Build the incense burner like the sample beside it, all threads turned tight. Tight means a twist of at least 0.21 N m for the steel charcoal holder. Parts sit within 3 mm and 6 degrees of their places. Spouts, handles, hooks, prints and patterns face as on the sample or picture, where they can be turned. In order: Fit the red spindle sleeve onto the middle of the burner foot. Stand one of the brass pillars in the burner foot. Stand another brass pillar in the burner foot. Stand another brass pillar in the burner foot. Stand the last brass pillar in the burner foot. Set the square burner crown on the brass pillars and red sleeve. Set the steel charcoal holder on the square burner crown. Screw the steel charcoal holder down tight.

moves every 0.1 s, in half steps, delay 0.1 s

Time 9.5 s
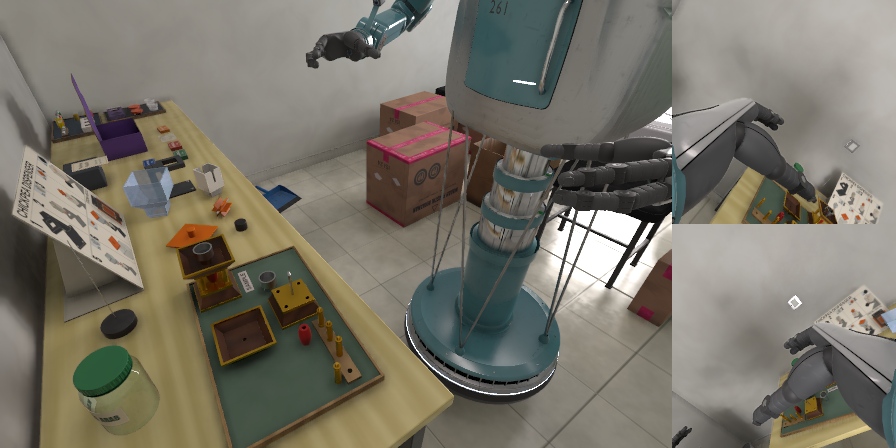C536 R501535437520509402402497480096t515488623i521606624m504606625e551528550 L555545335406509533534515593096t515512623i521394624m504394625e656503316

hold
B505501501
B518503502
B533505503
B542506504
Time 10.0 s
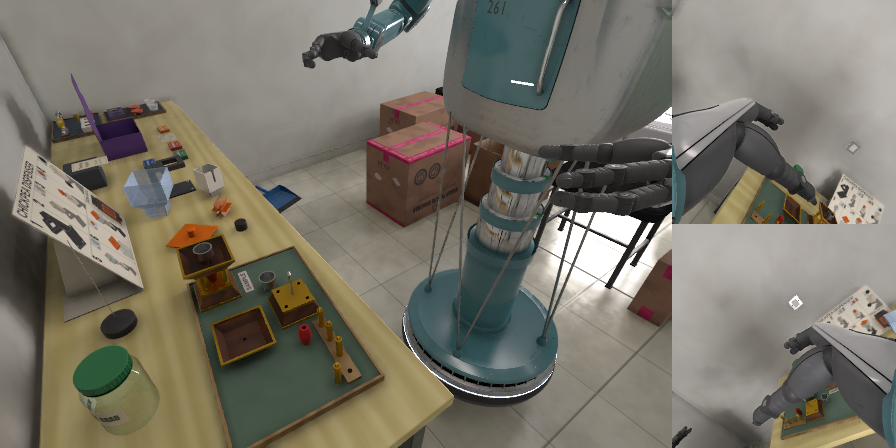C536 R496535432520509402402496480096t515488623i521606624m504606625e545528546 L551545331406509532533515593096t515512623i521394624m504394625e651503312

B542506504
B531504503
B514502501
hold
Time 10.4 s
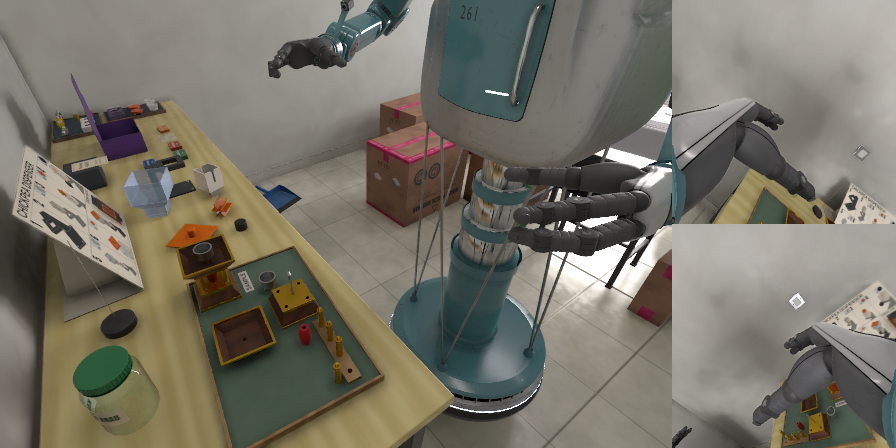C536 R483535422521509403402497479096t515488623i521606624m504606625e532528537 L539545322405509531532514594096t515512623i521394624m504394625e640503305

hold
hold
hold
hold
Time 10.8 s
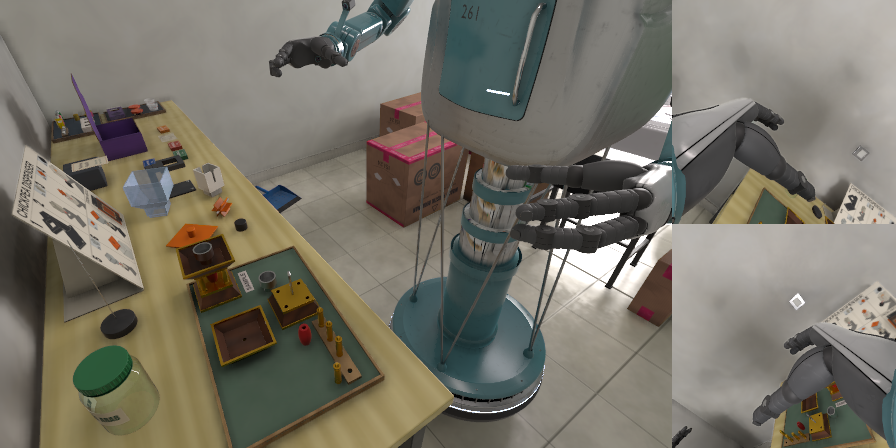C536 R485535423521509403402497479096t515488623i521606624m504606625e533528538 L540545323405509531532515593096t515512623i521394624m504394625e641503305

hold
hold
hold
R500502500 L500502500
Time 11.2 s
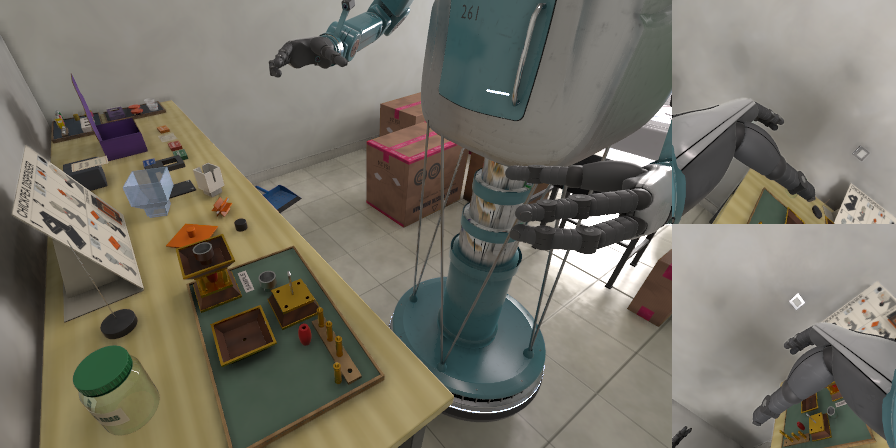C536 R485535423521509403402497479096t515488623i521606624m504606625e533528538 L540545323405509531532515593096t515512623i521394624m504394625e641503305

R500510500e500510500 L500510500e498508499
R500524500e500522500 L500524500e495520497
R498536499e500534500 L498536499e490530493
R498544499e499540497 L498544499e489538492
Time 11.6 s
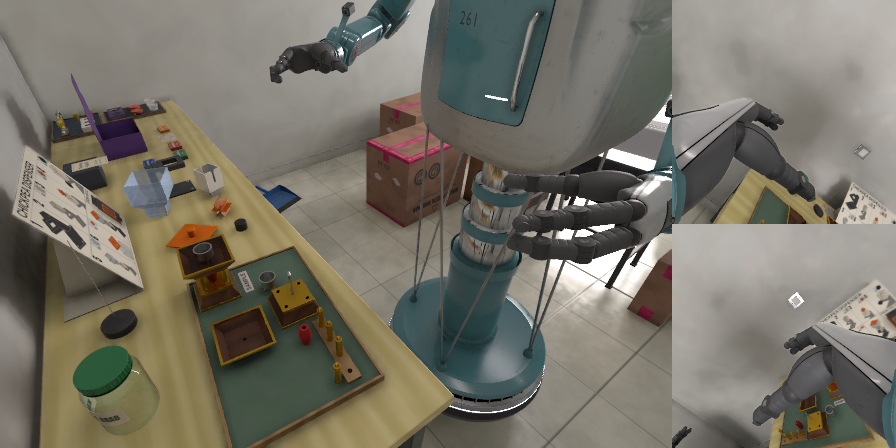C536 R485540423521509403402497479096t515488623i521606624m504606625e533532537 L540550323405509531532514594096t515512623i521394624m504394625e640507304

R498554499e499544497 L500554500e493548496
R500556500500500500500e499542497 L500556500501500498500e494550499
R500550500e501540498 L500550500e493544496
R500544500e498538499 L500544500e489538492
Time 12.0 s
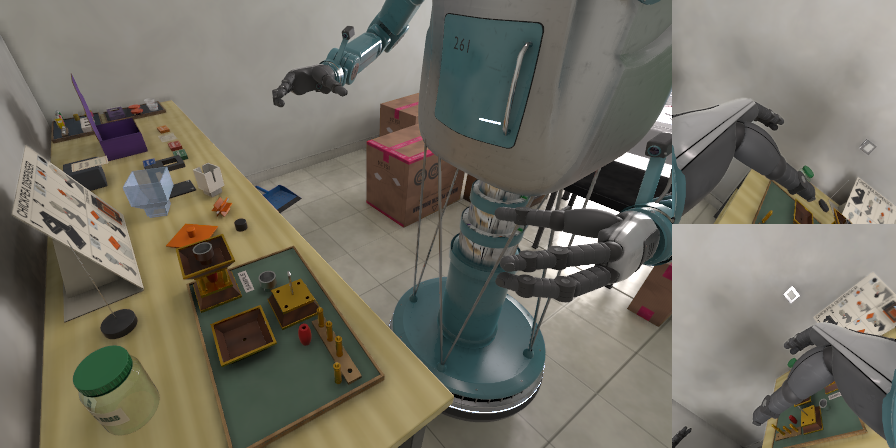C536 R484551423521509403402497479096t515488623i521606624m504606625e533541537 L540561323406510531532514594096t515512623i521394624m504394625e639516304

R500544500e498538499 L500544500e485538490
R500544500501500498500e498538499 L500544500e485538490
R500544500e498538499 L498544499e483538489
R500544500e498538499 L498544499e483538489
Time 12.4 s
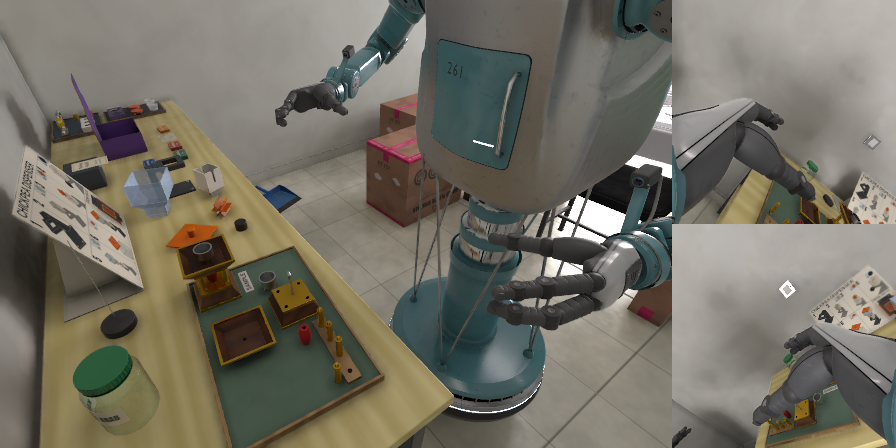C536 R484560423521509403402498479096t515488623i521606624m504606625e533549537 L540570323406510531532514594096t515512623i521394624m504394625e636524302

R500546500e498538499 L500546500e485542490
R500548500e498538499 L500548500e484542492
R500546500e498538499 L500544500e482538488
R500544500e498536499 L499544502e480538487
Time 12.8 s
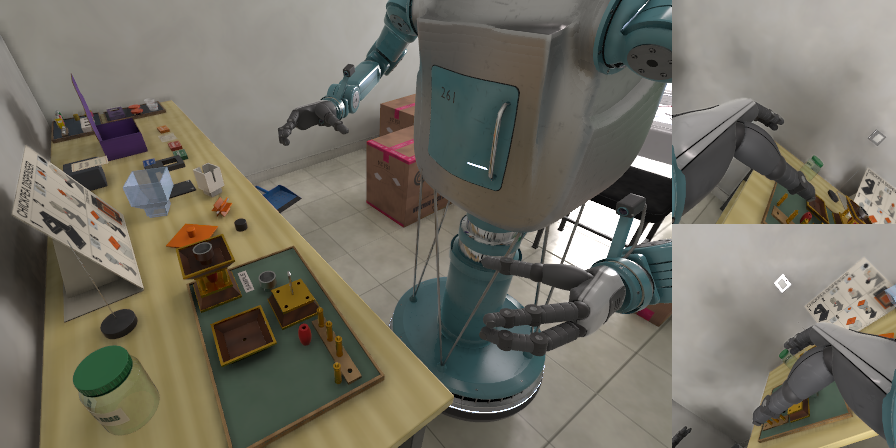C536 R484570423521509403402498479096t515488623i521606624m504606625e533556537 L540580323406510531533514594096t515512623i521394624m504394625e632532300

R500544500e496536498 L500546500e482542488
R501544498e496534498 L500544500e480540487
R500538500499500502500e496530500 L502538501499500502500e476534485
R500530500e493522501 L500528500e474524484
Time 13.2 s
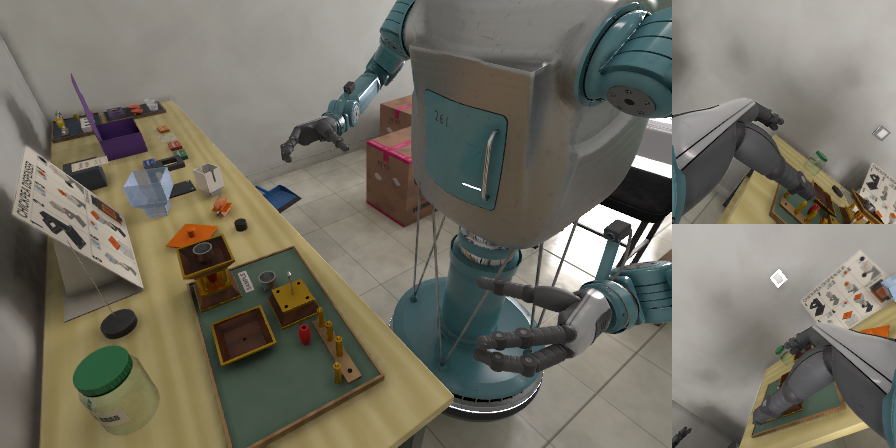C536 R484578423521509403402497479096t515488623i521606624m504606625e532563537 L540588323405509531532514594096t515512623i521394624m504394625e628540297

R500520500e493514501 L500516500e483514489
Re497504501
L502500501
hold
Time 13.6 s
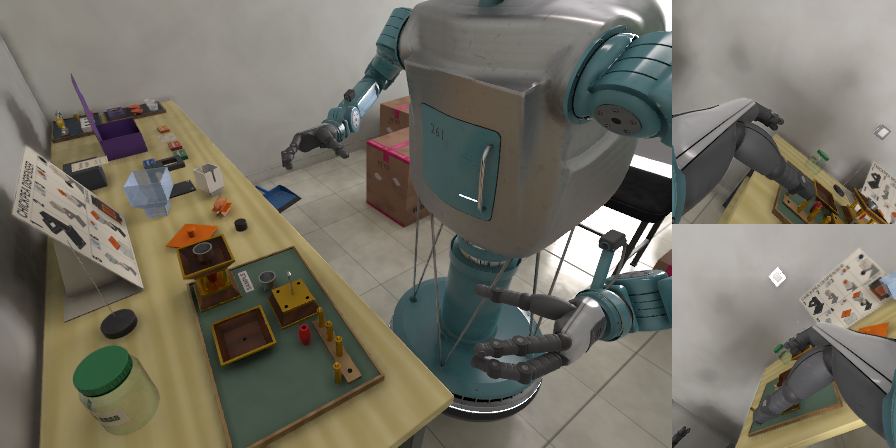C536 R484580423521509403402497479096t515488623i521606624m504606625e531565537 L540590323405509531532515594096t515512623i521394624m504394625e626542295

hold
L500502500
hold
Li499500500m500505500
Li497500500m500529496
Li495500500m501553477
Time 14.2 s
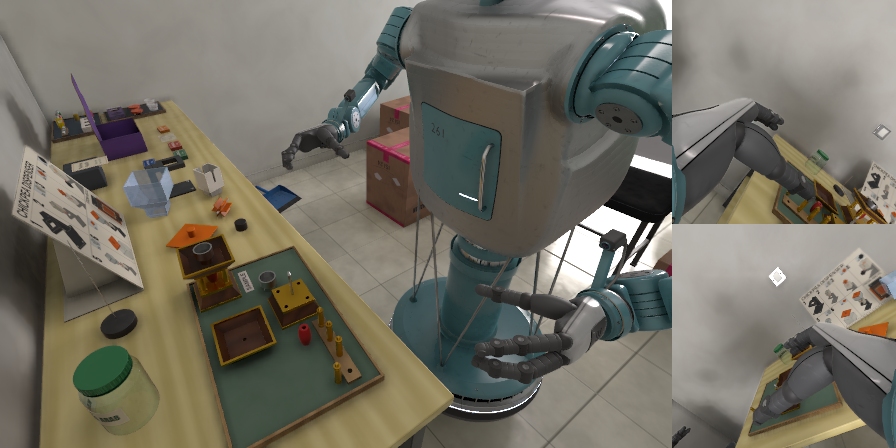C536 R484581423521509403402497479096t515488623i521606624m504606625e531565537 L540590323405509531532515594096t515512623i521394624m504397625e626542295

Li495500500m502553460
Lm502532455
Lm501512470
hold
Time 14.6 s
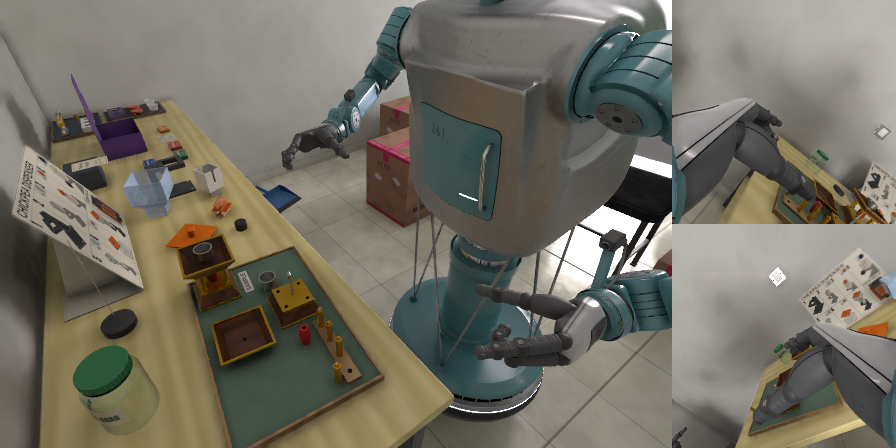C536 R484581423521509403402497479096t515488623i521606624m504606625e531565537 L540590323405509531532515594072t515512623i515395624m506455582e626542295

Lm500501496
hold
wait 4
Ri499500500m500496500
Ri497500500m500476497
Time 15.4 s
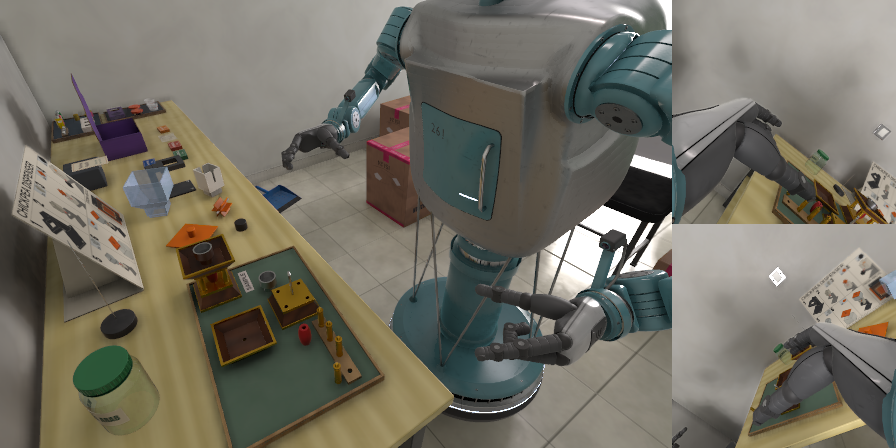C536 R484581423521509403402497479096t515488623i521606624m504606625e531565537 L540590323405509531532515594072t515512623i515395624m506457574e626542295

Ri496500500m501449480
Ri495500500m502445456
Rm502465456
Rm501487473
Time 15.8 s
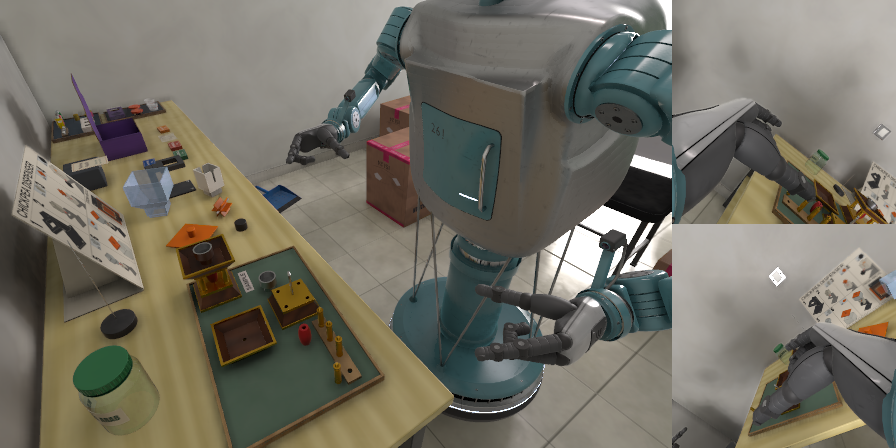C536 R484581423521509403402497479073t515488623i516605624m506546587e531565537 L540590323405509531532515594072t515512623i515395624m506457574e626542295

hold
Rm500499495
hold
hold
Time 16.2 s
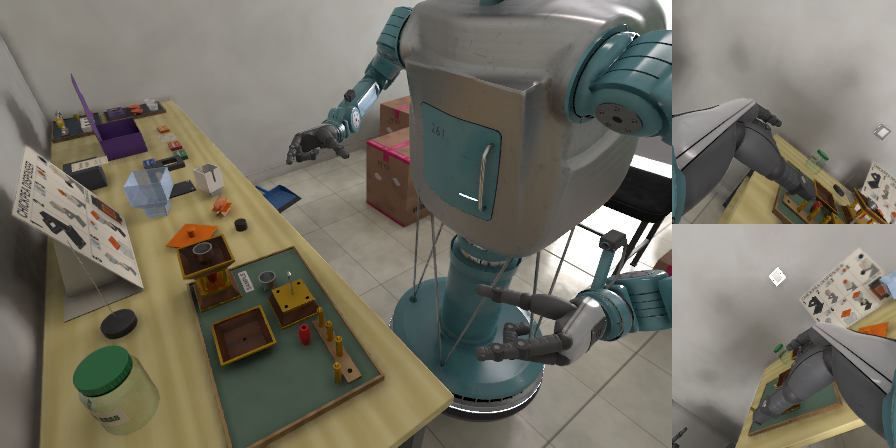C536 R484581423521509403402497479072t515488623i515605624m506544576e531565537 L540590323405509531532515594072t515512623i515395624m506457574e626542295

hold
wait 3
L496502503498502499500
L490506506496506498500
L484510512495508497500
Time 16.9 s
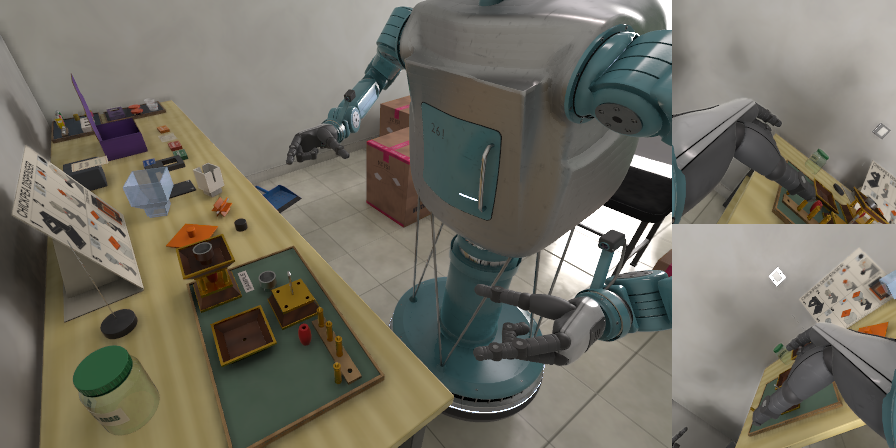C536 R484581423521509403402497479072t515488623i515605624m506544575e531565537 L539591323406510533534515593072t515512623i515395624m506457574e626542296

L477512517493512496500
L470516522491516495500
L463520528488520493500
L460522533486522492500e502532508
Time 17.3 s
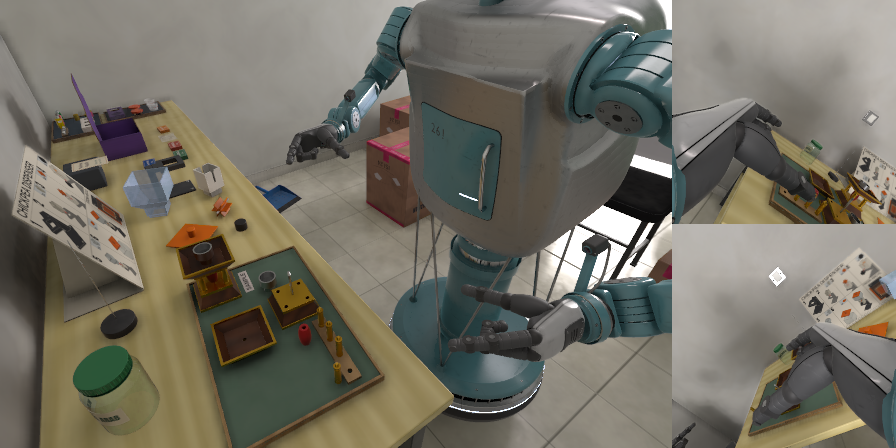C536 R484581423521509403402497479072t515488623i515605624m506544575e531565537 L534594328410515542544520587072t515512623i515395624m506457574e628548298

L453524536481526492500e498538508
L448526542480530491500e494542508
L445528548475532491500
L440526552472536492500
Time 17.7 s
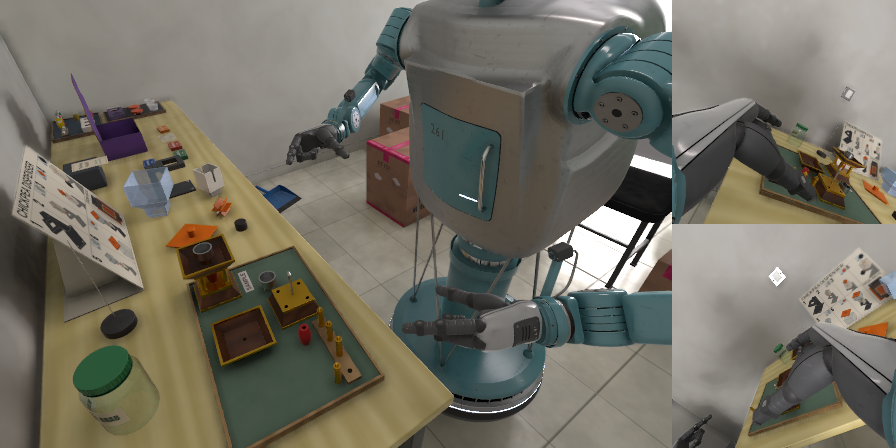C536 R484581423521509403402497479072t515488623i515605624m506544575e531565537 L523600337421527556562529573072t515512623i515395624m506457574e627557300

L438526553469538490500
L437524555466542491500
L439524554464544492500
L439522554458544493500
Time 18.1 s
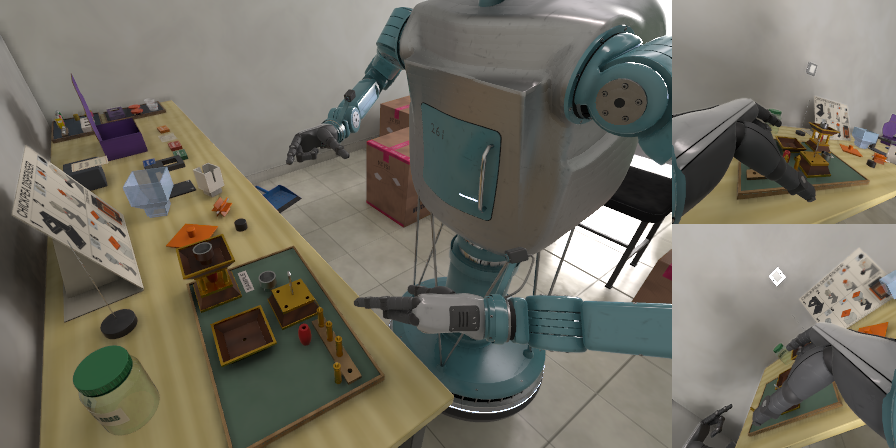C536 R484581423521509403402497479072t515488623i515605624m506544575e531565537 L511606349441545567581539544072t515512623i515395624m506457574e621569302

L440518549455546494500
L444514545454546493500e420540498
L446508537453546495500e418536501
L450504530451544494500e415534507
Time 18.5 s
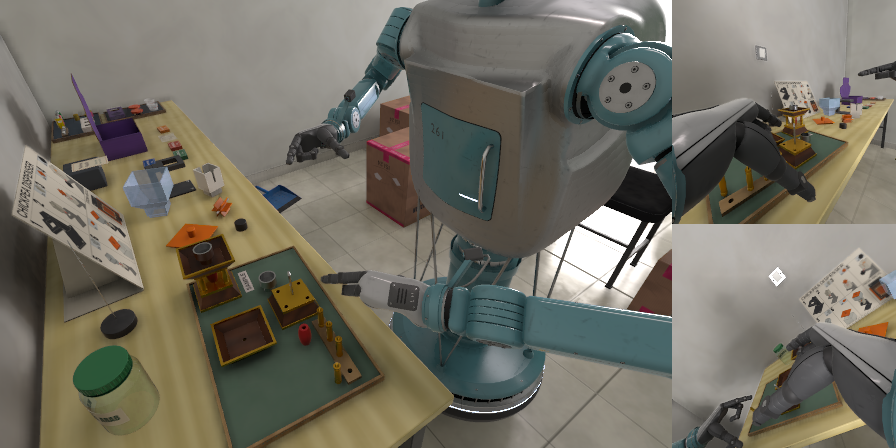C536 R484581423521509403402497479072t515488623i515605624m506544575e531565537 L500610359465569564590543503072t515512623i515395624m506457574e605579303

L447502506447540497500e410520504
L440504468447534497500e413514506
L436498438458526493500e417508508
L441492432483514482500e420502505
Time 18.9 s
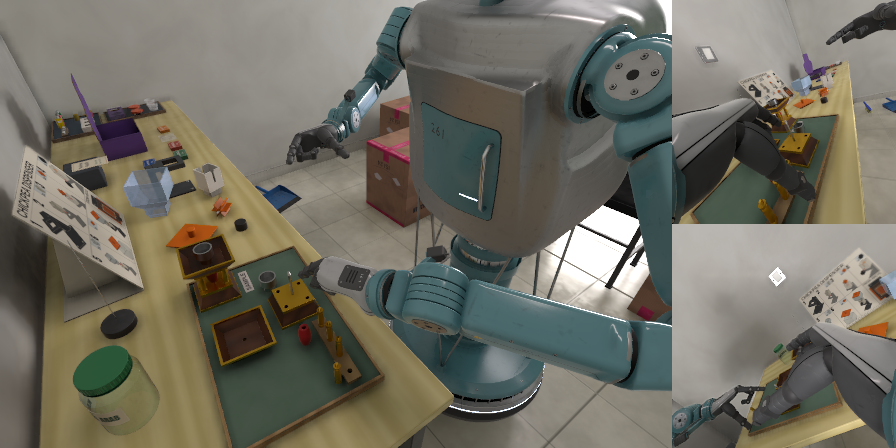C536 R484581423521509403402497479072t515488623i515605624m506544575e531565537 L489611353481588543588535466072t515512623i515395624m506457574e587582304

L451484444508498468500e427494504
L461478459523488460500e435488504
L468470471528486461500e442484503
L475468480525490466500e449484502
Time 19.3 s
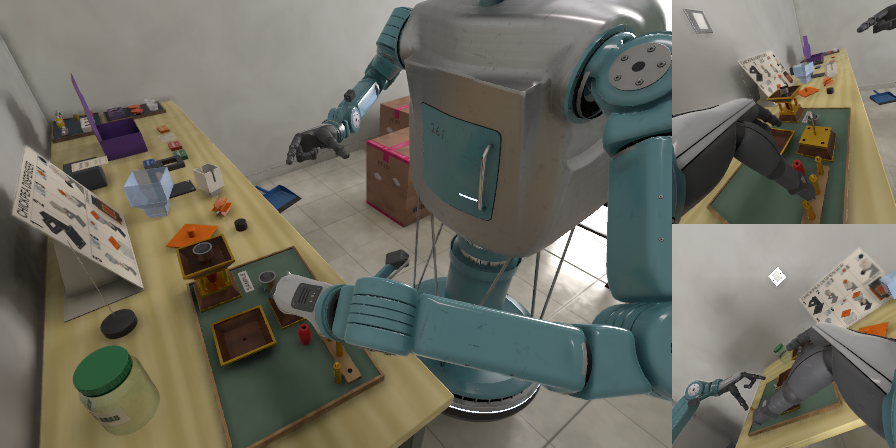C536 R484581423521509403402497479072t515488623i515605624m506544575e531565537 L481606344501585553595516473072t515512623i515395624m506457574e573580305

L479468484522492471500
L483472489519494476500
L489476492516496483500
L493484496510498490500
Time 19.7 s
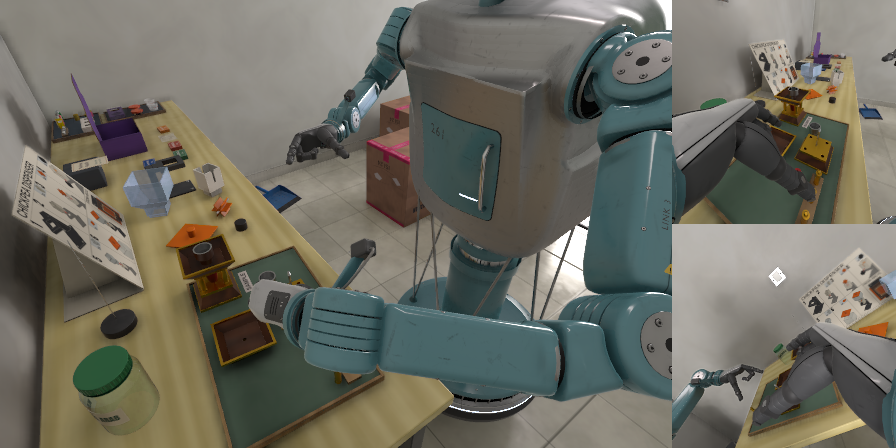C536 R484581423521509403402497479072t515488623i515605624m506544575e531565537 L478600342513575565598502478072t515512623i515395624m506457574e565577305

L496490498506498494500
hold
hold
hold
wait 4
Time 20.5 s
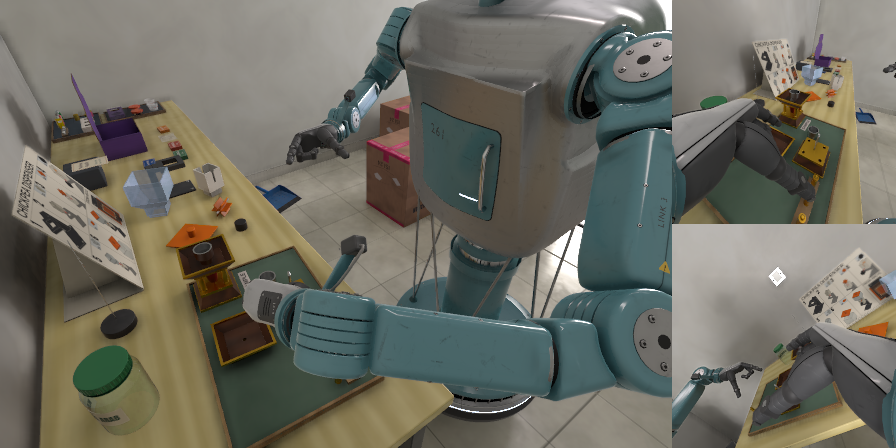C536 R484581423521509403402497479072t515488623i515605624m506544575e531565537 L477599342514573567598500479072t515512623i515395624m506457574e564577305

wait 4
R488502496504502500500t500501500i500495501 L501512498t500499500i500505501
R473506490510504498500t500506502i500488502 L500526496t500494502i500512502
R453512482519508499500t500512501i500484501 L498550495t500488501i500516501
R439518474527514501500t500515501i500486500e503586447 L498570495t500485501i500514501
R437520473531516501500i500488500e494590435 L498580499i500512500
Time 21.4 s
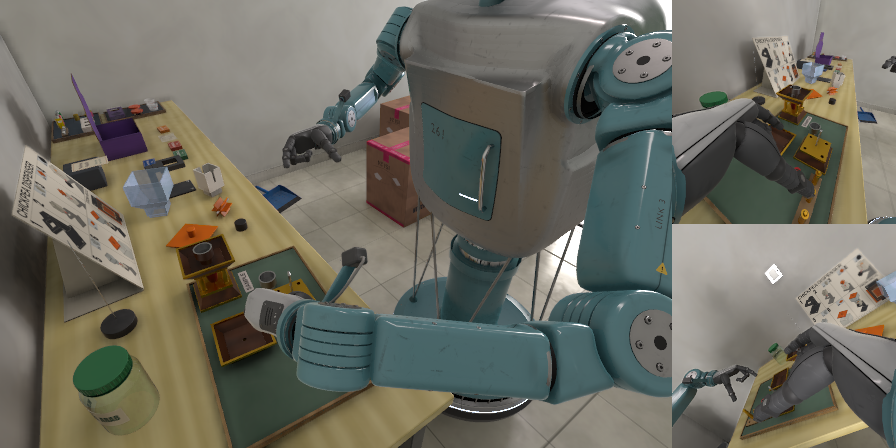C536 R477583420517518403402499482056t515496625i515591625m506544575e532576530 L477606341514573567598500479056t515504625i515409625m506457574e564580307

R440520477534516500500t500510499i500488500 L501578503t500490500i500512500
R447522481534516500500t500512500i500487500 L501560507t500488500i500510500
R454522484534516500500t500512500i500490500 L502538505t500488500i500505500
R461522488534518500500t500512500i500495500 L501516503t500495500i500501500
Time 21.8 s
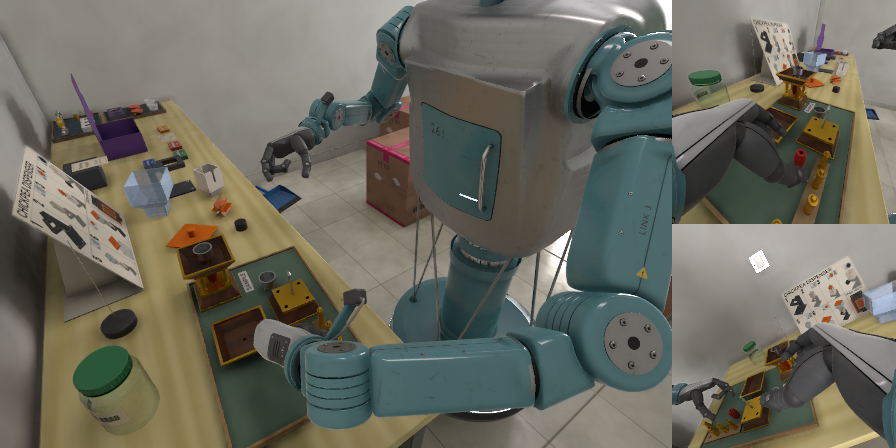C536 R465588416506540409400502494035t515511624i515576625m506544575e526590518 L477620342514573567598500479035t515489625i515422626m506457574e564584311

R467522489536518501500t500502500i500497500m500500499 Lt500494499i501511498m500500499
R467522489536516501500t501513498i502484497m500500497 Lt500501500i500502500m500499500
R467520489534516500500t500501500i500499500m500499500 L500500500t500501500i500501500
R469518490528514499500t500501500i499500500m500500501 Lt500499500i499496501m500500501
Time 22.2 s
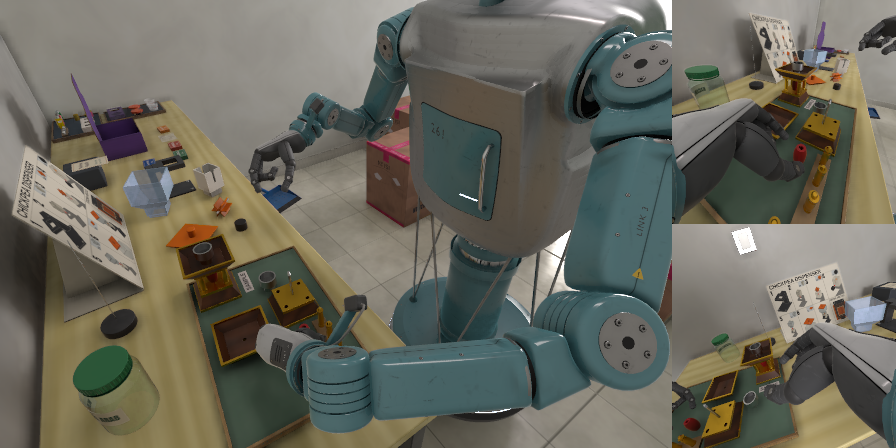C536 R457593414496561421400501506018t516521624i516566624m506544573e517597506 L477621342514573567598500479027t515484624i516428625m506456574e564584311

R473514490521510500500t499499501i498508501 Lt500497500
R485508494
R495502497504502500500t500501500i500502500
hold
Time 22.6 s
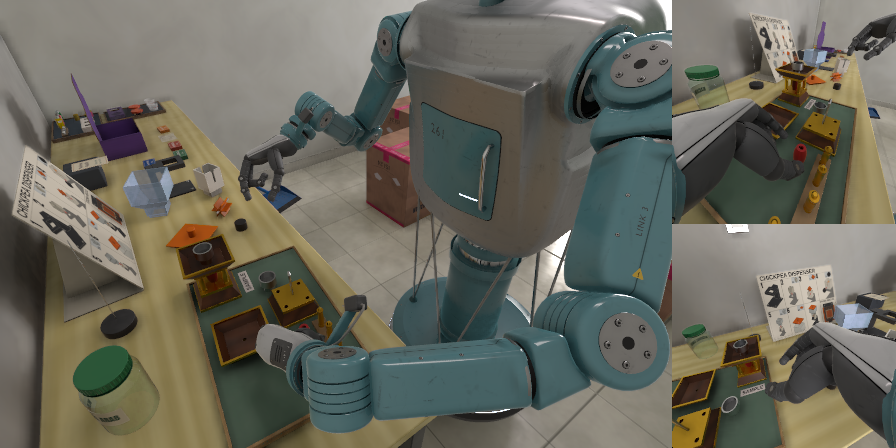C536 R453596413491570429401500512022t515521625i515572625m506544575e512598501 L477621342514573567598500479027t515482624i515425626m506456575e564584311

hold
hold
L502508505t500495500i500506500
L502518513
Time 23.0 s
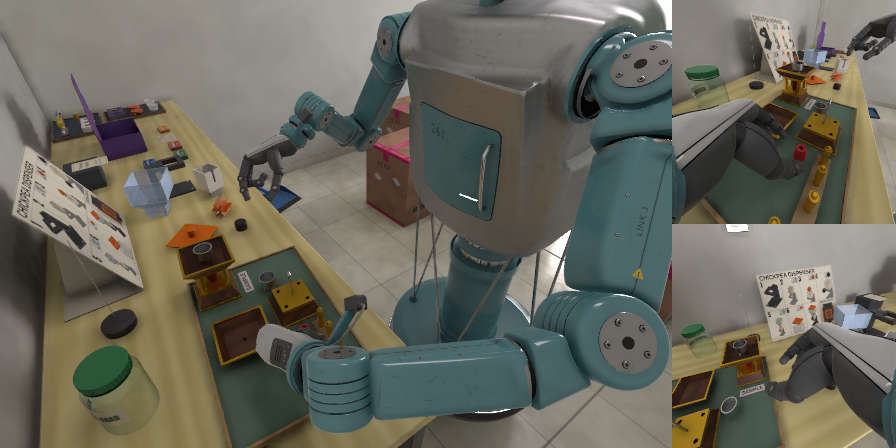C536 R453596412491570429401500512022t515521624i515572625m506544575e512598500 L477622342514573567598500479025t515481624i515426626m506457575e564584312

L502524517t500495500i500506500
L502524517t500496500i500507500
L503520515t500496500i500506500
L503516511t499496500i500507500
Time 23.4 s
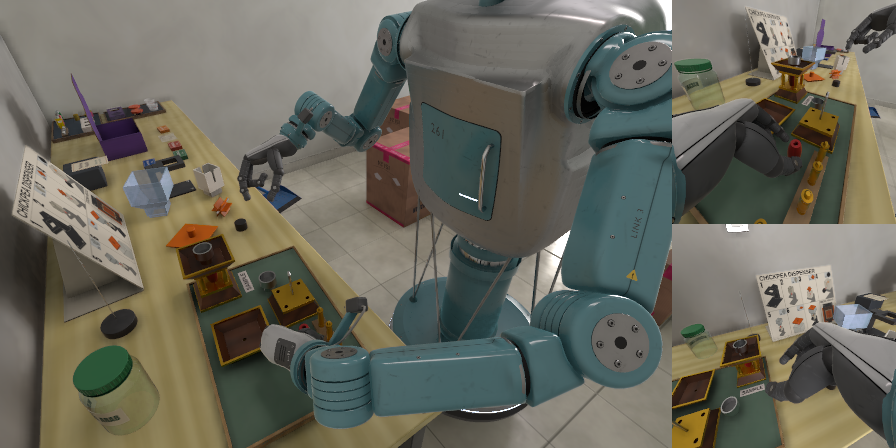C536 R453596412491570429401500512022t515521624i515572625m506544575e512598500 L478626346514573567598500479015t516476625i515434626m506457575e565586314

L502508505t499495500i500507500
L501504503t500495500i501507500
Lt500495500
L500498500t501497499i501505498m500500499
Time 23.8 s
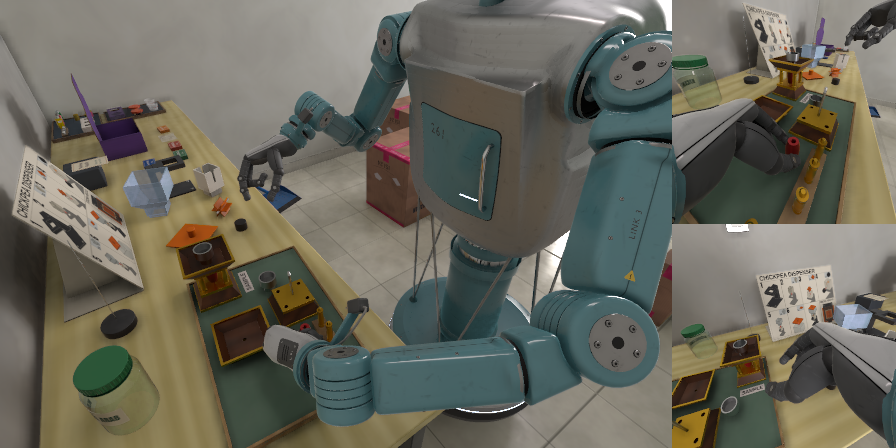C536 R453596412491570429401500512022t515521624i515572625m506544575e512598500 L478628346514573567598500479009t515472625i516439627m506457575e565587314

L500492500t501493498i501508497m500500497
L500484500
L500470500t501491498i501508498m500500497
L498458499t500491498m500500497
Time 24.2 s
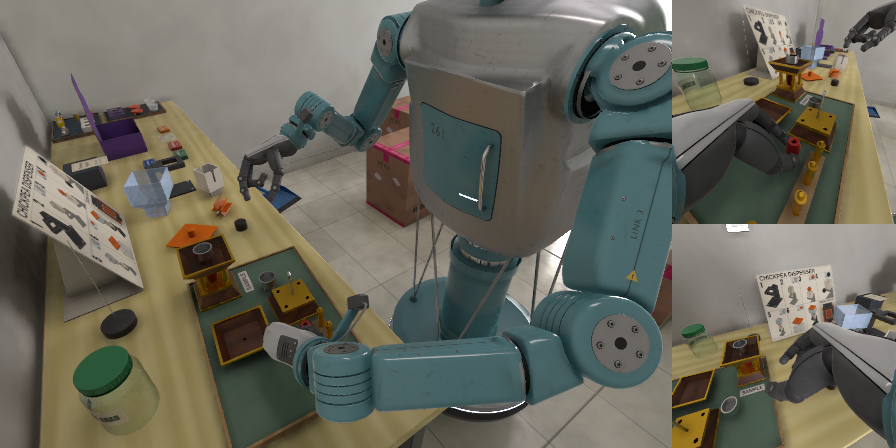C536 R453596412491570429401500512022t515521624i515572625m506544575e512598500 L478624346514573567598500479009t515472625i516441626m506456572e566586313

L499442497m500500497
L500434500
L502444501t501492498m500500497
L500462500
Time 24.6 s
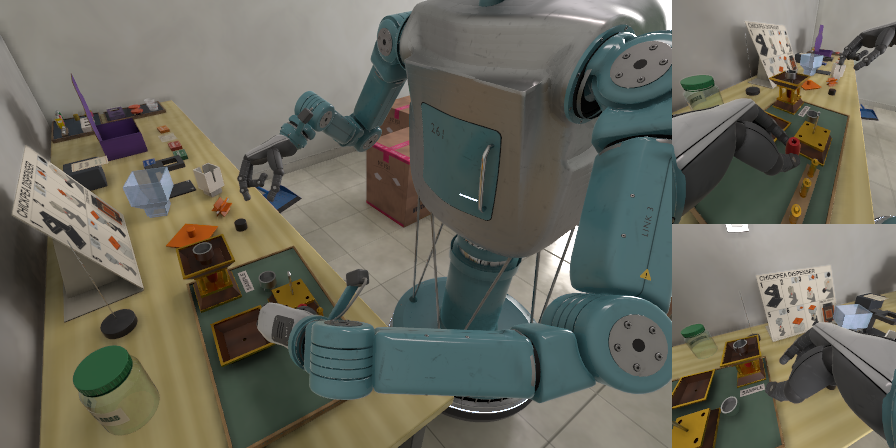C536 R453596412491570429401500512022t515521624i515572625m506544575e512598500 L478612346514573567598500479008t515472624i516441626m506456569e566583310

L500482500
Lm500500497
hold
hold
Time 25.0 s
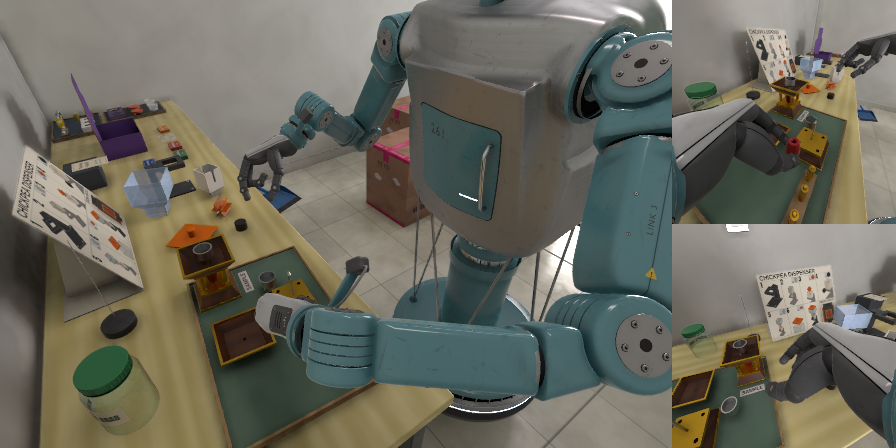C536 R453596412491570429401500512022t515521624i515572625m506544575e512598500 L478610346514573567598500479008t515472624i516441626m506456565e566582309

L496494512500490500500
L493486526500480500500
L491480538501470498500
L488476548501464498500
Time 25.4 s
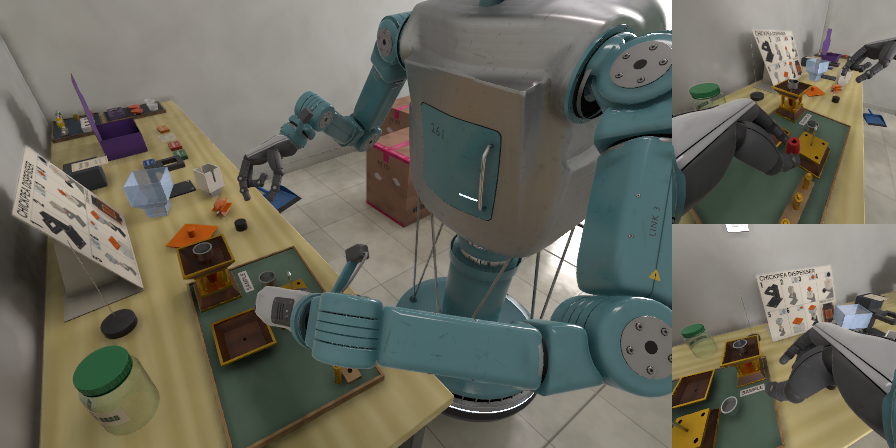C536 R453596412491570429401500512022t515521624i515572625m506544575e512598500 L477608351506573568600500491008t515472624i516441626m506456565e569583309

L485472553501460498500
L487472554502458501500
L486476552502458501500
L488482548503460499500
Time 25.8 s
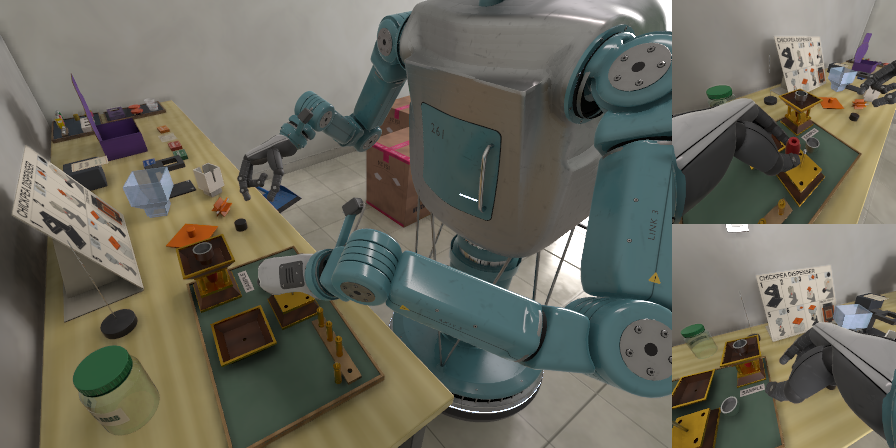C536 R453596412491570429401500512022t515521624i515572625m506544575e512598500 L473602362487573567598499520008t515472624i516441626m506456565e570587312

L492496532503464499500
L496510516502472501500
L500512504500484500500
hold
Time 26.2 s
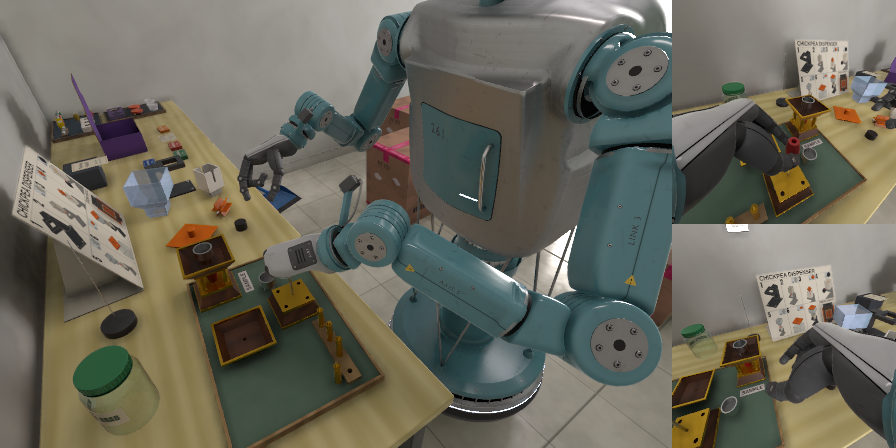C536 R453596412491570429401500512022t515521624i515572625m506544575e512598500 L472603366474572564592499539008t515472624i516441626m506456565e571592318

hold
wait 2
L500502500
L501504498
L501508498
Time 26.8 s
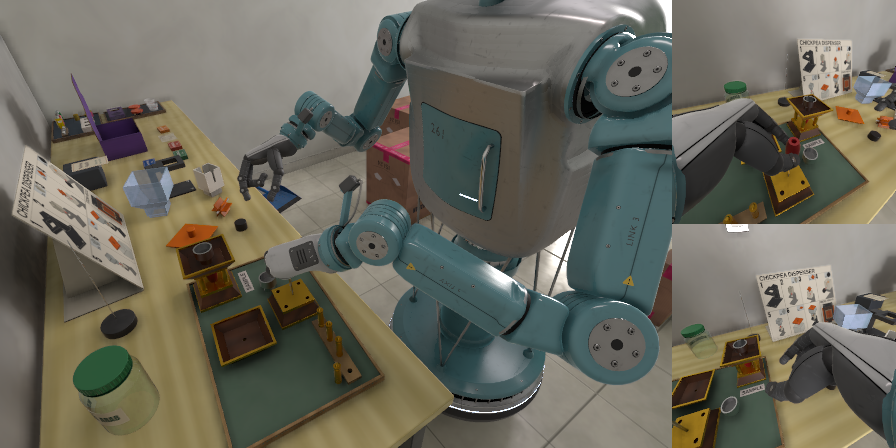C536 R453596412491570429401500512022t515521624i515572625m506544575e512598500 L472603366474572564592499539008t515472624i516441626m506456565e571593318

L500508500
L500508500
L502510501
L502516501t502492499m500499500
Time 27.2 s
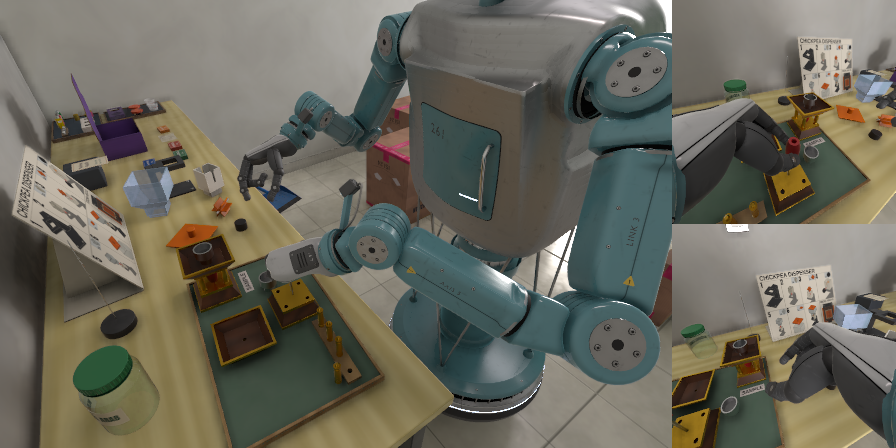C536 R453596412491570429401500512022t515521624i515572625m506544575e512598500 L472605366474572564592499539008t515472624i516441626m506456565e572593319

L500520500
L498526499
L500532500
L500534500
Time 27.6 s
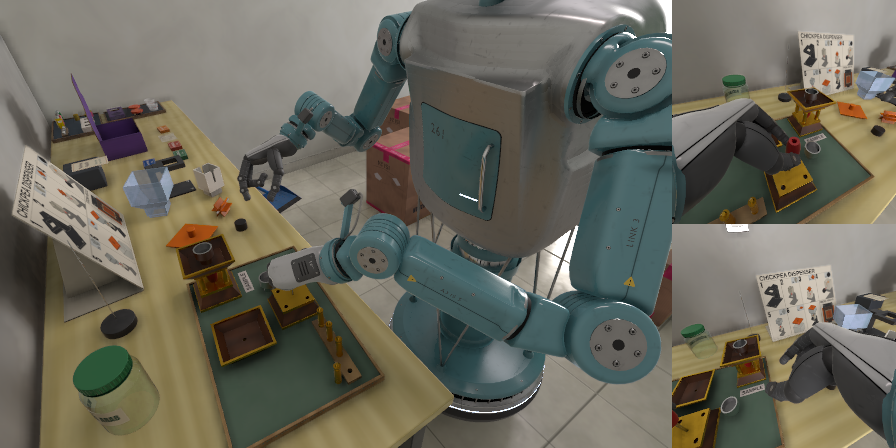C536 R453596412491570429401500512022t515521624i515572625m506544575e512598500 L472610366474572564592499539009t516472625i516441626m506455565e573594320

L500534500
L500532500e506502501
L500528500
L500524500
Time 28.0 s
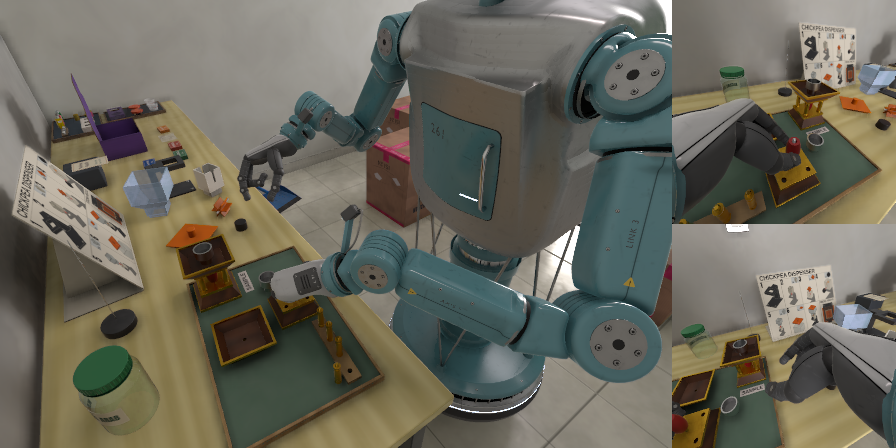C536 R453596412491570429401500512022t515521624i515572625m506544575e512598500 L472617366474572564592499539009t516472625i516441626m506455565e575595320

L500518500
hold
L500502500
hold
hold
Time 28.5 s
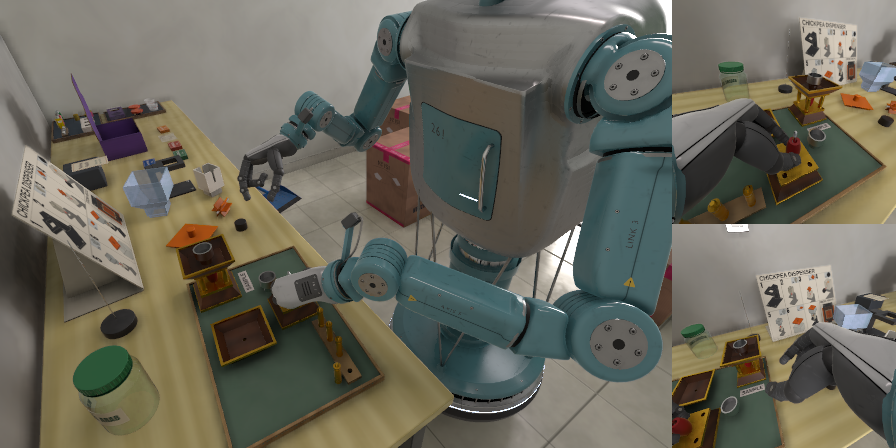C536 R453596412491570429401500512021t515522624i515572625m506544575e512598500 L472619366474572564592499539009t516472625i516440626m506455565e575596321

Rt500502500i500499500 Lt500496499i500504499
Rt501508499i501493499m500500498 Lt499500500i499500500
Rt500502500i500499500m500500499 Lt500501500i500499500
Rt500508499i500493499m500500498 Lt500502500i500498500
Rt499497501i499502501m500500501 Lt500502500i500498500
Lt500503500i500497500
Lt500507499i500490499m500500502
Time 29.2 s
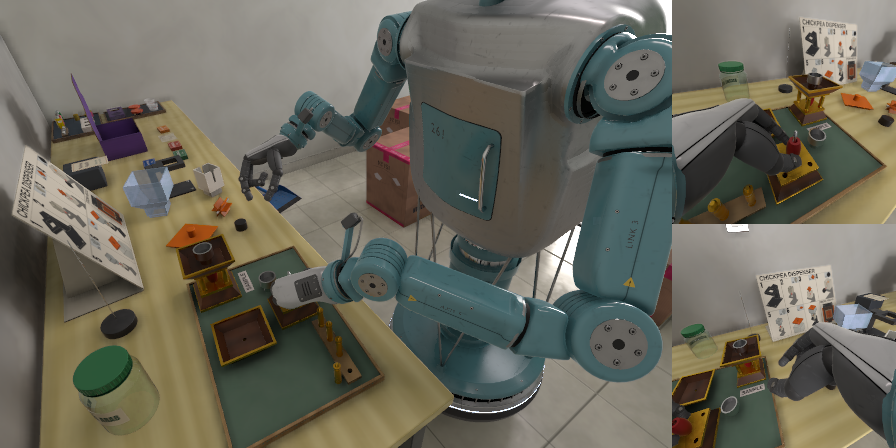C536 R453596412491570429401500512014t515526624i515568625m506544573e512598500 L472619366474572564592499539013t516474625i516438626m506455565e575596321

Rt500498500 Lt500509499i500488499m500499504
Lt500505499m500501506
Lt499501500m500500505
Lm500501505
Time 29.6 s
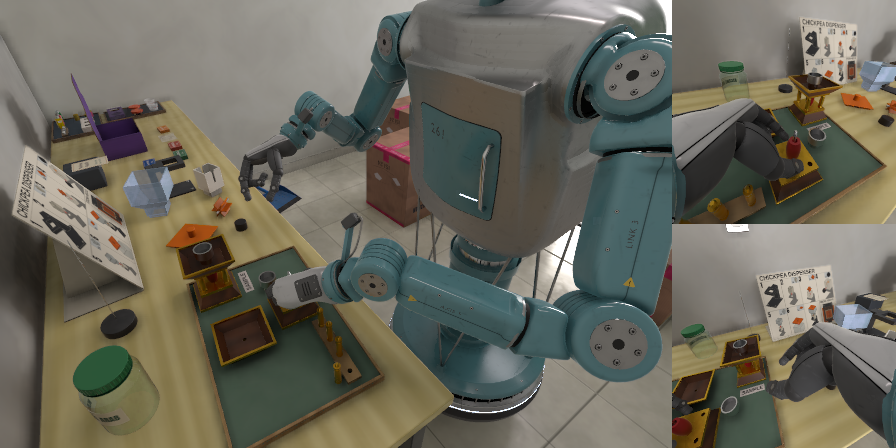C536 R453596412491570429401500512019t515523625i515570626m506544574e512598500 L472619366474572564592499539026t516482624i516427625m506455570e575596321

Lm500501504
R504502493 L500492500
R509504482 L500478500
R523506462500502500500 L509462487499494502500
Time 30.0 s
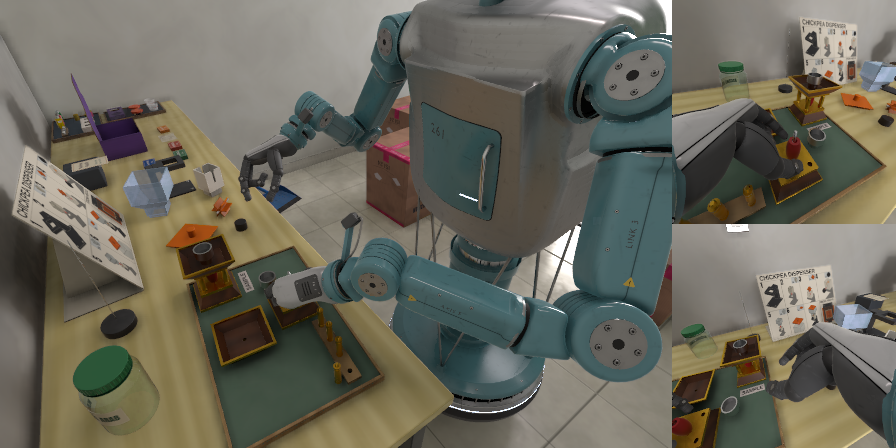C536 R453596411491570429401500512019t515523625i515570626m506544574e512599499 L472618366474572564592499539024t515481624i516426625m506457574e575595321

R540508442502502501500 L525448466499482502500
R554510425503504499500e515532422 L539448448500472500500
R560512417e518530415 L546456436500466500500
R561514412502504501500e527526412 L548468431502464501500
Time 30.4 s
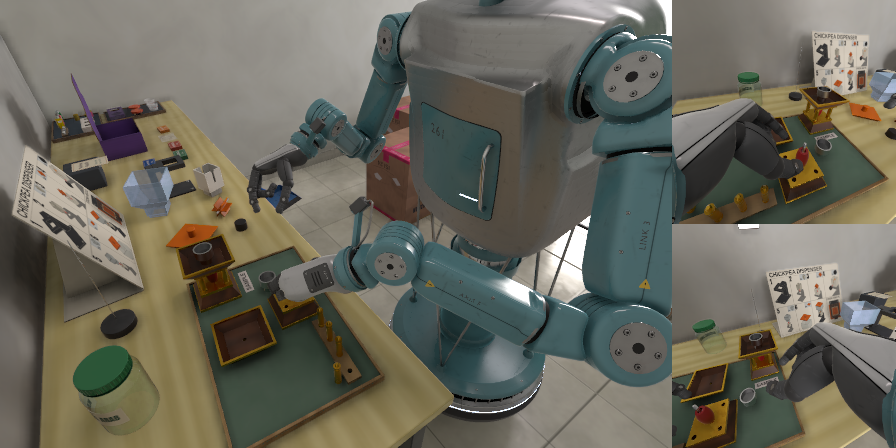C536 R462598399490571430401500515019t515523625i515570626m506544574e515605484 L477608358465572559586500551024t515481624i516426625m506457574e583595318

R562514410e528520413 L551472430502462501500
R562512410501502498500e504508425 L551472430502462501500
R561514412501504498500e480498432 L551474430500462500500
R560518414e489496431 L550474432499462502500
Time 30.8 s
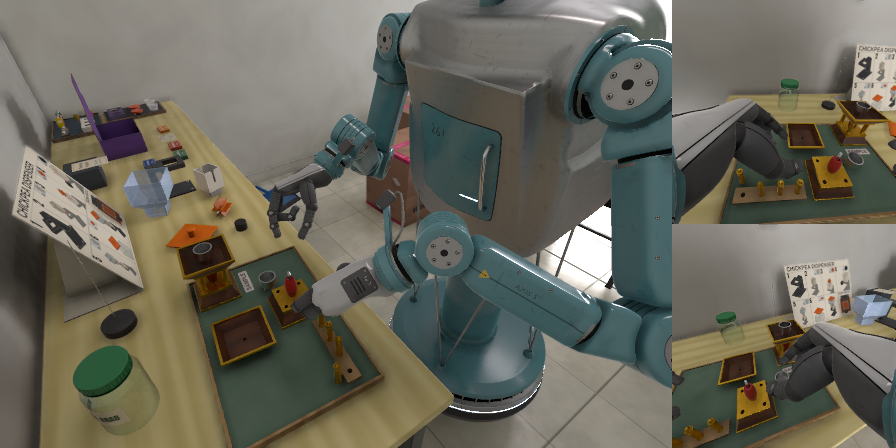C536 R475601381489572431401500517019t515523625i515570626m506544574e516608468 L487602343449571549569499572024t515481624i516426625m506457574e595595317

R560524414503504499500e516500427 L550474432499462502500
R550540424 L543478441500468500500
R532562445501502498500 L530484457500476500500
R515570467500502500500 L518492475500486500500
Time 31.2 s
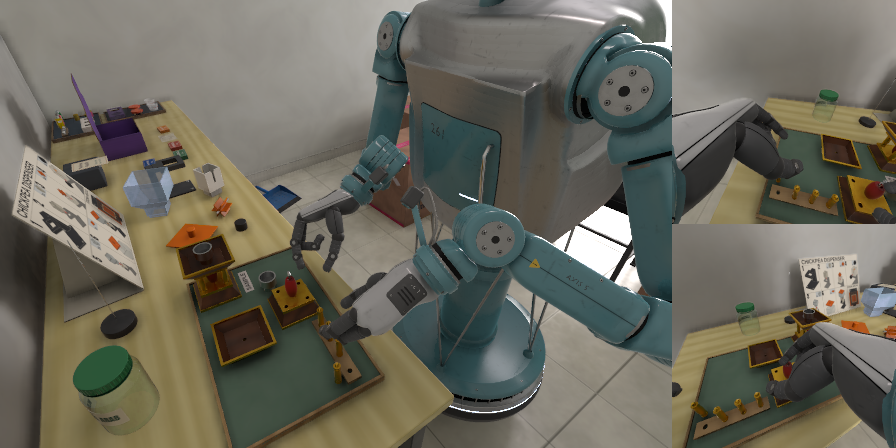C536 R485607364487573433402500519019t515523625i515570626m506544574e521608456 L496597330439571535549500587024t515481624i516426625m506457574e603594317

R506556485500502500500
R501532494
R498514499e494500503
hold
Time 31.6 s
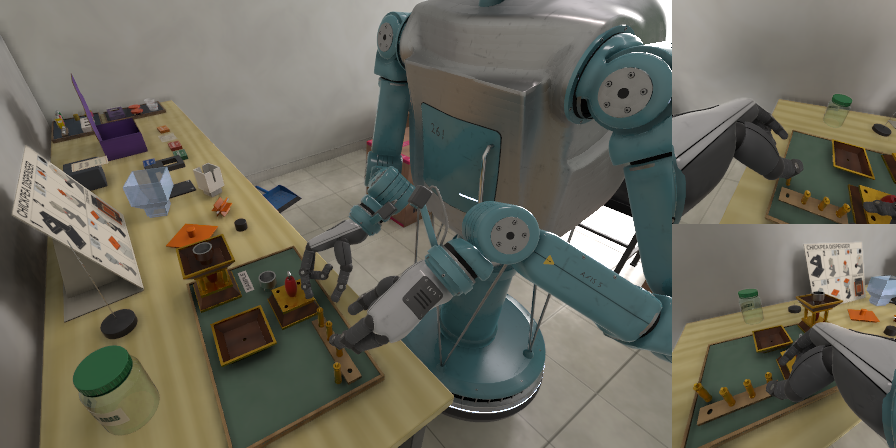C536 R487617361486573433402500521019t515523625i515570626m506544574e523608457 L498596328437571532546500589024t515481624i516426625m506457574e604594317

hold
hold
R497506496t500504500i500496500
R497514489t500506500i500494500
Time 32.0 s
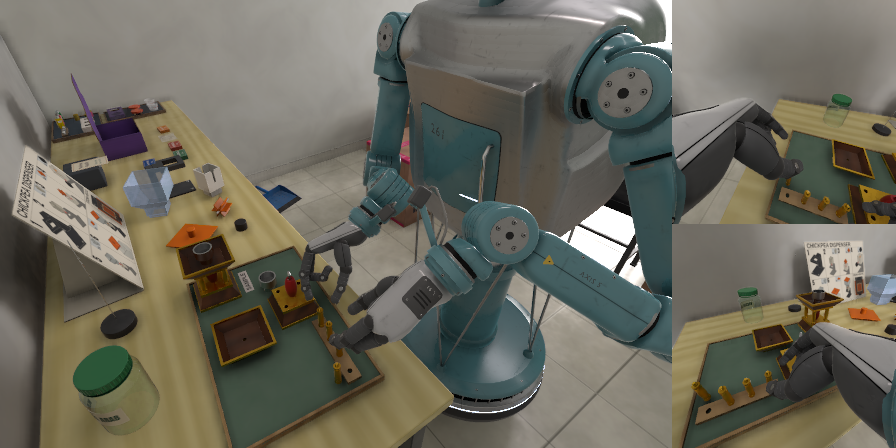C536 R486618361486573433402500521018t515524625i515570626m506544574e522608457 L497596328437571532546500589024t515481624i516426625m506457574e604594317

R497522485t500506500i500494500
R496524482t500505500i500494500
R497522485t500505500i500494500
R497514489t500504500i501494500
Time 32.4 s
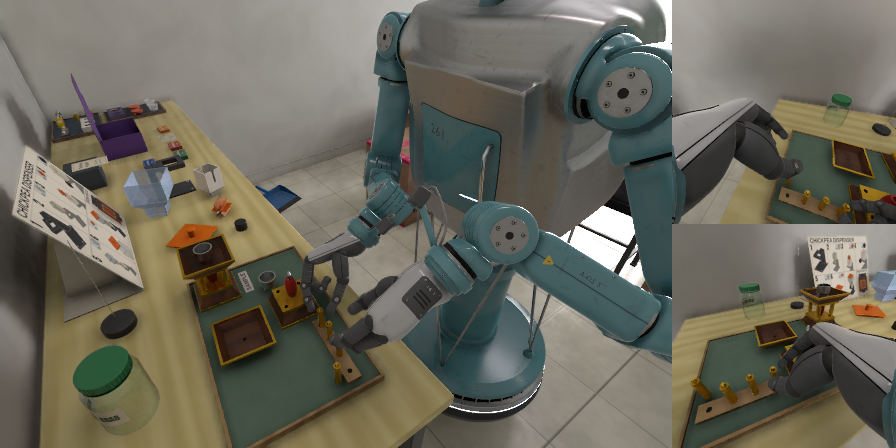C536 R486622357486573433402500521007t515531625i515562626m506544574e522608455 L497596328437571532546500589024t515481624i516426625m506457574e604594317

R498508495t500505500i501493500
Rt500505500i501493500
Rt500505500i501493500
R502498501t500504499i501495498
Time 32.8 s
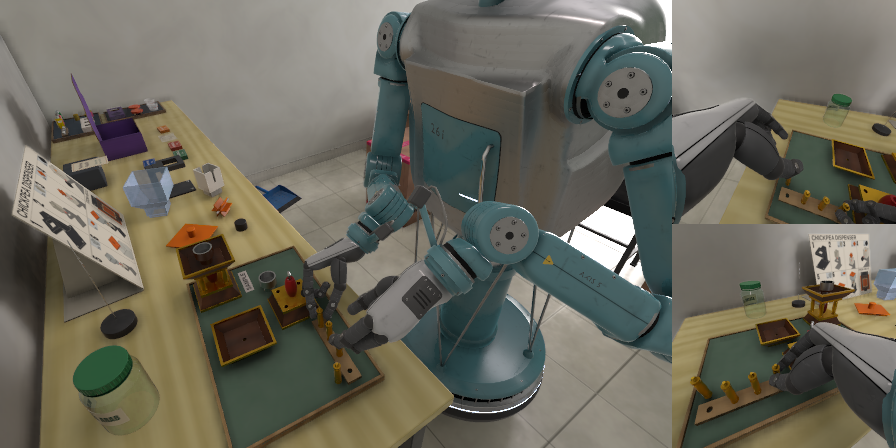C536 R485623357486573433402500521002t515534625i516557627m506544574e522608455 L497596328437571532546500589024t515481624i516426625m506457574e604594317

R500494500t500507497i501492496m500500497
R500486500i501494497
R500474500t501509497m500500497
R500464500t501507498m500500497
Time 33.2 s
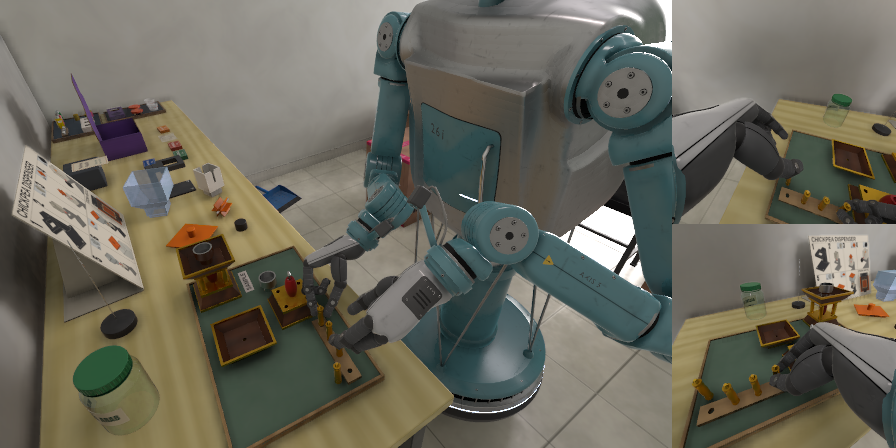C536 R485621357486573433402500521001t515534624i516556626m506544571e523607454 L497596328437571532546500589024t515481624i516426625m506457574e604594317

R500450500e481494485
R500444500m500500497e462488482
R500452500e466490484
R500468500m500500497e484494487
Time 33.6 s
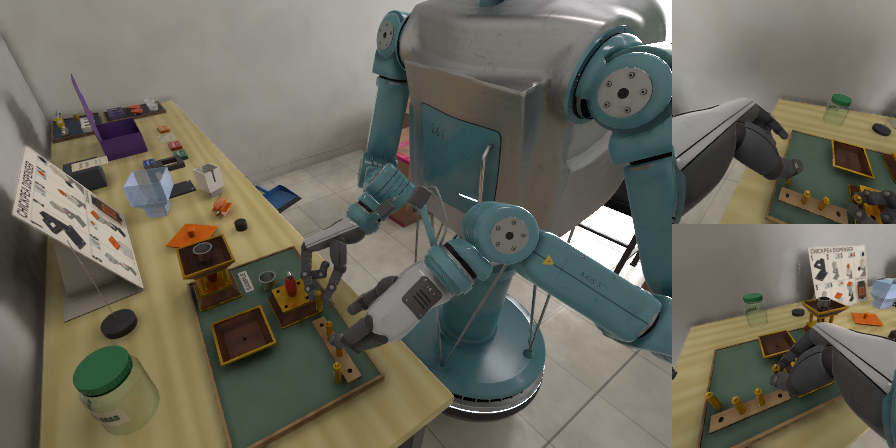C536 R485610357486573433402500521001t515534624i516556626m506544568e517606451 L497596328437571532546500589024t515481624i516426625m506457574e604594317

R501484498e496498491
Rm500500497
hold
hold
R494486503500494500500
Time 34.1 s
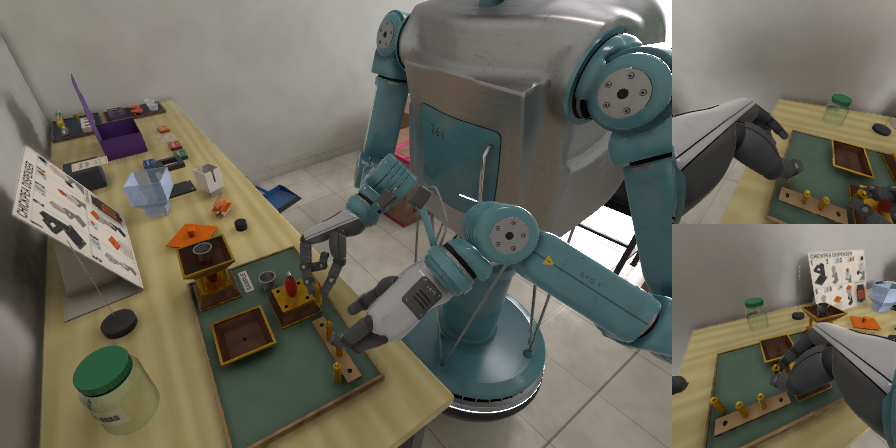C536 R486608357486573433402500521001t515534624i516556626m506544565e517606450 L497596328437571532546500589024t515481624i516426625m506457574e604594317

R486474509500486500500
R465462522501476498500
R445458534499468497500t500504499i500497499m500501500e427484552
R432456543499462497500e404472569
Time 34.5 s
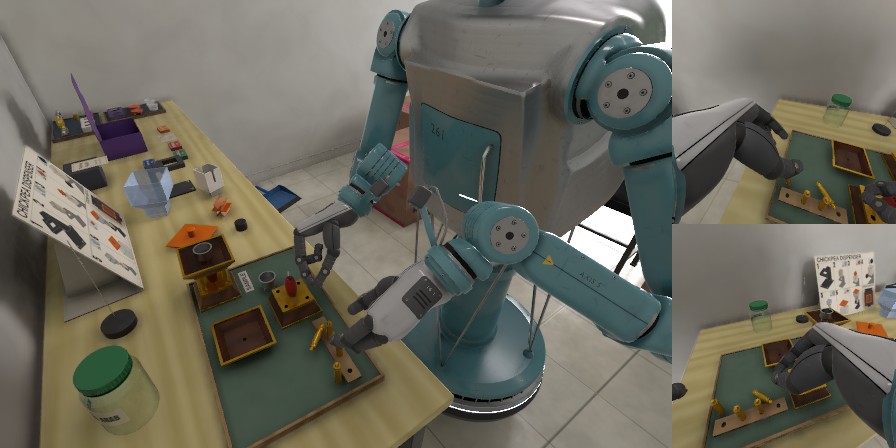C536 R481603360495573432400501509000t516539623i517551624m506544565e508604456 L497596328437571532546500589024t515481624i516426625m506457574e604594317

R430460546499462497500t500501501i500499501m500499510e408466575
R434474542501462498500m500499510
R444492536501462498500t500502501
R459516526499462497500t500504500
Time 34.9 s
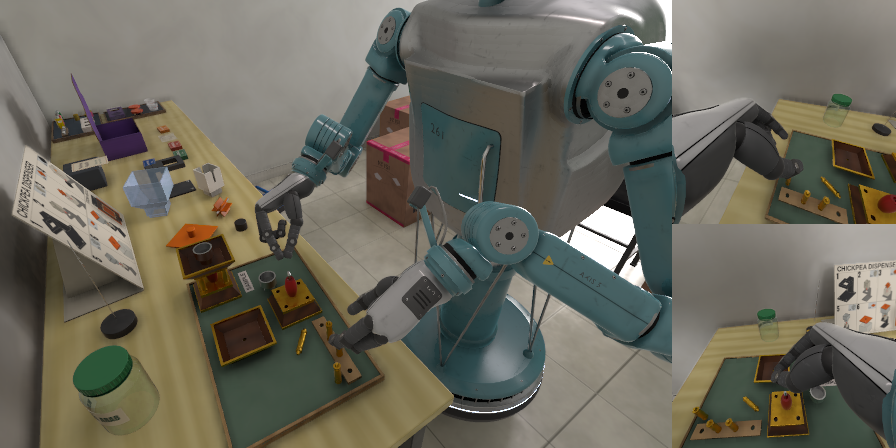C536 R468596368514573433402502481000t515539624i517552626m506543573e492597470 L497596328437571532546500589024t515481624i516426625m506457574e604594317

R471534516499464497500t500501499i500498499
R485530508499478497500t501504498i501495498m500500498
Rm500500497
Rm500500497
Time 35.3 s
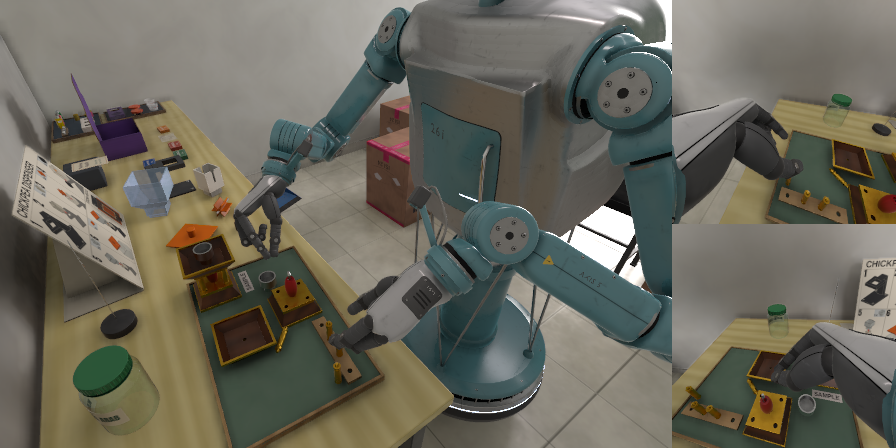C536 R463601372528573437408503462000t515539624i517551625m506544573e488594478 L497596328437571532546500589024t515481624i516426625m506457574e604594317

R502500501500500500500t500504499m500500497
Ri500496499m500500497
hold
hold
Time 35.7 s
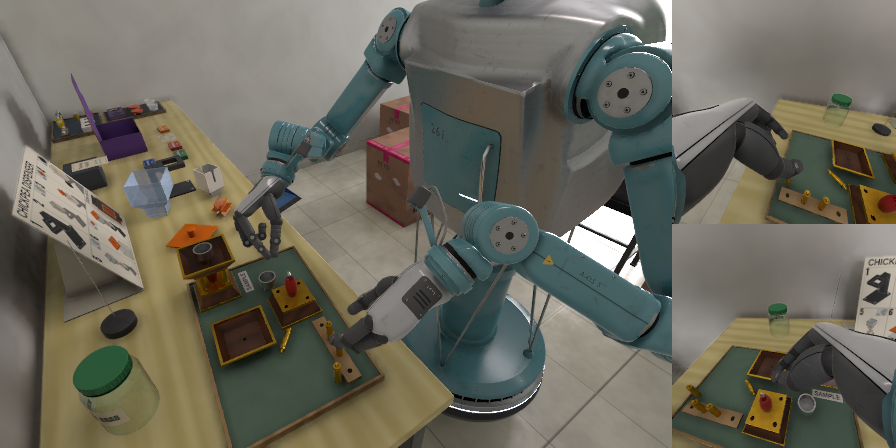C536 R464601372528573437408503462000t515539624i517551625m506544569e488594478 L497596328437571532546500589024t515481624i516426625m506457574e604594317

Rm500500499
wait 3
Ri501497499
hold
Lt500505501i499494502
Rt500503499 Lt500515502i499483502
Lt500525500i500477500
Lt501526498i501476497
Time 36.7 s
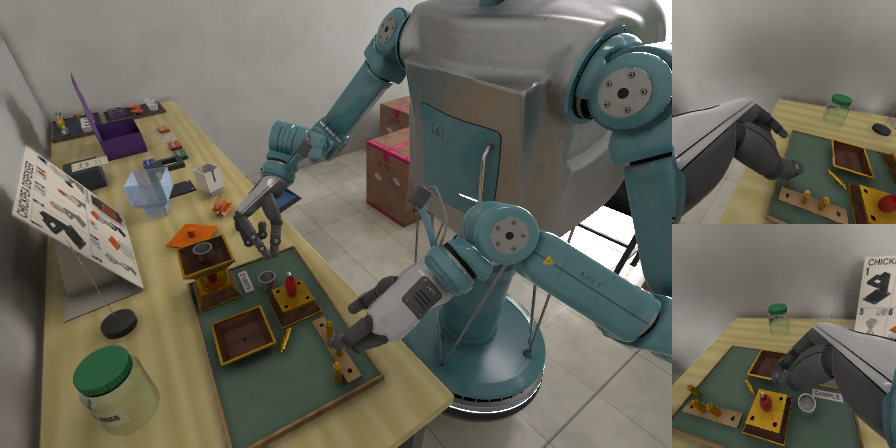C536 R464601372528573437408503462000t515539624i517551625m506544568e488594478 L497596328437571532546500589034t515486626i515418627m506457574e604594317

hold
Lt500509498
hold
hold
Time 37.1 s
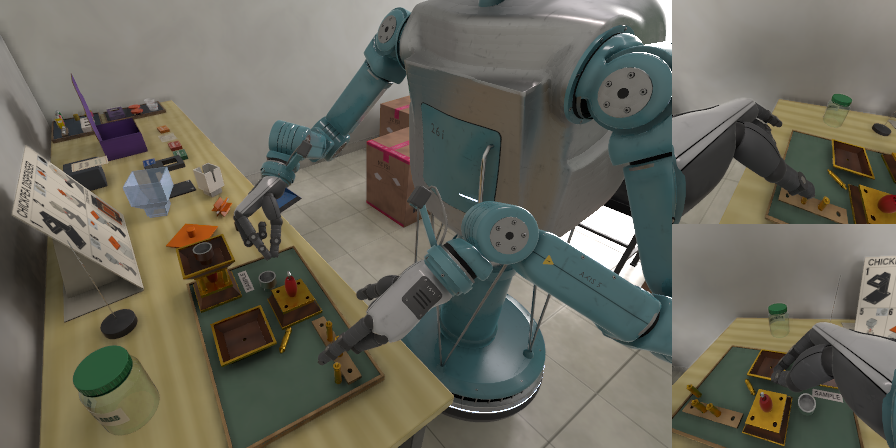C536 R464601372528573437408503462000t515539624i517551625m506544568e488594478 L497596328437571532546500589071t515512623i516395624m506457574e604594317

hold
R492508489502504501500 L496502503496504498500t500496501i499508501
R485520474504512502500 L492506502495508497500t500491501i499514501
R472538451507522504500 L484510505489514494500t500486501i500516497
R463552433509530505500 L478512507485518494500t500487499i500513491
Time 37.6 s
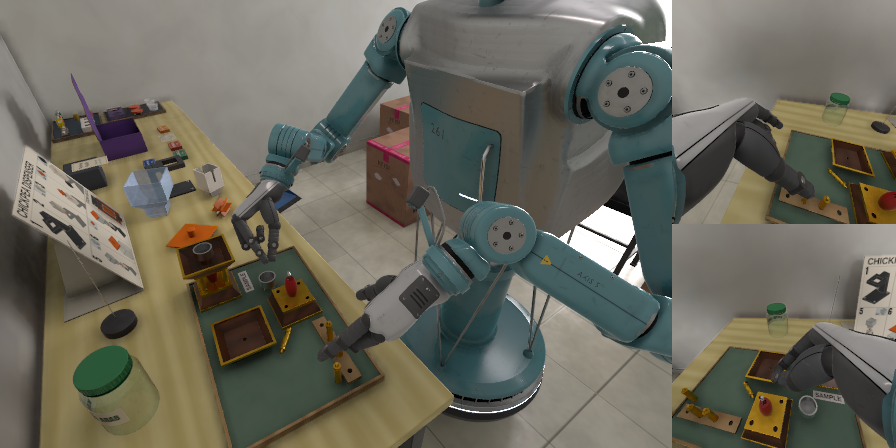C536 R461604368524574437406503467000t515539624i517551625m506544568e490596471 L496597328439573533549502587060t515506624i515406625m506457574e602593316

R456560422511534506500 L474514506483520493500t500488493i501513483
R456564422512536507500 L474514506484522492500t500488486i501511486
R462562432511530506500 L475514509484522492500t500489484i501510491
R469558447509524505500e514490428 L476514510483522493500t500491488i501510498
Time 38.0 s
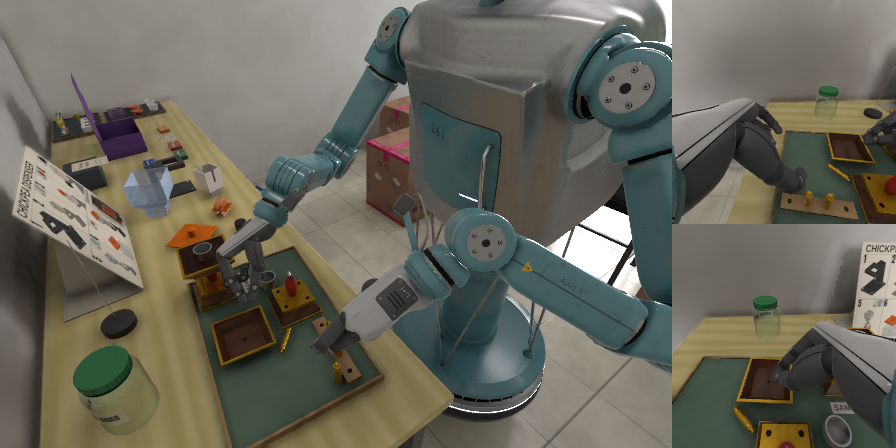C536 R452616353507579439401502490000t515539624i517551625m506544568e495597451 L492600329449580532562508578033t516489615i516423608m506457574e596591313

R476550469504514505500 L476514510483522493500t501489494i501510500
R481540485 L476514510484522492500t501490498i500505500
R482524491 L476516510484522492500t501491500i500502500
R479508489 L478516511484522492500t500501499i500501499m500500499
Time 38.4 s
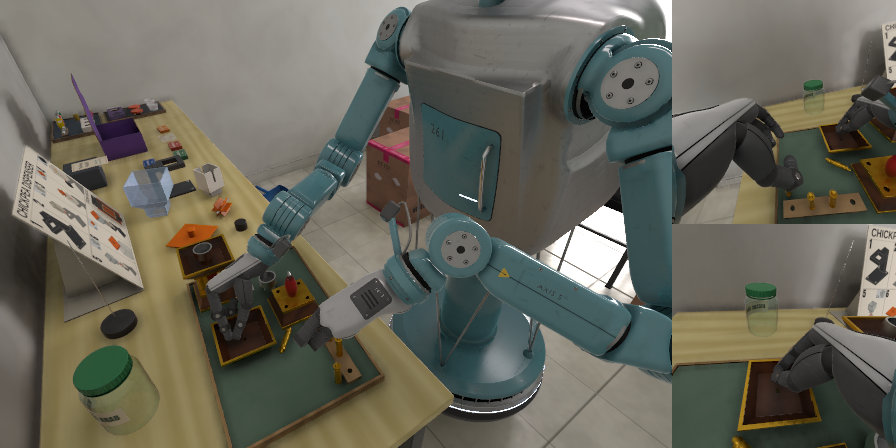C536 R447626347501581441400500498000t515539624i517551625m506544568e496595444 L487604332458586529574513566017t516477606i517433608m506457574e591590310

R475500487 L478516511483522493500t500504500i500502500m499500500
R476500489i500498499 L477516513483522493500t500499500
R476500489 L479516514484520492500m500500501
R480498491 L479516514484520492500t501496500
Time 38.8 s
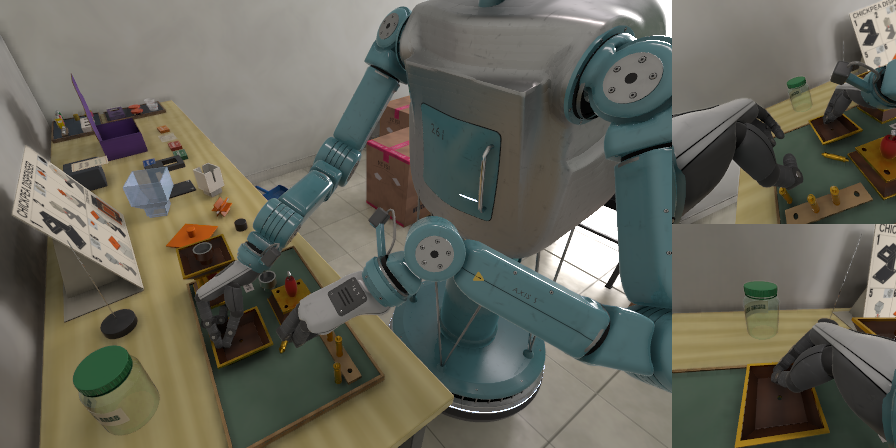C536 R442626344501581441400500498000t515539624i517550625m506544568e494593441 L483607334467591524584516552016t517476607i517434608m506457574e584588309

R491486495t500503499 L482518513483522493500
R504468502 L481518515483522493500t500498499i500503499m500500499
R517440511 L483518516484522492500t500499500i500501500m500499500
R524420522e490500522 L483518516484522492500i500501500
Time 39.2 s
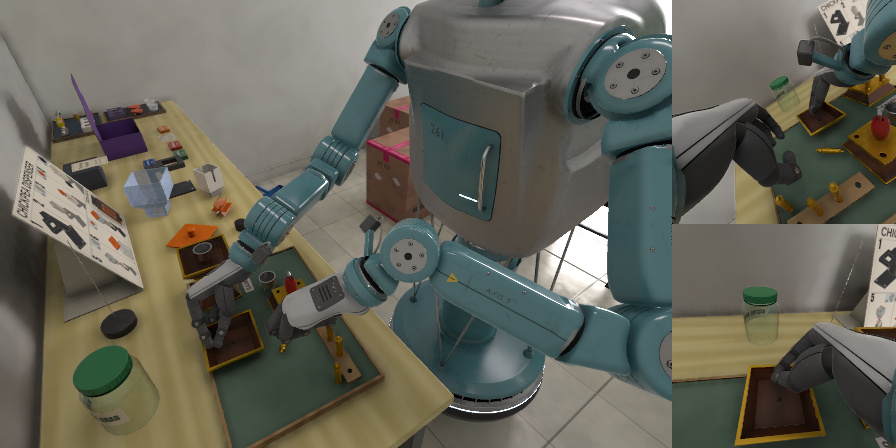C536 R441622344501581441400500498000t515539624i517551625m506544568e493592441 L479611336476595518592517537012t517473606i518436607m506457574e578587309

R531418544498502499500e487506541 L483518516483522493500t500497499i500503499m500500498
R537428567496504500500e478508566 L483518518483522493500t500498500i500499500m500500501
R540448587494506499500e494520579 L486520518484522492500i500499500m500500501
R539458596494506499500e511526581 L486520518484520492500m500500501
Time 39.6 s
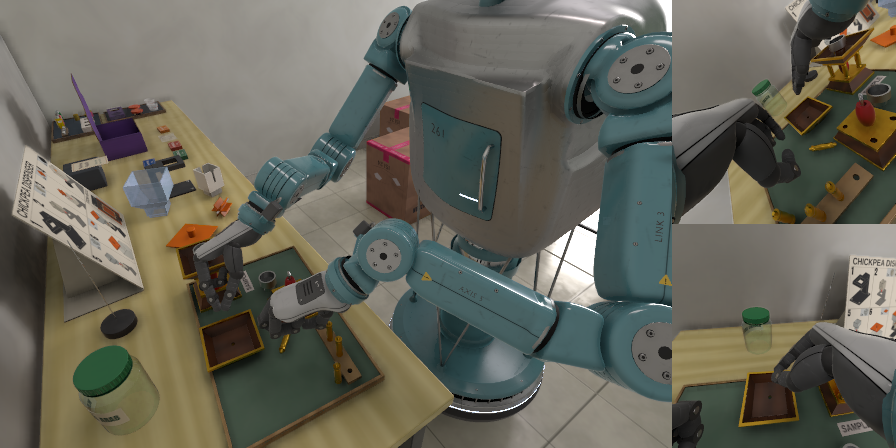C536 R448606354499579439400499500000t515539624i517551625m506544568e490594453 L476615340483598509597515520009t517471606i518436607m506457574e572585309

R537466601494506499500 L486520518484520492500
R533468604494506499500 L487520520481522492500
R527474607493506501500 L487520520483522493500
R516480610493506501500 L487520520484522492500
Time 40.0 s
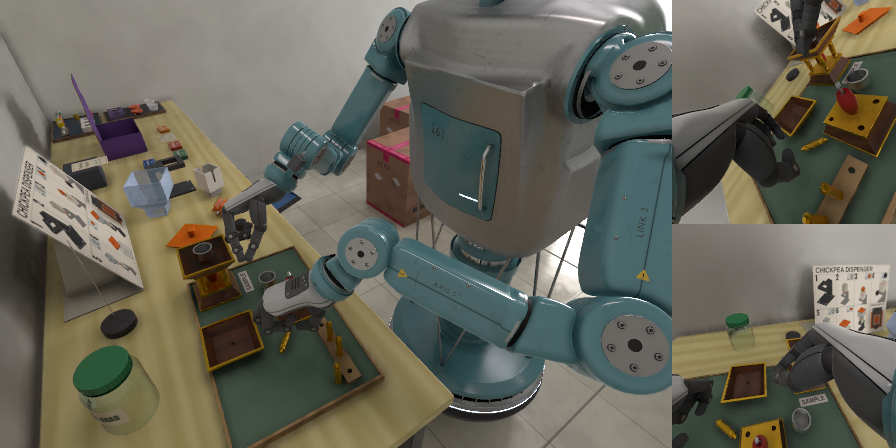C536 R455598375497576435400500505000t515539624i517551625m506544568e495599471 L473620343490599499599510503010t517471606i518435607m506456574e566584311

R503488613494506499500e517494611 L487520520484522492500
R494494613494506499500e518482619 L486522518483522493500
R489498610493506501500e524472620 L488526518483520493500
R486500602495506502500e530464614 L489528517486518492500
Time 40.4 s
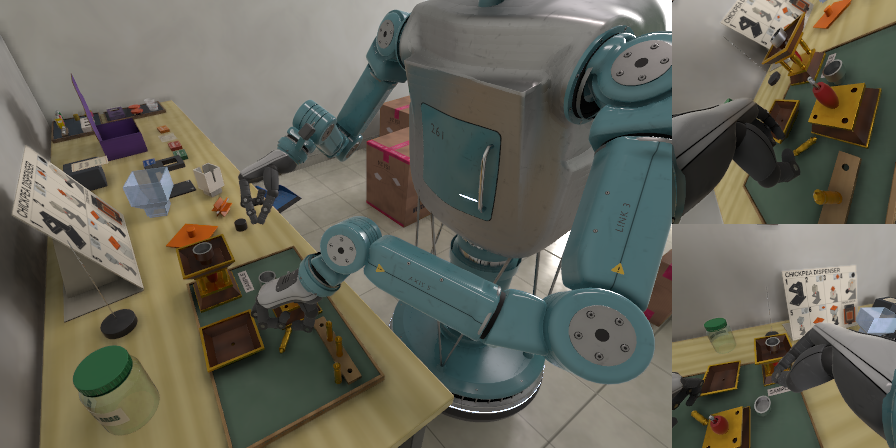C536 R455596398493573432400500509000t515539624i517551625m506544568e499596495 L471624346495599489599504487010t517471606i518435607m506456574e560583313

R487500575496504500500 L493526512491512495500
R492500548 L497520505496506498500
R497500523 L499514502
R498500508500502500500
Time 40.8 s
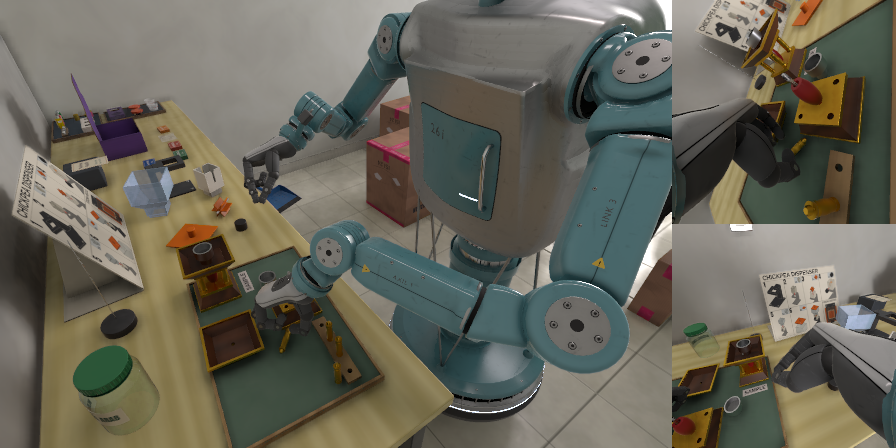C536 R453596412492571430401500512000t515539624i517551625m506544568e503590508 L470629348497599483598500479010t517471606i518435607m506456574e558584315

L500500500
hold
hold
L500508500500498500500
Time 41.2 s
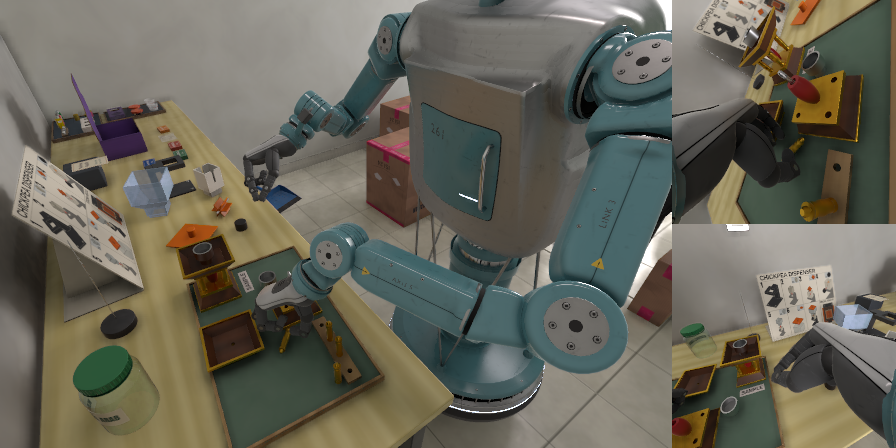C536 R453596412491571430401500512000t515539624i517551625m506544568e503591507 L470629348496599483598500479010t517471606i518435607m506456574e558584315

L500518500
L500524500500498500500
L501524498
L500520500
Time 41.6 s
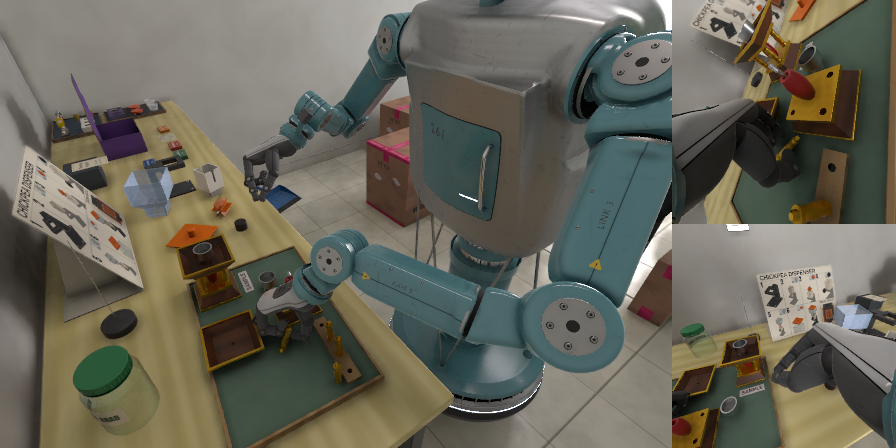C536 R453596412491571430401500512000t515539624i517551625m506544568e503591507 L470633348497599483598500481010t517471606i518435607m506456574e559585316

L500516500
Ri501497499
hold
hold
Lt500495500i500504501
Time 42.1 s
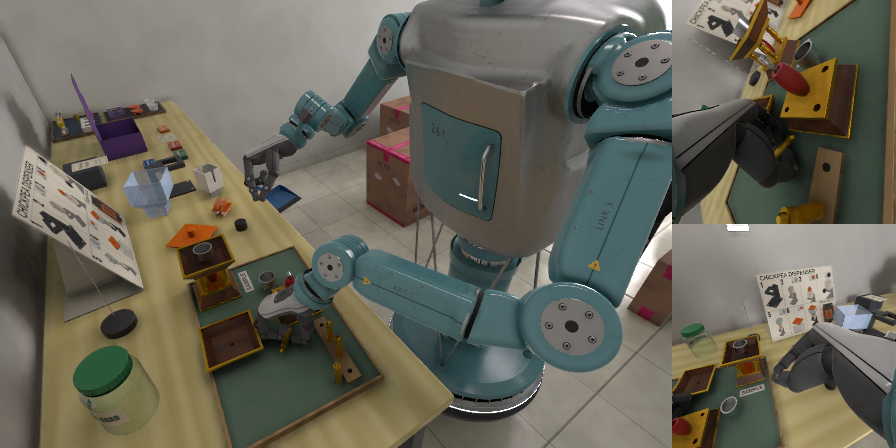C536 R453596412491571430401500512000t515539624i518551625m506544568e503591507 L470635348496599484598501480009t517471606i518436607m506456574e559586317

hold
hold
Li501505500
R500500500
Lt501499500i501505500
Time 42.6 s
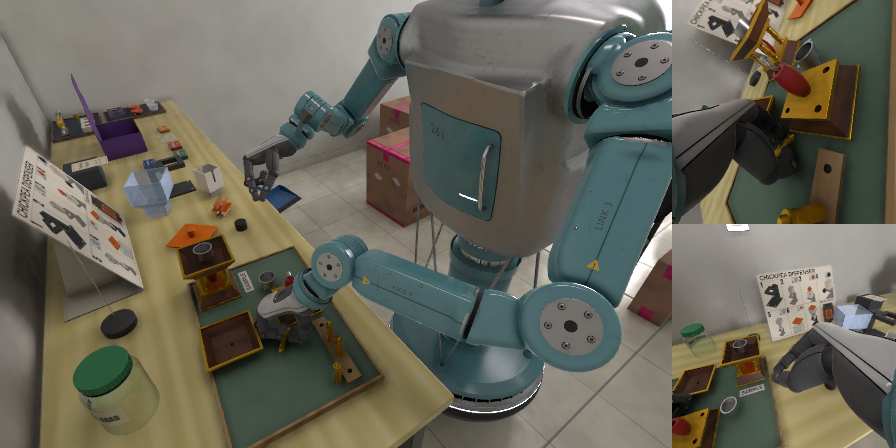C536 R453596412491571430401500512000t515539624i518551625m506544568e503591507 L469635348496599484598501480003t517466606i518439607m506457574e559586317

Lt500498500i500504500
Li500504500
Lt500502500i500501500
Lt501500499i501502499m500500498
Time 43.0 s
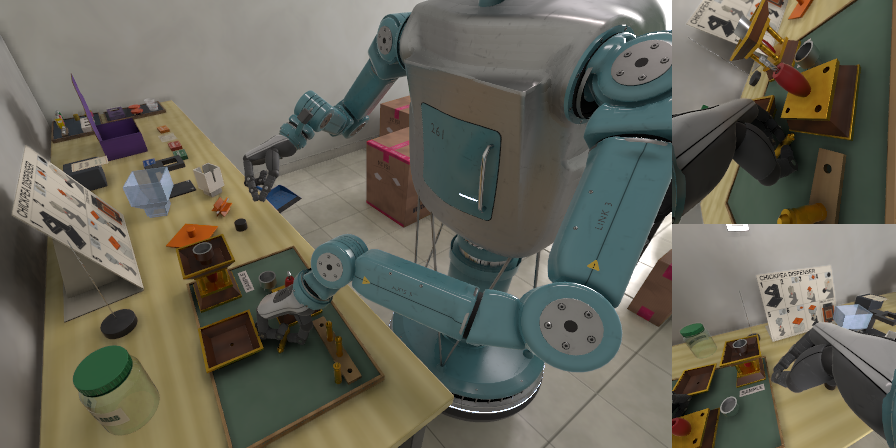C536 R453596412491571430401500512000t515539624i518551625m506544568e503591507 L469635348496599484598501480001t517465607i518441608m506457574e559586317

L503502499t501499498m500500497
L503494499t500497499i500503499m500500497
L503486499i500503499m500500497e496490491
L501480498i500503499m500500497
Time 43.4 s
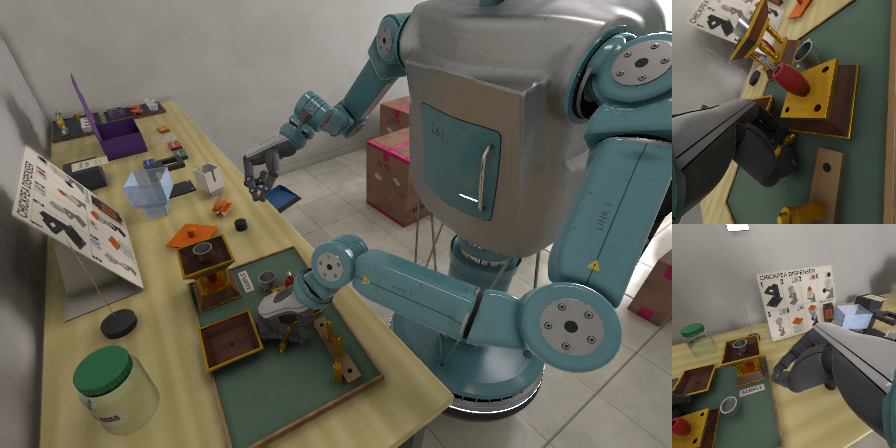C536 R453596412491571430401500512000t515539624i518551625m506544568e503591507 L470634348497599483598500481001t518465606i519442607m506457571e559585316

L500480500m500500497
L500480500m500500497
L500478500t500499499i500501500
L500476500
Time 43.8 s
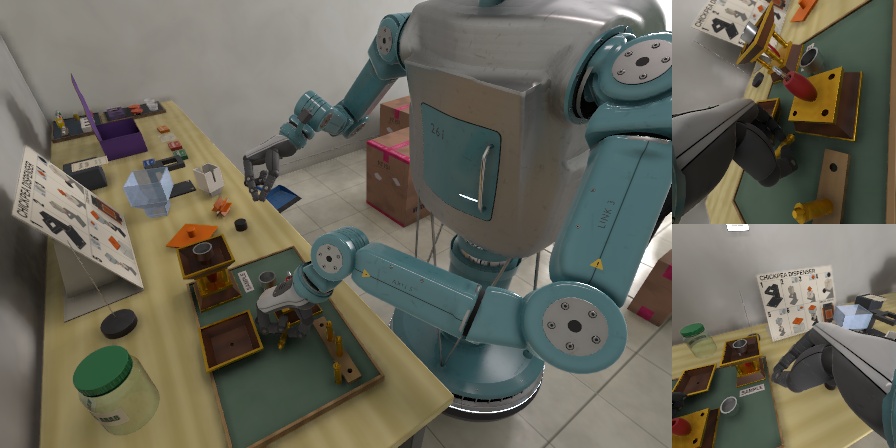C536 R453596412491571430401500512000t515539624i518551625m506544568e503591507 L470630348497599483598500481001t517465606i518442607m506456567e558583315

L499480502
L500488500t500498499i500502499m500500501
L500496500
Ri500497499
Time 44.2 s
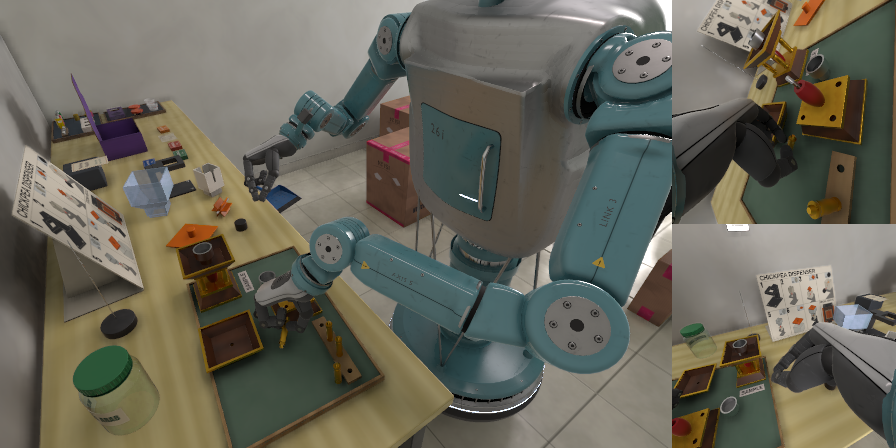C536 R453596412491571430401500512000t515539624i518551625m506544568e503591507 L470627348497599483598500481000t517464605i519443607m507457567e558583314

Li500501500
Lt500497501i500504501m500500507
L500502500
Lt500497501i500504501
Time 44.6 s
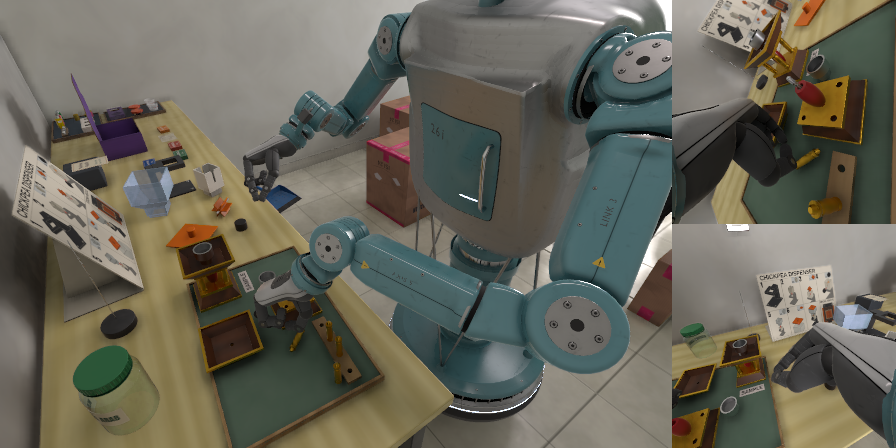C536 R453596412491571430401500512000t515539624i517551625m506544568e503591507 L470627348497599483598500481000t517462606i519446608m507457571e557583314

Lt500496500i500503500
Lt500496500
Lt500499499i500502498
Lt501499499i501504498m500500498
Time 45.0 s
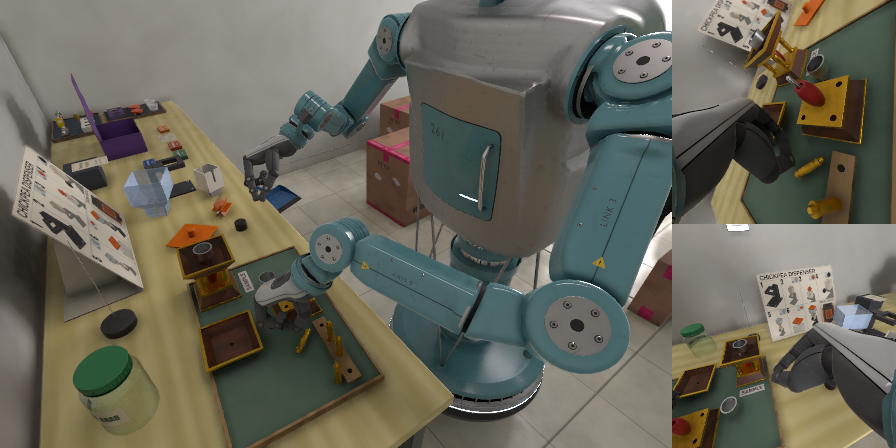C536 R453596412491571430401500512000t515539624i517551625m506544568e503591507 L470627348497599483598500481000t517459607i519448609m507457574e558583314

Lt501499498m500500497
R501500498 L500498500500498500500m500500497
R507502488500498500500t501499500i500502501m500500501 L506494492504494502500t500498499m500500497
R512504482500496500500t500490500i498512501m500500504 L511490488507490504500m500500497
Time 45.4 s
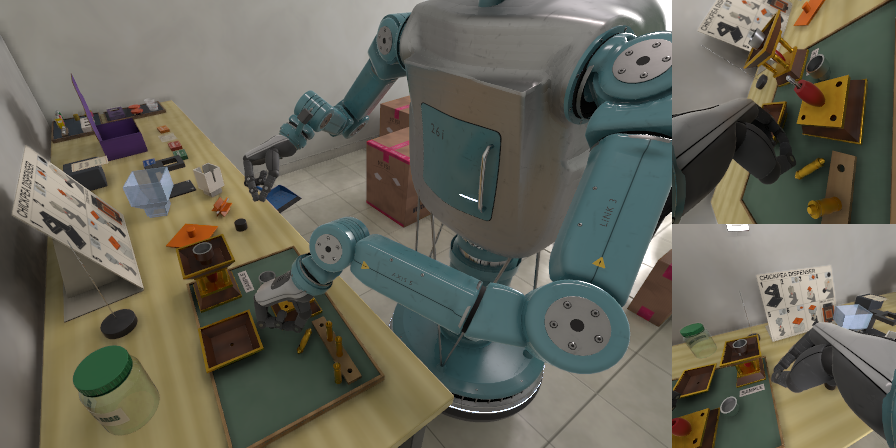C536 R453596412491571430401500512000t515539624i517551625m506544568e503591507 L470627348497599484598500481000t518460606i520449608m507457571e558583314

R509502487t500484500i498521501m500500506
Rt500485500i498518500
R500500500t500491500i499511499 Li500502499
L500500500t500498499
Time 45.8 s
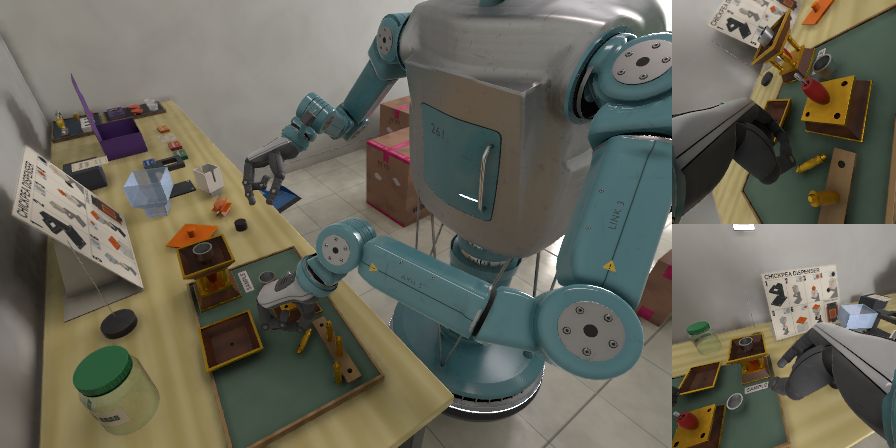C536 R454596410492571430401500511017t515525624i515570626m506544574e503592505 L471625347496599486599502485000t518460606i520449608m507457569e560583313

Li500501499
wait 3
Rt500501500
hold
R501500498 L501500498
R507502488500498500500 L506494492505494503500t500499499
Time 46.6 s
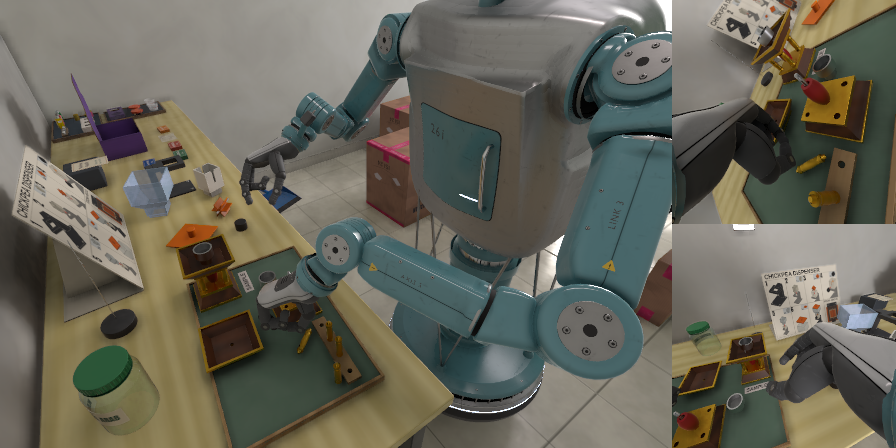C536 R454596410492571430401500511019t515523624i515571625m506544574e503592505 L471625346496599486599502485000t517460606i519449608m507457569e560583313

R518504471500496500500 L516488483511486506500
R533508447502492501500 L524482472516480508500
R545510424502490501500 L530478466520476509500
R553512410502488501500e499534418 L533476463522472510500
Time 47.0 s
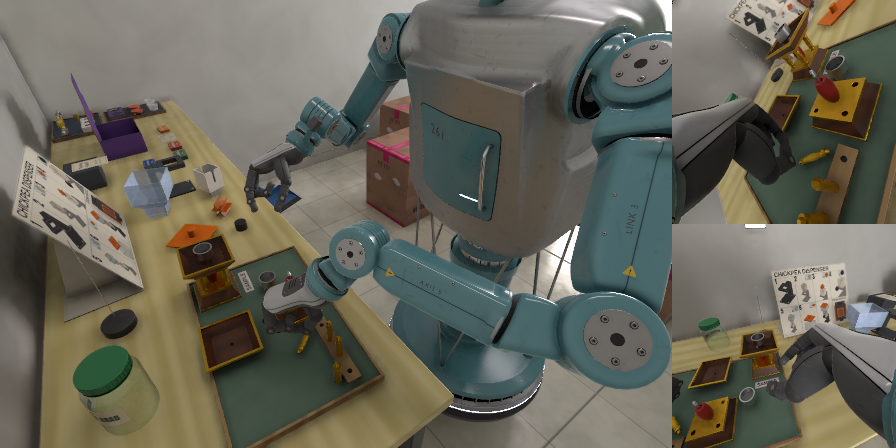C536 R461598400496571430400500506019t515523624i515571625m506544574e503597496 L475622342492600496600508499000t517461606i519449608m507457569e568584310

R555512405500486500500e500530416 L533474463522470510500
R557512406500486500500e504524416 L533474463521470511500
R557512406501486498500 L533476463521472511500
R557512406503486499500 L536476463521472511500
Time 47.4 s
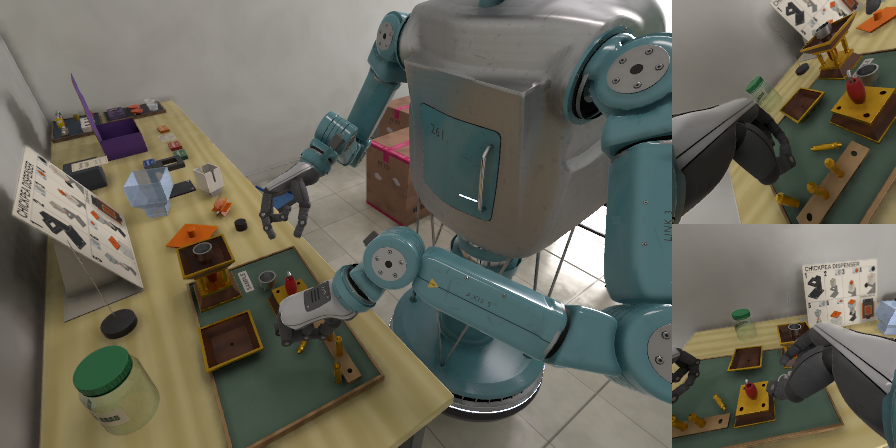C536 R472600380502572430400500496019t515523624i515571625m506544574e504603478 L482617335483598509597514521000t517461606i519449608m507457569e580584306

R557514406502486501500 L535476464522472510500
R557518406500484500500e511506424 L535476464524472511500
R553526410500484500500e510502435 L533476463524472511500
R539548428500484500500e510500460 L533476463522470510500
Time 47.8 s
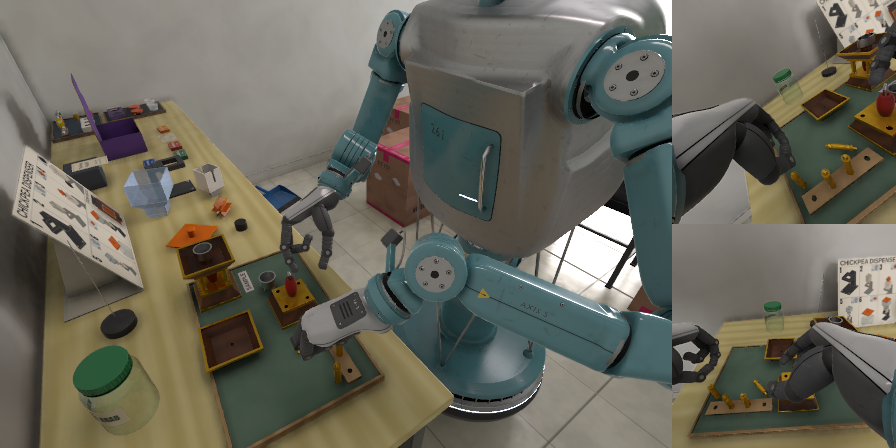C536 R483604363509573432401500487019t515523624i515571625m506544574e506605465 L488612329474595519590516540000t517461606i519449608m507457569e589583304

R526568451501486498500e512502486 L534476466521470511500
R514566474501490498500e507502504 L534476466521472511500
R506548489500494500500 L535476464522472510500
R499526497 L535476464522472510500
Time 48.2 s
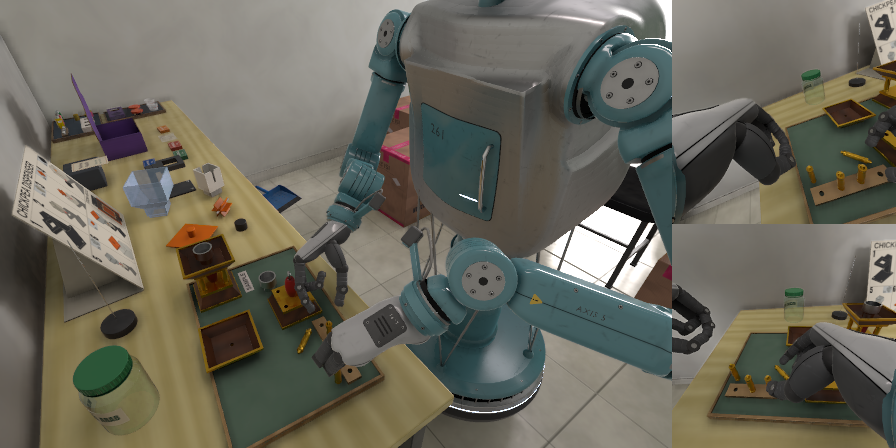C536 R488616353515573433402500478019t515523624i515571625m506544574e509605461 L495606321461588528577514563000t517461606i519449608m507457569e603580303

L534478466521472511500e551478498
L534478466521472511500
L535476464522470510500
L535476464522470510500
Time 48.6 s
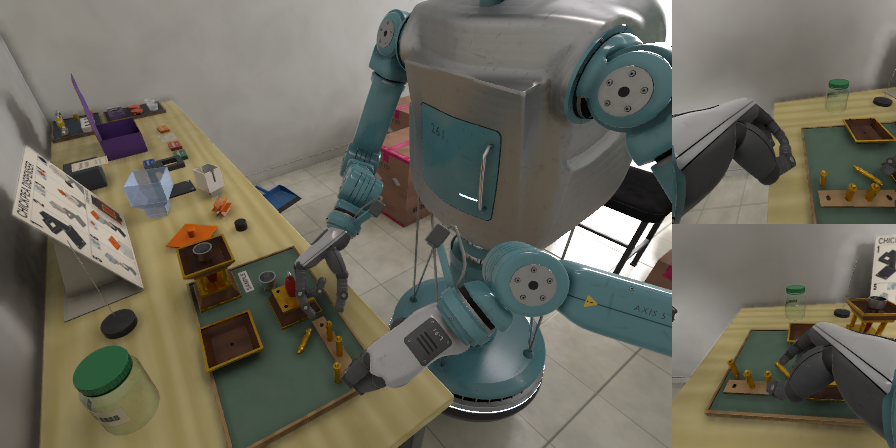C536 R488618353515573433403500478019t515523624i515571625m506544574e509605461 L502601314448579532561508579000t517461606i519449608m507457569e614575303

L533478468521472511500
L528482474518478509500t501498499
L520486479512482507500
L511492488507490504500
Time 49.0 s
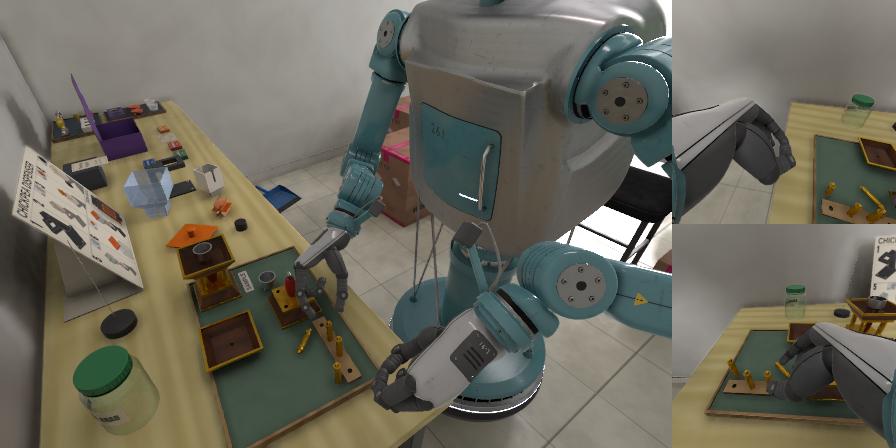C536 R488618353515573433403500478019t515523624i515571625m506544574e509605461 L508596308438571532547501588000t518461606i519449608m507457569e621573305

hold
hold
hold
R503508495t500504500i500496500
R504516488
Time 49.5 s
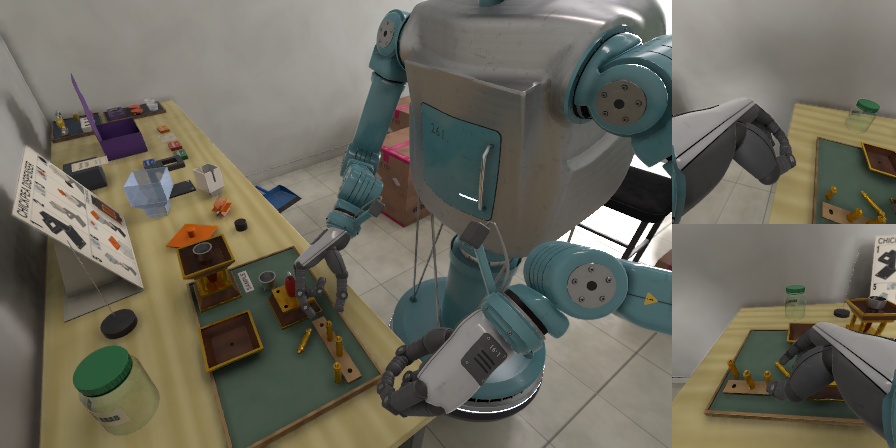C536 R488618353515573433402500478018t515524624i515571625m506544574e509605461 L508596308437571532545500589000t518461606i519449608m507457569e622573305

R504522484i500496500
R502522483t500503500i500496500
R503520486t500503500i500496500
R504516488t500503500i500496500
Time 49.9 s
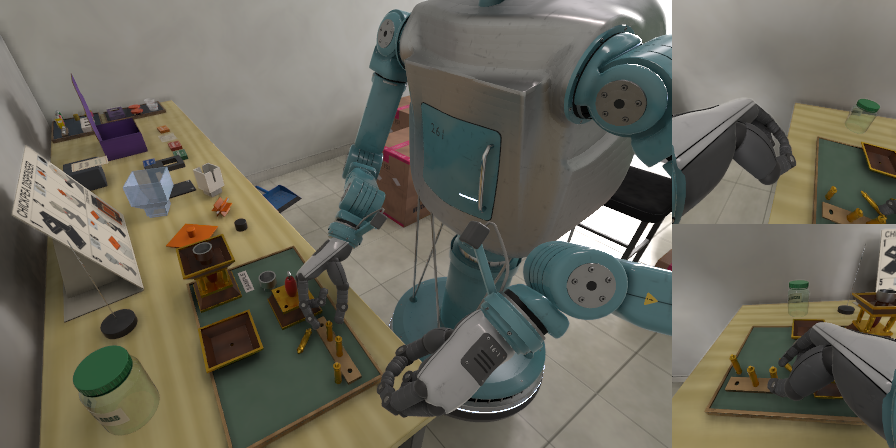C536 R489622350515573433402500478012t515528624i515566626m506544574e511605459 L508596308437571532546500589000t518461606i519449608m507457569e622573306

Rt500503500i500496500
R499504497t500503500i500496500
Rt500503500i500496500
R500500500t500503500i501495500
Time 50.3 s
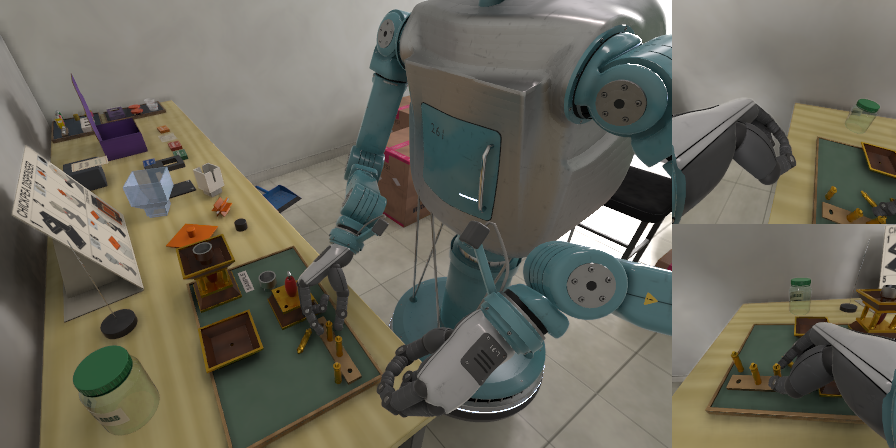C536 R489624349515573433402500478006t515532624i515561626m506544574e511605458 L508596308437571532546500589000t518461606i519449608m507457569e622573306

Rt500503500i501495500
Rt500503500i501495500
R500494500t500504500i500498500
R500484500t500502499i500497498m500500499
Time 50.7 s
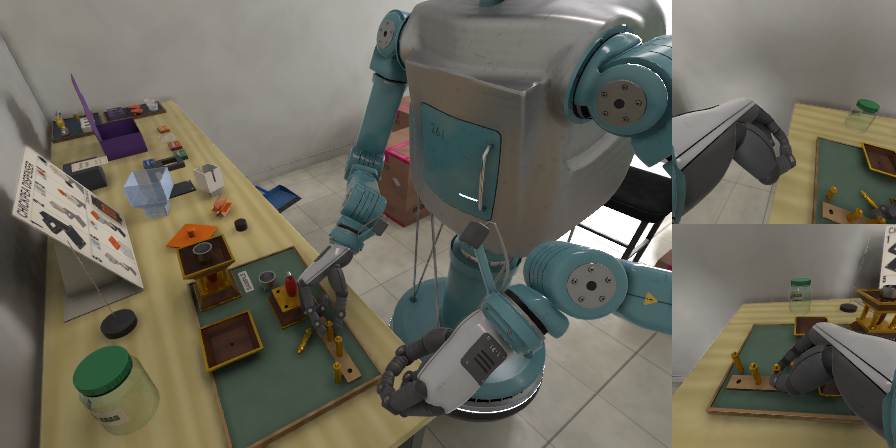C536 R489623349515573433402500478002t515534624i516558626m506544574e511605458 L508596308437571532546500589000t518461606i519449608m507457569e622573306

R500472500t501506498i501493497m500500497
R500464500 Lt500498499
R498452499i501493498m500500497e482494486
R498442499t500506498m500500497
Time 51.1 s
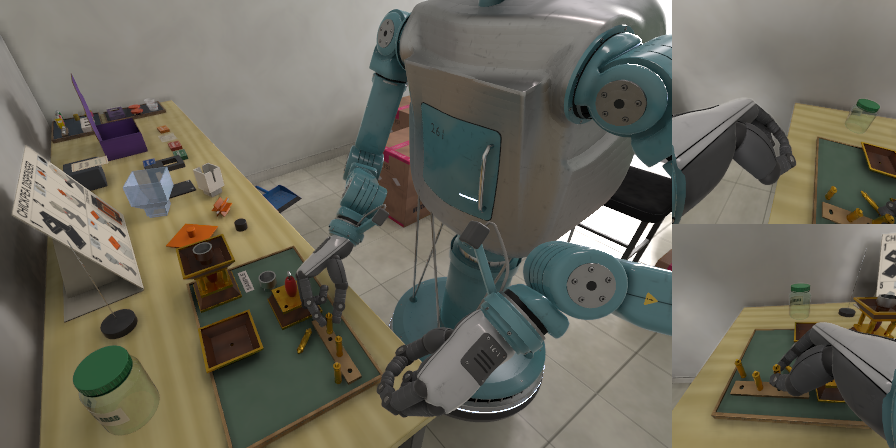C536 R489616349515573433402500478001t516534624i516556625m506544571e509605457 L508596308437571532546500589000t518460606i519449608m507457569e622573305

R500450500m500500497
R502466501m500500497
R500486500
Rm500500497
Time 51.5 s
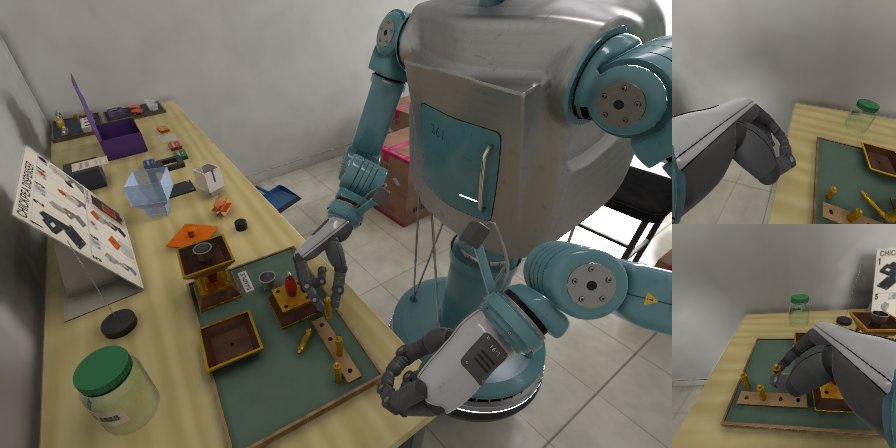C536 R489608349515573433402500478001t515534624i516556625m507544568e508604454 L508596308437571532546500589000t518460606i519449608m507457569e622573305

R500500500
hold
Rm500500498
R495496504500498500500
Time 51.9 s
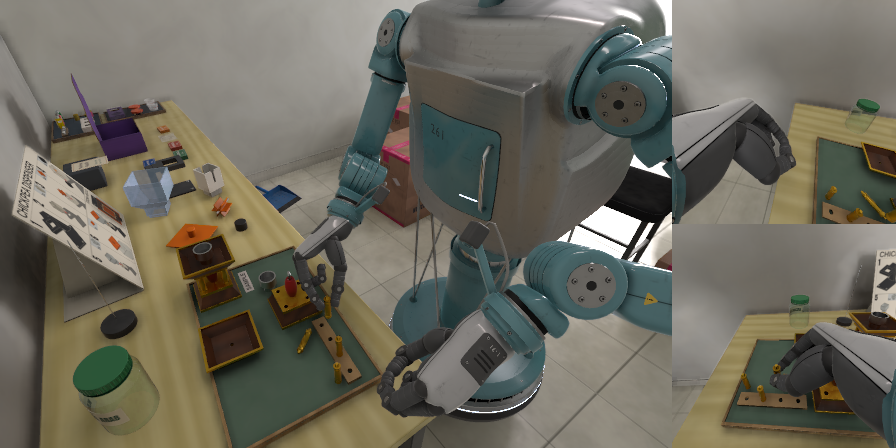C536 R489608349515573433402500478001t515534624i516556625m507544566e508604454 L508596308437571532546500589000t518460606i519449608m507457569e622573305

R484490514500496500500
R464478529500492500500
R444464545501486498500e442480544
R430456558501482498500e428468559
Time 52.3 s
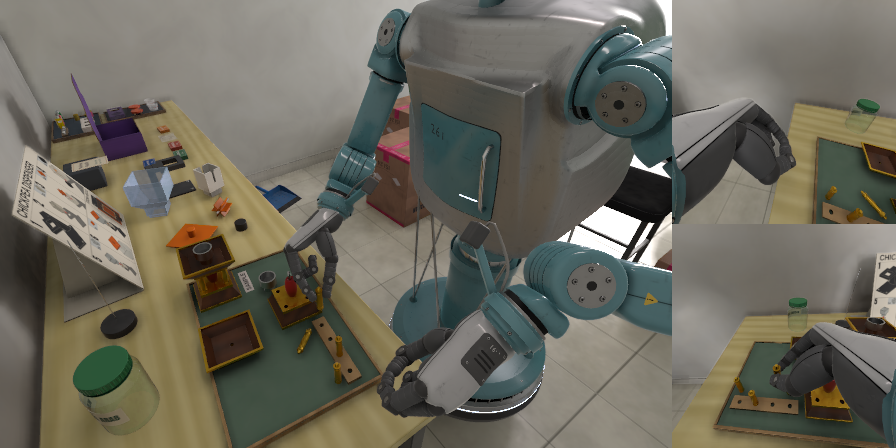C536 R483604354519573435404500472001t515534624i516556625m507544565e501602459 L508596308437571532546500589000t518460606i519449608m507457569e622573305

R424450566500482500500e426462567
R424466566500480500500
R425492564501474498500
R440532549499474497500
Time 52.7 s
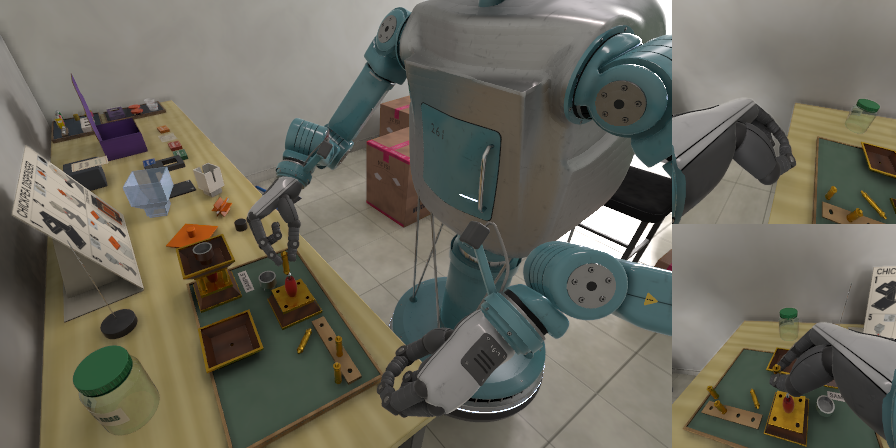C536 R467598368529573439409501458001t515534624i516556625m507544565e488594474 L508596308437571532546500589000t518460606i519449608m507457569e622573305

R466570525498478499500
R490582506498484499500
R499566502500488500500
R499538502
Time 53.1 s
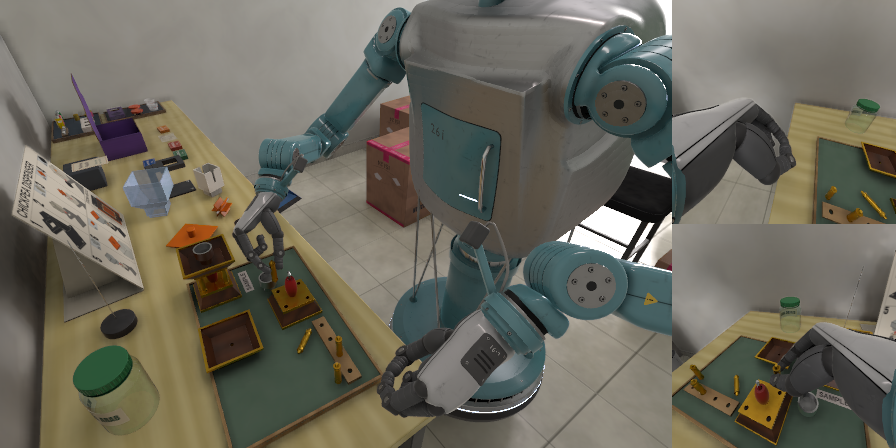C536 R463612371537573442416501446001t515534624i516556625m507544565e488593481 L508596308437571532546500589000t518460606i519449608m507457569e622573305

R502516501
hold
hold
R500500500
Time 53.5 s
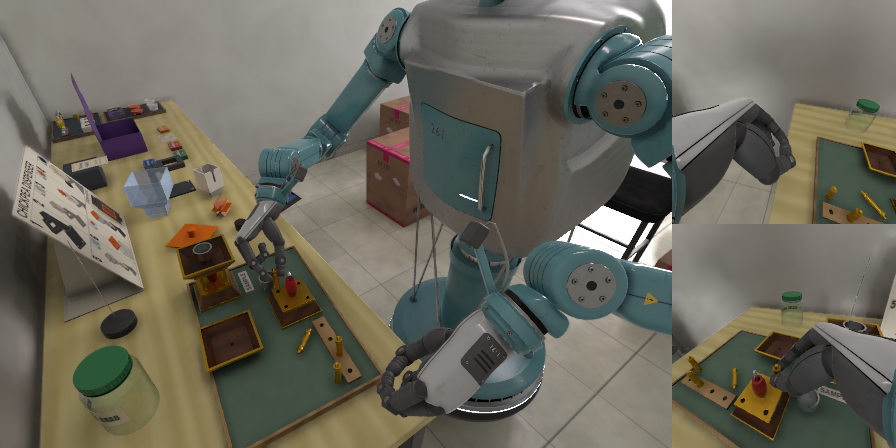C536 R463614371538573443416501446001t515534624i516556625m507544565e488593481 L508596308437571532546500589000t518460606i519449608m507457569e622573305

Lt500499499
R499504497501500498500
R499506497
R499506497
R500506500498500499500
R500508500
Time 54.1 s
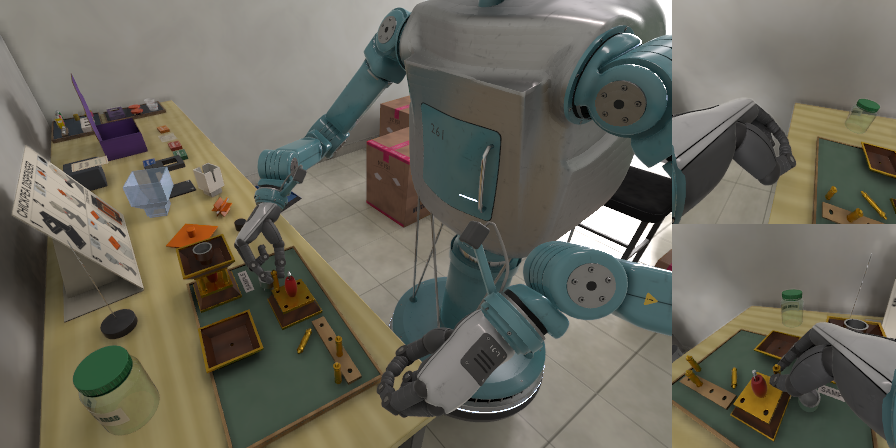C536 R463615371538573443416502446001t515534624i516556625m507544565e488593481 L508596308437571532546500589000t518461606i519449608m507457569e622573305

R500508500
R500508500 Lt500498500
R500506500
R500504500
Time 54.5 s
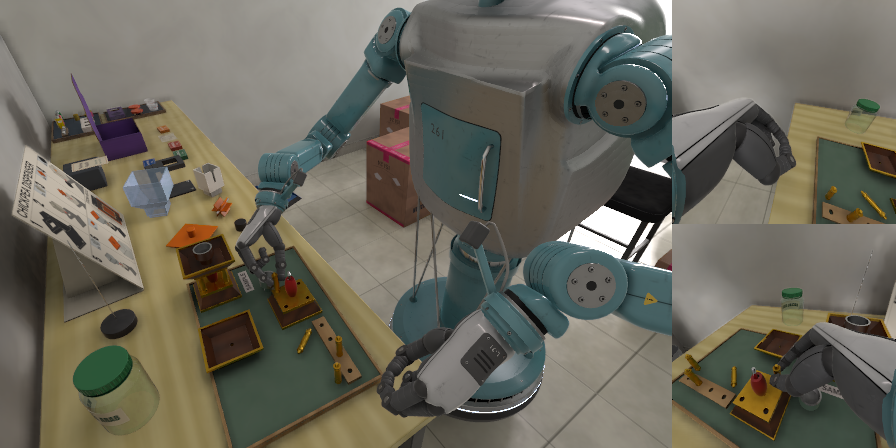C536 R463617371538572443416502446001t515534624i516556625m507544565e489594481 L508596308437571532546500589000t517461606i519449608m507457569e622573305

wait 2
Rt500503499i500497499
Rt499500500i500499500
Rt500499500i500501500
Rt500498500i500502500
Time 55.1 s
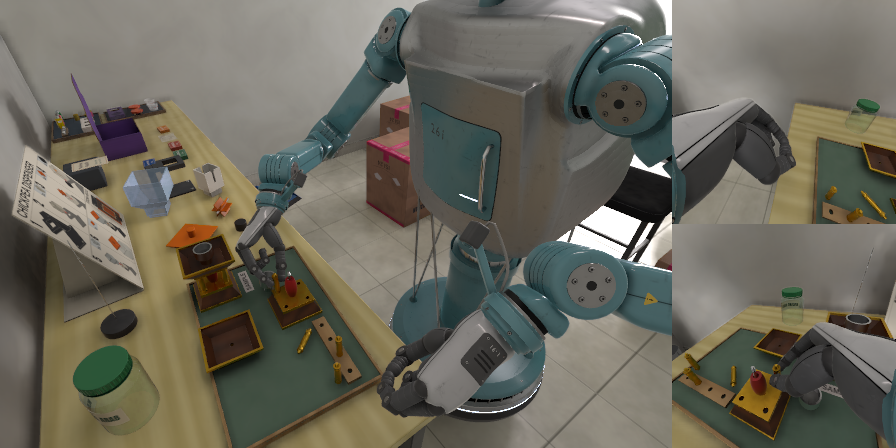C536 R463617371538572442416502446002t515533624i516557625m507544565e489594481 L508596308437571532546500589000t517460606i519449608m507457569e622573305

Rt500498500i500503500
Rt500497500i499503500
Rt500492500i499510500m500499503
Rt500492500i499511500m500499505
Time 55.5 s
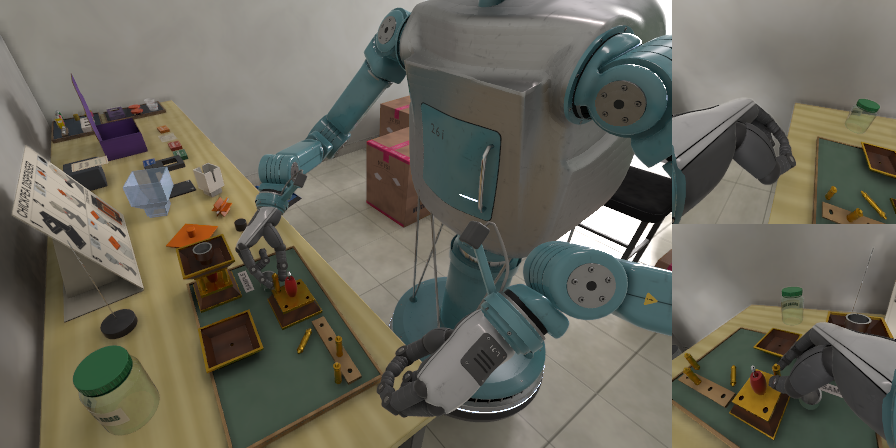C536 R463617371538572443416502446007t515530624i516560625m507544565e489594481 L508596308437571532546500589000t517460606i519449608m507457569e622573305

Rt500495500m500500504
Rt500498500m500500502
Rm500500502
hold
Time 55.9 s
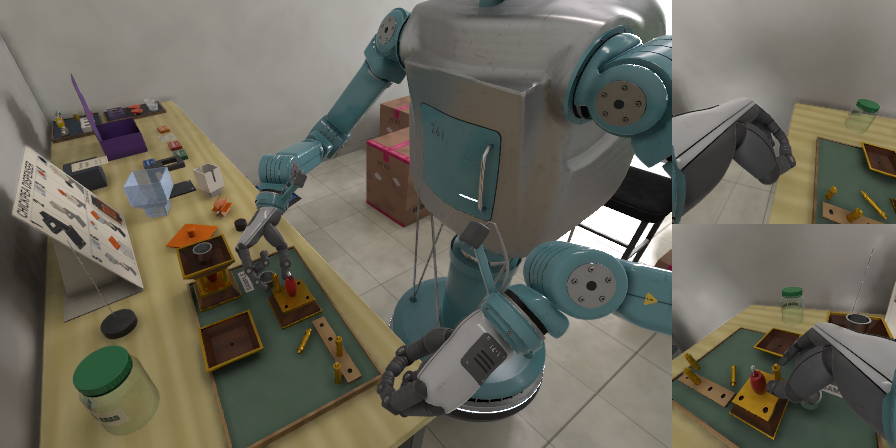C536 R463617371538572442416502446018t515524624i515570625m507543570e489594481 L508596308437571532546500589000t517460606i519449608m507457569e622573305

R500492500m500500502
R500480500m500500502 Lt500499499
R504458497500502500500m500500502
R514436491500508500500m499500502
R531440480499518502500m499500502
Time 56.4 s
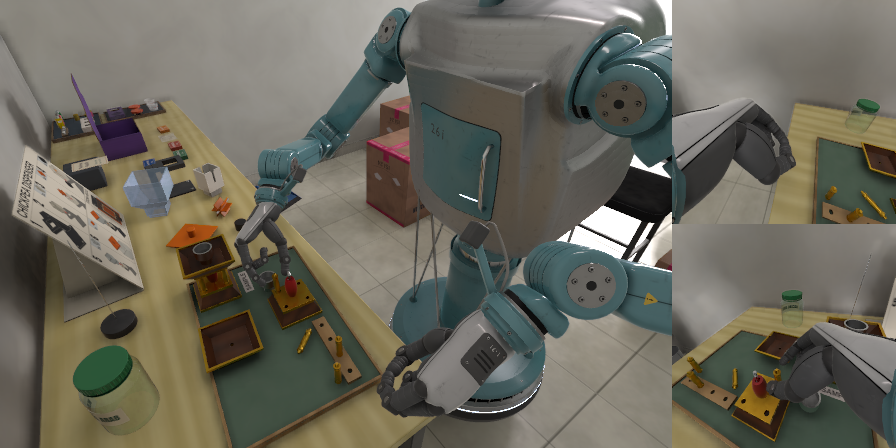C536 R464611371538572442415502447018t515524624i515570625m507543572e488593479 L508596308437571532546500589000t517461606i519449608m507457569e622573305

R546468470497528501500
R557498462496534498500m500501502e559544452
R560514460496536500500
R560520460496538500500
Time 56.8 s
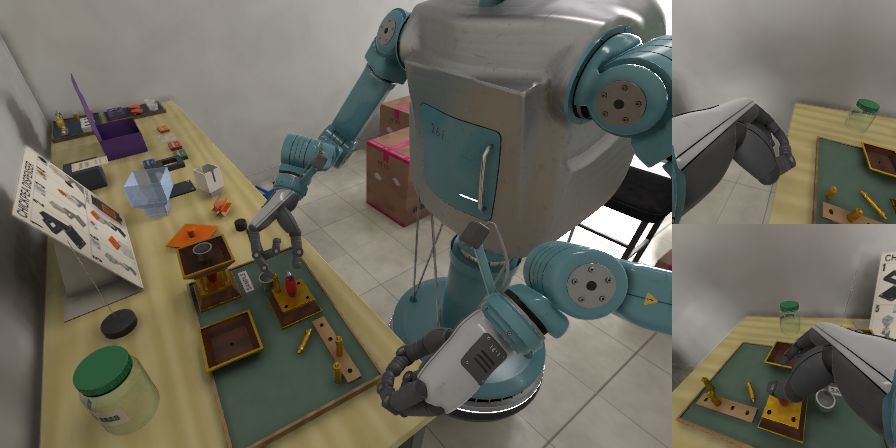C536 R473605364525571434406501465018t515524624i515570625m506543574e499601470 L508596308437571532546500589000t517461606i519449608m507457569e622573305

R559524461497538501500e577532446
R557526460497538501500e567522447
R558526459496538503500e573516444
R558526459497536501500e584512441
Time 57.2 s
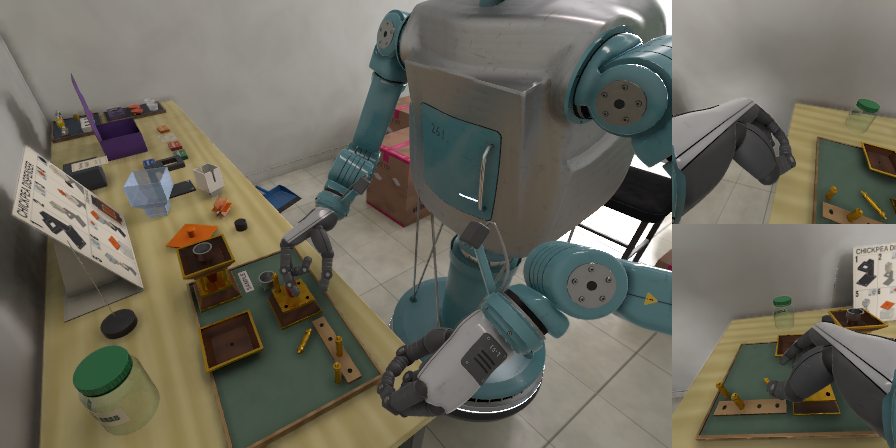C536 R484610356507569428400501491019t515524624i515570625m506544574e515607459 L508596308437571532546500589000t517461606i519449608m507457569e622573305

R557526458497536501500e566502440
R544526465497534501500e535496446
R527524471496526503500e507492458
R512518482497516501500e496492473
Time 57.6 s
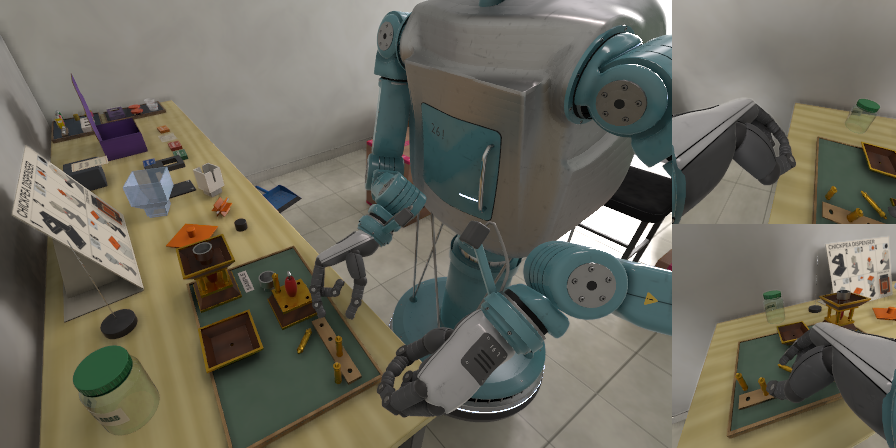C536 R494616348488568427401500516019t515524624i515570625m506544574e523606448 L508596308437571532546500589000t517461606i519449608m507457569e622573305

Re495494488
R499500497500502500500
R497500501
hold
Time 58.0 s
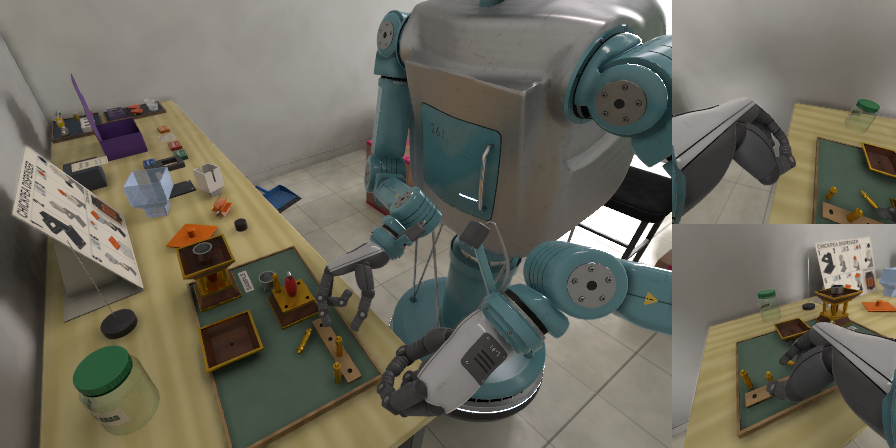C536 R495617346484567427402500521019t515524624i515570625m506544574e523605446 L508596308437571532546500589000t517461606i519449608m507457569e622573306

hold
hold
R498510495t500504500i500495500e493498496
R497518489e483496493
R495524484t500504500i500495500e476492489
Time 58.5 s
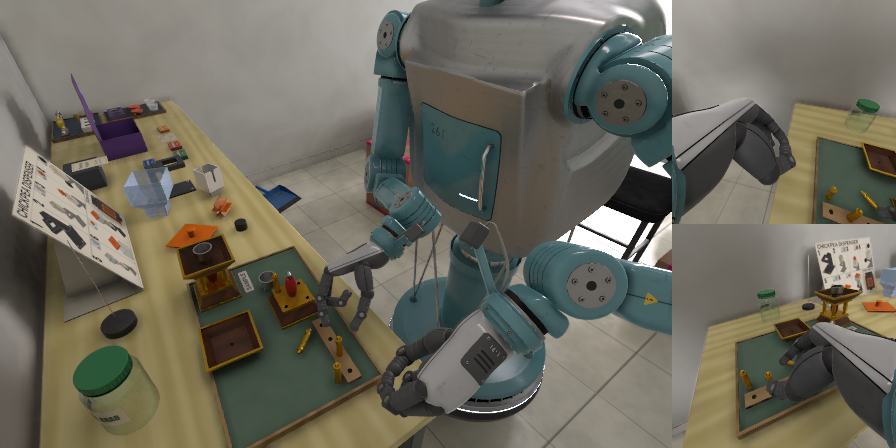C536 R494618345484567427402500521016t515525624i515568625m506544574e521605445 L508596308437571532546500589000t517461606i519449608m507457569e622573305

R496524482t500503500i500495500e471490487 Lt501498499
R497522485t500503500i500495500e475490487
R497516489t500503500i500495500e482494491
R498508495t500503500i501494500e489496494
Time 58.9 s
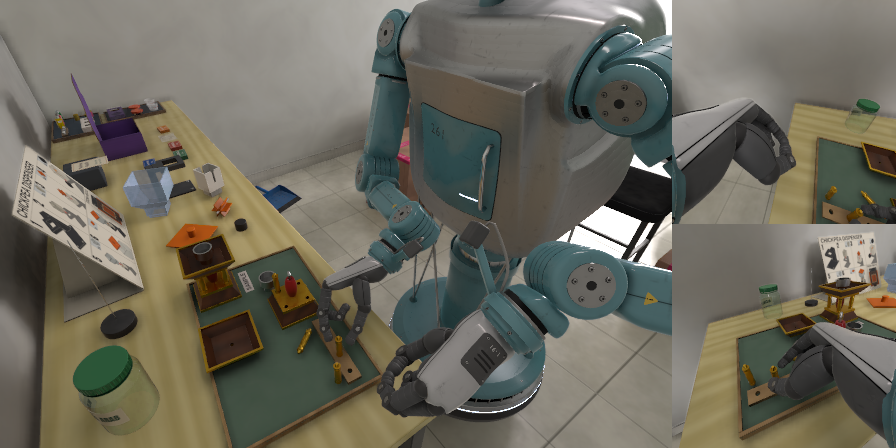C536 R494623342484567427402500521009t515529624i515562626m506544575e517603443 L508596308437571532546500589000t518461606i519449608m507457569e622573305

Rt500503500i501494500
Rt500504500i501494500
Rt500504500i501494500
Rt500499500i500497500
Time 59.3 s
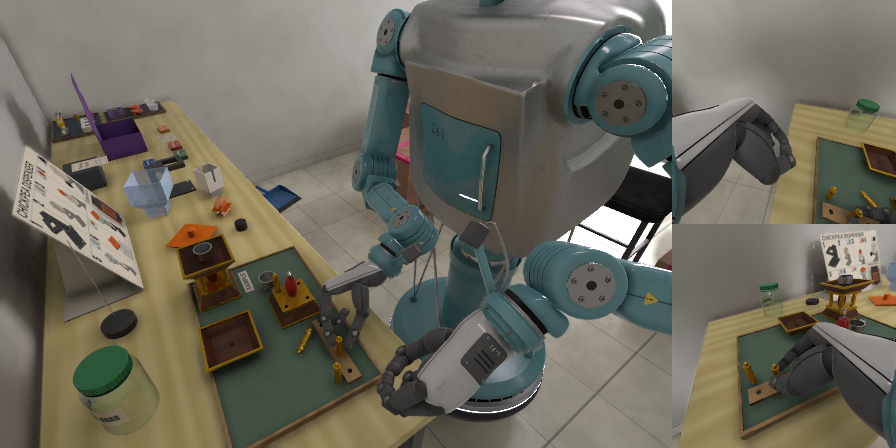C536 R494624342484567427402500521003t515532624i516556626m506544575e516603443 L508596308437571532546500589000t518461606i519449608m507457569e622573305

Rt500503499i500495498m500500499
R500494500t501506498i501493497m500500497
R501486498i501495497e485494494
R501472498t501509498i501493498m500500497e471488491
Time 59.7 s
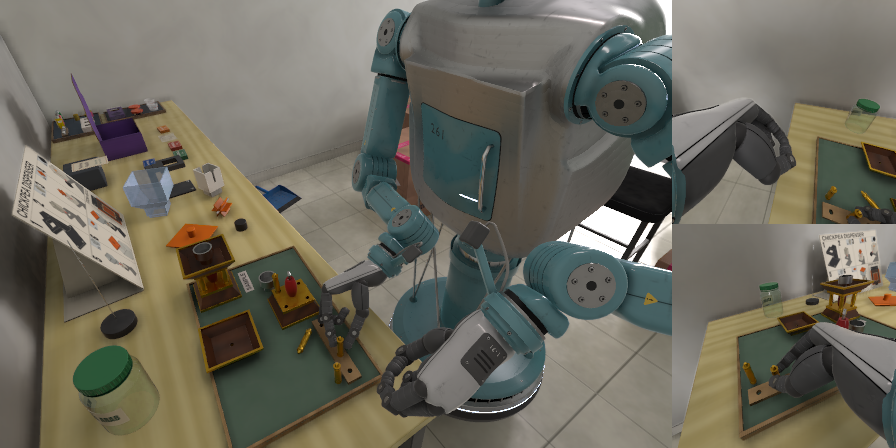C536 R494623342484567427402500521002t515532624i516554625m506544573e515603442 L508596308437571532546500589000t518461606i519449608m507457569e622573305

R500464500t501508498m500500497e464484487
R499450502m500500497e457478484
R500444500m500500497e452474479
R498452499e460476481
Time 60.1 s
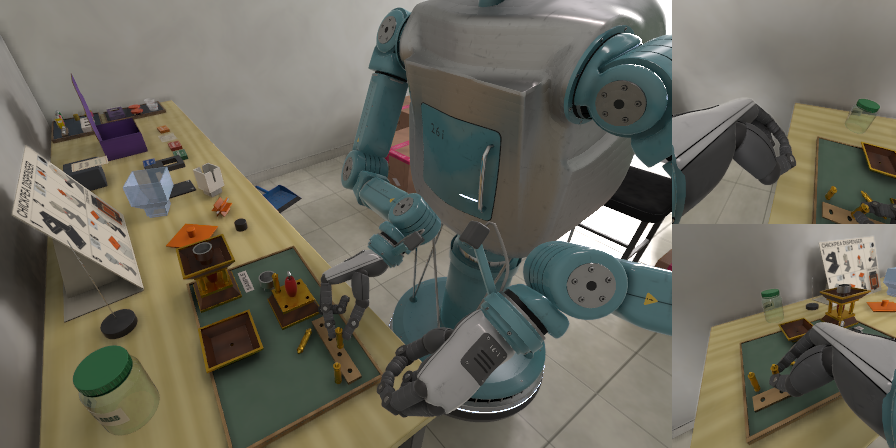C536 R494614342484567427402500521001t515533624i516555626m506544569e506599439 L508596308437571532546500589000t518461606i519449608m507457569e622573305

R500468500m500500497e474482486
R500484500
hold
Rm500500498
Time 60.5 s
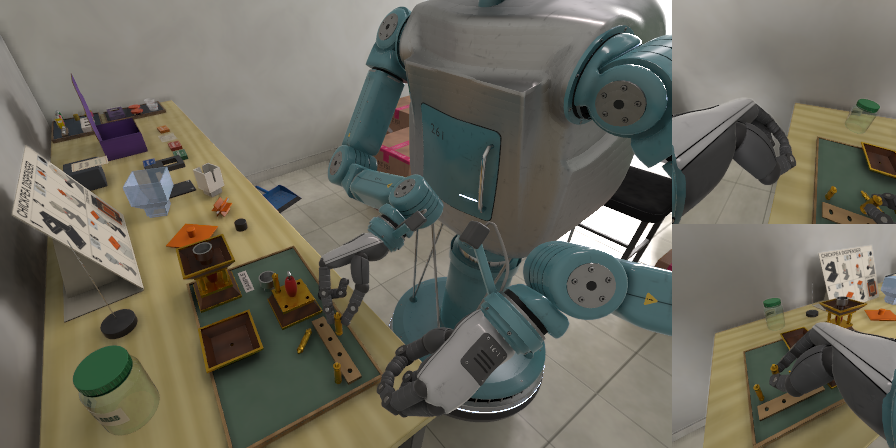C536 R494609342484567427402500521001t515533624i516555626m506544566e503596437 L508596308437571532546500589000t518461606i519449608m507457569e622573305

hold
hold
R493498512e484496509
R485494528e473496522
R470490552e467502546
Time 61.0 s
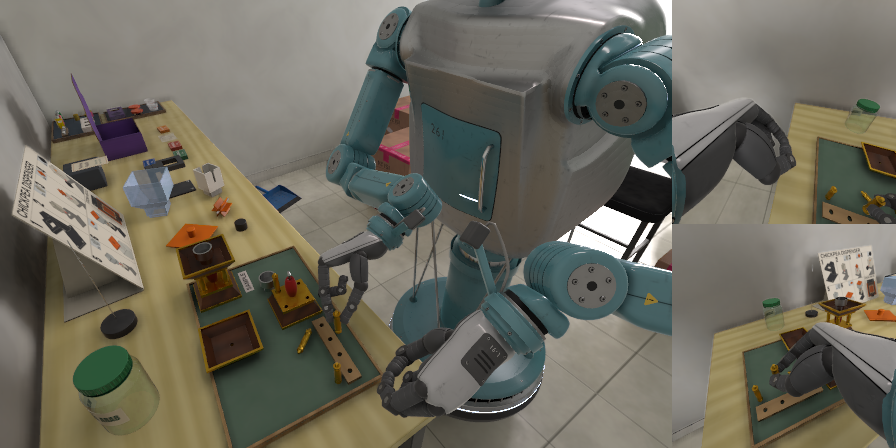C536 R492608344484567427402500521001t515533624i516555626m506544565e500596440 L508596308437571532546500589000t518461606i519449608m507457569e622573305

R461490572e463506569
R452488585499500502500e459502585
R449486591e460498592
R451488592e464492597
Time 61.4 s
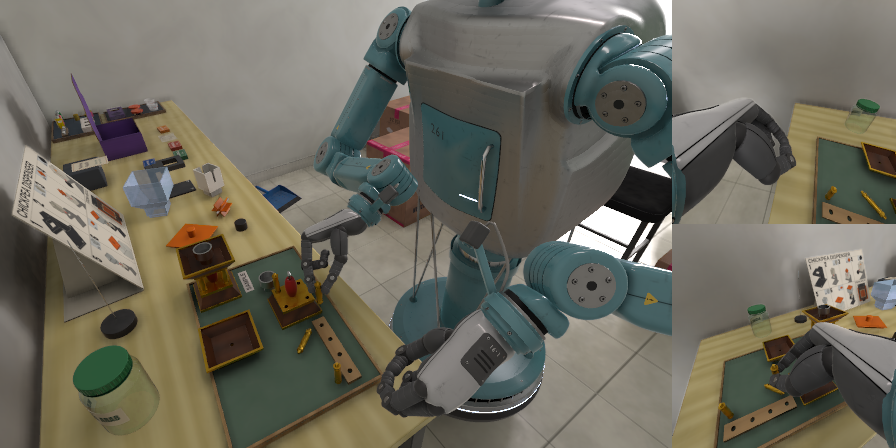C536 R483606361484566427402499520001t515533624i516555626m506544565e492596456 L508596308437571532546500589000t518461606i519449608m507457569e622573305

R452494590499500502500e469488599
R458518575e482488593
R468542555e495492577
R484548530e505498546
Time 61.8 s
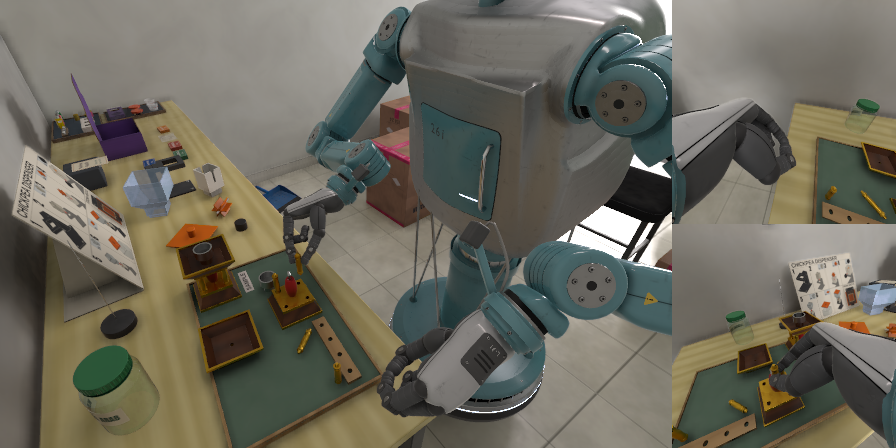C536 R474609376484566427402499520001t515533624i516555626m506544565e488594475 L508596308437571532546500589000t518461606i519449608m507457569e622573305

R494538511499502502500e507504520
R499522502
R500508500
hold
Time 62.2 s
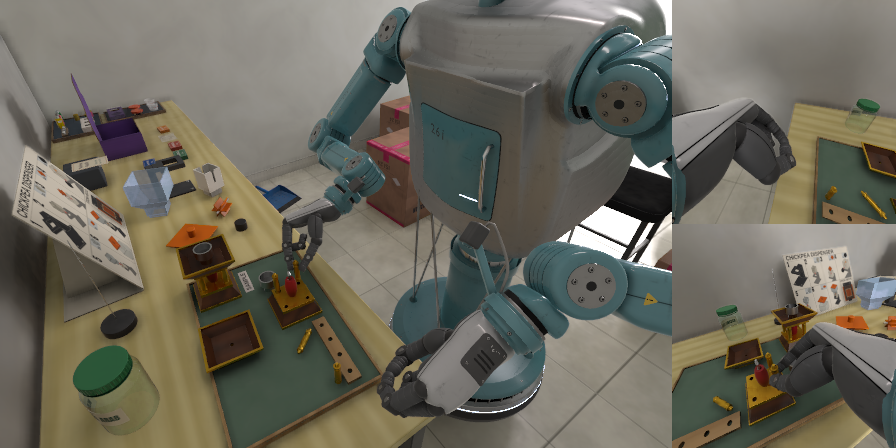C536 R474614378483565426402498521001t515533624i516555626m506544565e489595477 L508596308437571532546500589000t518461606i519449608m507457569e622573305

hold
hold
R500502500499500497500
R499504497500500496500
R498506499
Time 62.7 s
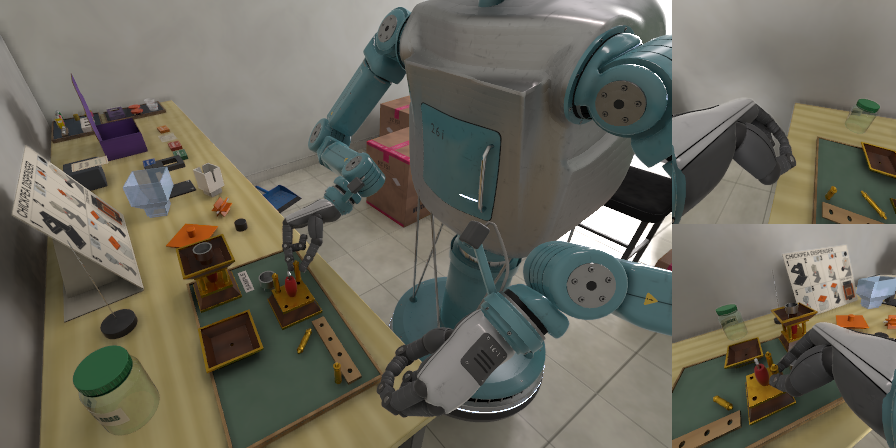C536 R474615377484566426402500521001t515533624i516555626m506544565e489595477 L508596308437571532546500589000t518461606i519449608m507457569e622573305

R498506499
R500506500
R502506501
R502508501
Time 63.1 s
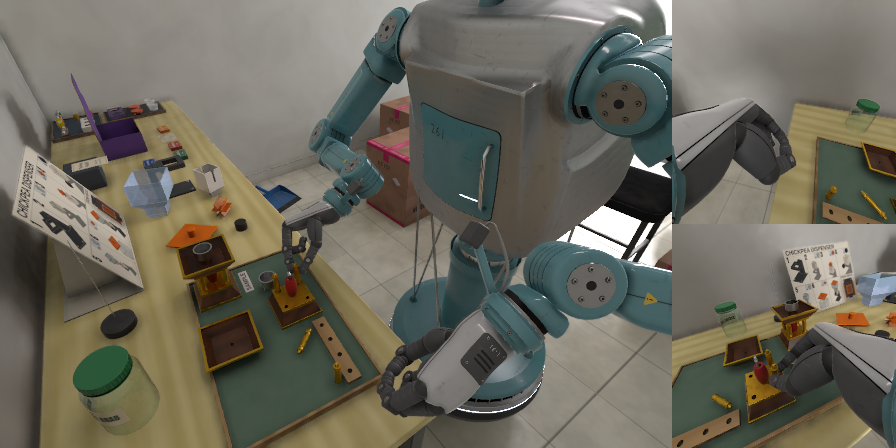C536 R474616377484566426402500521001t515533624i516555626m506544565e490595477 L508596308437571532546500589000t518461606i519449608m507457569e622573305

R500508500
hold
hold
hold
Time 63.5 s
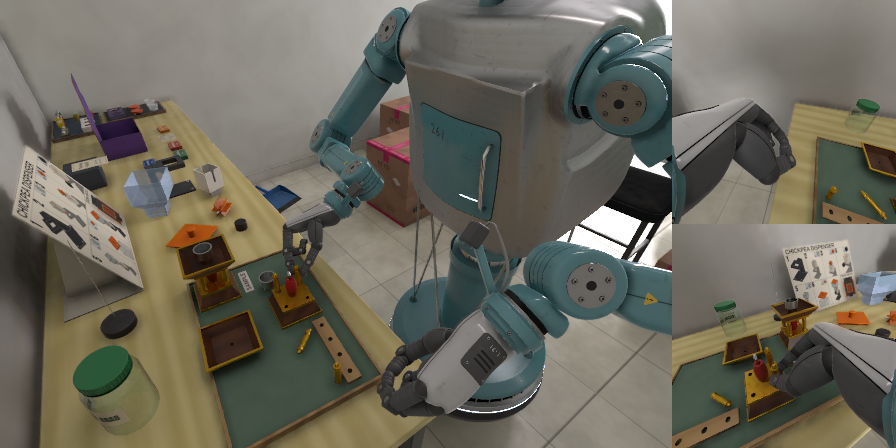C536 R474617377484566426402500521001t515533624i516555626m506544565e490595477 L508596308437571532546500589000t518461606i519449608m507457569e622573305

Rt500503500i501496499 Lt500500499i500500499
Rt500499500i500499500 Lt500504500i500494500m500500502
Ri500501500 Lt500510501i499488500m500501503
Rt500499500i499502500 Lt500511502i498486500m500501504
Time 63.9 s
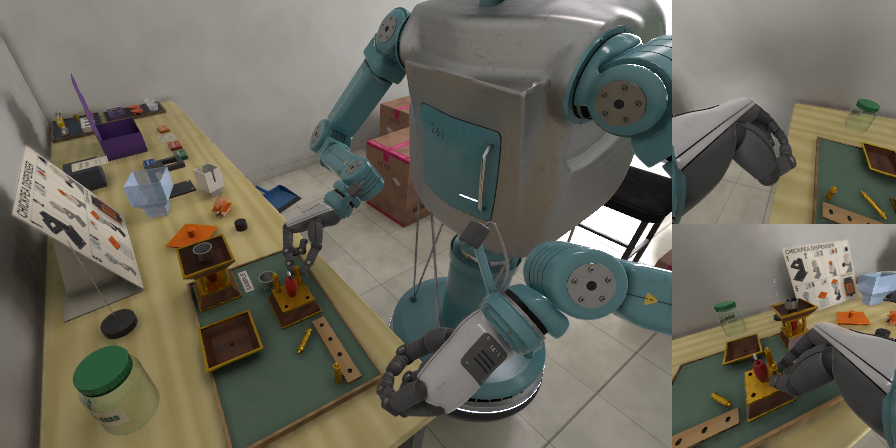C536 R474617377484566426402500521003t515532624i516555626m506544565e490595477 L508596308437571532546500589000t518464606i519443608m507457570e622573305

Rt500498500i499503500 Lm499500504
Rt500497500 Lt500503500i499496500
Rt500492500i499511499m500499503
Rt500492500i499512499m500499505
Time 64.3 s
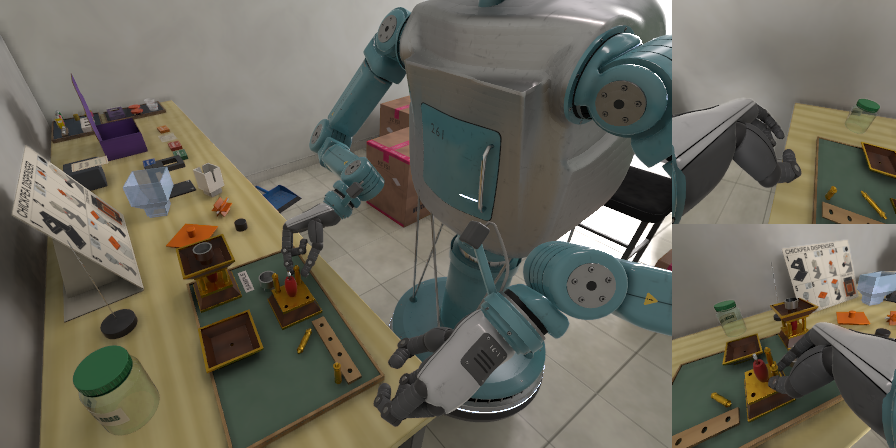C536 R474617377484566426402500521008t515528624i516559626m506544565e490595477 L508596308437571532546500589011t518472607i517434608m506457574e622573305

Rt500495500i499510499m500500504
Rt500499500i500504500m500500502
Rt500501500m500500502
Rm500500502
R500494500m500500502 L497504505498504499500
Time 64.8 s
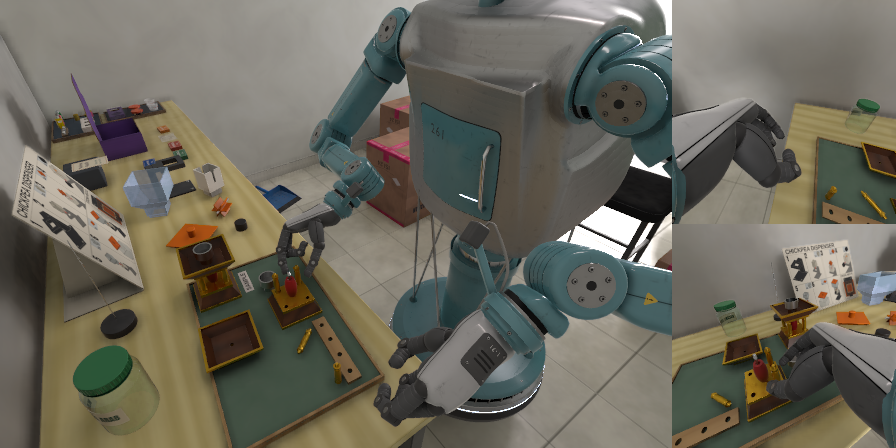C536 R474617377484566426402500521017t515524624i515569625m506543570e490595477 L508596308437571532546500589011t518471606i517434608m506457574e622573305

R500480500m500500502 L492508511493510496500
R491462513500498500500m500500502 L483514518487518495500
R479446534503498499500m500500502e471472530 L477518526481524492500
R465444556503496499500m500500502e464456555 L474522531478528490500
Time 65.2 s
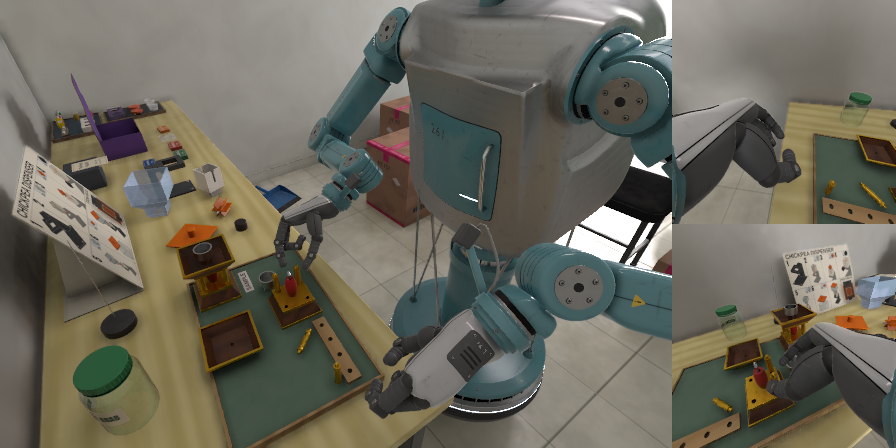C536 R473612379485566427402500520017t515524624i515569625m506543572e489594478 L506598310442574533553505584011t518471606i517434608m506457574e620573304

R454452573504494500500e466446581 L471522532478530490500
R450464585505494498500e474436599 L471522532478530490500
R447468587505494498500m500501501e481424603 L473524533478530490500
R448468585504494500500e491416602 L473524533477530492500
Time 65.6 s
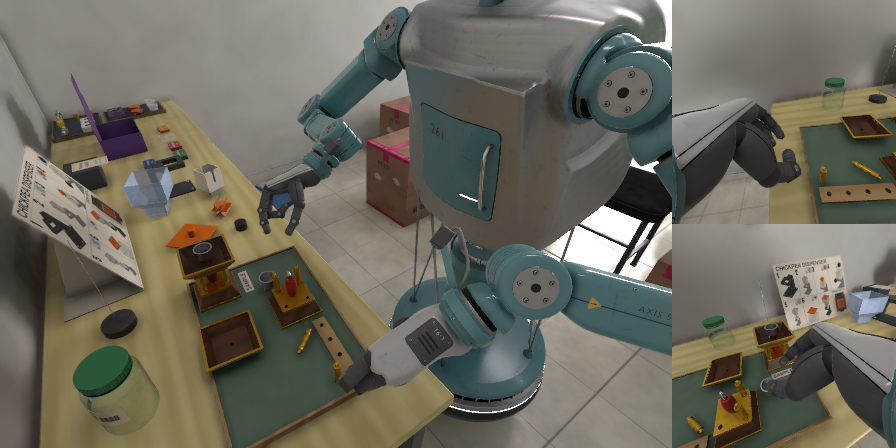C536 R462602397488569428401500516017t515525624i515569625m506543574e481580498 L500604318456584530572514568011t518471606i517434608m506457574e610576302

R449470582504494500500e498412597 L473524533479530493500
R459476569503496499500 L473522533478530490500
R472482548503496499500 L473524533478530490500
R483490527 L473522533478530490500
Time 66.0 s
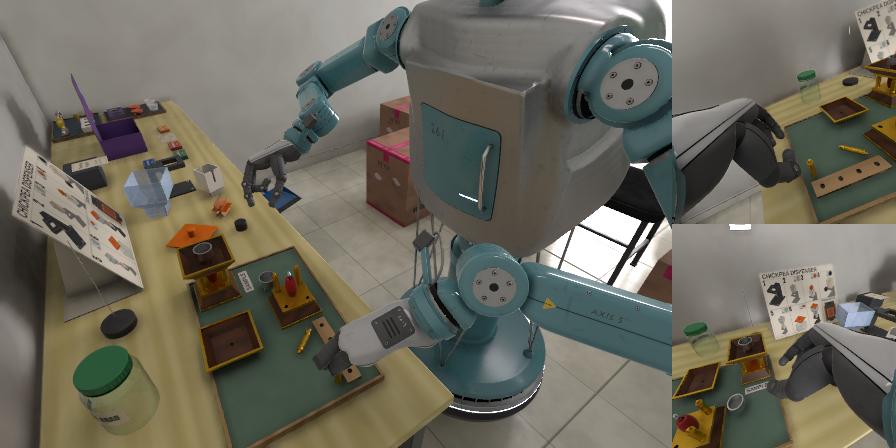C536 R454597411491571430401500513017t515525624i515569625m506544574e482564514 L495609325467591525586518548011t518471606i517434608m506457574e601578302

L473524533478530490500
L472524535478530490500
R500500500 L472524535478530490500
L473524533478530490500
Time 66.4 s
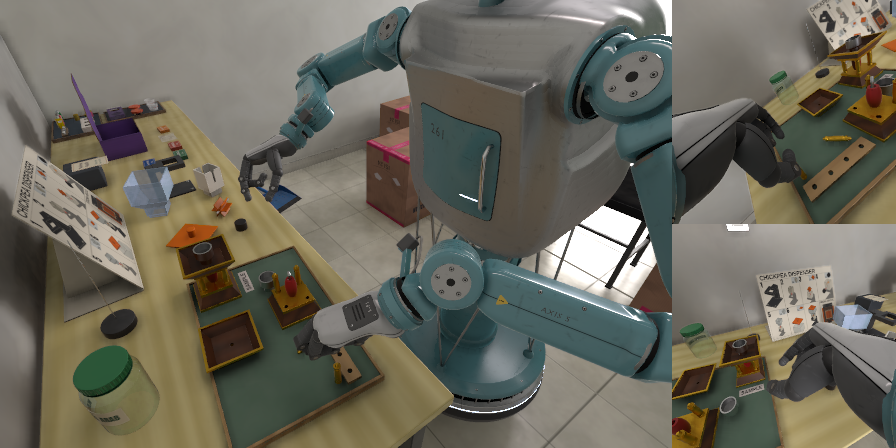C536 R453596412491571430401500512017t515525624i515569625m506544574e482562516 L490614331478596515595518525011t518471606i517434608m506457574e591581302

L473524533480530491500
L474524536479530493500
L474524536477530492500
L474524536478530490500
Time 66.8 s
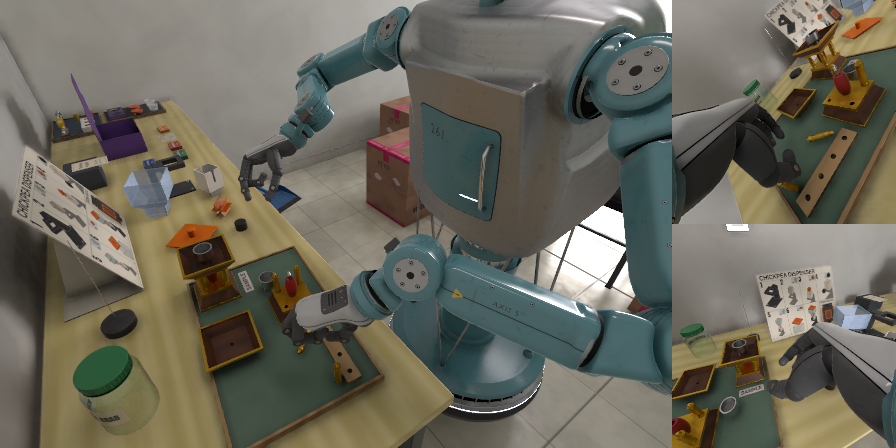C536 R453596412491571430401500512017t515525624i515569625m506544574e482562516 L484620338486599504599514502011t518471606i517434608m506457574e581582304

L475524534478530490500
L476526532478530490500
L476526532478530490500
L480526528480526491500
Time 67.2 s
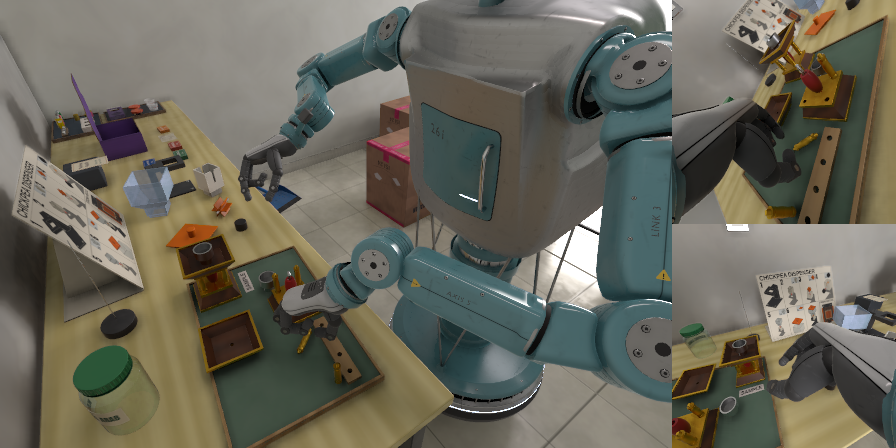C536 R453596412491571430401500512017t515525624i515569625m506544574e482562516 L479625344492599490598505479011t518471606i517434608m506457574e570582308

L489526517485522494500
L494518506490514497500
L498508504
hold
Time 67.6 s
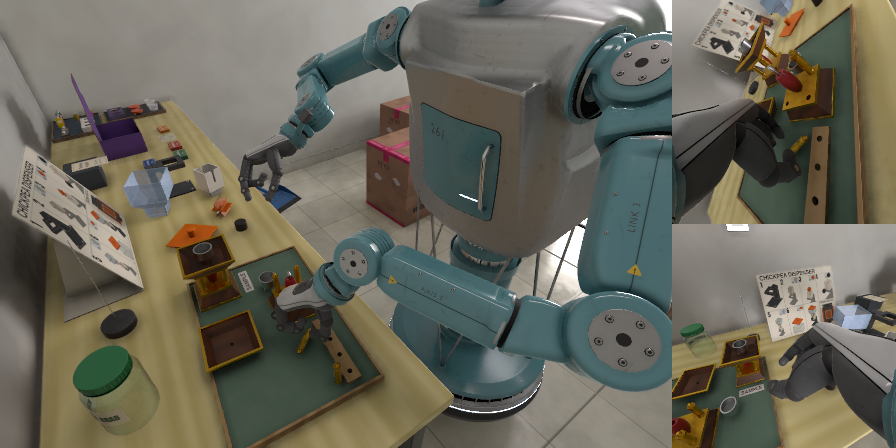C536 R453596412491571430401500512017t515525624i515569625m506544574e482562516 L478629346494598483595500468011t518471606i517434608m506457574e565582309

L500500500500500500500
hold
L500502500
L500510500
L500518500500502500500e501500498
L500524500
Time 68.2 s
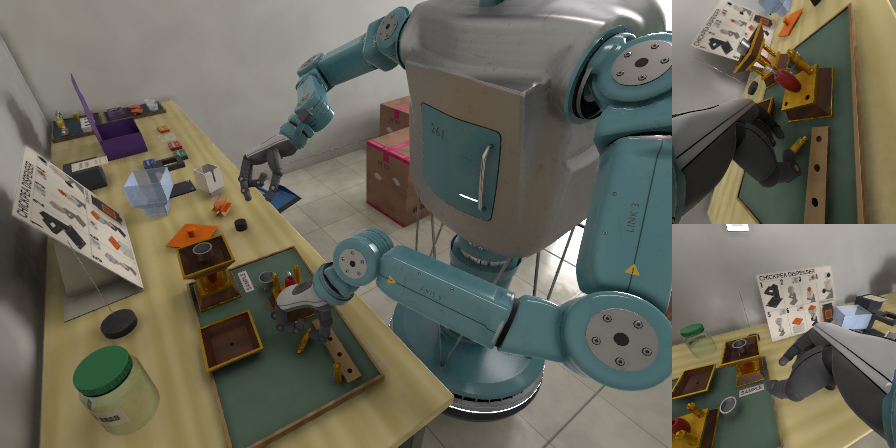C536 R453596412491571430401500512017t515525624i515569625m506544574e482562516 L478630347494598483595500468011t518471606i517434608m506457574e566583309

L500526500
L500522500
L500516500
L500510500
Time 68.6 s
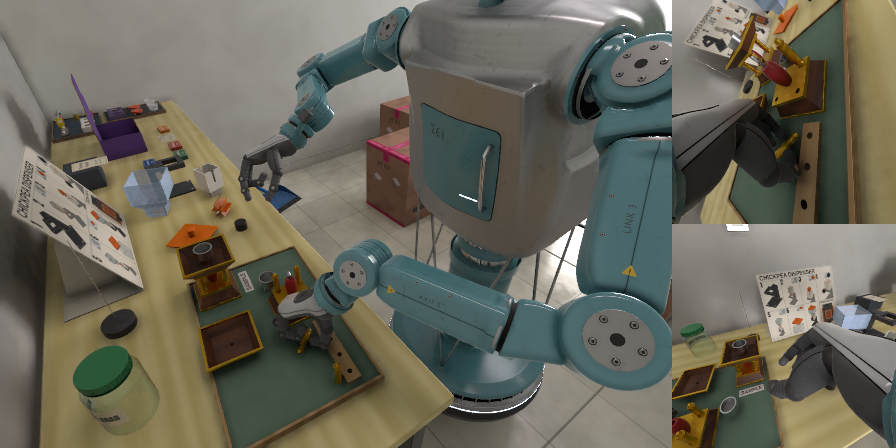C536 R453596412491571430401500512017t515525624i515569625m506544574e482562516 L478634347494598483594500467011t518472606i517434608m506457574e566584310

hold
Lt500499500
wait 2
Lt500495500i500505501
hold
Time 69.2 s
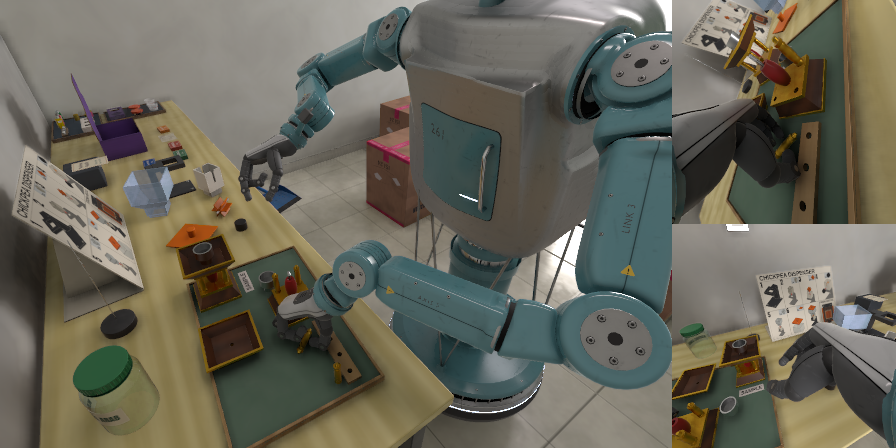C536 R453596412491571430401500512017t515525624i515569625m506544574e482562516 L478635347494598483594500467011t517472607i517434607m506457574e566584310

L503508499i501505500
Li501505500
Li501505500
Lt500499500i500505500
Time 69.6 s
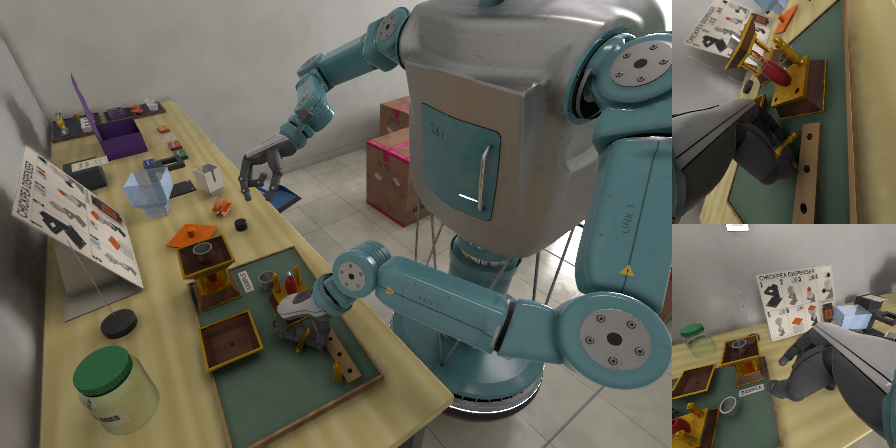C536 R453596412491571430401500512017t515525624i515569625m506544574e482562516 L477635347493598483594501467004t517467607i518438608m506457574e566584310

Lt500498500i500505500
Lt500497500i500505500
Li501505500
Lt501502500i500501500
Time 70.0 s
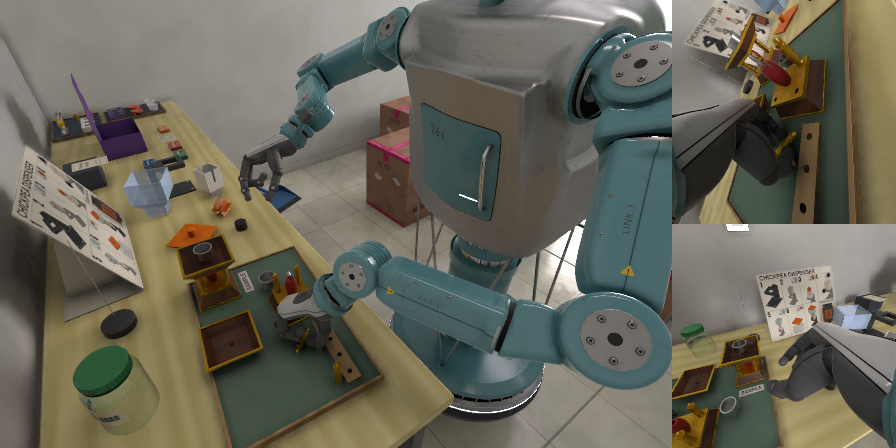C536 R453596412491571430401500512017t515525624i515569625m506544574e482562516 L477635347493598483594501467001t517465607i518441608m506457574e566584310

Lt501500499i501502499m500499499
Lt501498498i501503498m501500497
Li500503499
Li500503499m500500497
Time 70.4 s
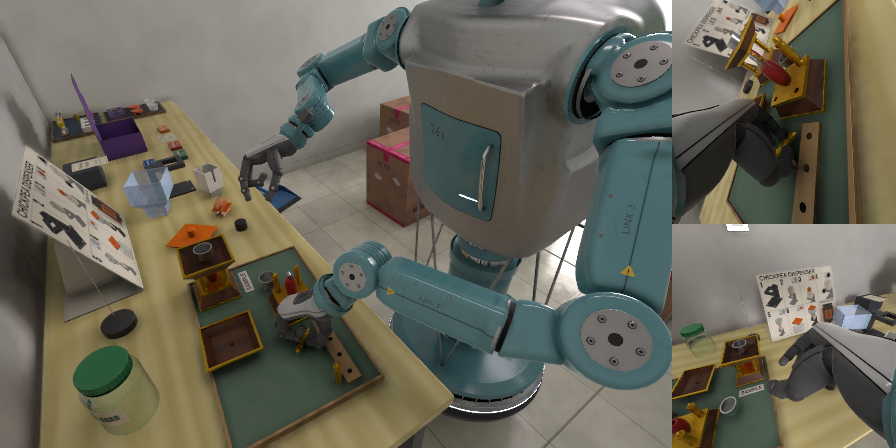C536 R453596412491571430401500512017t515525624i515569625m506544574e482562516 L477635347493598483594501467001t518465606i519441607m506457572e566584310

Lm500500497
Lm500500497
Lm500500497
Lm500500497
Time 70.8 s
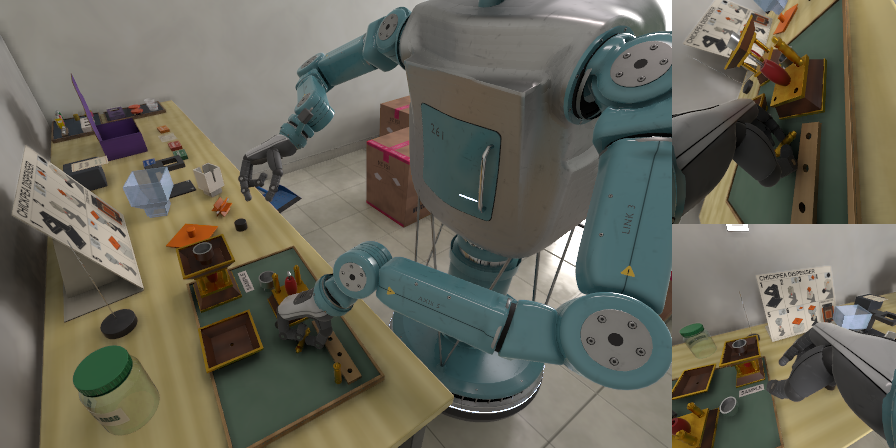C536 R453596412491571430401500512017t515525624i515569625m506544574e482562516 L477635347493598483594501467000t518465606i518442607m506457568e566584310

L504502497m500500497
L504496497m500499498
L503490499m500499498
L500484500t500498499i501503499
L500480500i500502500
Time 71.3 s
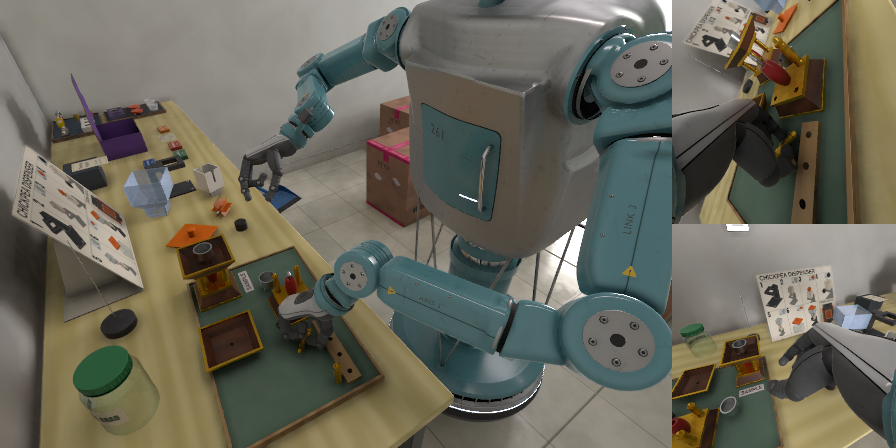C536 R453596412491571430401500512017t515525624i515569625m506544574e482562516 L478634347494598483594500467001t518465606i518442607m506456565e566583310

L500480500t500499500m500500502
hold
L500496500m500500503
Lt500498499
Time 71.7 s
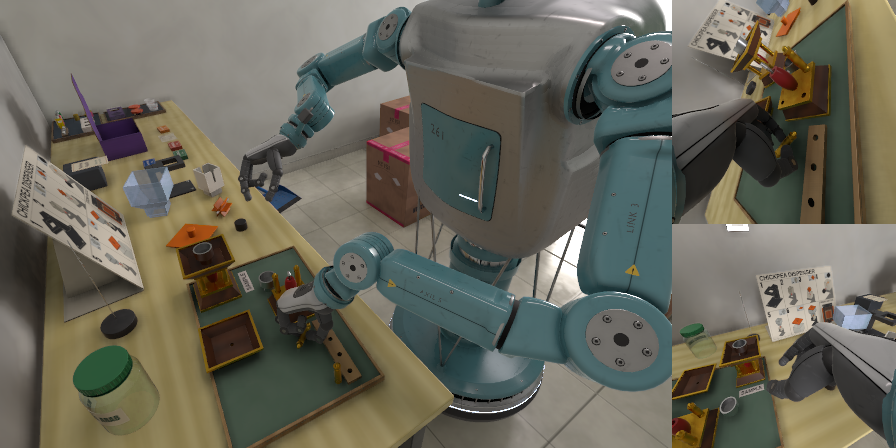C536 R453596412491571430401500512017t515525624i515569625m506544574e482562516 L478631347494598483594500467001t518465606i518442608m507456566e566583309

hold
hold
L496496503508500498500
L495492504518500496500
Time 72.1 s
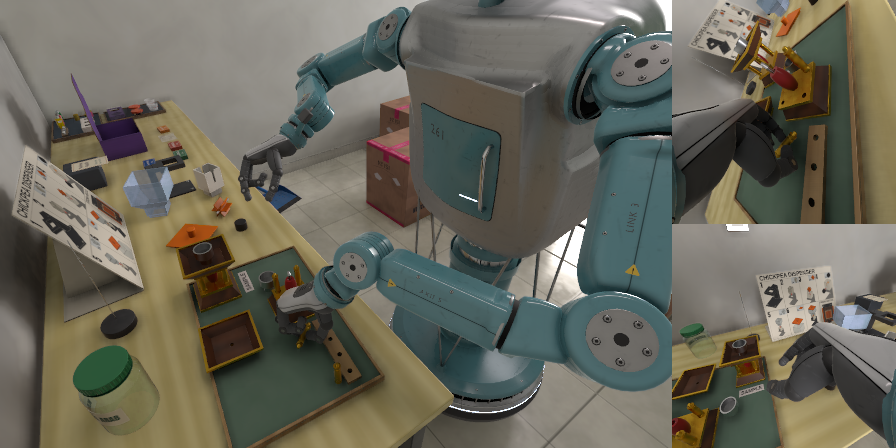C536 R453596412491571430401500512017t515525624i515569625m506544574e482562516 L478631347494598483594500467001t518465606i518442608m507456568e565582309

L492486507527498492500
L493484510534498491500
L490484510537498490500
L490484510540498489500
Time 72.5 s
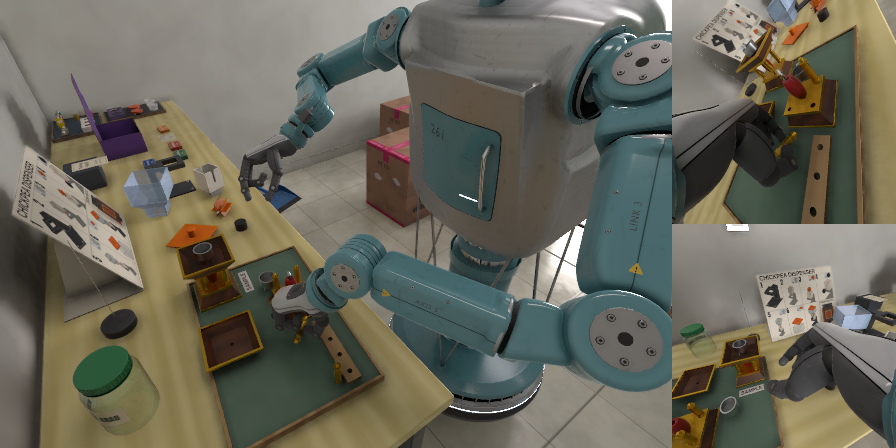C536 R453596412491571430401500512017t515525624i515569625m506544574e482562516 L477628349499600503595502468001t518465606i518442608m507456568e565581308

L490484510540498489500
L492484511537498490500
L492486511537498490500
L490486510537498490500
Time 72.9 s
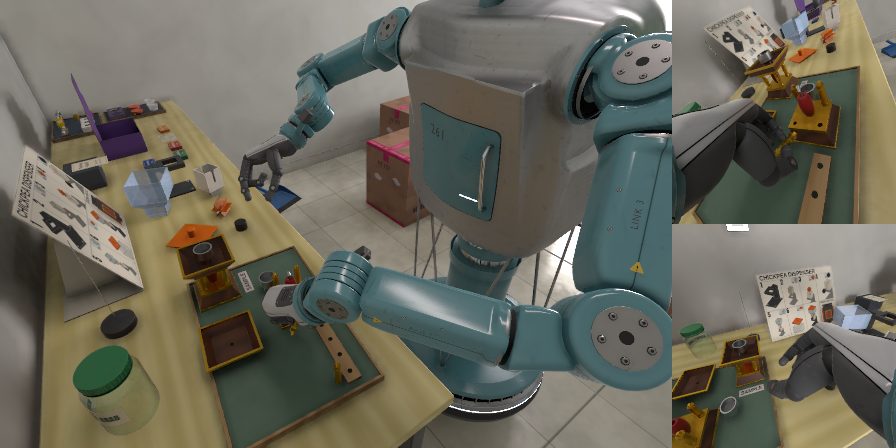C536 R453596412491571430401500512017t515525624i515569625m506544574e482562516 L475624352506595530595503470001t518465606i518442608m507456568e563580309

L492488511540498489500
L492486511540498489500
L492488511537498490500t500499500i501503499
L491488513537498490500
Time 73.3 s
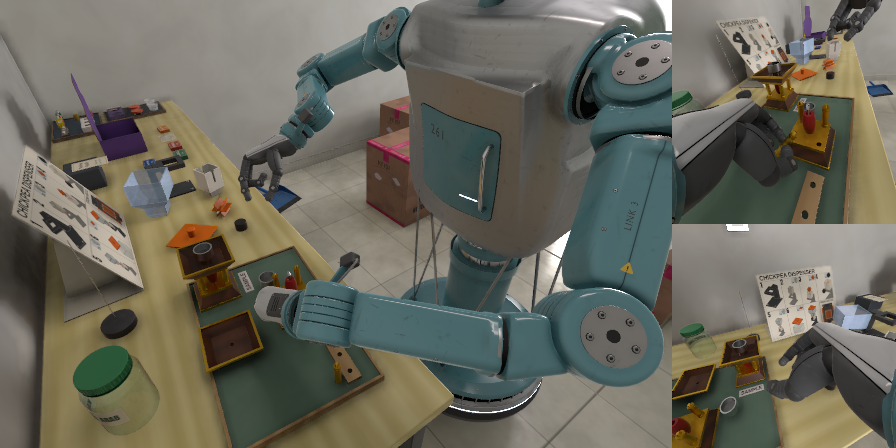C536 R453596412491571430401500512017t515525624i515569625m506544574e482562516 L473622355512585552596504472001t518465606i518442608m507456568e561582311

L492490511537498490500
L492490511537498490500
L493492512537498490500
L493492512538498489500
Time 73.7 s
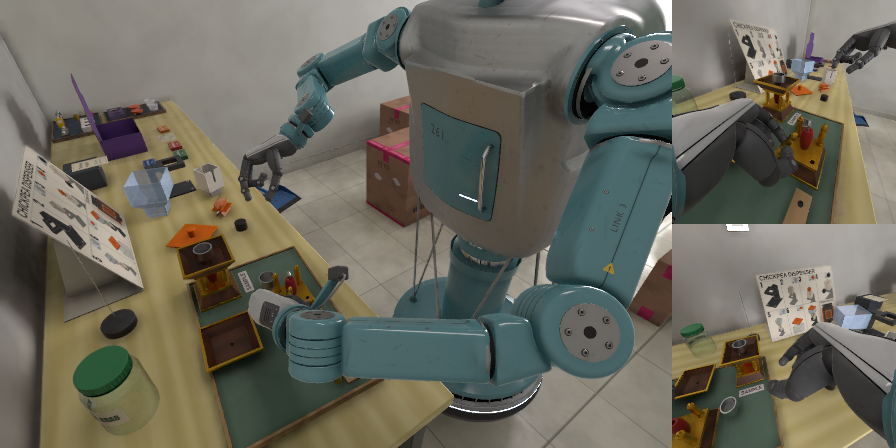C536 R453596412491571430401500512017t515525624i515569625m506544574e482562516 L472618359517564575597504475001t517466607i519443608m507456568e557585317

L492494511538498489500
L492496511537498490500
L494502511537496490500
L496508507537498490500
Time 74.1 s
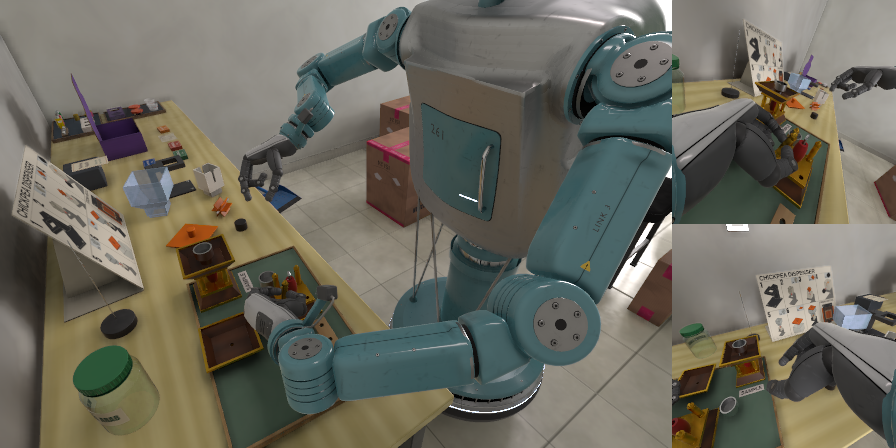C536 R453596412491571430401500512017t515525624i515569625m506544574e482562516 L470616362519541589597504477001t517466607i519443608m507456568e553587323

L498514504532498492500
L497514501522498493500
L500510500511500497500
hold
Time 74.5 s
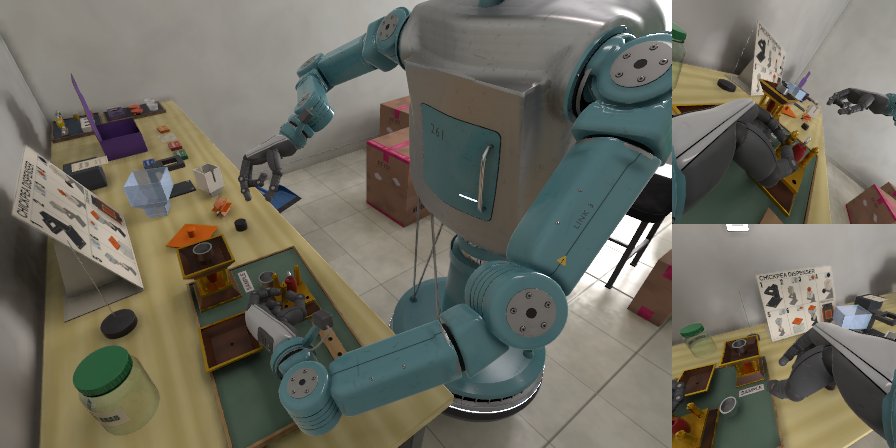C536 R453596412491571430401500512017t515525624i515569625m506544574e482562516 L470618363519521596598503480001t517466607i519443608m507456568e548587328

L502500501500500500500
L500500500
hold
L500502500500500496500
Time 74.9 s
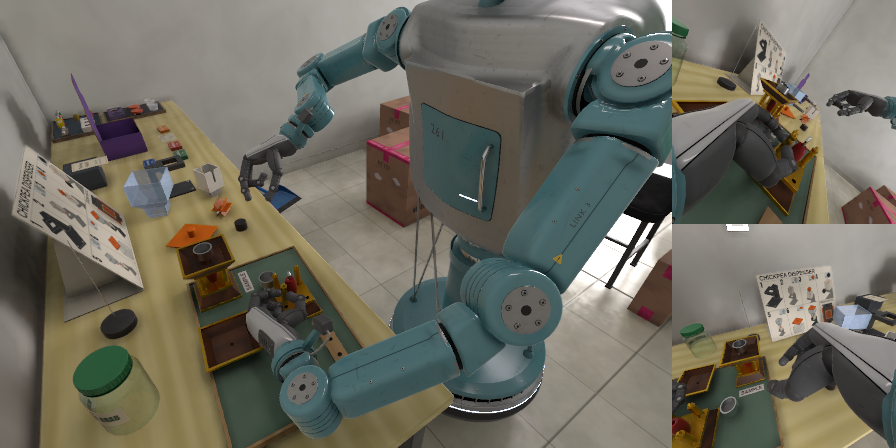C536 R453596412491571430401500512017t515525624i515569625m506544574e482562516 L470618363519520596598503480001t517466607i519443608m507456568e548587328

L500504500501500489500
L498506499499500488500
L497506501
L499506502
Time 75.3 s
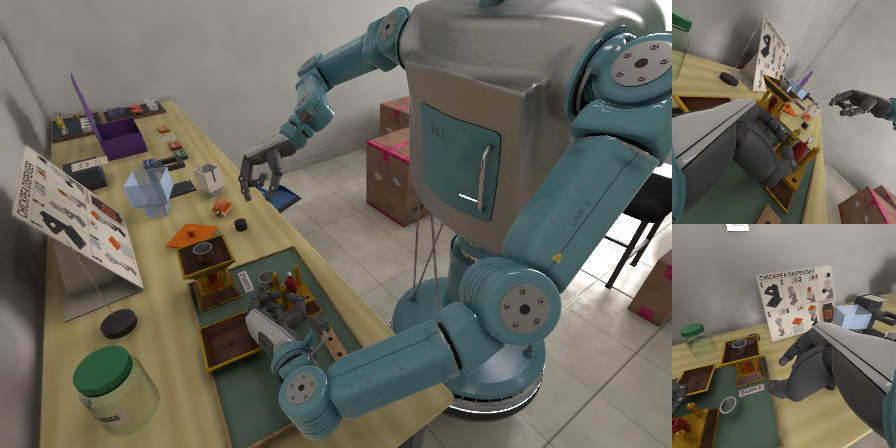C536 R453596412491571430401500512017t515525624i515569625m506544574e482562516 L470619363521519596598497480001t517466607i519443608m507456568e547587328

L500506500
L501508498
L500508500
L500506500
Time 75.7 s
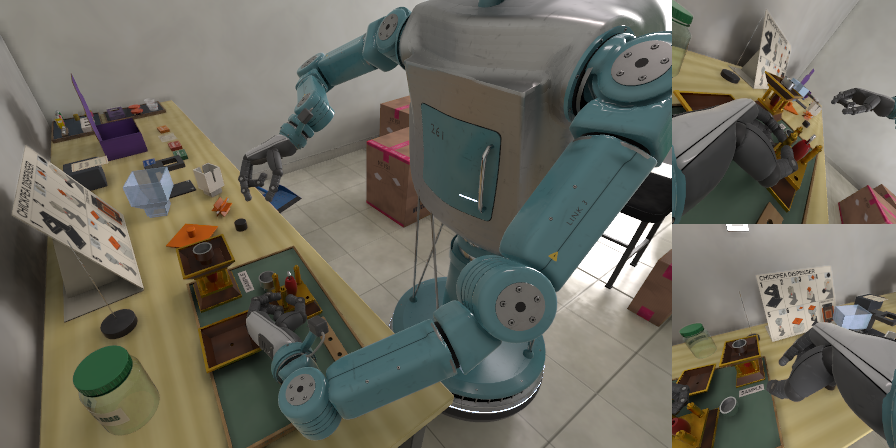C536 R453596412491571430401500512017t515525624i515569625m506544574e482562516 L470621363521519596598497480001t517466607i519443608m507456568e546586329

hold
hold
hold
Li500501499
Lt499500500i500501500
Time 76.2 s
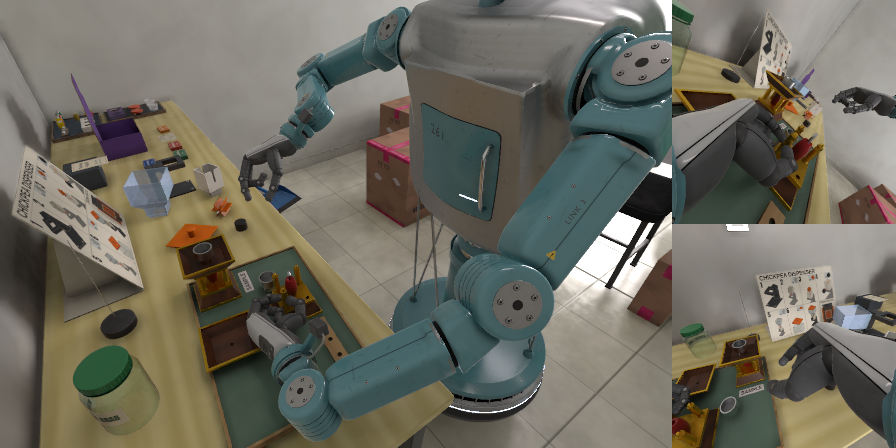C536 R453596412491571430401500512017t515525624i515569625m506544574e482562516 L470621363521519596598497480001t518466607i519443608m507456568e546586329

Lt500501500i500499500
Lt500502500i500498500
Lt500503501i500497500
Lt500503500i500497500
Lt500506500i499492500m500500502
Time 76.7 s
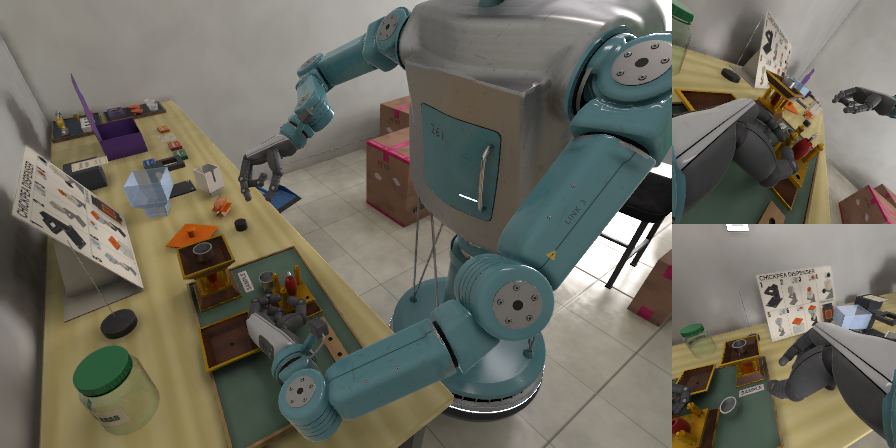C536 R453596412491571430401500512017t515525624i515569625m506544574e482562516 L470621363521519596598497480005t517468607i519440608m507456568e546586329

Lt500504499m500501504
Lm500501505
Lm500500504
L499494497i499500500
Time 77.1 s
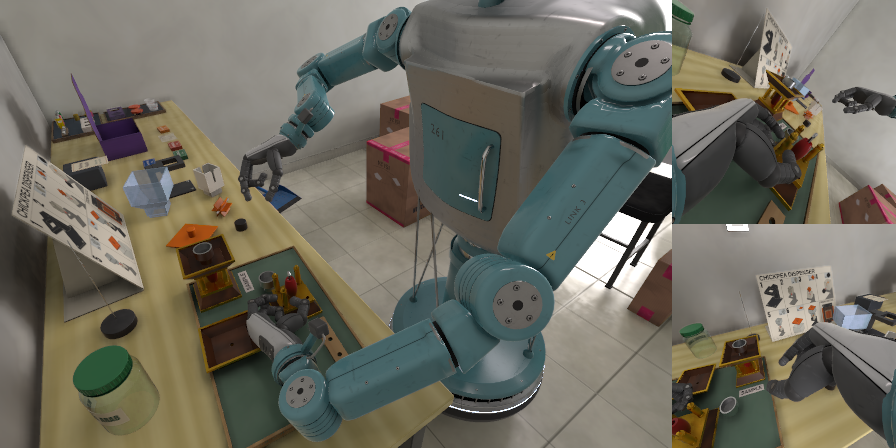C536 R453596412491571430401500512017t515525624i515569625m506544574e482562516 L470621363521519596598497480012t517473606i518433608m506457572e546586329

L498482492
L496464482m500500501
L495446472
L494444469
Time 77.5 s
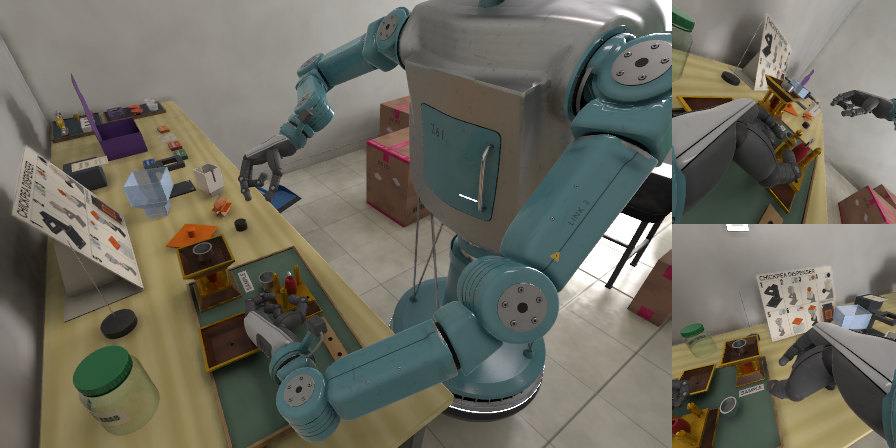C536 R453596412491571430401500512017t515525624i515569625m506544574e482562516 L469616360521519596598497480013t517473606i517433608m506456574e548585326

L494454477e502482476
L498472487e500486484
Le499494493
hold
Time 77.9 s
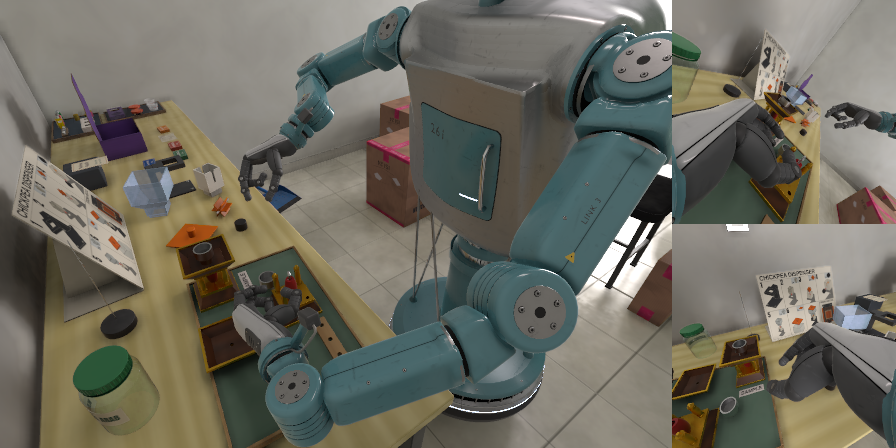C536 R453596412491571430401500512017t515525624i515569625m506544574e482562516 L468608356521519596598497480013t517473606i517433608m506456574e548583322

hold
L500500500t500501502i500499502
Lt500506509i498491510
Lt500519517i497477517
Lt499531515i498469513
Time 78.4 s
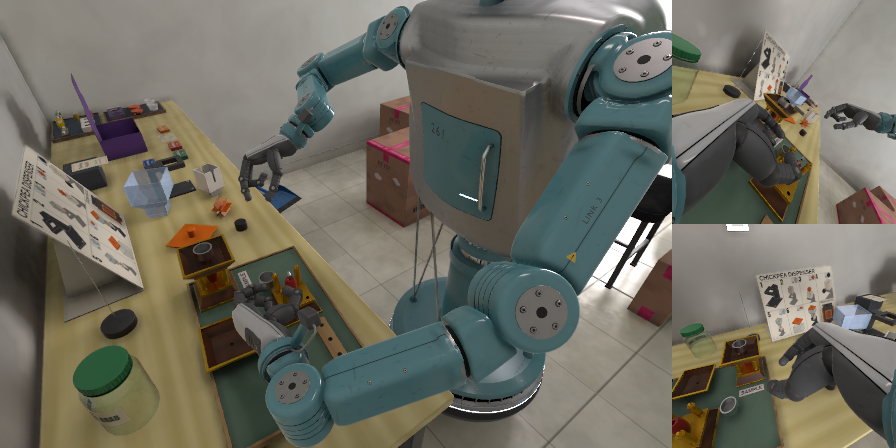C536 R453596412491571430401500512017t515525624i515569625m506544574e482562516 L468608356521519596598497480025t518479616i515423619m506456574e548583322

Lt501530508i501475505
Lt499522501i501487500
Lt498510499i501493499
Lt498504499i500496499
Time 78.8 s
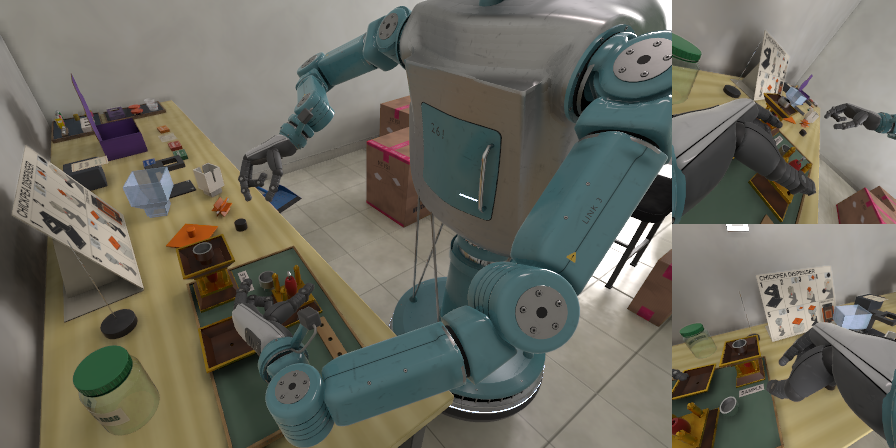C536 R453596412491571430401500512017t515525624i515569625m506544574e482562516 L468608356521519596598497480069t516511623i515396624m506456574e549583322

hold
hold
L506502492496492498500t500491501i500506501
L517504484493482496500t500486501i500511501
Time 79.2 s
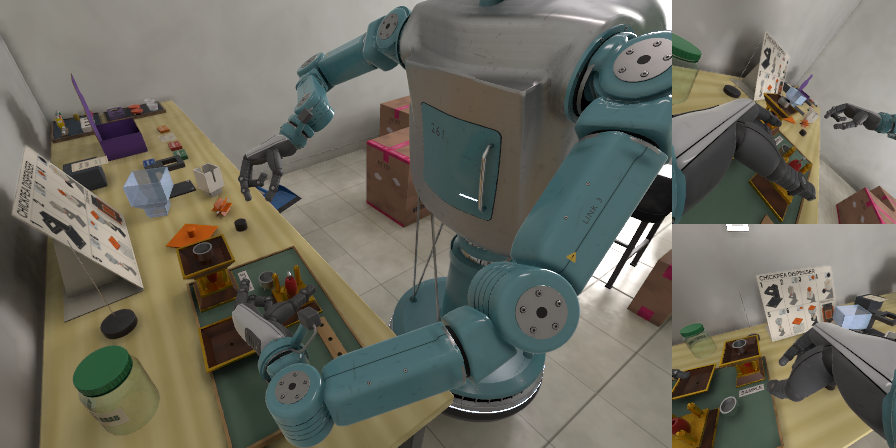C536 R453596412491571430401500512017t515525624i515569625m506544574e482562516 L468608356519520596598496481068t516510624i515396624m506456574e550584322

L529504475489472494500t500485501i500511501
L534504471488466493500t500488500i500512500
L538504468488464493500t499488500i500513500
L538506468487464495500t499486500i499513500
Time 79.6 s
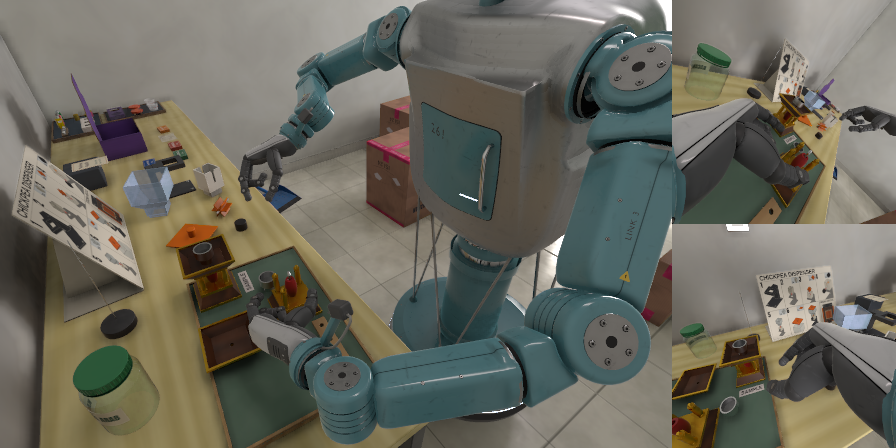C536 R453596412491571430401500512017t515525624i515569625m506544574e482562516 L474609350498528596599491504043t516493624i515412625m506456574e570589314

L538506468485464494500t500487500i500513500
L538506471486462492500t500490500i500512500
L537504472486462492500t500502500i500501500
L536504471485464494500t500497499i500504499m500500498e571460461
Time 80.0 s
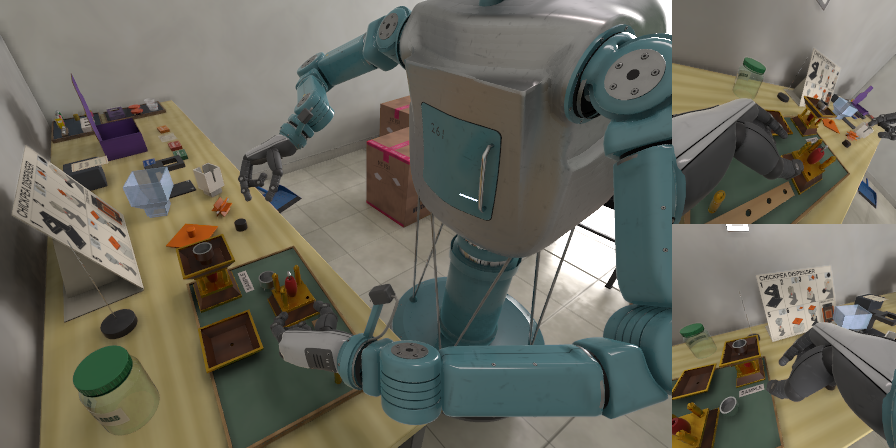C536 R453596412491571430401500512017t515525624i515569625m506544574e482562516 L481611343475539589594488532024t515481625i515426625m506456574e588586307

L536506471485464494500t500499500i500504500m499500500e562460465
L537506472488464493500t500496500i500504500m500500501e559478486
L537504474488464493500t500496500i500503500m500500501e560508514
L535504473485462494500i500503500
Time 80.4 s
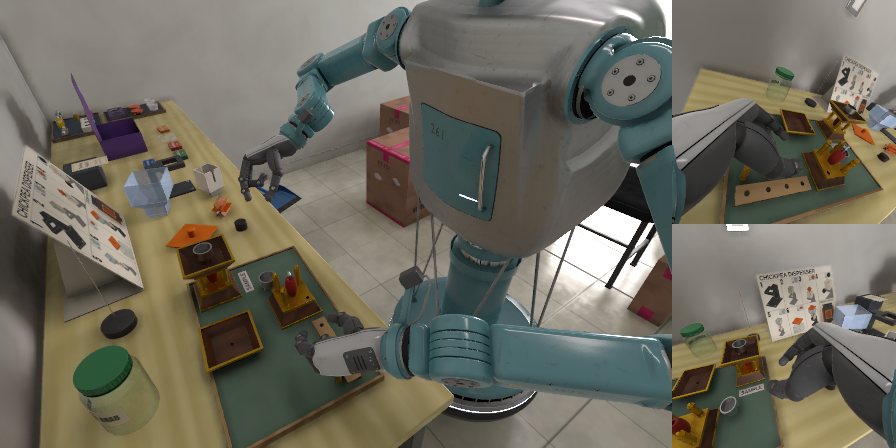C536 R453596412491571430401500512017t515525624i515569625m506544574e482562516 L488612337456549576583489555021t515478624i515428625m506456574e601581304

L534506471485462494500t500499500i500501500
L532506470486462492500t500498500i500502500
L532508470486462492500t500494499i500506499m500500497
L531510471483460493500t500499500i500501500m499500500
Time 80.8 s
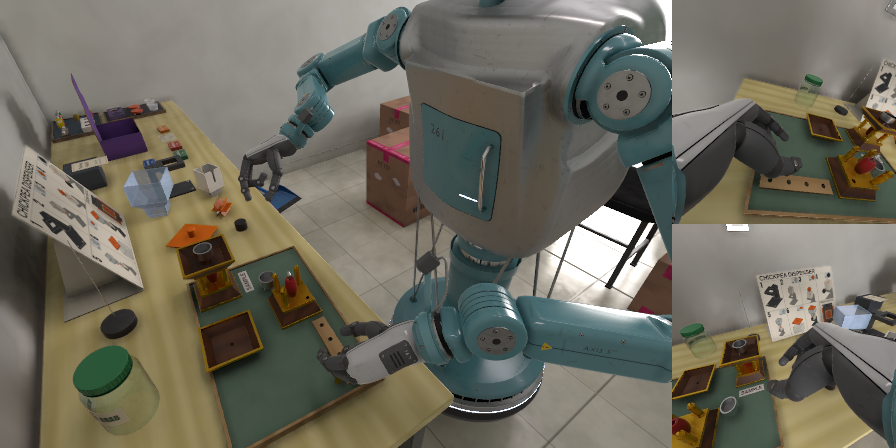C536 R453596412491571430401500512017t515525624i515569625m506544574e482562516 L495614331441558556564492576016t515475624i515431625m506456573e612590315

L529510475483460493500t500501500i500498500m500500501
L524512481486462492500
L510514490488468493500
L498516499491476495500
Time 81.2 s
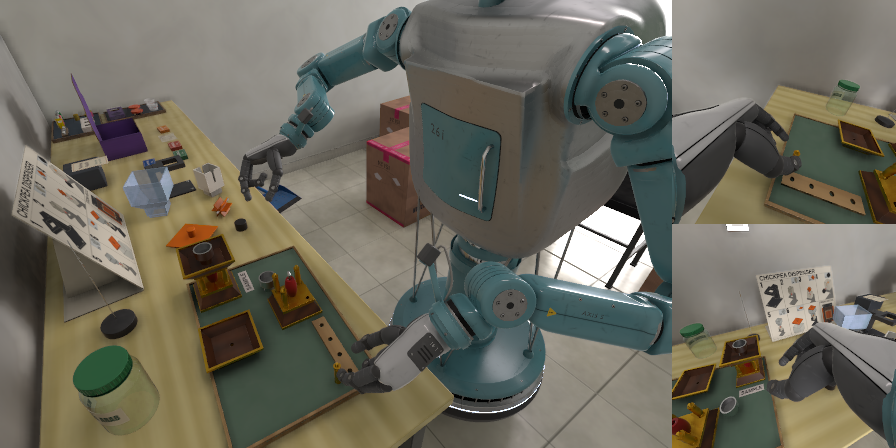C536 R453596412491571430401500512017t515525624i515569625m506544574e482562516 L499616326432565533542498591018t515476624i515430625m506456574e614598330

L496512503495488497500
hold
hold
hold
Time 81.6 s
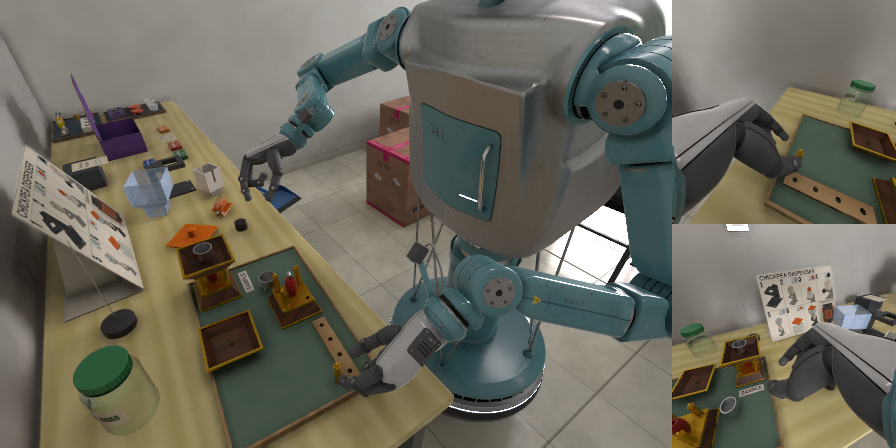C536 R453596412491571430401500512017t515525624i515569625m506544574e482562516 L499618326431567528537500593018t515476624i515430625m506456574e613601335

L494508503t500498500i500501500
L487516507t500496500i500503500
L483522507t500496500
L483524507t500496500i500503500
L486520506t500497500i500503500
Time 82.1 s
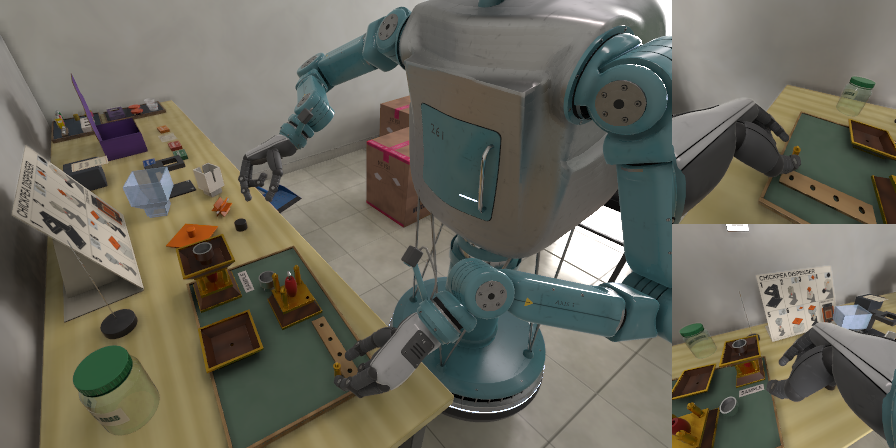C536 R453596412491571430401500512017t515525624i515569625m506544574e482562516 L496621327431567528537500593013t515473624i516432625m506456574e610603337

L488516505t500497500i500503500e491504504
Lt500497500i500503500e496500500
Lt500497500i500503500
Lt500497500i500503500
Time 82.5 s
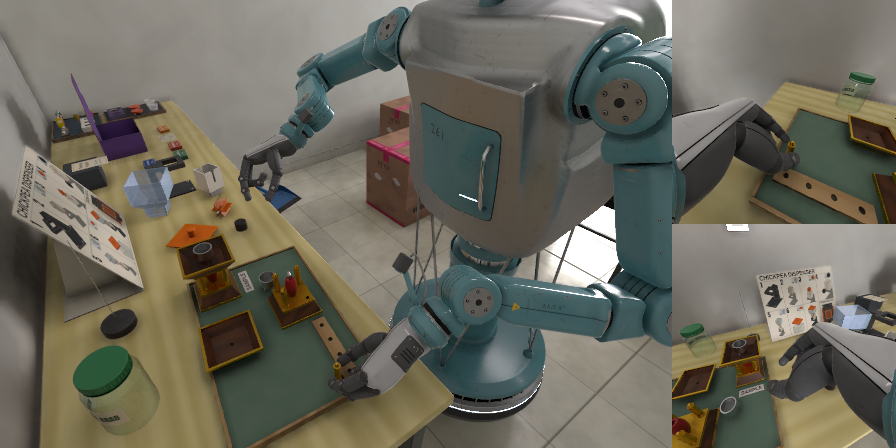C536 R453596412491571430401500512017t515525624i515569625m506544574e482562516 L494624328431567528537500593008t516469624i516435625m506456574e609603338

Lt500497500i500503500
Lt500497500i500504500
Lt500497500i500504500
L500494500t499497500i500504500
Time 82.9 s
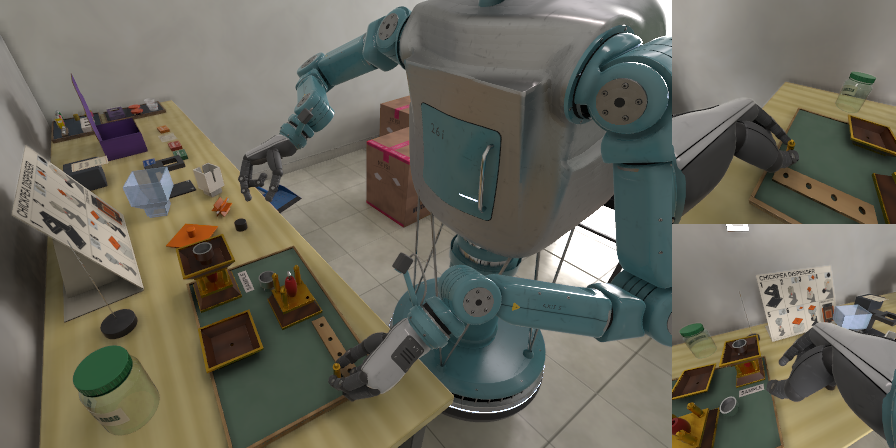C536 R453596412491571430401500512017t515525624i515569625m506544574e482562516 L494624328431567528537500593003t516466624i516439625m506456574e609603338

L500486500t499497500i500504500
L500474500t500499500i500501500
L500462500t501496498i501504498m500500498
L500450500t501494498i501506498m500500497
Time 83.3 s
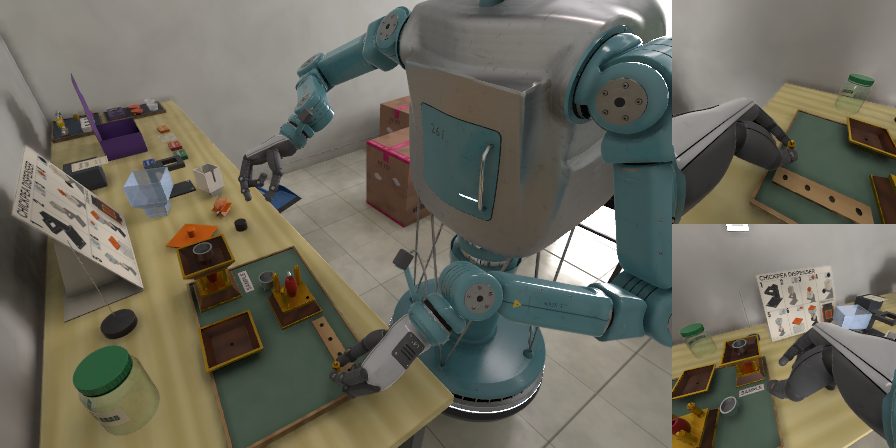C536 R453596412491571430401500512017t515525624i515569625m506544574e482562516 L494620328431567528537500593001t515465625i516441626m506456574e608603337

L500442500t501493498i501507498e485496481
L500452500m500500497e485496481
L500468500m500500497e489498487
L500484500m500500497e494500494
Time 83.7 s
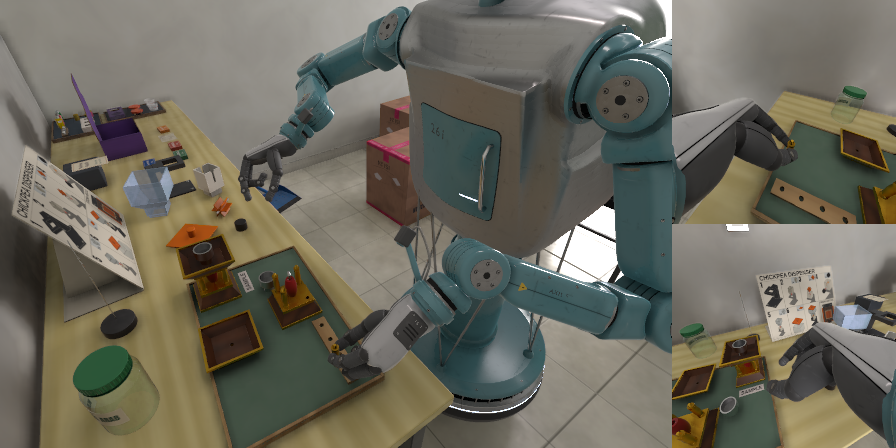C536 R453596412491571430401500512017t515525624i515569625m506544574e482562516 L494610328431567528537500593000t515464624i516442625m506456571e606602333

Lm500500497e496500498
hold
Lm500500497
hold
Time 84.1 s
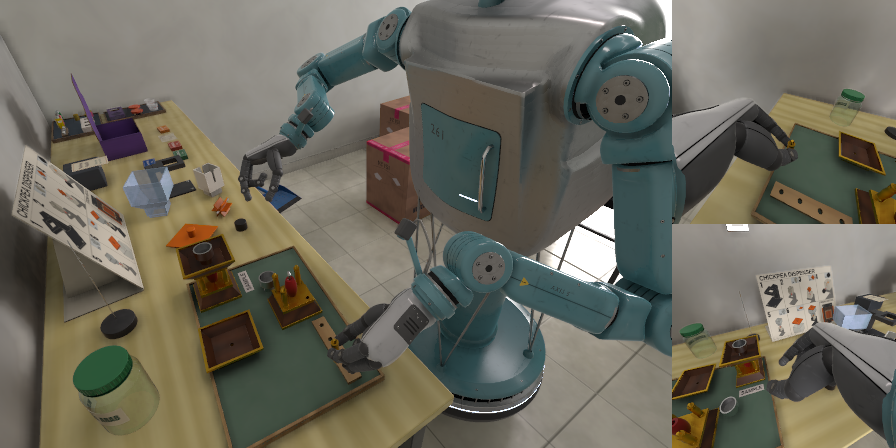C536 R453596412491571430401500512017t515525624i515569625m506544574e482562516 L494609328431567528537500593000t515464624i516442625m507456567e606602333

L498502508
L492502523
L482502547
L471502575e464524555
L464504597501498503500e455526571
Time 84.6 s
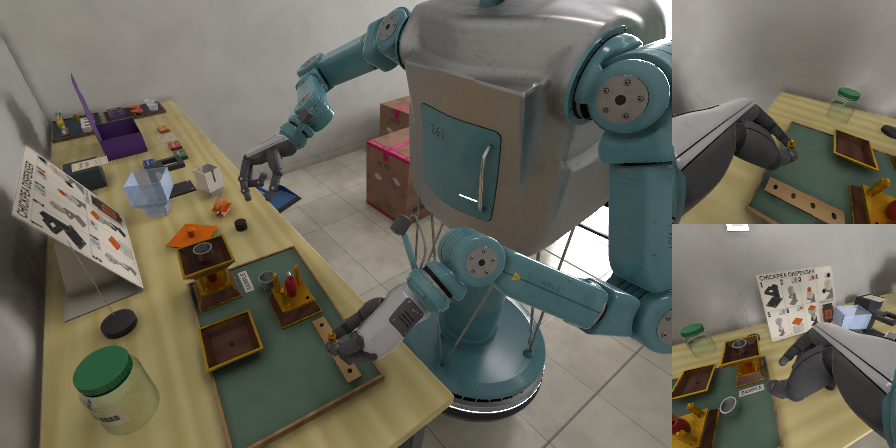C536 R453596412491571430401500512017t515525624i515569625m506544574e482562516 L492609334431567528537500593000t515464624i516442625m507456566e601606340

L461504606e454522573
L461506606501500503500e451514549
L462506605501502503500e446504516
L471514584e453500495
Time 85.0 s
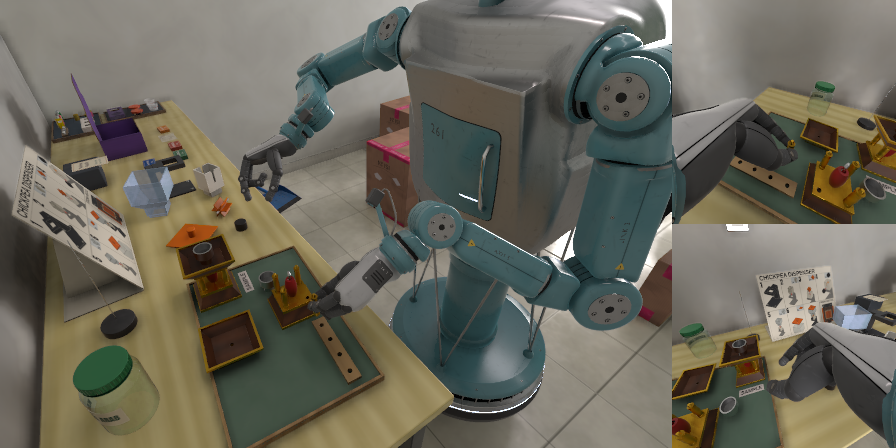C536 R453596412491571430401500512017t515525624i515569625m506544574e482562516 L484610356430565528537500593000t515464624i516442625m507456566e591609350

L482522551e469496481
L492522523502500501500e487496482
Le498498487
hold
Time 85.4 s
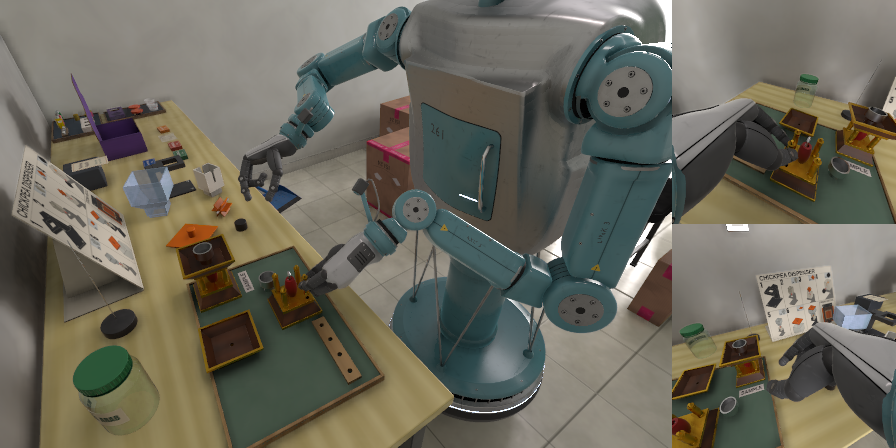C536 R453596412491571430401500512017t515525624i515569625m506544574e482562516 L480614366429565528537500593000t515464624i516442625m507456566e587608348

hold
hold
L500502500
L500504500501500503500
L500506500
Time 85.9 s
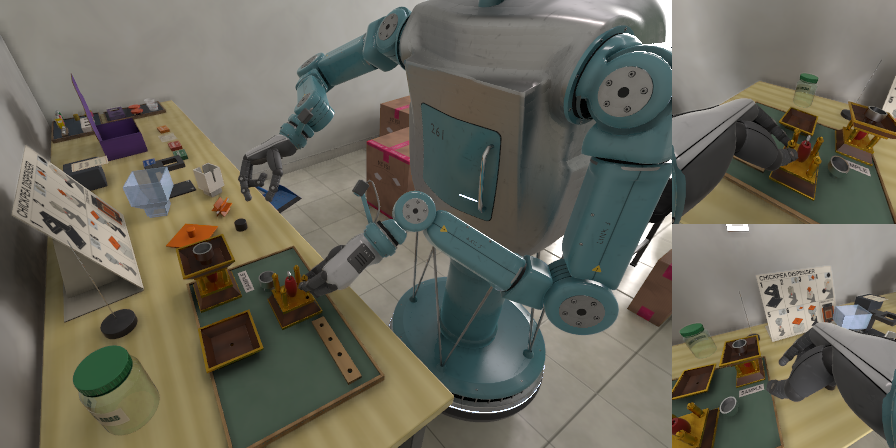C536 R453596412491571430401500512017t515525624i515569625m506544574e482562516 L480614366429564528537500593000t515464624i516442625m507456566e587608347

L500506500t502493498i501505498m500499499
L500506500
L500508500
L500508500
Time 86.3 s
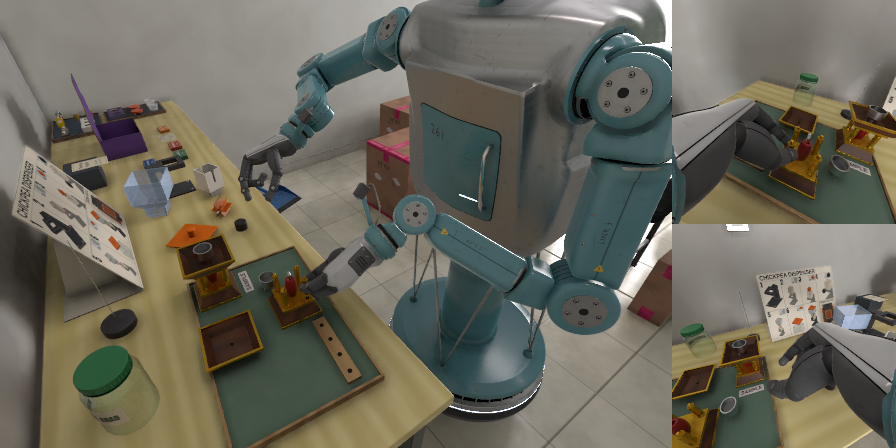C536 R453596412491571430401500512017t515525624i515569625m506544574e482562516 L480616366428564528537500593000t516464624i516442625m507455565e588608348

L500506500
L500504500
hold
hold
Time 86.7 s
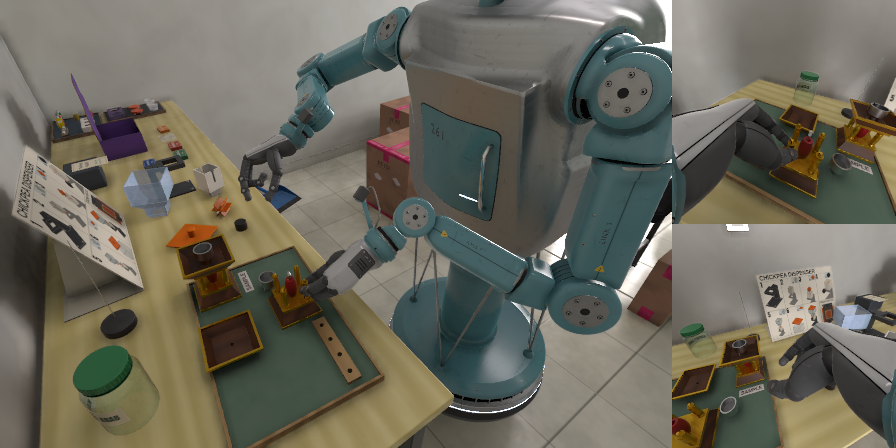C536 R453596412491571430401500512017t515525624i515569625m506544574e482562516 L480617366428564528537500593000t516464624i516442625m507455565e588608348

Lt501496499i501504499
Lt500498500i500501500
Lt500501500i500499500
Lt500501500i500499500
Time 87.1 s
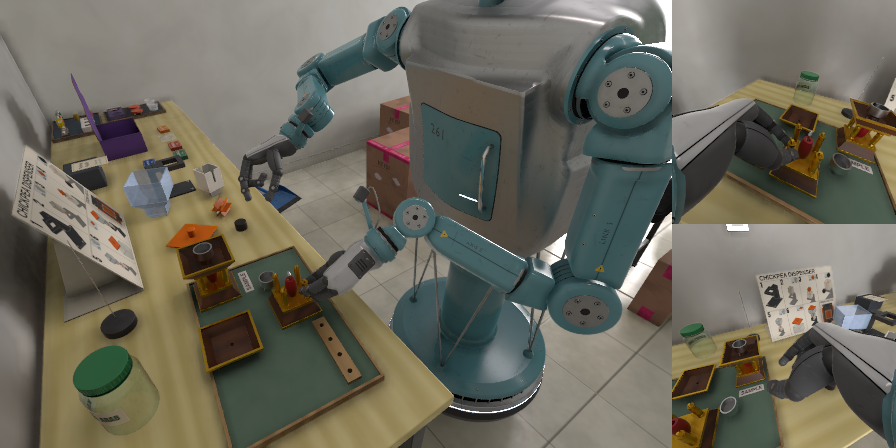C536 R453596412491571430401500512017t515525624i515569625m506544574e482562516 L480617366428564528537500593001t516464624i516441625m507455565e588608348

Lt500502500i500498500
Lt500503500i499497500
Lt500507500i499494500m500500501
Lt499508500i499493500m500502504
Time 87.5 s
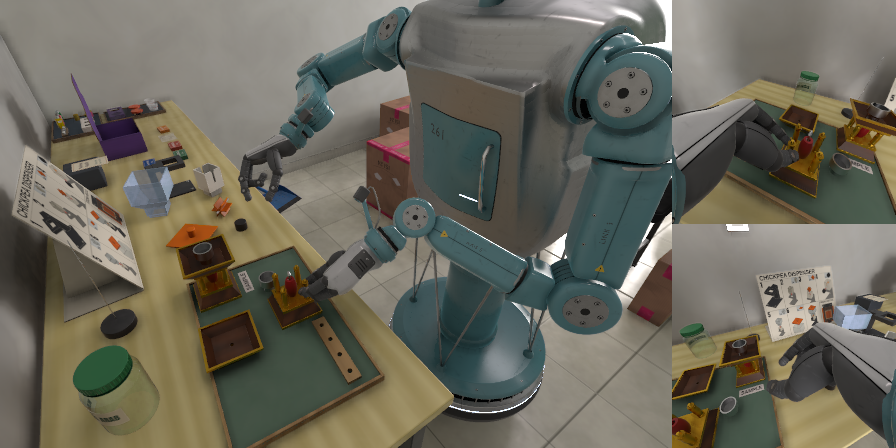C536 R453596412491571430401500512017t515525624i515569625m506544574e482562516 L480617366428564528537500593007t516468624i516437625m507455565e588608348

Lm500501504
Lt500504500m500503505
Lt500502500m500501504
Li500499500
Lm500500502
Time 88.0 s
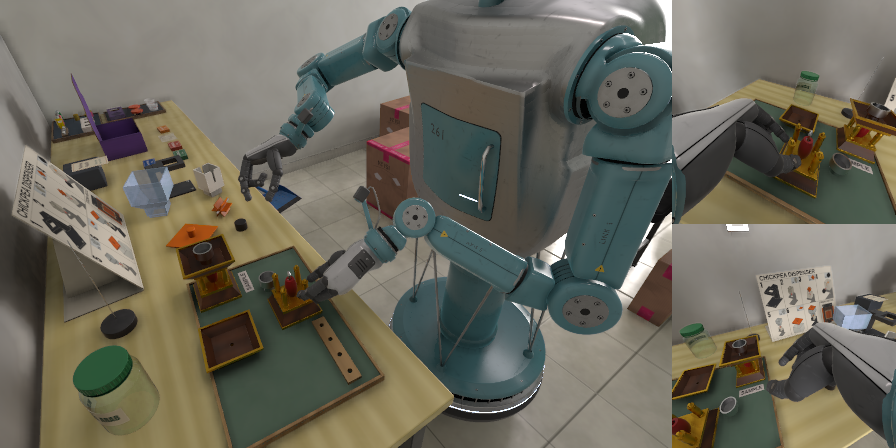C536 R453596412491571430401500512017t515525624i515569625m506544574e482562516 L480617366428564528537500593015t515475624i515432625m507458571e588608348

L500492500m500499502
L500480500
L500462500
L500452500m499499501e480498496
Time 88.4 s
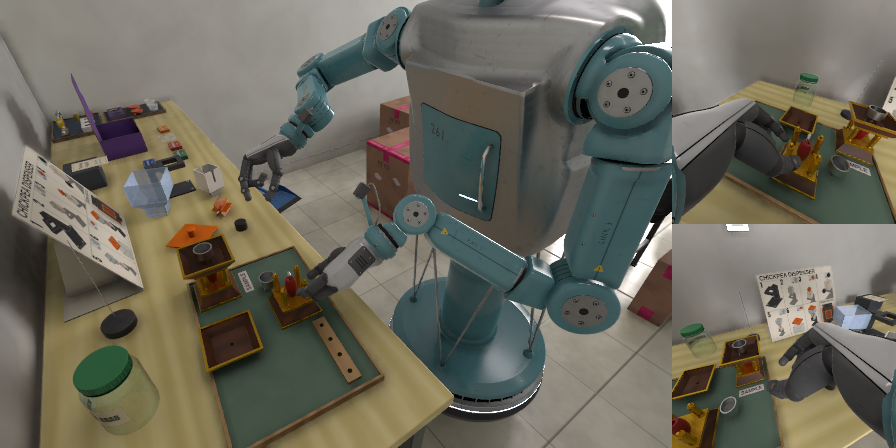C536 R453596412491571430401500512017t515525624i515569625m506544574e482562516 L480613366428564528537500593015t515475624i515431625m507457573e587608348

L500458500e479496489
L500472500e481496485
L500486500
hold
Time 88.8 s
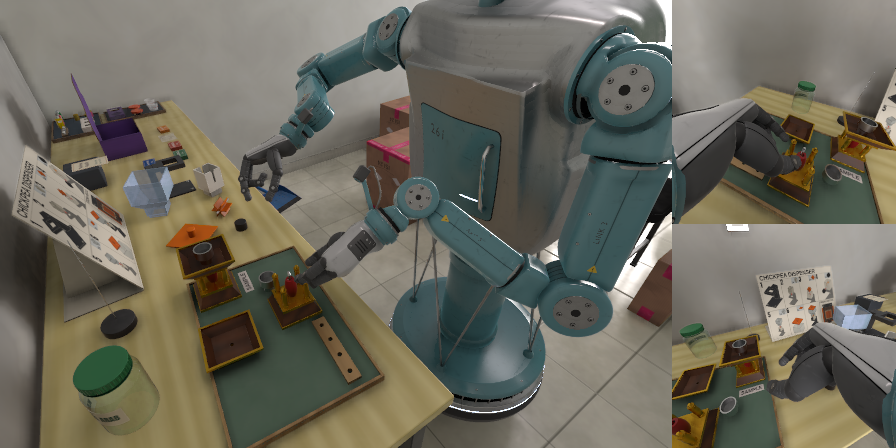C536 R453596412491571430401500512017t515525624i515569625m506544574e482562516 L480606366428564528537500593016t515475624i515431625m506456574e584608346

hold
hold
Lt500504501i500495502m500500505
Lt500515502i500483502m499498520
Lt500528501i501473500m498478542
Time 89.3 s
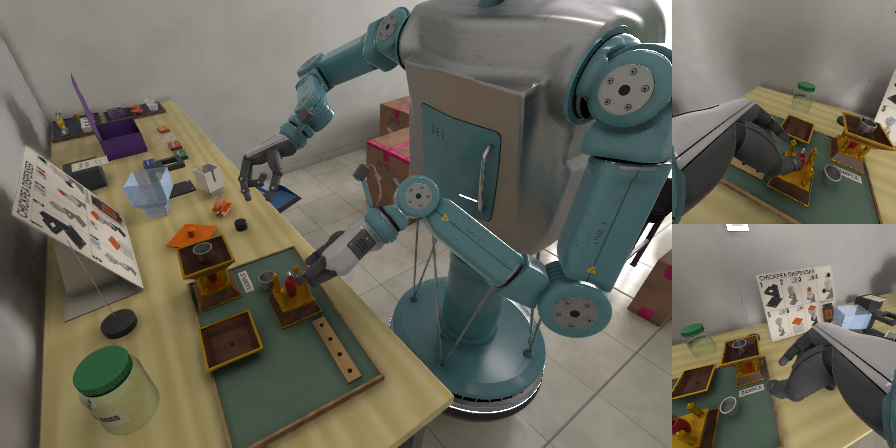C536 R453596412491571430401500512017t515525624i515569625m506544574e482562516 L480606366428564528537500593019t515477625i515428627m506457577e583608346

Lt500531498i504474498m498445545
Lt500524496i504481497m499447530
Li505489498m500462509
Lm500481500
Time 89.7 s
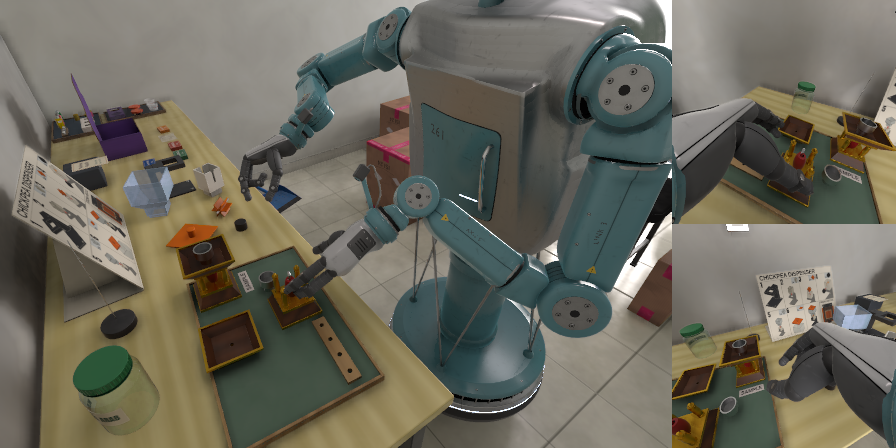C536 R453596412491571430401500512017t515525624i515569625m506544574e482562516 L480606366428564528537500593095t515510623i520397625m504404626e583608346

hold
hold
Lm500498500
hold
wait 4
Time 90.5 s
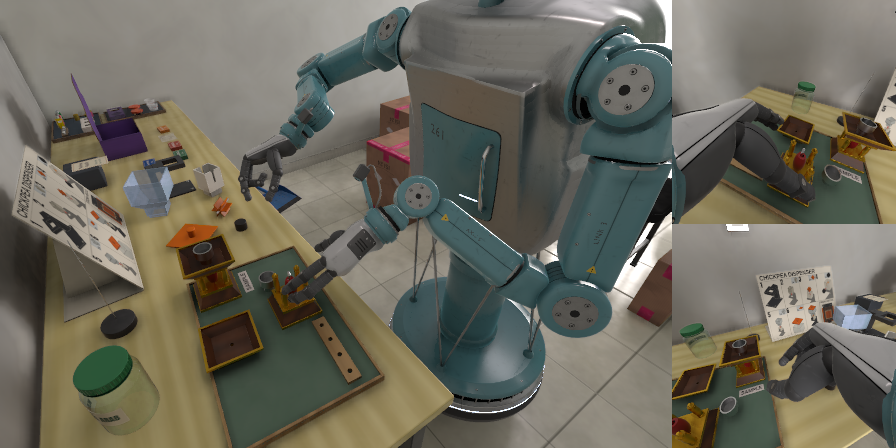C536 R453596412491571430401500512017t515525624i515569625m506544574e482562516 L480606366428564528537500593096t515512623i522394624m504394625e583608346

hold
L497492496506498494500t500491502i500506501m500503500e479494489
L492484489512494486500t500486502i500511501m500508500e457488479
L481490476520490479500t500483502i500514501m500512500e437480469
L472502467525488475500t500488500i500512500m500512500e434478471
L466510457526488473500t500490500i500511500m500512500e436474468
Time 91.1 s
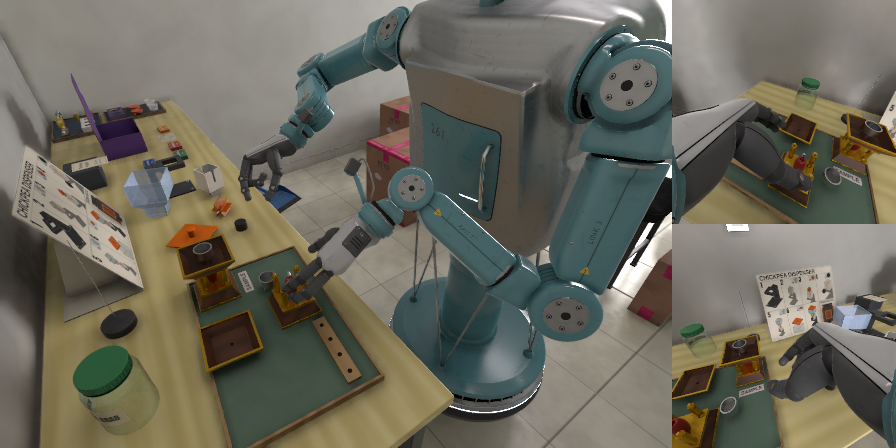C536 R453596412491571430401500512017t515525624i515569625m506544574e482562516 L478605362434568532531487594077t515498625i521407626m504403625e573604341

L464514453527488471500t500490500i500511500m500512500e438466460
L463518451525486470500t500487500i500512500m500512500e442462460
L463520451524486472500t500489500i500512500m500512500e446462465
L463522451526486473500t500491500i500511500m500512500e451462469
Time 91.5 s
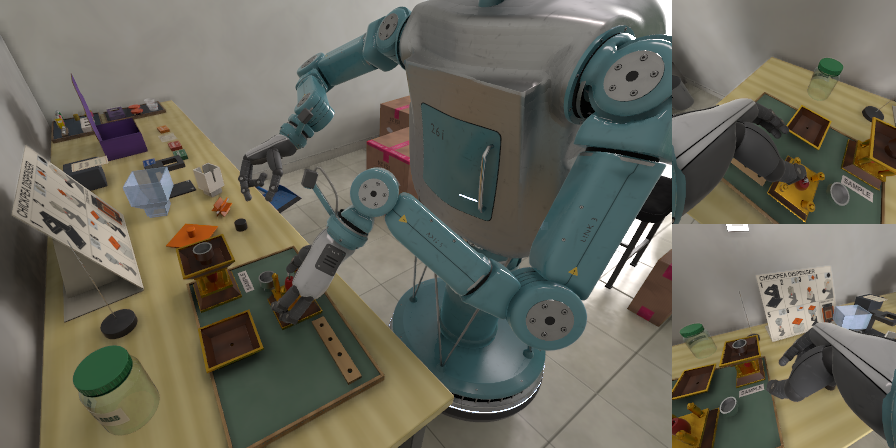C536 R453596412491571430401500512017t515525624i515569625m506544574e482562516 L471608353445574539518464592050t515485625i521422626m504418626e561597333

L462522448526486473500t500493500i500506500m500511500e451458469
L461520450526486473500t500497500i500504500m500506500e449452468
L461520450526486473500t500500499i500501500m500501500e449446468
L463522451526486473500t500496499i500504499m500501499e447444476
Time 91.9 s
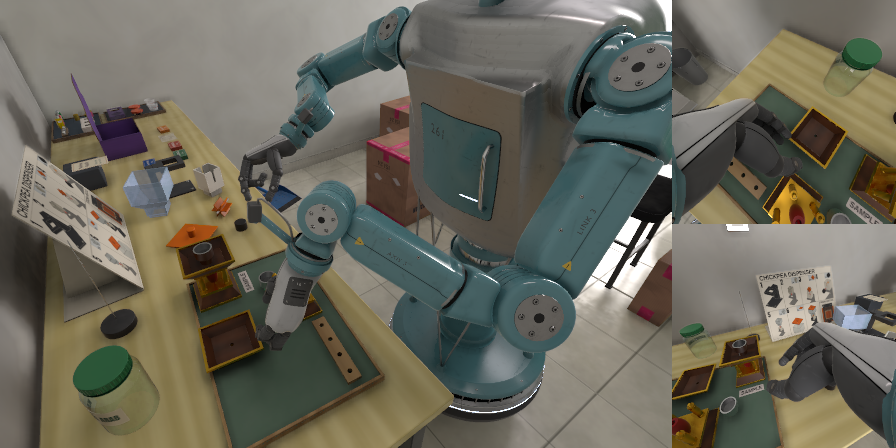C536 R453596412491571430401500512017t515525624i515569625m506544574e482562516 L463613343455575548500446584032t515477625i521430626m504429626e550588327

L463524451526488473500t500498500i500501500m500501500e446440482
L463524455526488473500t500497500i500502500m500502500e441434487
L465524459524486472500t500495499i500503499m500503499e439432499
L475526475519488476500t500501500i500499500m500501500
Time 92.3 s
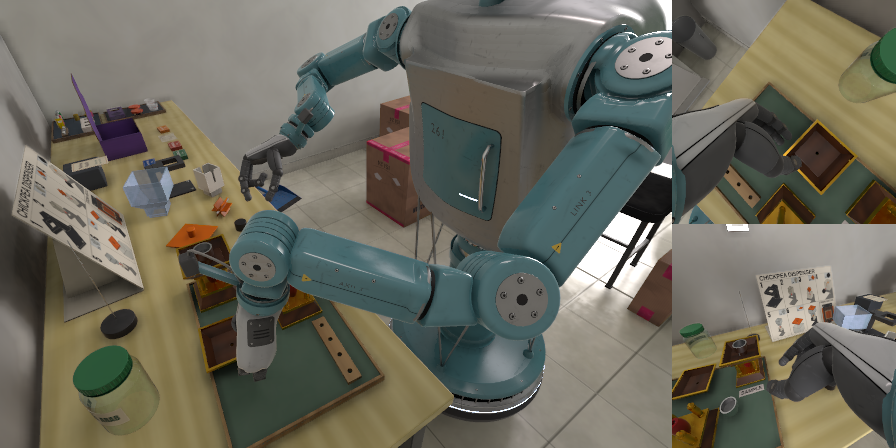C536 R453596412491571430401500512017t515525624i515569625m506544574e482562516 L457617335464573558483434573029t515475624i521432625m504430625e542578324

L484524492516490483500t500501500
L493516501509494491500
hold
hold
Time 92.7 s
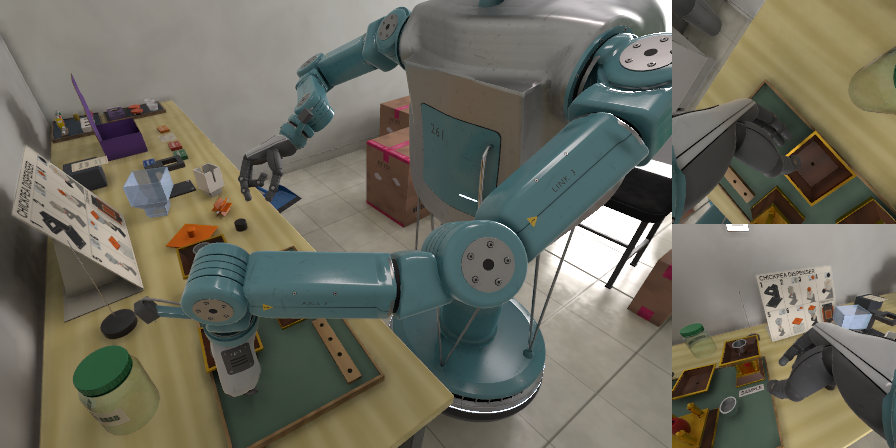C536 R453596412491571430401500512017t515525624i515569625m506544574e482562516 L453621332469570564469429563029t515475624i521431625m504431625e533569328

L500502500498500499500
hold
L500500500
L501506503t500496500i500505500m500505500
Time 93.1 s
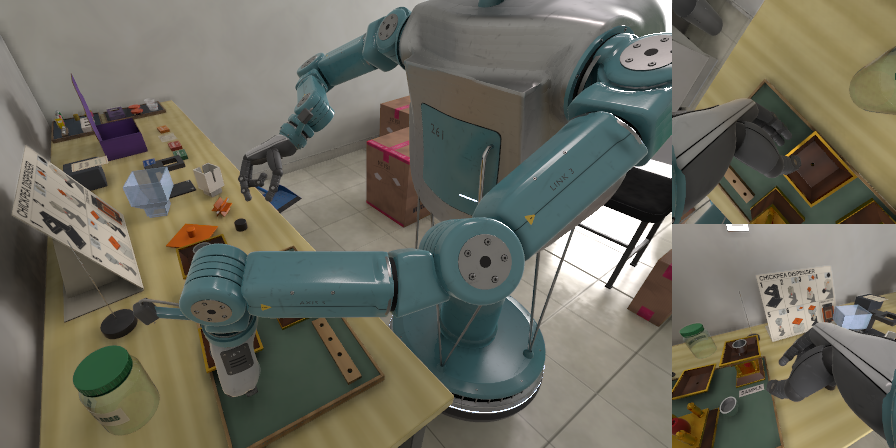C536 R453596412491571430401500512017t515525624i515569625m506544574e482562516 L453621332469571564469429564029t515475624i521431625m504431625e533569328

L498516508
L495526513t500496500i500505500m500505500
L493528517t500497500i500505500m500505500
L494526515t500497500i500505500m500505500
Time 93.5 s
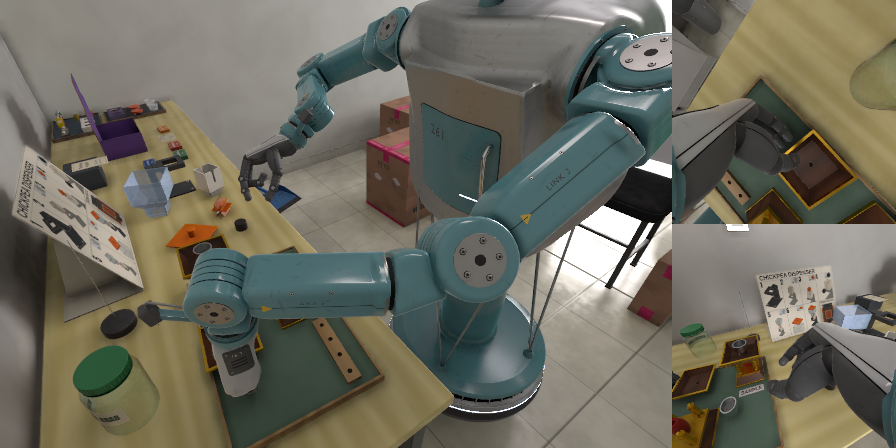C536 R453596412491571430401500512017t515525624i515569625m506544574e482562516 L452626334469571564469429564019t515471624i521437625m504437625e532570330

L493520512t500497500i500505500m500505500
L495514509t500497500i500505500m500505500
Lt500496500i500505500m500504500
Li500506500m500504501
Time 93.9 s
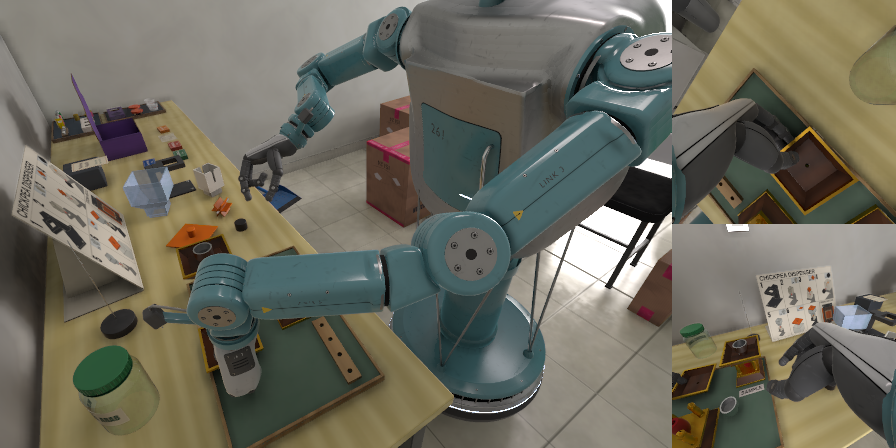C536 R453596412491571430401500512017t515525624i515569625m506544574e482562516 L451628336469571563469430564008t515467624i521443626m504445625e531570332

Lt500496501i500506500m500498501
Lt500496500i500505499m500497500
Lt500495500i500504499
Lt500497499i500502499m500499500
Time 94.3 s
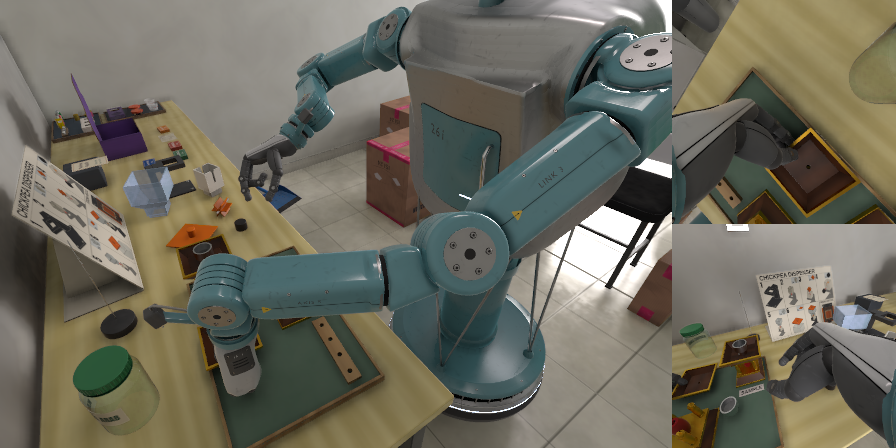C536 R453596412491571430401500512017t515525624i515569625m506544574e482562516 L451629336469571563469430564002t516463625i522447626m504446624e531570332

Lt500494498i499506498m500501500
L500498500t501488496i498510497m500503500
L500490500t501484494i498513495m500504499
L500476500
L498462499m500504498
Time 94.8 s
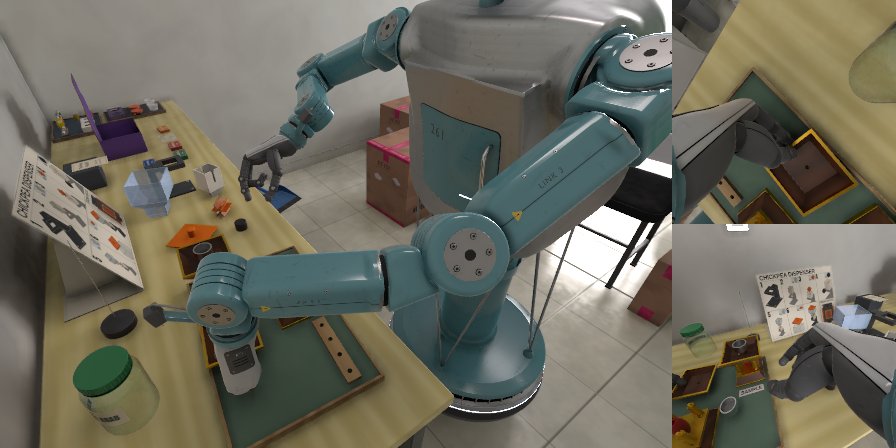C536 R453596412491571430401500512017t515525624i515569625m506544574e482562516 L451627337469571563469430564000t515461624i520449626m504446625e531570332

L498446499m500505498
L501432498
L501434498
L500452500
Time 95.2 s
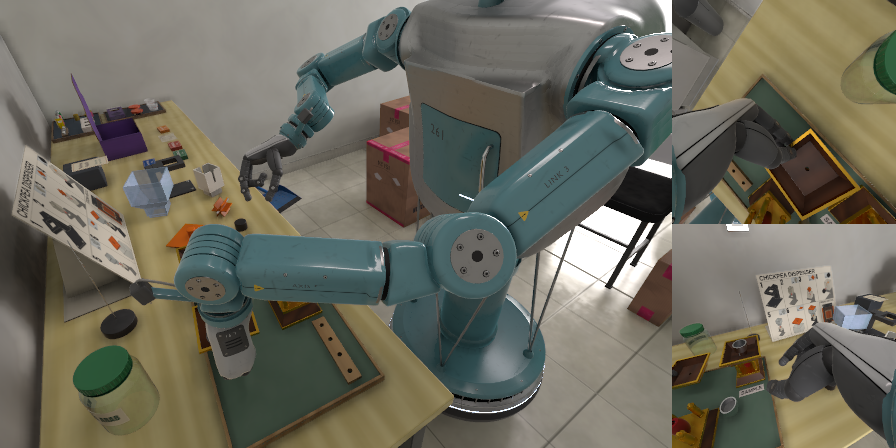C536 R453596412491571430401500512017t515525624i515569625m506544574e482562516 L451615336469571563469430564000t515461624i520448626m504447625e531568329

L500472500
hold
hold
hold
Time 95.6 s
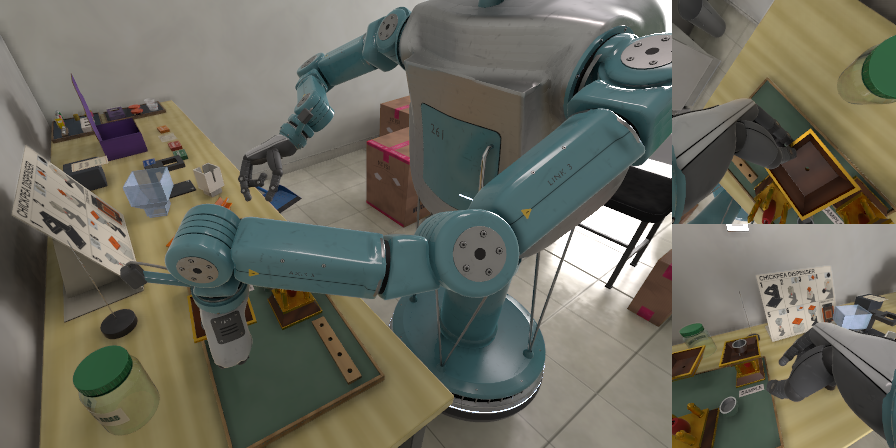C536 R453596412491571430401500512017t515525624i515569625m506544574e482562516 L451611336469571563469430564000t515461624i520448626m504447625e531567329

L509494509e509502487
L522488519500498500500e519506476
L543482534499496497500e531512462
L559474550498496495500e536512458
L572470561498496495500e535516464
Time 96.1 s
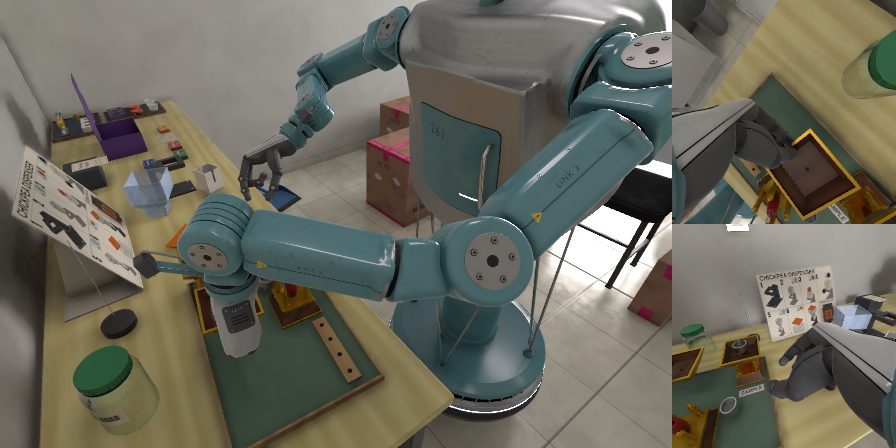C536 R453596412491571430401500512017t515525624i515569625m506544574e482562516 L457609341469572562467431564000t515461624i520448626m504447625e536569322

L574468565498496495500e530512473
L573470562498496495500e522498471
L567476556498496495500e514482469
L547494539498496495500e508482477
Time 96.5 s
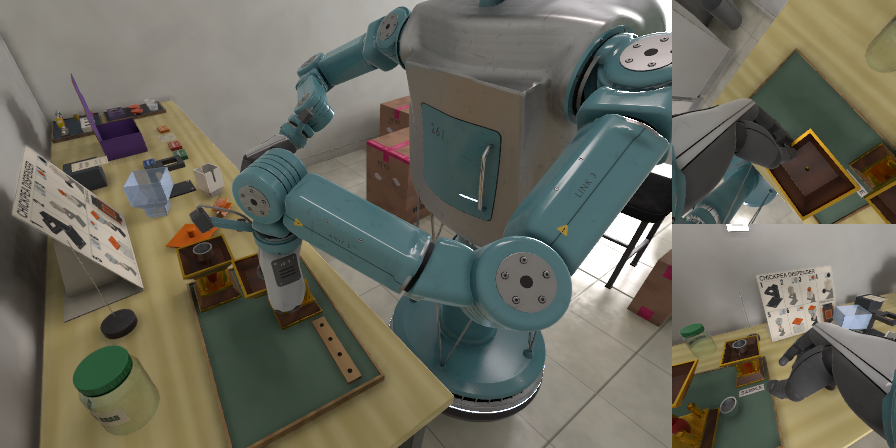C536 R453596412491571430401500512017t515525624i515569625m506544574e482562516 L472603354469575559463433565000t515461624i520448626m504447625e542569316

L525508520e504490488
L506510506e502496496
L501504503501500498500
L500500500
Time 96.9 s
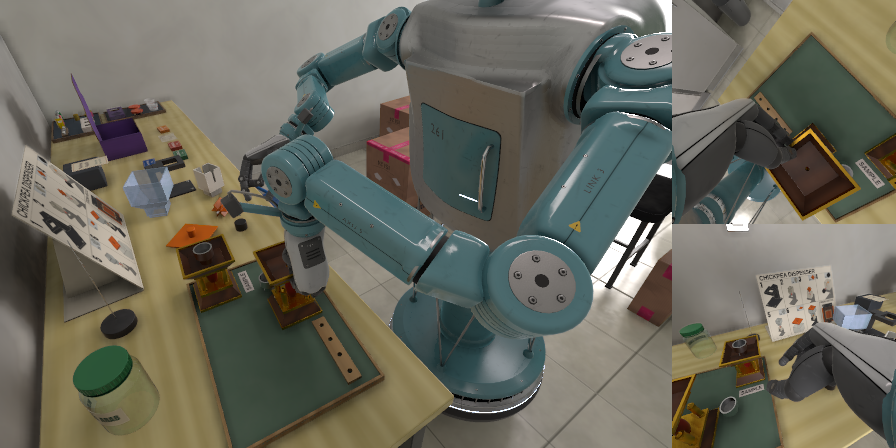C536 R453596412491571430401500512017t515525624i515569625m506544574e482562516 L477604358470576558460435564000t515461624i520448626m504447625e542568314

hold
hold
hold
L500500500
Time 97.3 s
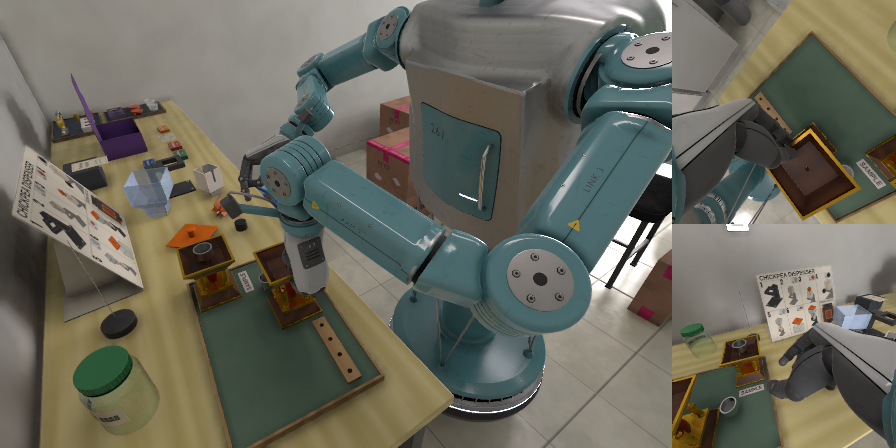C536 R453596412491571430401500512017t515525624i515569625m506544574e482562516 L477604358470576558460435565000t515461624i520448626m504447625e542568314

L500502500500502500500
L500504500
L500506500
L500506500
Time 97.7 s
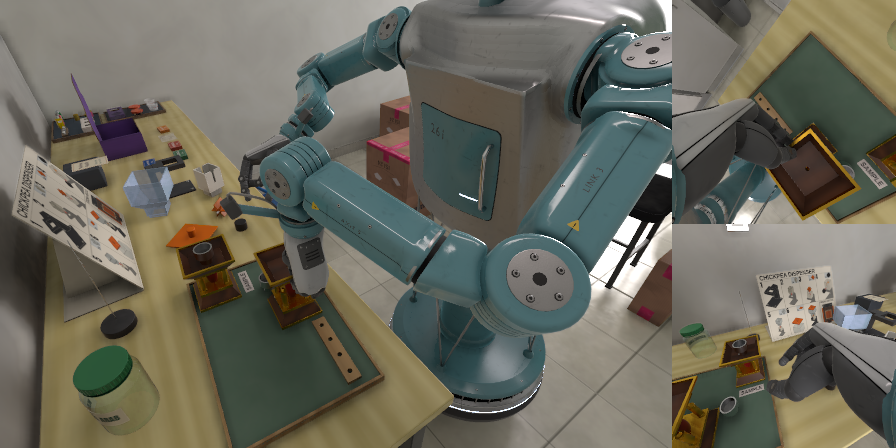C536 R453596412491571430401500512017t515525624i515569625m506544574e482562516 L477605358471576558460435565000t515461624i520448626m504447625e542568315

L500508500
L500510500
L500512500
L500510500
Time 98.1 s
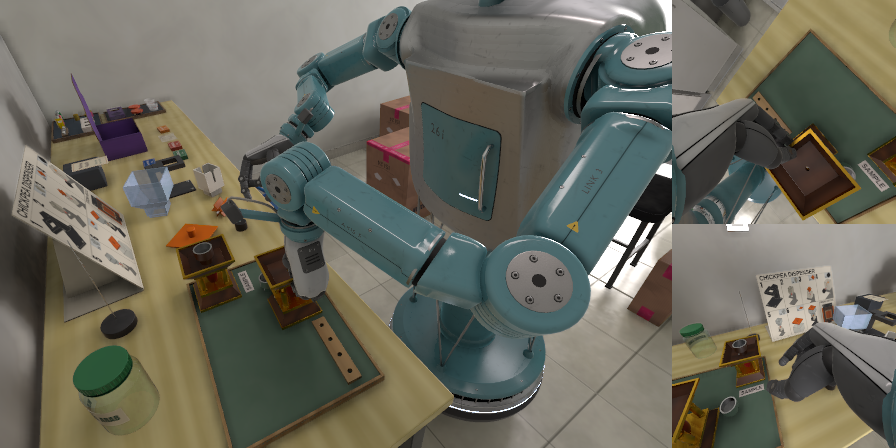C536 R453596412491571430401500512017t515525624i515569625m506544574e482562516 L477607358471576558460435565000t515461624i520448626m504447625e543569315

L500506500
L500506500
L500506500
L500506500t502487496i500512495
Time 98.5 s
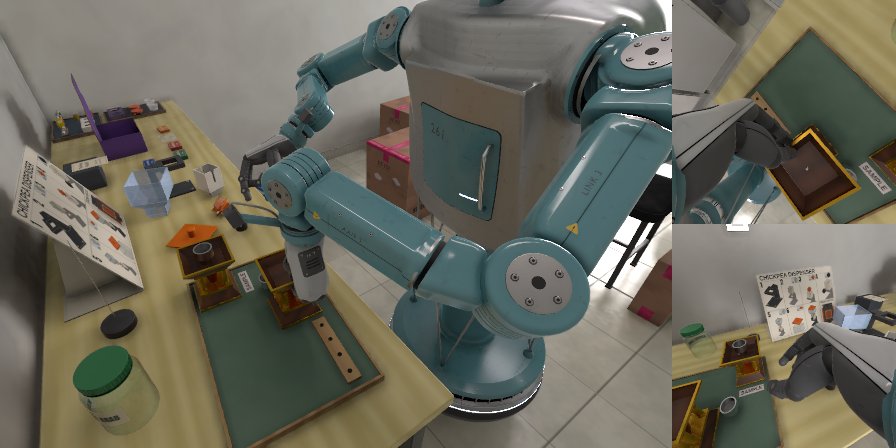C536 R453596412491571430401500512017t515525624i515569625m506544574e482562516 L477609358471576558460435565000t515461624i520448626m504447625e543570315

L500506500
hold
hold
hold
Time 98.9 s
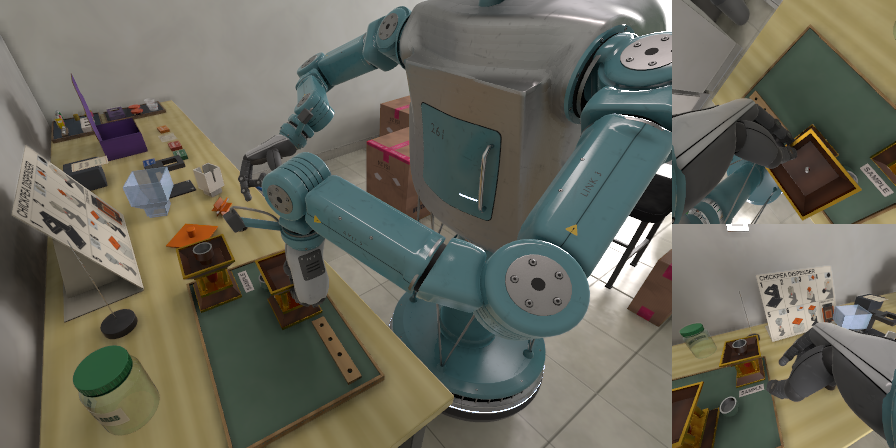C536 R453596412491571430401500512017t515525624i515569625m506544574e482562516 L477610358471576558460435565000t515461624i523449626m504447624e543570315

Rt500499500i500502500
Rt500492502i500511502m499500511
Rt500479502i501520502m498514535
Rt500470500i502530499m497536547
Rt500472497i505526497m498558538
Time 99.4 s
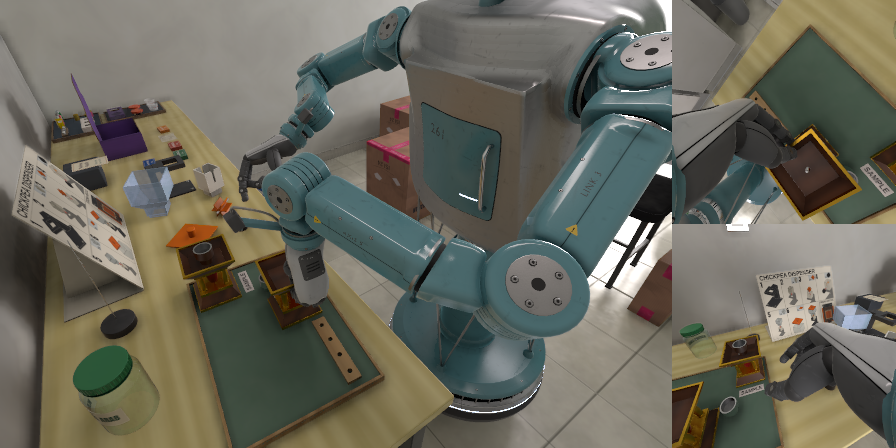C536 R453596412491571430401500512040t515511627i516584628m505548598e482562516 L477610358471576558460435565000t515461624i523449626m504447624e543570315

Ri505517496m500544517
Ri504507498m501526502
Rm501513499
Rm500508500
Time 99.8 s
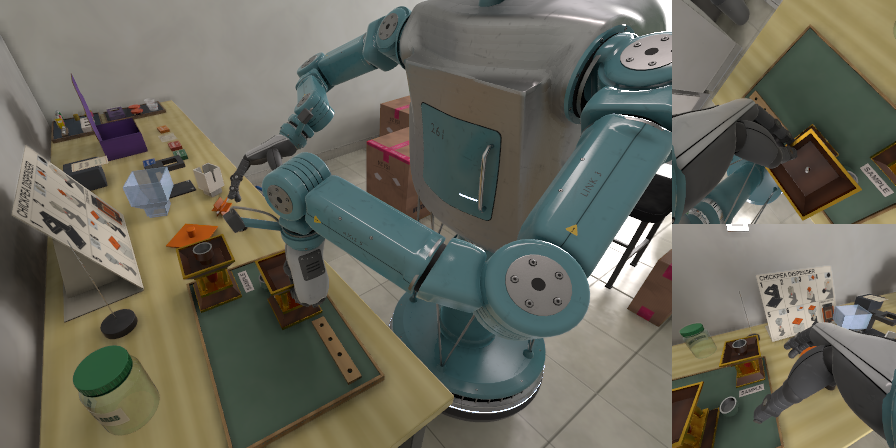C536 R453596412491571430401500512096t515489623i521606624m504600625e482562516 L477610358471576558460435565000t515461624i523449626m504447624e543570315

Rt501499500
Rt500504501i500490501m500491500 L500500500t501493498i498506498m500502499
Rt500510502i500484502m500488500 Lt500501500i500501500m500501500
Rt500513501i500485501m500489500 Li500499500m500499500
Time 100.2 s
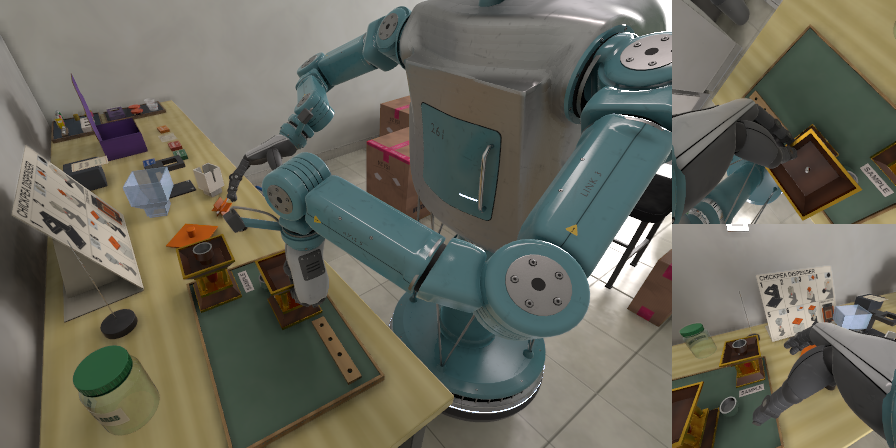C536 R453596412491571430401500512096t515490624i521600625m504601625e482562516 L477610358471576558460435565000t515462624i522448626m503447625e543570315

Rt500512500i500488500m500489500 Lt500501500i501499500m500498500
Ri500489500m500488500 Lt500501500i500497500m500497500
Ri500496500m500489500 Lt500502500m500497500
Rt500502498i500496500m500495500 Lt500508499i500485500m500492500
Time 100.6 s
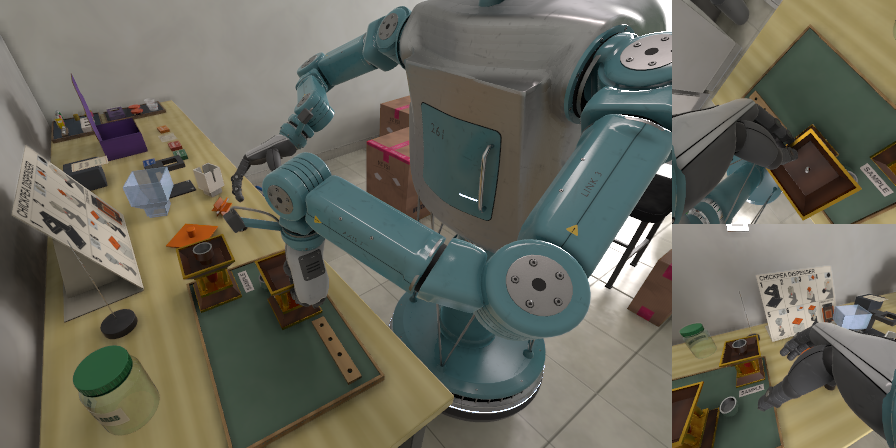C536 R453596412491571430401500512066t515504625i521584626m504586625e482562516 L477610358471576558460435565003t515464625i523446626m503445625e543570315

Rt500507500m500497500 Li499488499m500491500
Rt500505500 Lt500506500i499492499
Rt500505500
Rt500501500i500499500
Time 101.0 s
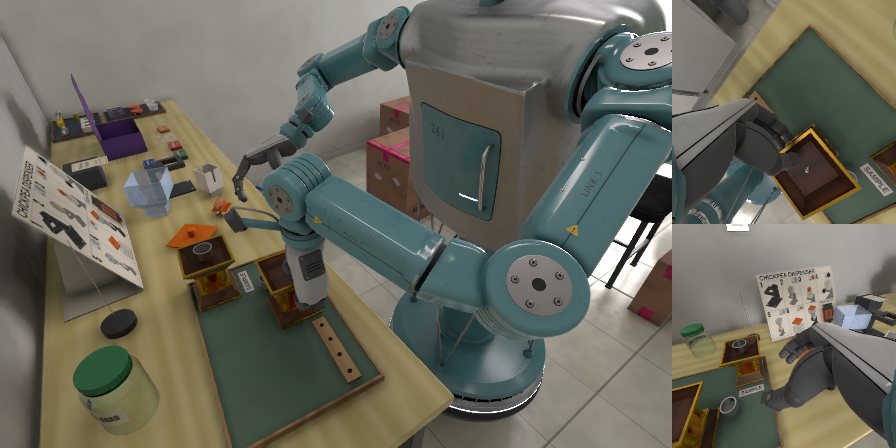C536 R453596412491571430401500512058t515509624i521582625m504582626e482562516 L477610358471576558460435565020t515471624i522435625m503436625e543570315

Rt500504500i500496500m500498500
R501504494t500502500i500500499m499500500 L503494495
R503512486i500501500 L507482488497500501500
R506526467500498500500m500501500 L515470476494504506500
R509542446500494500500 L522466467487512516500
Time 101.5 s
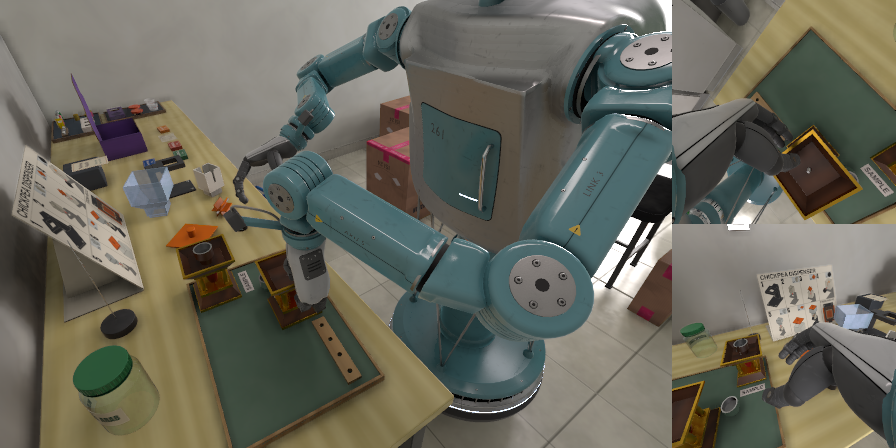C536 R453598410491571430401500512054t515512624i521581625m504581626e482566513 L478607356470576557461436566022t515472624i522435625m503435625e545569313

R511554429500494500500 L526470460481518522500
R512562422500494500500e495562429 L527478462478520524500
R512562422500494500500 L524484468478520524500
R513560425500492500500 L523488469478520524500
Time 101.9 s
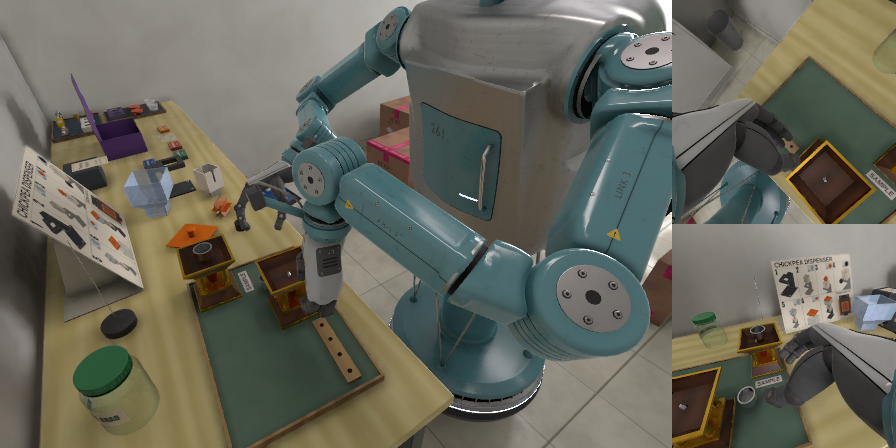C536 R455609396494571430400500508054t515512624i521581625m504582626e481579499 L483602349465579551480441578022t515472624i522435625m503435625e553567305

R510552439500494500500 L522490471477522526500
R506540463500496500500 L524492472477522526500e550486466
R502524483 L523492474477520526500
L522492471478520524500
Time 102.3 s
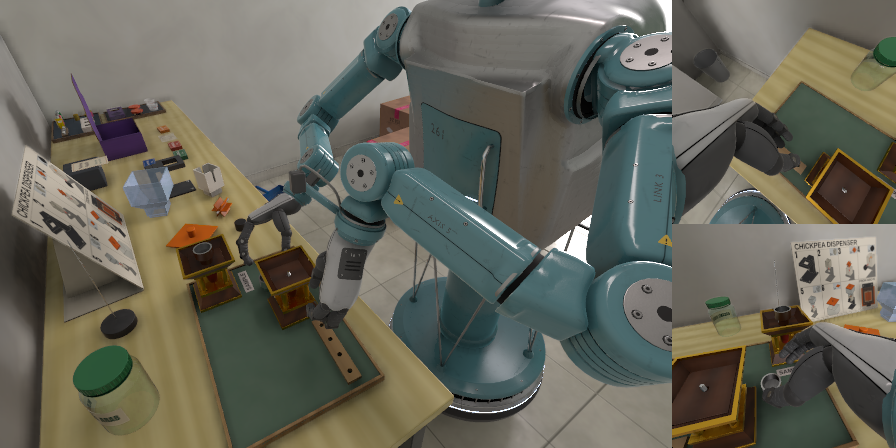C536 R457619385497571430400500504054t515512624i521581625m504582626e482585491 L487600342457579544502453588022t515472624i522435625m503435625e564565298

L522494471478520524500
R500500500 L522494471478520524500
L524494472477520526500
L522492471477520526500
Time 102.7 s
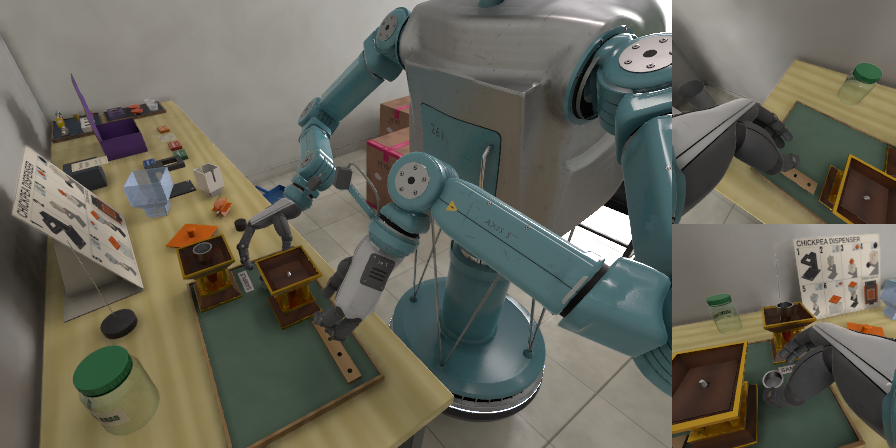C536 R457619385497571429400500504054t515512624i521581625m504582626e483585491 L492598336449578537522470593022t515472624i522435625m503435625e577563293

L522494471477520526500
L522494471478520524500
L520494475481518524500
L518496480483516518500
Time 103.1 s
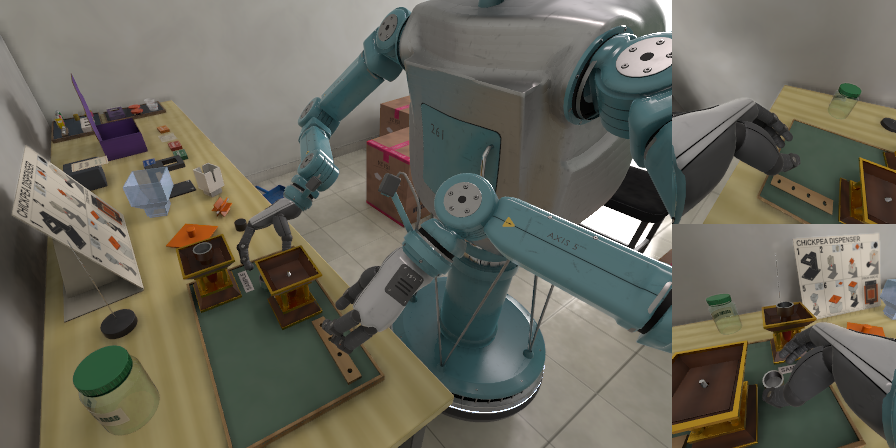C536 R457619385497571429400500504054t515512624i521581625m504582626e483585491 L496597330441573533539491591022t515472624i522435625m503435625e592560291

L511498488489510512500m501500500
L504498493
L501500498499502502500
hold
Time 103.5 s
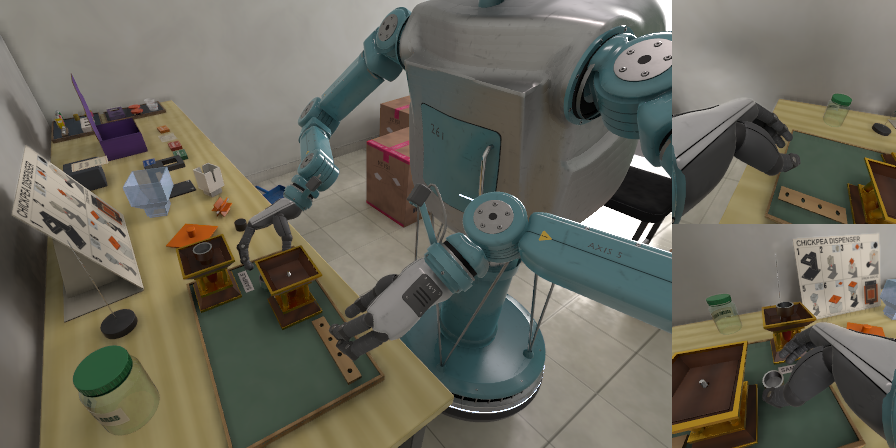C536 R457619385497571429400500504054t515512624i521581625m504582626e483585491 L498596328437571532545500589022t515472624i522435625m504435625e597558290

hold
R500508496t500503500i500497500m500497500
R499516493t500505500i500495500m500495500
R500524491t500505500i500495500m500495500
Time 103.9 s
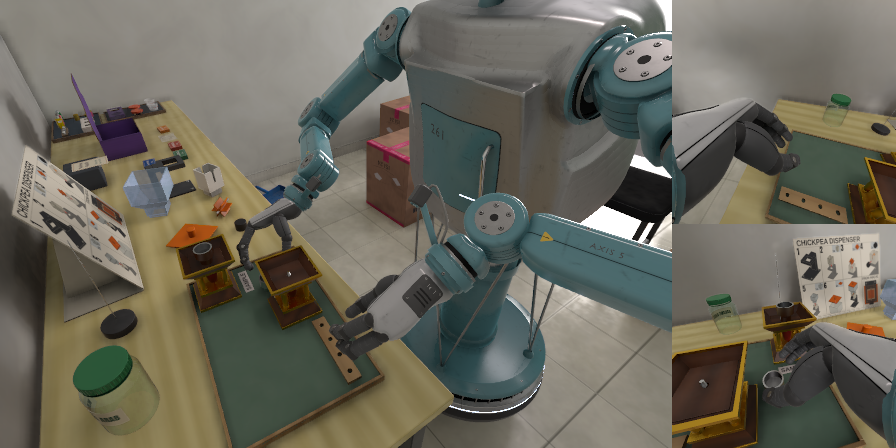C536 R457620384497571429400500504052t515513624i521580625m504580626e483586490 L498596328437571532546500589022t515472624i522435625m504435625e597558290

R498526490t500505500i500495500m500495500e504506488
R498524490t500504500i500495500m500495500e501504489
R499516493t500504500i500495500m500495500
R500510496t500504500i500495500m500494500
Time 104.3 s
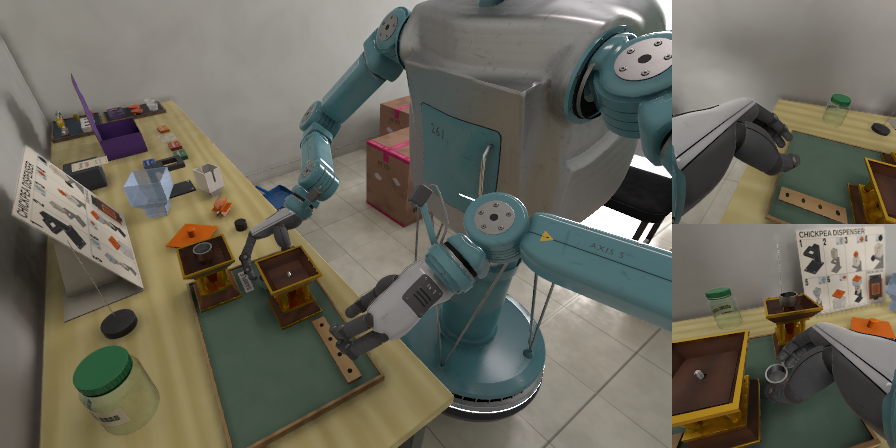C536 R457625382497571429400500504040t515519624i521574625m504574626e484587488 L498596328437571532546500589022t515472624i522435625m504435625e597558290

R501504498t500504500i500495500m500495500
Rt500504500i500495500m500494500
Rt500504500i500495500m500494500
Rt500502499i500498499m500499499
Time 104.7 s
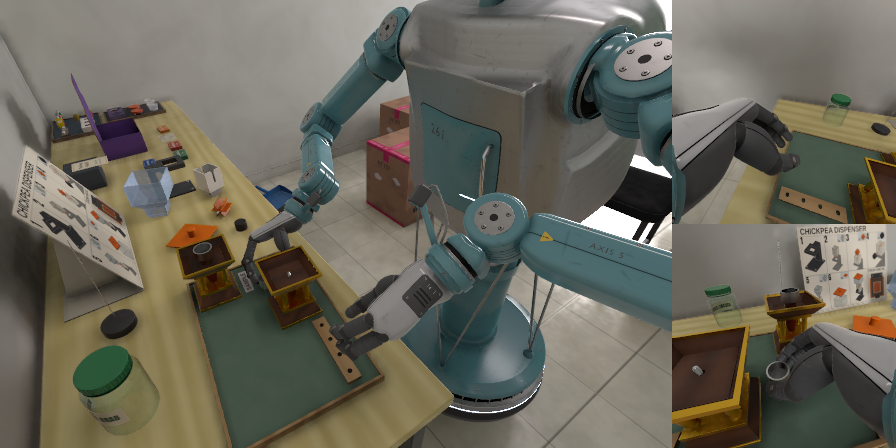C536 R457626382497571429400500504031t515522625i521568626m504568626e484588488 L498596328437571532546500589022t515472624i522435625m504435625e597558290

R500498500t500508499i500496499m500499499
R500492500t501513497i500494498m500498498
R500482500t501514497i500492498m500496499
R500470500t501514497i499491498m500494498
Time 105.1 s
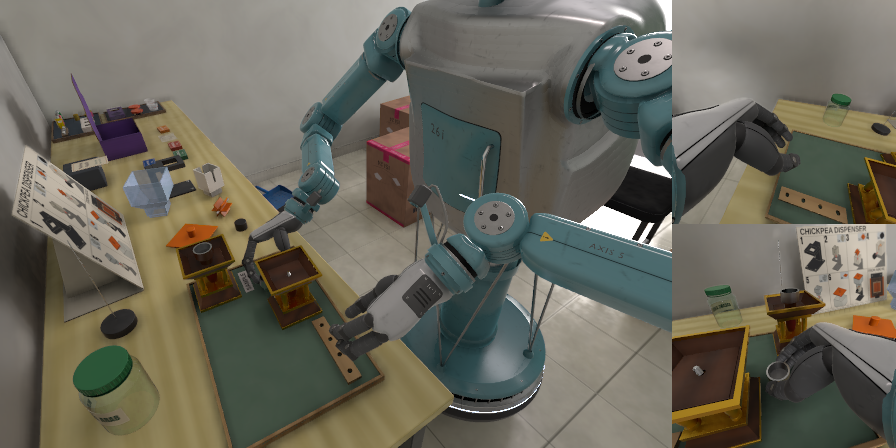C536 R457625382497571429400500504029t515524624i521567625m504568625e483587488 L498596328437571532546500589022t515472624i522435625m504435625e597558290

R500456500
R500442500
R500432500e478476499
R500444500e479478498
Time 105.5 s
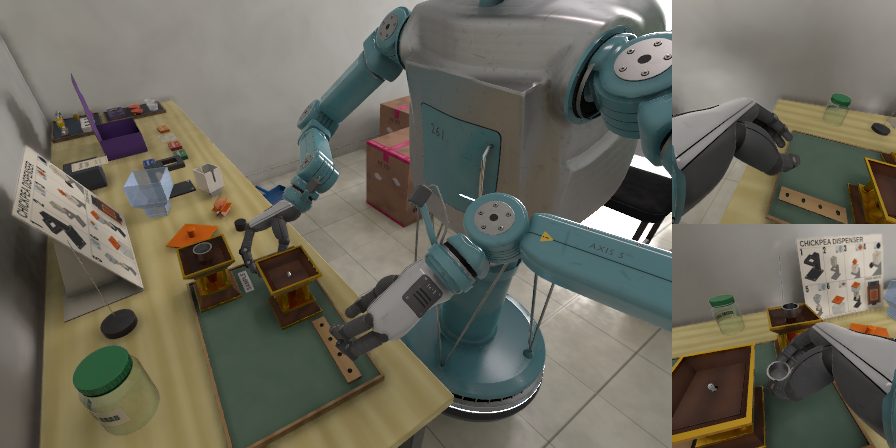C536 R457615382497571429400500504029t515524624i521567625m504567625e480584488 L498596328437571532546500589022t515472624i522435625m504435625e597558290

R500462500
R500482500
hold
hold
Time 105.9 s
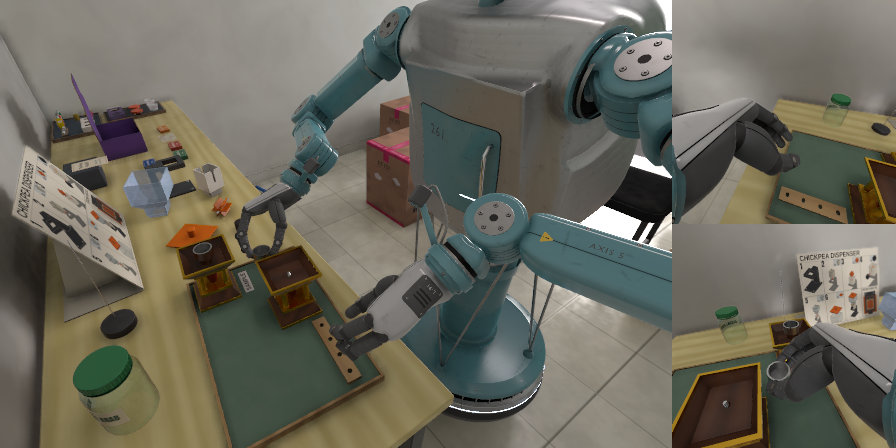C536 R457608382497571429400500504029t515524624i521567625m504567625e479582488 L498596328437571532546500589022t515472624i522435625m504435625e597558290

hold
R498486499500490500500 L494508508502506501500t500506500i499494500m500494500
R498472499500480500500 L487518520503512504500t500511500i499488500m500488500
R496458498500472500500 L480530537504522505500t500516500i500484500m500484500e489512503
R500452496502466501500 L475540550506530506500t500518500i500483500m500482500e484518505
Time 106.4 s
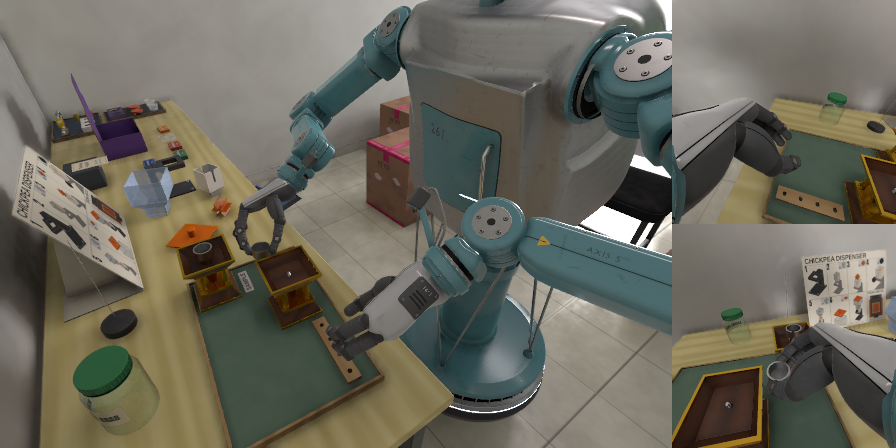C536 R457605382504571430400500495029t515524624i521567625m504567625e476578490 L496598331438570537551500586037t515479625i521427625m504427625e596560291

R505454491502460501500 L471546555507534508500t500518500i500482500m500482500e482524508
R510464485503460499500 L470550556507536508500t500516500i500484500m500484500
R517476477503460499500 L468548555508536506500i500490500
R524486472500460500500 L466548555508536506500
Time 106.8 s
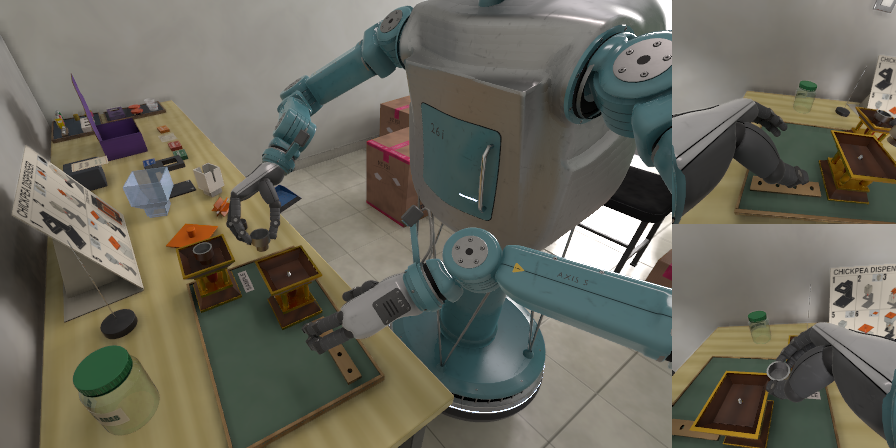C536 R459596380522572434405500468029t515524624i521567625m504567625e471568492 L490608343446565554570499571079t515500625i521405626m504406625e591565293

R531498467500460500500 L461546552508534506500
R534506462502460501500 L459542546507534508500
R535512460503460499500 L462532532505526507500
R533516463503462499500e480480462 L471522516504518505500
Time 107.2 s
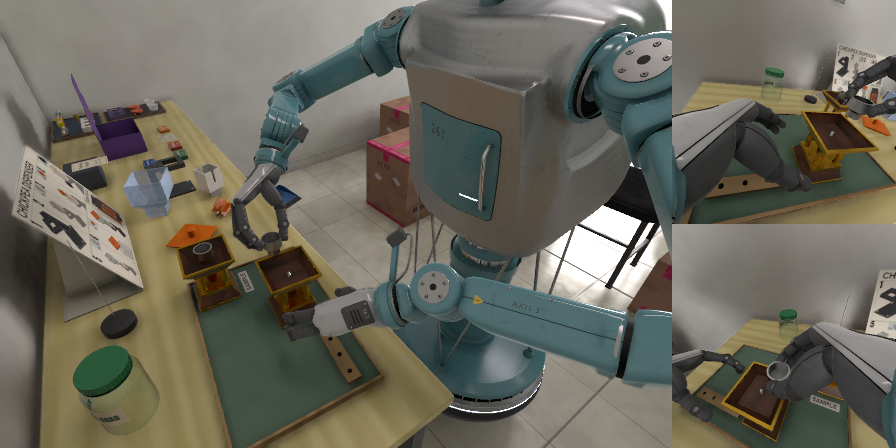C536 R467597373540573444418500442029t515524624i521567625m504567625e467565486 L483617353458559569586500552085t515503625i521403626m504403625e582571296

R523522474502468501500e483480468 L483510507
R512524486500476500500
R503516495500486500500 L498500499500500500500
hold
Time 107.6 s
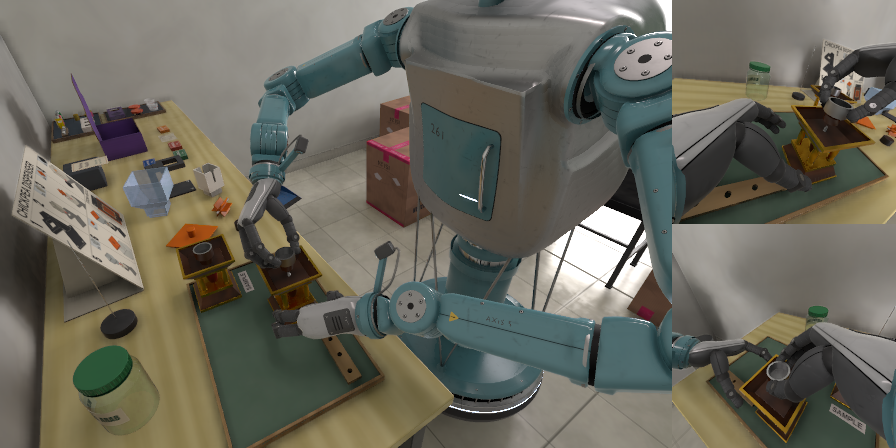C536 R471601368550573454432501427029t515524624i521567625m504567625e464562481 L480619355462557572588500547085t515503625i521403626m504403625e579571297

L500500500
hold
hold
R500502500501500503500 L497504505
R502504501 L493508510
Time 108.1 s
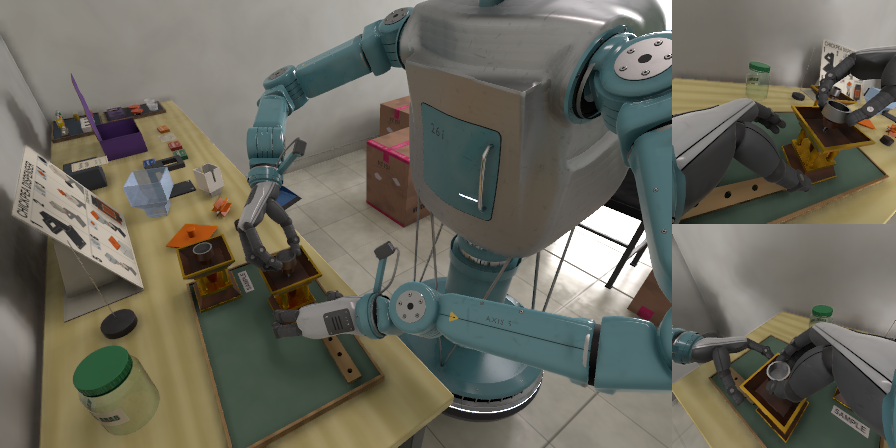C536 R471601368551574455433501426029t515524624i521567625m504567625e464562481 L480619355462557572588500547085t515503625i521403626m504403625e579571297

R502506501501500503500 L490512515
R500506500 L489514517
R500506500 L488518518
R500508500 L485518519
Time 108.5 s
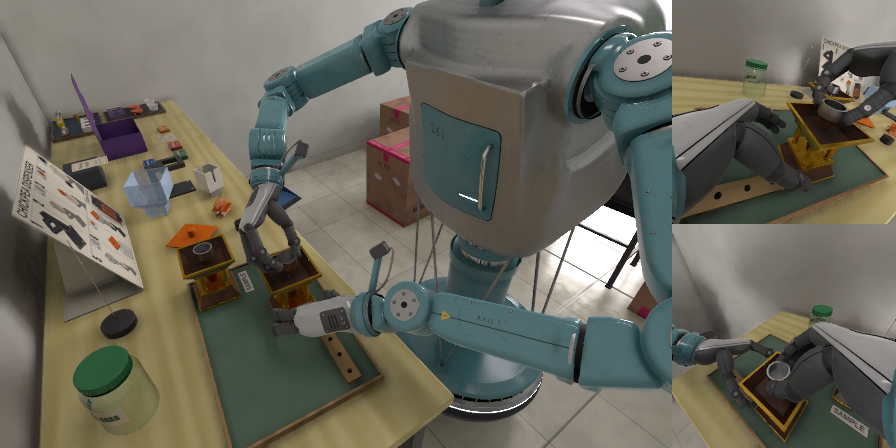C536 R471603368549575455433500426029t515524624i521567625m504567625e465562481 L478622358462557572588500547085t515503625i521403626m504403625e577575300

R499508502 L486514518e480510512
R500508500 L490512515
R500506500 L492510511
L495508509
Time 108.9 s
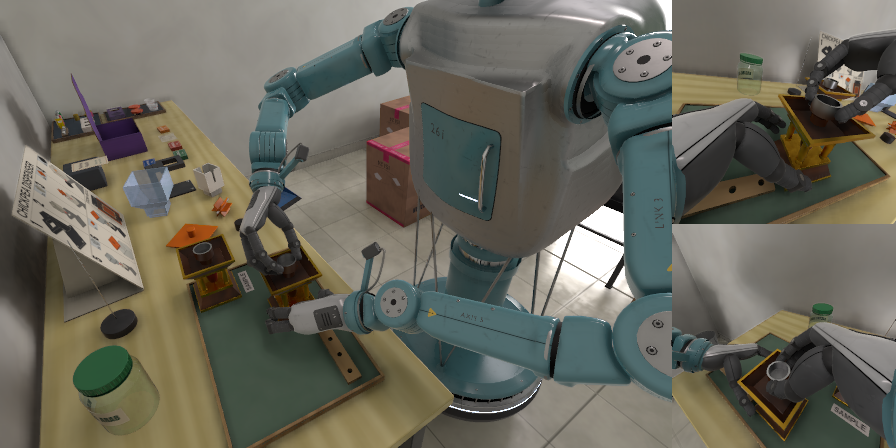C536 R471604368549575455433500426029t515524624i521567625m504567625e465563481 L475625362462557572588500547085t515503625i521403626m504403625e573577302

L496504507
hold
L500500500
hold
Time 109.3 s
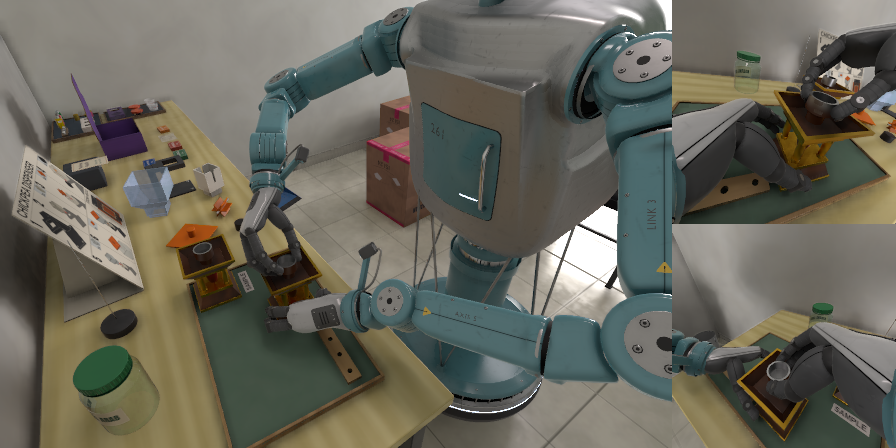C536 R471604368549575455433500426031t515523624i521568626m504568626e465563481 L474625363462557572588500547085t515503625i521403626m504403625e573578303

hold
Rt500507499i500496499m500498500
Rt500499500i500499500m500499500
Ri500501500m500501500
Rt500498500i500502500m500502500
Rt500498500i500502500m500502500
Rt500497500i500503500m500503500
Rt500497500i500505500m500505500
Rt500498500
hold
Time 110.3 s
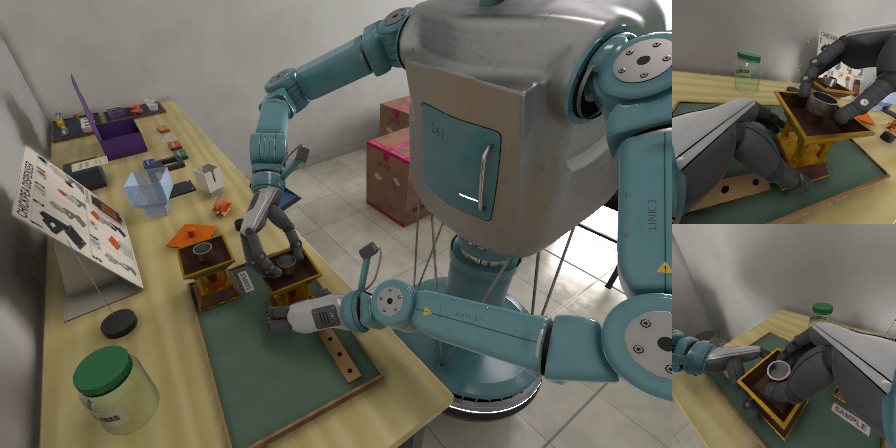C536 R471604368549575455433500426040t515519624i521574626m504574626e465563481 L474625363462557572588500547085t515503625i521403626m504403625e573578303

hold
R500500500503498504500
R501498498506494510500
R502498496509488516500
R502496496513484523500
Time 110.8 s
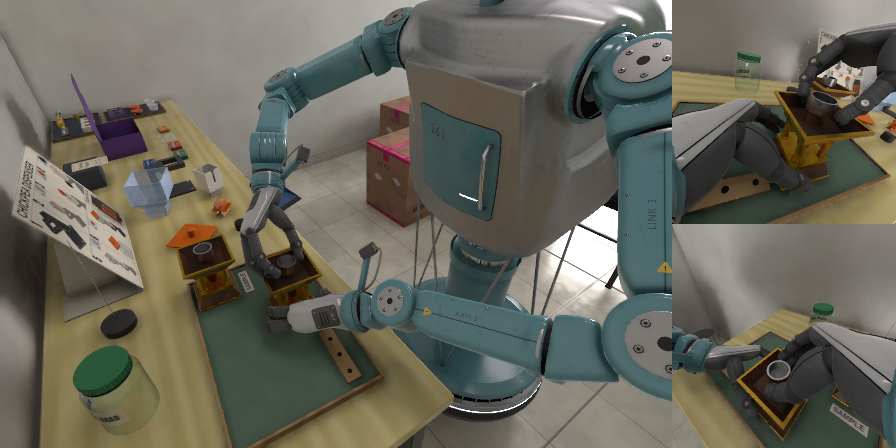C536 R471604368547578459435499424041t515519624i521575626m504575626e464562479 L474625363462557572588500547085t515503625i521403626m504403625e573578303

R502498496514482528500
R505496496516482529500
R505498496518482530500
R505496496518480530500
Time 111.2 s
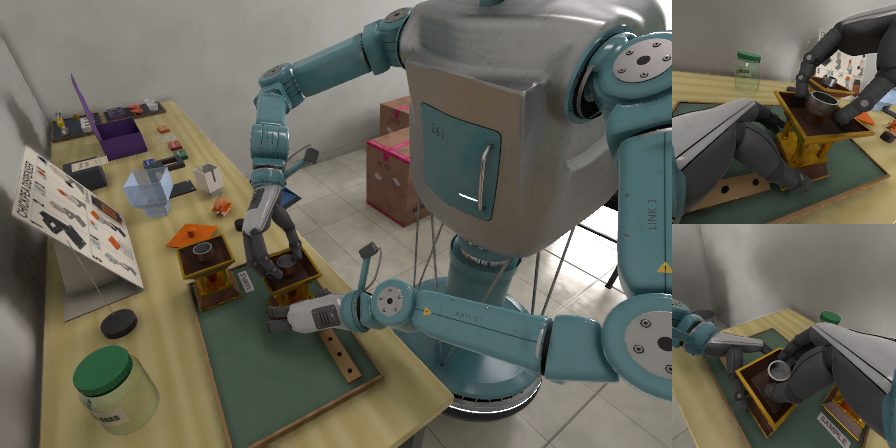C536 R471604368535590473445496416041t515519624i521575626m504575626e462557474 L474625363462557572588500547085t515503625i521403626m504403625e573578303

R505498496516480529500
R505498496516480529500
R506500497516480529500e491472466
R506498497516480529500
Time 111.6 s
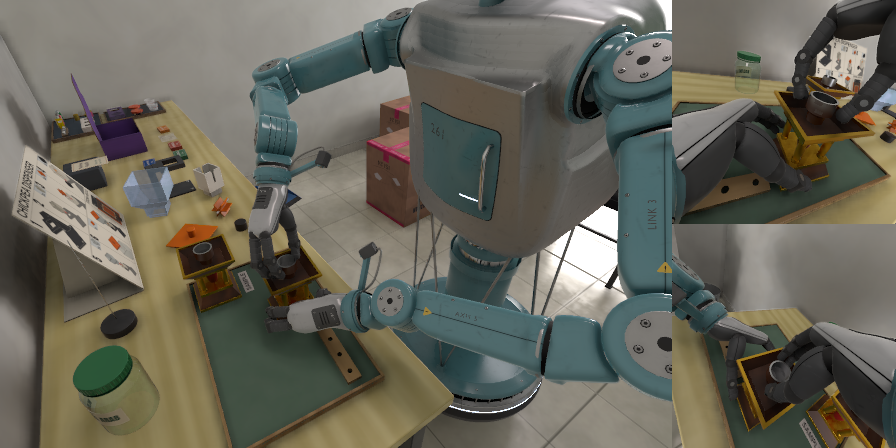C536 R472604368518598488459496409041t515519624i521575626m504575626e460553467 L474625363462557572588500547085t515503625i521403626m504403625e573578303

R505498498515484526500
R504500497514488521500
R504500497509490514500
hold
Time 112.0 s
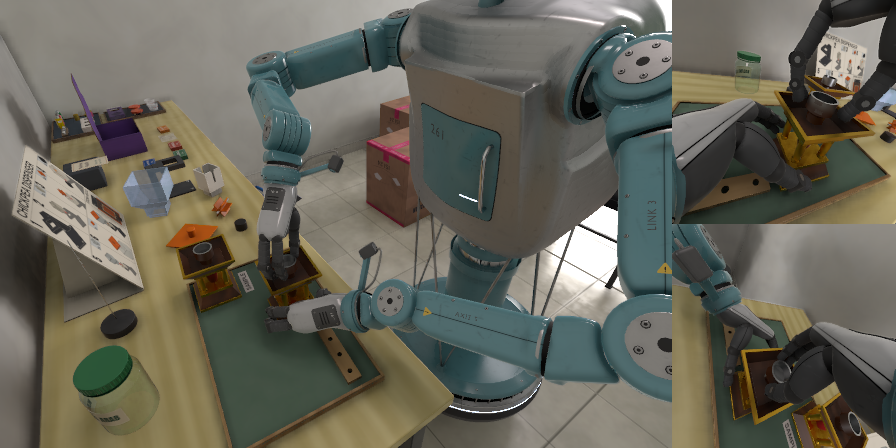C536 R472604368501600499469500405041t515519624i521575626m504575626e459549462 L474625363462557572588500547085t515503625i521403626m504403625e573578302

R500500500
hold
hold
R502500501500466500500
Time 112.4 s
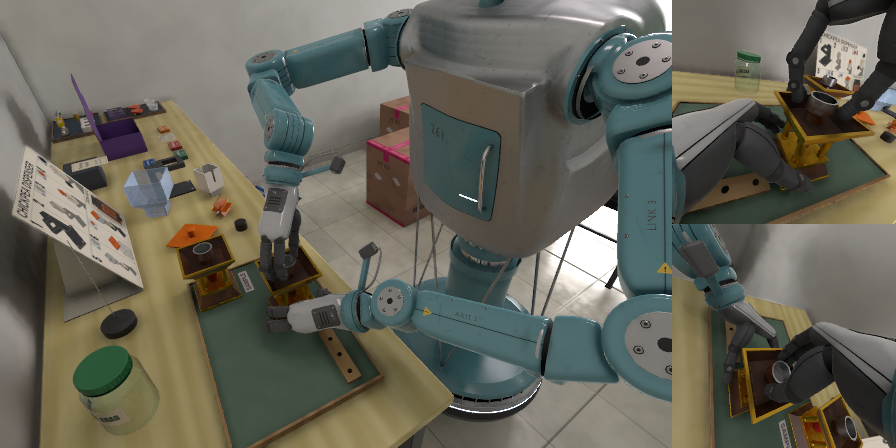C536 R472604368500600500471500404041t515519624i521575626m504575626e459549462 L474625363462557572588500547085t515503625i521403626m504403625e573578302

R502502501500432500500e494466506
R497500501500418500500
R497498501498420499500
R500498500498420499500
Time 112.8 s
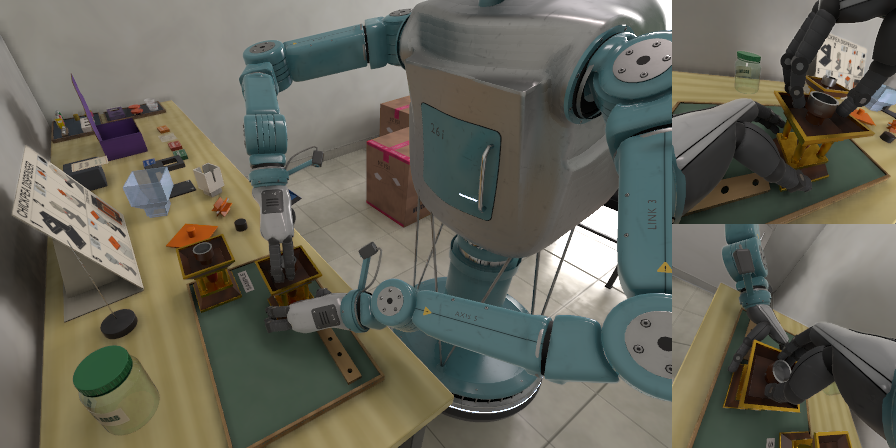C536 R472604368500600501521501402041t515519624i521575626m504575626e459544461 L474625363462557572588500547085t515503625i521403626m504403625e573578303

R500498500500412500500
R502500501500404500500
R502500501498400499500
R502500501498398499500
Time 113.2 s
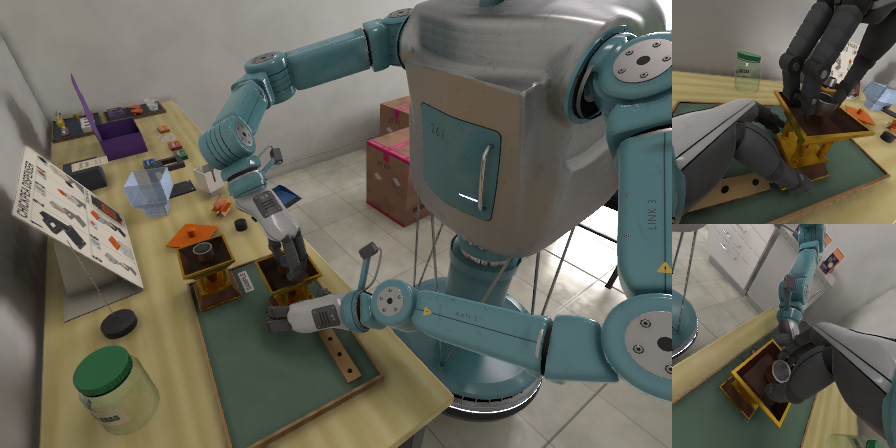C536 R472604368500600500576500435041t515519624i521575626m504575626e461549451 L474625363462557572588500547085t515503625i521403626m504403625e573578303

R502500501499396502500e532494397
R500500500499396502500
R497498501499396502500e554476386
R499500502501402503500
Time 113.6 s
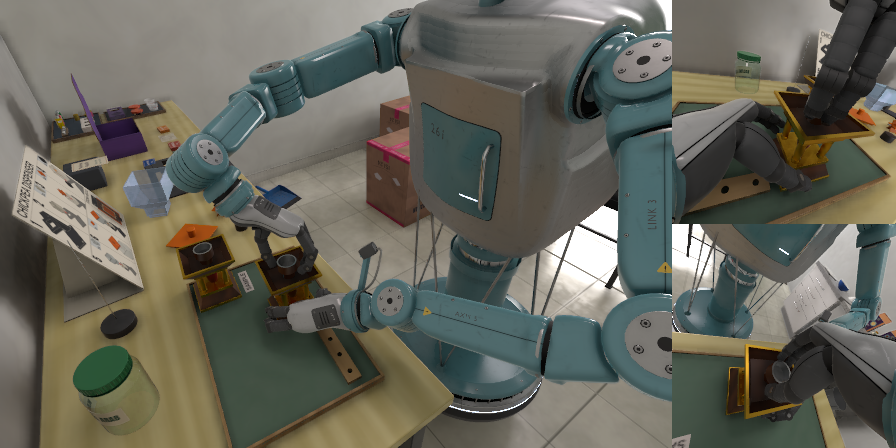C536 R472604368501600499600499503041t515519624i521575626m504575626e470548429 L474625363462557572588500547085t515503625i521403626m504403625e573577303

R498498499501434503500
R499500502501472503500
R496500503501494503500
hold
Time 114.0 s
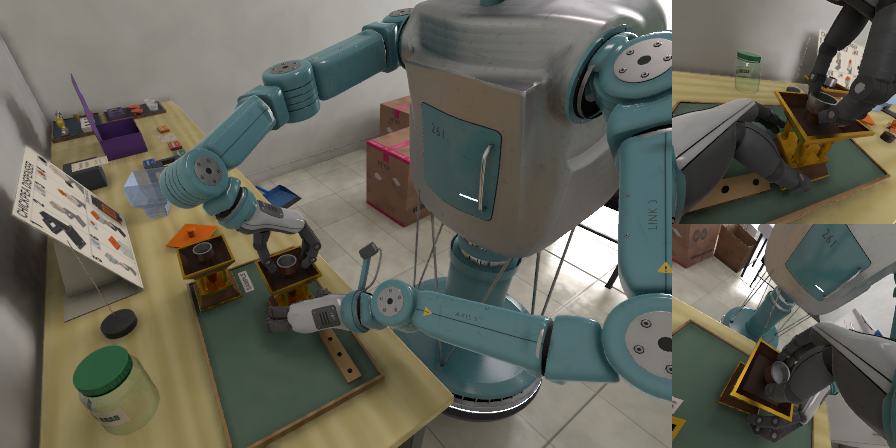C536 R472604369501600499595499532041t515519624i521575626m504575626e475546421 L474625363462557572588500547085t515503625i521403626m504403625e573577303

hold
R498500499502504501500t500506500i500494500m500494500 Lt500496500i500505500m500506500
R498502499502508501500 Lt500490500i500510500m500511500
R501502498500512500500t500506500i500494500m500494500 Lt500489500i500511500m500512501
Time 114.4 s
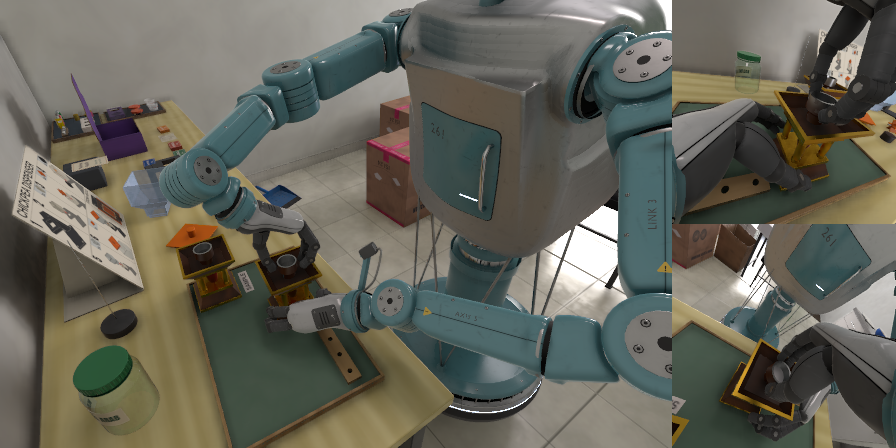C536 R472604369500600500595500531036t515521624i521572626m504572626e476546420 L474625363462557572588500547080t515501625i521406626m504406625e573577303

R502500501500520500500t500503499i500498499m500499499 Lt500490500i500511500m500512501
R500500500500552500500t501509498i500495499m500499499 Lt500490500i500511500m500511500
R501502498500586500500t502515496i500492497m500497498e442508596 Lt500501500i500504500m500500499
R500500500500606500500t502516496i500492498 Lt500499500i500501500m500501499
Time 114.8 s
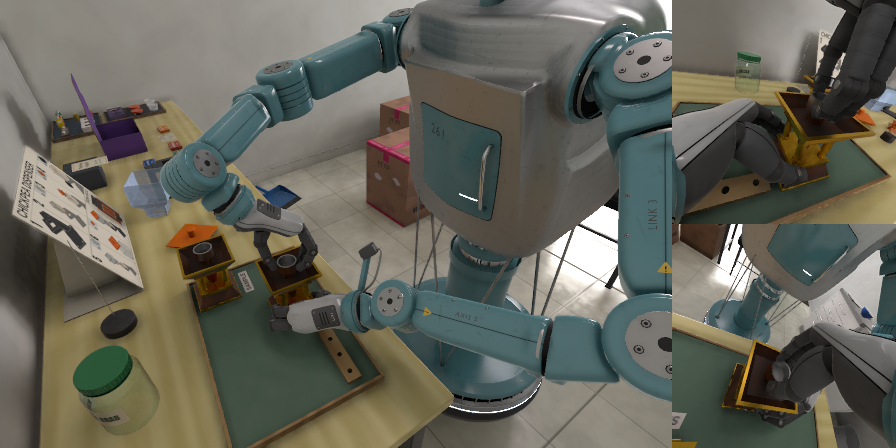C536 R472604368499600500600501495029t515525624i521568625m504568625e468547431 L474625362461557572588500547060t515492625i521418626m504417626e573578302

R502498501498610499500i499491498 Lt501491500i500504500m500503499
R503498499498610499500t502516496i499490497m501496499e463496612 Lt501484499i500509499m500506499
R501498498498608499500 Lt501483499i500510499m500507499
R501498498498598499500t503516496 Lt501483498i499511499m500508499
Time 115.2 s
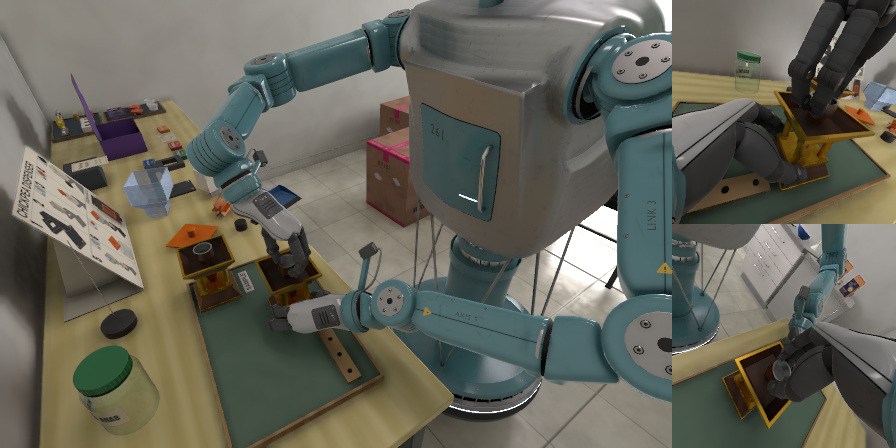C536 R472604368499600501568501427028t514525624i521568625m504568624e460546453 L474625363462557572588500547058t515491625i521418626m504416625e573578302

R501498498498588499500i499490498m500496499e488464548 Li499512499m500509499
R501498498498580499500
R501498498499576497500e495474518 Lm500508499
R501500498499576497500
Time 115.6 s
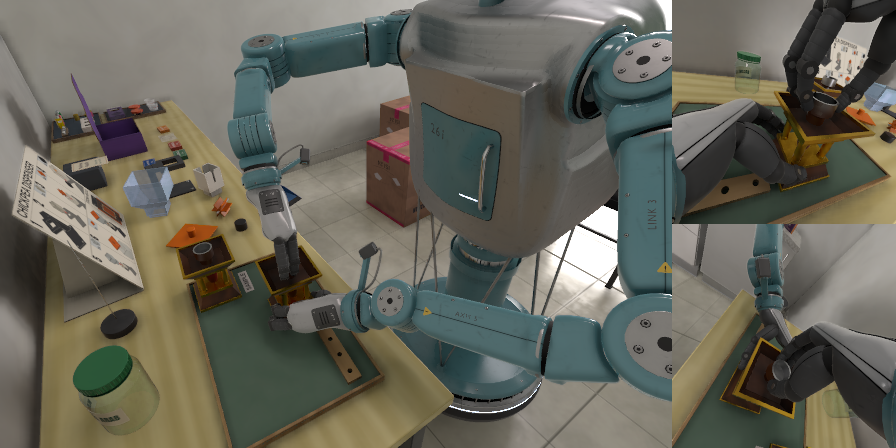C536 R472604368499600500516500401028t515525624i521568625m504568625e458540461 L474625363461557572588500547058t515491624i521419626m504417625e573578303

R501500498501580498500t502514497
R499500497500590500500
R497500496500598500500t503513497i500491498m500497499
R497500496500606500500t503512497i500492498
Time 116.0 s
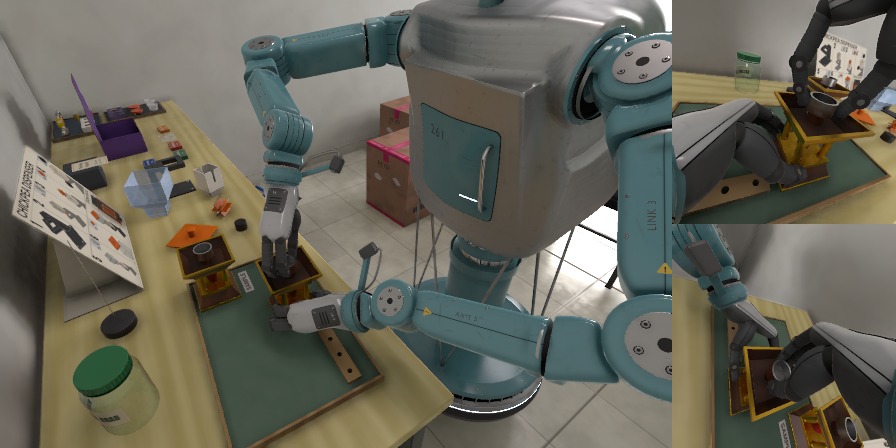C536 R472604368500600500456501410028t515525624i521568625m504567625e459543459 L474625363461557572588500547058t515491624i521419626m504417625e573578302

R497500496500610500500i500493498e519528426
R496500498501612503500t502511498m500498500
R496500498501612503500i499494499
R498500499502612501500t503512498e540526408
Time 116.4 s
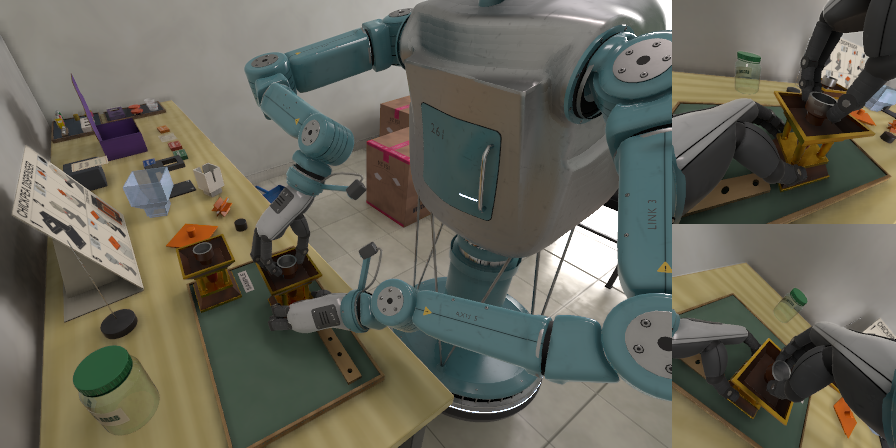C536 R472604368500600499406500466028t514524624i521567625m504567625e464550443 L474625363461557572588500547058t515491624i521419626m504417625e573578303

R497500501503612499500e540498408
R497500501503612499500t504511498i500496499m500499499e542468409
R497500501502612501500t503509498e544466417
R496500503502612501500t503508498i500497499m500500499e546478427
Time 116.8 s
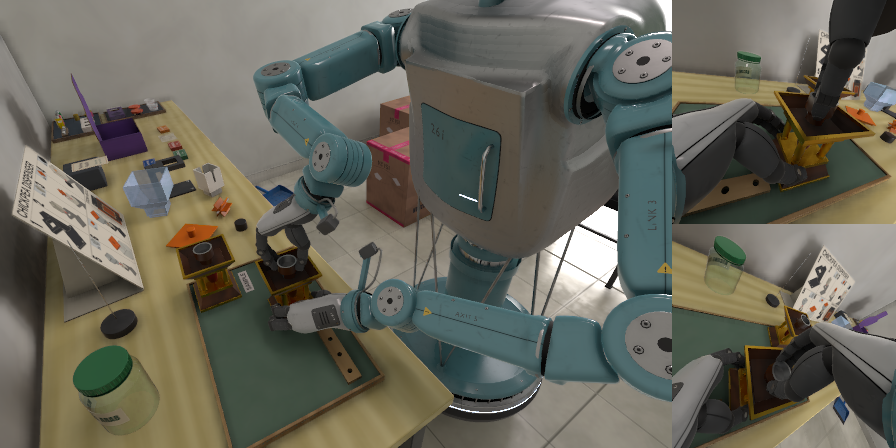C536 R471604368500600499409501542029t514524624i521568625m504567625e472546426 L474625363461557572588501547058t515491624i521418626m504417625e573578303

R498500504503612499500t503507499e547478434
R499500502503612499500t503509498e547476441
R499498502502602501500t504513498i499494499m500498500e542482452
R499498502502564501500t504515497i499493499m500497500
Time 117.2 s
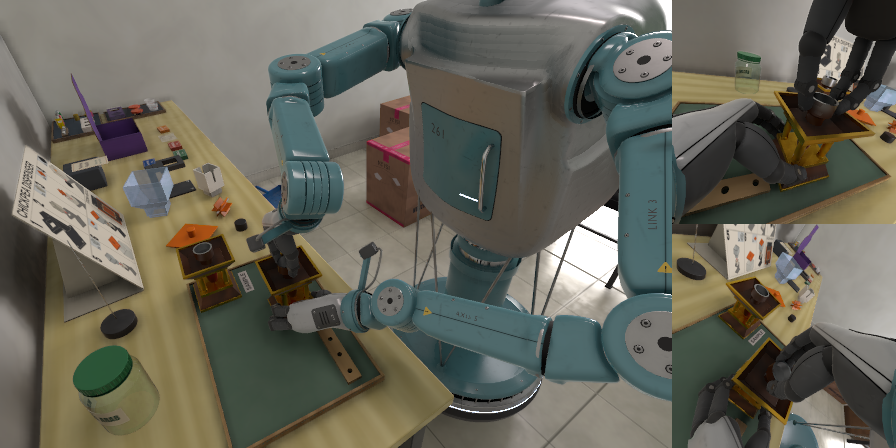C536 R471604368499600500463500593029t514524624i521568625m504568624e481543414 L474625363461557572588501547058t515491624i521418626m504417625e573578303

R499498502501526498500i499492498
Ri500491498m501496499
R499500502t503512497i500493498
Rt503509498i500495499m501498499
R499500502501498498500t501504499i500497499m500499499
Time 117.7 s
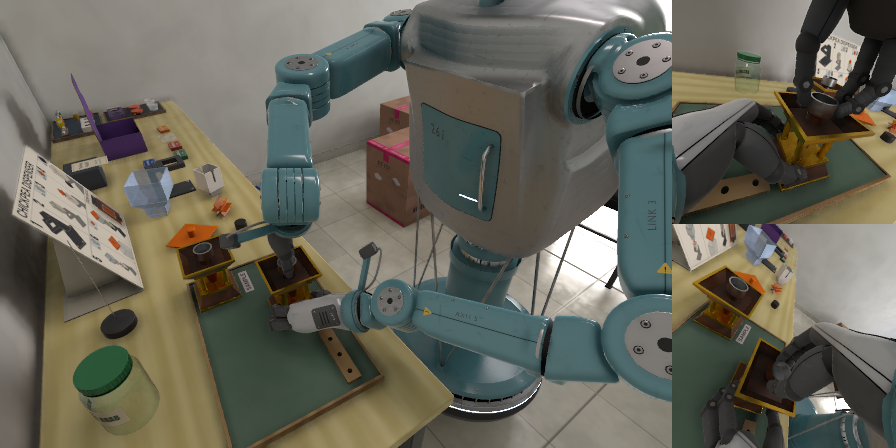C536 R471604368500600500474500597028t515525624i521568625m504567625e482543413 L474625363461557572588501547058t515491624i521418626m504417625e573578303

R499500502501494498500t500501500i499500500m499500500
R499500502501490498500t500499500i500501500m499501500
R500500500501488498500t500499500i500502500m500502500
R500500500500462500500t500499500i500503500m500503500
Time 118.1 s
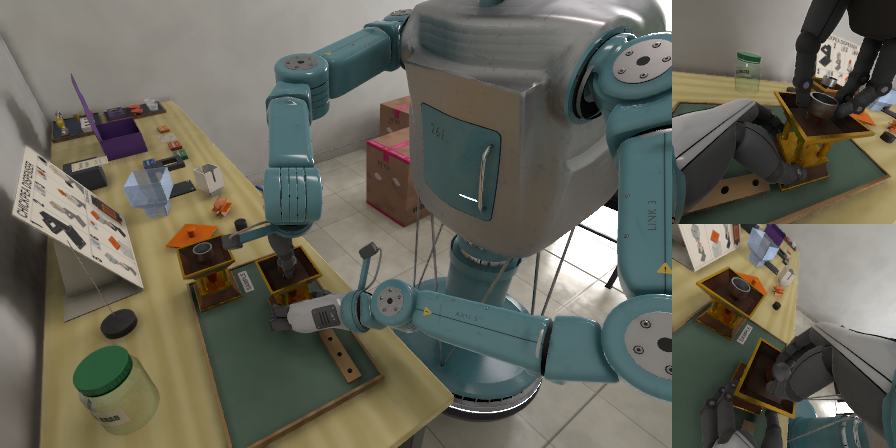C536 R471604368500600500469500595031t515522625i521569625m503568625e481542413 L474625363461557572588500547058t515491624i521418626m504417625e573578303

R501500498500426500500t500498500i500504500m500504500e471494530
R503500499501400498500t500496500i500504500m500505500e460502545
R504500497501392498500e457510554
R503500499500390500500t500498500e455486558
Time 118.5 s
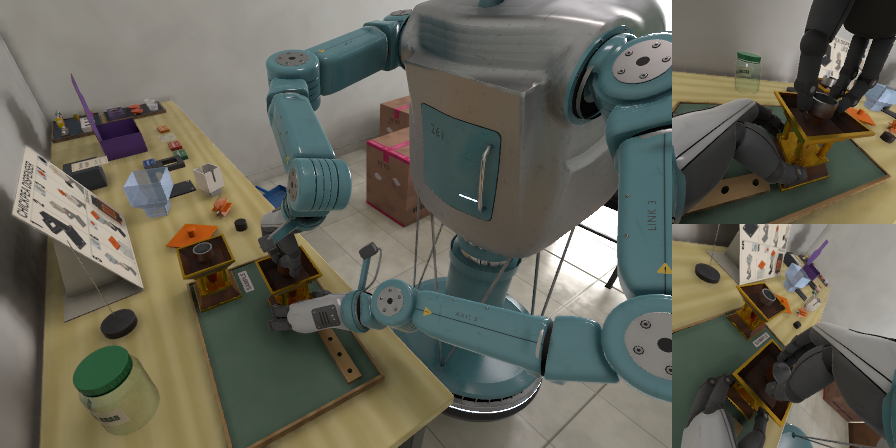C536 R471604368500600500431500573037t515521625i521573625m503572625e477542418 L474625363461557572588500547058t515491624i521419626m504417625e573578303

R503500499500390500500
R504500500500390500500t500501500
R504500500501392498500m501500501
R504500502501392498500
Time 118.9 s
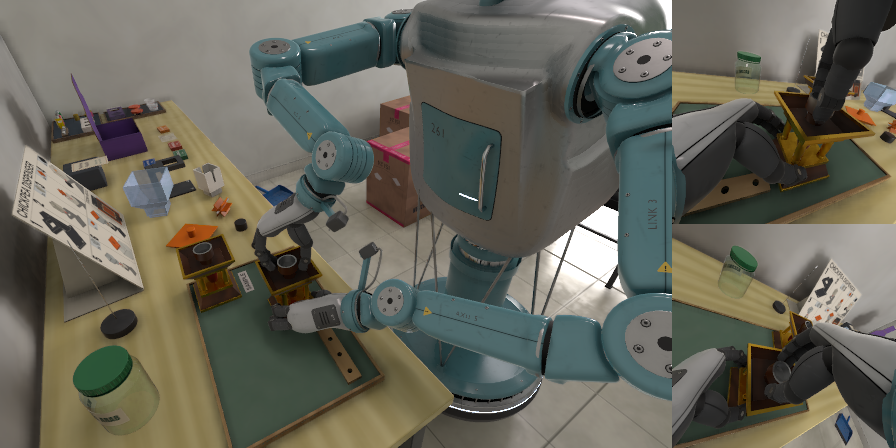C536 R472604368499600500400500493040t515519625i521574625m503574625e465537435 L474625363461557572588500547058t515491624i521419626m504417625e573578303

R502500501498392499500e464476588
R502500501498390499500
R502500501501390498500e478474579
R501500503501396498500
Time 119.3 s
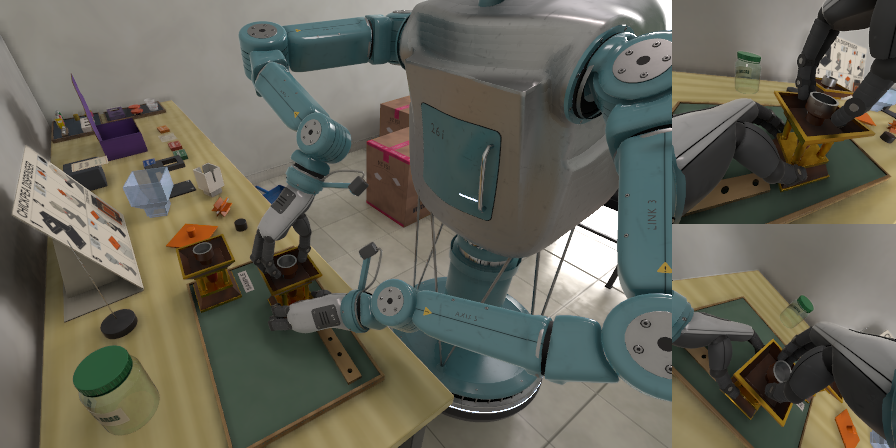C536 R473604368500600500434500425040t515520625i521574625m504574626e459532452 L474625363461557572588500547058t515491624i521419626m504417625e573578303

R501500503499408497500e495466538
R499500502499416497500
R498498499498428499500
R497498496497440501500
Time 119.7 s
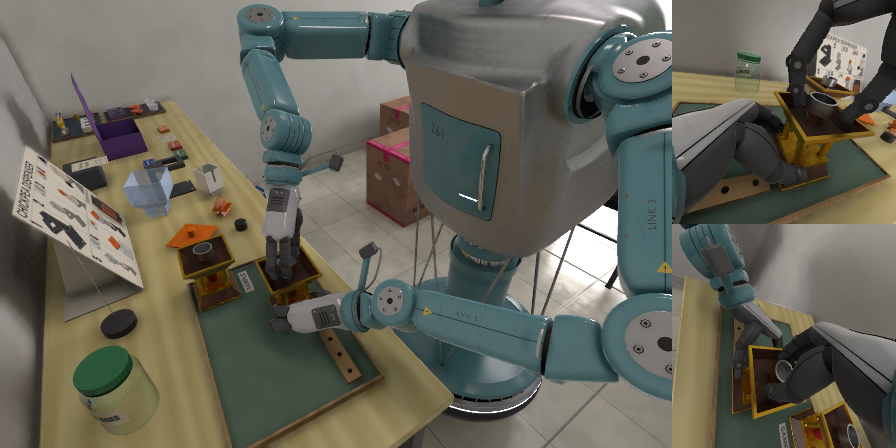C536 R473605369500600501493501400040t515520625i521574625m504574626e459525456 L474625363461557572588501547058t515491624i521418626m504417625e573578303

R496498498499446502500e496526503
R498500499500442500500e492570514
R499502502501432498500e496600512
R502500501500422500500e505604491
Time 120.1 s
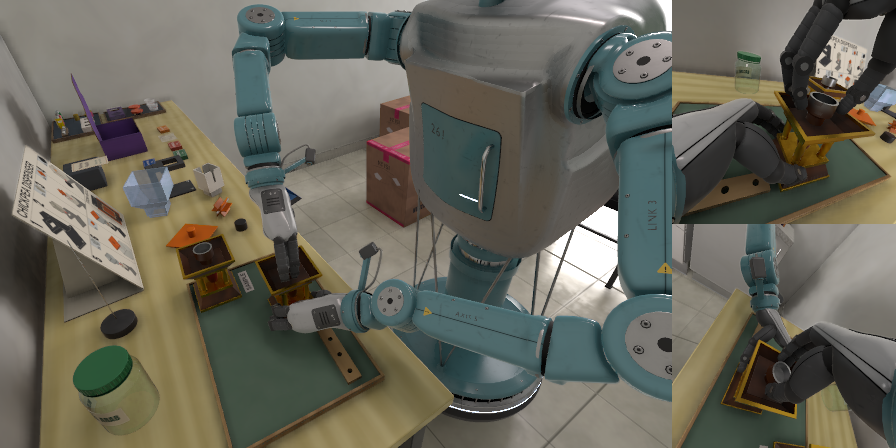C536 R472604368500600501533501406040t515520625i521574625m504574626e458536458 L474625363461557572588500547058t515491624i521419626m504417625e573578303

R501500503500410500500
R499502502500400500500
R500500500498392499500
R502500501500390500500
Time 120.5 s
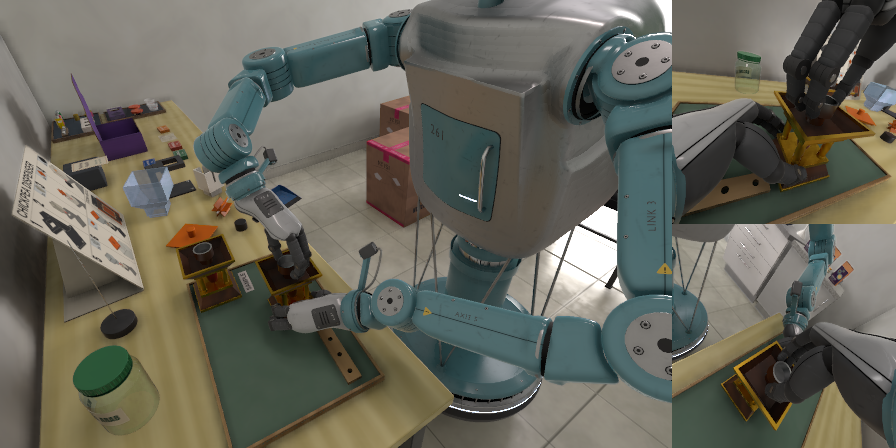C536 R472604369500600500584500445040t515520625i521574625m504574626e462548445 L474625363461557572588500547058t515491624i521419626m504417625e573578302

R500500500499388502500e552490382
R498500499501388503500
R497498501501408503500
R499500502501450503500
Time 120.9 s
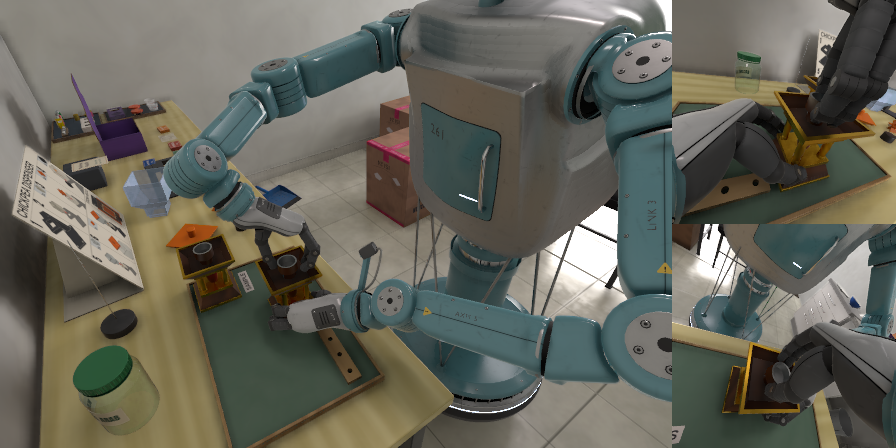C536 R473604369502600500598498519040t515519625i521574625m504574626e474546423 L474625363461557572588501547058t515491624i521419626m504417625e573578303

R497500501
hold
hold
hold
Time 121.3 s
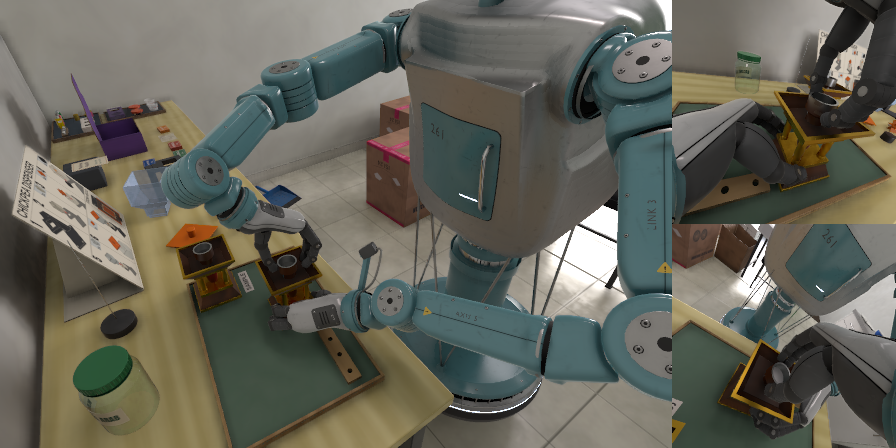C536 R473604369501600500595499532040t515519625i521574625m504574626e475546421 L474625363461557572588500547058t515491624i521419626m504417625e573578303

hold
R498500499
hold
hold
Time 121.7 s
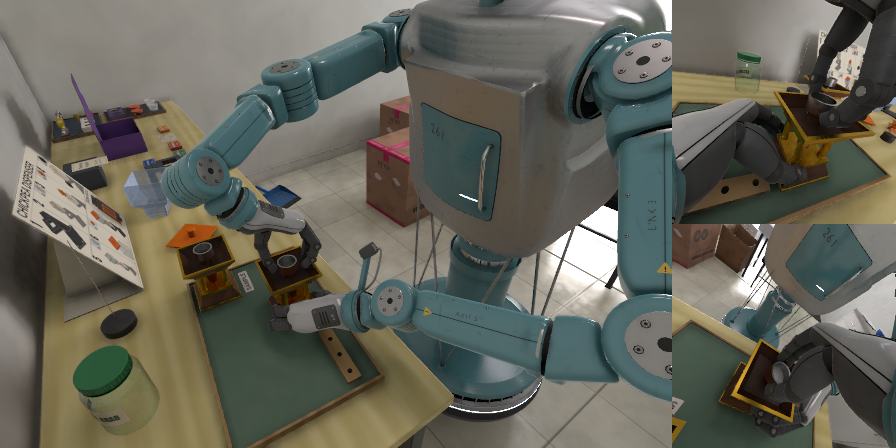C536 R472604369500600500595500532040t515519625i521574625m504574626e475546421 L474625363461557572588500547058t515491624i521419626m504417625e573578303

hold
R500500500500504500500t500506500i500495500m500494500
R500500500500508500500
R499500502500512500500i500495500
R500500500500520500500t501503499i501500500m500500499
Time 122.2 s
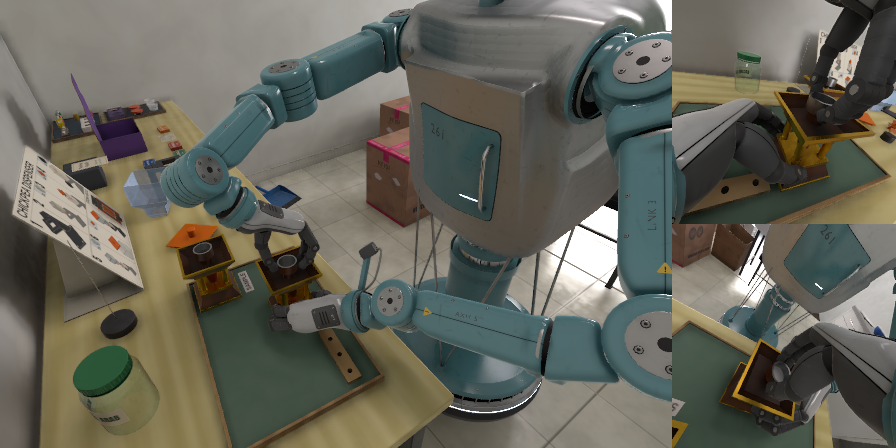C536 R472604369500600500596500527032t514522625i521569625m504569626e474546422 L474625363461557572588500547058t515491624i521419626m504417625e573578303

R500502500500552500500t501508498i500498499m500499499e464502554
R501502498500586500500t502512497i500495498m500498498
R502500501500606500500t502516496i500492498m500496499
R502498501500610500500e450502619
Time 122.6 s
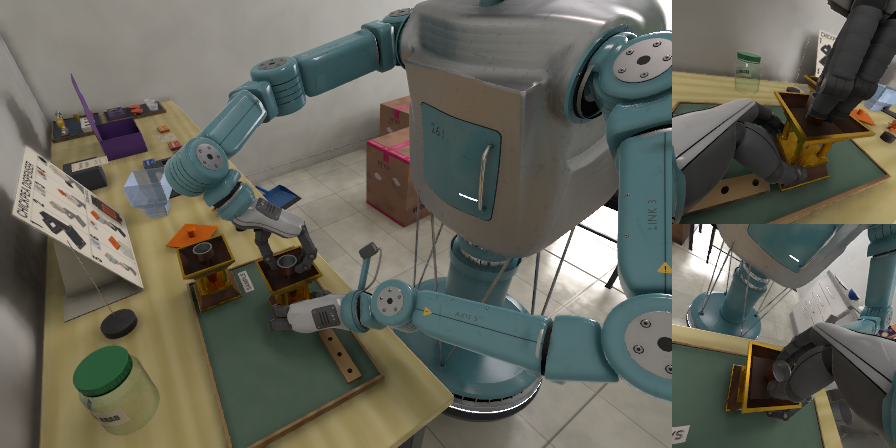C536 R472605368499600500597501476029t514525624i521568625m504568624e465547438 L474625363461557572588500547058t515491624i521419626m504417625e573578303

R503498499499612497500t503516496i499491498m500496499
R503498499499610497500m500495499e471480596
R503498499498598499500i499490498
R501498498498584499500e487448545
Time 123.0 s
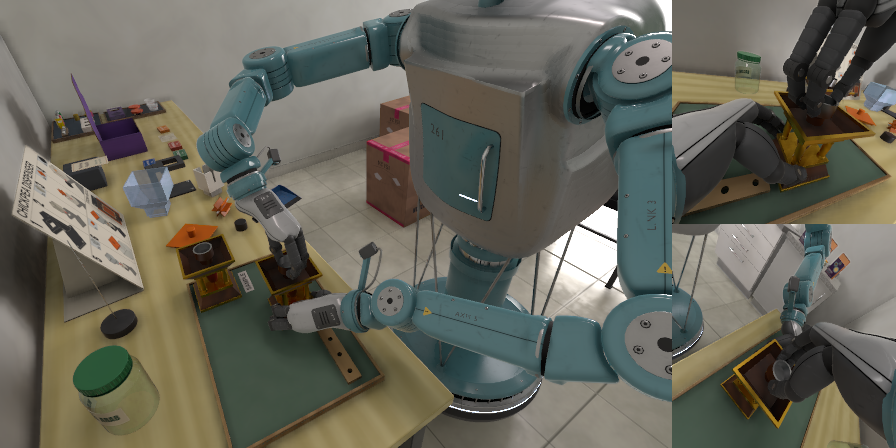C536 R472605368499600501555501416028t514525624i521568625m504568625e459544457 L474625363461557572588500547058t515491624i521419626m504417625e573578302

R501498498498576499500
R501498498498572499500e497440510
R503500499498568499500t502514497i500492498m500496499
R503500499500568500500t502513497m500497499
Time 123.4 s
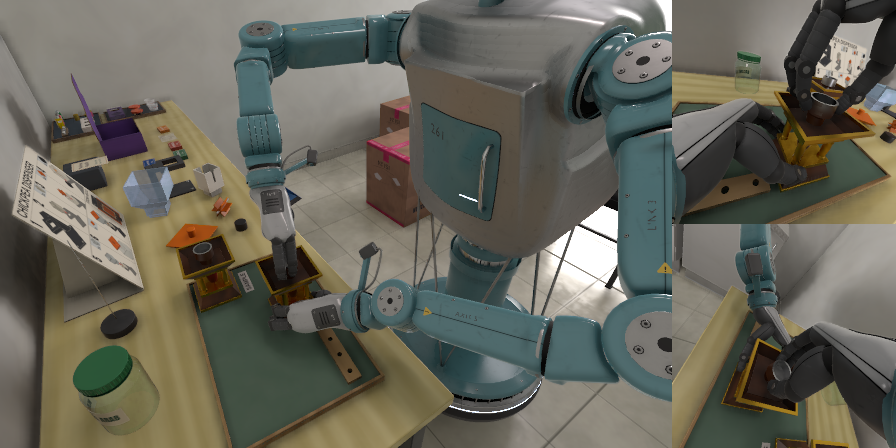C536 R472605368499600500507500400028t514525624i521568625m504568625e458533460 L474625363461557572588500547058t515491624i521419626m504417625e573578303

R500500500501576498500t502512497i500493498
R499500497500588500500t502511498
R499500497500598500500e506528460
R498500499500606500500i499494499
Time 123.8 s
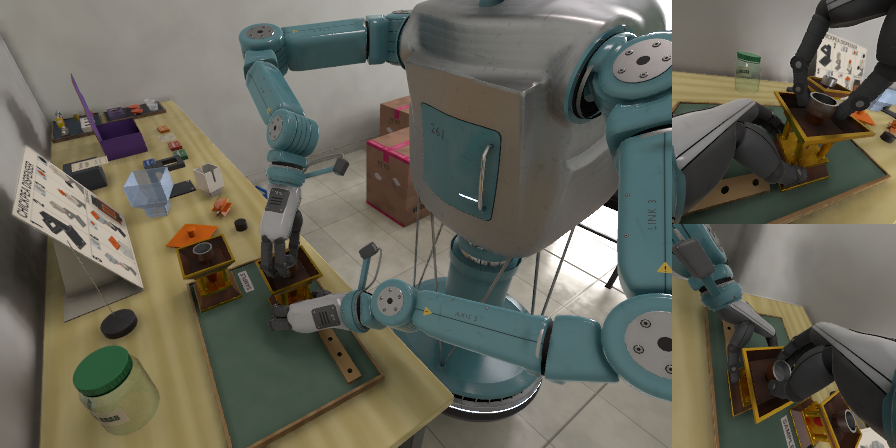C536 R472605368500600500450500413028t514525624i522568625m504568625e459537456 L474625363461557572588500547058t515491624i521419626m504417625e573578302

R496500498500612500500e519524422
R496500500500614500500
R497500501502612501500t503510498m500497499
R497500501502612501500t503510498i500495499m500498499e543530412
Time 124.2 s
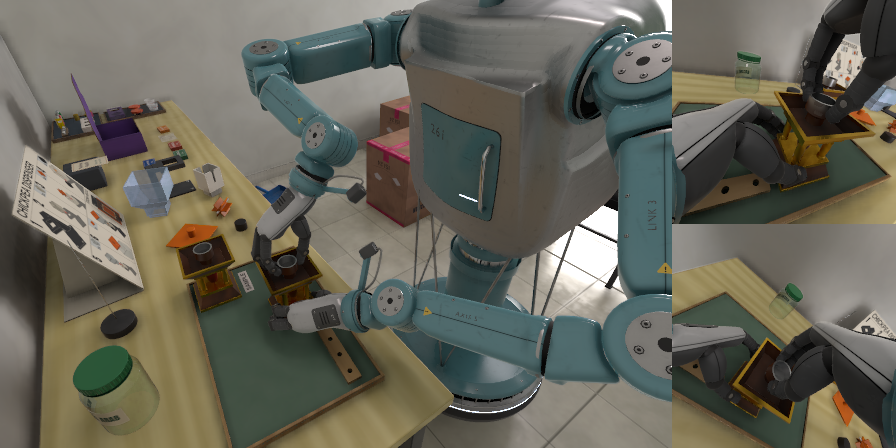C536 R472604368501600499404500474028t514525624i521568625m504567625e464543440 L474625363461557572588500547058t515491624i521419626m504417625e573578302

R497500501504612502500t502509498i500496499e545508413
R498500504504612500500e546498418
R498500504503612499500t502508498
R498500504502612501500t502509498e549504438
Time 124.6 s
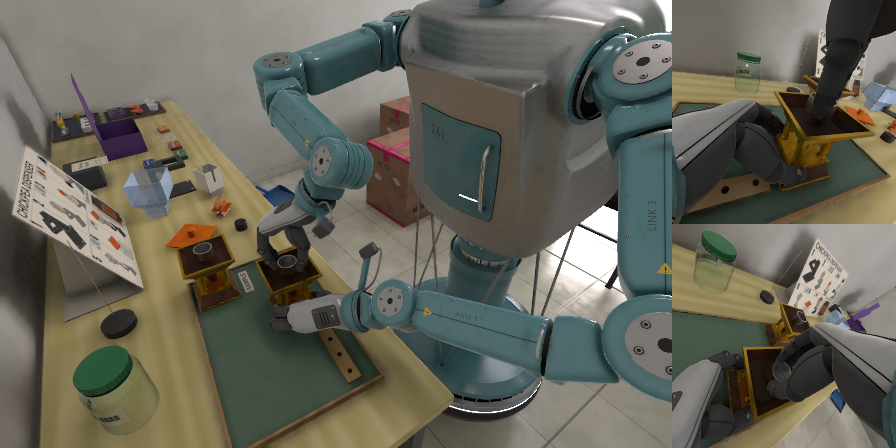C536 R472604368500600499413501549029t514524624i521568625m504567625e473545424 L474625363461557572588500547058t515491624i521419626m504417625e573578302

R500500504503612499500t502510498e547486441
R500500504503612499500t503512498i499495499e545478445
R501498503503590499500t503513497i499494498
R501498503501548498500e518496480 Lm500507500
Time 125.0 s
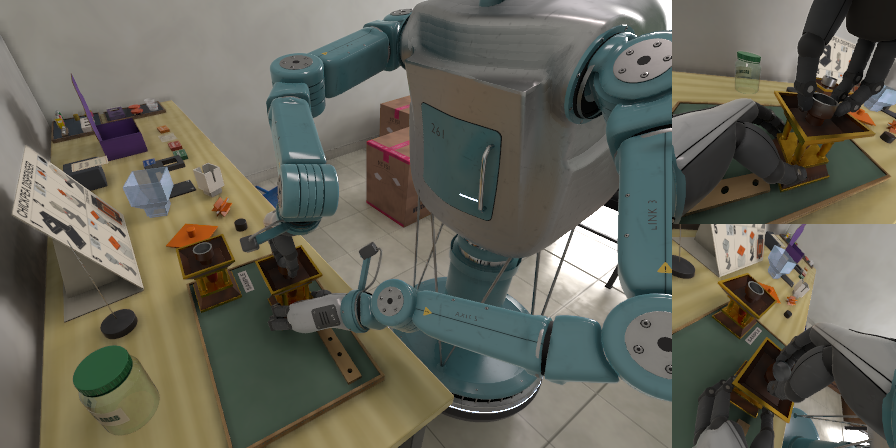C536 R472604368499600500468500595028t514525624i521568625m504568625e481543413 L474625363461557572588500547058t515491624i521419626m504417625e573578303

Rm500497499
hold
Rt502513497
Rt502510498i500495499
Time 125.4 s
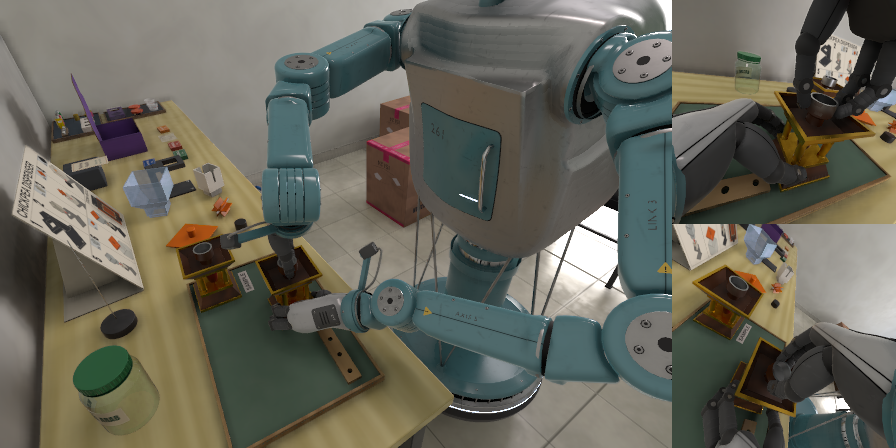C536 R472605368500600499474500597028t514525624i521568625m504567625e482542413 L474625363461557572588501547058t515491624i521419626m504417626e573578303

R501498503503498499500t500503500i500498500m500499500
R501500503503492499500t500499500i500501500m500501500
R501500503501488498500t500499500i500501500m500502500
R499500502501480498500t500499500i500502500m500503500
R500500500500448500500t500499500i500503500m500503500e478498520
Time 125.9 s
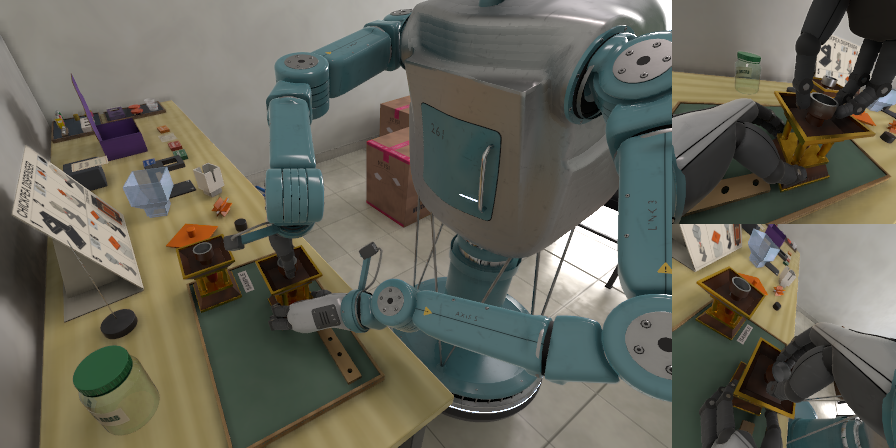C536 R471604368500600500468500595032t514522624i521569625m504569625e481542414 L474625363461557572588501547058t515491624i521419626m504417626e573578303

R500500500500414500500t500498500m500503500e464502537
R502500501499396497500t499498499e457510552
R501500498500392500500
R502500496500390500500
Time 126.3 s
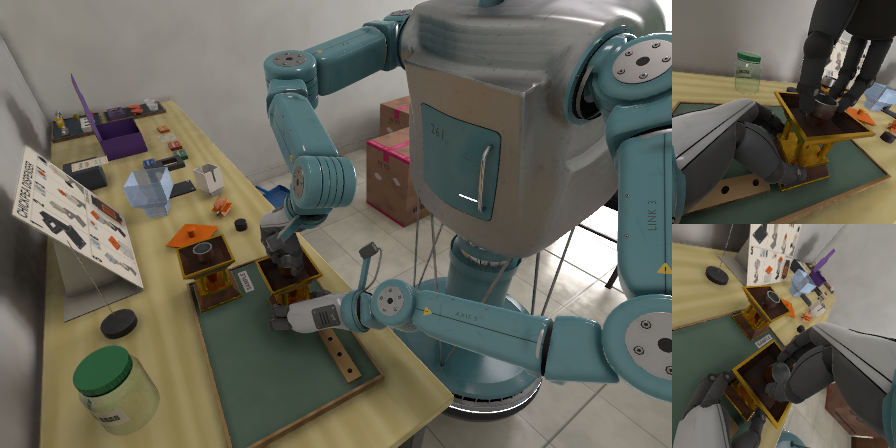C536 R471604368500600500420500560037t514520624i521572625m504572625e473542423 L474625363461557572588501547058t515491624i521419626m504417626e573578303

R502500496500390500500t501500500i500501500m500502500e455464562
R503500499501390498500i500502500
R502500501501390498500
R502500501500392500500
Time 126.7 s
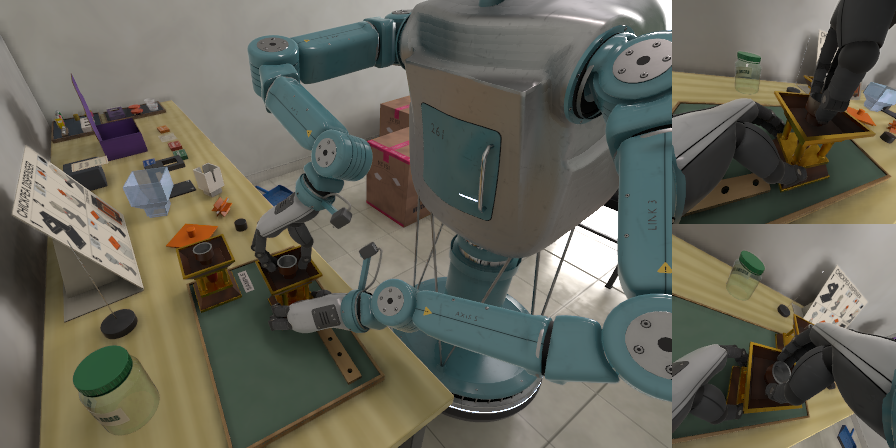C536 R472604368500600500401500485039t515520624i521573625m504574625e464536437 L474625363461557572588501547058t515491624i521419626m504417626e573578303

R502500501498392499500
R503500499499390497500e475478584
R502500501501392498500
R502500501500402500500e491468550
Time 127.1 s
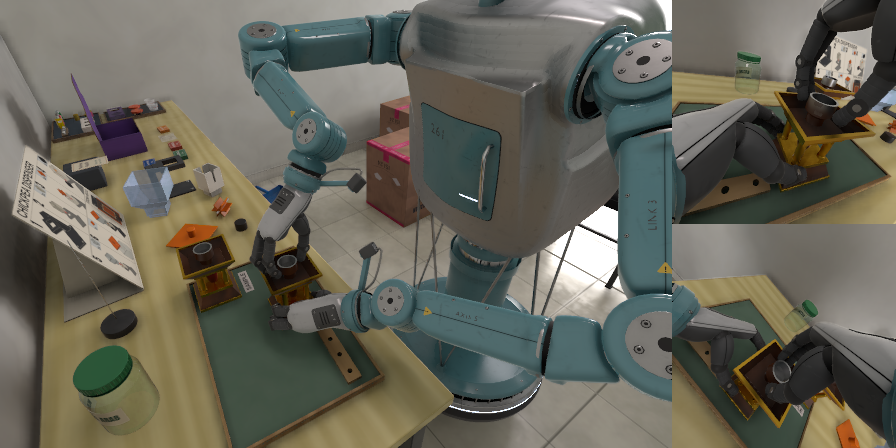C536 R472604368500600500440500420039t515520624i521574625m504574625e459532453 L474625363461557572588501547058t515491624i521419626m504417626e573578303

R500500500499410497500
R500500500499420497500
R496498498498434499500
R496498498498444499500
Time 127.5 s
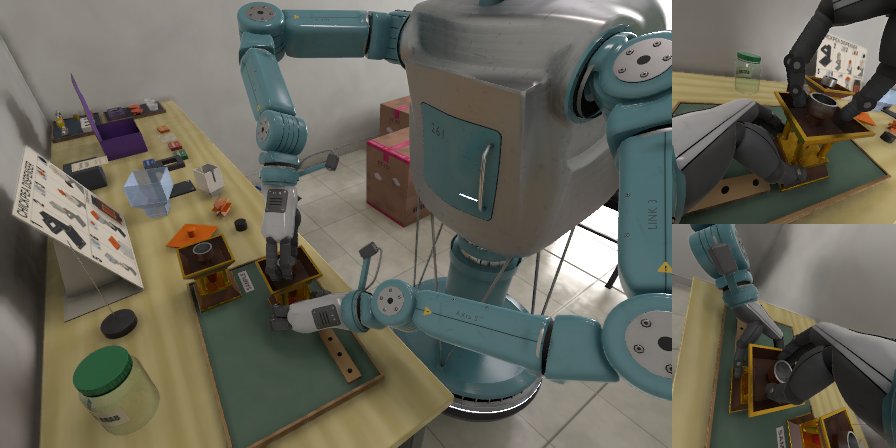C536 R473605368500600501498501400039t515520624i521574625m504574625e459524456 L474625363461557572588501547058t515491624i521419626m504417626e573578303

R496498498500446500500e494540511
R500500500500442500500e492582514
R502502501500430500500e499604506
R502500501500418500500e509598482
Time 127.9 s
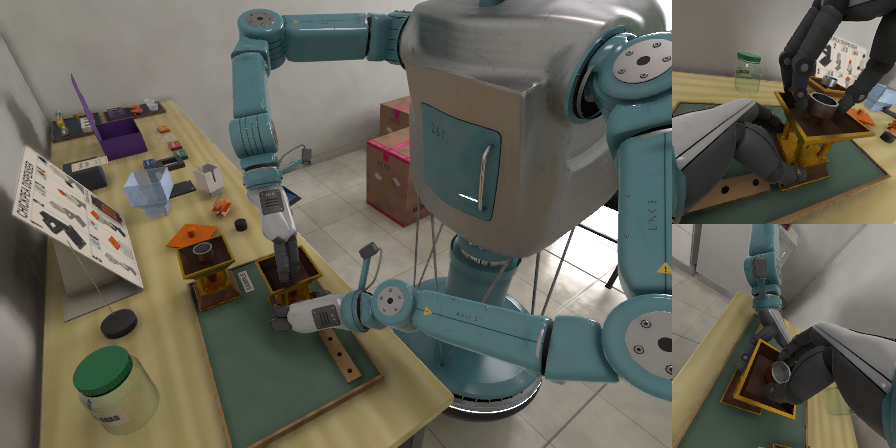C536 R472604368500600501537501407039t515520624i521574625m504574625e458538457 L474625363461557572588501547058t515491624i521419626m504417626e573578302

R501502503500408500500
R499502502500398500500
R499500502499390502500
R500500500499388502500
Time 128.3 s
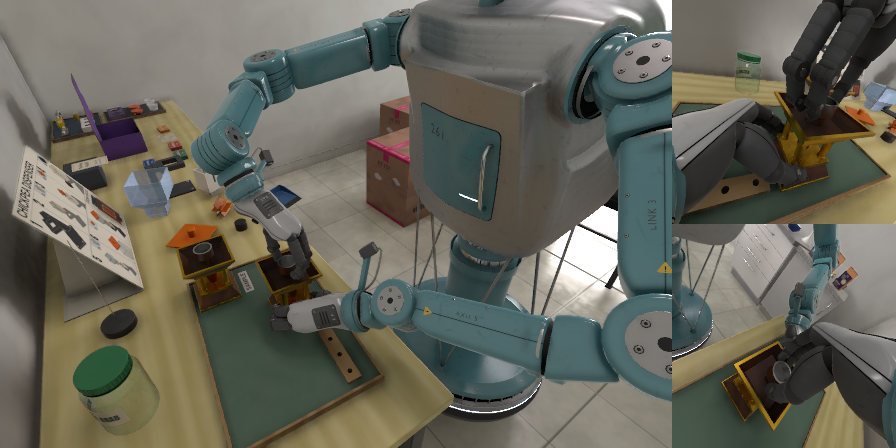C536 R472604368500600500587500450039t515520624i521574625m504574625e463548443 L474625363461557572588501547058t515491624i521419626m504417626e573578303

R500500500499390502500e553488381
R499500502502390501500
R499498502501420503500
R500498500501462503500
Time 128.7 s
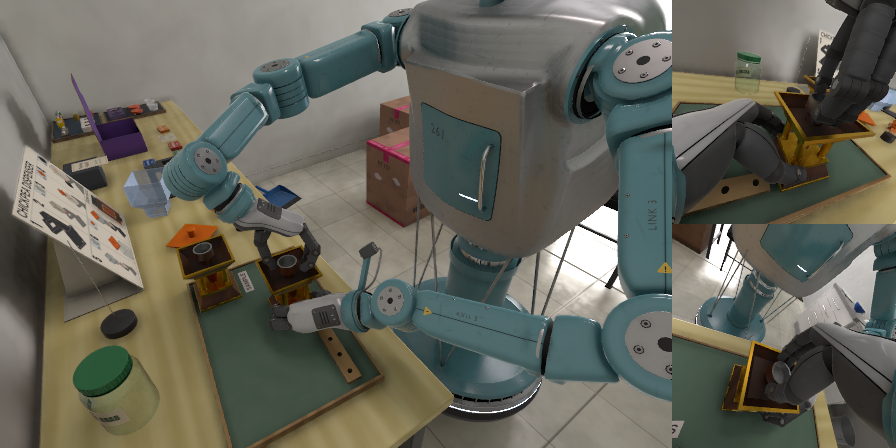C536 R473604369502600500597498524040t515520624i521574625m504574625e474546422 L474625363461557572588501547058t515491624i521419626m504417626e573578303

hold
Rt500500501
hold
Rt500503500i500497500m500497500
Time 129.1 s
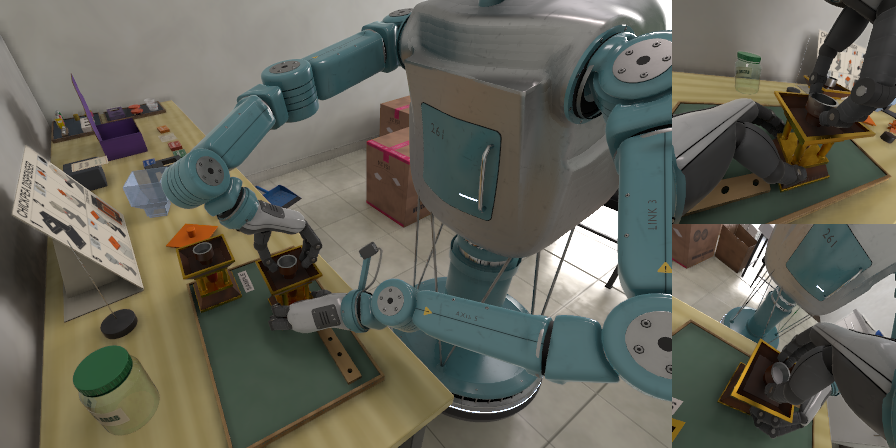C536 R473604369501600500595500532040t515519625i521574625m504574625e475546421 L474625363461557572588501547058t515491624i521419626m504417626e573578303

R498502499502504501500t500506500m500496501
R498502499502508501500i500496501
R500500500500512500500t500500499i500497500m500496500
R500500500500526500500t500502499i500501500m500499499
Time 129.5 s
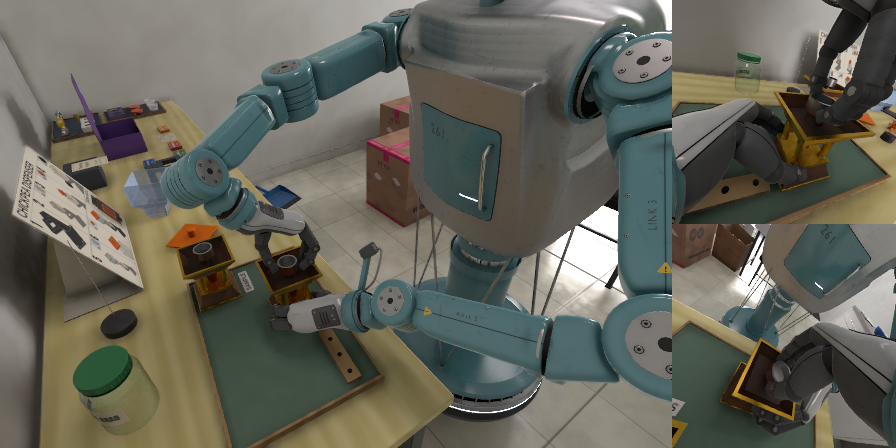C536 R472604369500600500596500528033t515522625i521570626m504570626e475546422 L474625363461557572588501547058t515491624i521419626m504417626e573578303

R500502500500560500500t501507499i500498499m501499499e457504568
R500500500500592500500t501513498i500495499m501498499
R501500503500608500500t502518496i500491498m500496499
R502500501498610499500e453500618
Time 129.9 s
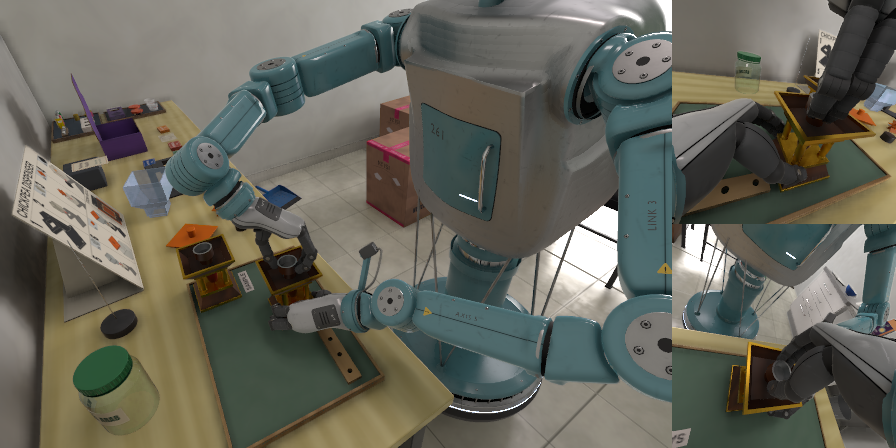C536 R472605368499600501596501472029t514525624i521569625m504569625e465548439 L474625363461557572588501547058t515491624i521419626m504417626e573578302

R503498499498612499500t503516496i500490498m500495499
R503498499498608499500
R503498499498594499500e483462566
R501498498498582499500i499491498
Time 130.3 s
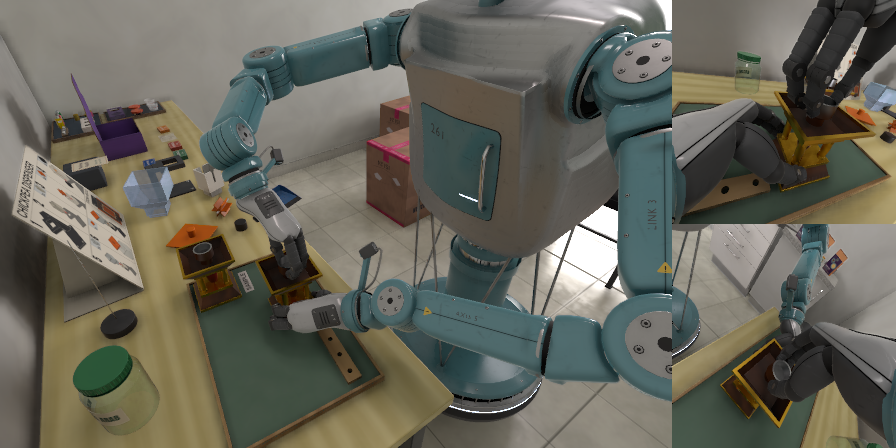C536 R472605368499600501552501415028t514525624i521568625m504568625e459543457 L474625363461557572588501547058t515491624i521419626m504417626e573578303

R501500498498576499500t503514497i499492498e493442521
R501500498498572499500m500496499e496442507
R503500499499568497500t502513497i500493498
R503500499501568498500t502512497m500497499
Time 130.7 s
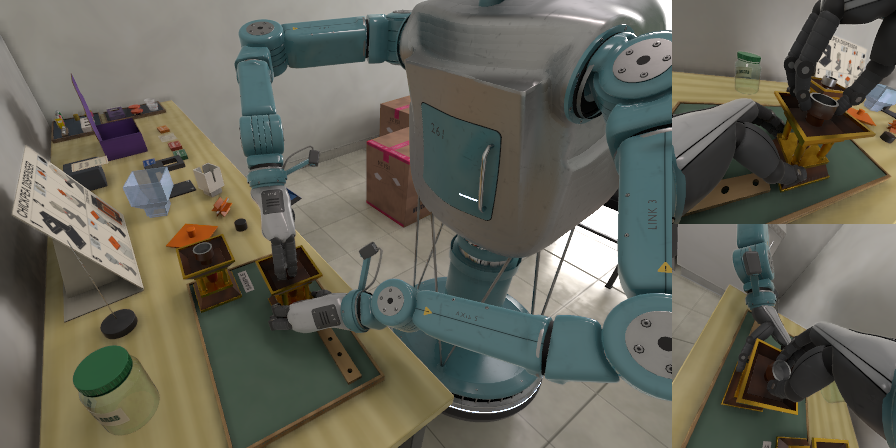C536 R472605368500600500504500400028t514525624i521569625m504568625e458533459 L474625363461557572588501547058t515491624i521419626m505417626e573578303

R501500498501578498500
R499500497500590500500t503511498i499494499
R499500497499600502500i499493499e507530456
R499500497499608502500
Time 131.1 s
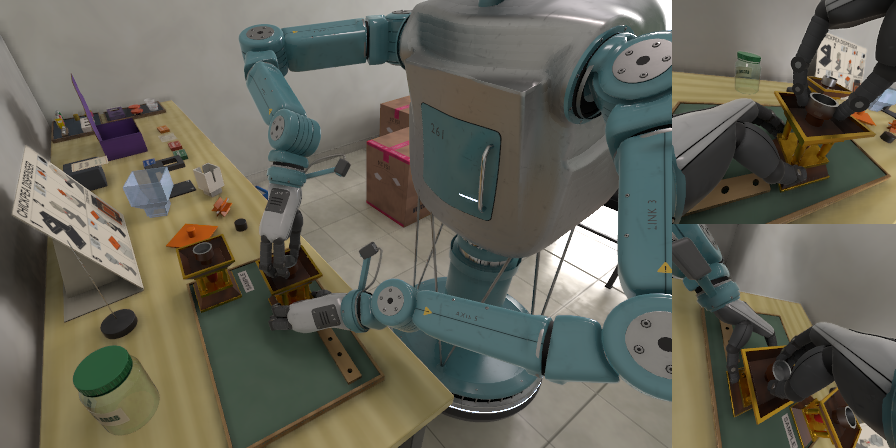C536 R472605368500600500447500415028t515525624i521569625m504568625e459538455 L474625363461557572588501547058t515491624i521419626m504417626e573578302

R498500499500612500500e521526418
R496500498500612500500i500494498
R496500500502612501500t502510498
R497500501502612501500i500496499m500498500e544530414
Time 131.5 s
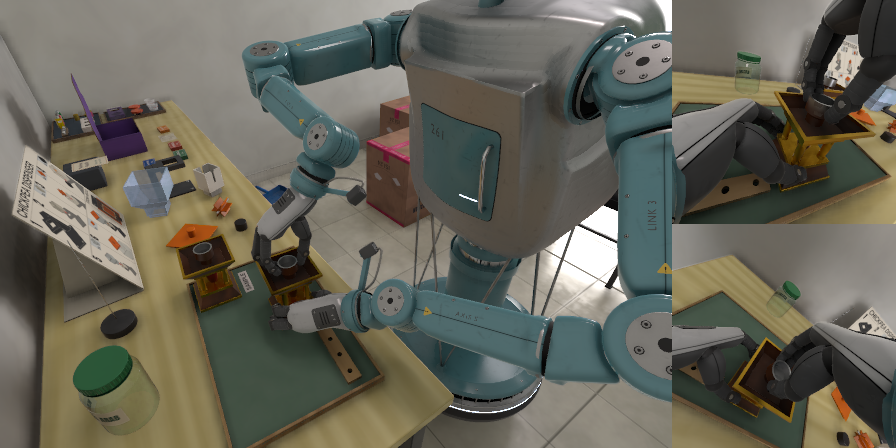C536 R472605368500600499403500477029t515524624i521568625m504567625e464544439 L474625363461557572588501547058t515491624i521419626m504417626e573578302

R499500502502612501500e546504414
R499500502502612501500e547496421
R496500503503612499500e548508428
R498500504503612499500e547502437
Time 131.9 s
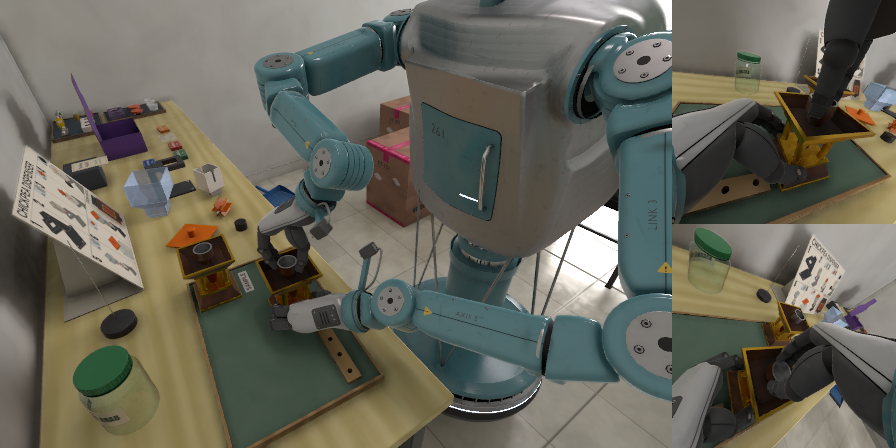C536 R472605368500600499415500552029t514524624i521569625m504568625e473545423 L474625363461557572588501547058t515491624i521419626m504417626e573578303

R500500504503612499500e547486441
R500500504503612499500t502509498e544480448
R500500504501582498500
R499500502501540498500
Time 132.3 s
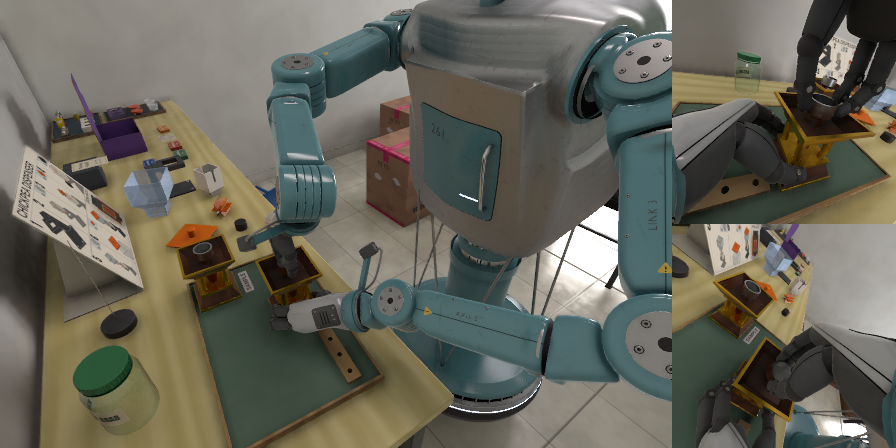C536 R472605368499600500470500595029t514524624i521569625m504568625e481543413 L474625363461557572588501547058t515491624i521419626m505417626e573578302

hold
R501500503
hold
hold
R501500503501496498500t502506499i500497499m500499499
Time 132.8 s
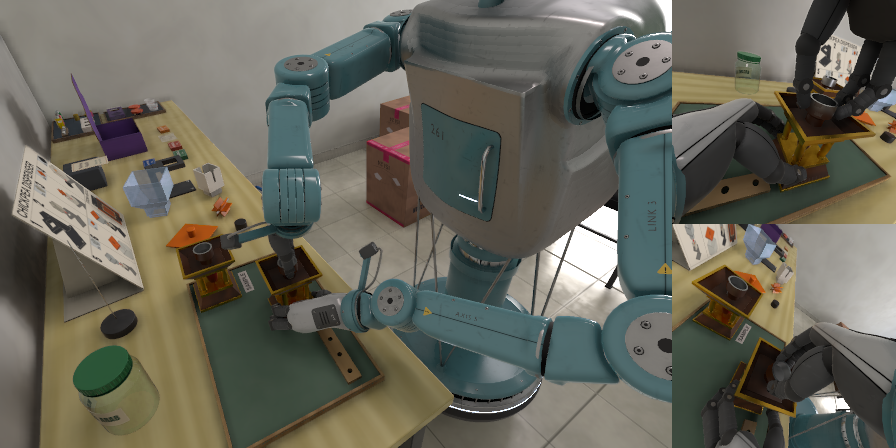C536 R472605368499600500474500597029t514524624i521568625m504568625e482543413 L474625363461557572588501547058t515491624i521419626m505417626e573578302

R501500503501492498500t500501500i500499500m500499500
R499500502501490498500t500499500i500501500m500501500
R499500502501480498500t500499500i500502500m500502500
R500500500501448498500t500499500i500503500m500503500
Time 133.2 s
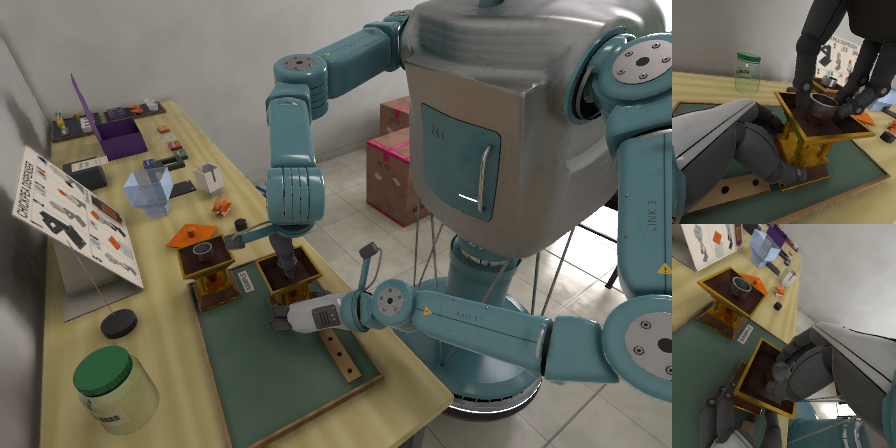C536 R471605368499600500466500594032t514522625i521569625m504568625e481543414 L474625363461557572588501547058t515491624i521419626m505417626e573578302

R502500501501414498500t500498500i500503500m500503500e468496535
R502500501501394498500t499496500i500503500m500504500e458508548
R501500498500390500500
R501500498500390500500t500498500m500503500
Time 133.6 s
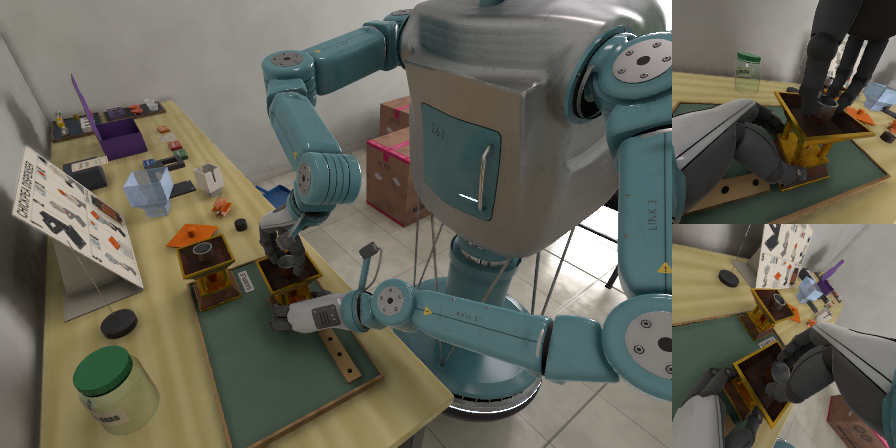C536 R471605368500600500414500551039t514519625i521573625m504573625e473542423 L474625363461557572588501547058t515491624i521419626m505417626e573578302

R501500498500392500500t501500500i500501500e457464563
R503500499500392500500
R503500499500392500500
R504500500501390498500
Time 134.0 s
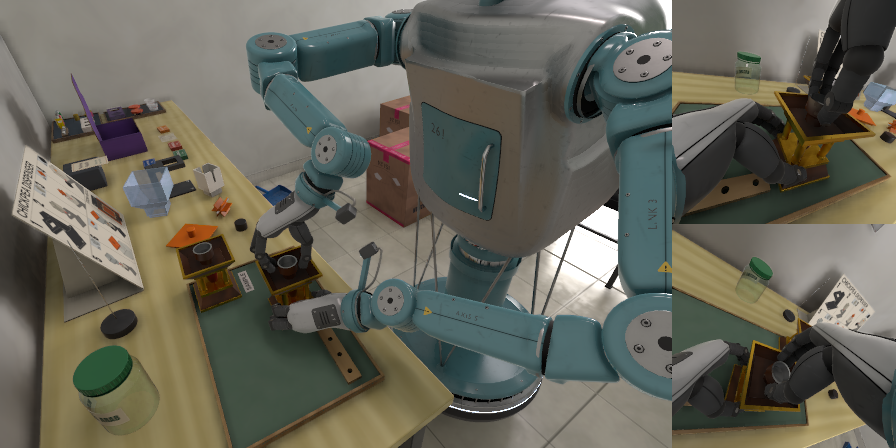C536 R472605368499600500403499476040t515519625i521574625m504574625e465536437 L474625363461557572588501547058t515491624i521419626m505417626e573578303

R502500501499390497500
R502500501499390497500e474480586 Lt502482499i500511499m499507499
R499500502498392499500
R500500500500402500500e490468552
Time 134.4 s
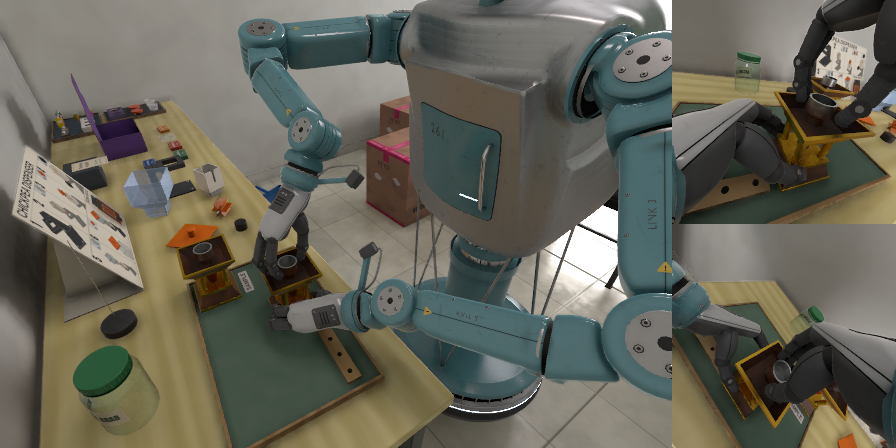C536 R472605368500600500448500414040t515519625i521574625m504574625e459532453 L474625363461557572588501547058t515491624i521419626m504417626e573578303

R500500500501410498500
R500500500499420497500
R496498498498434499500
R496498498497444501500
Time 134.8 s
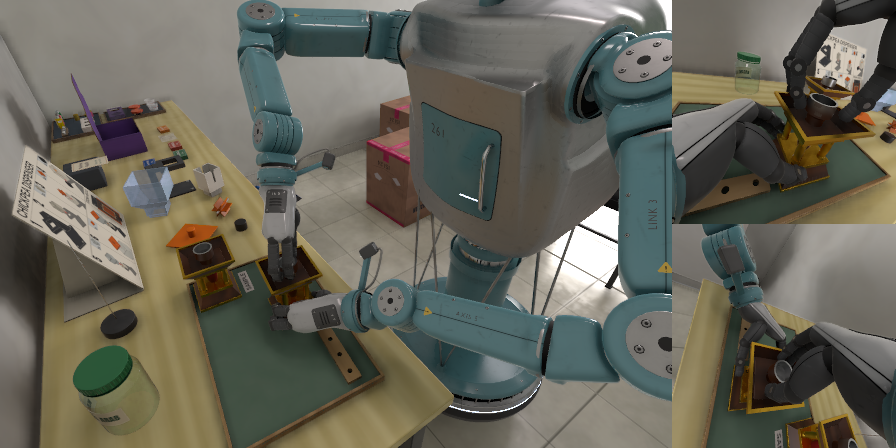C536 R473605369500600501503501400040t515519625i521574625m504574625e459524456 L474625363461557572588501547058t515491625i522419626m504417626e573578303

R499498497499448502500e494540511
R500500500500442500500e492582514
R499502502501430498500e498604504
R500500500500418500500e509598480
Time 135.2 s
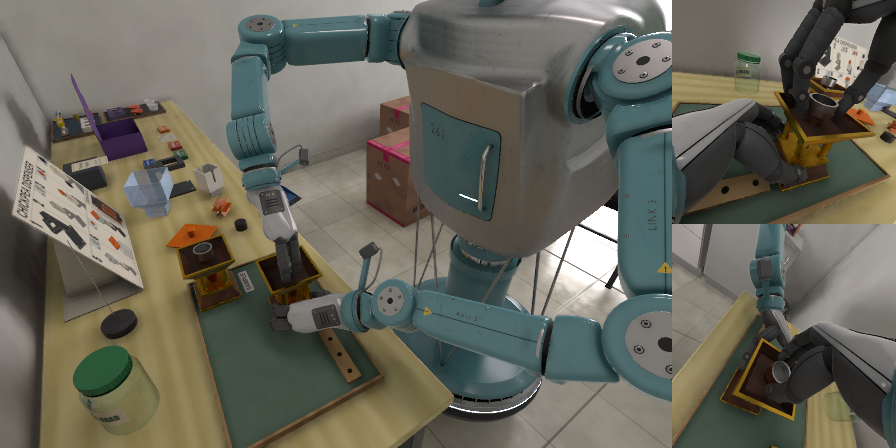C536 R472604368500600500543500410040t515519625i521574625m504574625e458537458 L474625363461557572588501547058t515491625i522419626m504417626e573578302

R501502503500408500500
R501502503500398500500
R500500500500390500500
R500500500499388502500
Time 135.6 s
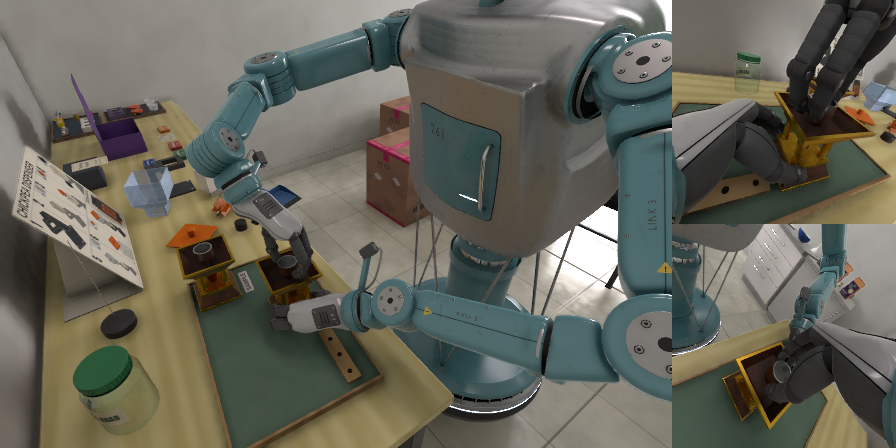C536 R472605369501600500591499459040t515519625i521574625m504574625e463548443 L474625363461557572588501547058t515491625i522419626m504417626e573578302

R500500500499388502500e554488382
R499500502501390503500
R498498499501420503500
R497500501501462503500
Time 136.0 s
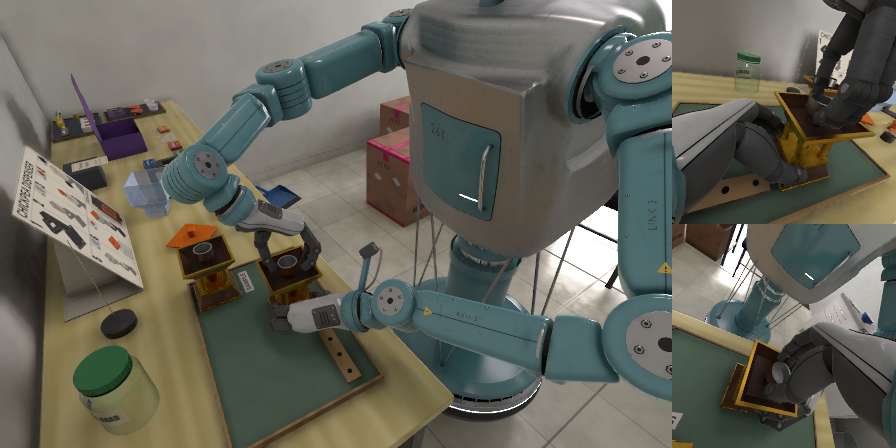C536 R473605369502600499596499528040t515519625i521574625m504574625e474546422 L474625363461557572588501547058t515491625i522419626m504417626e573578303

R496500503
R497500501
hold
hold
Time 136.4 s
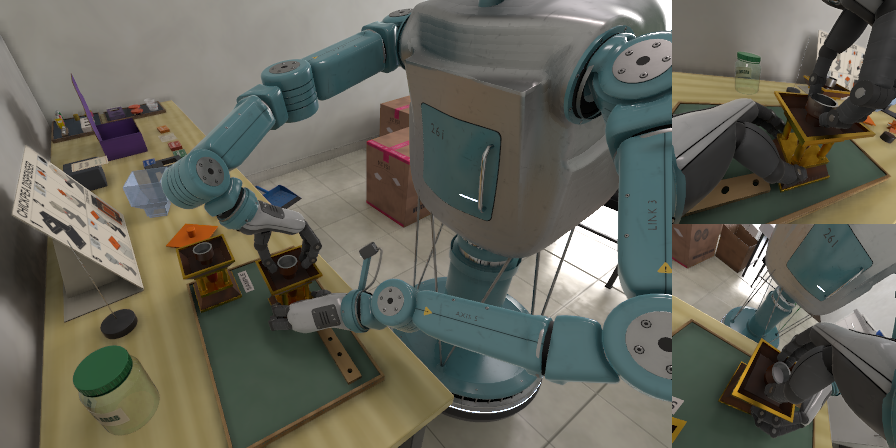C536 R472604369501600499595500532040t515519625i521574625m504574625e475546421 L474625363461557572588501547058t515491625i522419626m504417626e573578302

R500500500502504501500t500505500i500497500m500496500
R500500500502508501500t500511500i500491500m500490500
R500500500500512500500t500505499i500498500m500499500
R500502500500520500500t501515496i500493498m501498498
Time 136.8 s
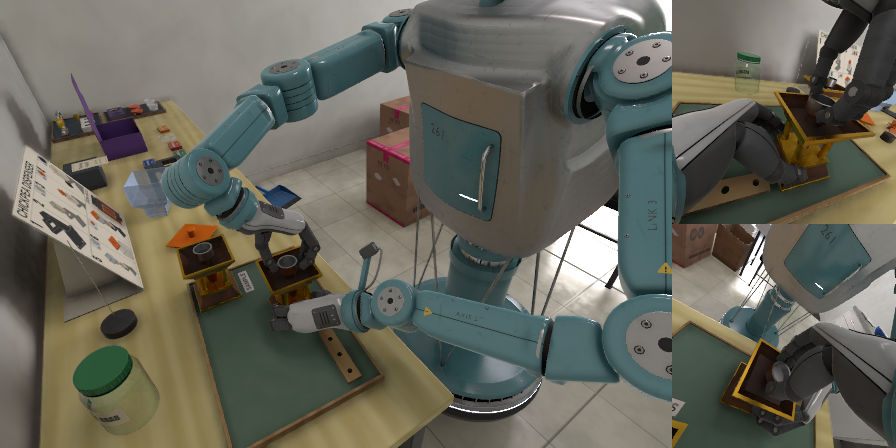C536 R472604369500600500596500528031t514523625i521568625m504568625e474546422 L474625363461557572588501547058t515491625i522419626m504417626e573578302

R500502500500550500500t503527491i499487496m501495497e465502552
R503500499500580500500t505536485i499480493m501490496
R503498499498598499500t504534486i499480493
R503498499498602499500t505535486i499477492m500489497e452504611
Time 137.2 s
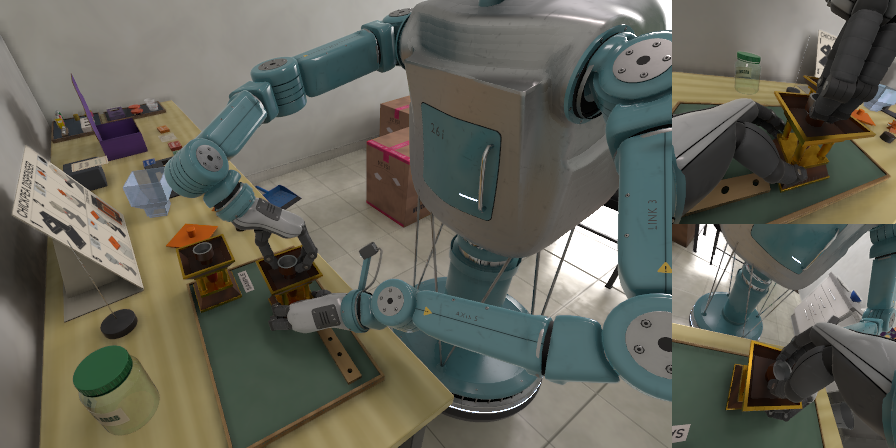C536 R472605369499600500598501480027t515527623i521568624m504568624e466547437 L474625363461557572588501547058t515491625i522419626m504417626e573578303

R503498499498602499500
R504500497498602499500
R501500498499598497500e480474575
R501498498499592497500
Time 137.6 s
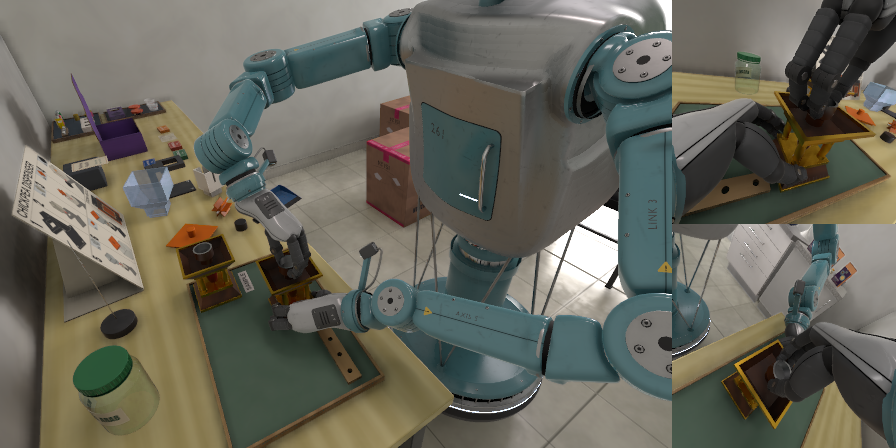C536 R472605369499600500561501421026t515526624i521567624m504567624e460545456 L474625363461557572588501547058t515491625i522419626m504417626e573578303

R499498497498584499500
R501500498498578499500e493468521
R501500498501574498500e499506515
R501500498501580498500e505554512
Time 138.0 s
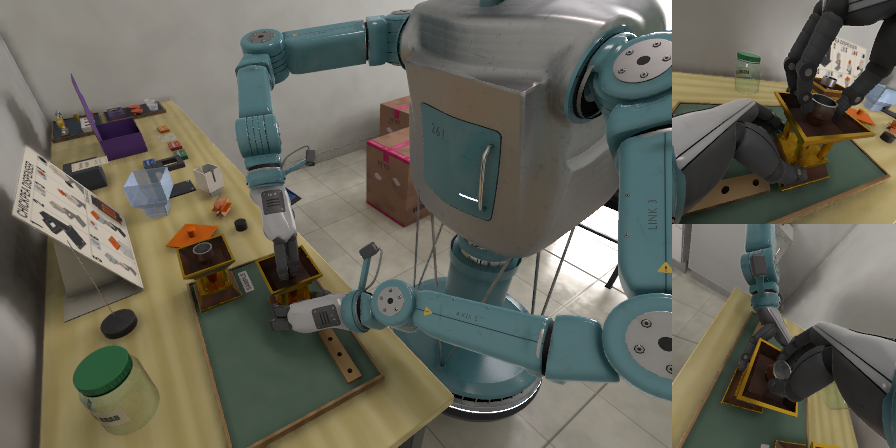C536 R473605368500600501509501400026t515526624i521567625m504568624e458540461 L474625363461557572588501547058t515491625i522419626m504417626e573578302

R499500497500592500500e510568498
R496500498500600500500
R496500498500600500500
R496500498499572502500
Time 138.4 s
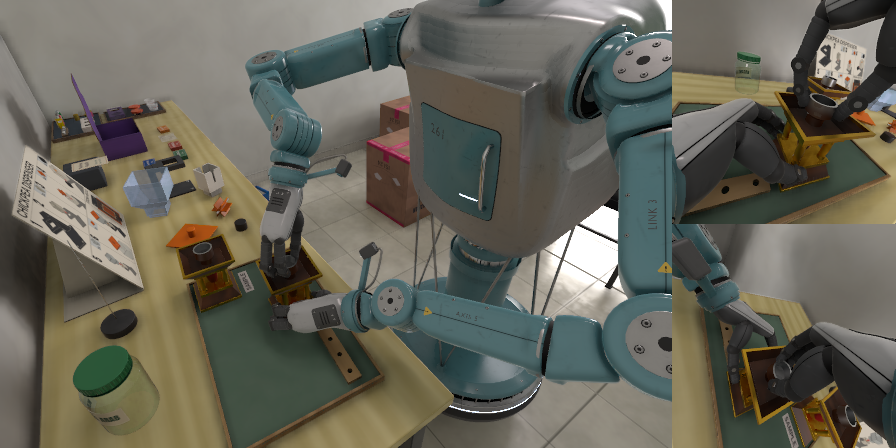C536 R473605368500600500446501416026t514526624i521567625m504568624e460551458 L474625363461557572588501547058t515491625i522419626m504417626e573578303

R496498498499534502500
Rt504534486i499479493
hold
hold
R498500499500538500500e507504470
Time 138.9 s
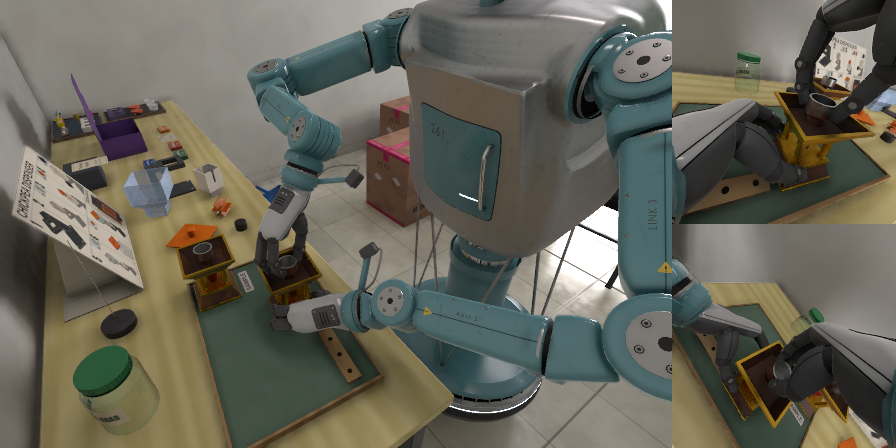C536 R472605368500600500434500425026t514526624i522567625m504568624e461552455 L474625363461557572588501547058t515491625i522419626m504417626e573578303

R496500498501578498500t504533487i498480493
R496500498500598500500
R496500500502600501500e534520416
R496500500502600501500t507532488i499481493e532492415
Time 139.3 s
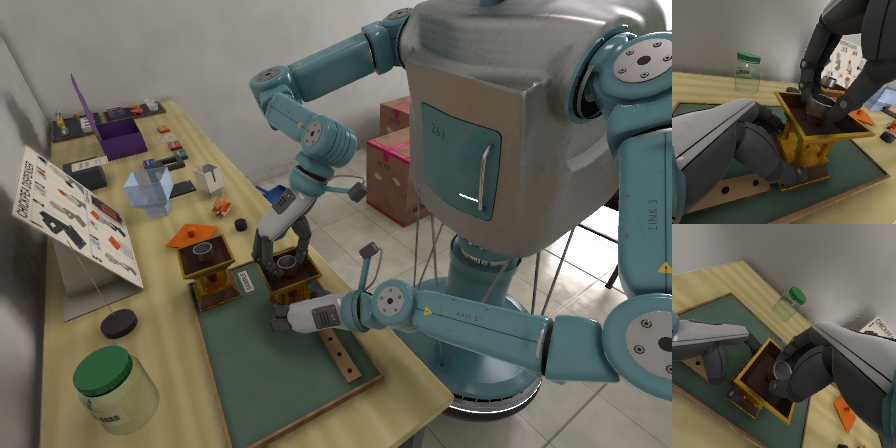C536 R472605368500600499406500467026t511526624i522567625m504568625e466556441 L474625363461557572588501547058t515491625i522419626m504417626e573578302

R496500500502592501500t508531488e528468422
R496500503502560501500t509531489i498482494
R498500504500526500500t511531489
hold
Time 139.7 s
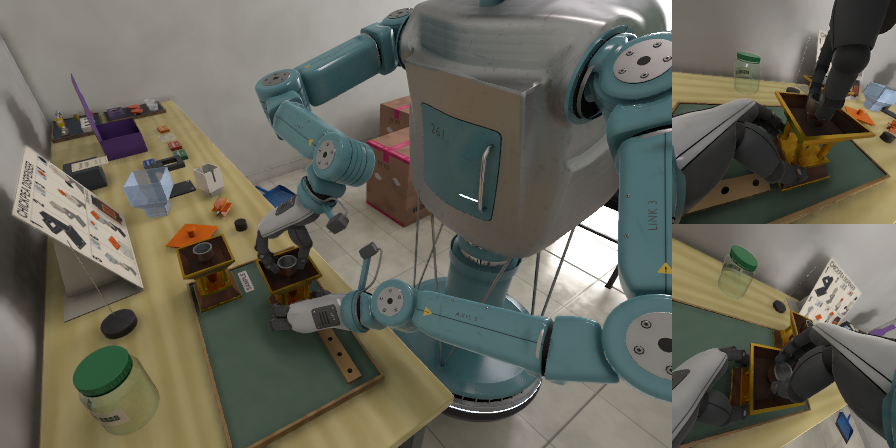C536 R472605367499600500402499518026t509526623i522566624m504569625e470553430 L474625363461557572588501547058t515491625i522419626m504417626e573578303

R498500504
Rt513531489i499483494m500489496
R498500504501518498500e502484488 Li498511498m501507498
R498500504501548498500e513470466
R496500503503554499500e518472462
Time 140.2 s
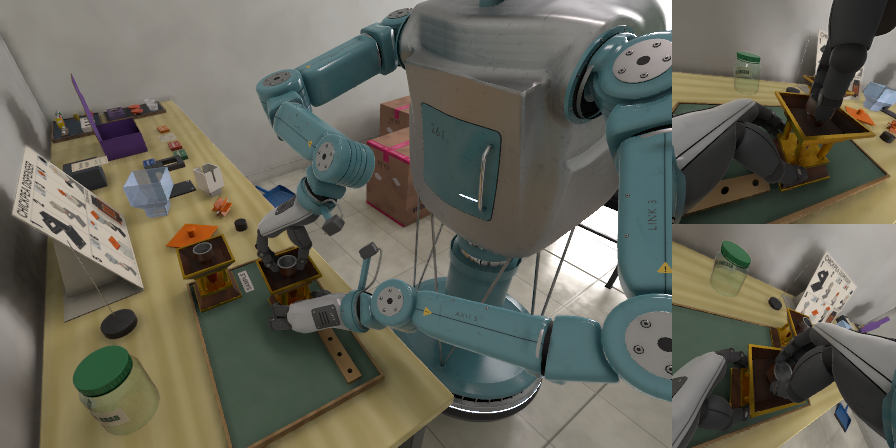C536 R472605367500600499404500527026t510526624i523566625m504568625e471550427 L474625363461557572588501547058t515491625i521419625m505417626e573578303

R498500504503532499500t513530489
hold
Rt515530489
hold
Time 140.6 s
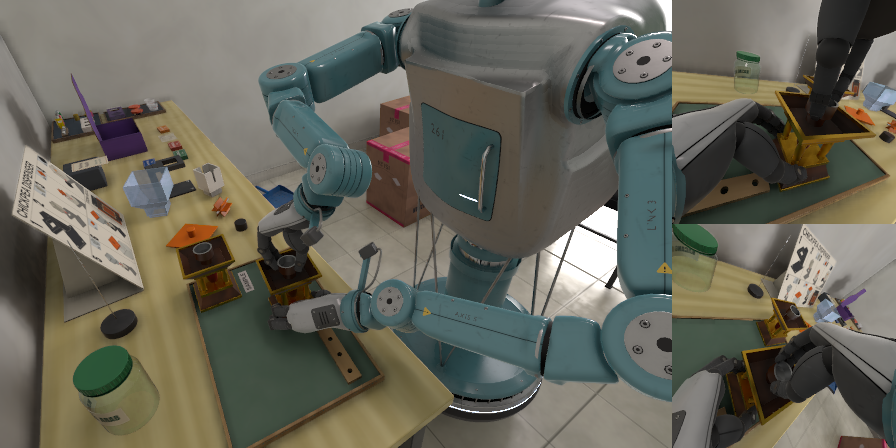C536 R472605367499600500411499545026t510526624i523565624m504568625e473548425 L474625363462557573589500546058t515491625i521419625m505417626e573578302

R499500502500506500500
R497500501498530499500e510494485
R496500503499550497500e517484473
R496500503501540498500
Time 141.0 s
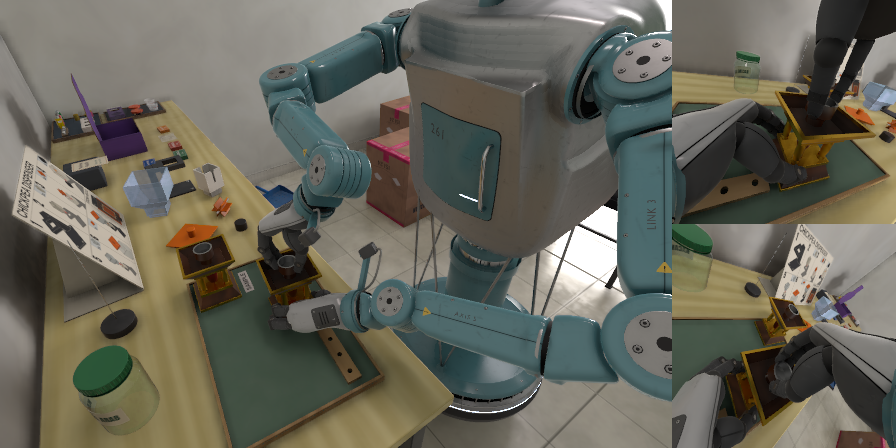C536 R471605368500600500417500556026t512526624i523565624m504568625e475547422 L474625363462557573589500546058t515491625i521419625m505417626e573577303

R499500502
R499500502500506500500t514531488i497485495
hold
hold
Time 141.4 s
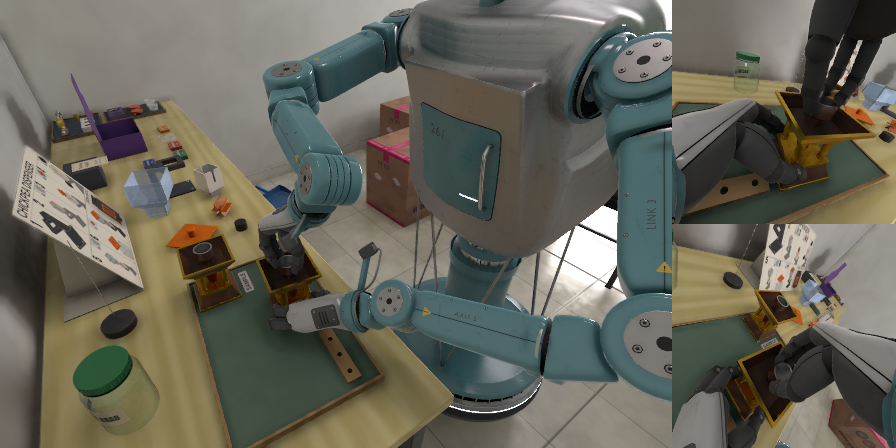C536 R471605368500600500424500565026t512526624i522565624m504568625e476547421 L474625363462557573589500546058t515491625i521419625m505417626e573577303

R498500504500532500500e511486483
R498500504500558500500e521478470
R499500502500548500500
R499500502501522498500t514531488
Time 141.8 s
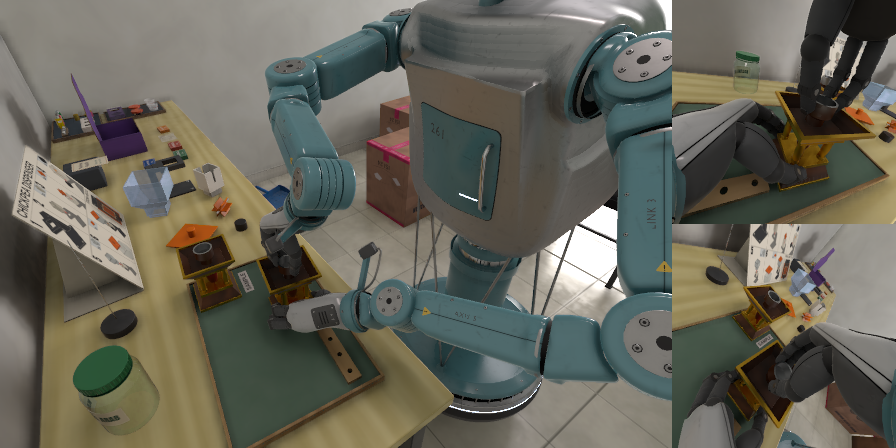C536 R471605368499600500442500581026t514526624i522565624m504568625e478544417 L474625363462557573589500546058t515491625i521419625m505417626e573577302

Rt508529489m501489495
Rt505530489i499484495m501486495 Lt503482499i500511499m499507499
Rt496521493i499485495m501485495
Rt496506498i500494498m500493498
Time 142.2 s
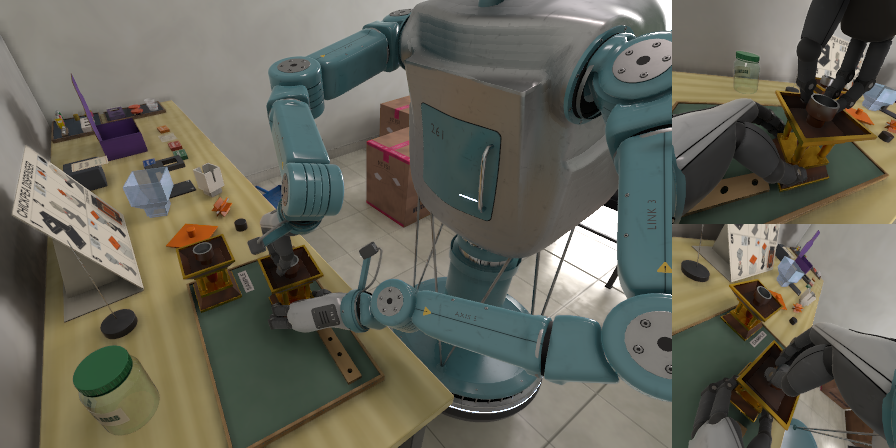C536 R470605368499600501446499584001t528545619i521558623m504564623e479544416 L475625363462557573589500546058t515492625i521419625m505417625e573577302

Rt498486504i500505501m499506501
Rt499485504i501507501m500507501
Rt498485505i500507501m500507501
Rt497486505i500505501m500505501
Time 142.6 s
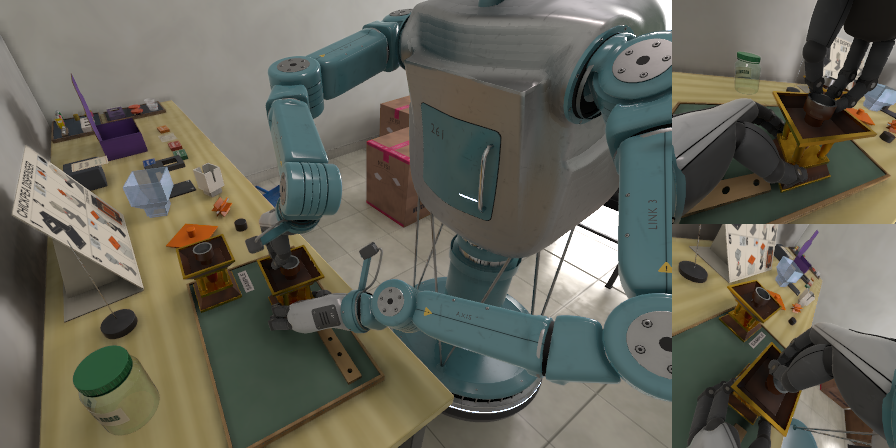C536 R470604368499600501447499585004t530545618i521561623m504566623e479544417 L475625362462557572588501547058t515492625i521420625m505418625e573577302

Rt496487504i500504500m500504500
Rt491475505i500508501m500507501
Rt485470505i500508501m500505501
Rt483465506i500507502m500506502
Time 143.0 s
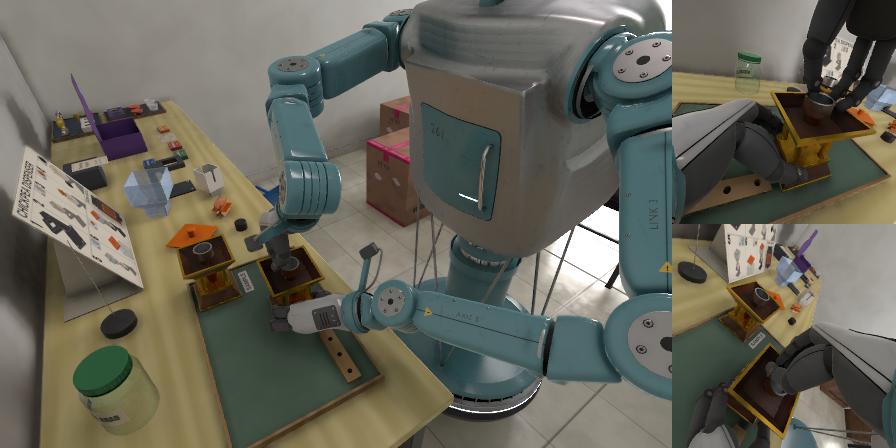C536 R470604369499600500447499585014t530540619i521569624m504569623e478544417 L475625362461557572588500547058t516492625i521420625m505418625e573577302

Rt479463505i501505501m500509503
Rt477461503i501507501m500511503
Rt475459501i501510501m500514503
Rt472459499i501513502m501516503
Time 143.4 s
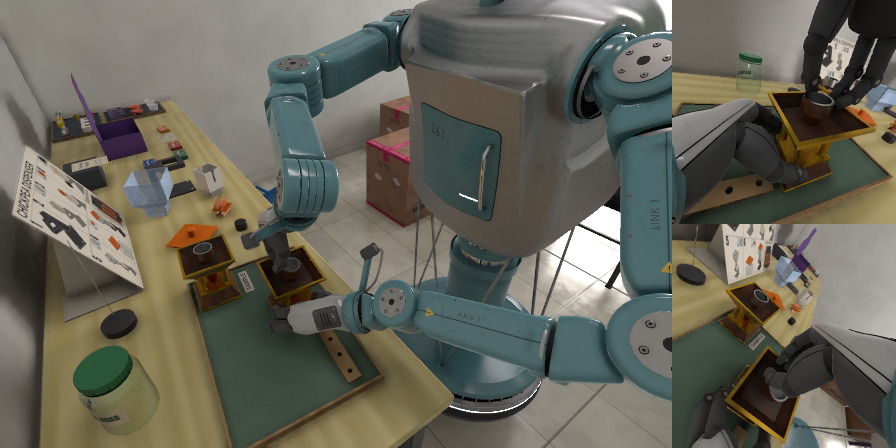C536 R469603369498600500449499586020t526532622i521566624m504567623e478543417 L475625362461558572588501547058t516493625i521420625m504418625e574577302

Rt474461498i501515503m501516504
R522518493500486496500t473461496i501517502m500516504
R523518492498476495500t472462496i501519503m500515504
R524520493499454493500t471465496i501522503m499498500
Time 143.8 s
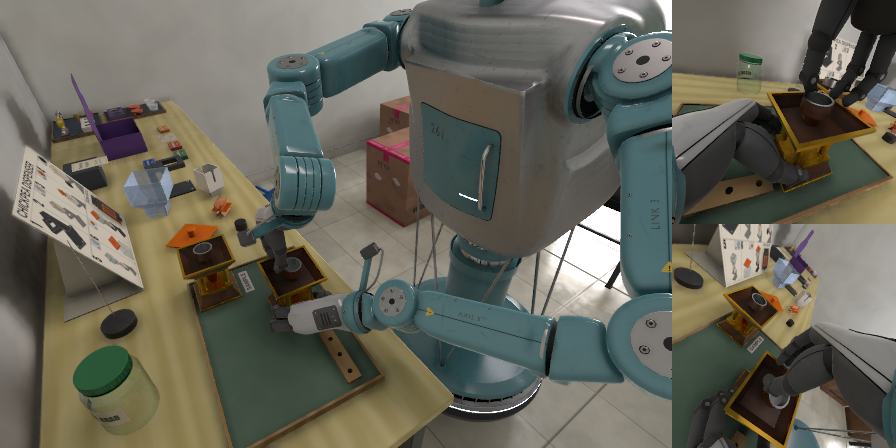C536 R468602369497600500447498585034t523525624i520565623m505583627e478543417 L475625362461558572588501547058t516493625i521421625m505418625e574577302

R526522494502426492500t472468495i502523502m500491498 Lt501480498i500508499m499505500
R531524494502404492500t471471495e470506539
R528524499505398496500t473482494i500496500m500495499e466490543 Lt502478498i500506499m498508499
R527520501505396496500t476485494i499489500e465472545
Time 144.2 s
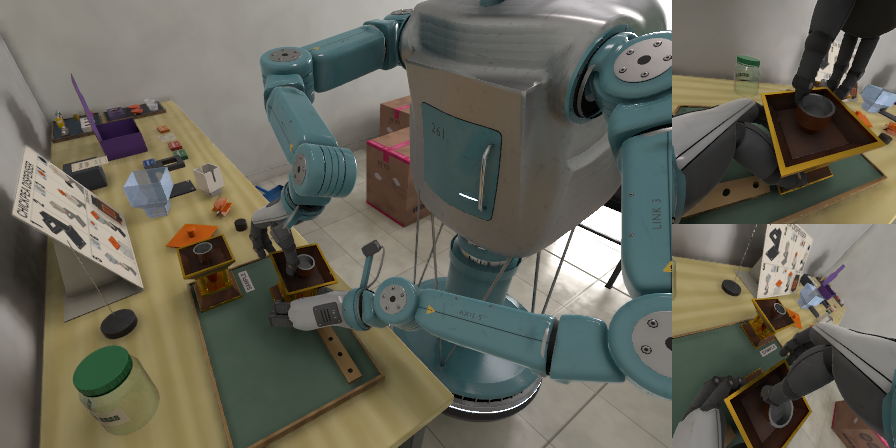C536 R469603368498600498414499552056t516513625i522587626m504579626e472541425 L475624363461557572589502546060t512497624i521425625m507417624e574578303

R524514502506396497500t479490495i499489500m500494499e465472554
R514504508504400500500t487499496m500492499
R511500506501402498500t503509500m500487497 Lt501478499i500506500
R511500501501402498500t515513504i500496499m500487497
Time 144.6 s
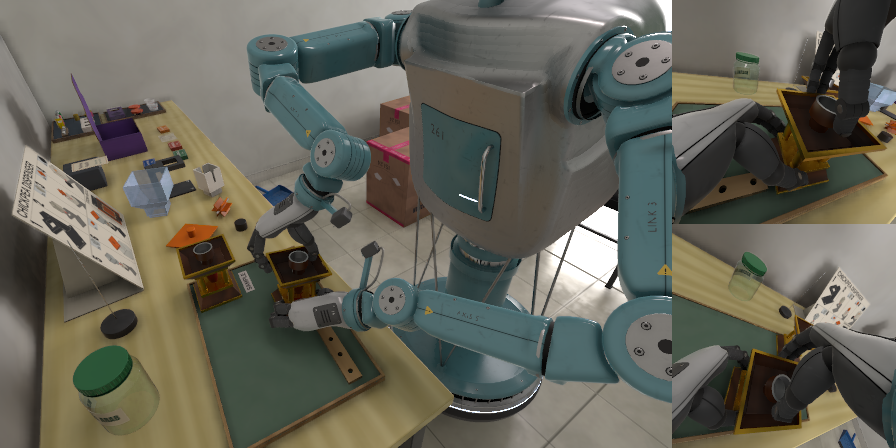C536 R471605368499600500401499486061t495504620i521578626m504582627e464536437 L475625363461557572589501546061t514496624i521424625m505417625e574578303

R509500500501402498500t517513504m500487497e471476575
R511500501501420498500t513509503i500493499m500488497e480480558 Lt499478499m499507499
R512498499499456497500t507505501i500492499e491488534
Ri500491499
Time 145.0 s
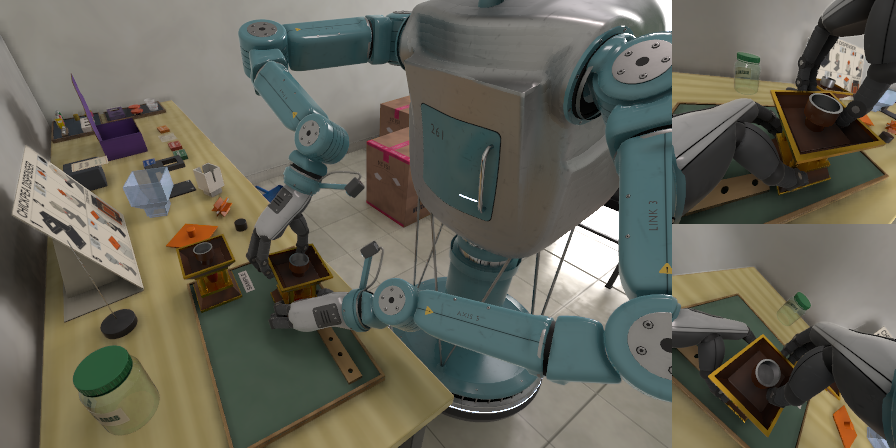C536 R471605369499600501424500435044t513517624i521579626m503574625e460532448 L475625363461557572589501546060t513497624i521425625m505418625e574578302

R513500498i500491499m501494498
Ri500490499m502495498
Rt501502500i501497500m501497500
Rt501508500i501500500m501500500
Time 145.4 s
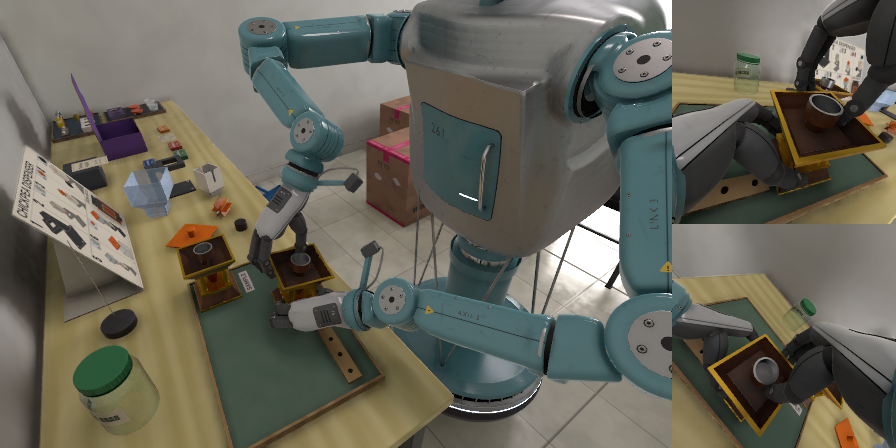C536 R471605369499600500425500434042t515518624i520578625m504572625e460532449 L475625363461557573589501546060t513497624i521425625m506418624e574577302

Rt500512500m500501501 Lt499477499m499507500
Rt501502500i501496500m500498500
Rt502510497i500485498m500491498
Rt503524492i500477496m501487496 Lt497477499
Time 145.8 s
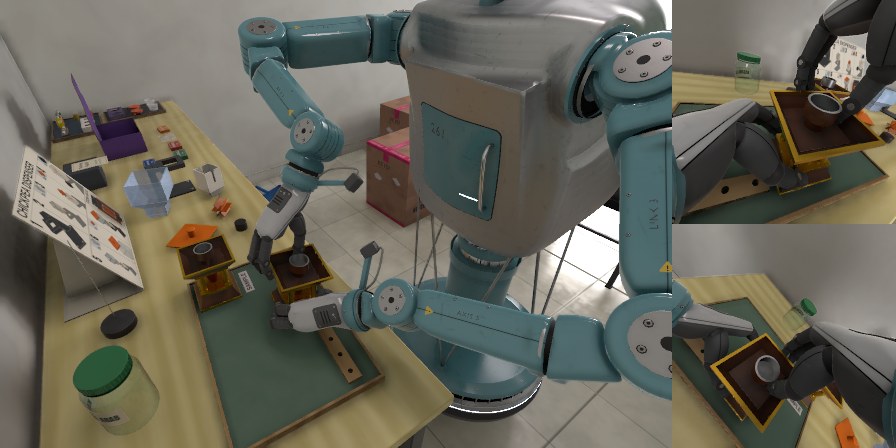C536 R471605369500600500425500434041t514524625i521583626m503576626e460532449 L475625363461557572588500547060t513497624i521425625m506418625e573577302

Rt504534486i500471493m501484495
Rt505529488
Rt503517492i500476493m501488496
Rt501506499i500479494m500490498
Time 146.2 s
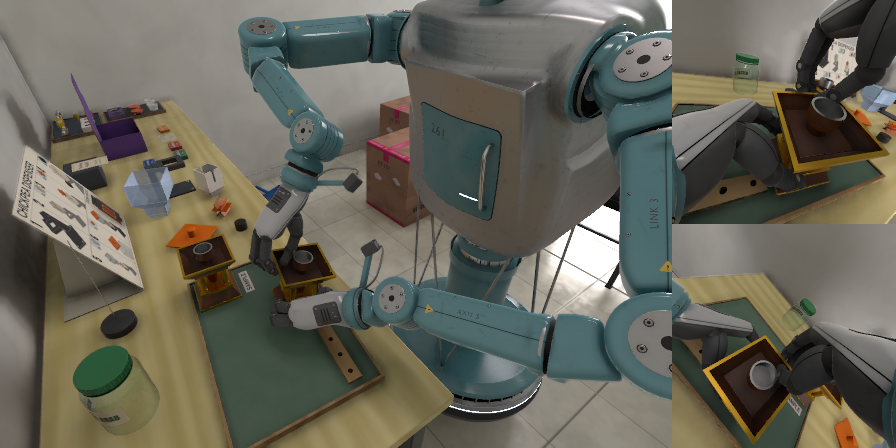C536 R470605369499600500425500434000t518554613i520568624m504564623e460532449 L475624364461557573589501546060t509498624i521426625m507419625e574577302

Ri500478493m500489497 Lt502476499i499503499m498505500
R515500497499498497500t500506498i500479493m500490497
R517502498499504497500t500504499i500483495m501492498
R517502498501514498500t499499501i501487497m501495499 Lt504476499
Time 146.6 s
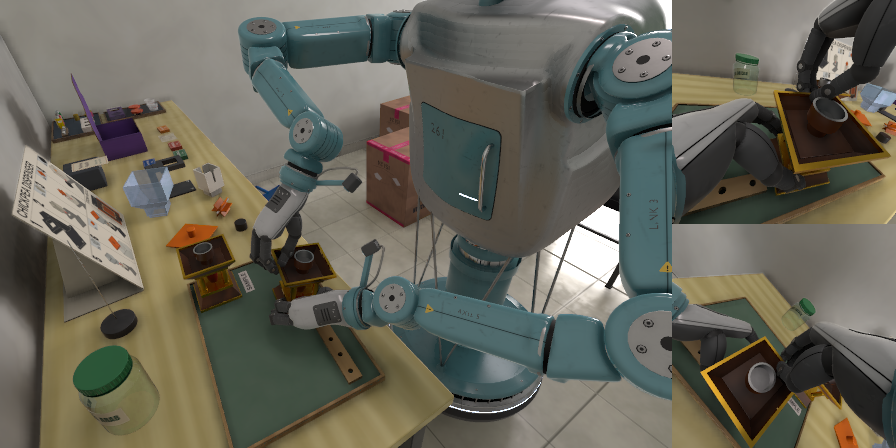C536 R470604369499600500424499435000t518553616i520566624m504561624e460533448 L475624364461557573589501546060t509498624i521426625m508419625e574578303

R516502500501522498500t499494503i501491498m501497499
R516502500501526498500t498491504i501494499m500497499
R516502500499528497500t498489504i500497499m500498499
R514500499499528497500t498482506i501496500m500499500
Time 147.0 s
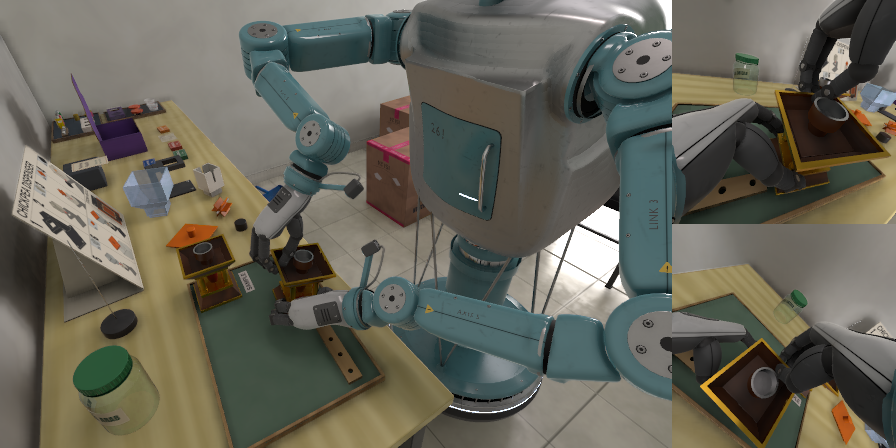C536 R470604369499600500413499450003t516548618i521566625m504564625e462534444 L475624364461557573589501546060t509498624i521426625m508419625e574578303

R514502499501526498500t500479507i501495501e511502472
R514504499501516498500t501477507 Lt505476499
Rt503476506i500495500
Rt504477504
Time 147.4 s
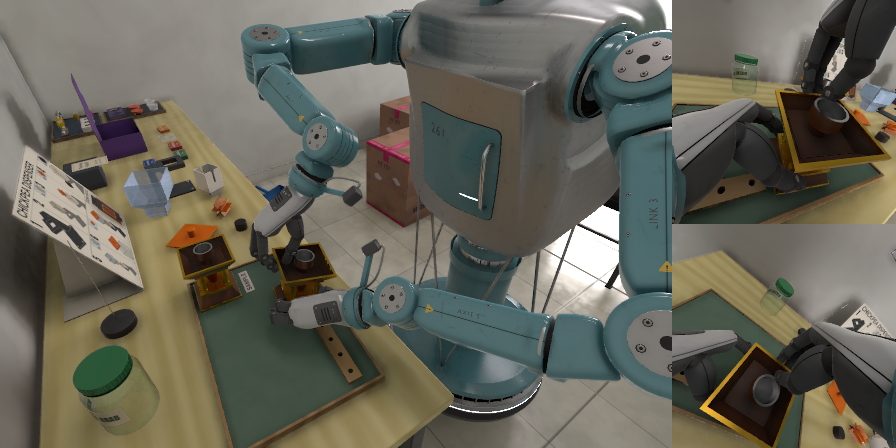C536 R470604369499600500406499465009t512540623i522564626m504564626e463534441 L475624364462557573589502546060t509498624i521426625m508419625e574578303

R517510498501498498500t506477503m500498499 Lt507475499
R517510498t507477502m500497499
Rt508477503i499497499
R499502497500500500500t508477503 L498502499500500500500
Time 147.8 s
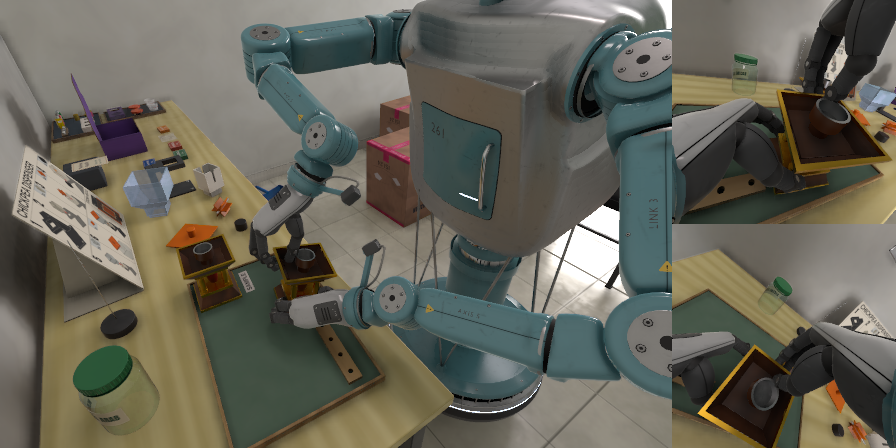C536 R470603369499600500406499466013t512535623i521562626m504563625e463534441 L475624364462557573589502545060t509498624i521427625m509419625e574578303

R501502498t509477503i499499499
Rt508480501i500501499m500501500 Lt507476499m496506499
Rt507485500i500502500
Rt506486500i501502500
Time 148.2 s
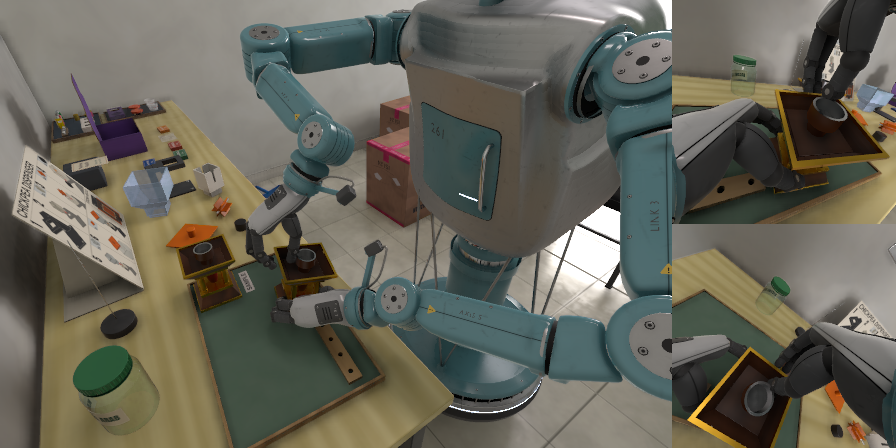C536 R468603369499600499406499467021t516526625i521561625m504562625e462534441 L476624364462556573590503544060t509497623i521425625m508418625e574578303

Rt505488501 L496504495
Rt504489501
hold
Rt504490501
Rt503491501
R513504498t503492501
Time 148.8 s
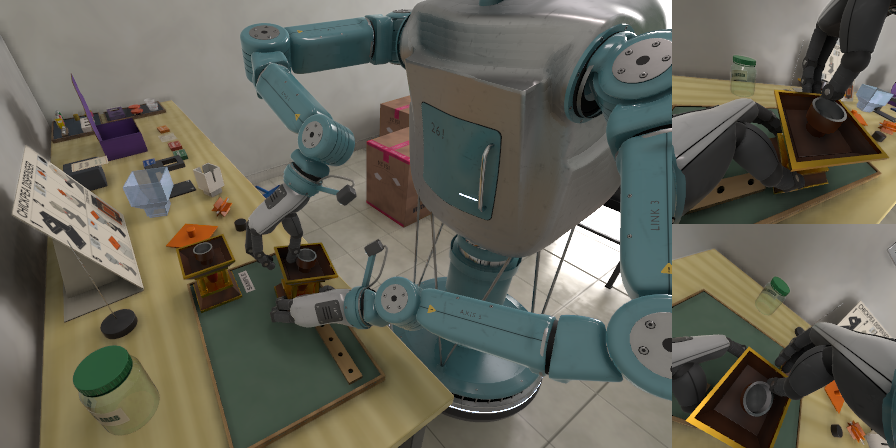C536 R468603369499600499406499467021t517527625i521562625m504563625e463534441 L476624364462556573590503544060t509497623i520425625m507418625e575578303

R511502497 L496504495
R508500498t502492501 Lt506478500i500505500
R504496497t502492502 L496504495
R502494496 L496504495500498496500
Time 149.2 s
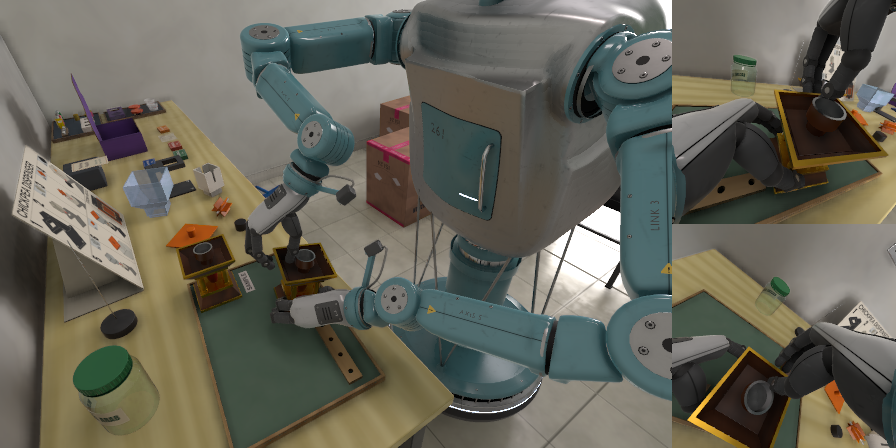C536 R468602369499600500406499467019t516529625i521562625m504563625e462534442 L476624364462556573589503545060t509496624i520425625m506417625e574578303

R499492497 L494504494
R497490496t501493501 L496502495502498496500t504479499m499508499
R495490497 L496502495
R495488497t501494500 L496500495t501479499i500507499
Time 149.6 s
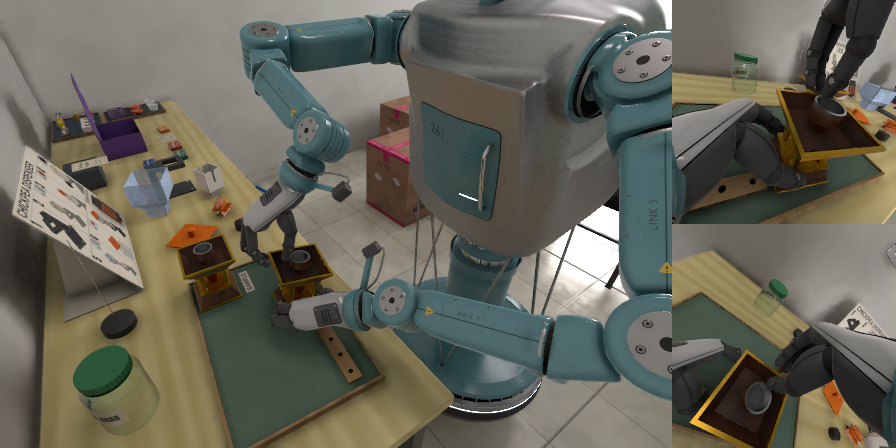C536 R466600368499600499406498466020t516528625i521562625m504563625e462533442 L475625364462557573589501545060t512496624i520424625m506417625e574578303

R495488497t501495500 L496500495
R492490498t500497500 L496498495499500497500
R490492497t499501500 Lt499480499i501509498
R489492499t499506499 L497498496
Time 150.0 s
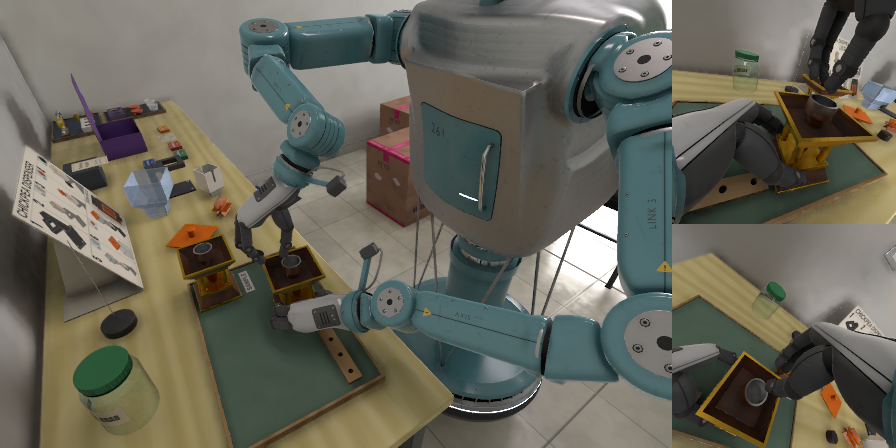C536 R464598368499600500406499466023t516524625i521562625m504563625e462532443 L475625363463557573589499546058t511494624i520422626m505419625e573577302

R494492499t499506499 Lt498482499i501512498
R496494500
hold
hold
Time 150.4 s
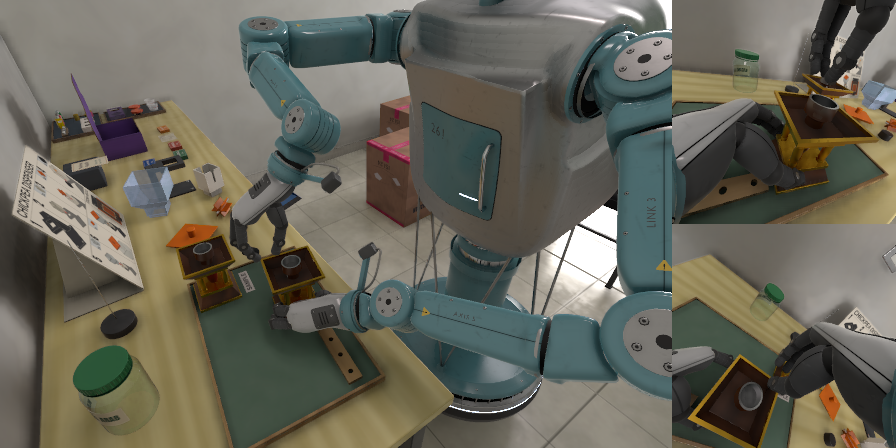C536 R463597368499600500406499466018t516530624i521562625m504563625e462531444 L475626363463557573589499546058t510494624i520422625m506420625e572577302

R500500500 Lt498482498i500511498m501505499
hold
Lt497482498
L499498497
R503500499
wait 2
R500500500
Rt499499500i500502500m500502500
R504500500500496500500t499494500i500508500m500507500
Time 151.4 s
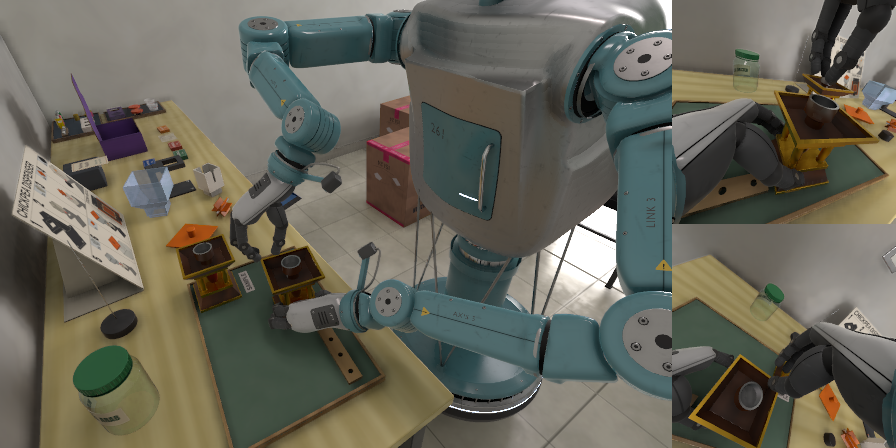C536 R463597368499600500406499466018t515530624i521563625m504563625e462531443 L474626363463557573589499546058t510494624i520422625m506420625e572577302

R513500500500488500500t500488500i500513500m500513500
R522500501500480500500t500487500i500513500m500513500
R529500502500474500500e497490510
R531500501501472498500
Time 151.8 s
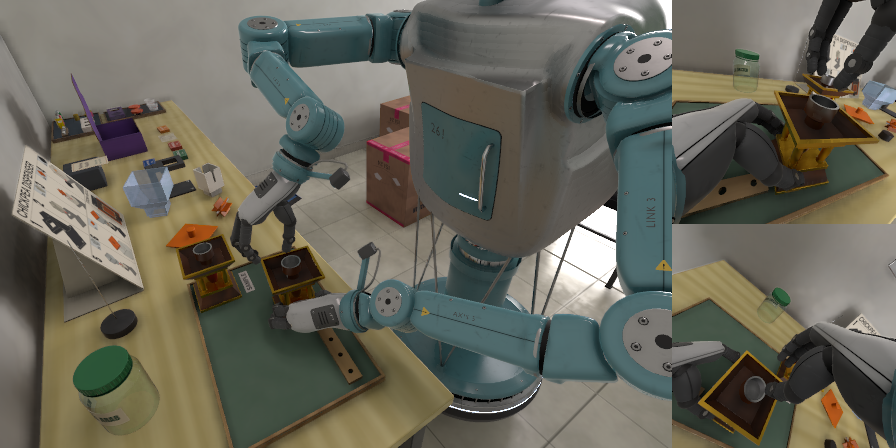C536 R467597368499600500411499454044t515517624i522577625m504577625e461530445 L474626363463557573589499546058t510494624i520422625m506420625e572577302

R534500500501472498500
R528504499501476498500
R520510501500482500500
R511512501
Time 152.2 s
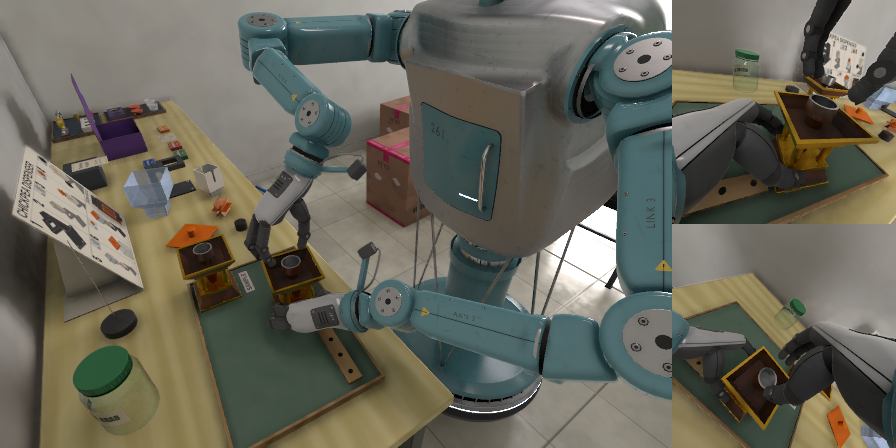C536 R473598368500600500420500440047t515516624i522578625m504578625e461530447 L474626363463557573589499546058t509494624i520422625m506420625e572577302

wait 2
R500500500
hold
R500504500t500504500i500497500m500497500
R500516500t500506499i499498500m500499500
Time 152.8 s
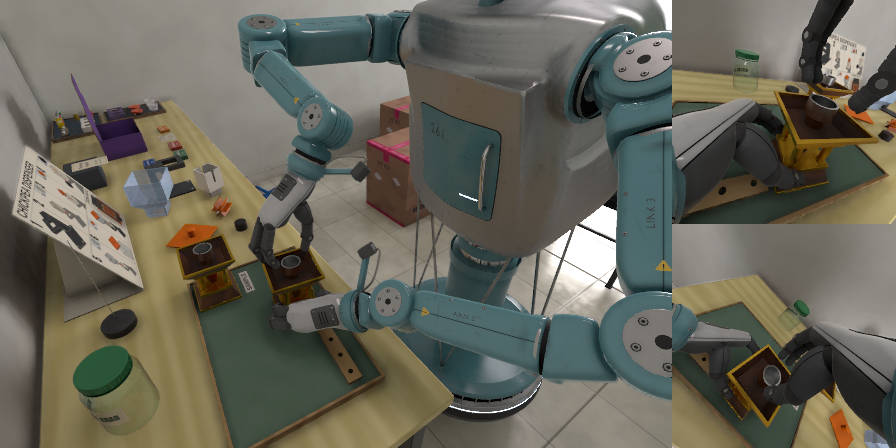C536 R474599368500600500421500439047t515516624i522578625m504578625e461531447 L474626363463557573589499546058t509494624i520422625m506420625e572577302

R500528500t501515498i499492500m500496500
R500530500500498500500t500501500i500500501m500500501
R501522498t501507499i500495499m500496499
R498514499t500495501i500501500m500499500
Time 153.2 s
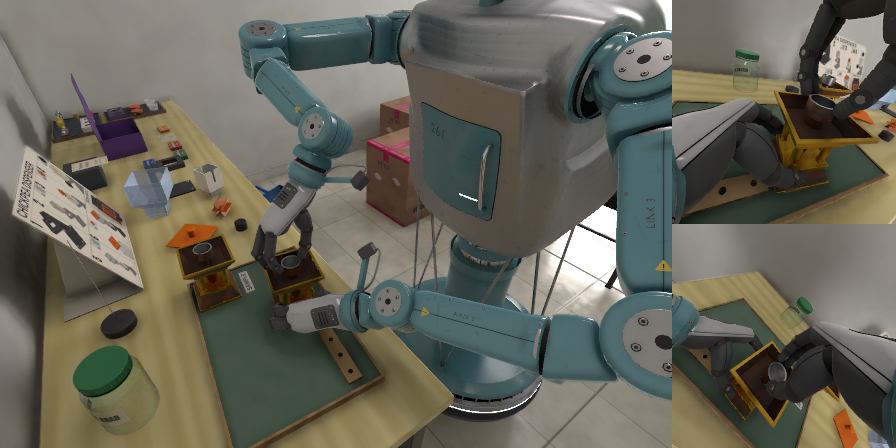C536 R474603368500600500421500438036t515523624i521573625m504575625e461534446 L474625363463557573589499546058t509494624i520422625m506420625e572577302

hold
Rt500495501
hold
Rt500501500
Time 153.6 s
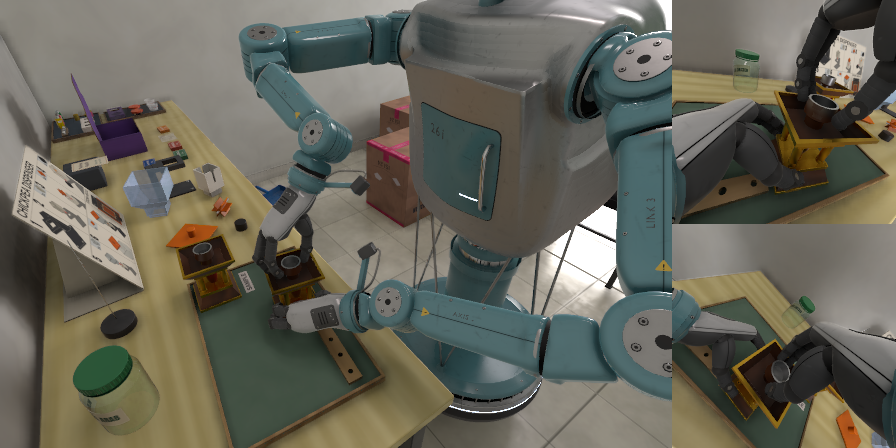C536 R473605368500600500421500438039t515519625i521573625m504574625e461535446 L474625363463557573589499546058t509494624i520422625m506420625e572577302

Rt500507500i500495500m500494500
Rt500511500i500490500m500489500
Rt501511498i500494499m500497499
Rt502522493i500488496m500496497
Rt504535486i499480493m501493496
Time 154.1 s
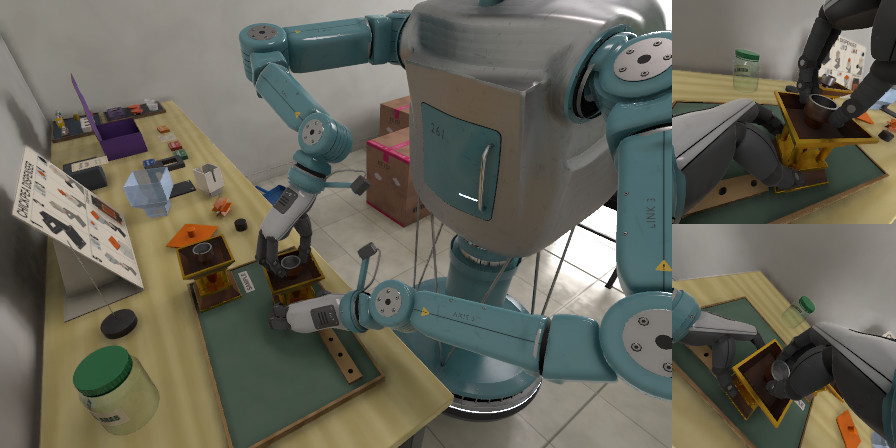C536 R473605368500600500421500438028t515525624i521569625m504568624e461535446 L474625363463557573589499546058t509494624i520422625m506420625e572577302

Rt504535485i499478492m501491496
Rt503535485i499475491m500489497
Ri499474491m500489497
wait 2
R500500500500504500500t503528489i500479493m501493497
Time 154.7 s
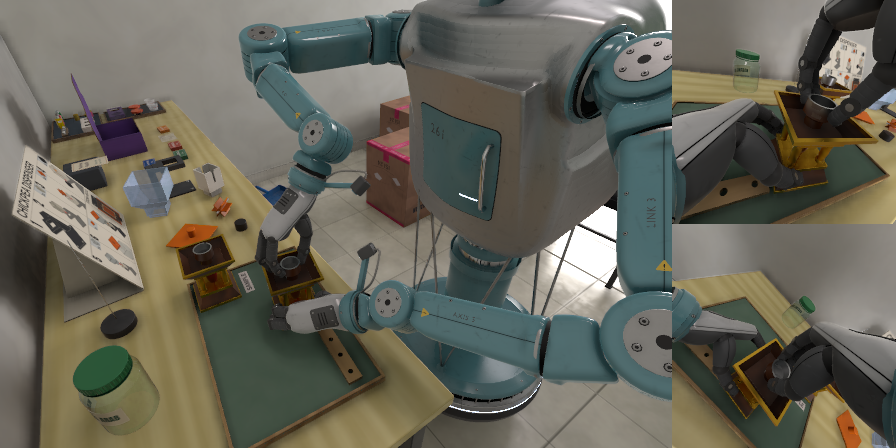C536 R473605368500600500421500438026t515527624i520569625m504567624e461535446 L474625363463557573589499546057t509493623i520421625m506419625e572577302

R500500500500516500500t502526491i500480494m501494498e506496485
R500498500500530500500t502525491i500482494
R500498500502538501500t503524492i500482495
R500500500500538500500t505527490i500481494m500492497
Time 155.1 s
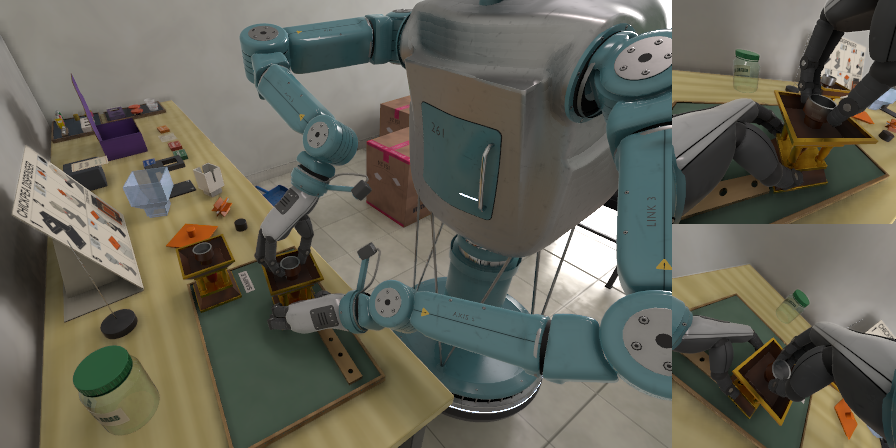C536 R473605368500600500412500453027t512527624i521569625m504568625e462535442 L474625363463557573589499546057t509493623i520421625m507419625e572576302

R499500502500524500500t507531489i499479493m500491497
Rt509532488i498479493m500490497
hold
Rt511532488
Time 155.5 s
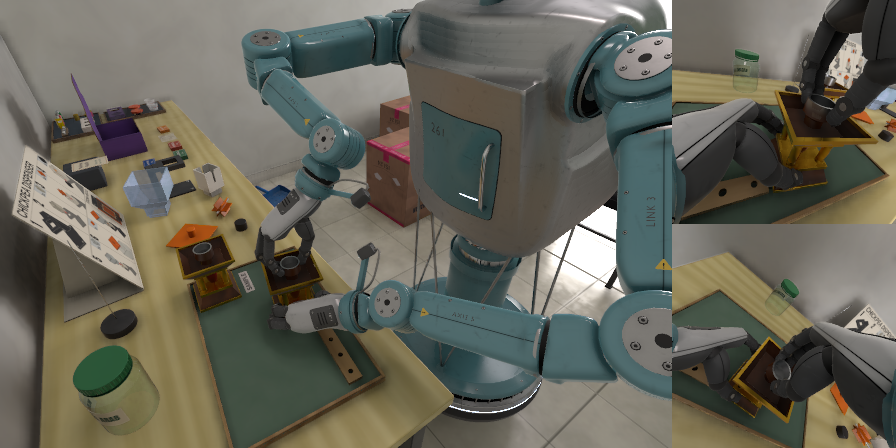C536 R473605368500600500407500462026t510527624i523568625m504568625e463536440 L474625363463557573589499545057t508492623i520421625m507419625e572576302

hold
R500498500500510500500
R500498500501526498500t512531488
R500500500501528498500
R499500502500518500500
Rt513530489i497481494
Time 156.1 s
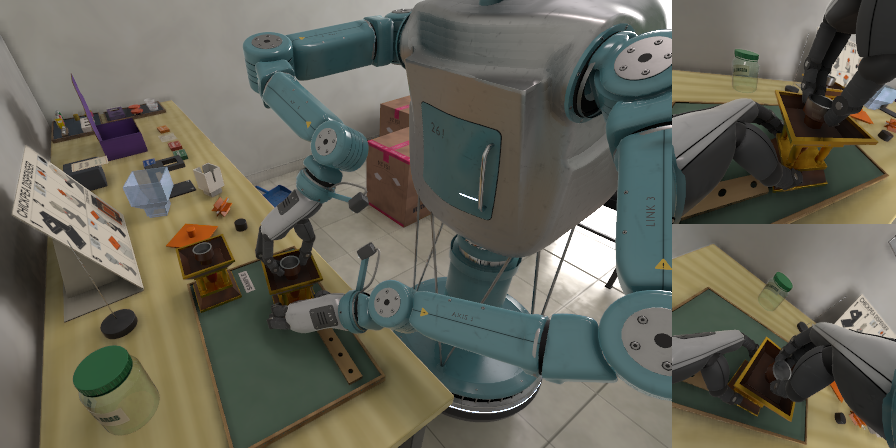C536 R473605368500600500403500475026t510527624i523567625m504568625e465538437 L474625363463557573589499545057t508492623i520421625m507418625e572576302

hold
Rt514530489m500491497
Rt511523493i498486496m500493498
Rt504508499i499495499m500498500
Rt500499500i501500500m500501500
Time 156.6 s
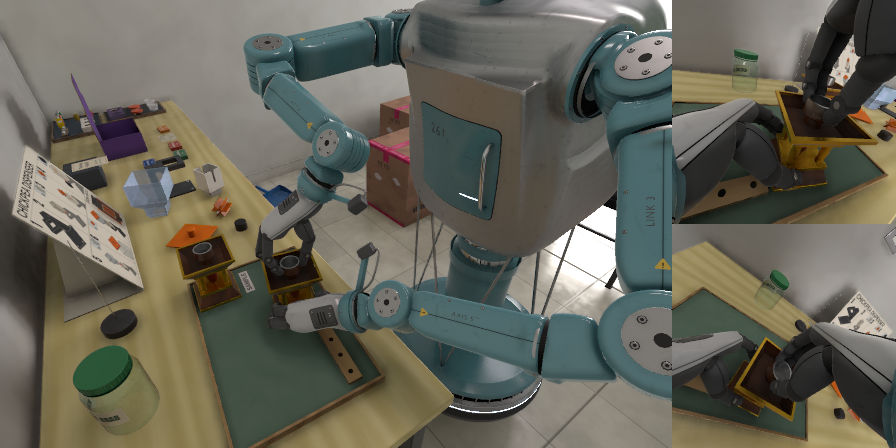C536 R473605368500600500403500476026t511527624i522567625m504568625e465538437 L474625363464557573589499545057t508492623i521421625m507418625e572576302

Rt500499500i500501500
Rt501499500i500502500m500502500
R502500501t501499500i500502500m500503500
Rt501494500i500506500m500506500
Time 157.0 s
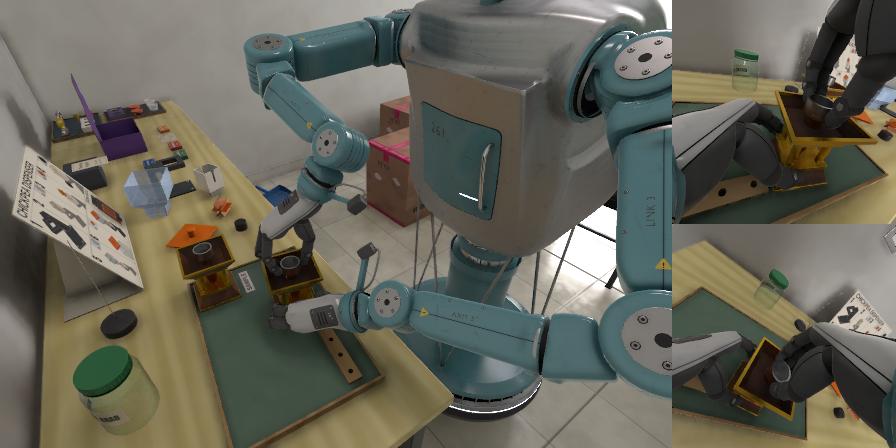C536 R473605368500600500403500477031t510524624i523570625m504570625e465538437 L474625363463557573589499545057t508492623i521421625m507418625e572576302

Rt503488500i499513500m500511500
Rt504489500
Rt503494500i499506500m500505500
Rt502498500i499500500
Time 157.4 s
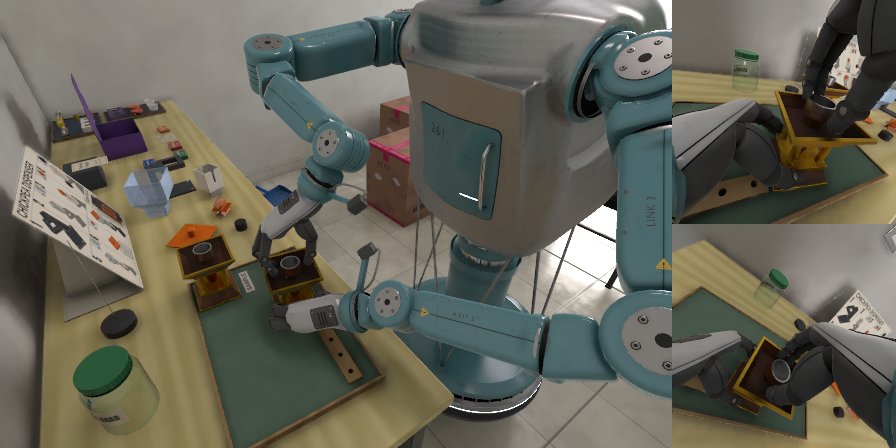C536 R473605368500600500403500477053t513513624i522582625m504580625e465538437 L474625363463557573589499545057t508492623i521421625m507418625e572576302

Rt501500500
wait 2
R500488500500494500500 Lt500488500i499510499m500505499
R500474500500488500500e495476509 Lt500496500i500503500m500502500
R499456506500480500500e489462524 Lt500501500i500499500m500499500
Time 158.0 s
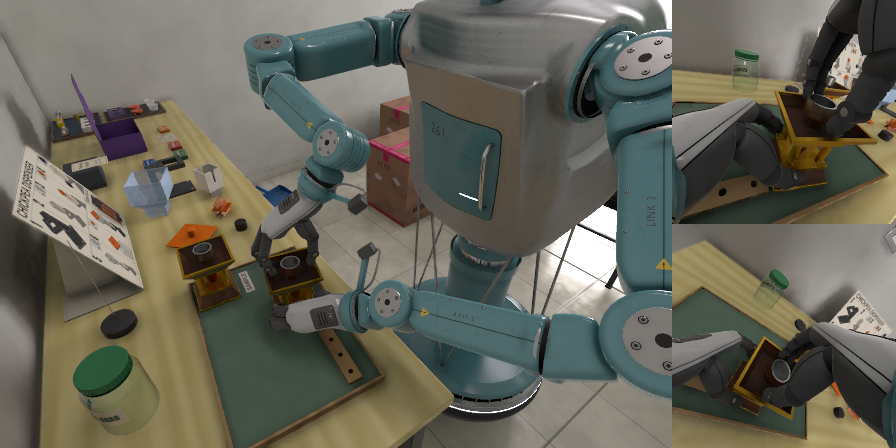C536 R473603368500600500403500474053t515513624i521581625m504581625e464536438 L474625363463557573589499545058t508492623i520420625m507418625e572576302

R499446518500472500500e484458539 Lt500501500i501499500
R498442533500468500500 Lt500502500i500498500m500498500
R497448544500468500500 Lt500502500i500498500m500497500
R496450550500468500500 Lt501505500i500493500m500494500
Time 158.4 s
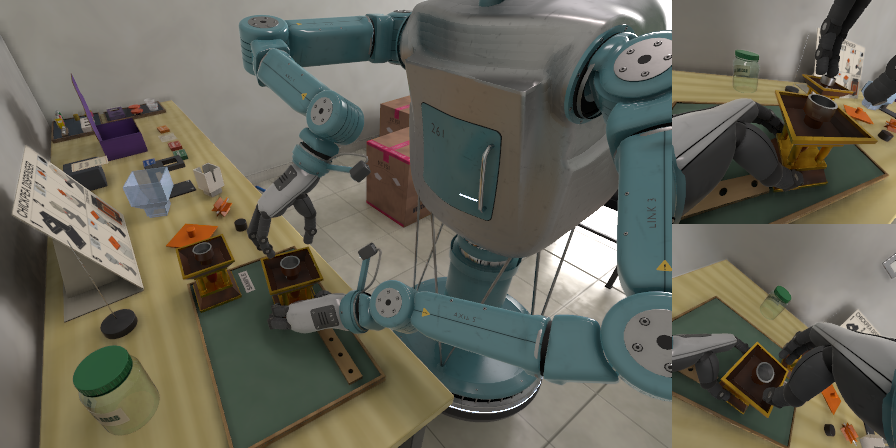C536 R473593372500600500410500456053t515513624i521581625m504581625e460528449 L474625363463557573589500545062t508494623i521418625m507416625e572577302

R497456553500470500500 Lt504509501i500487500m499489500
R498466542501476498500 L505494491t505509501i500487500m498489500
R499476527501484498500 L512484482t505505501
R500488513502492501500 L530470469500494500500
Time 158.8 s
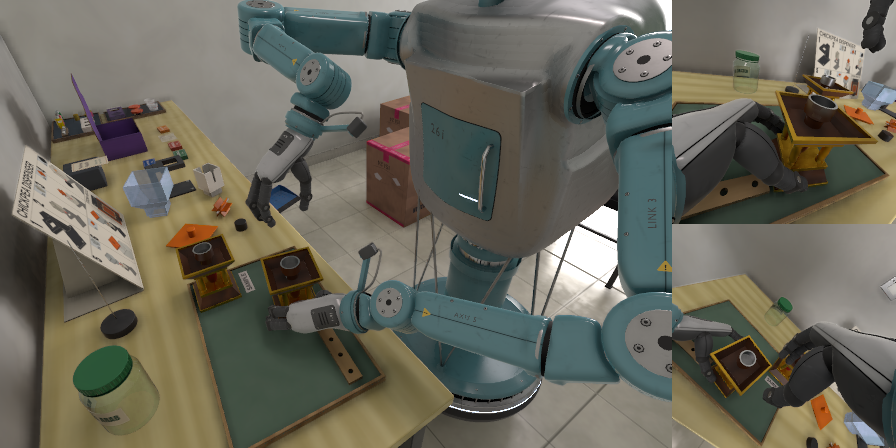C536 R473584382500600500420500439053t515513624i521581625m504581625e459523462 L475624362463557573589500546084t512504624i521405626m506405625e574575301

L549460460500488500500m499499500
L567458463500480500500t501500500i501499500
L573460473500474500500e584488488
L558470486502478501500
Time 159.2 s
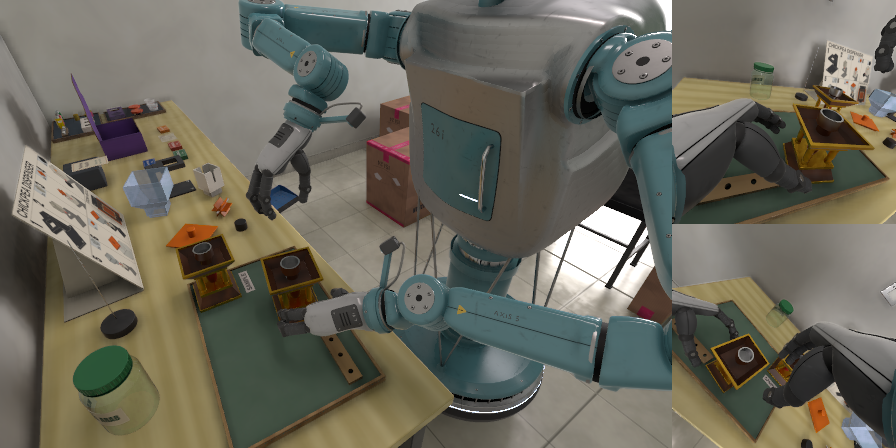C536 R473583383500600500422500438053t515513624i521581625m504581625e459523463 L486617354455558568584500555086t514504625i521403626m504403625e589572297

L536480492502486501500
L516492495
L505498498500498500500
hold
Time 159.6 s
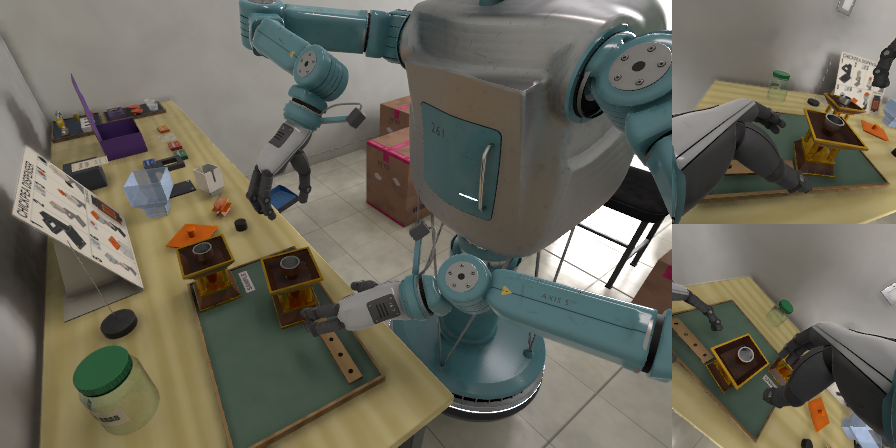C536 R473583383500600500422500438053t515513624i521581625m504581625e459523463 L492613352449557564578500562086t515504624i521402626m504403625e594571296

hold
L500500500
hold
hold
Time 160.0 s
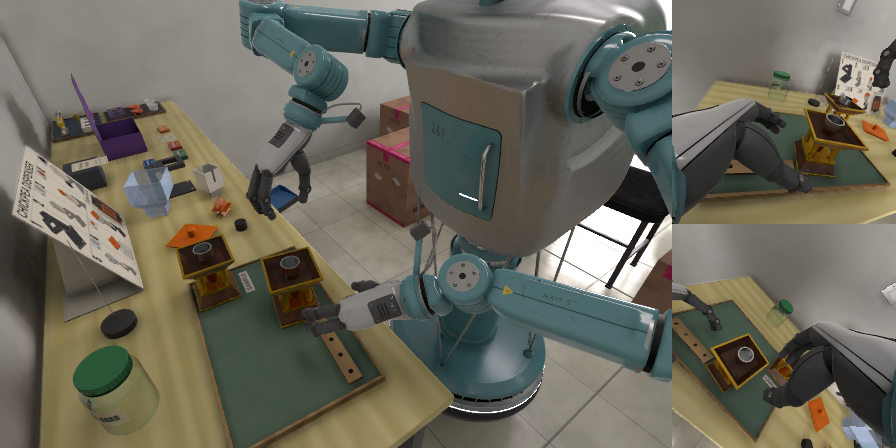C536 R473583383500600500422500438053t515513624i521581625m504581625e459523463 L492613352449557564578500562086t515504624i521402626m504403625e594571296

hold
hold
hold
hold
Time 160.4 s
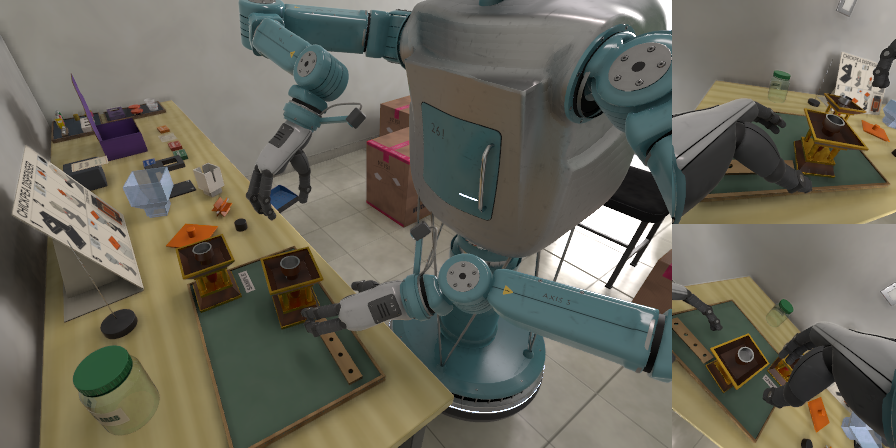C536 R473583383500600500422500438053t515513624i521581625m504581625e459523463 L492613352449557564578500562086t515504624i521402626m504403625e594571296

done
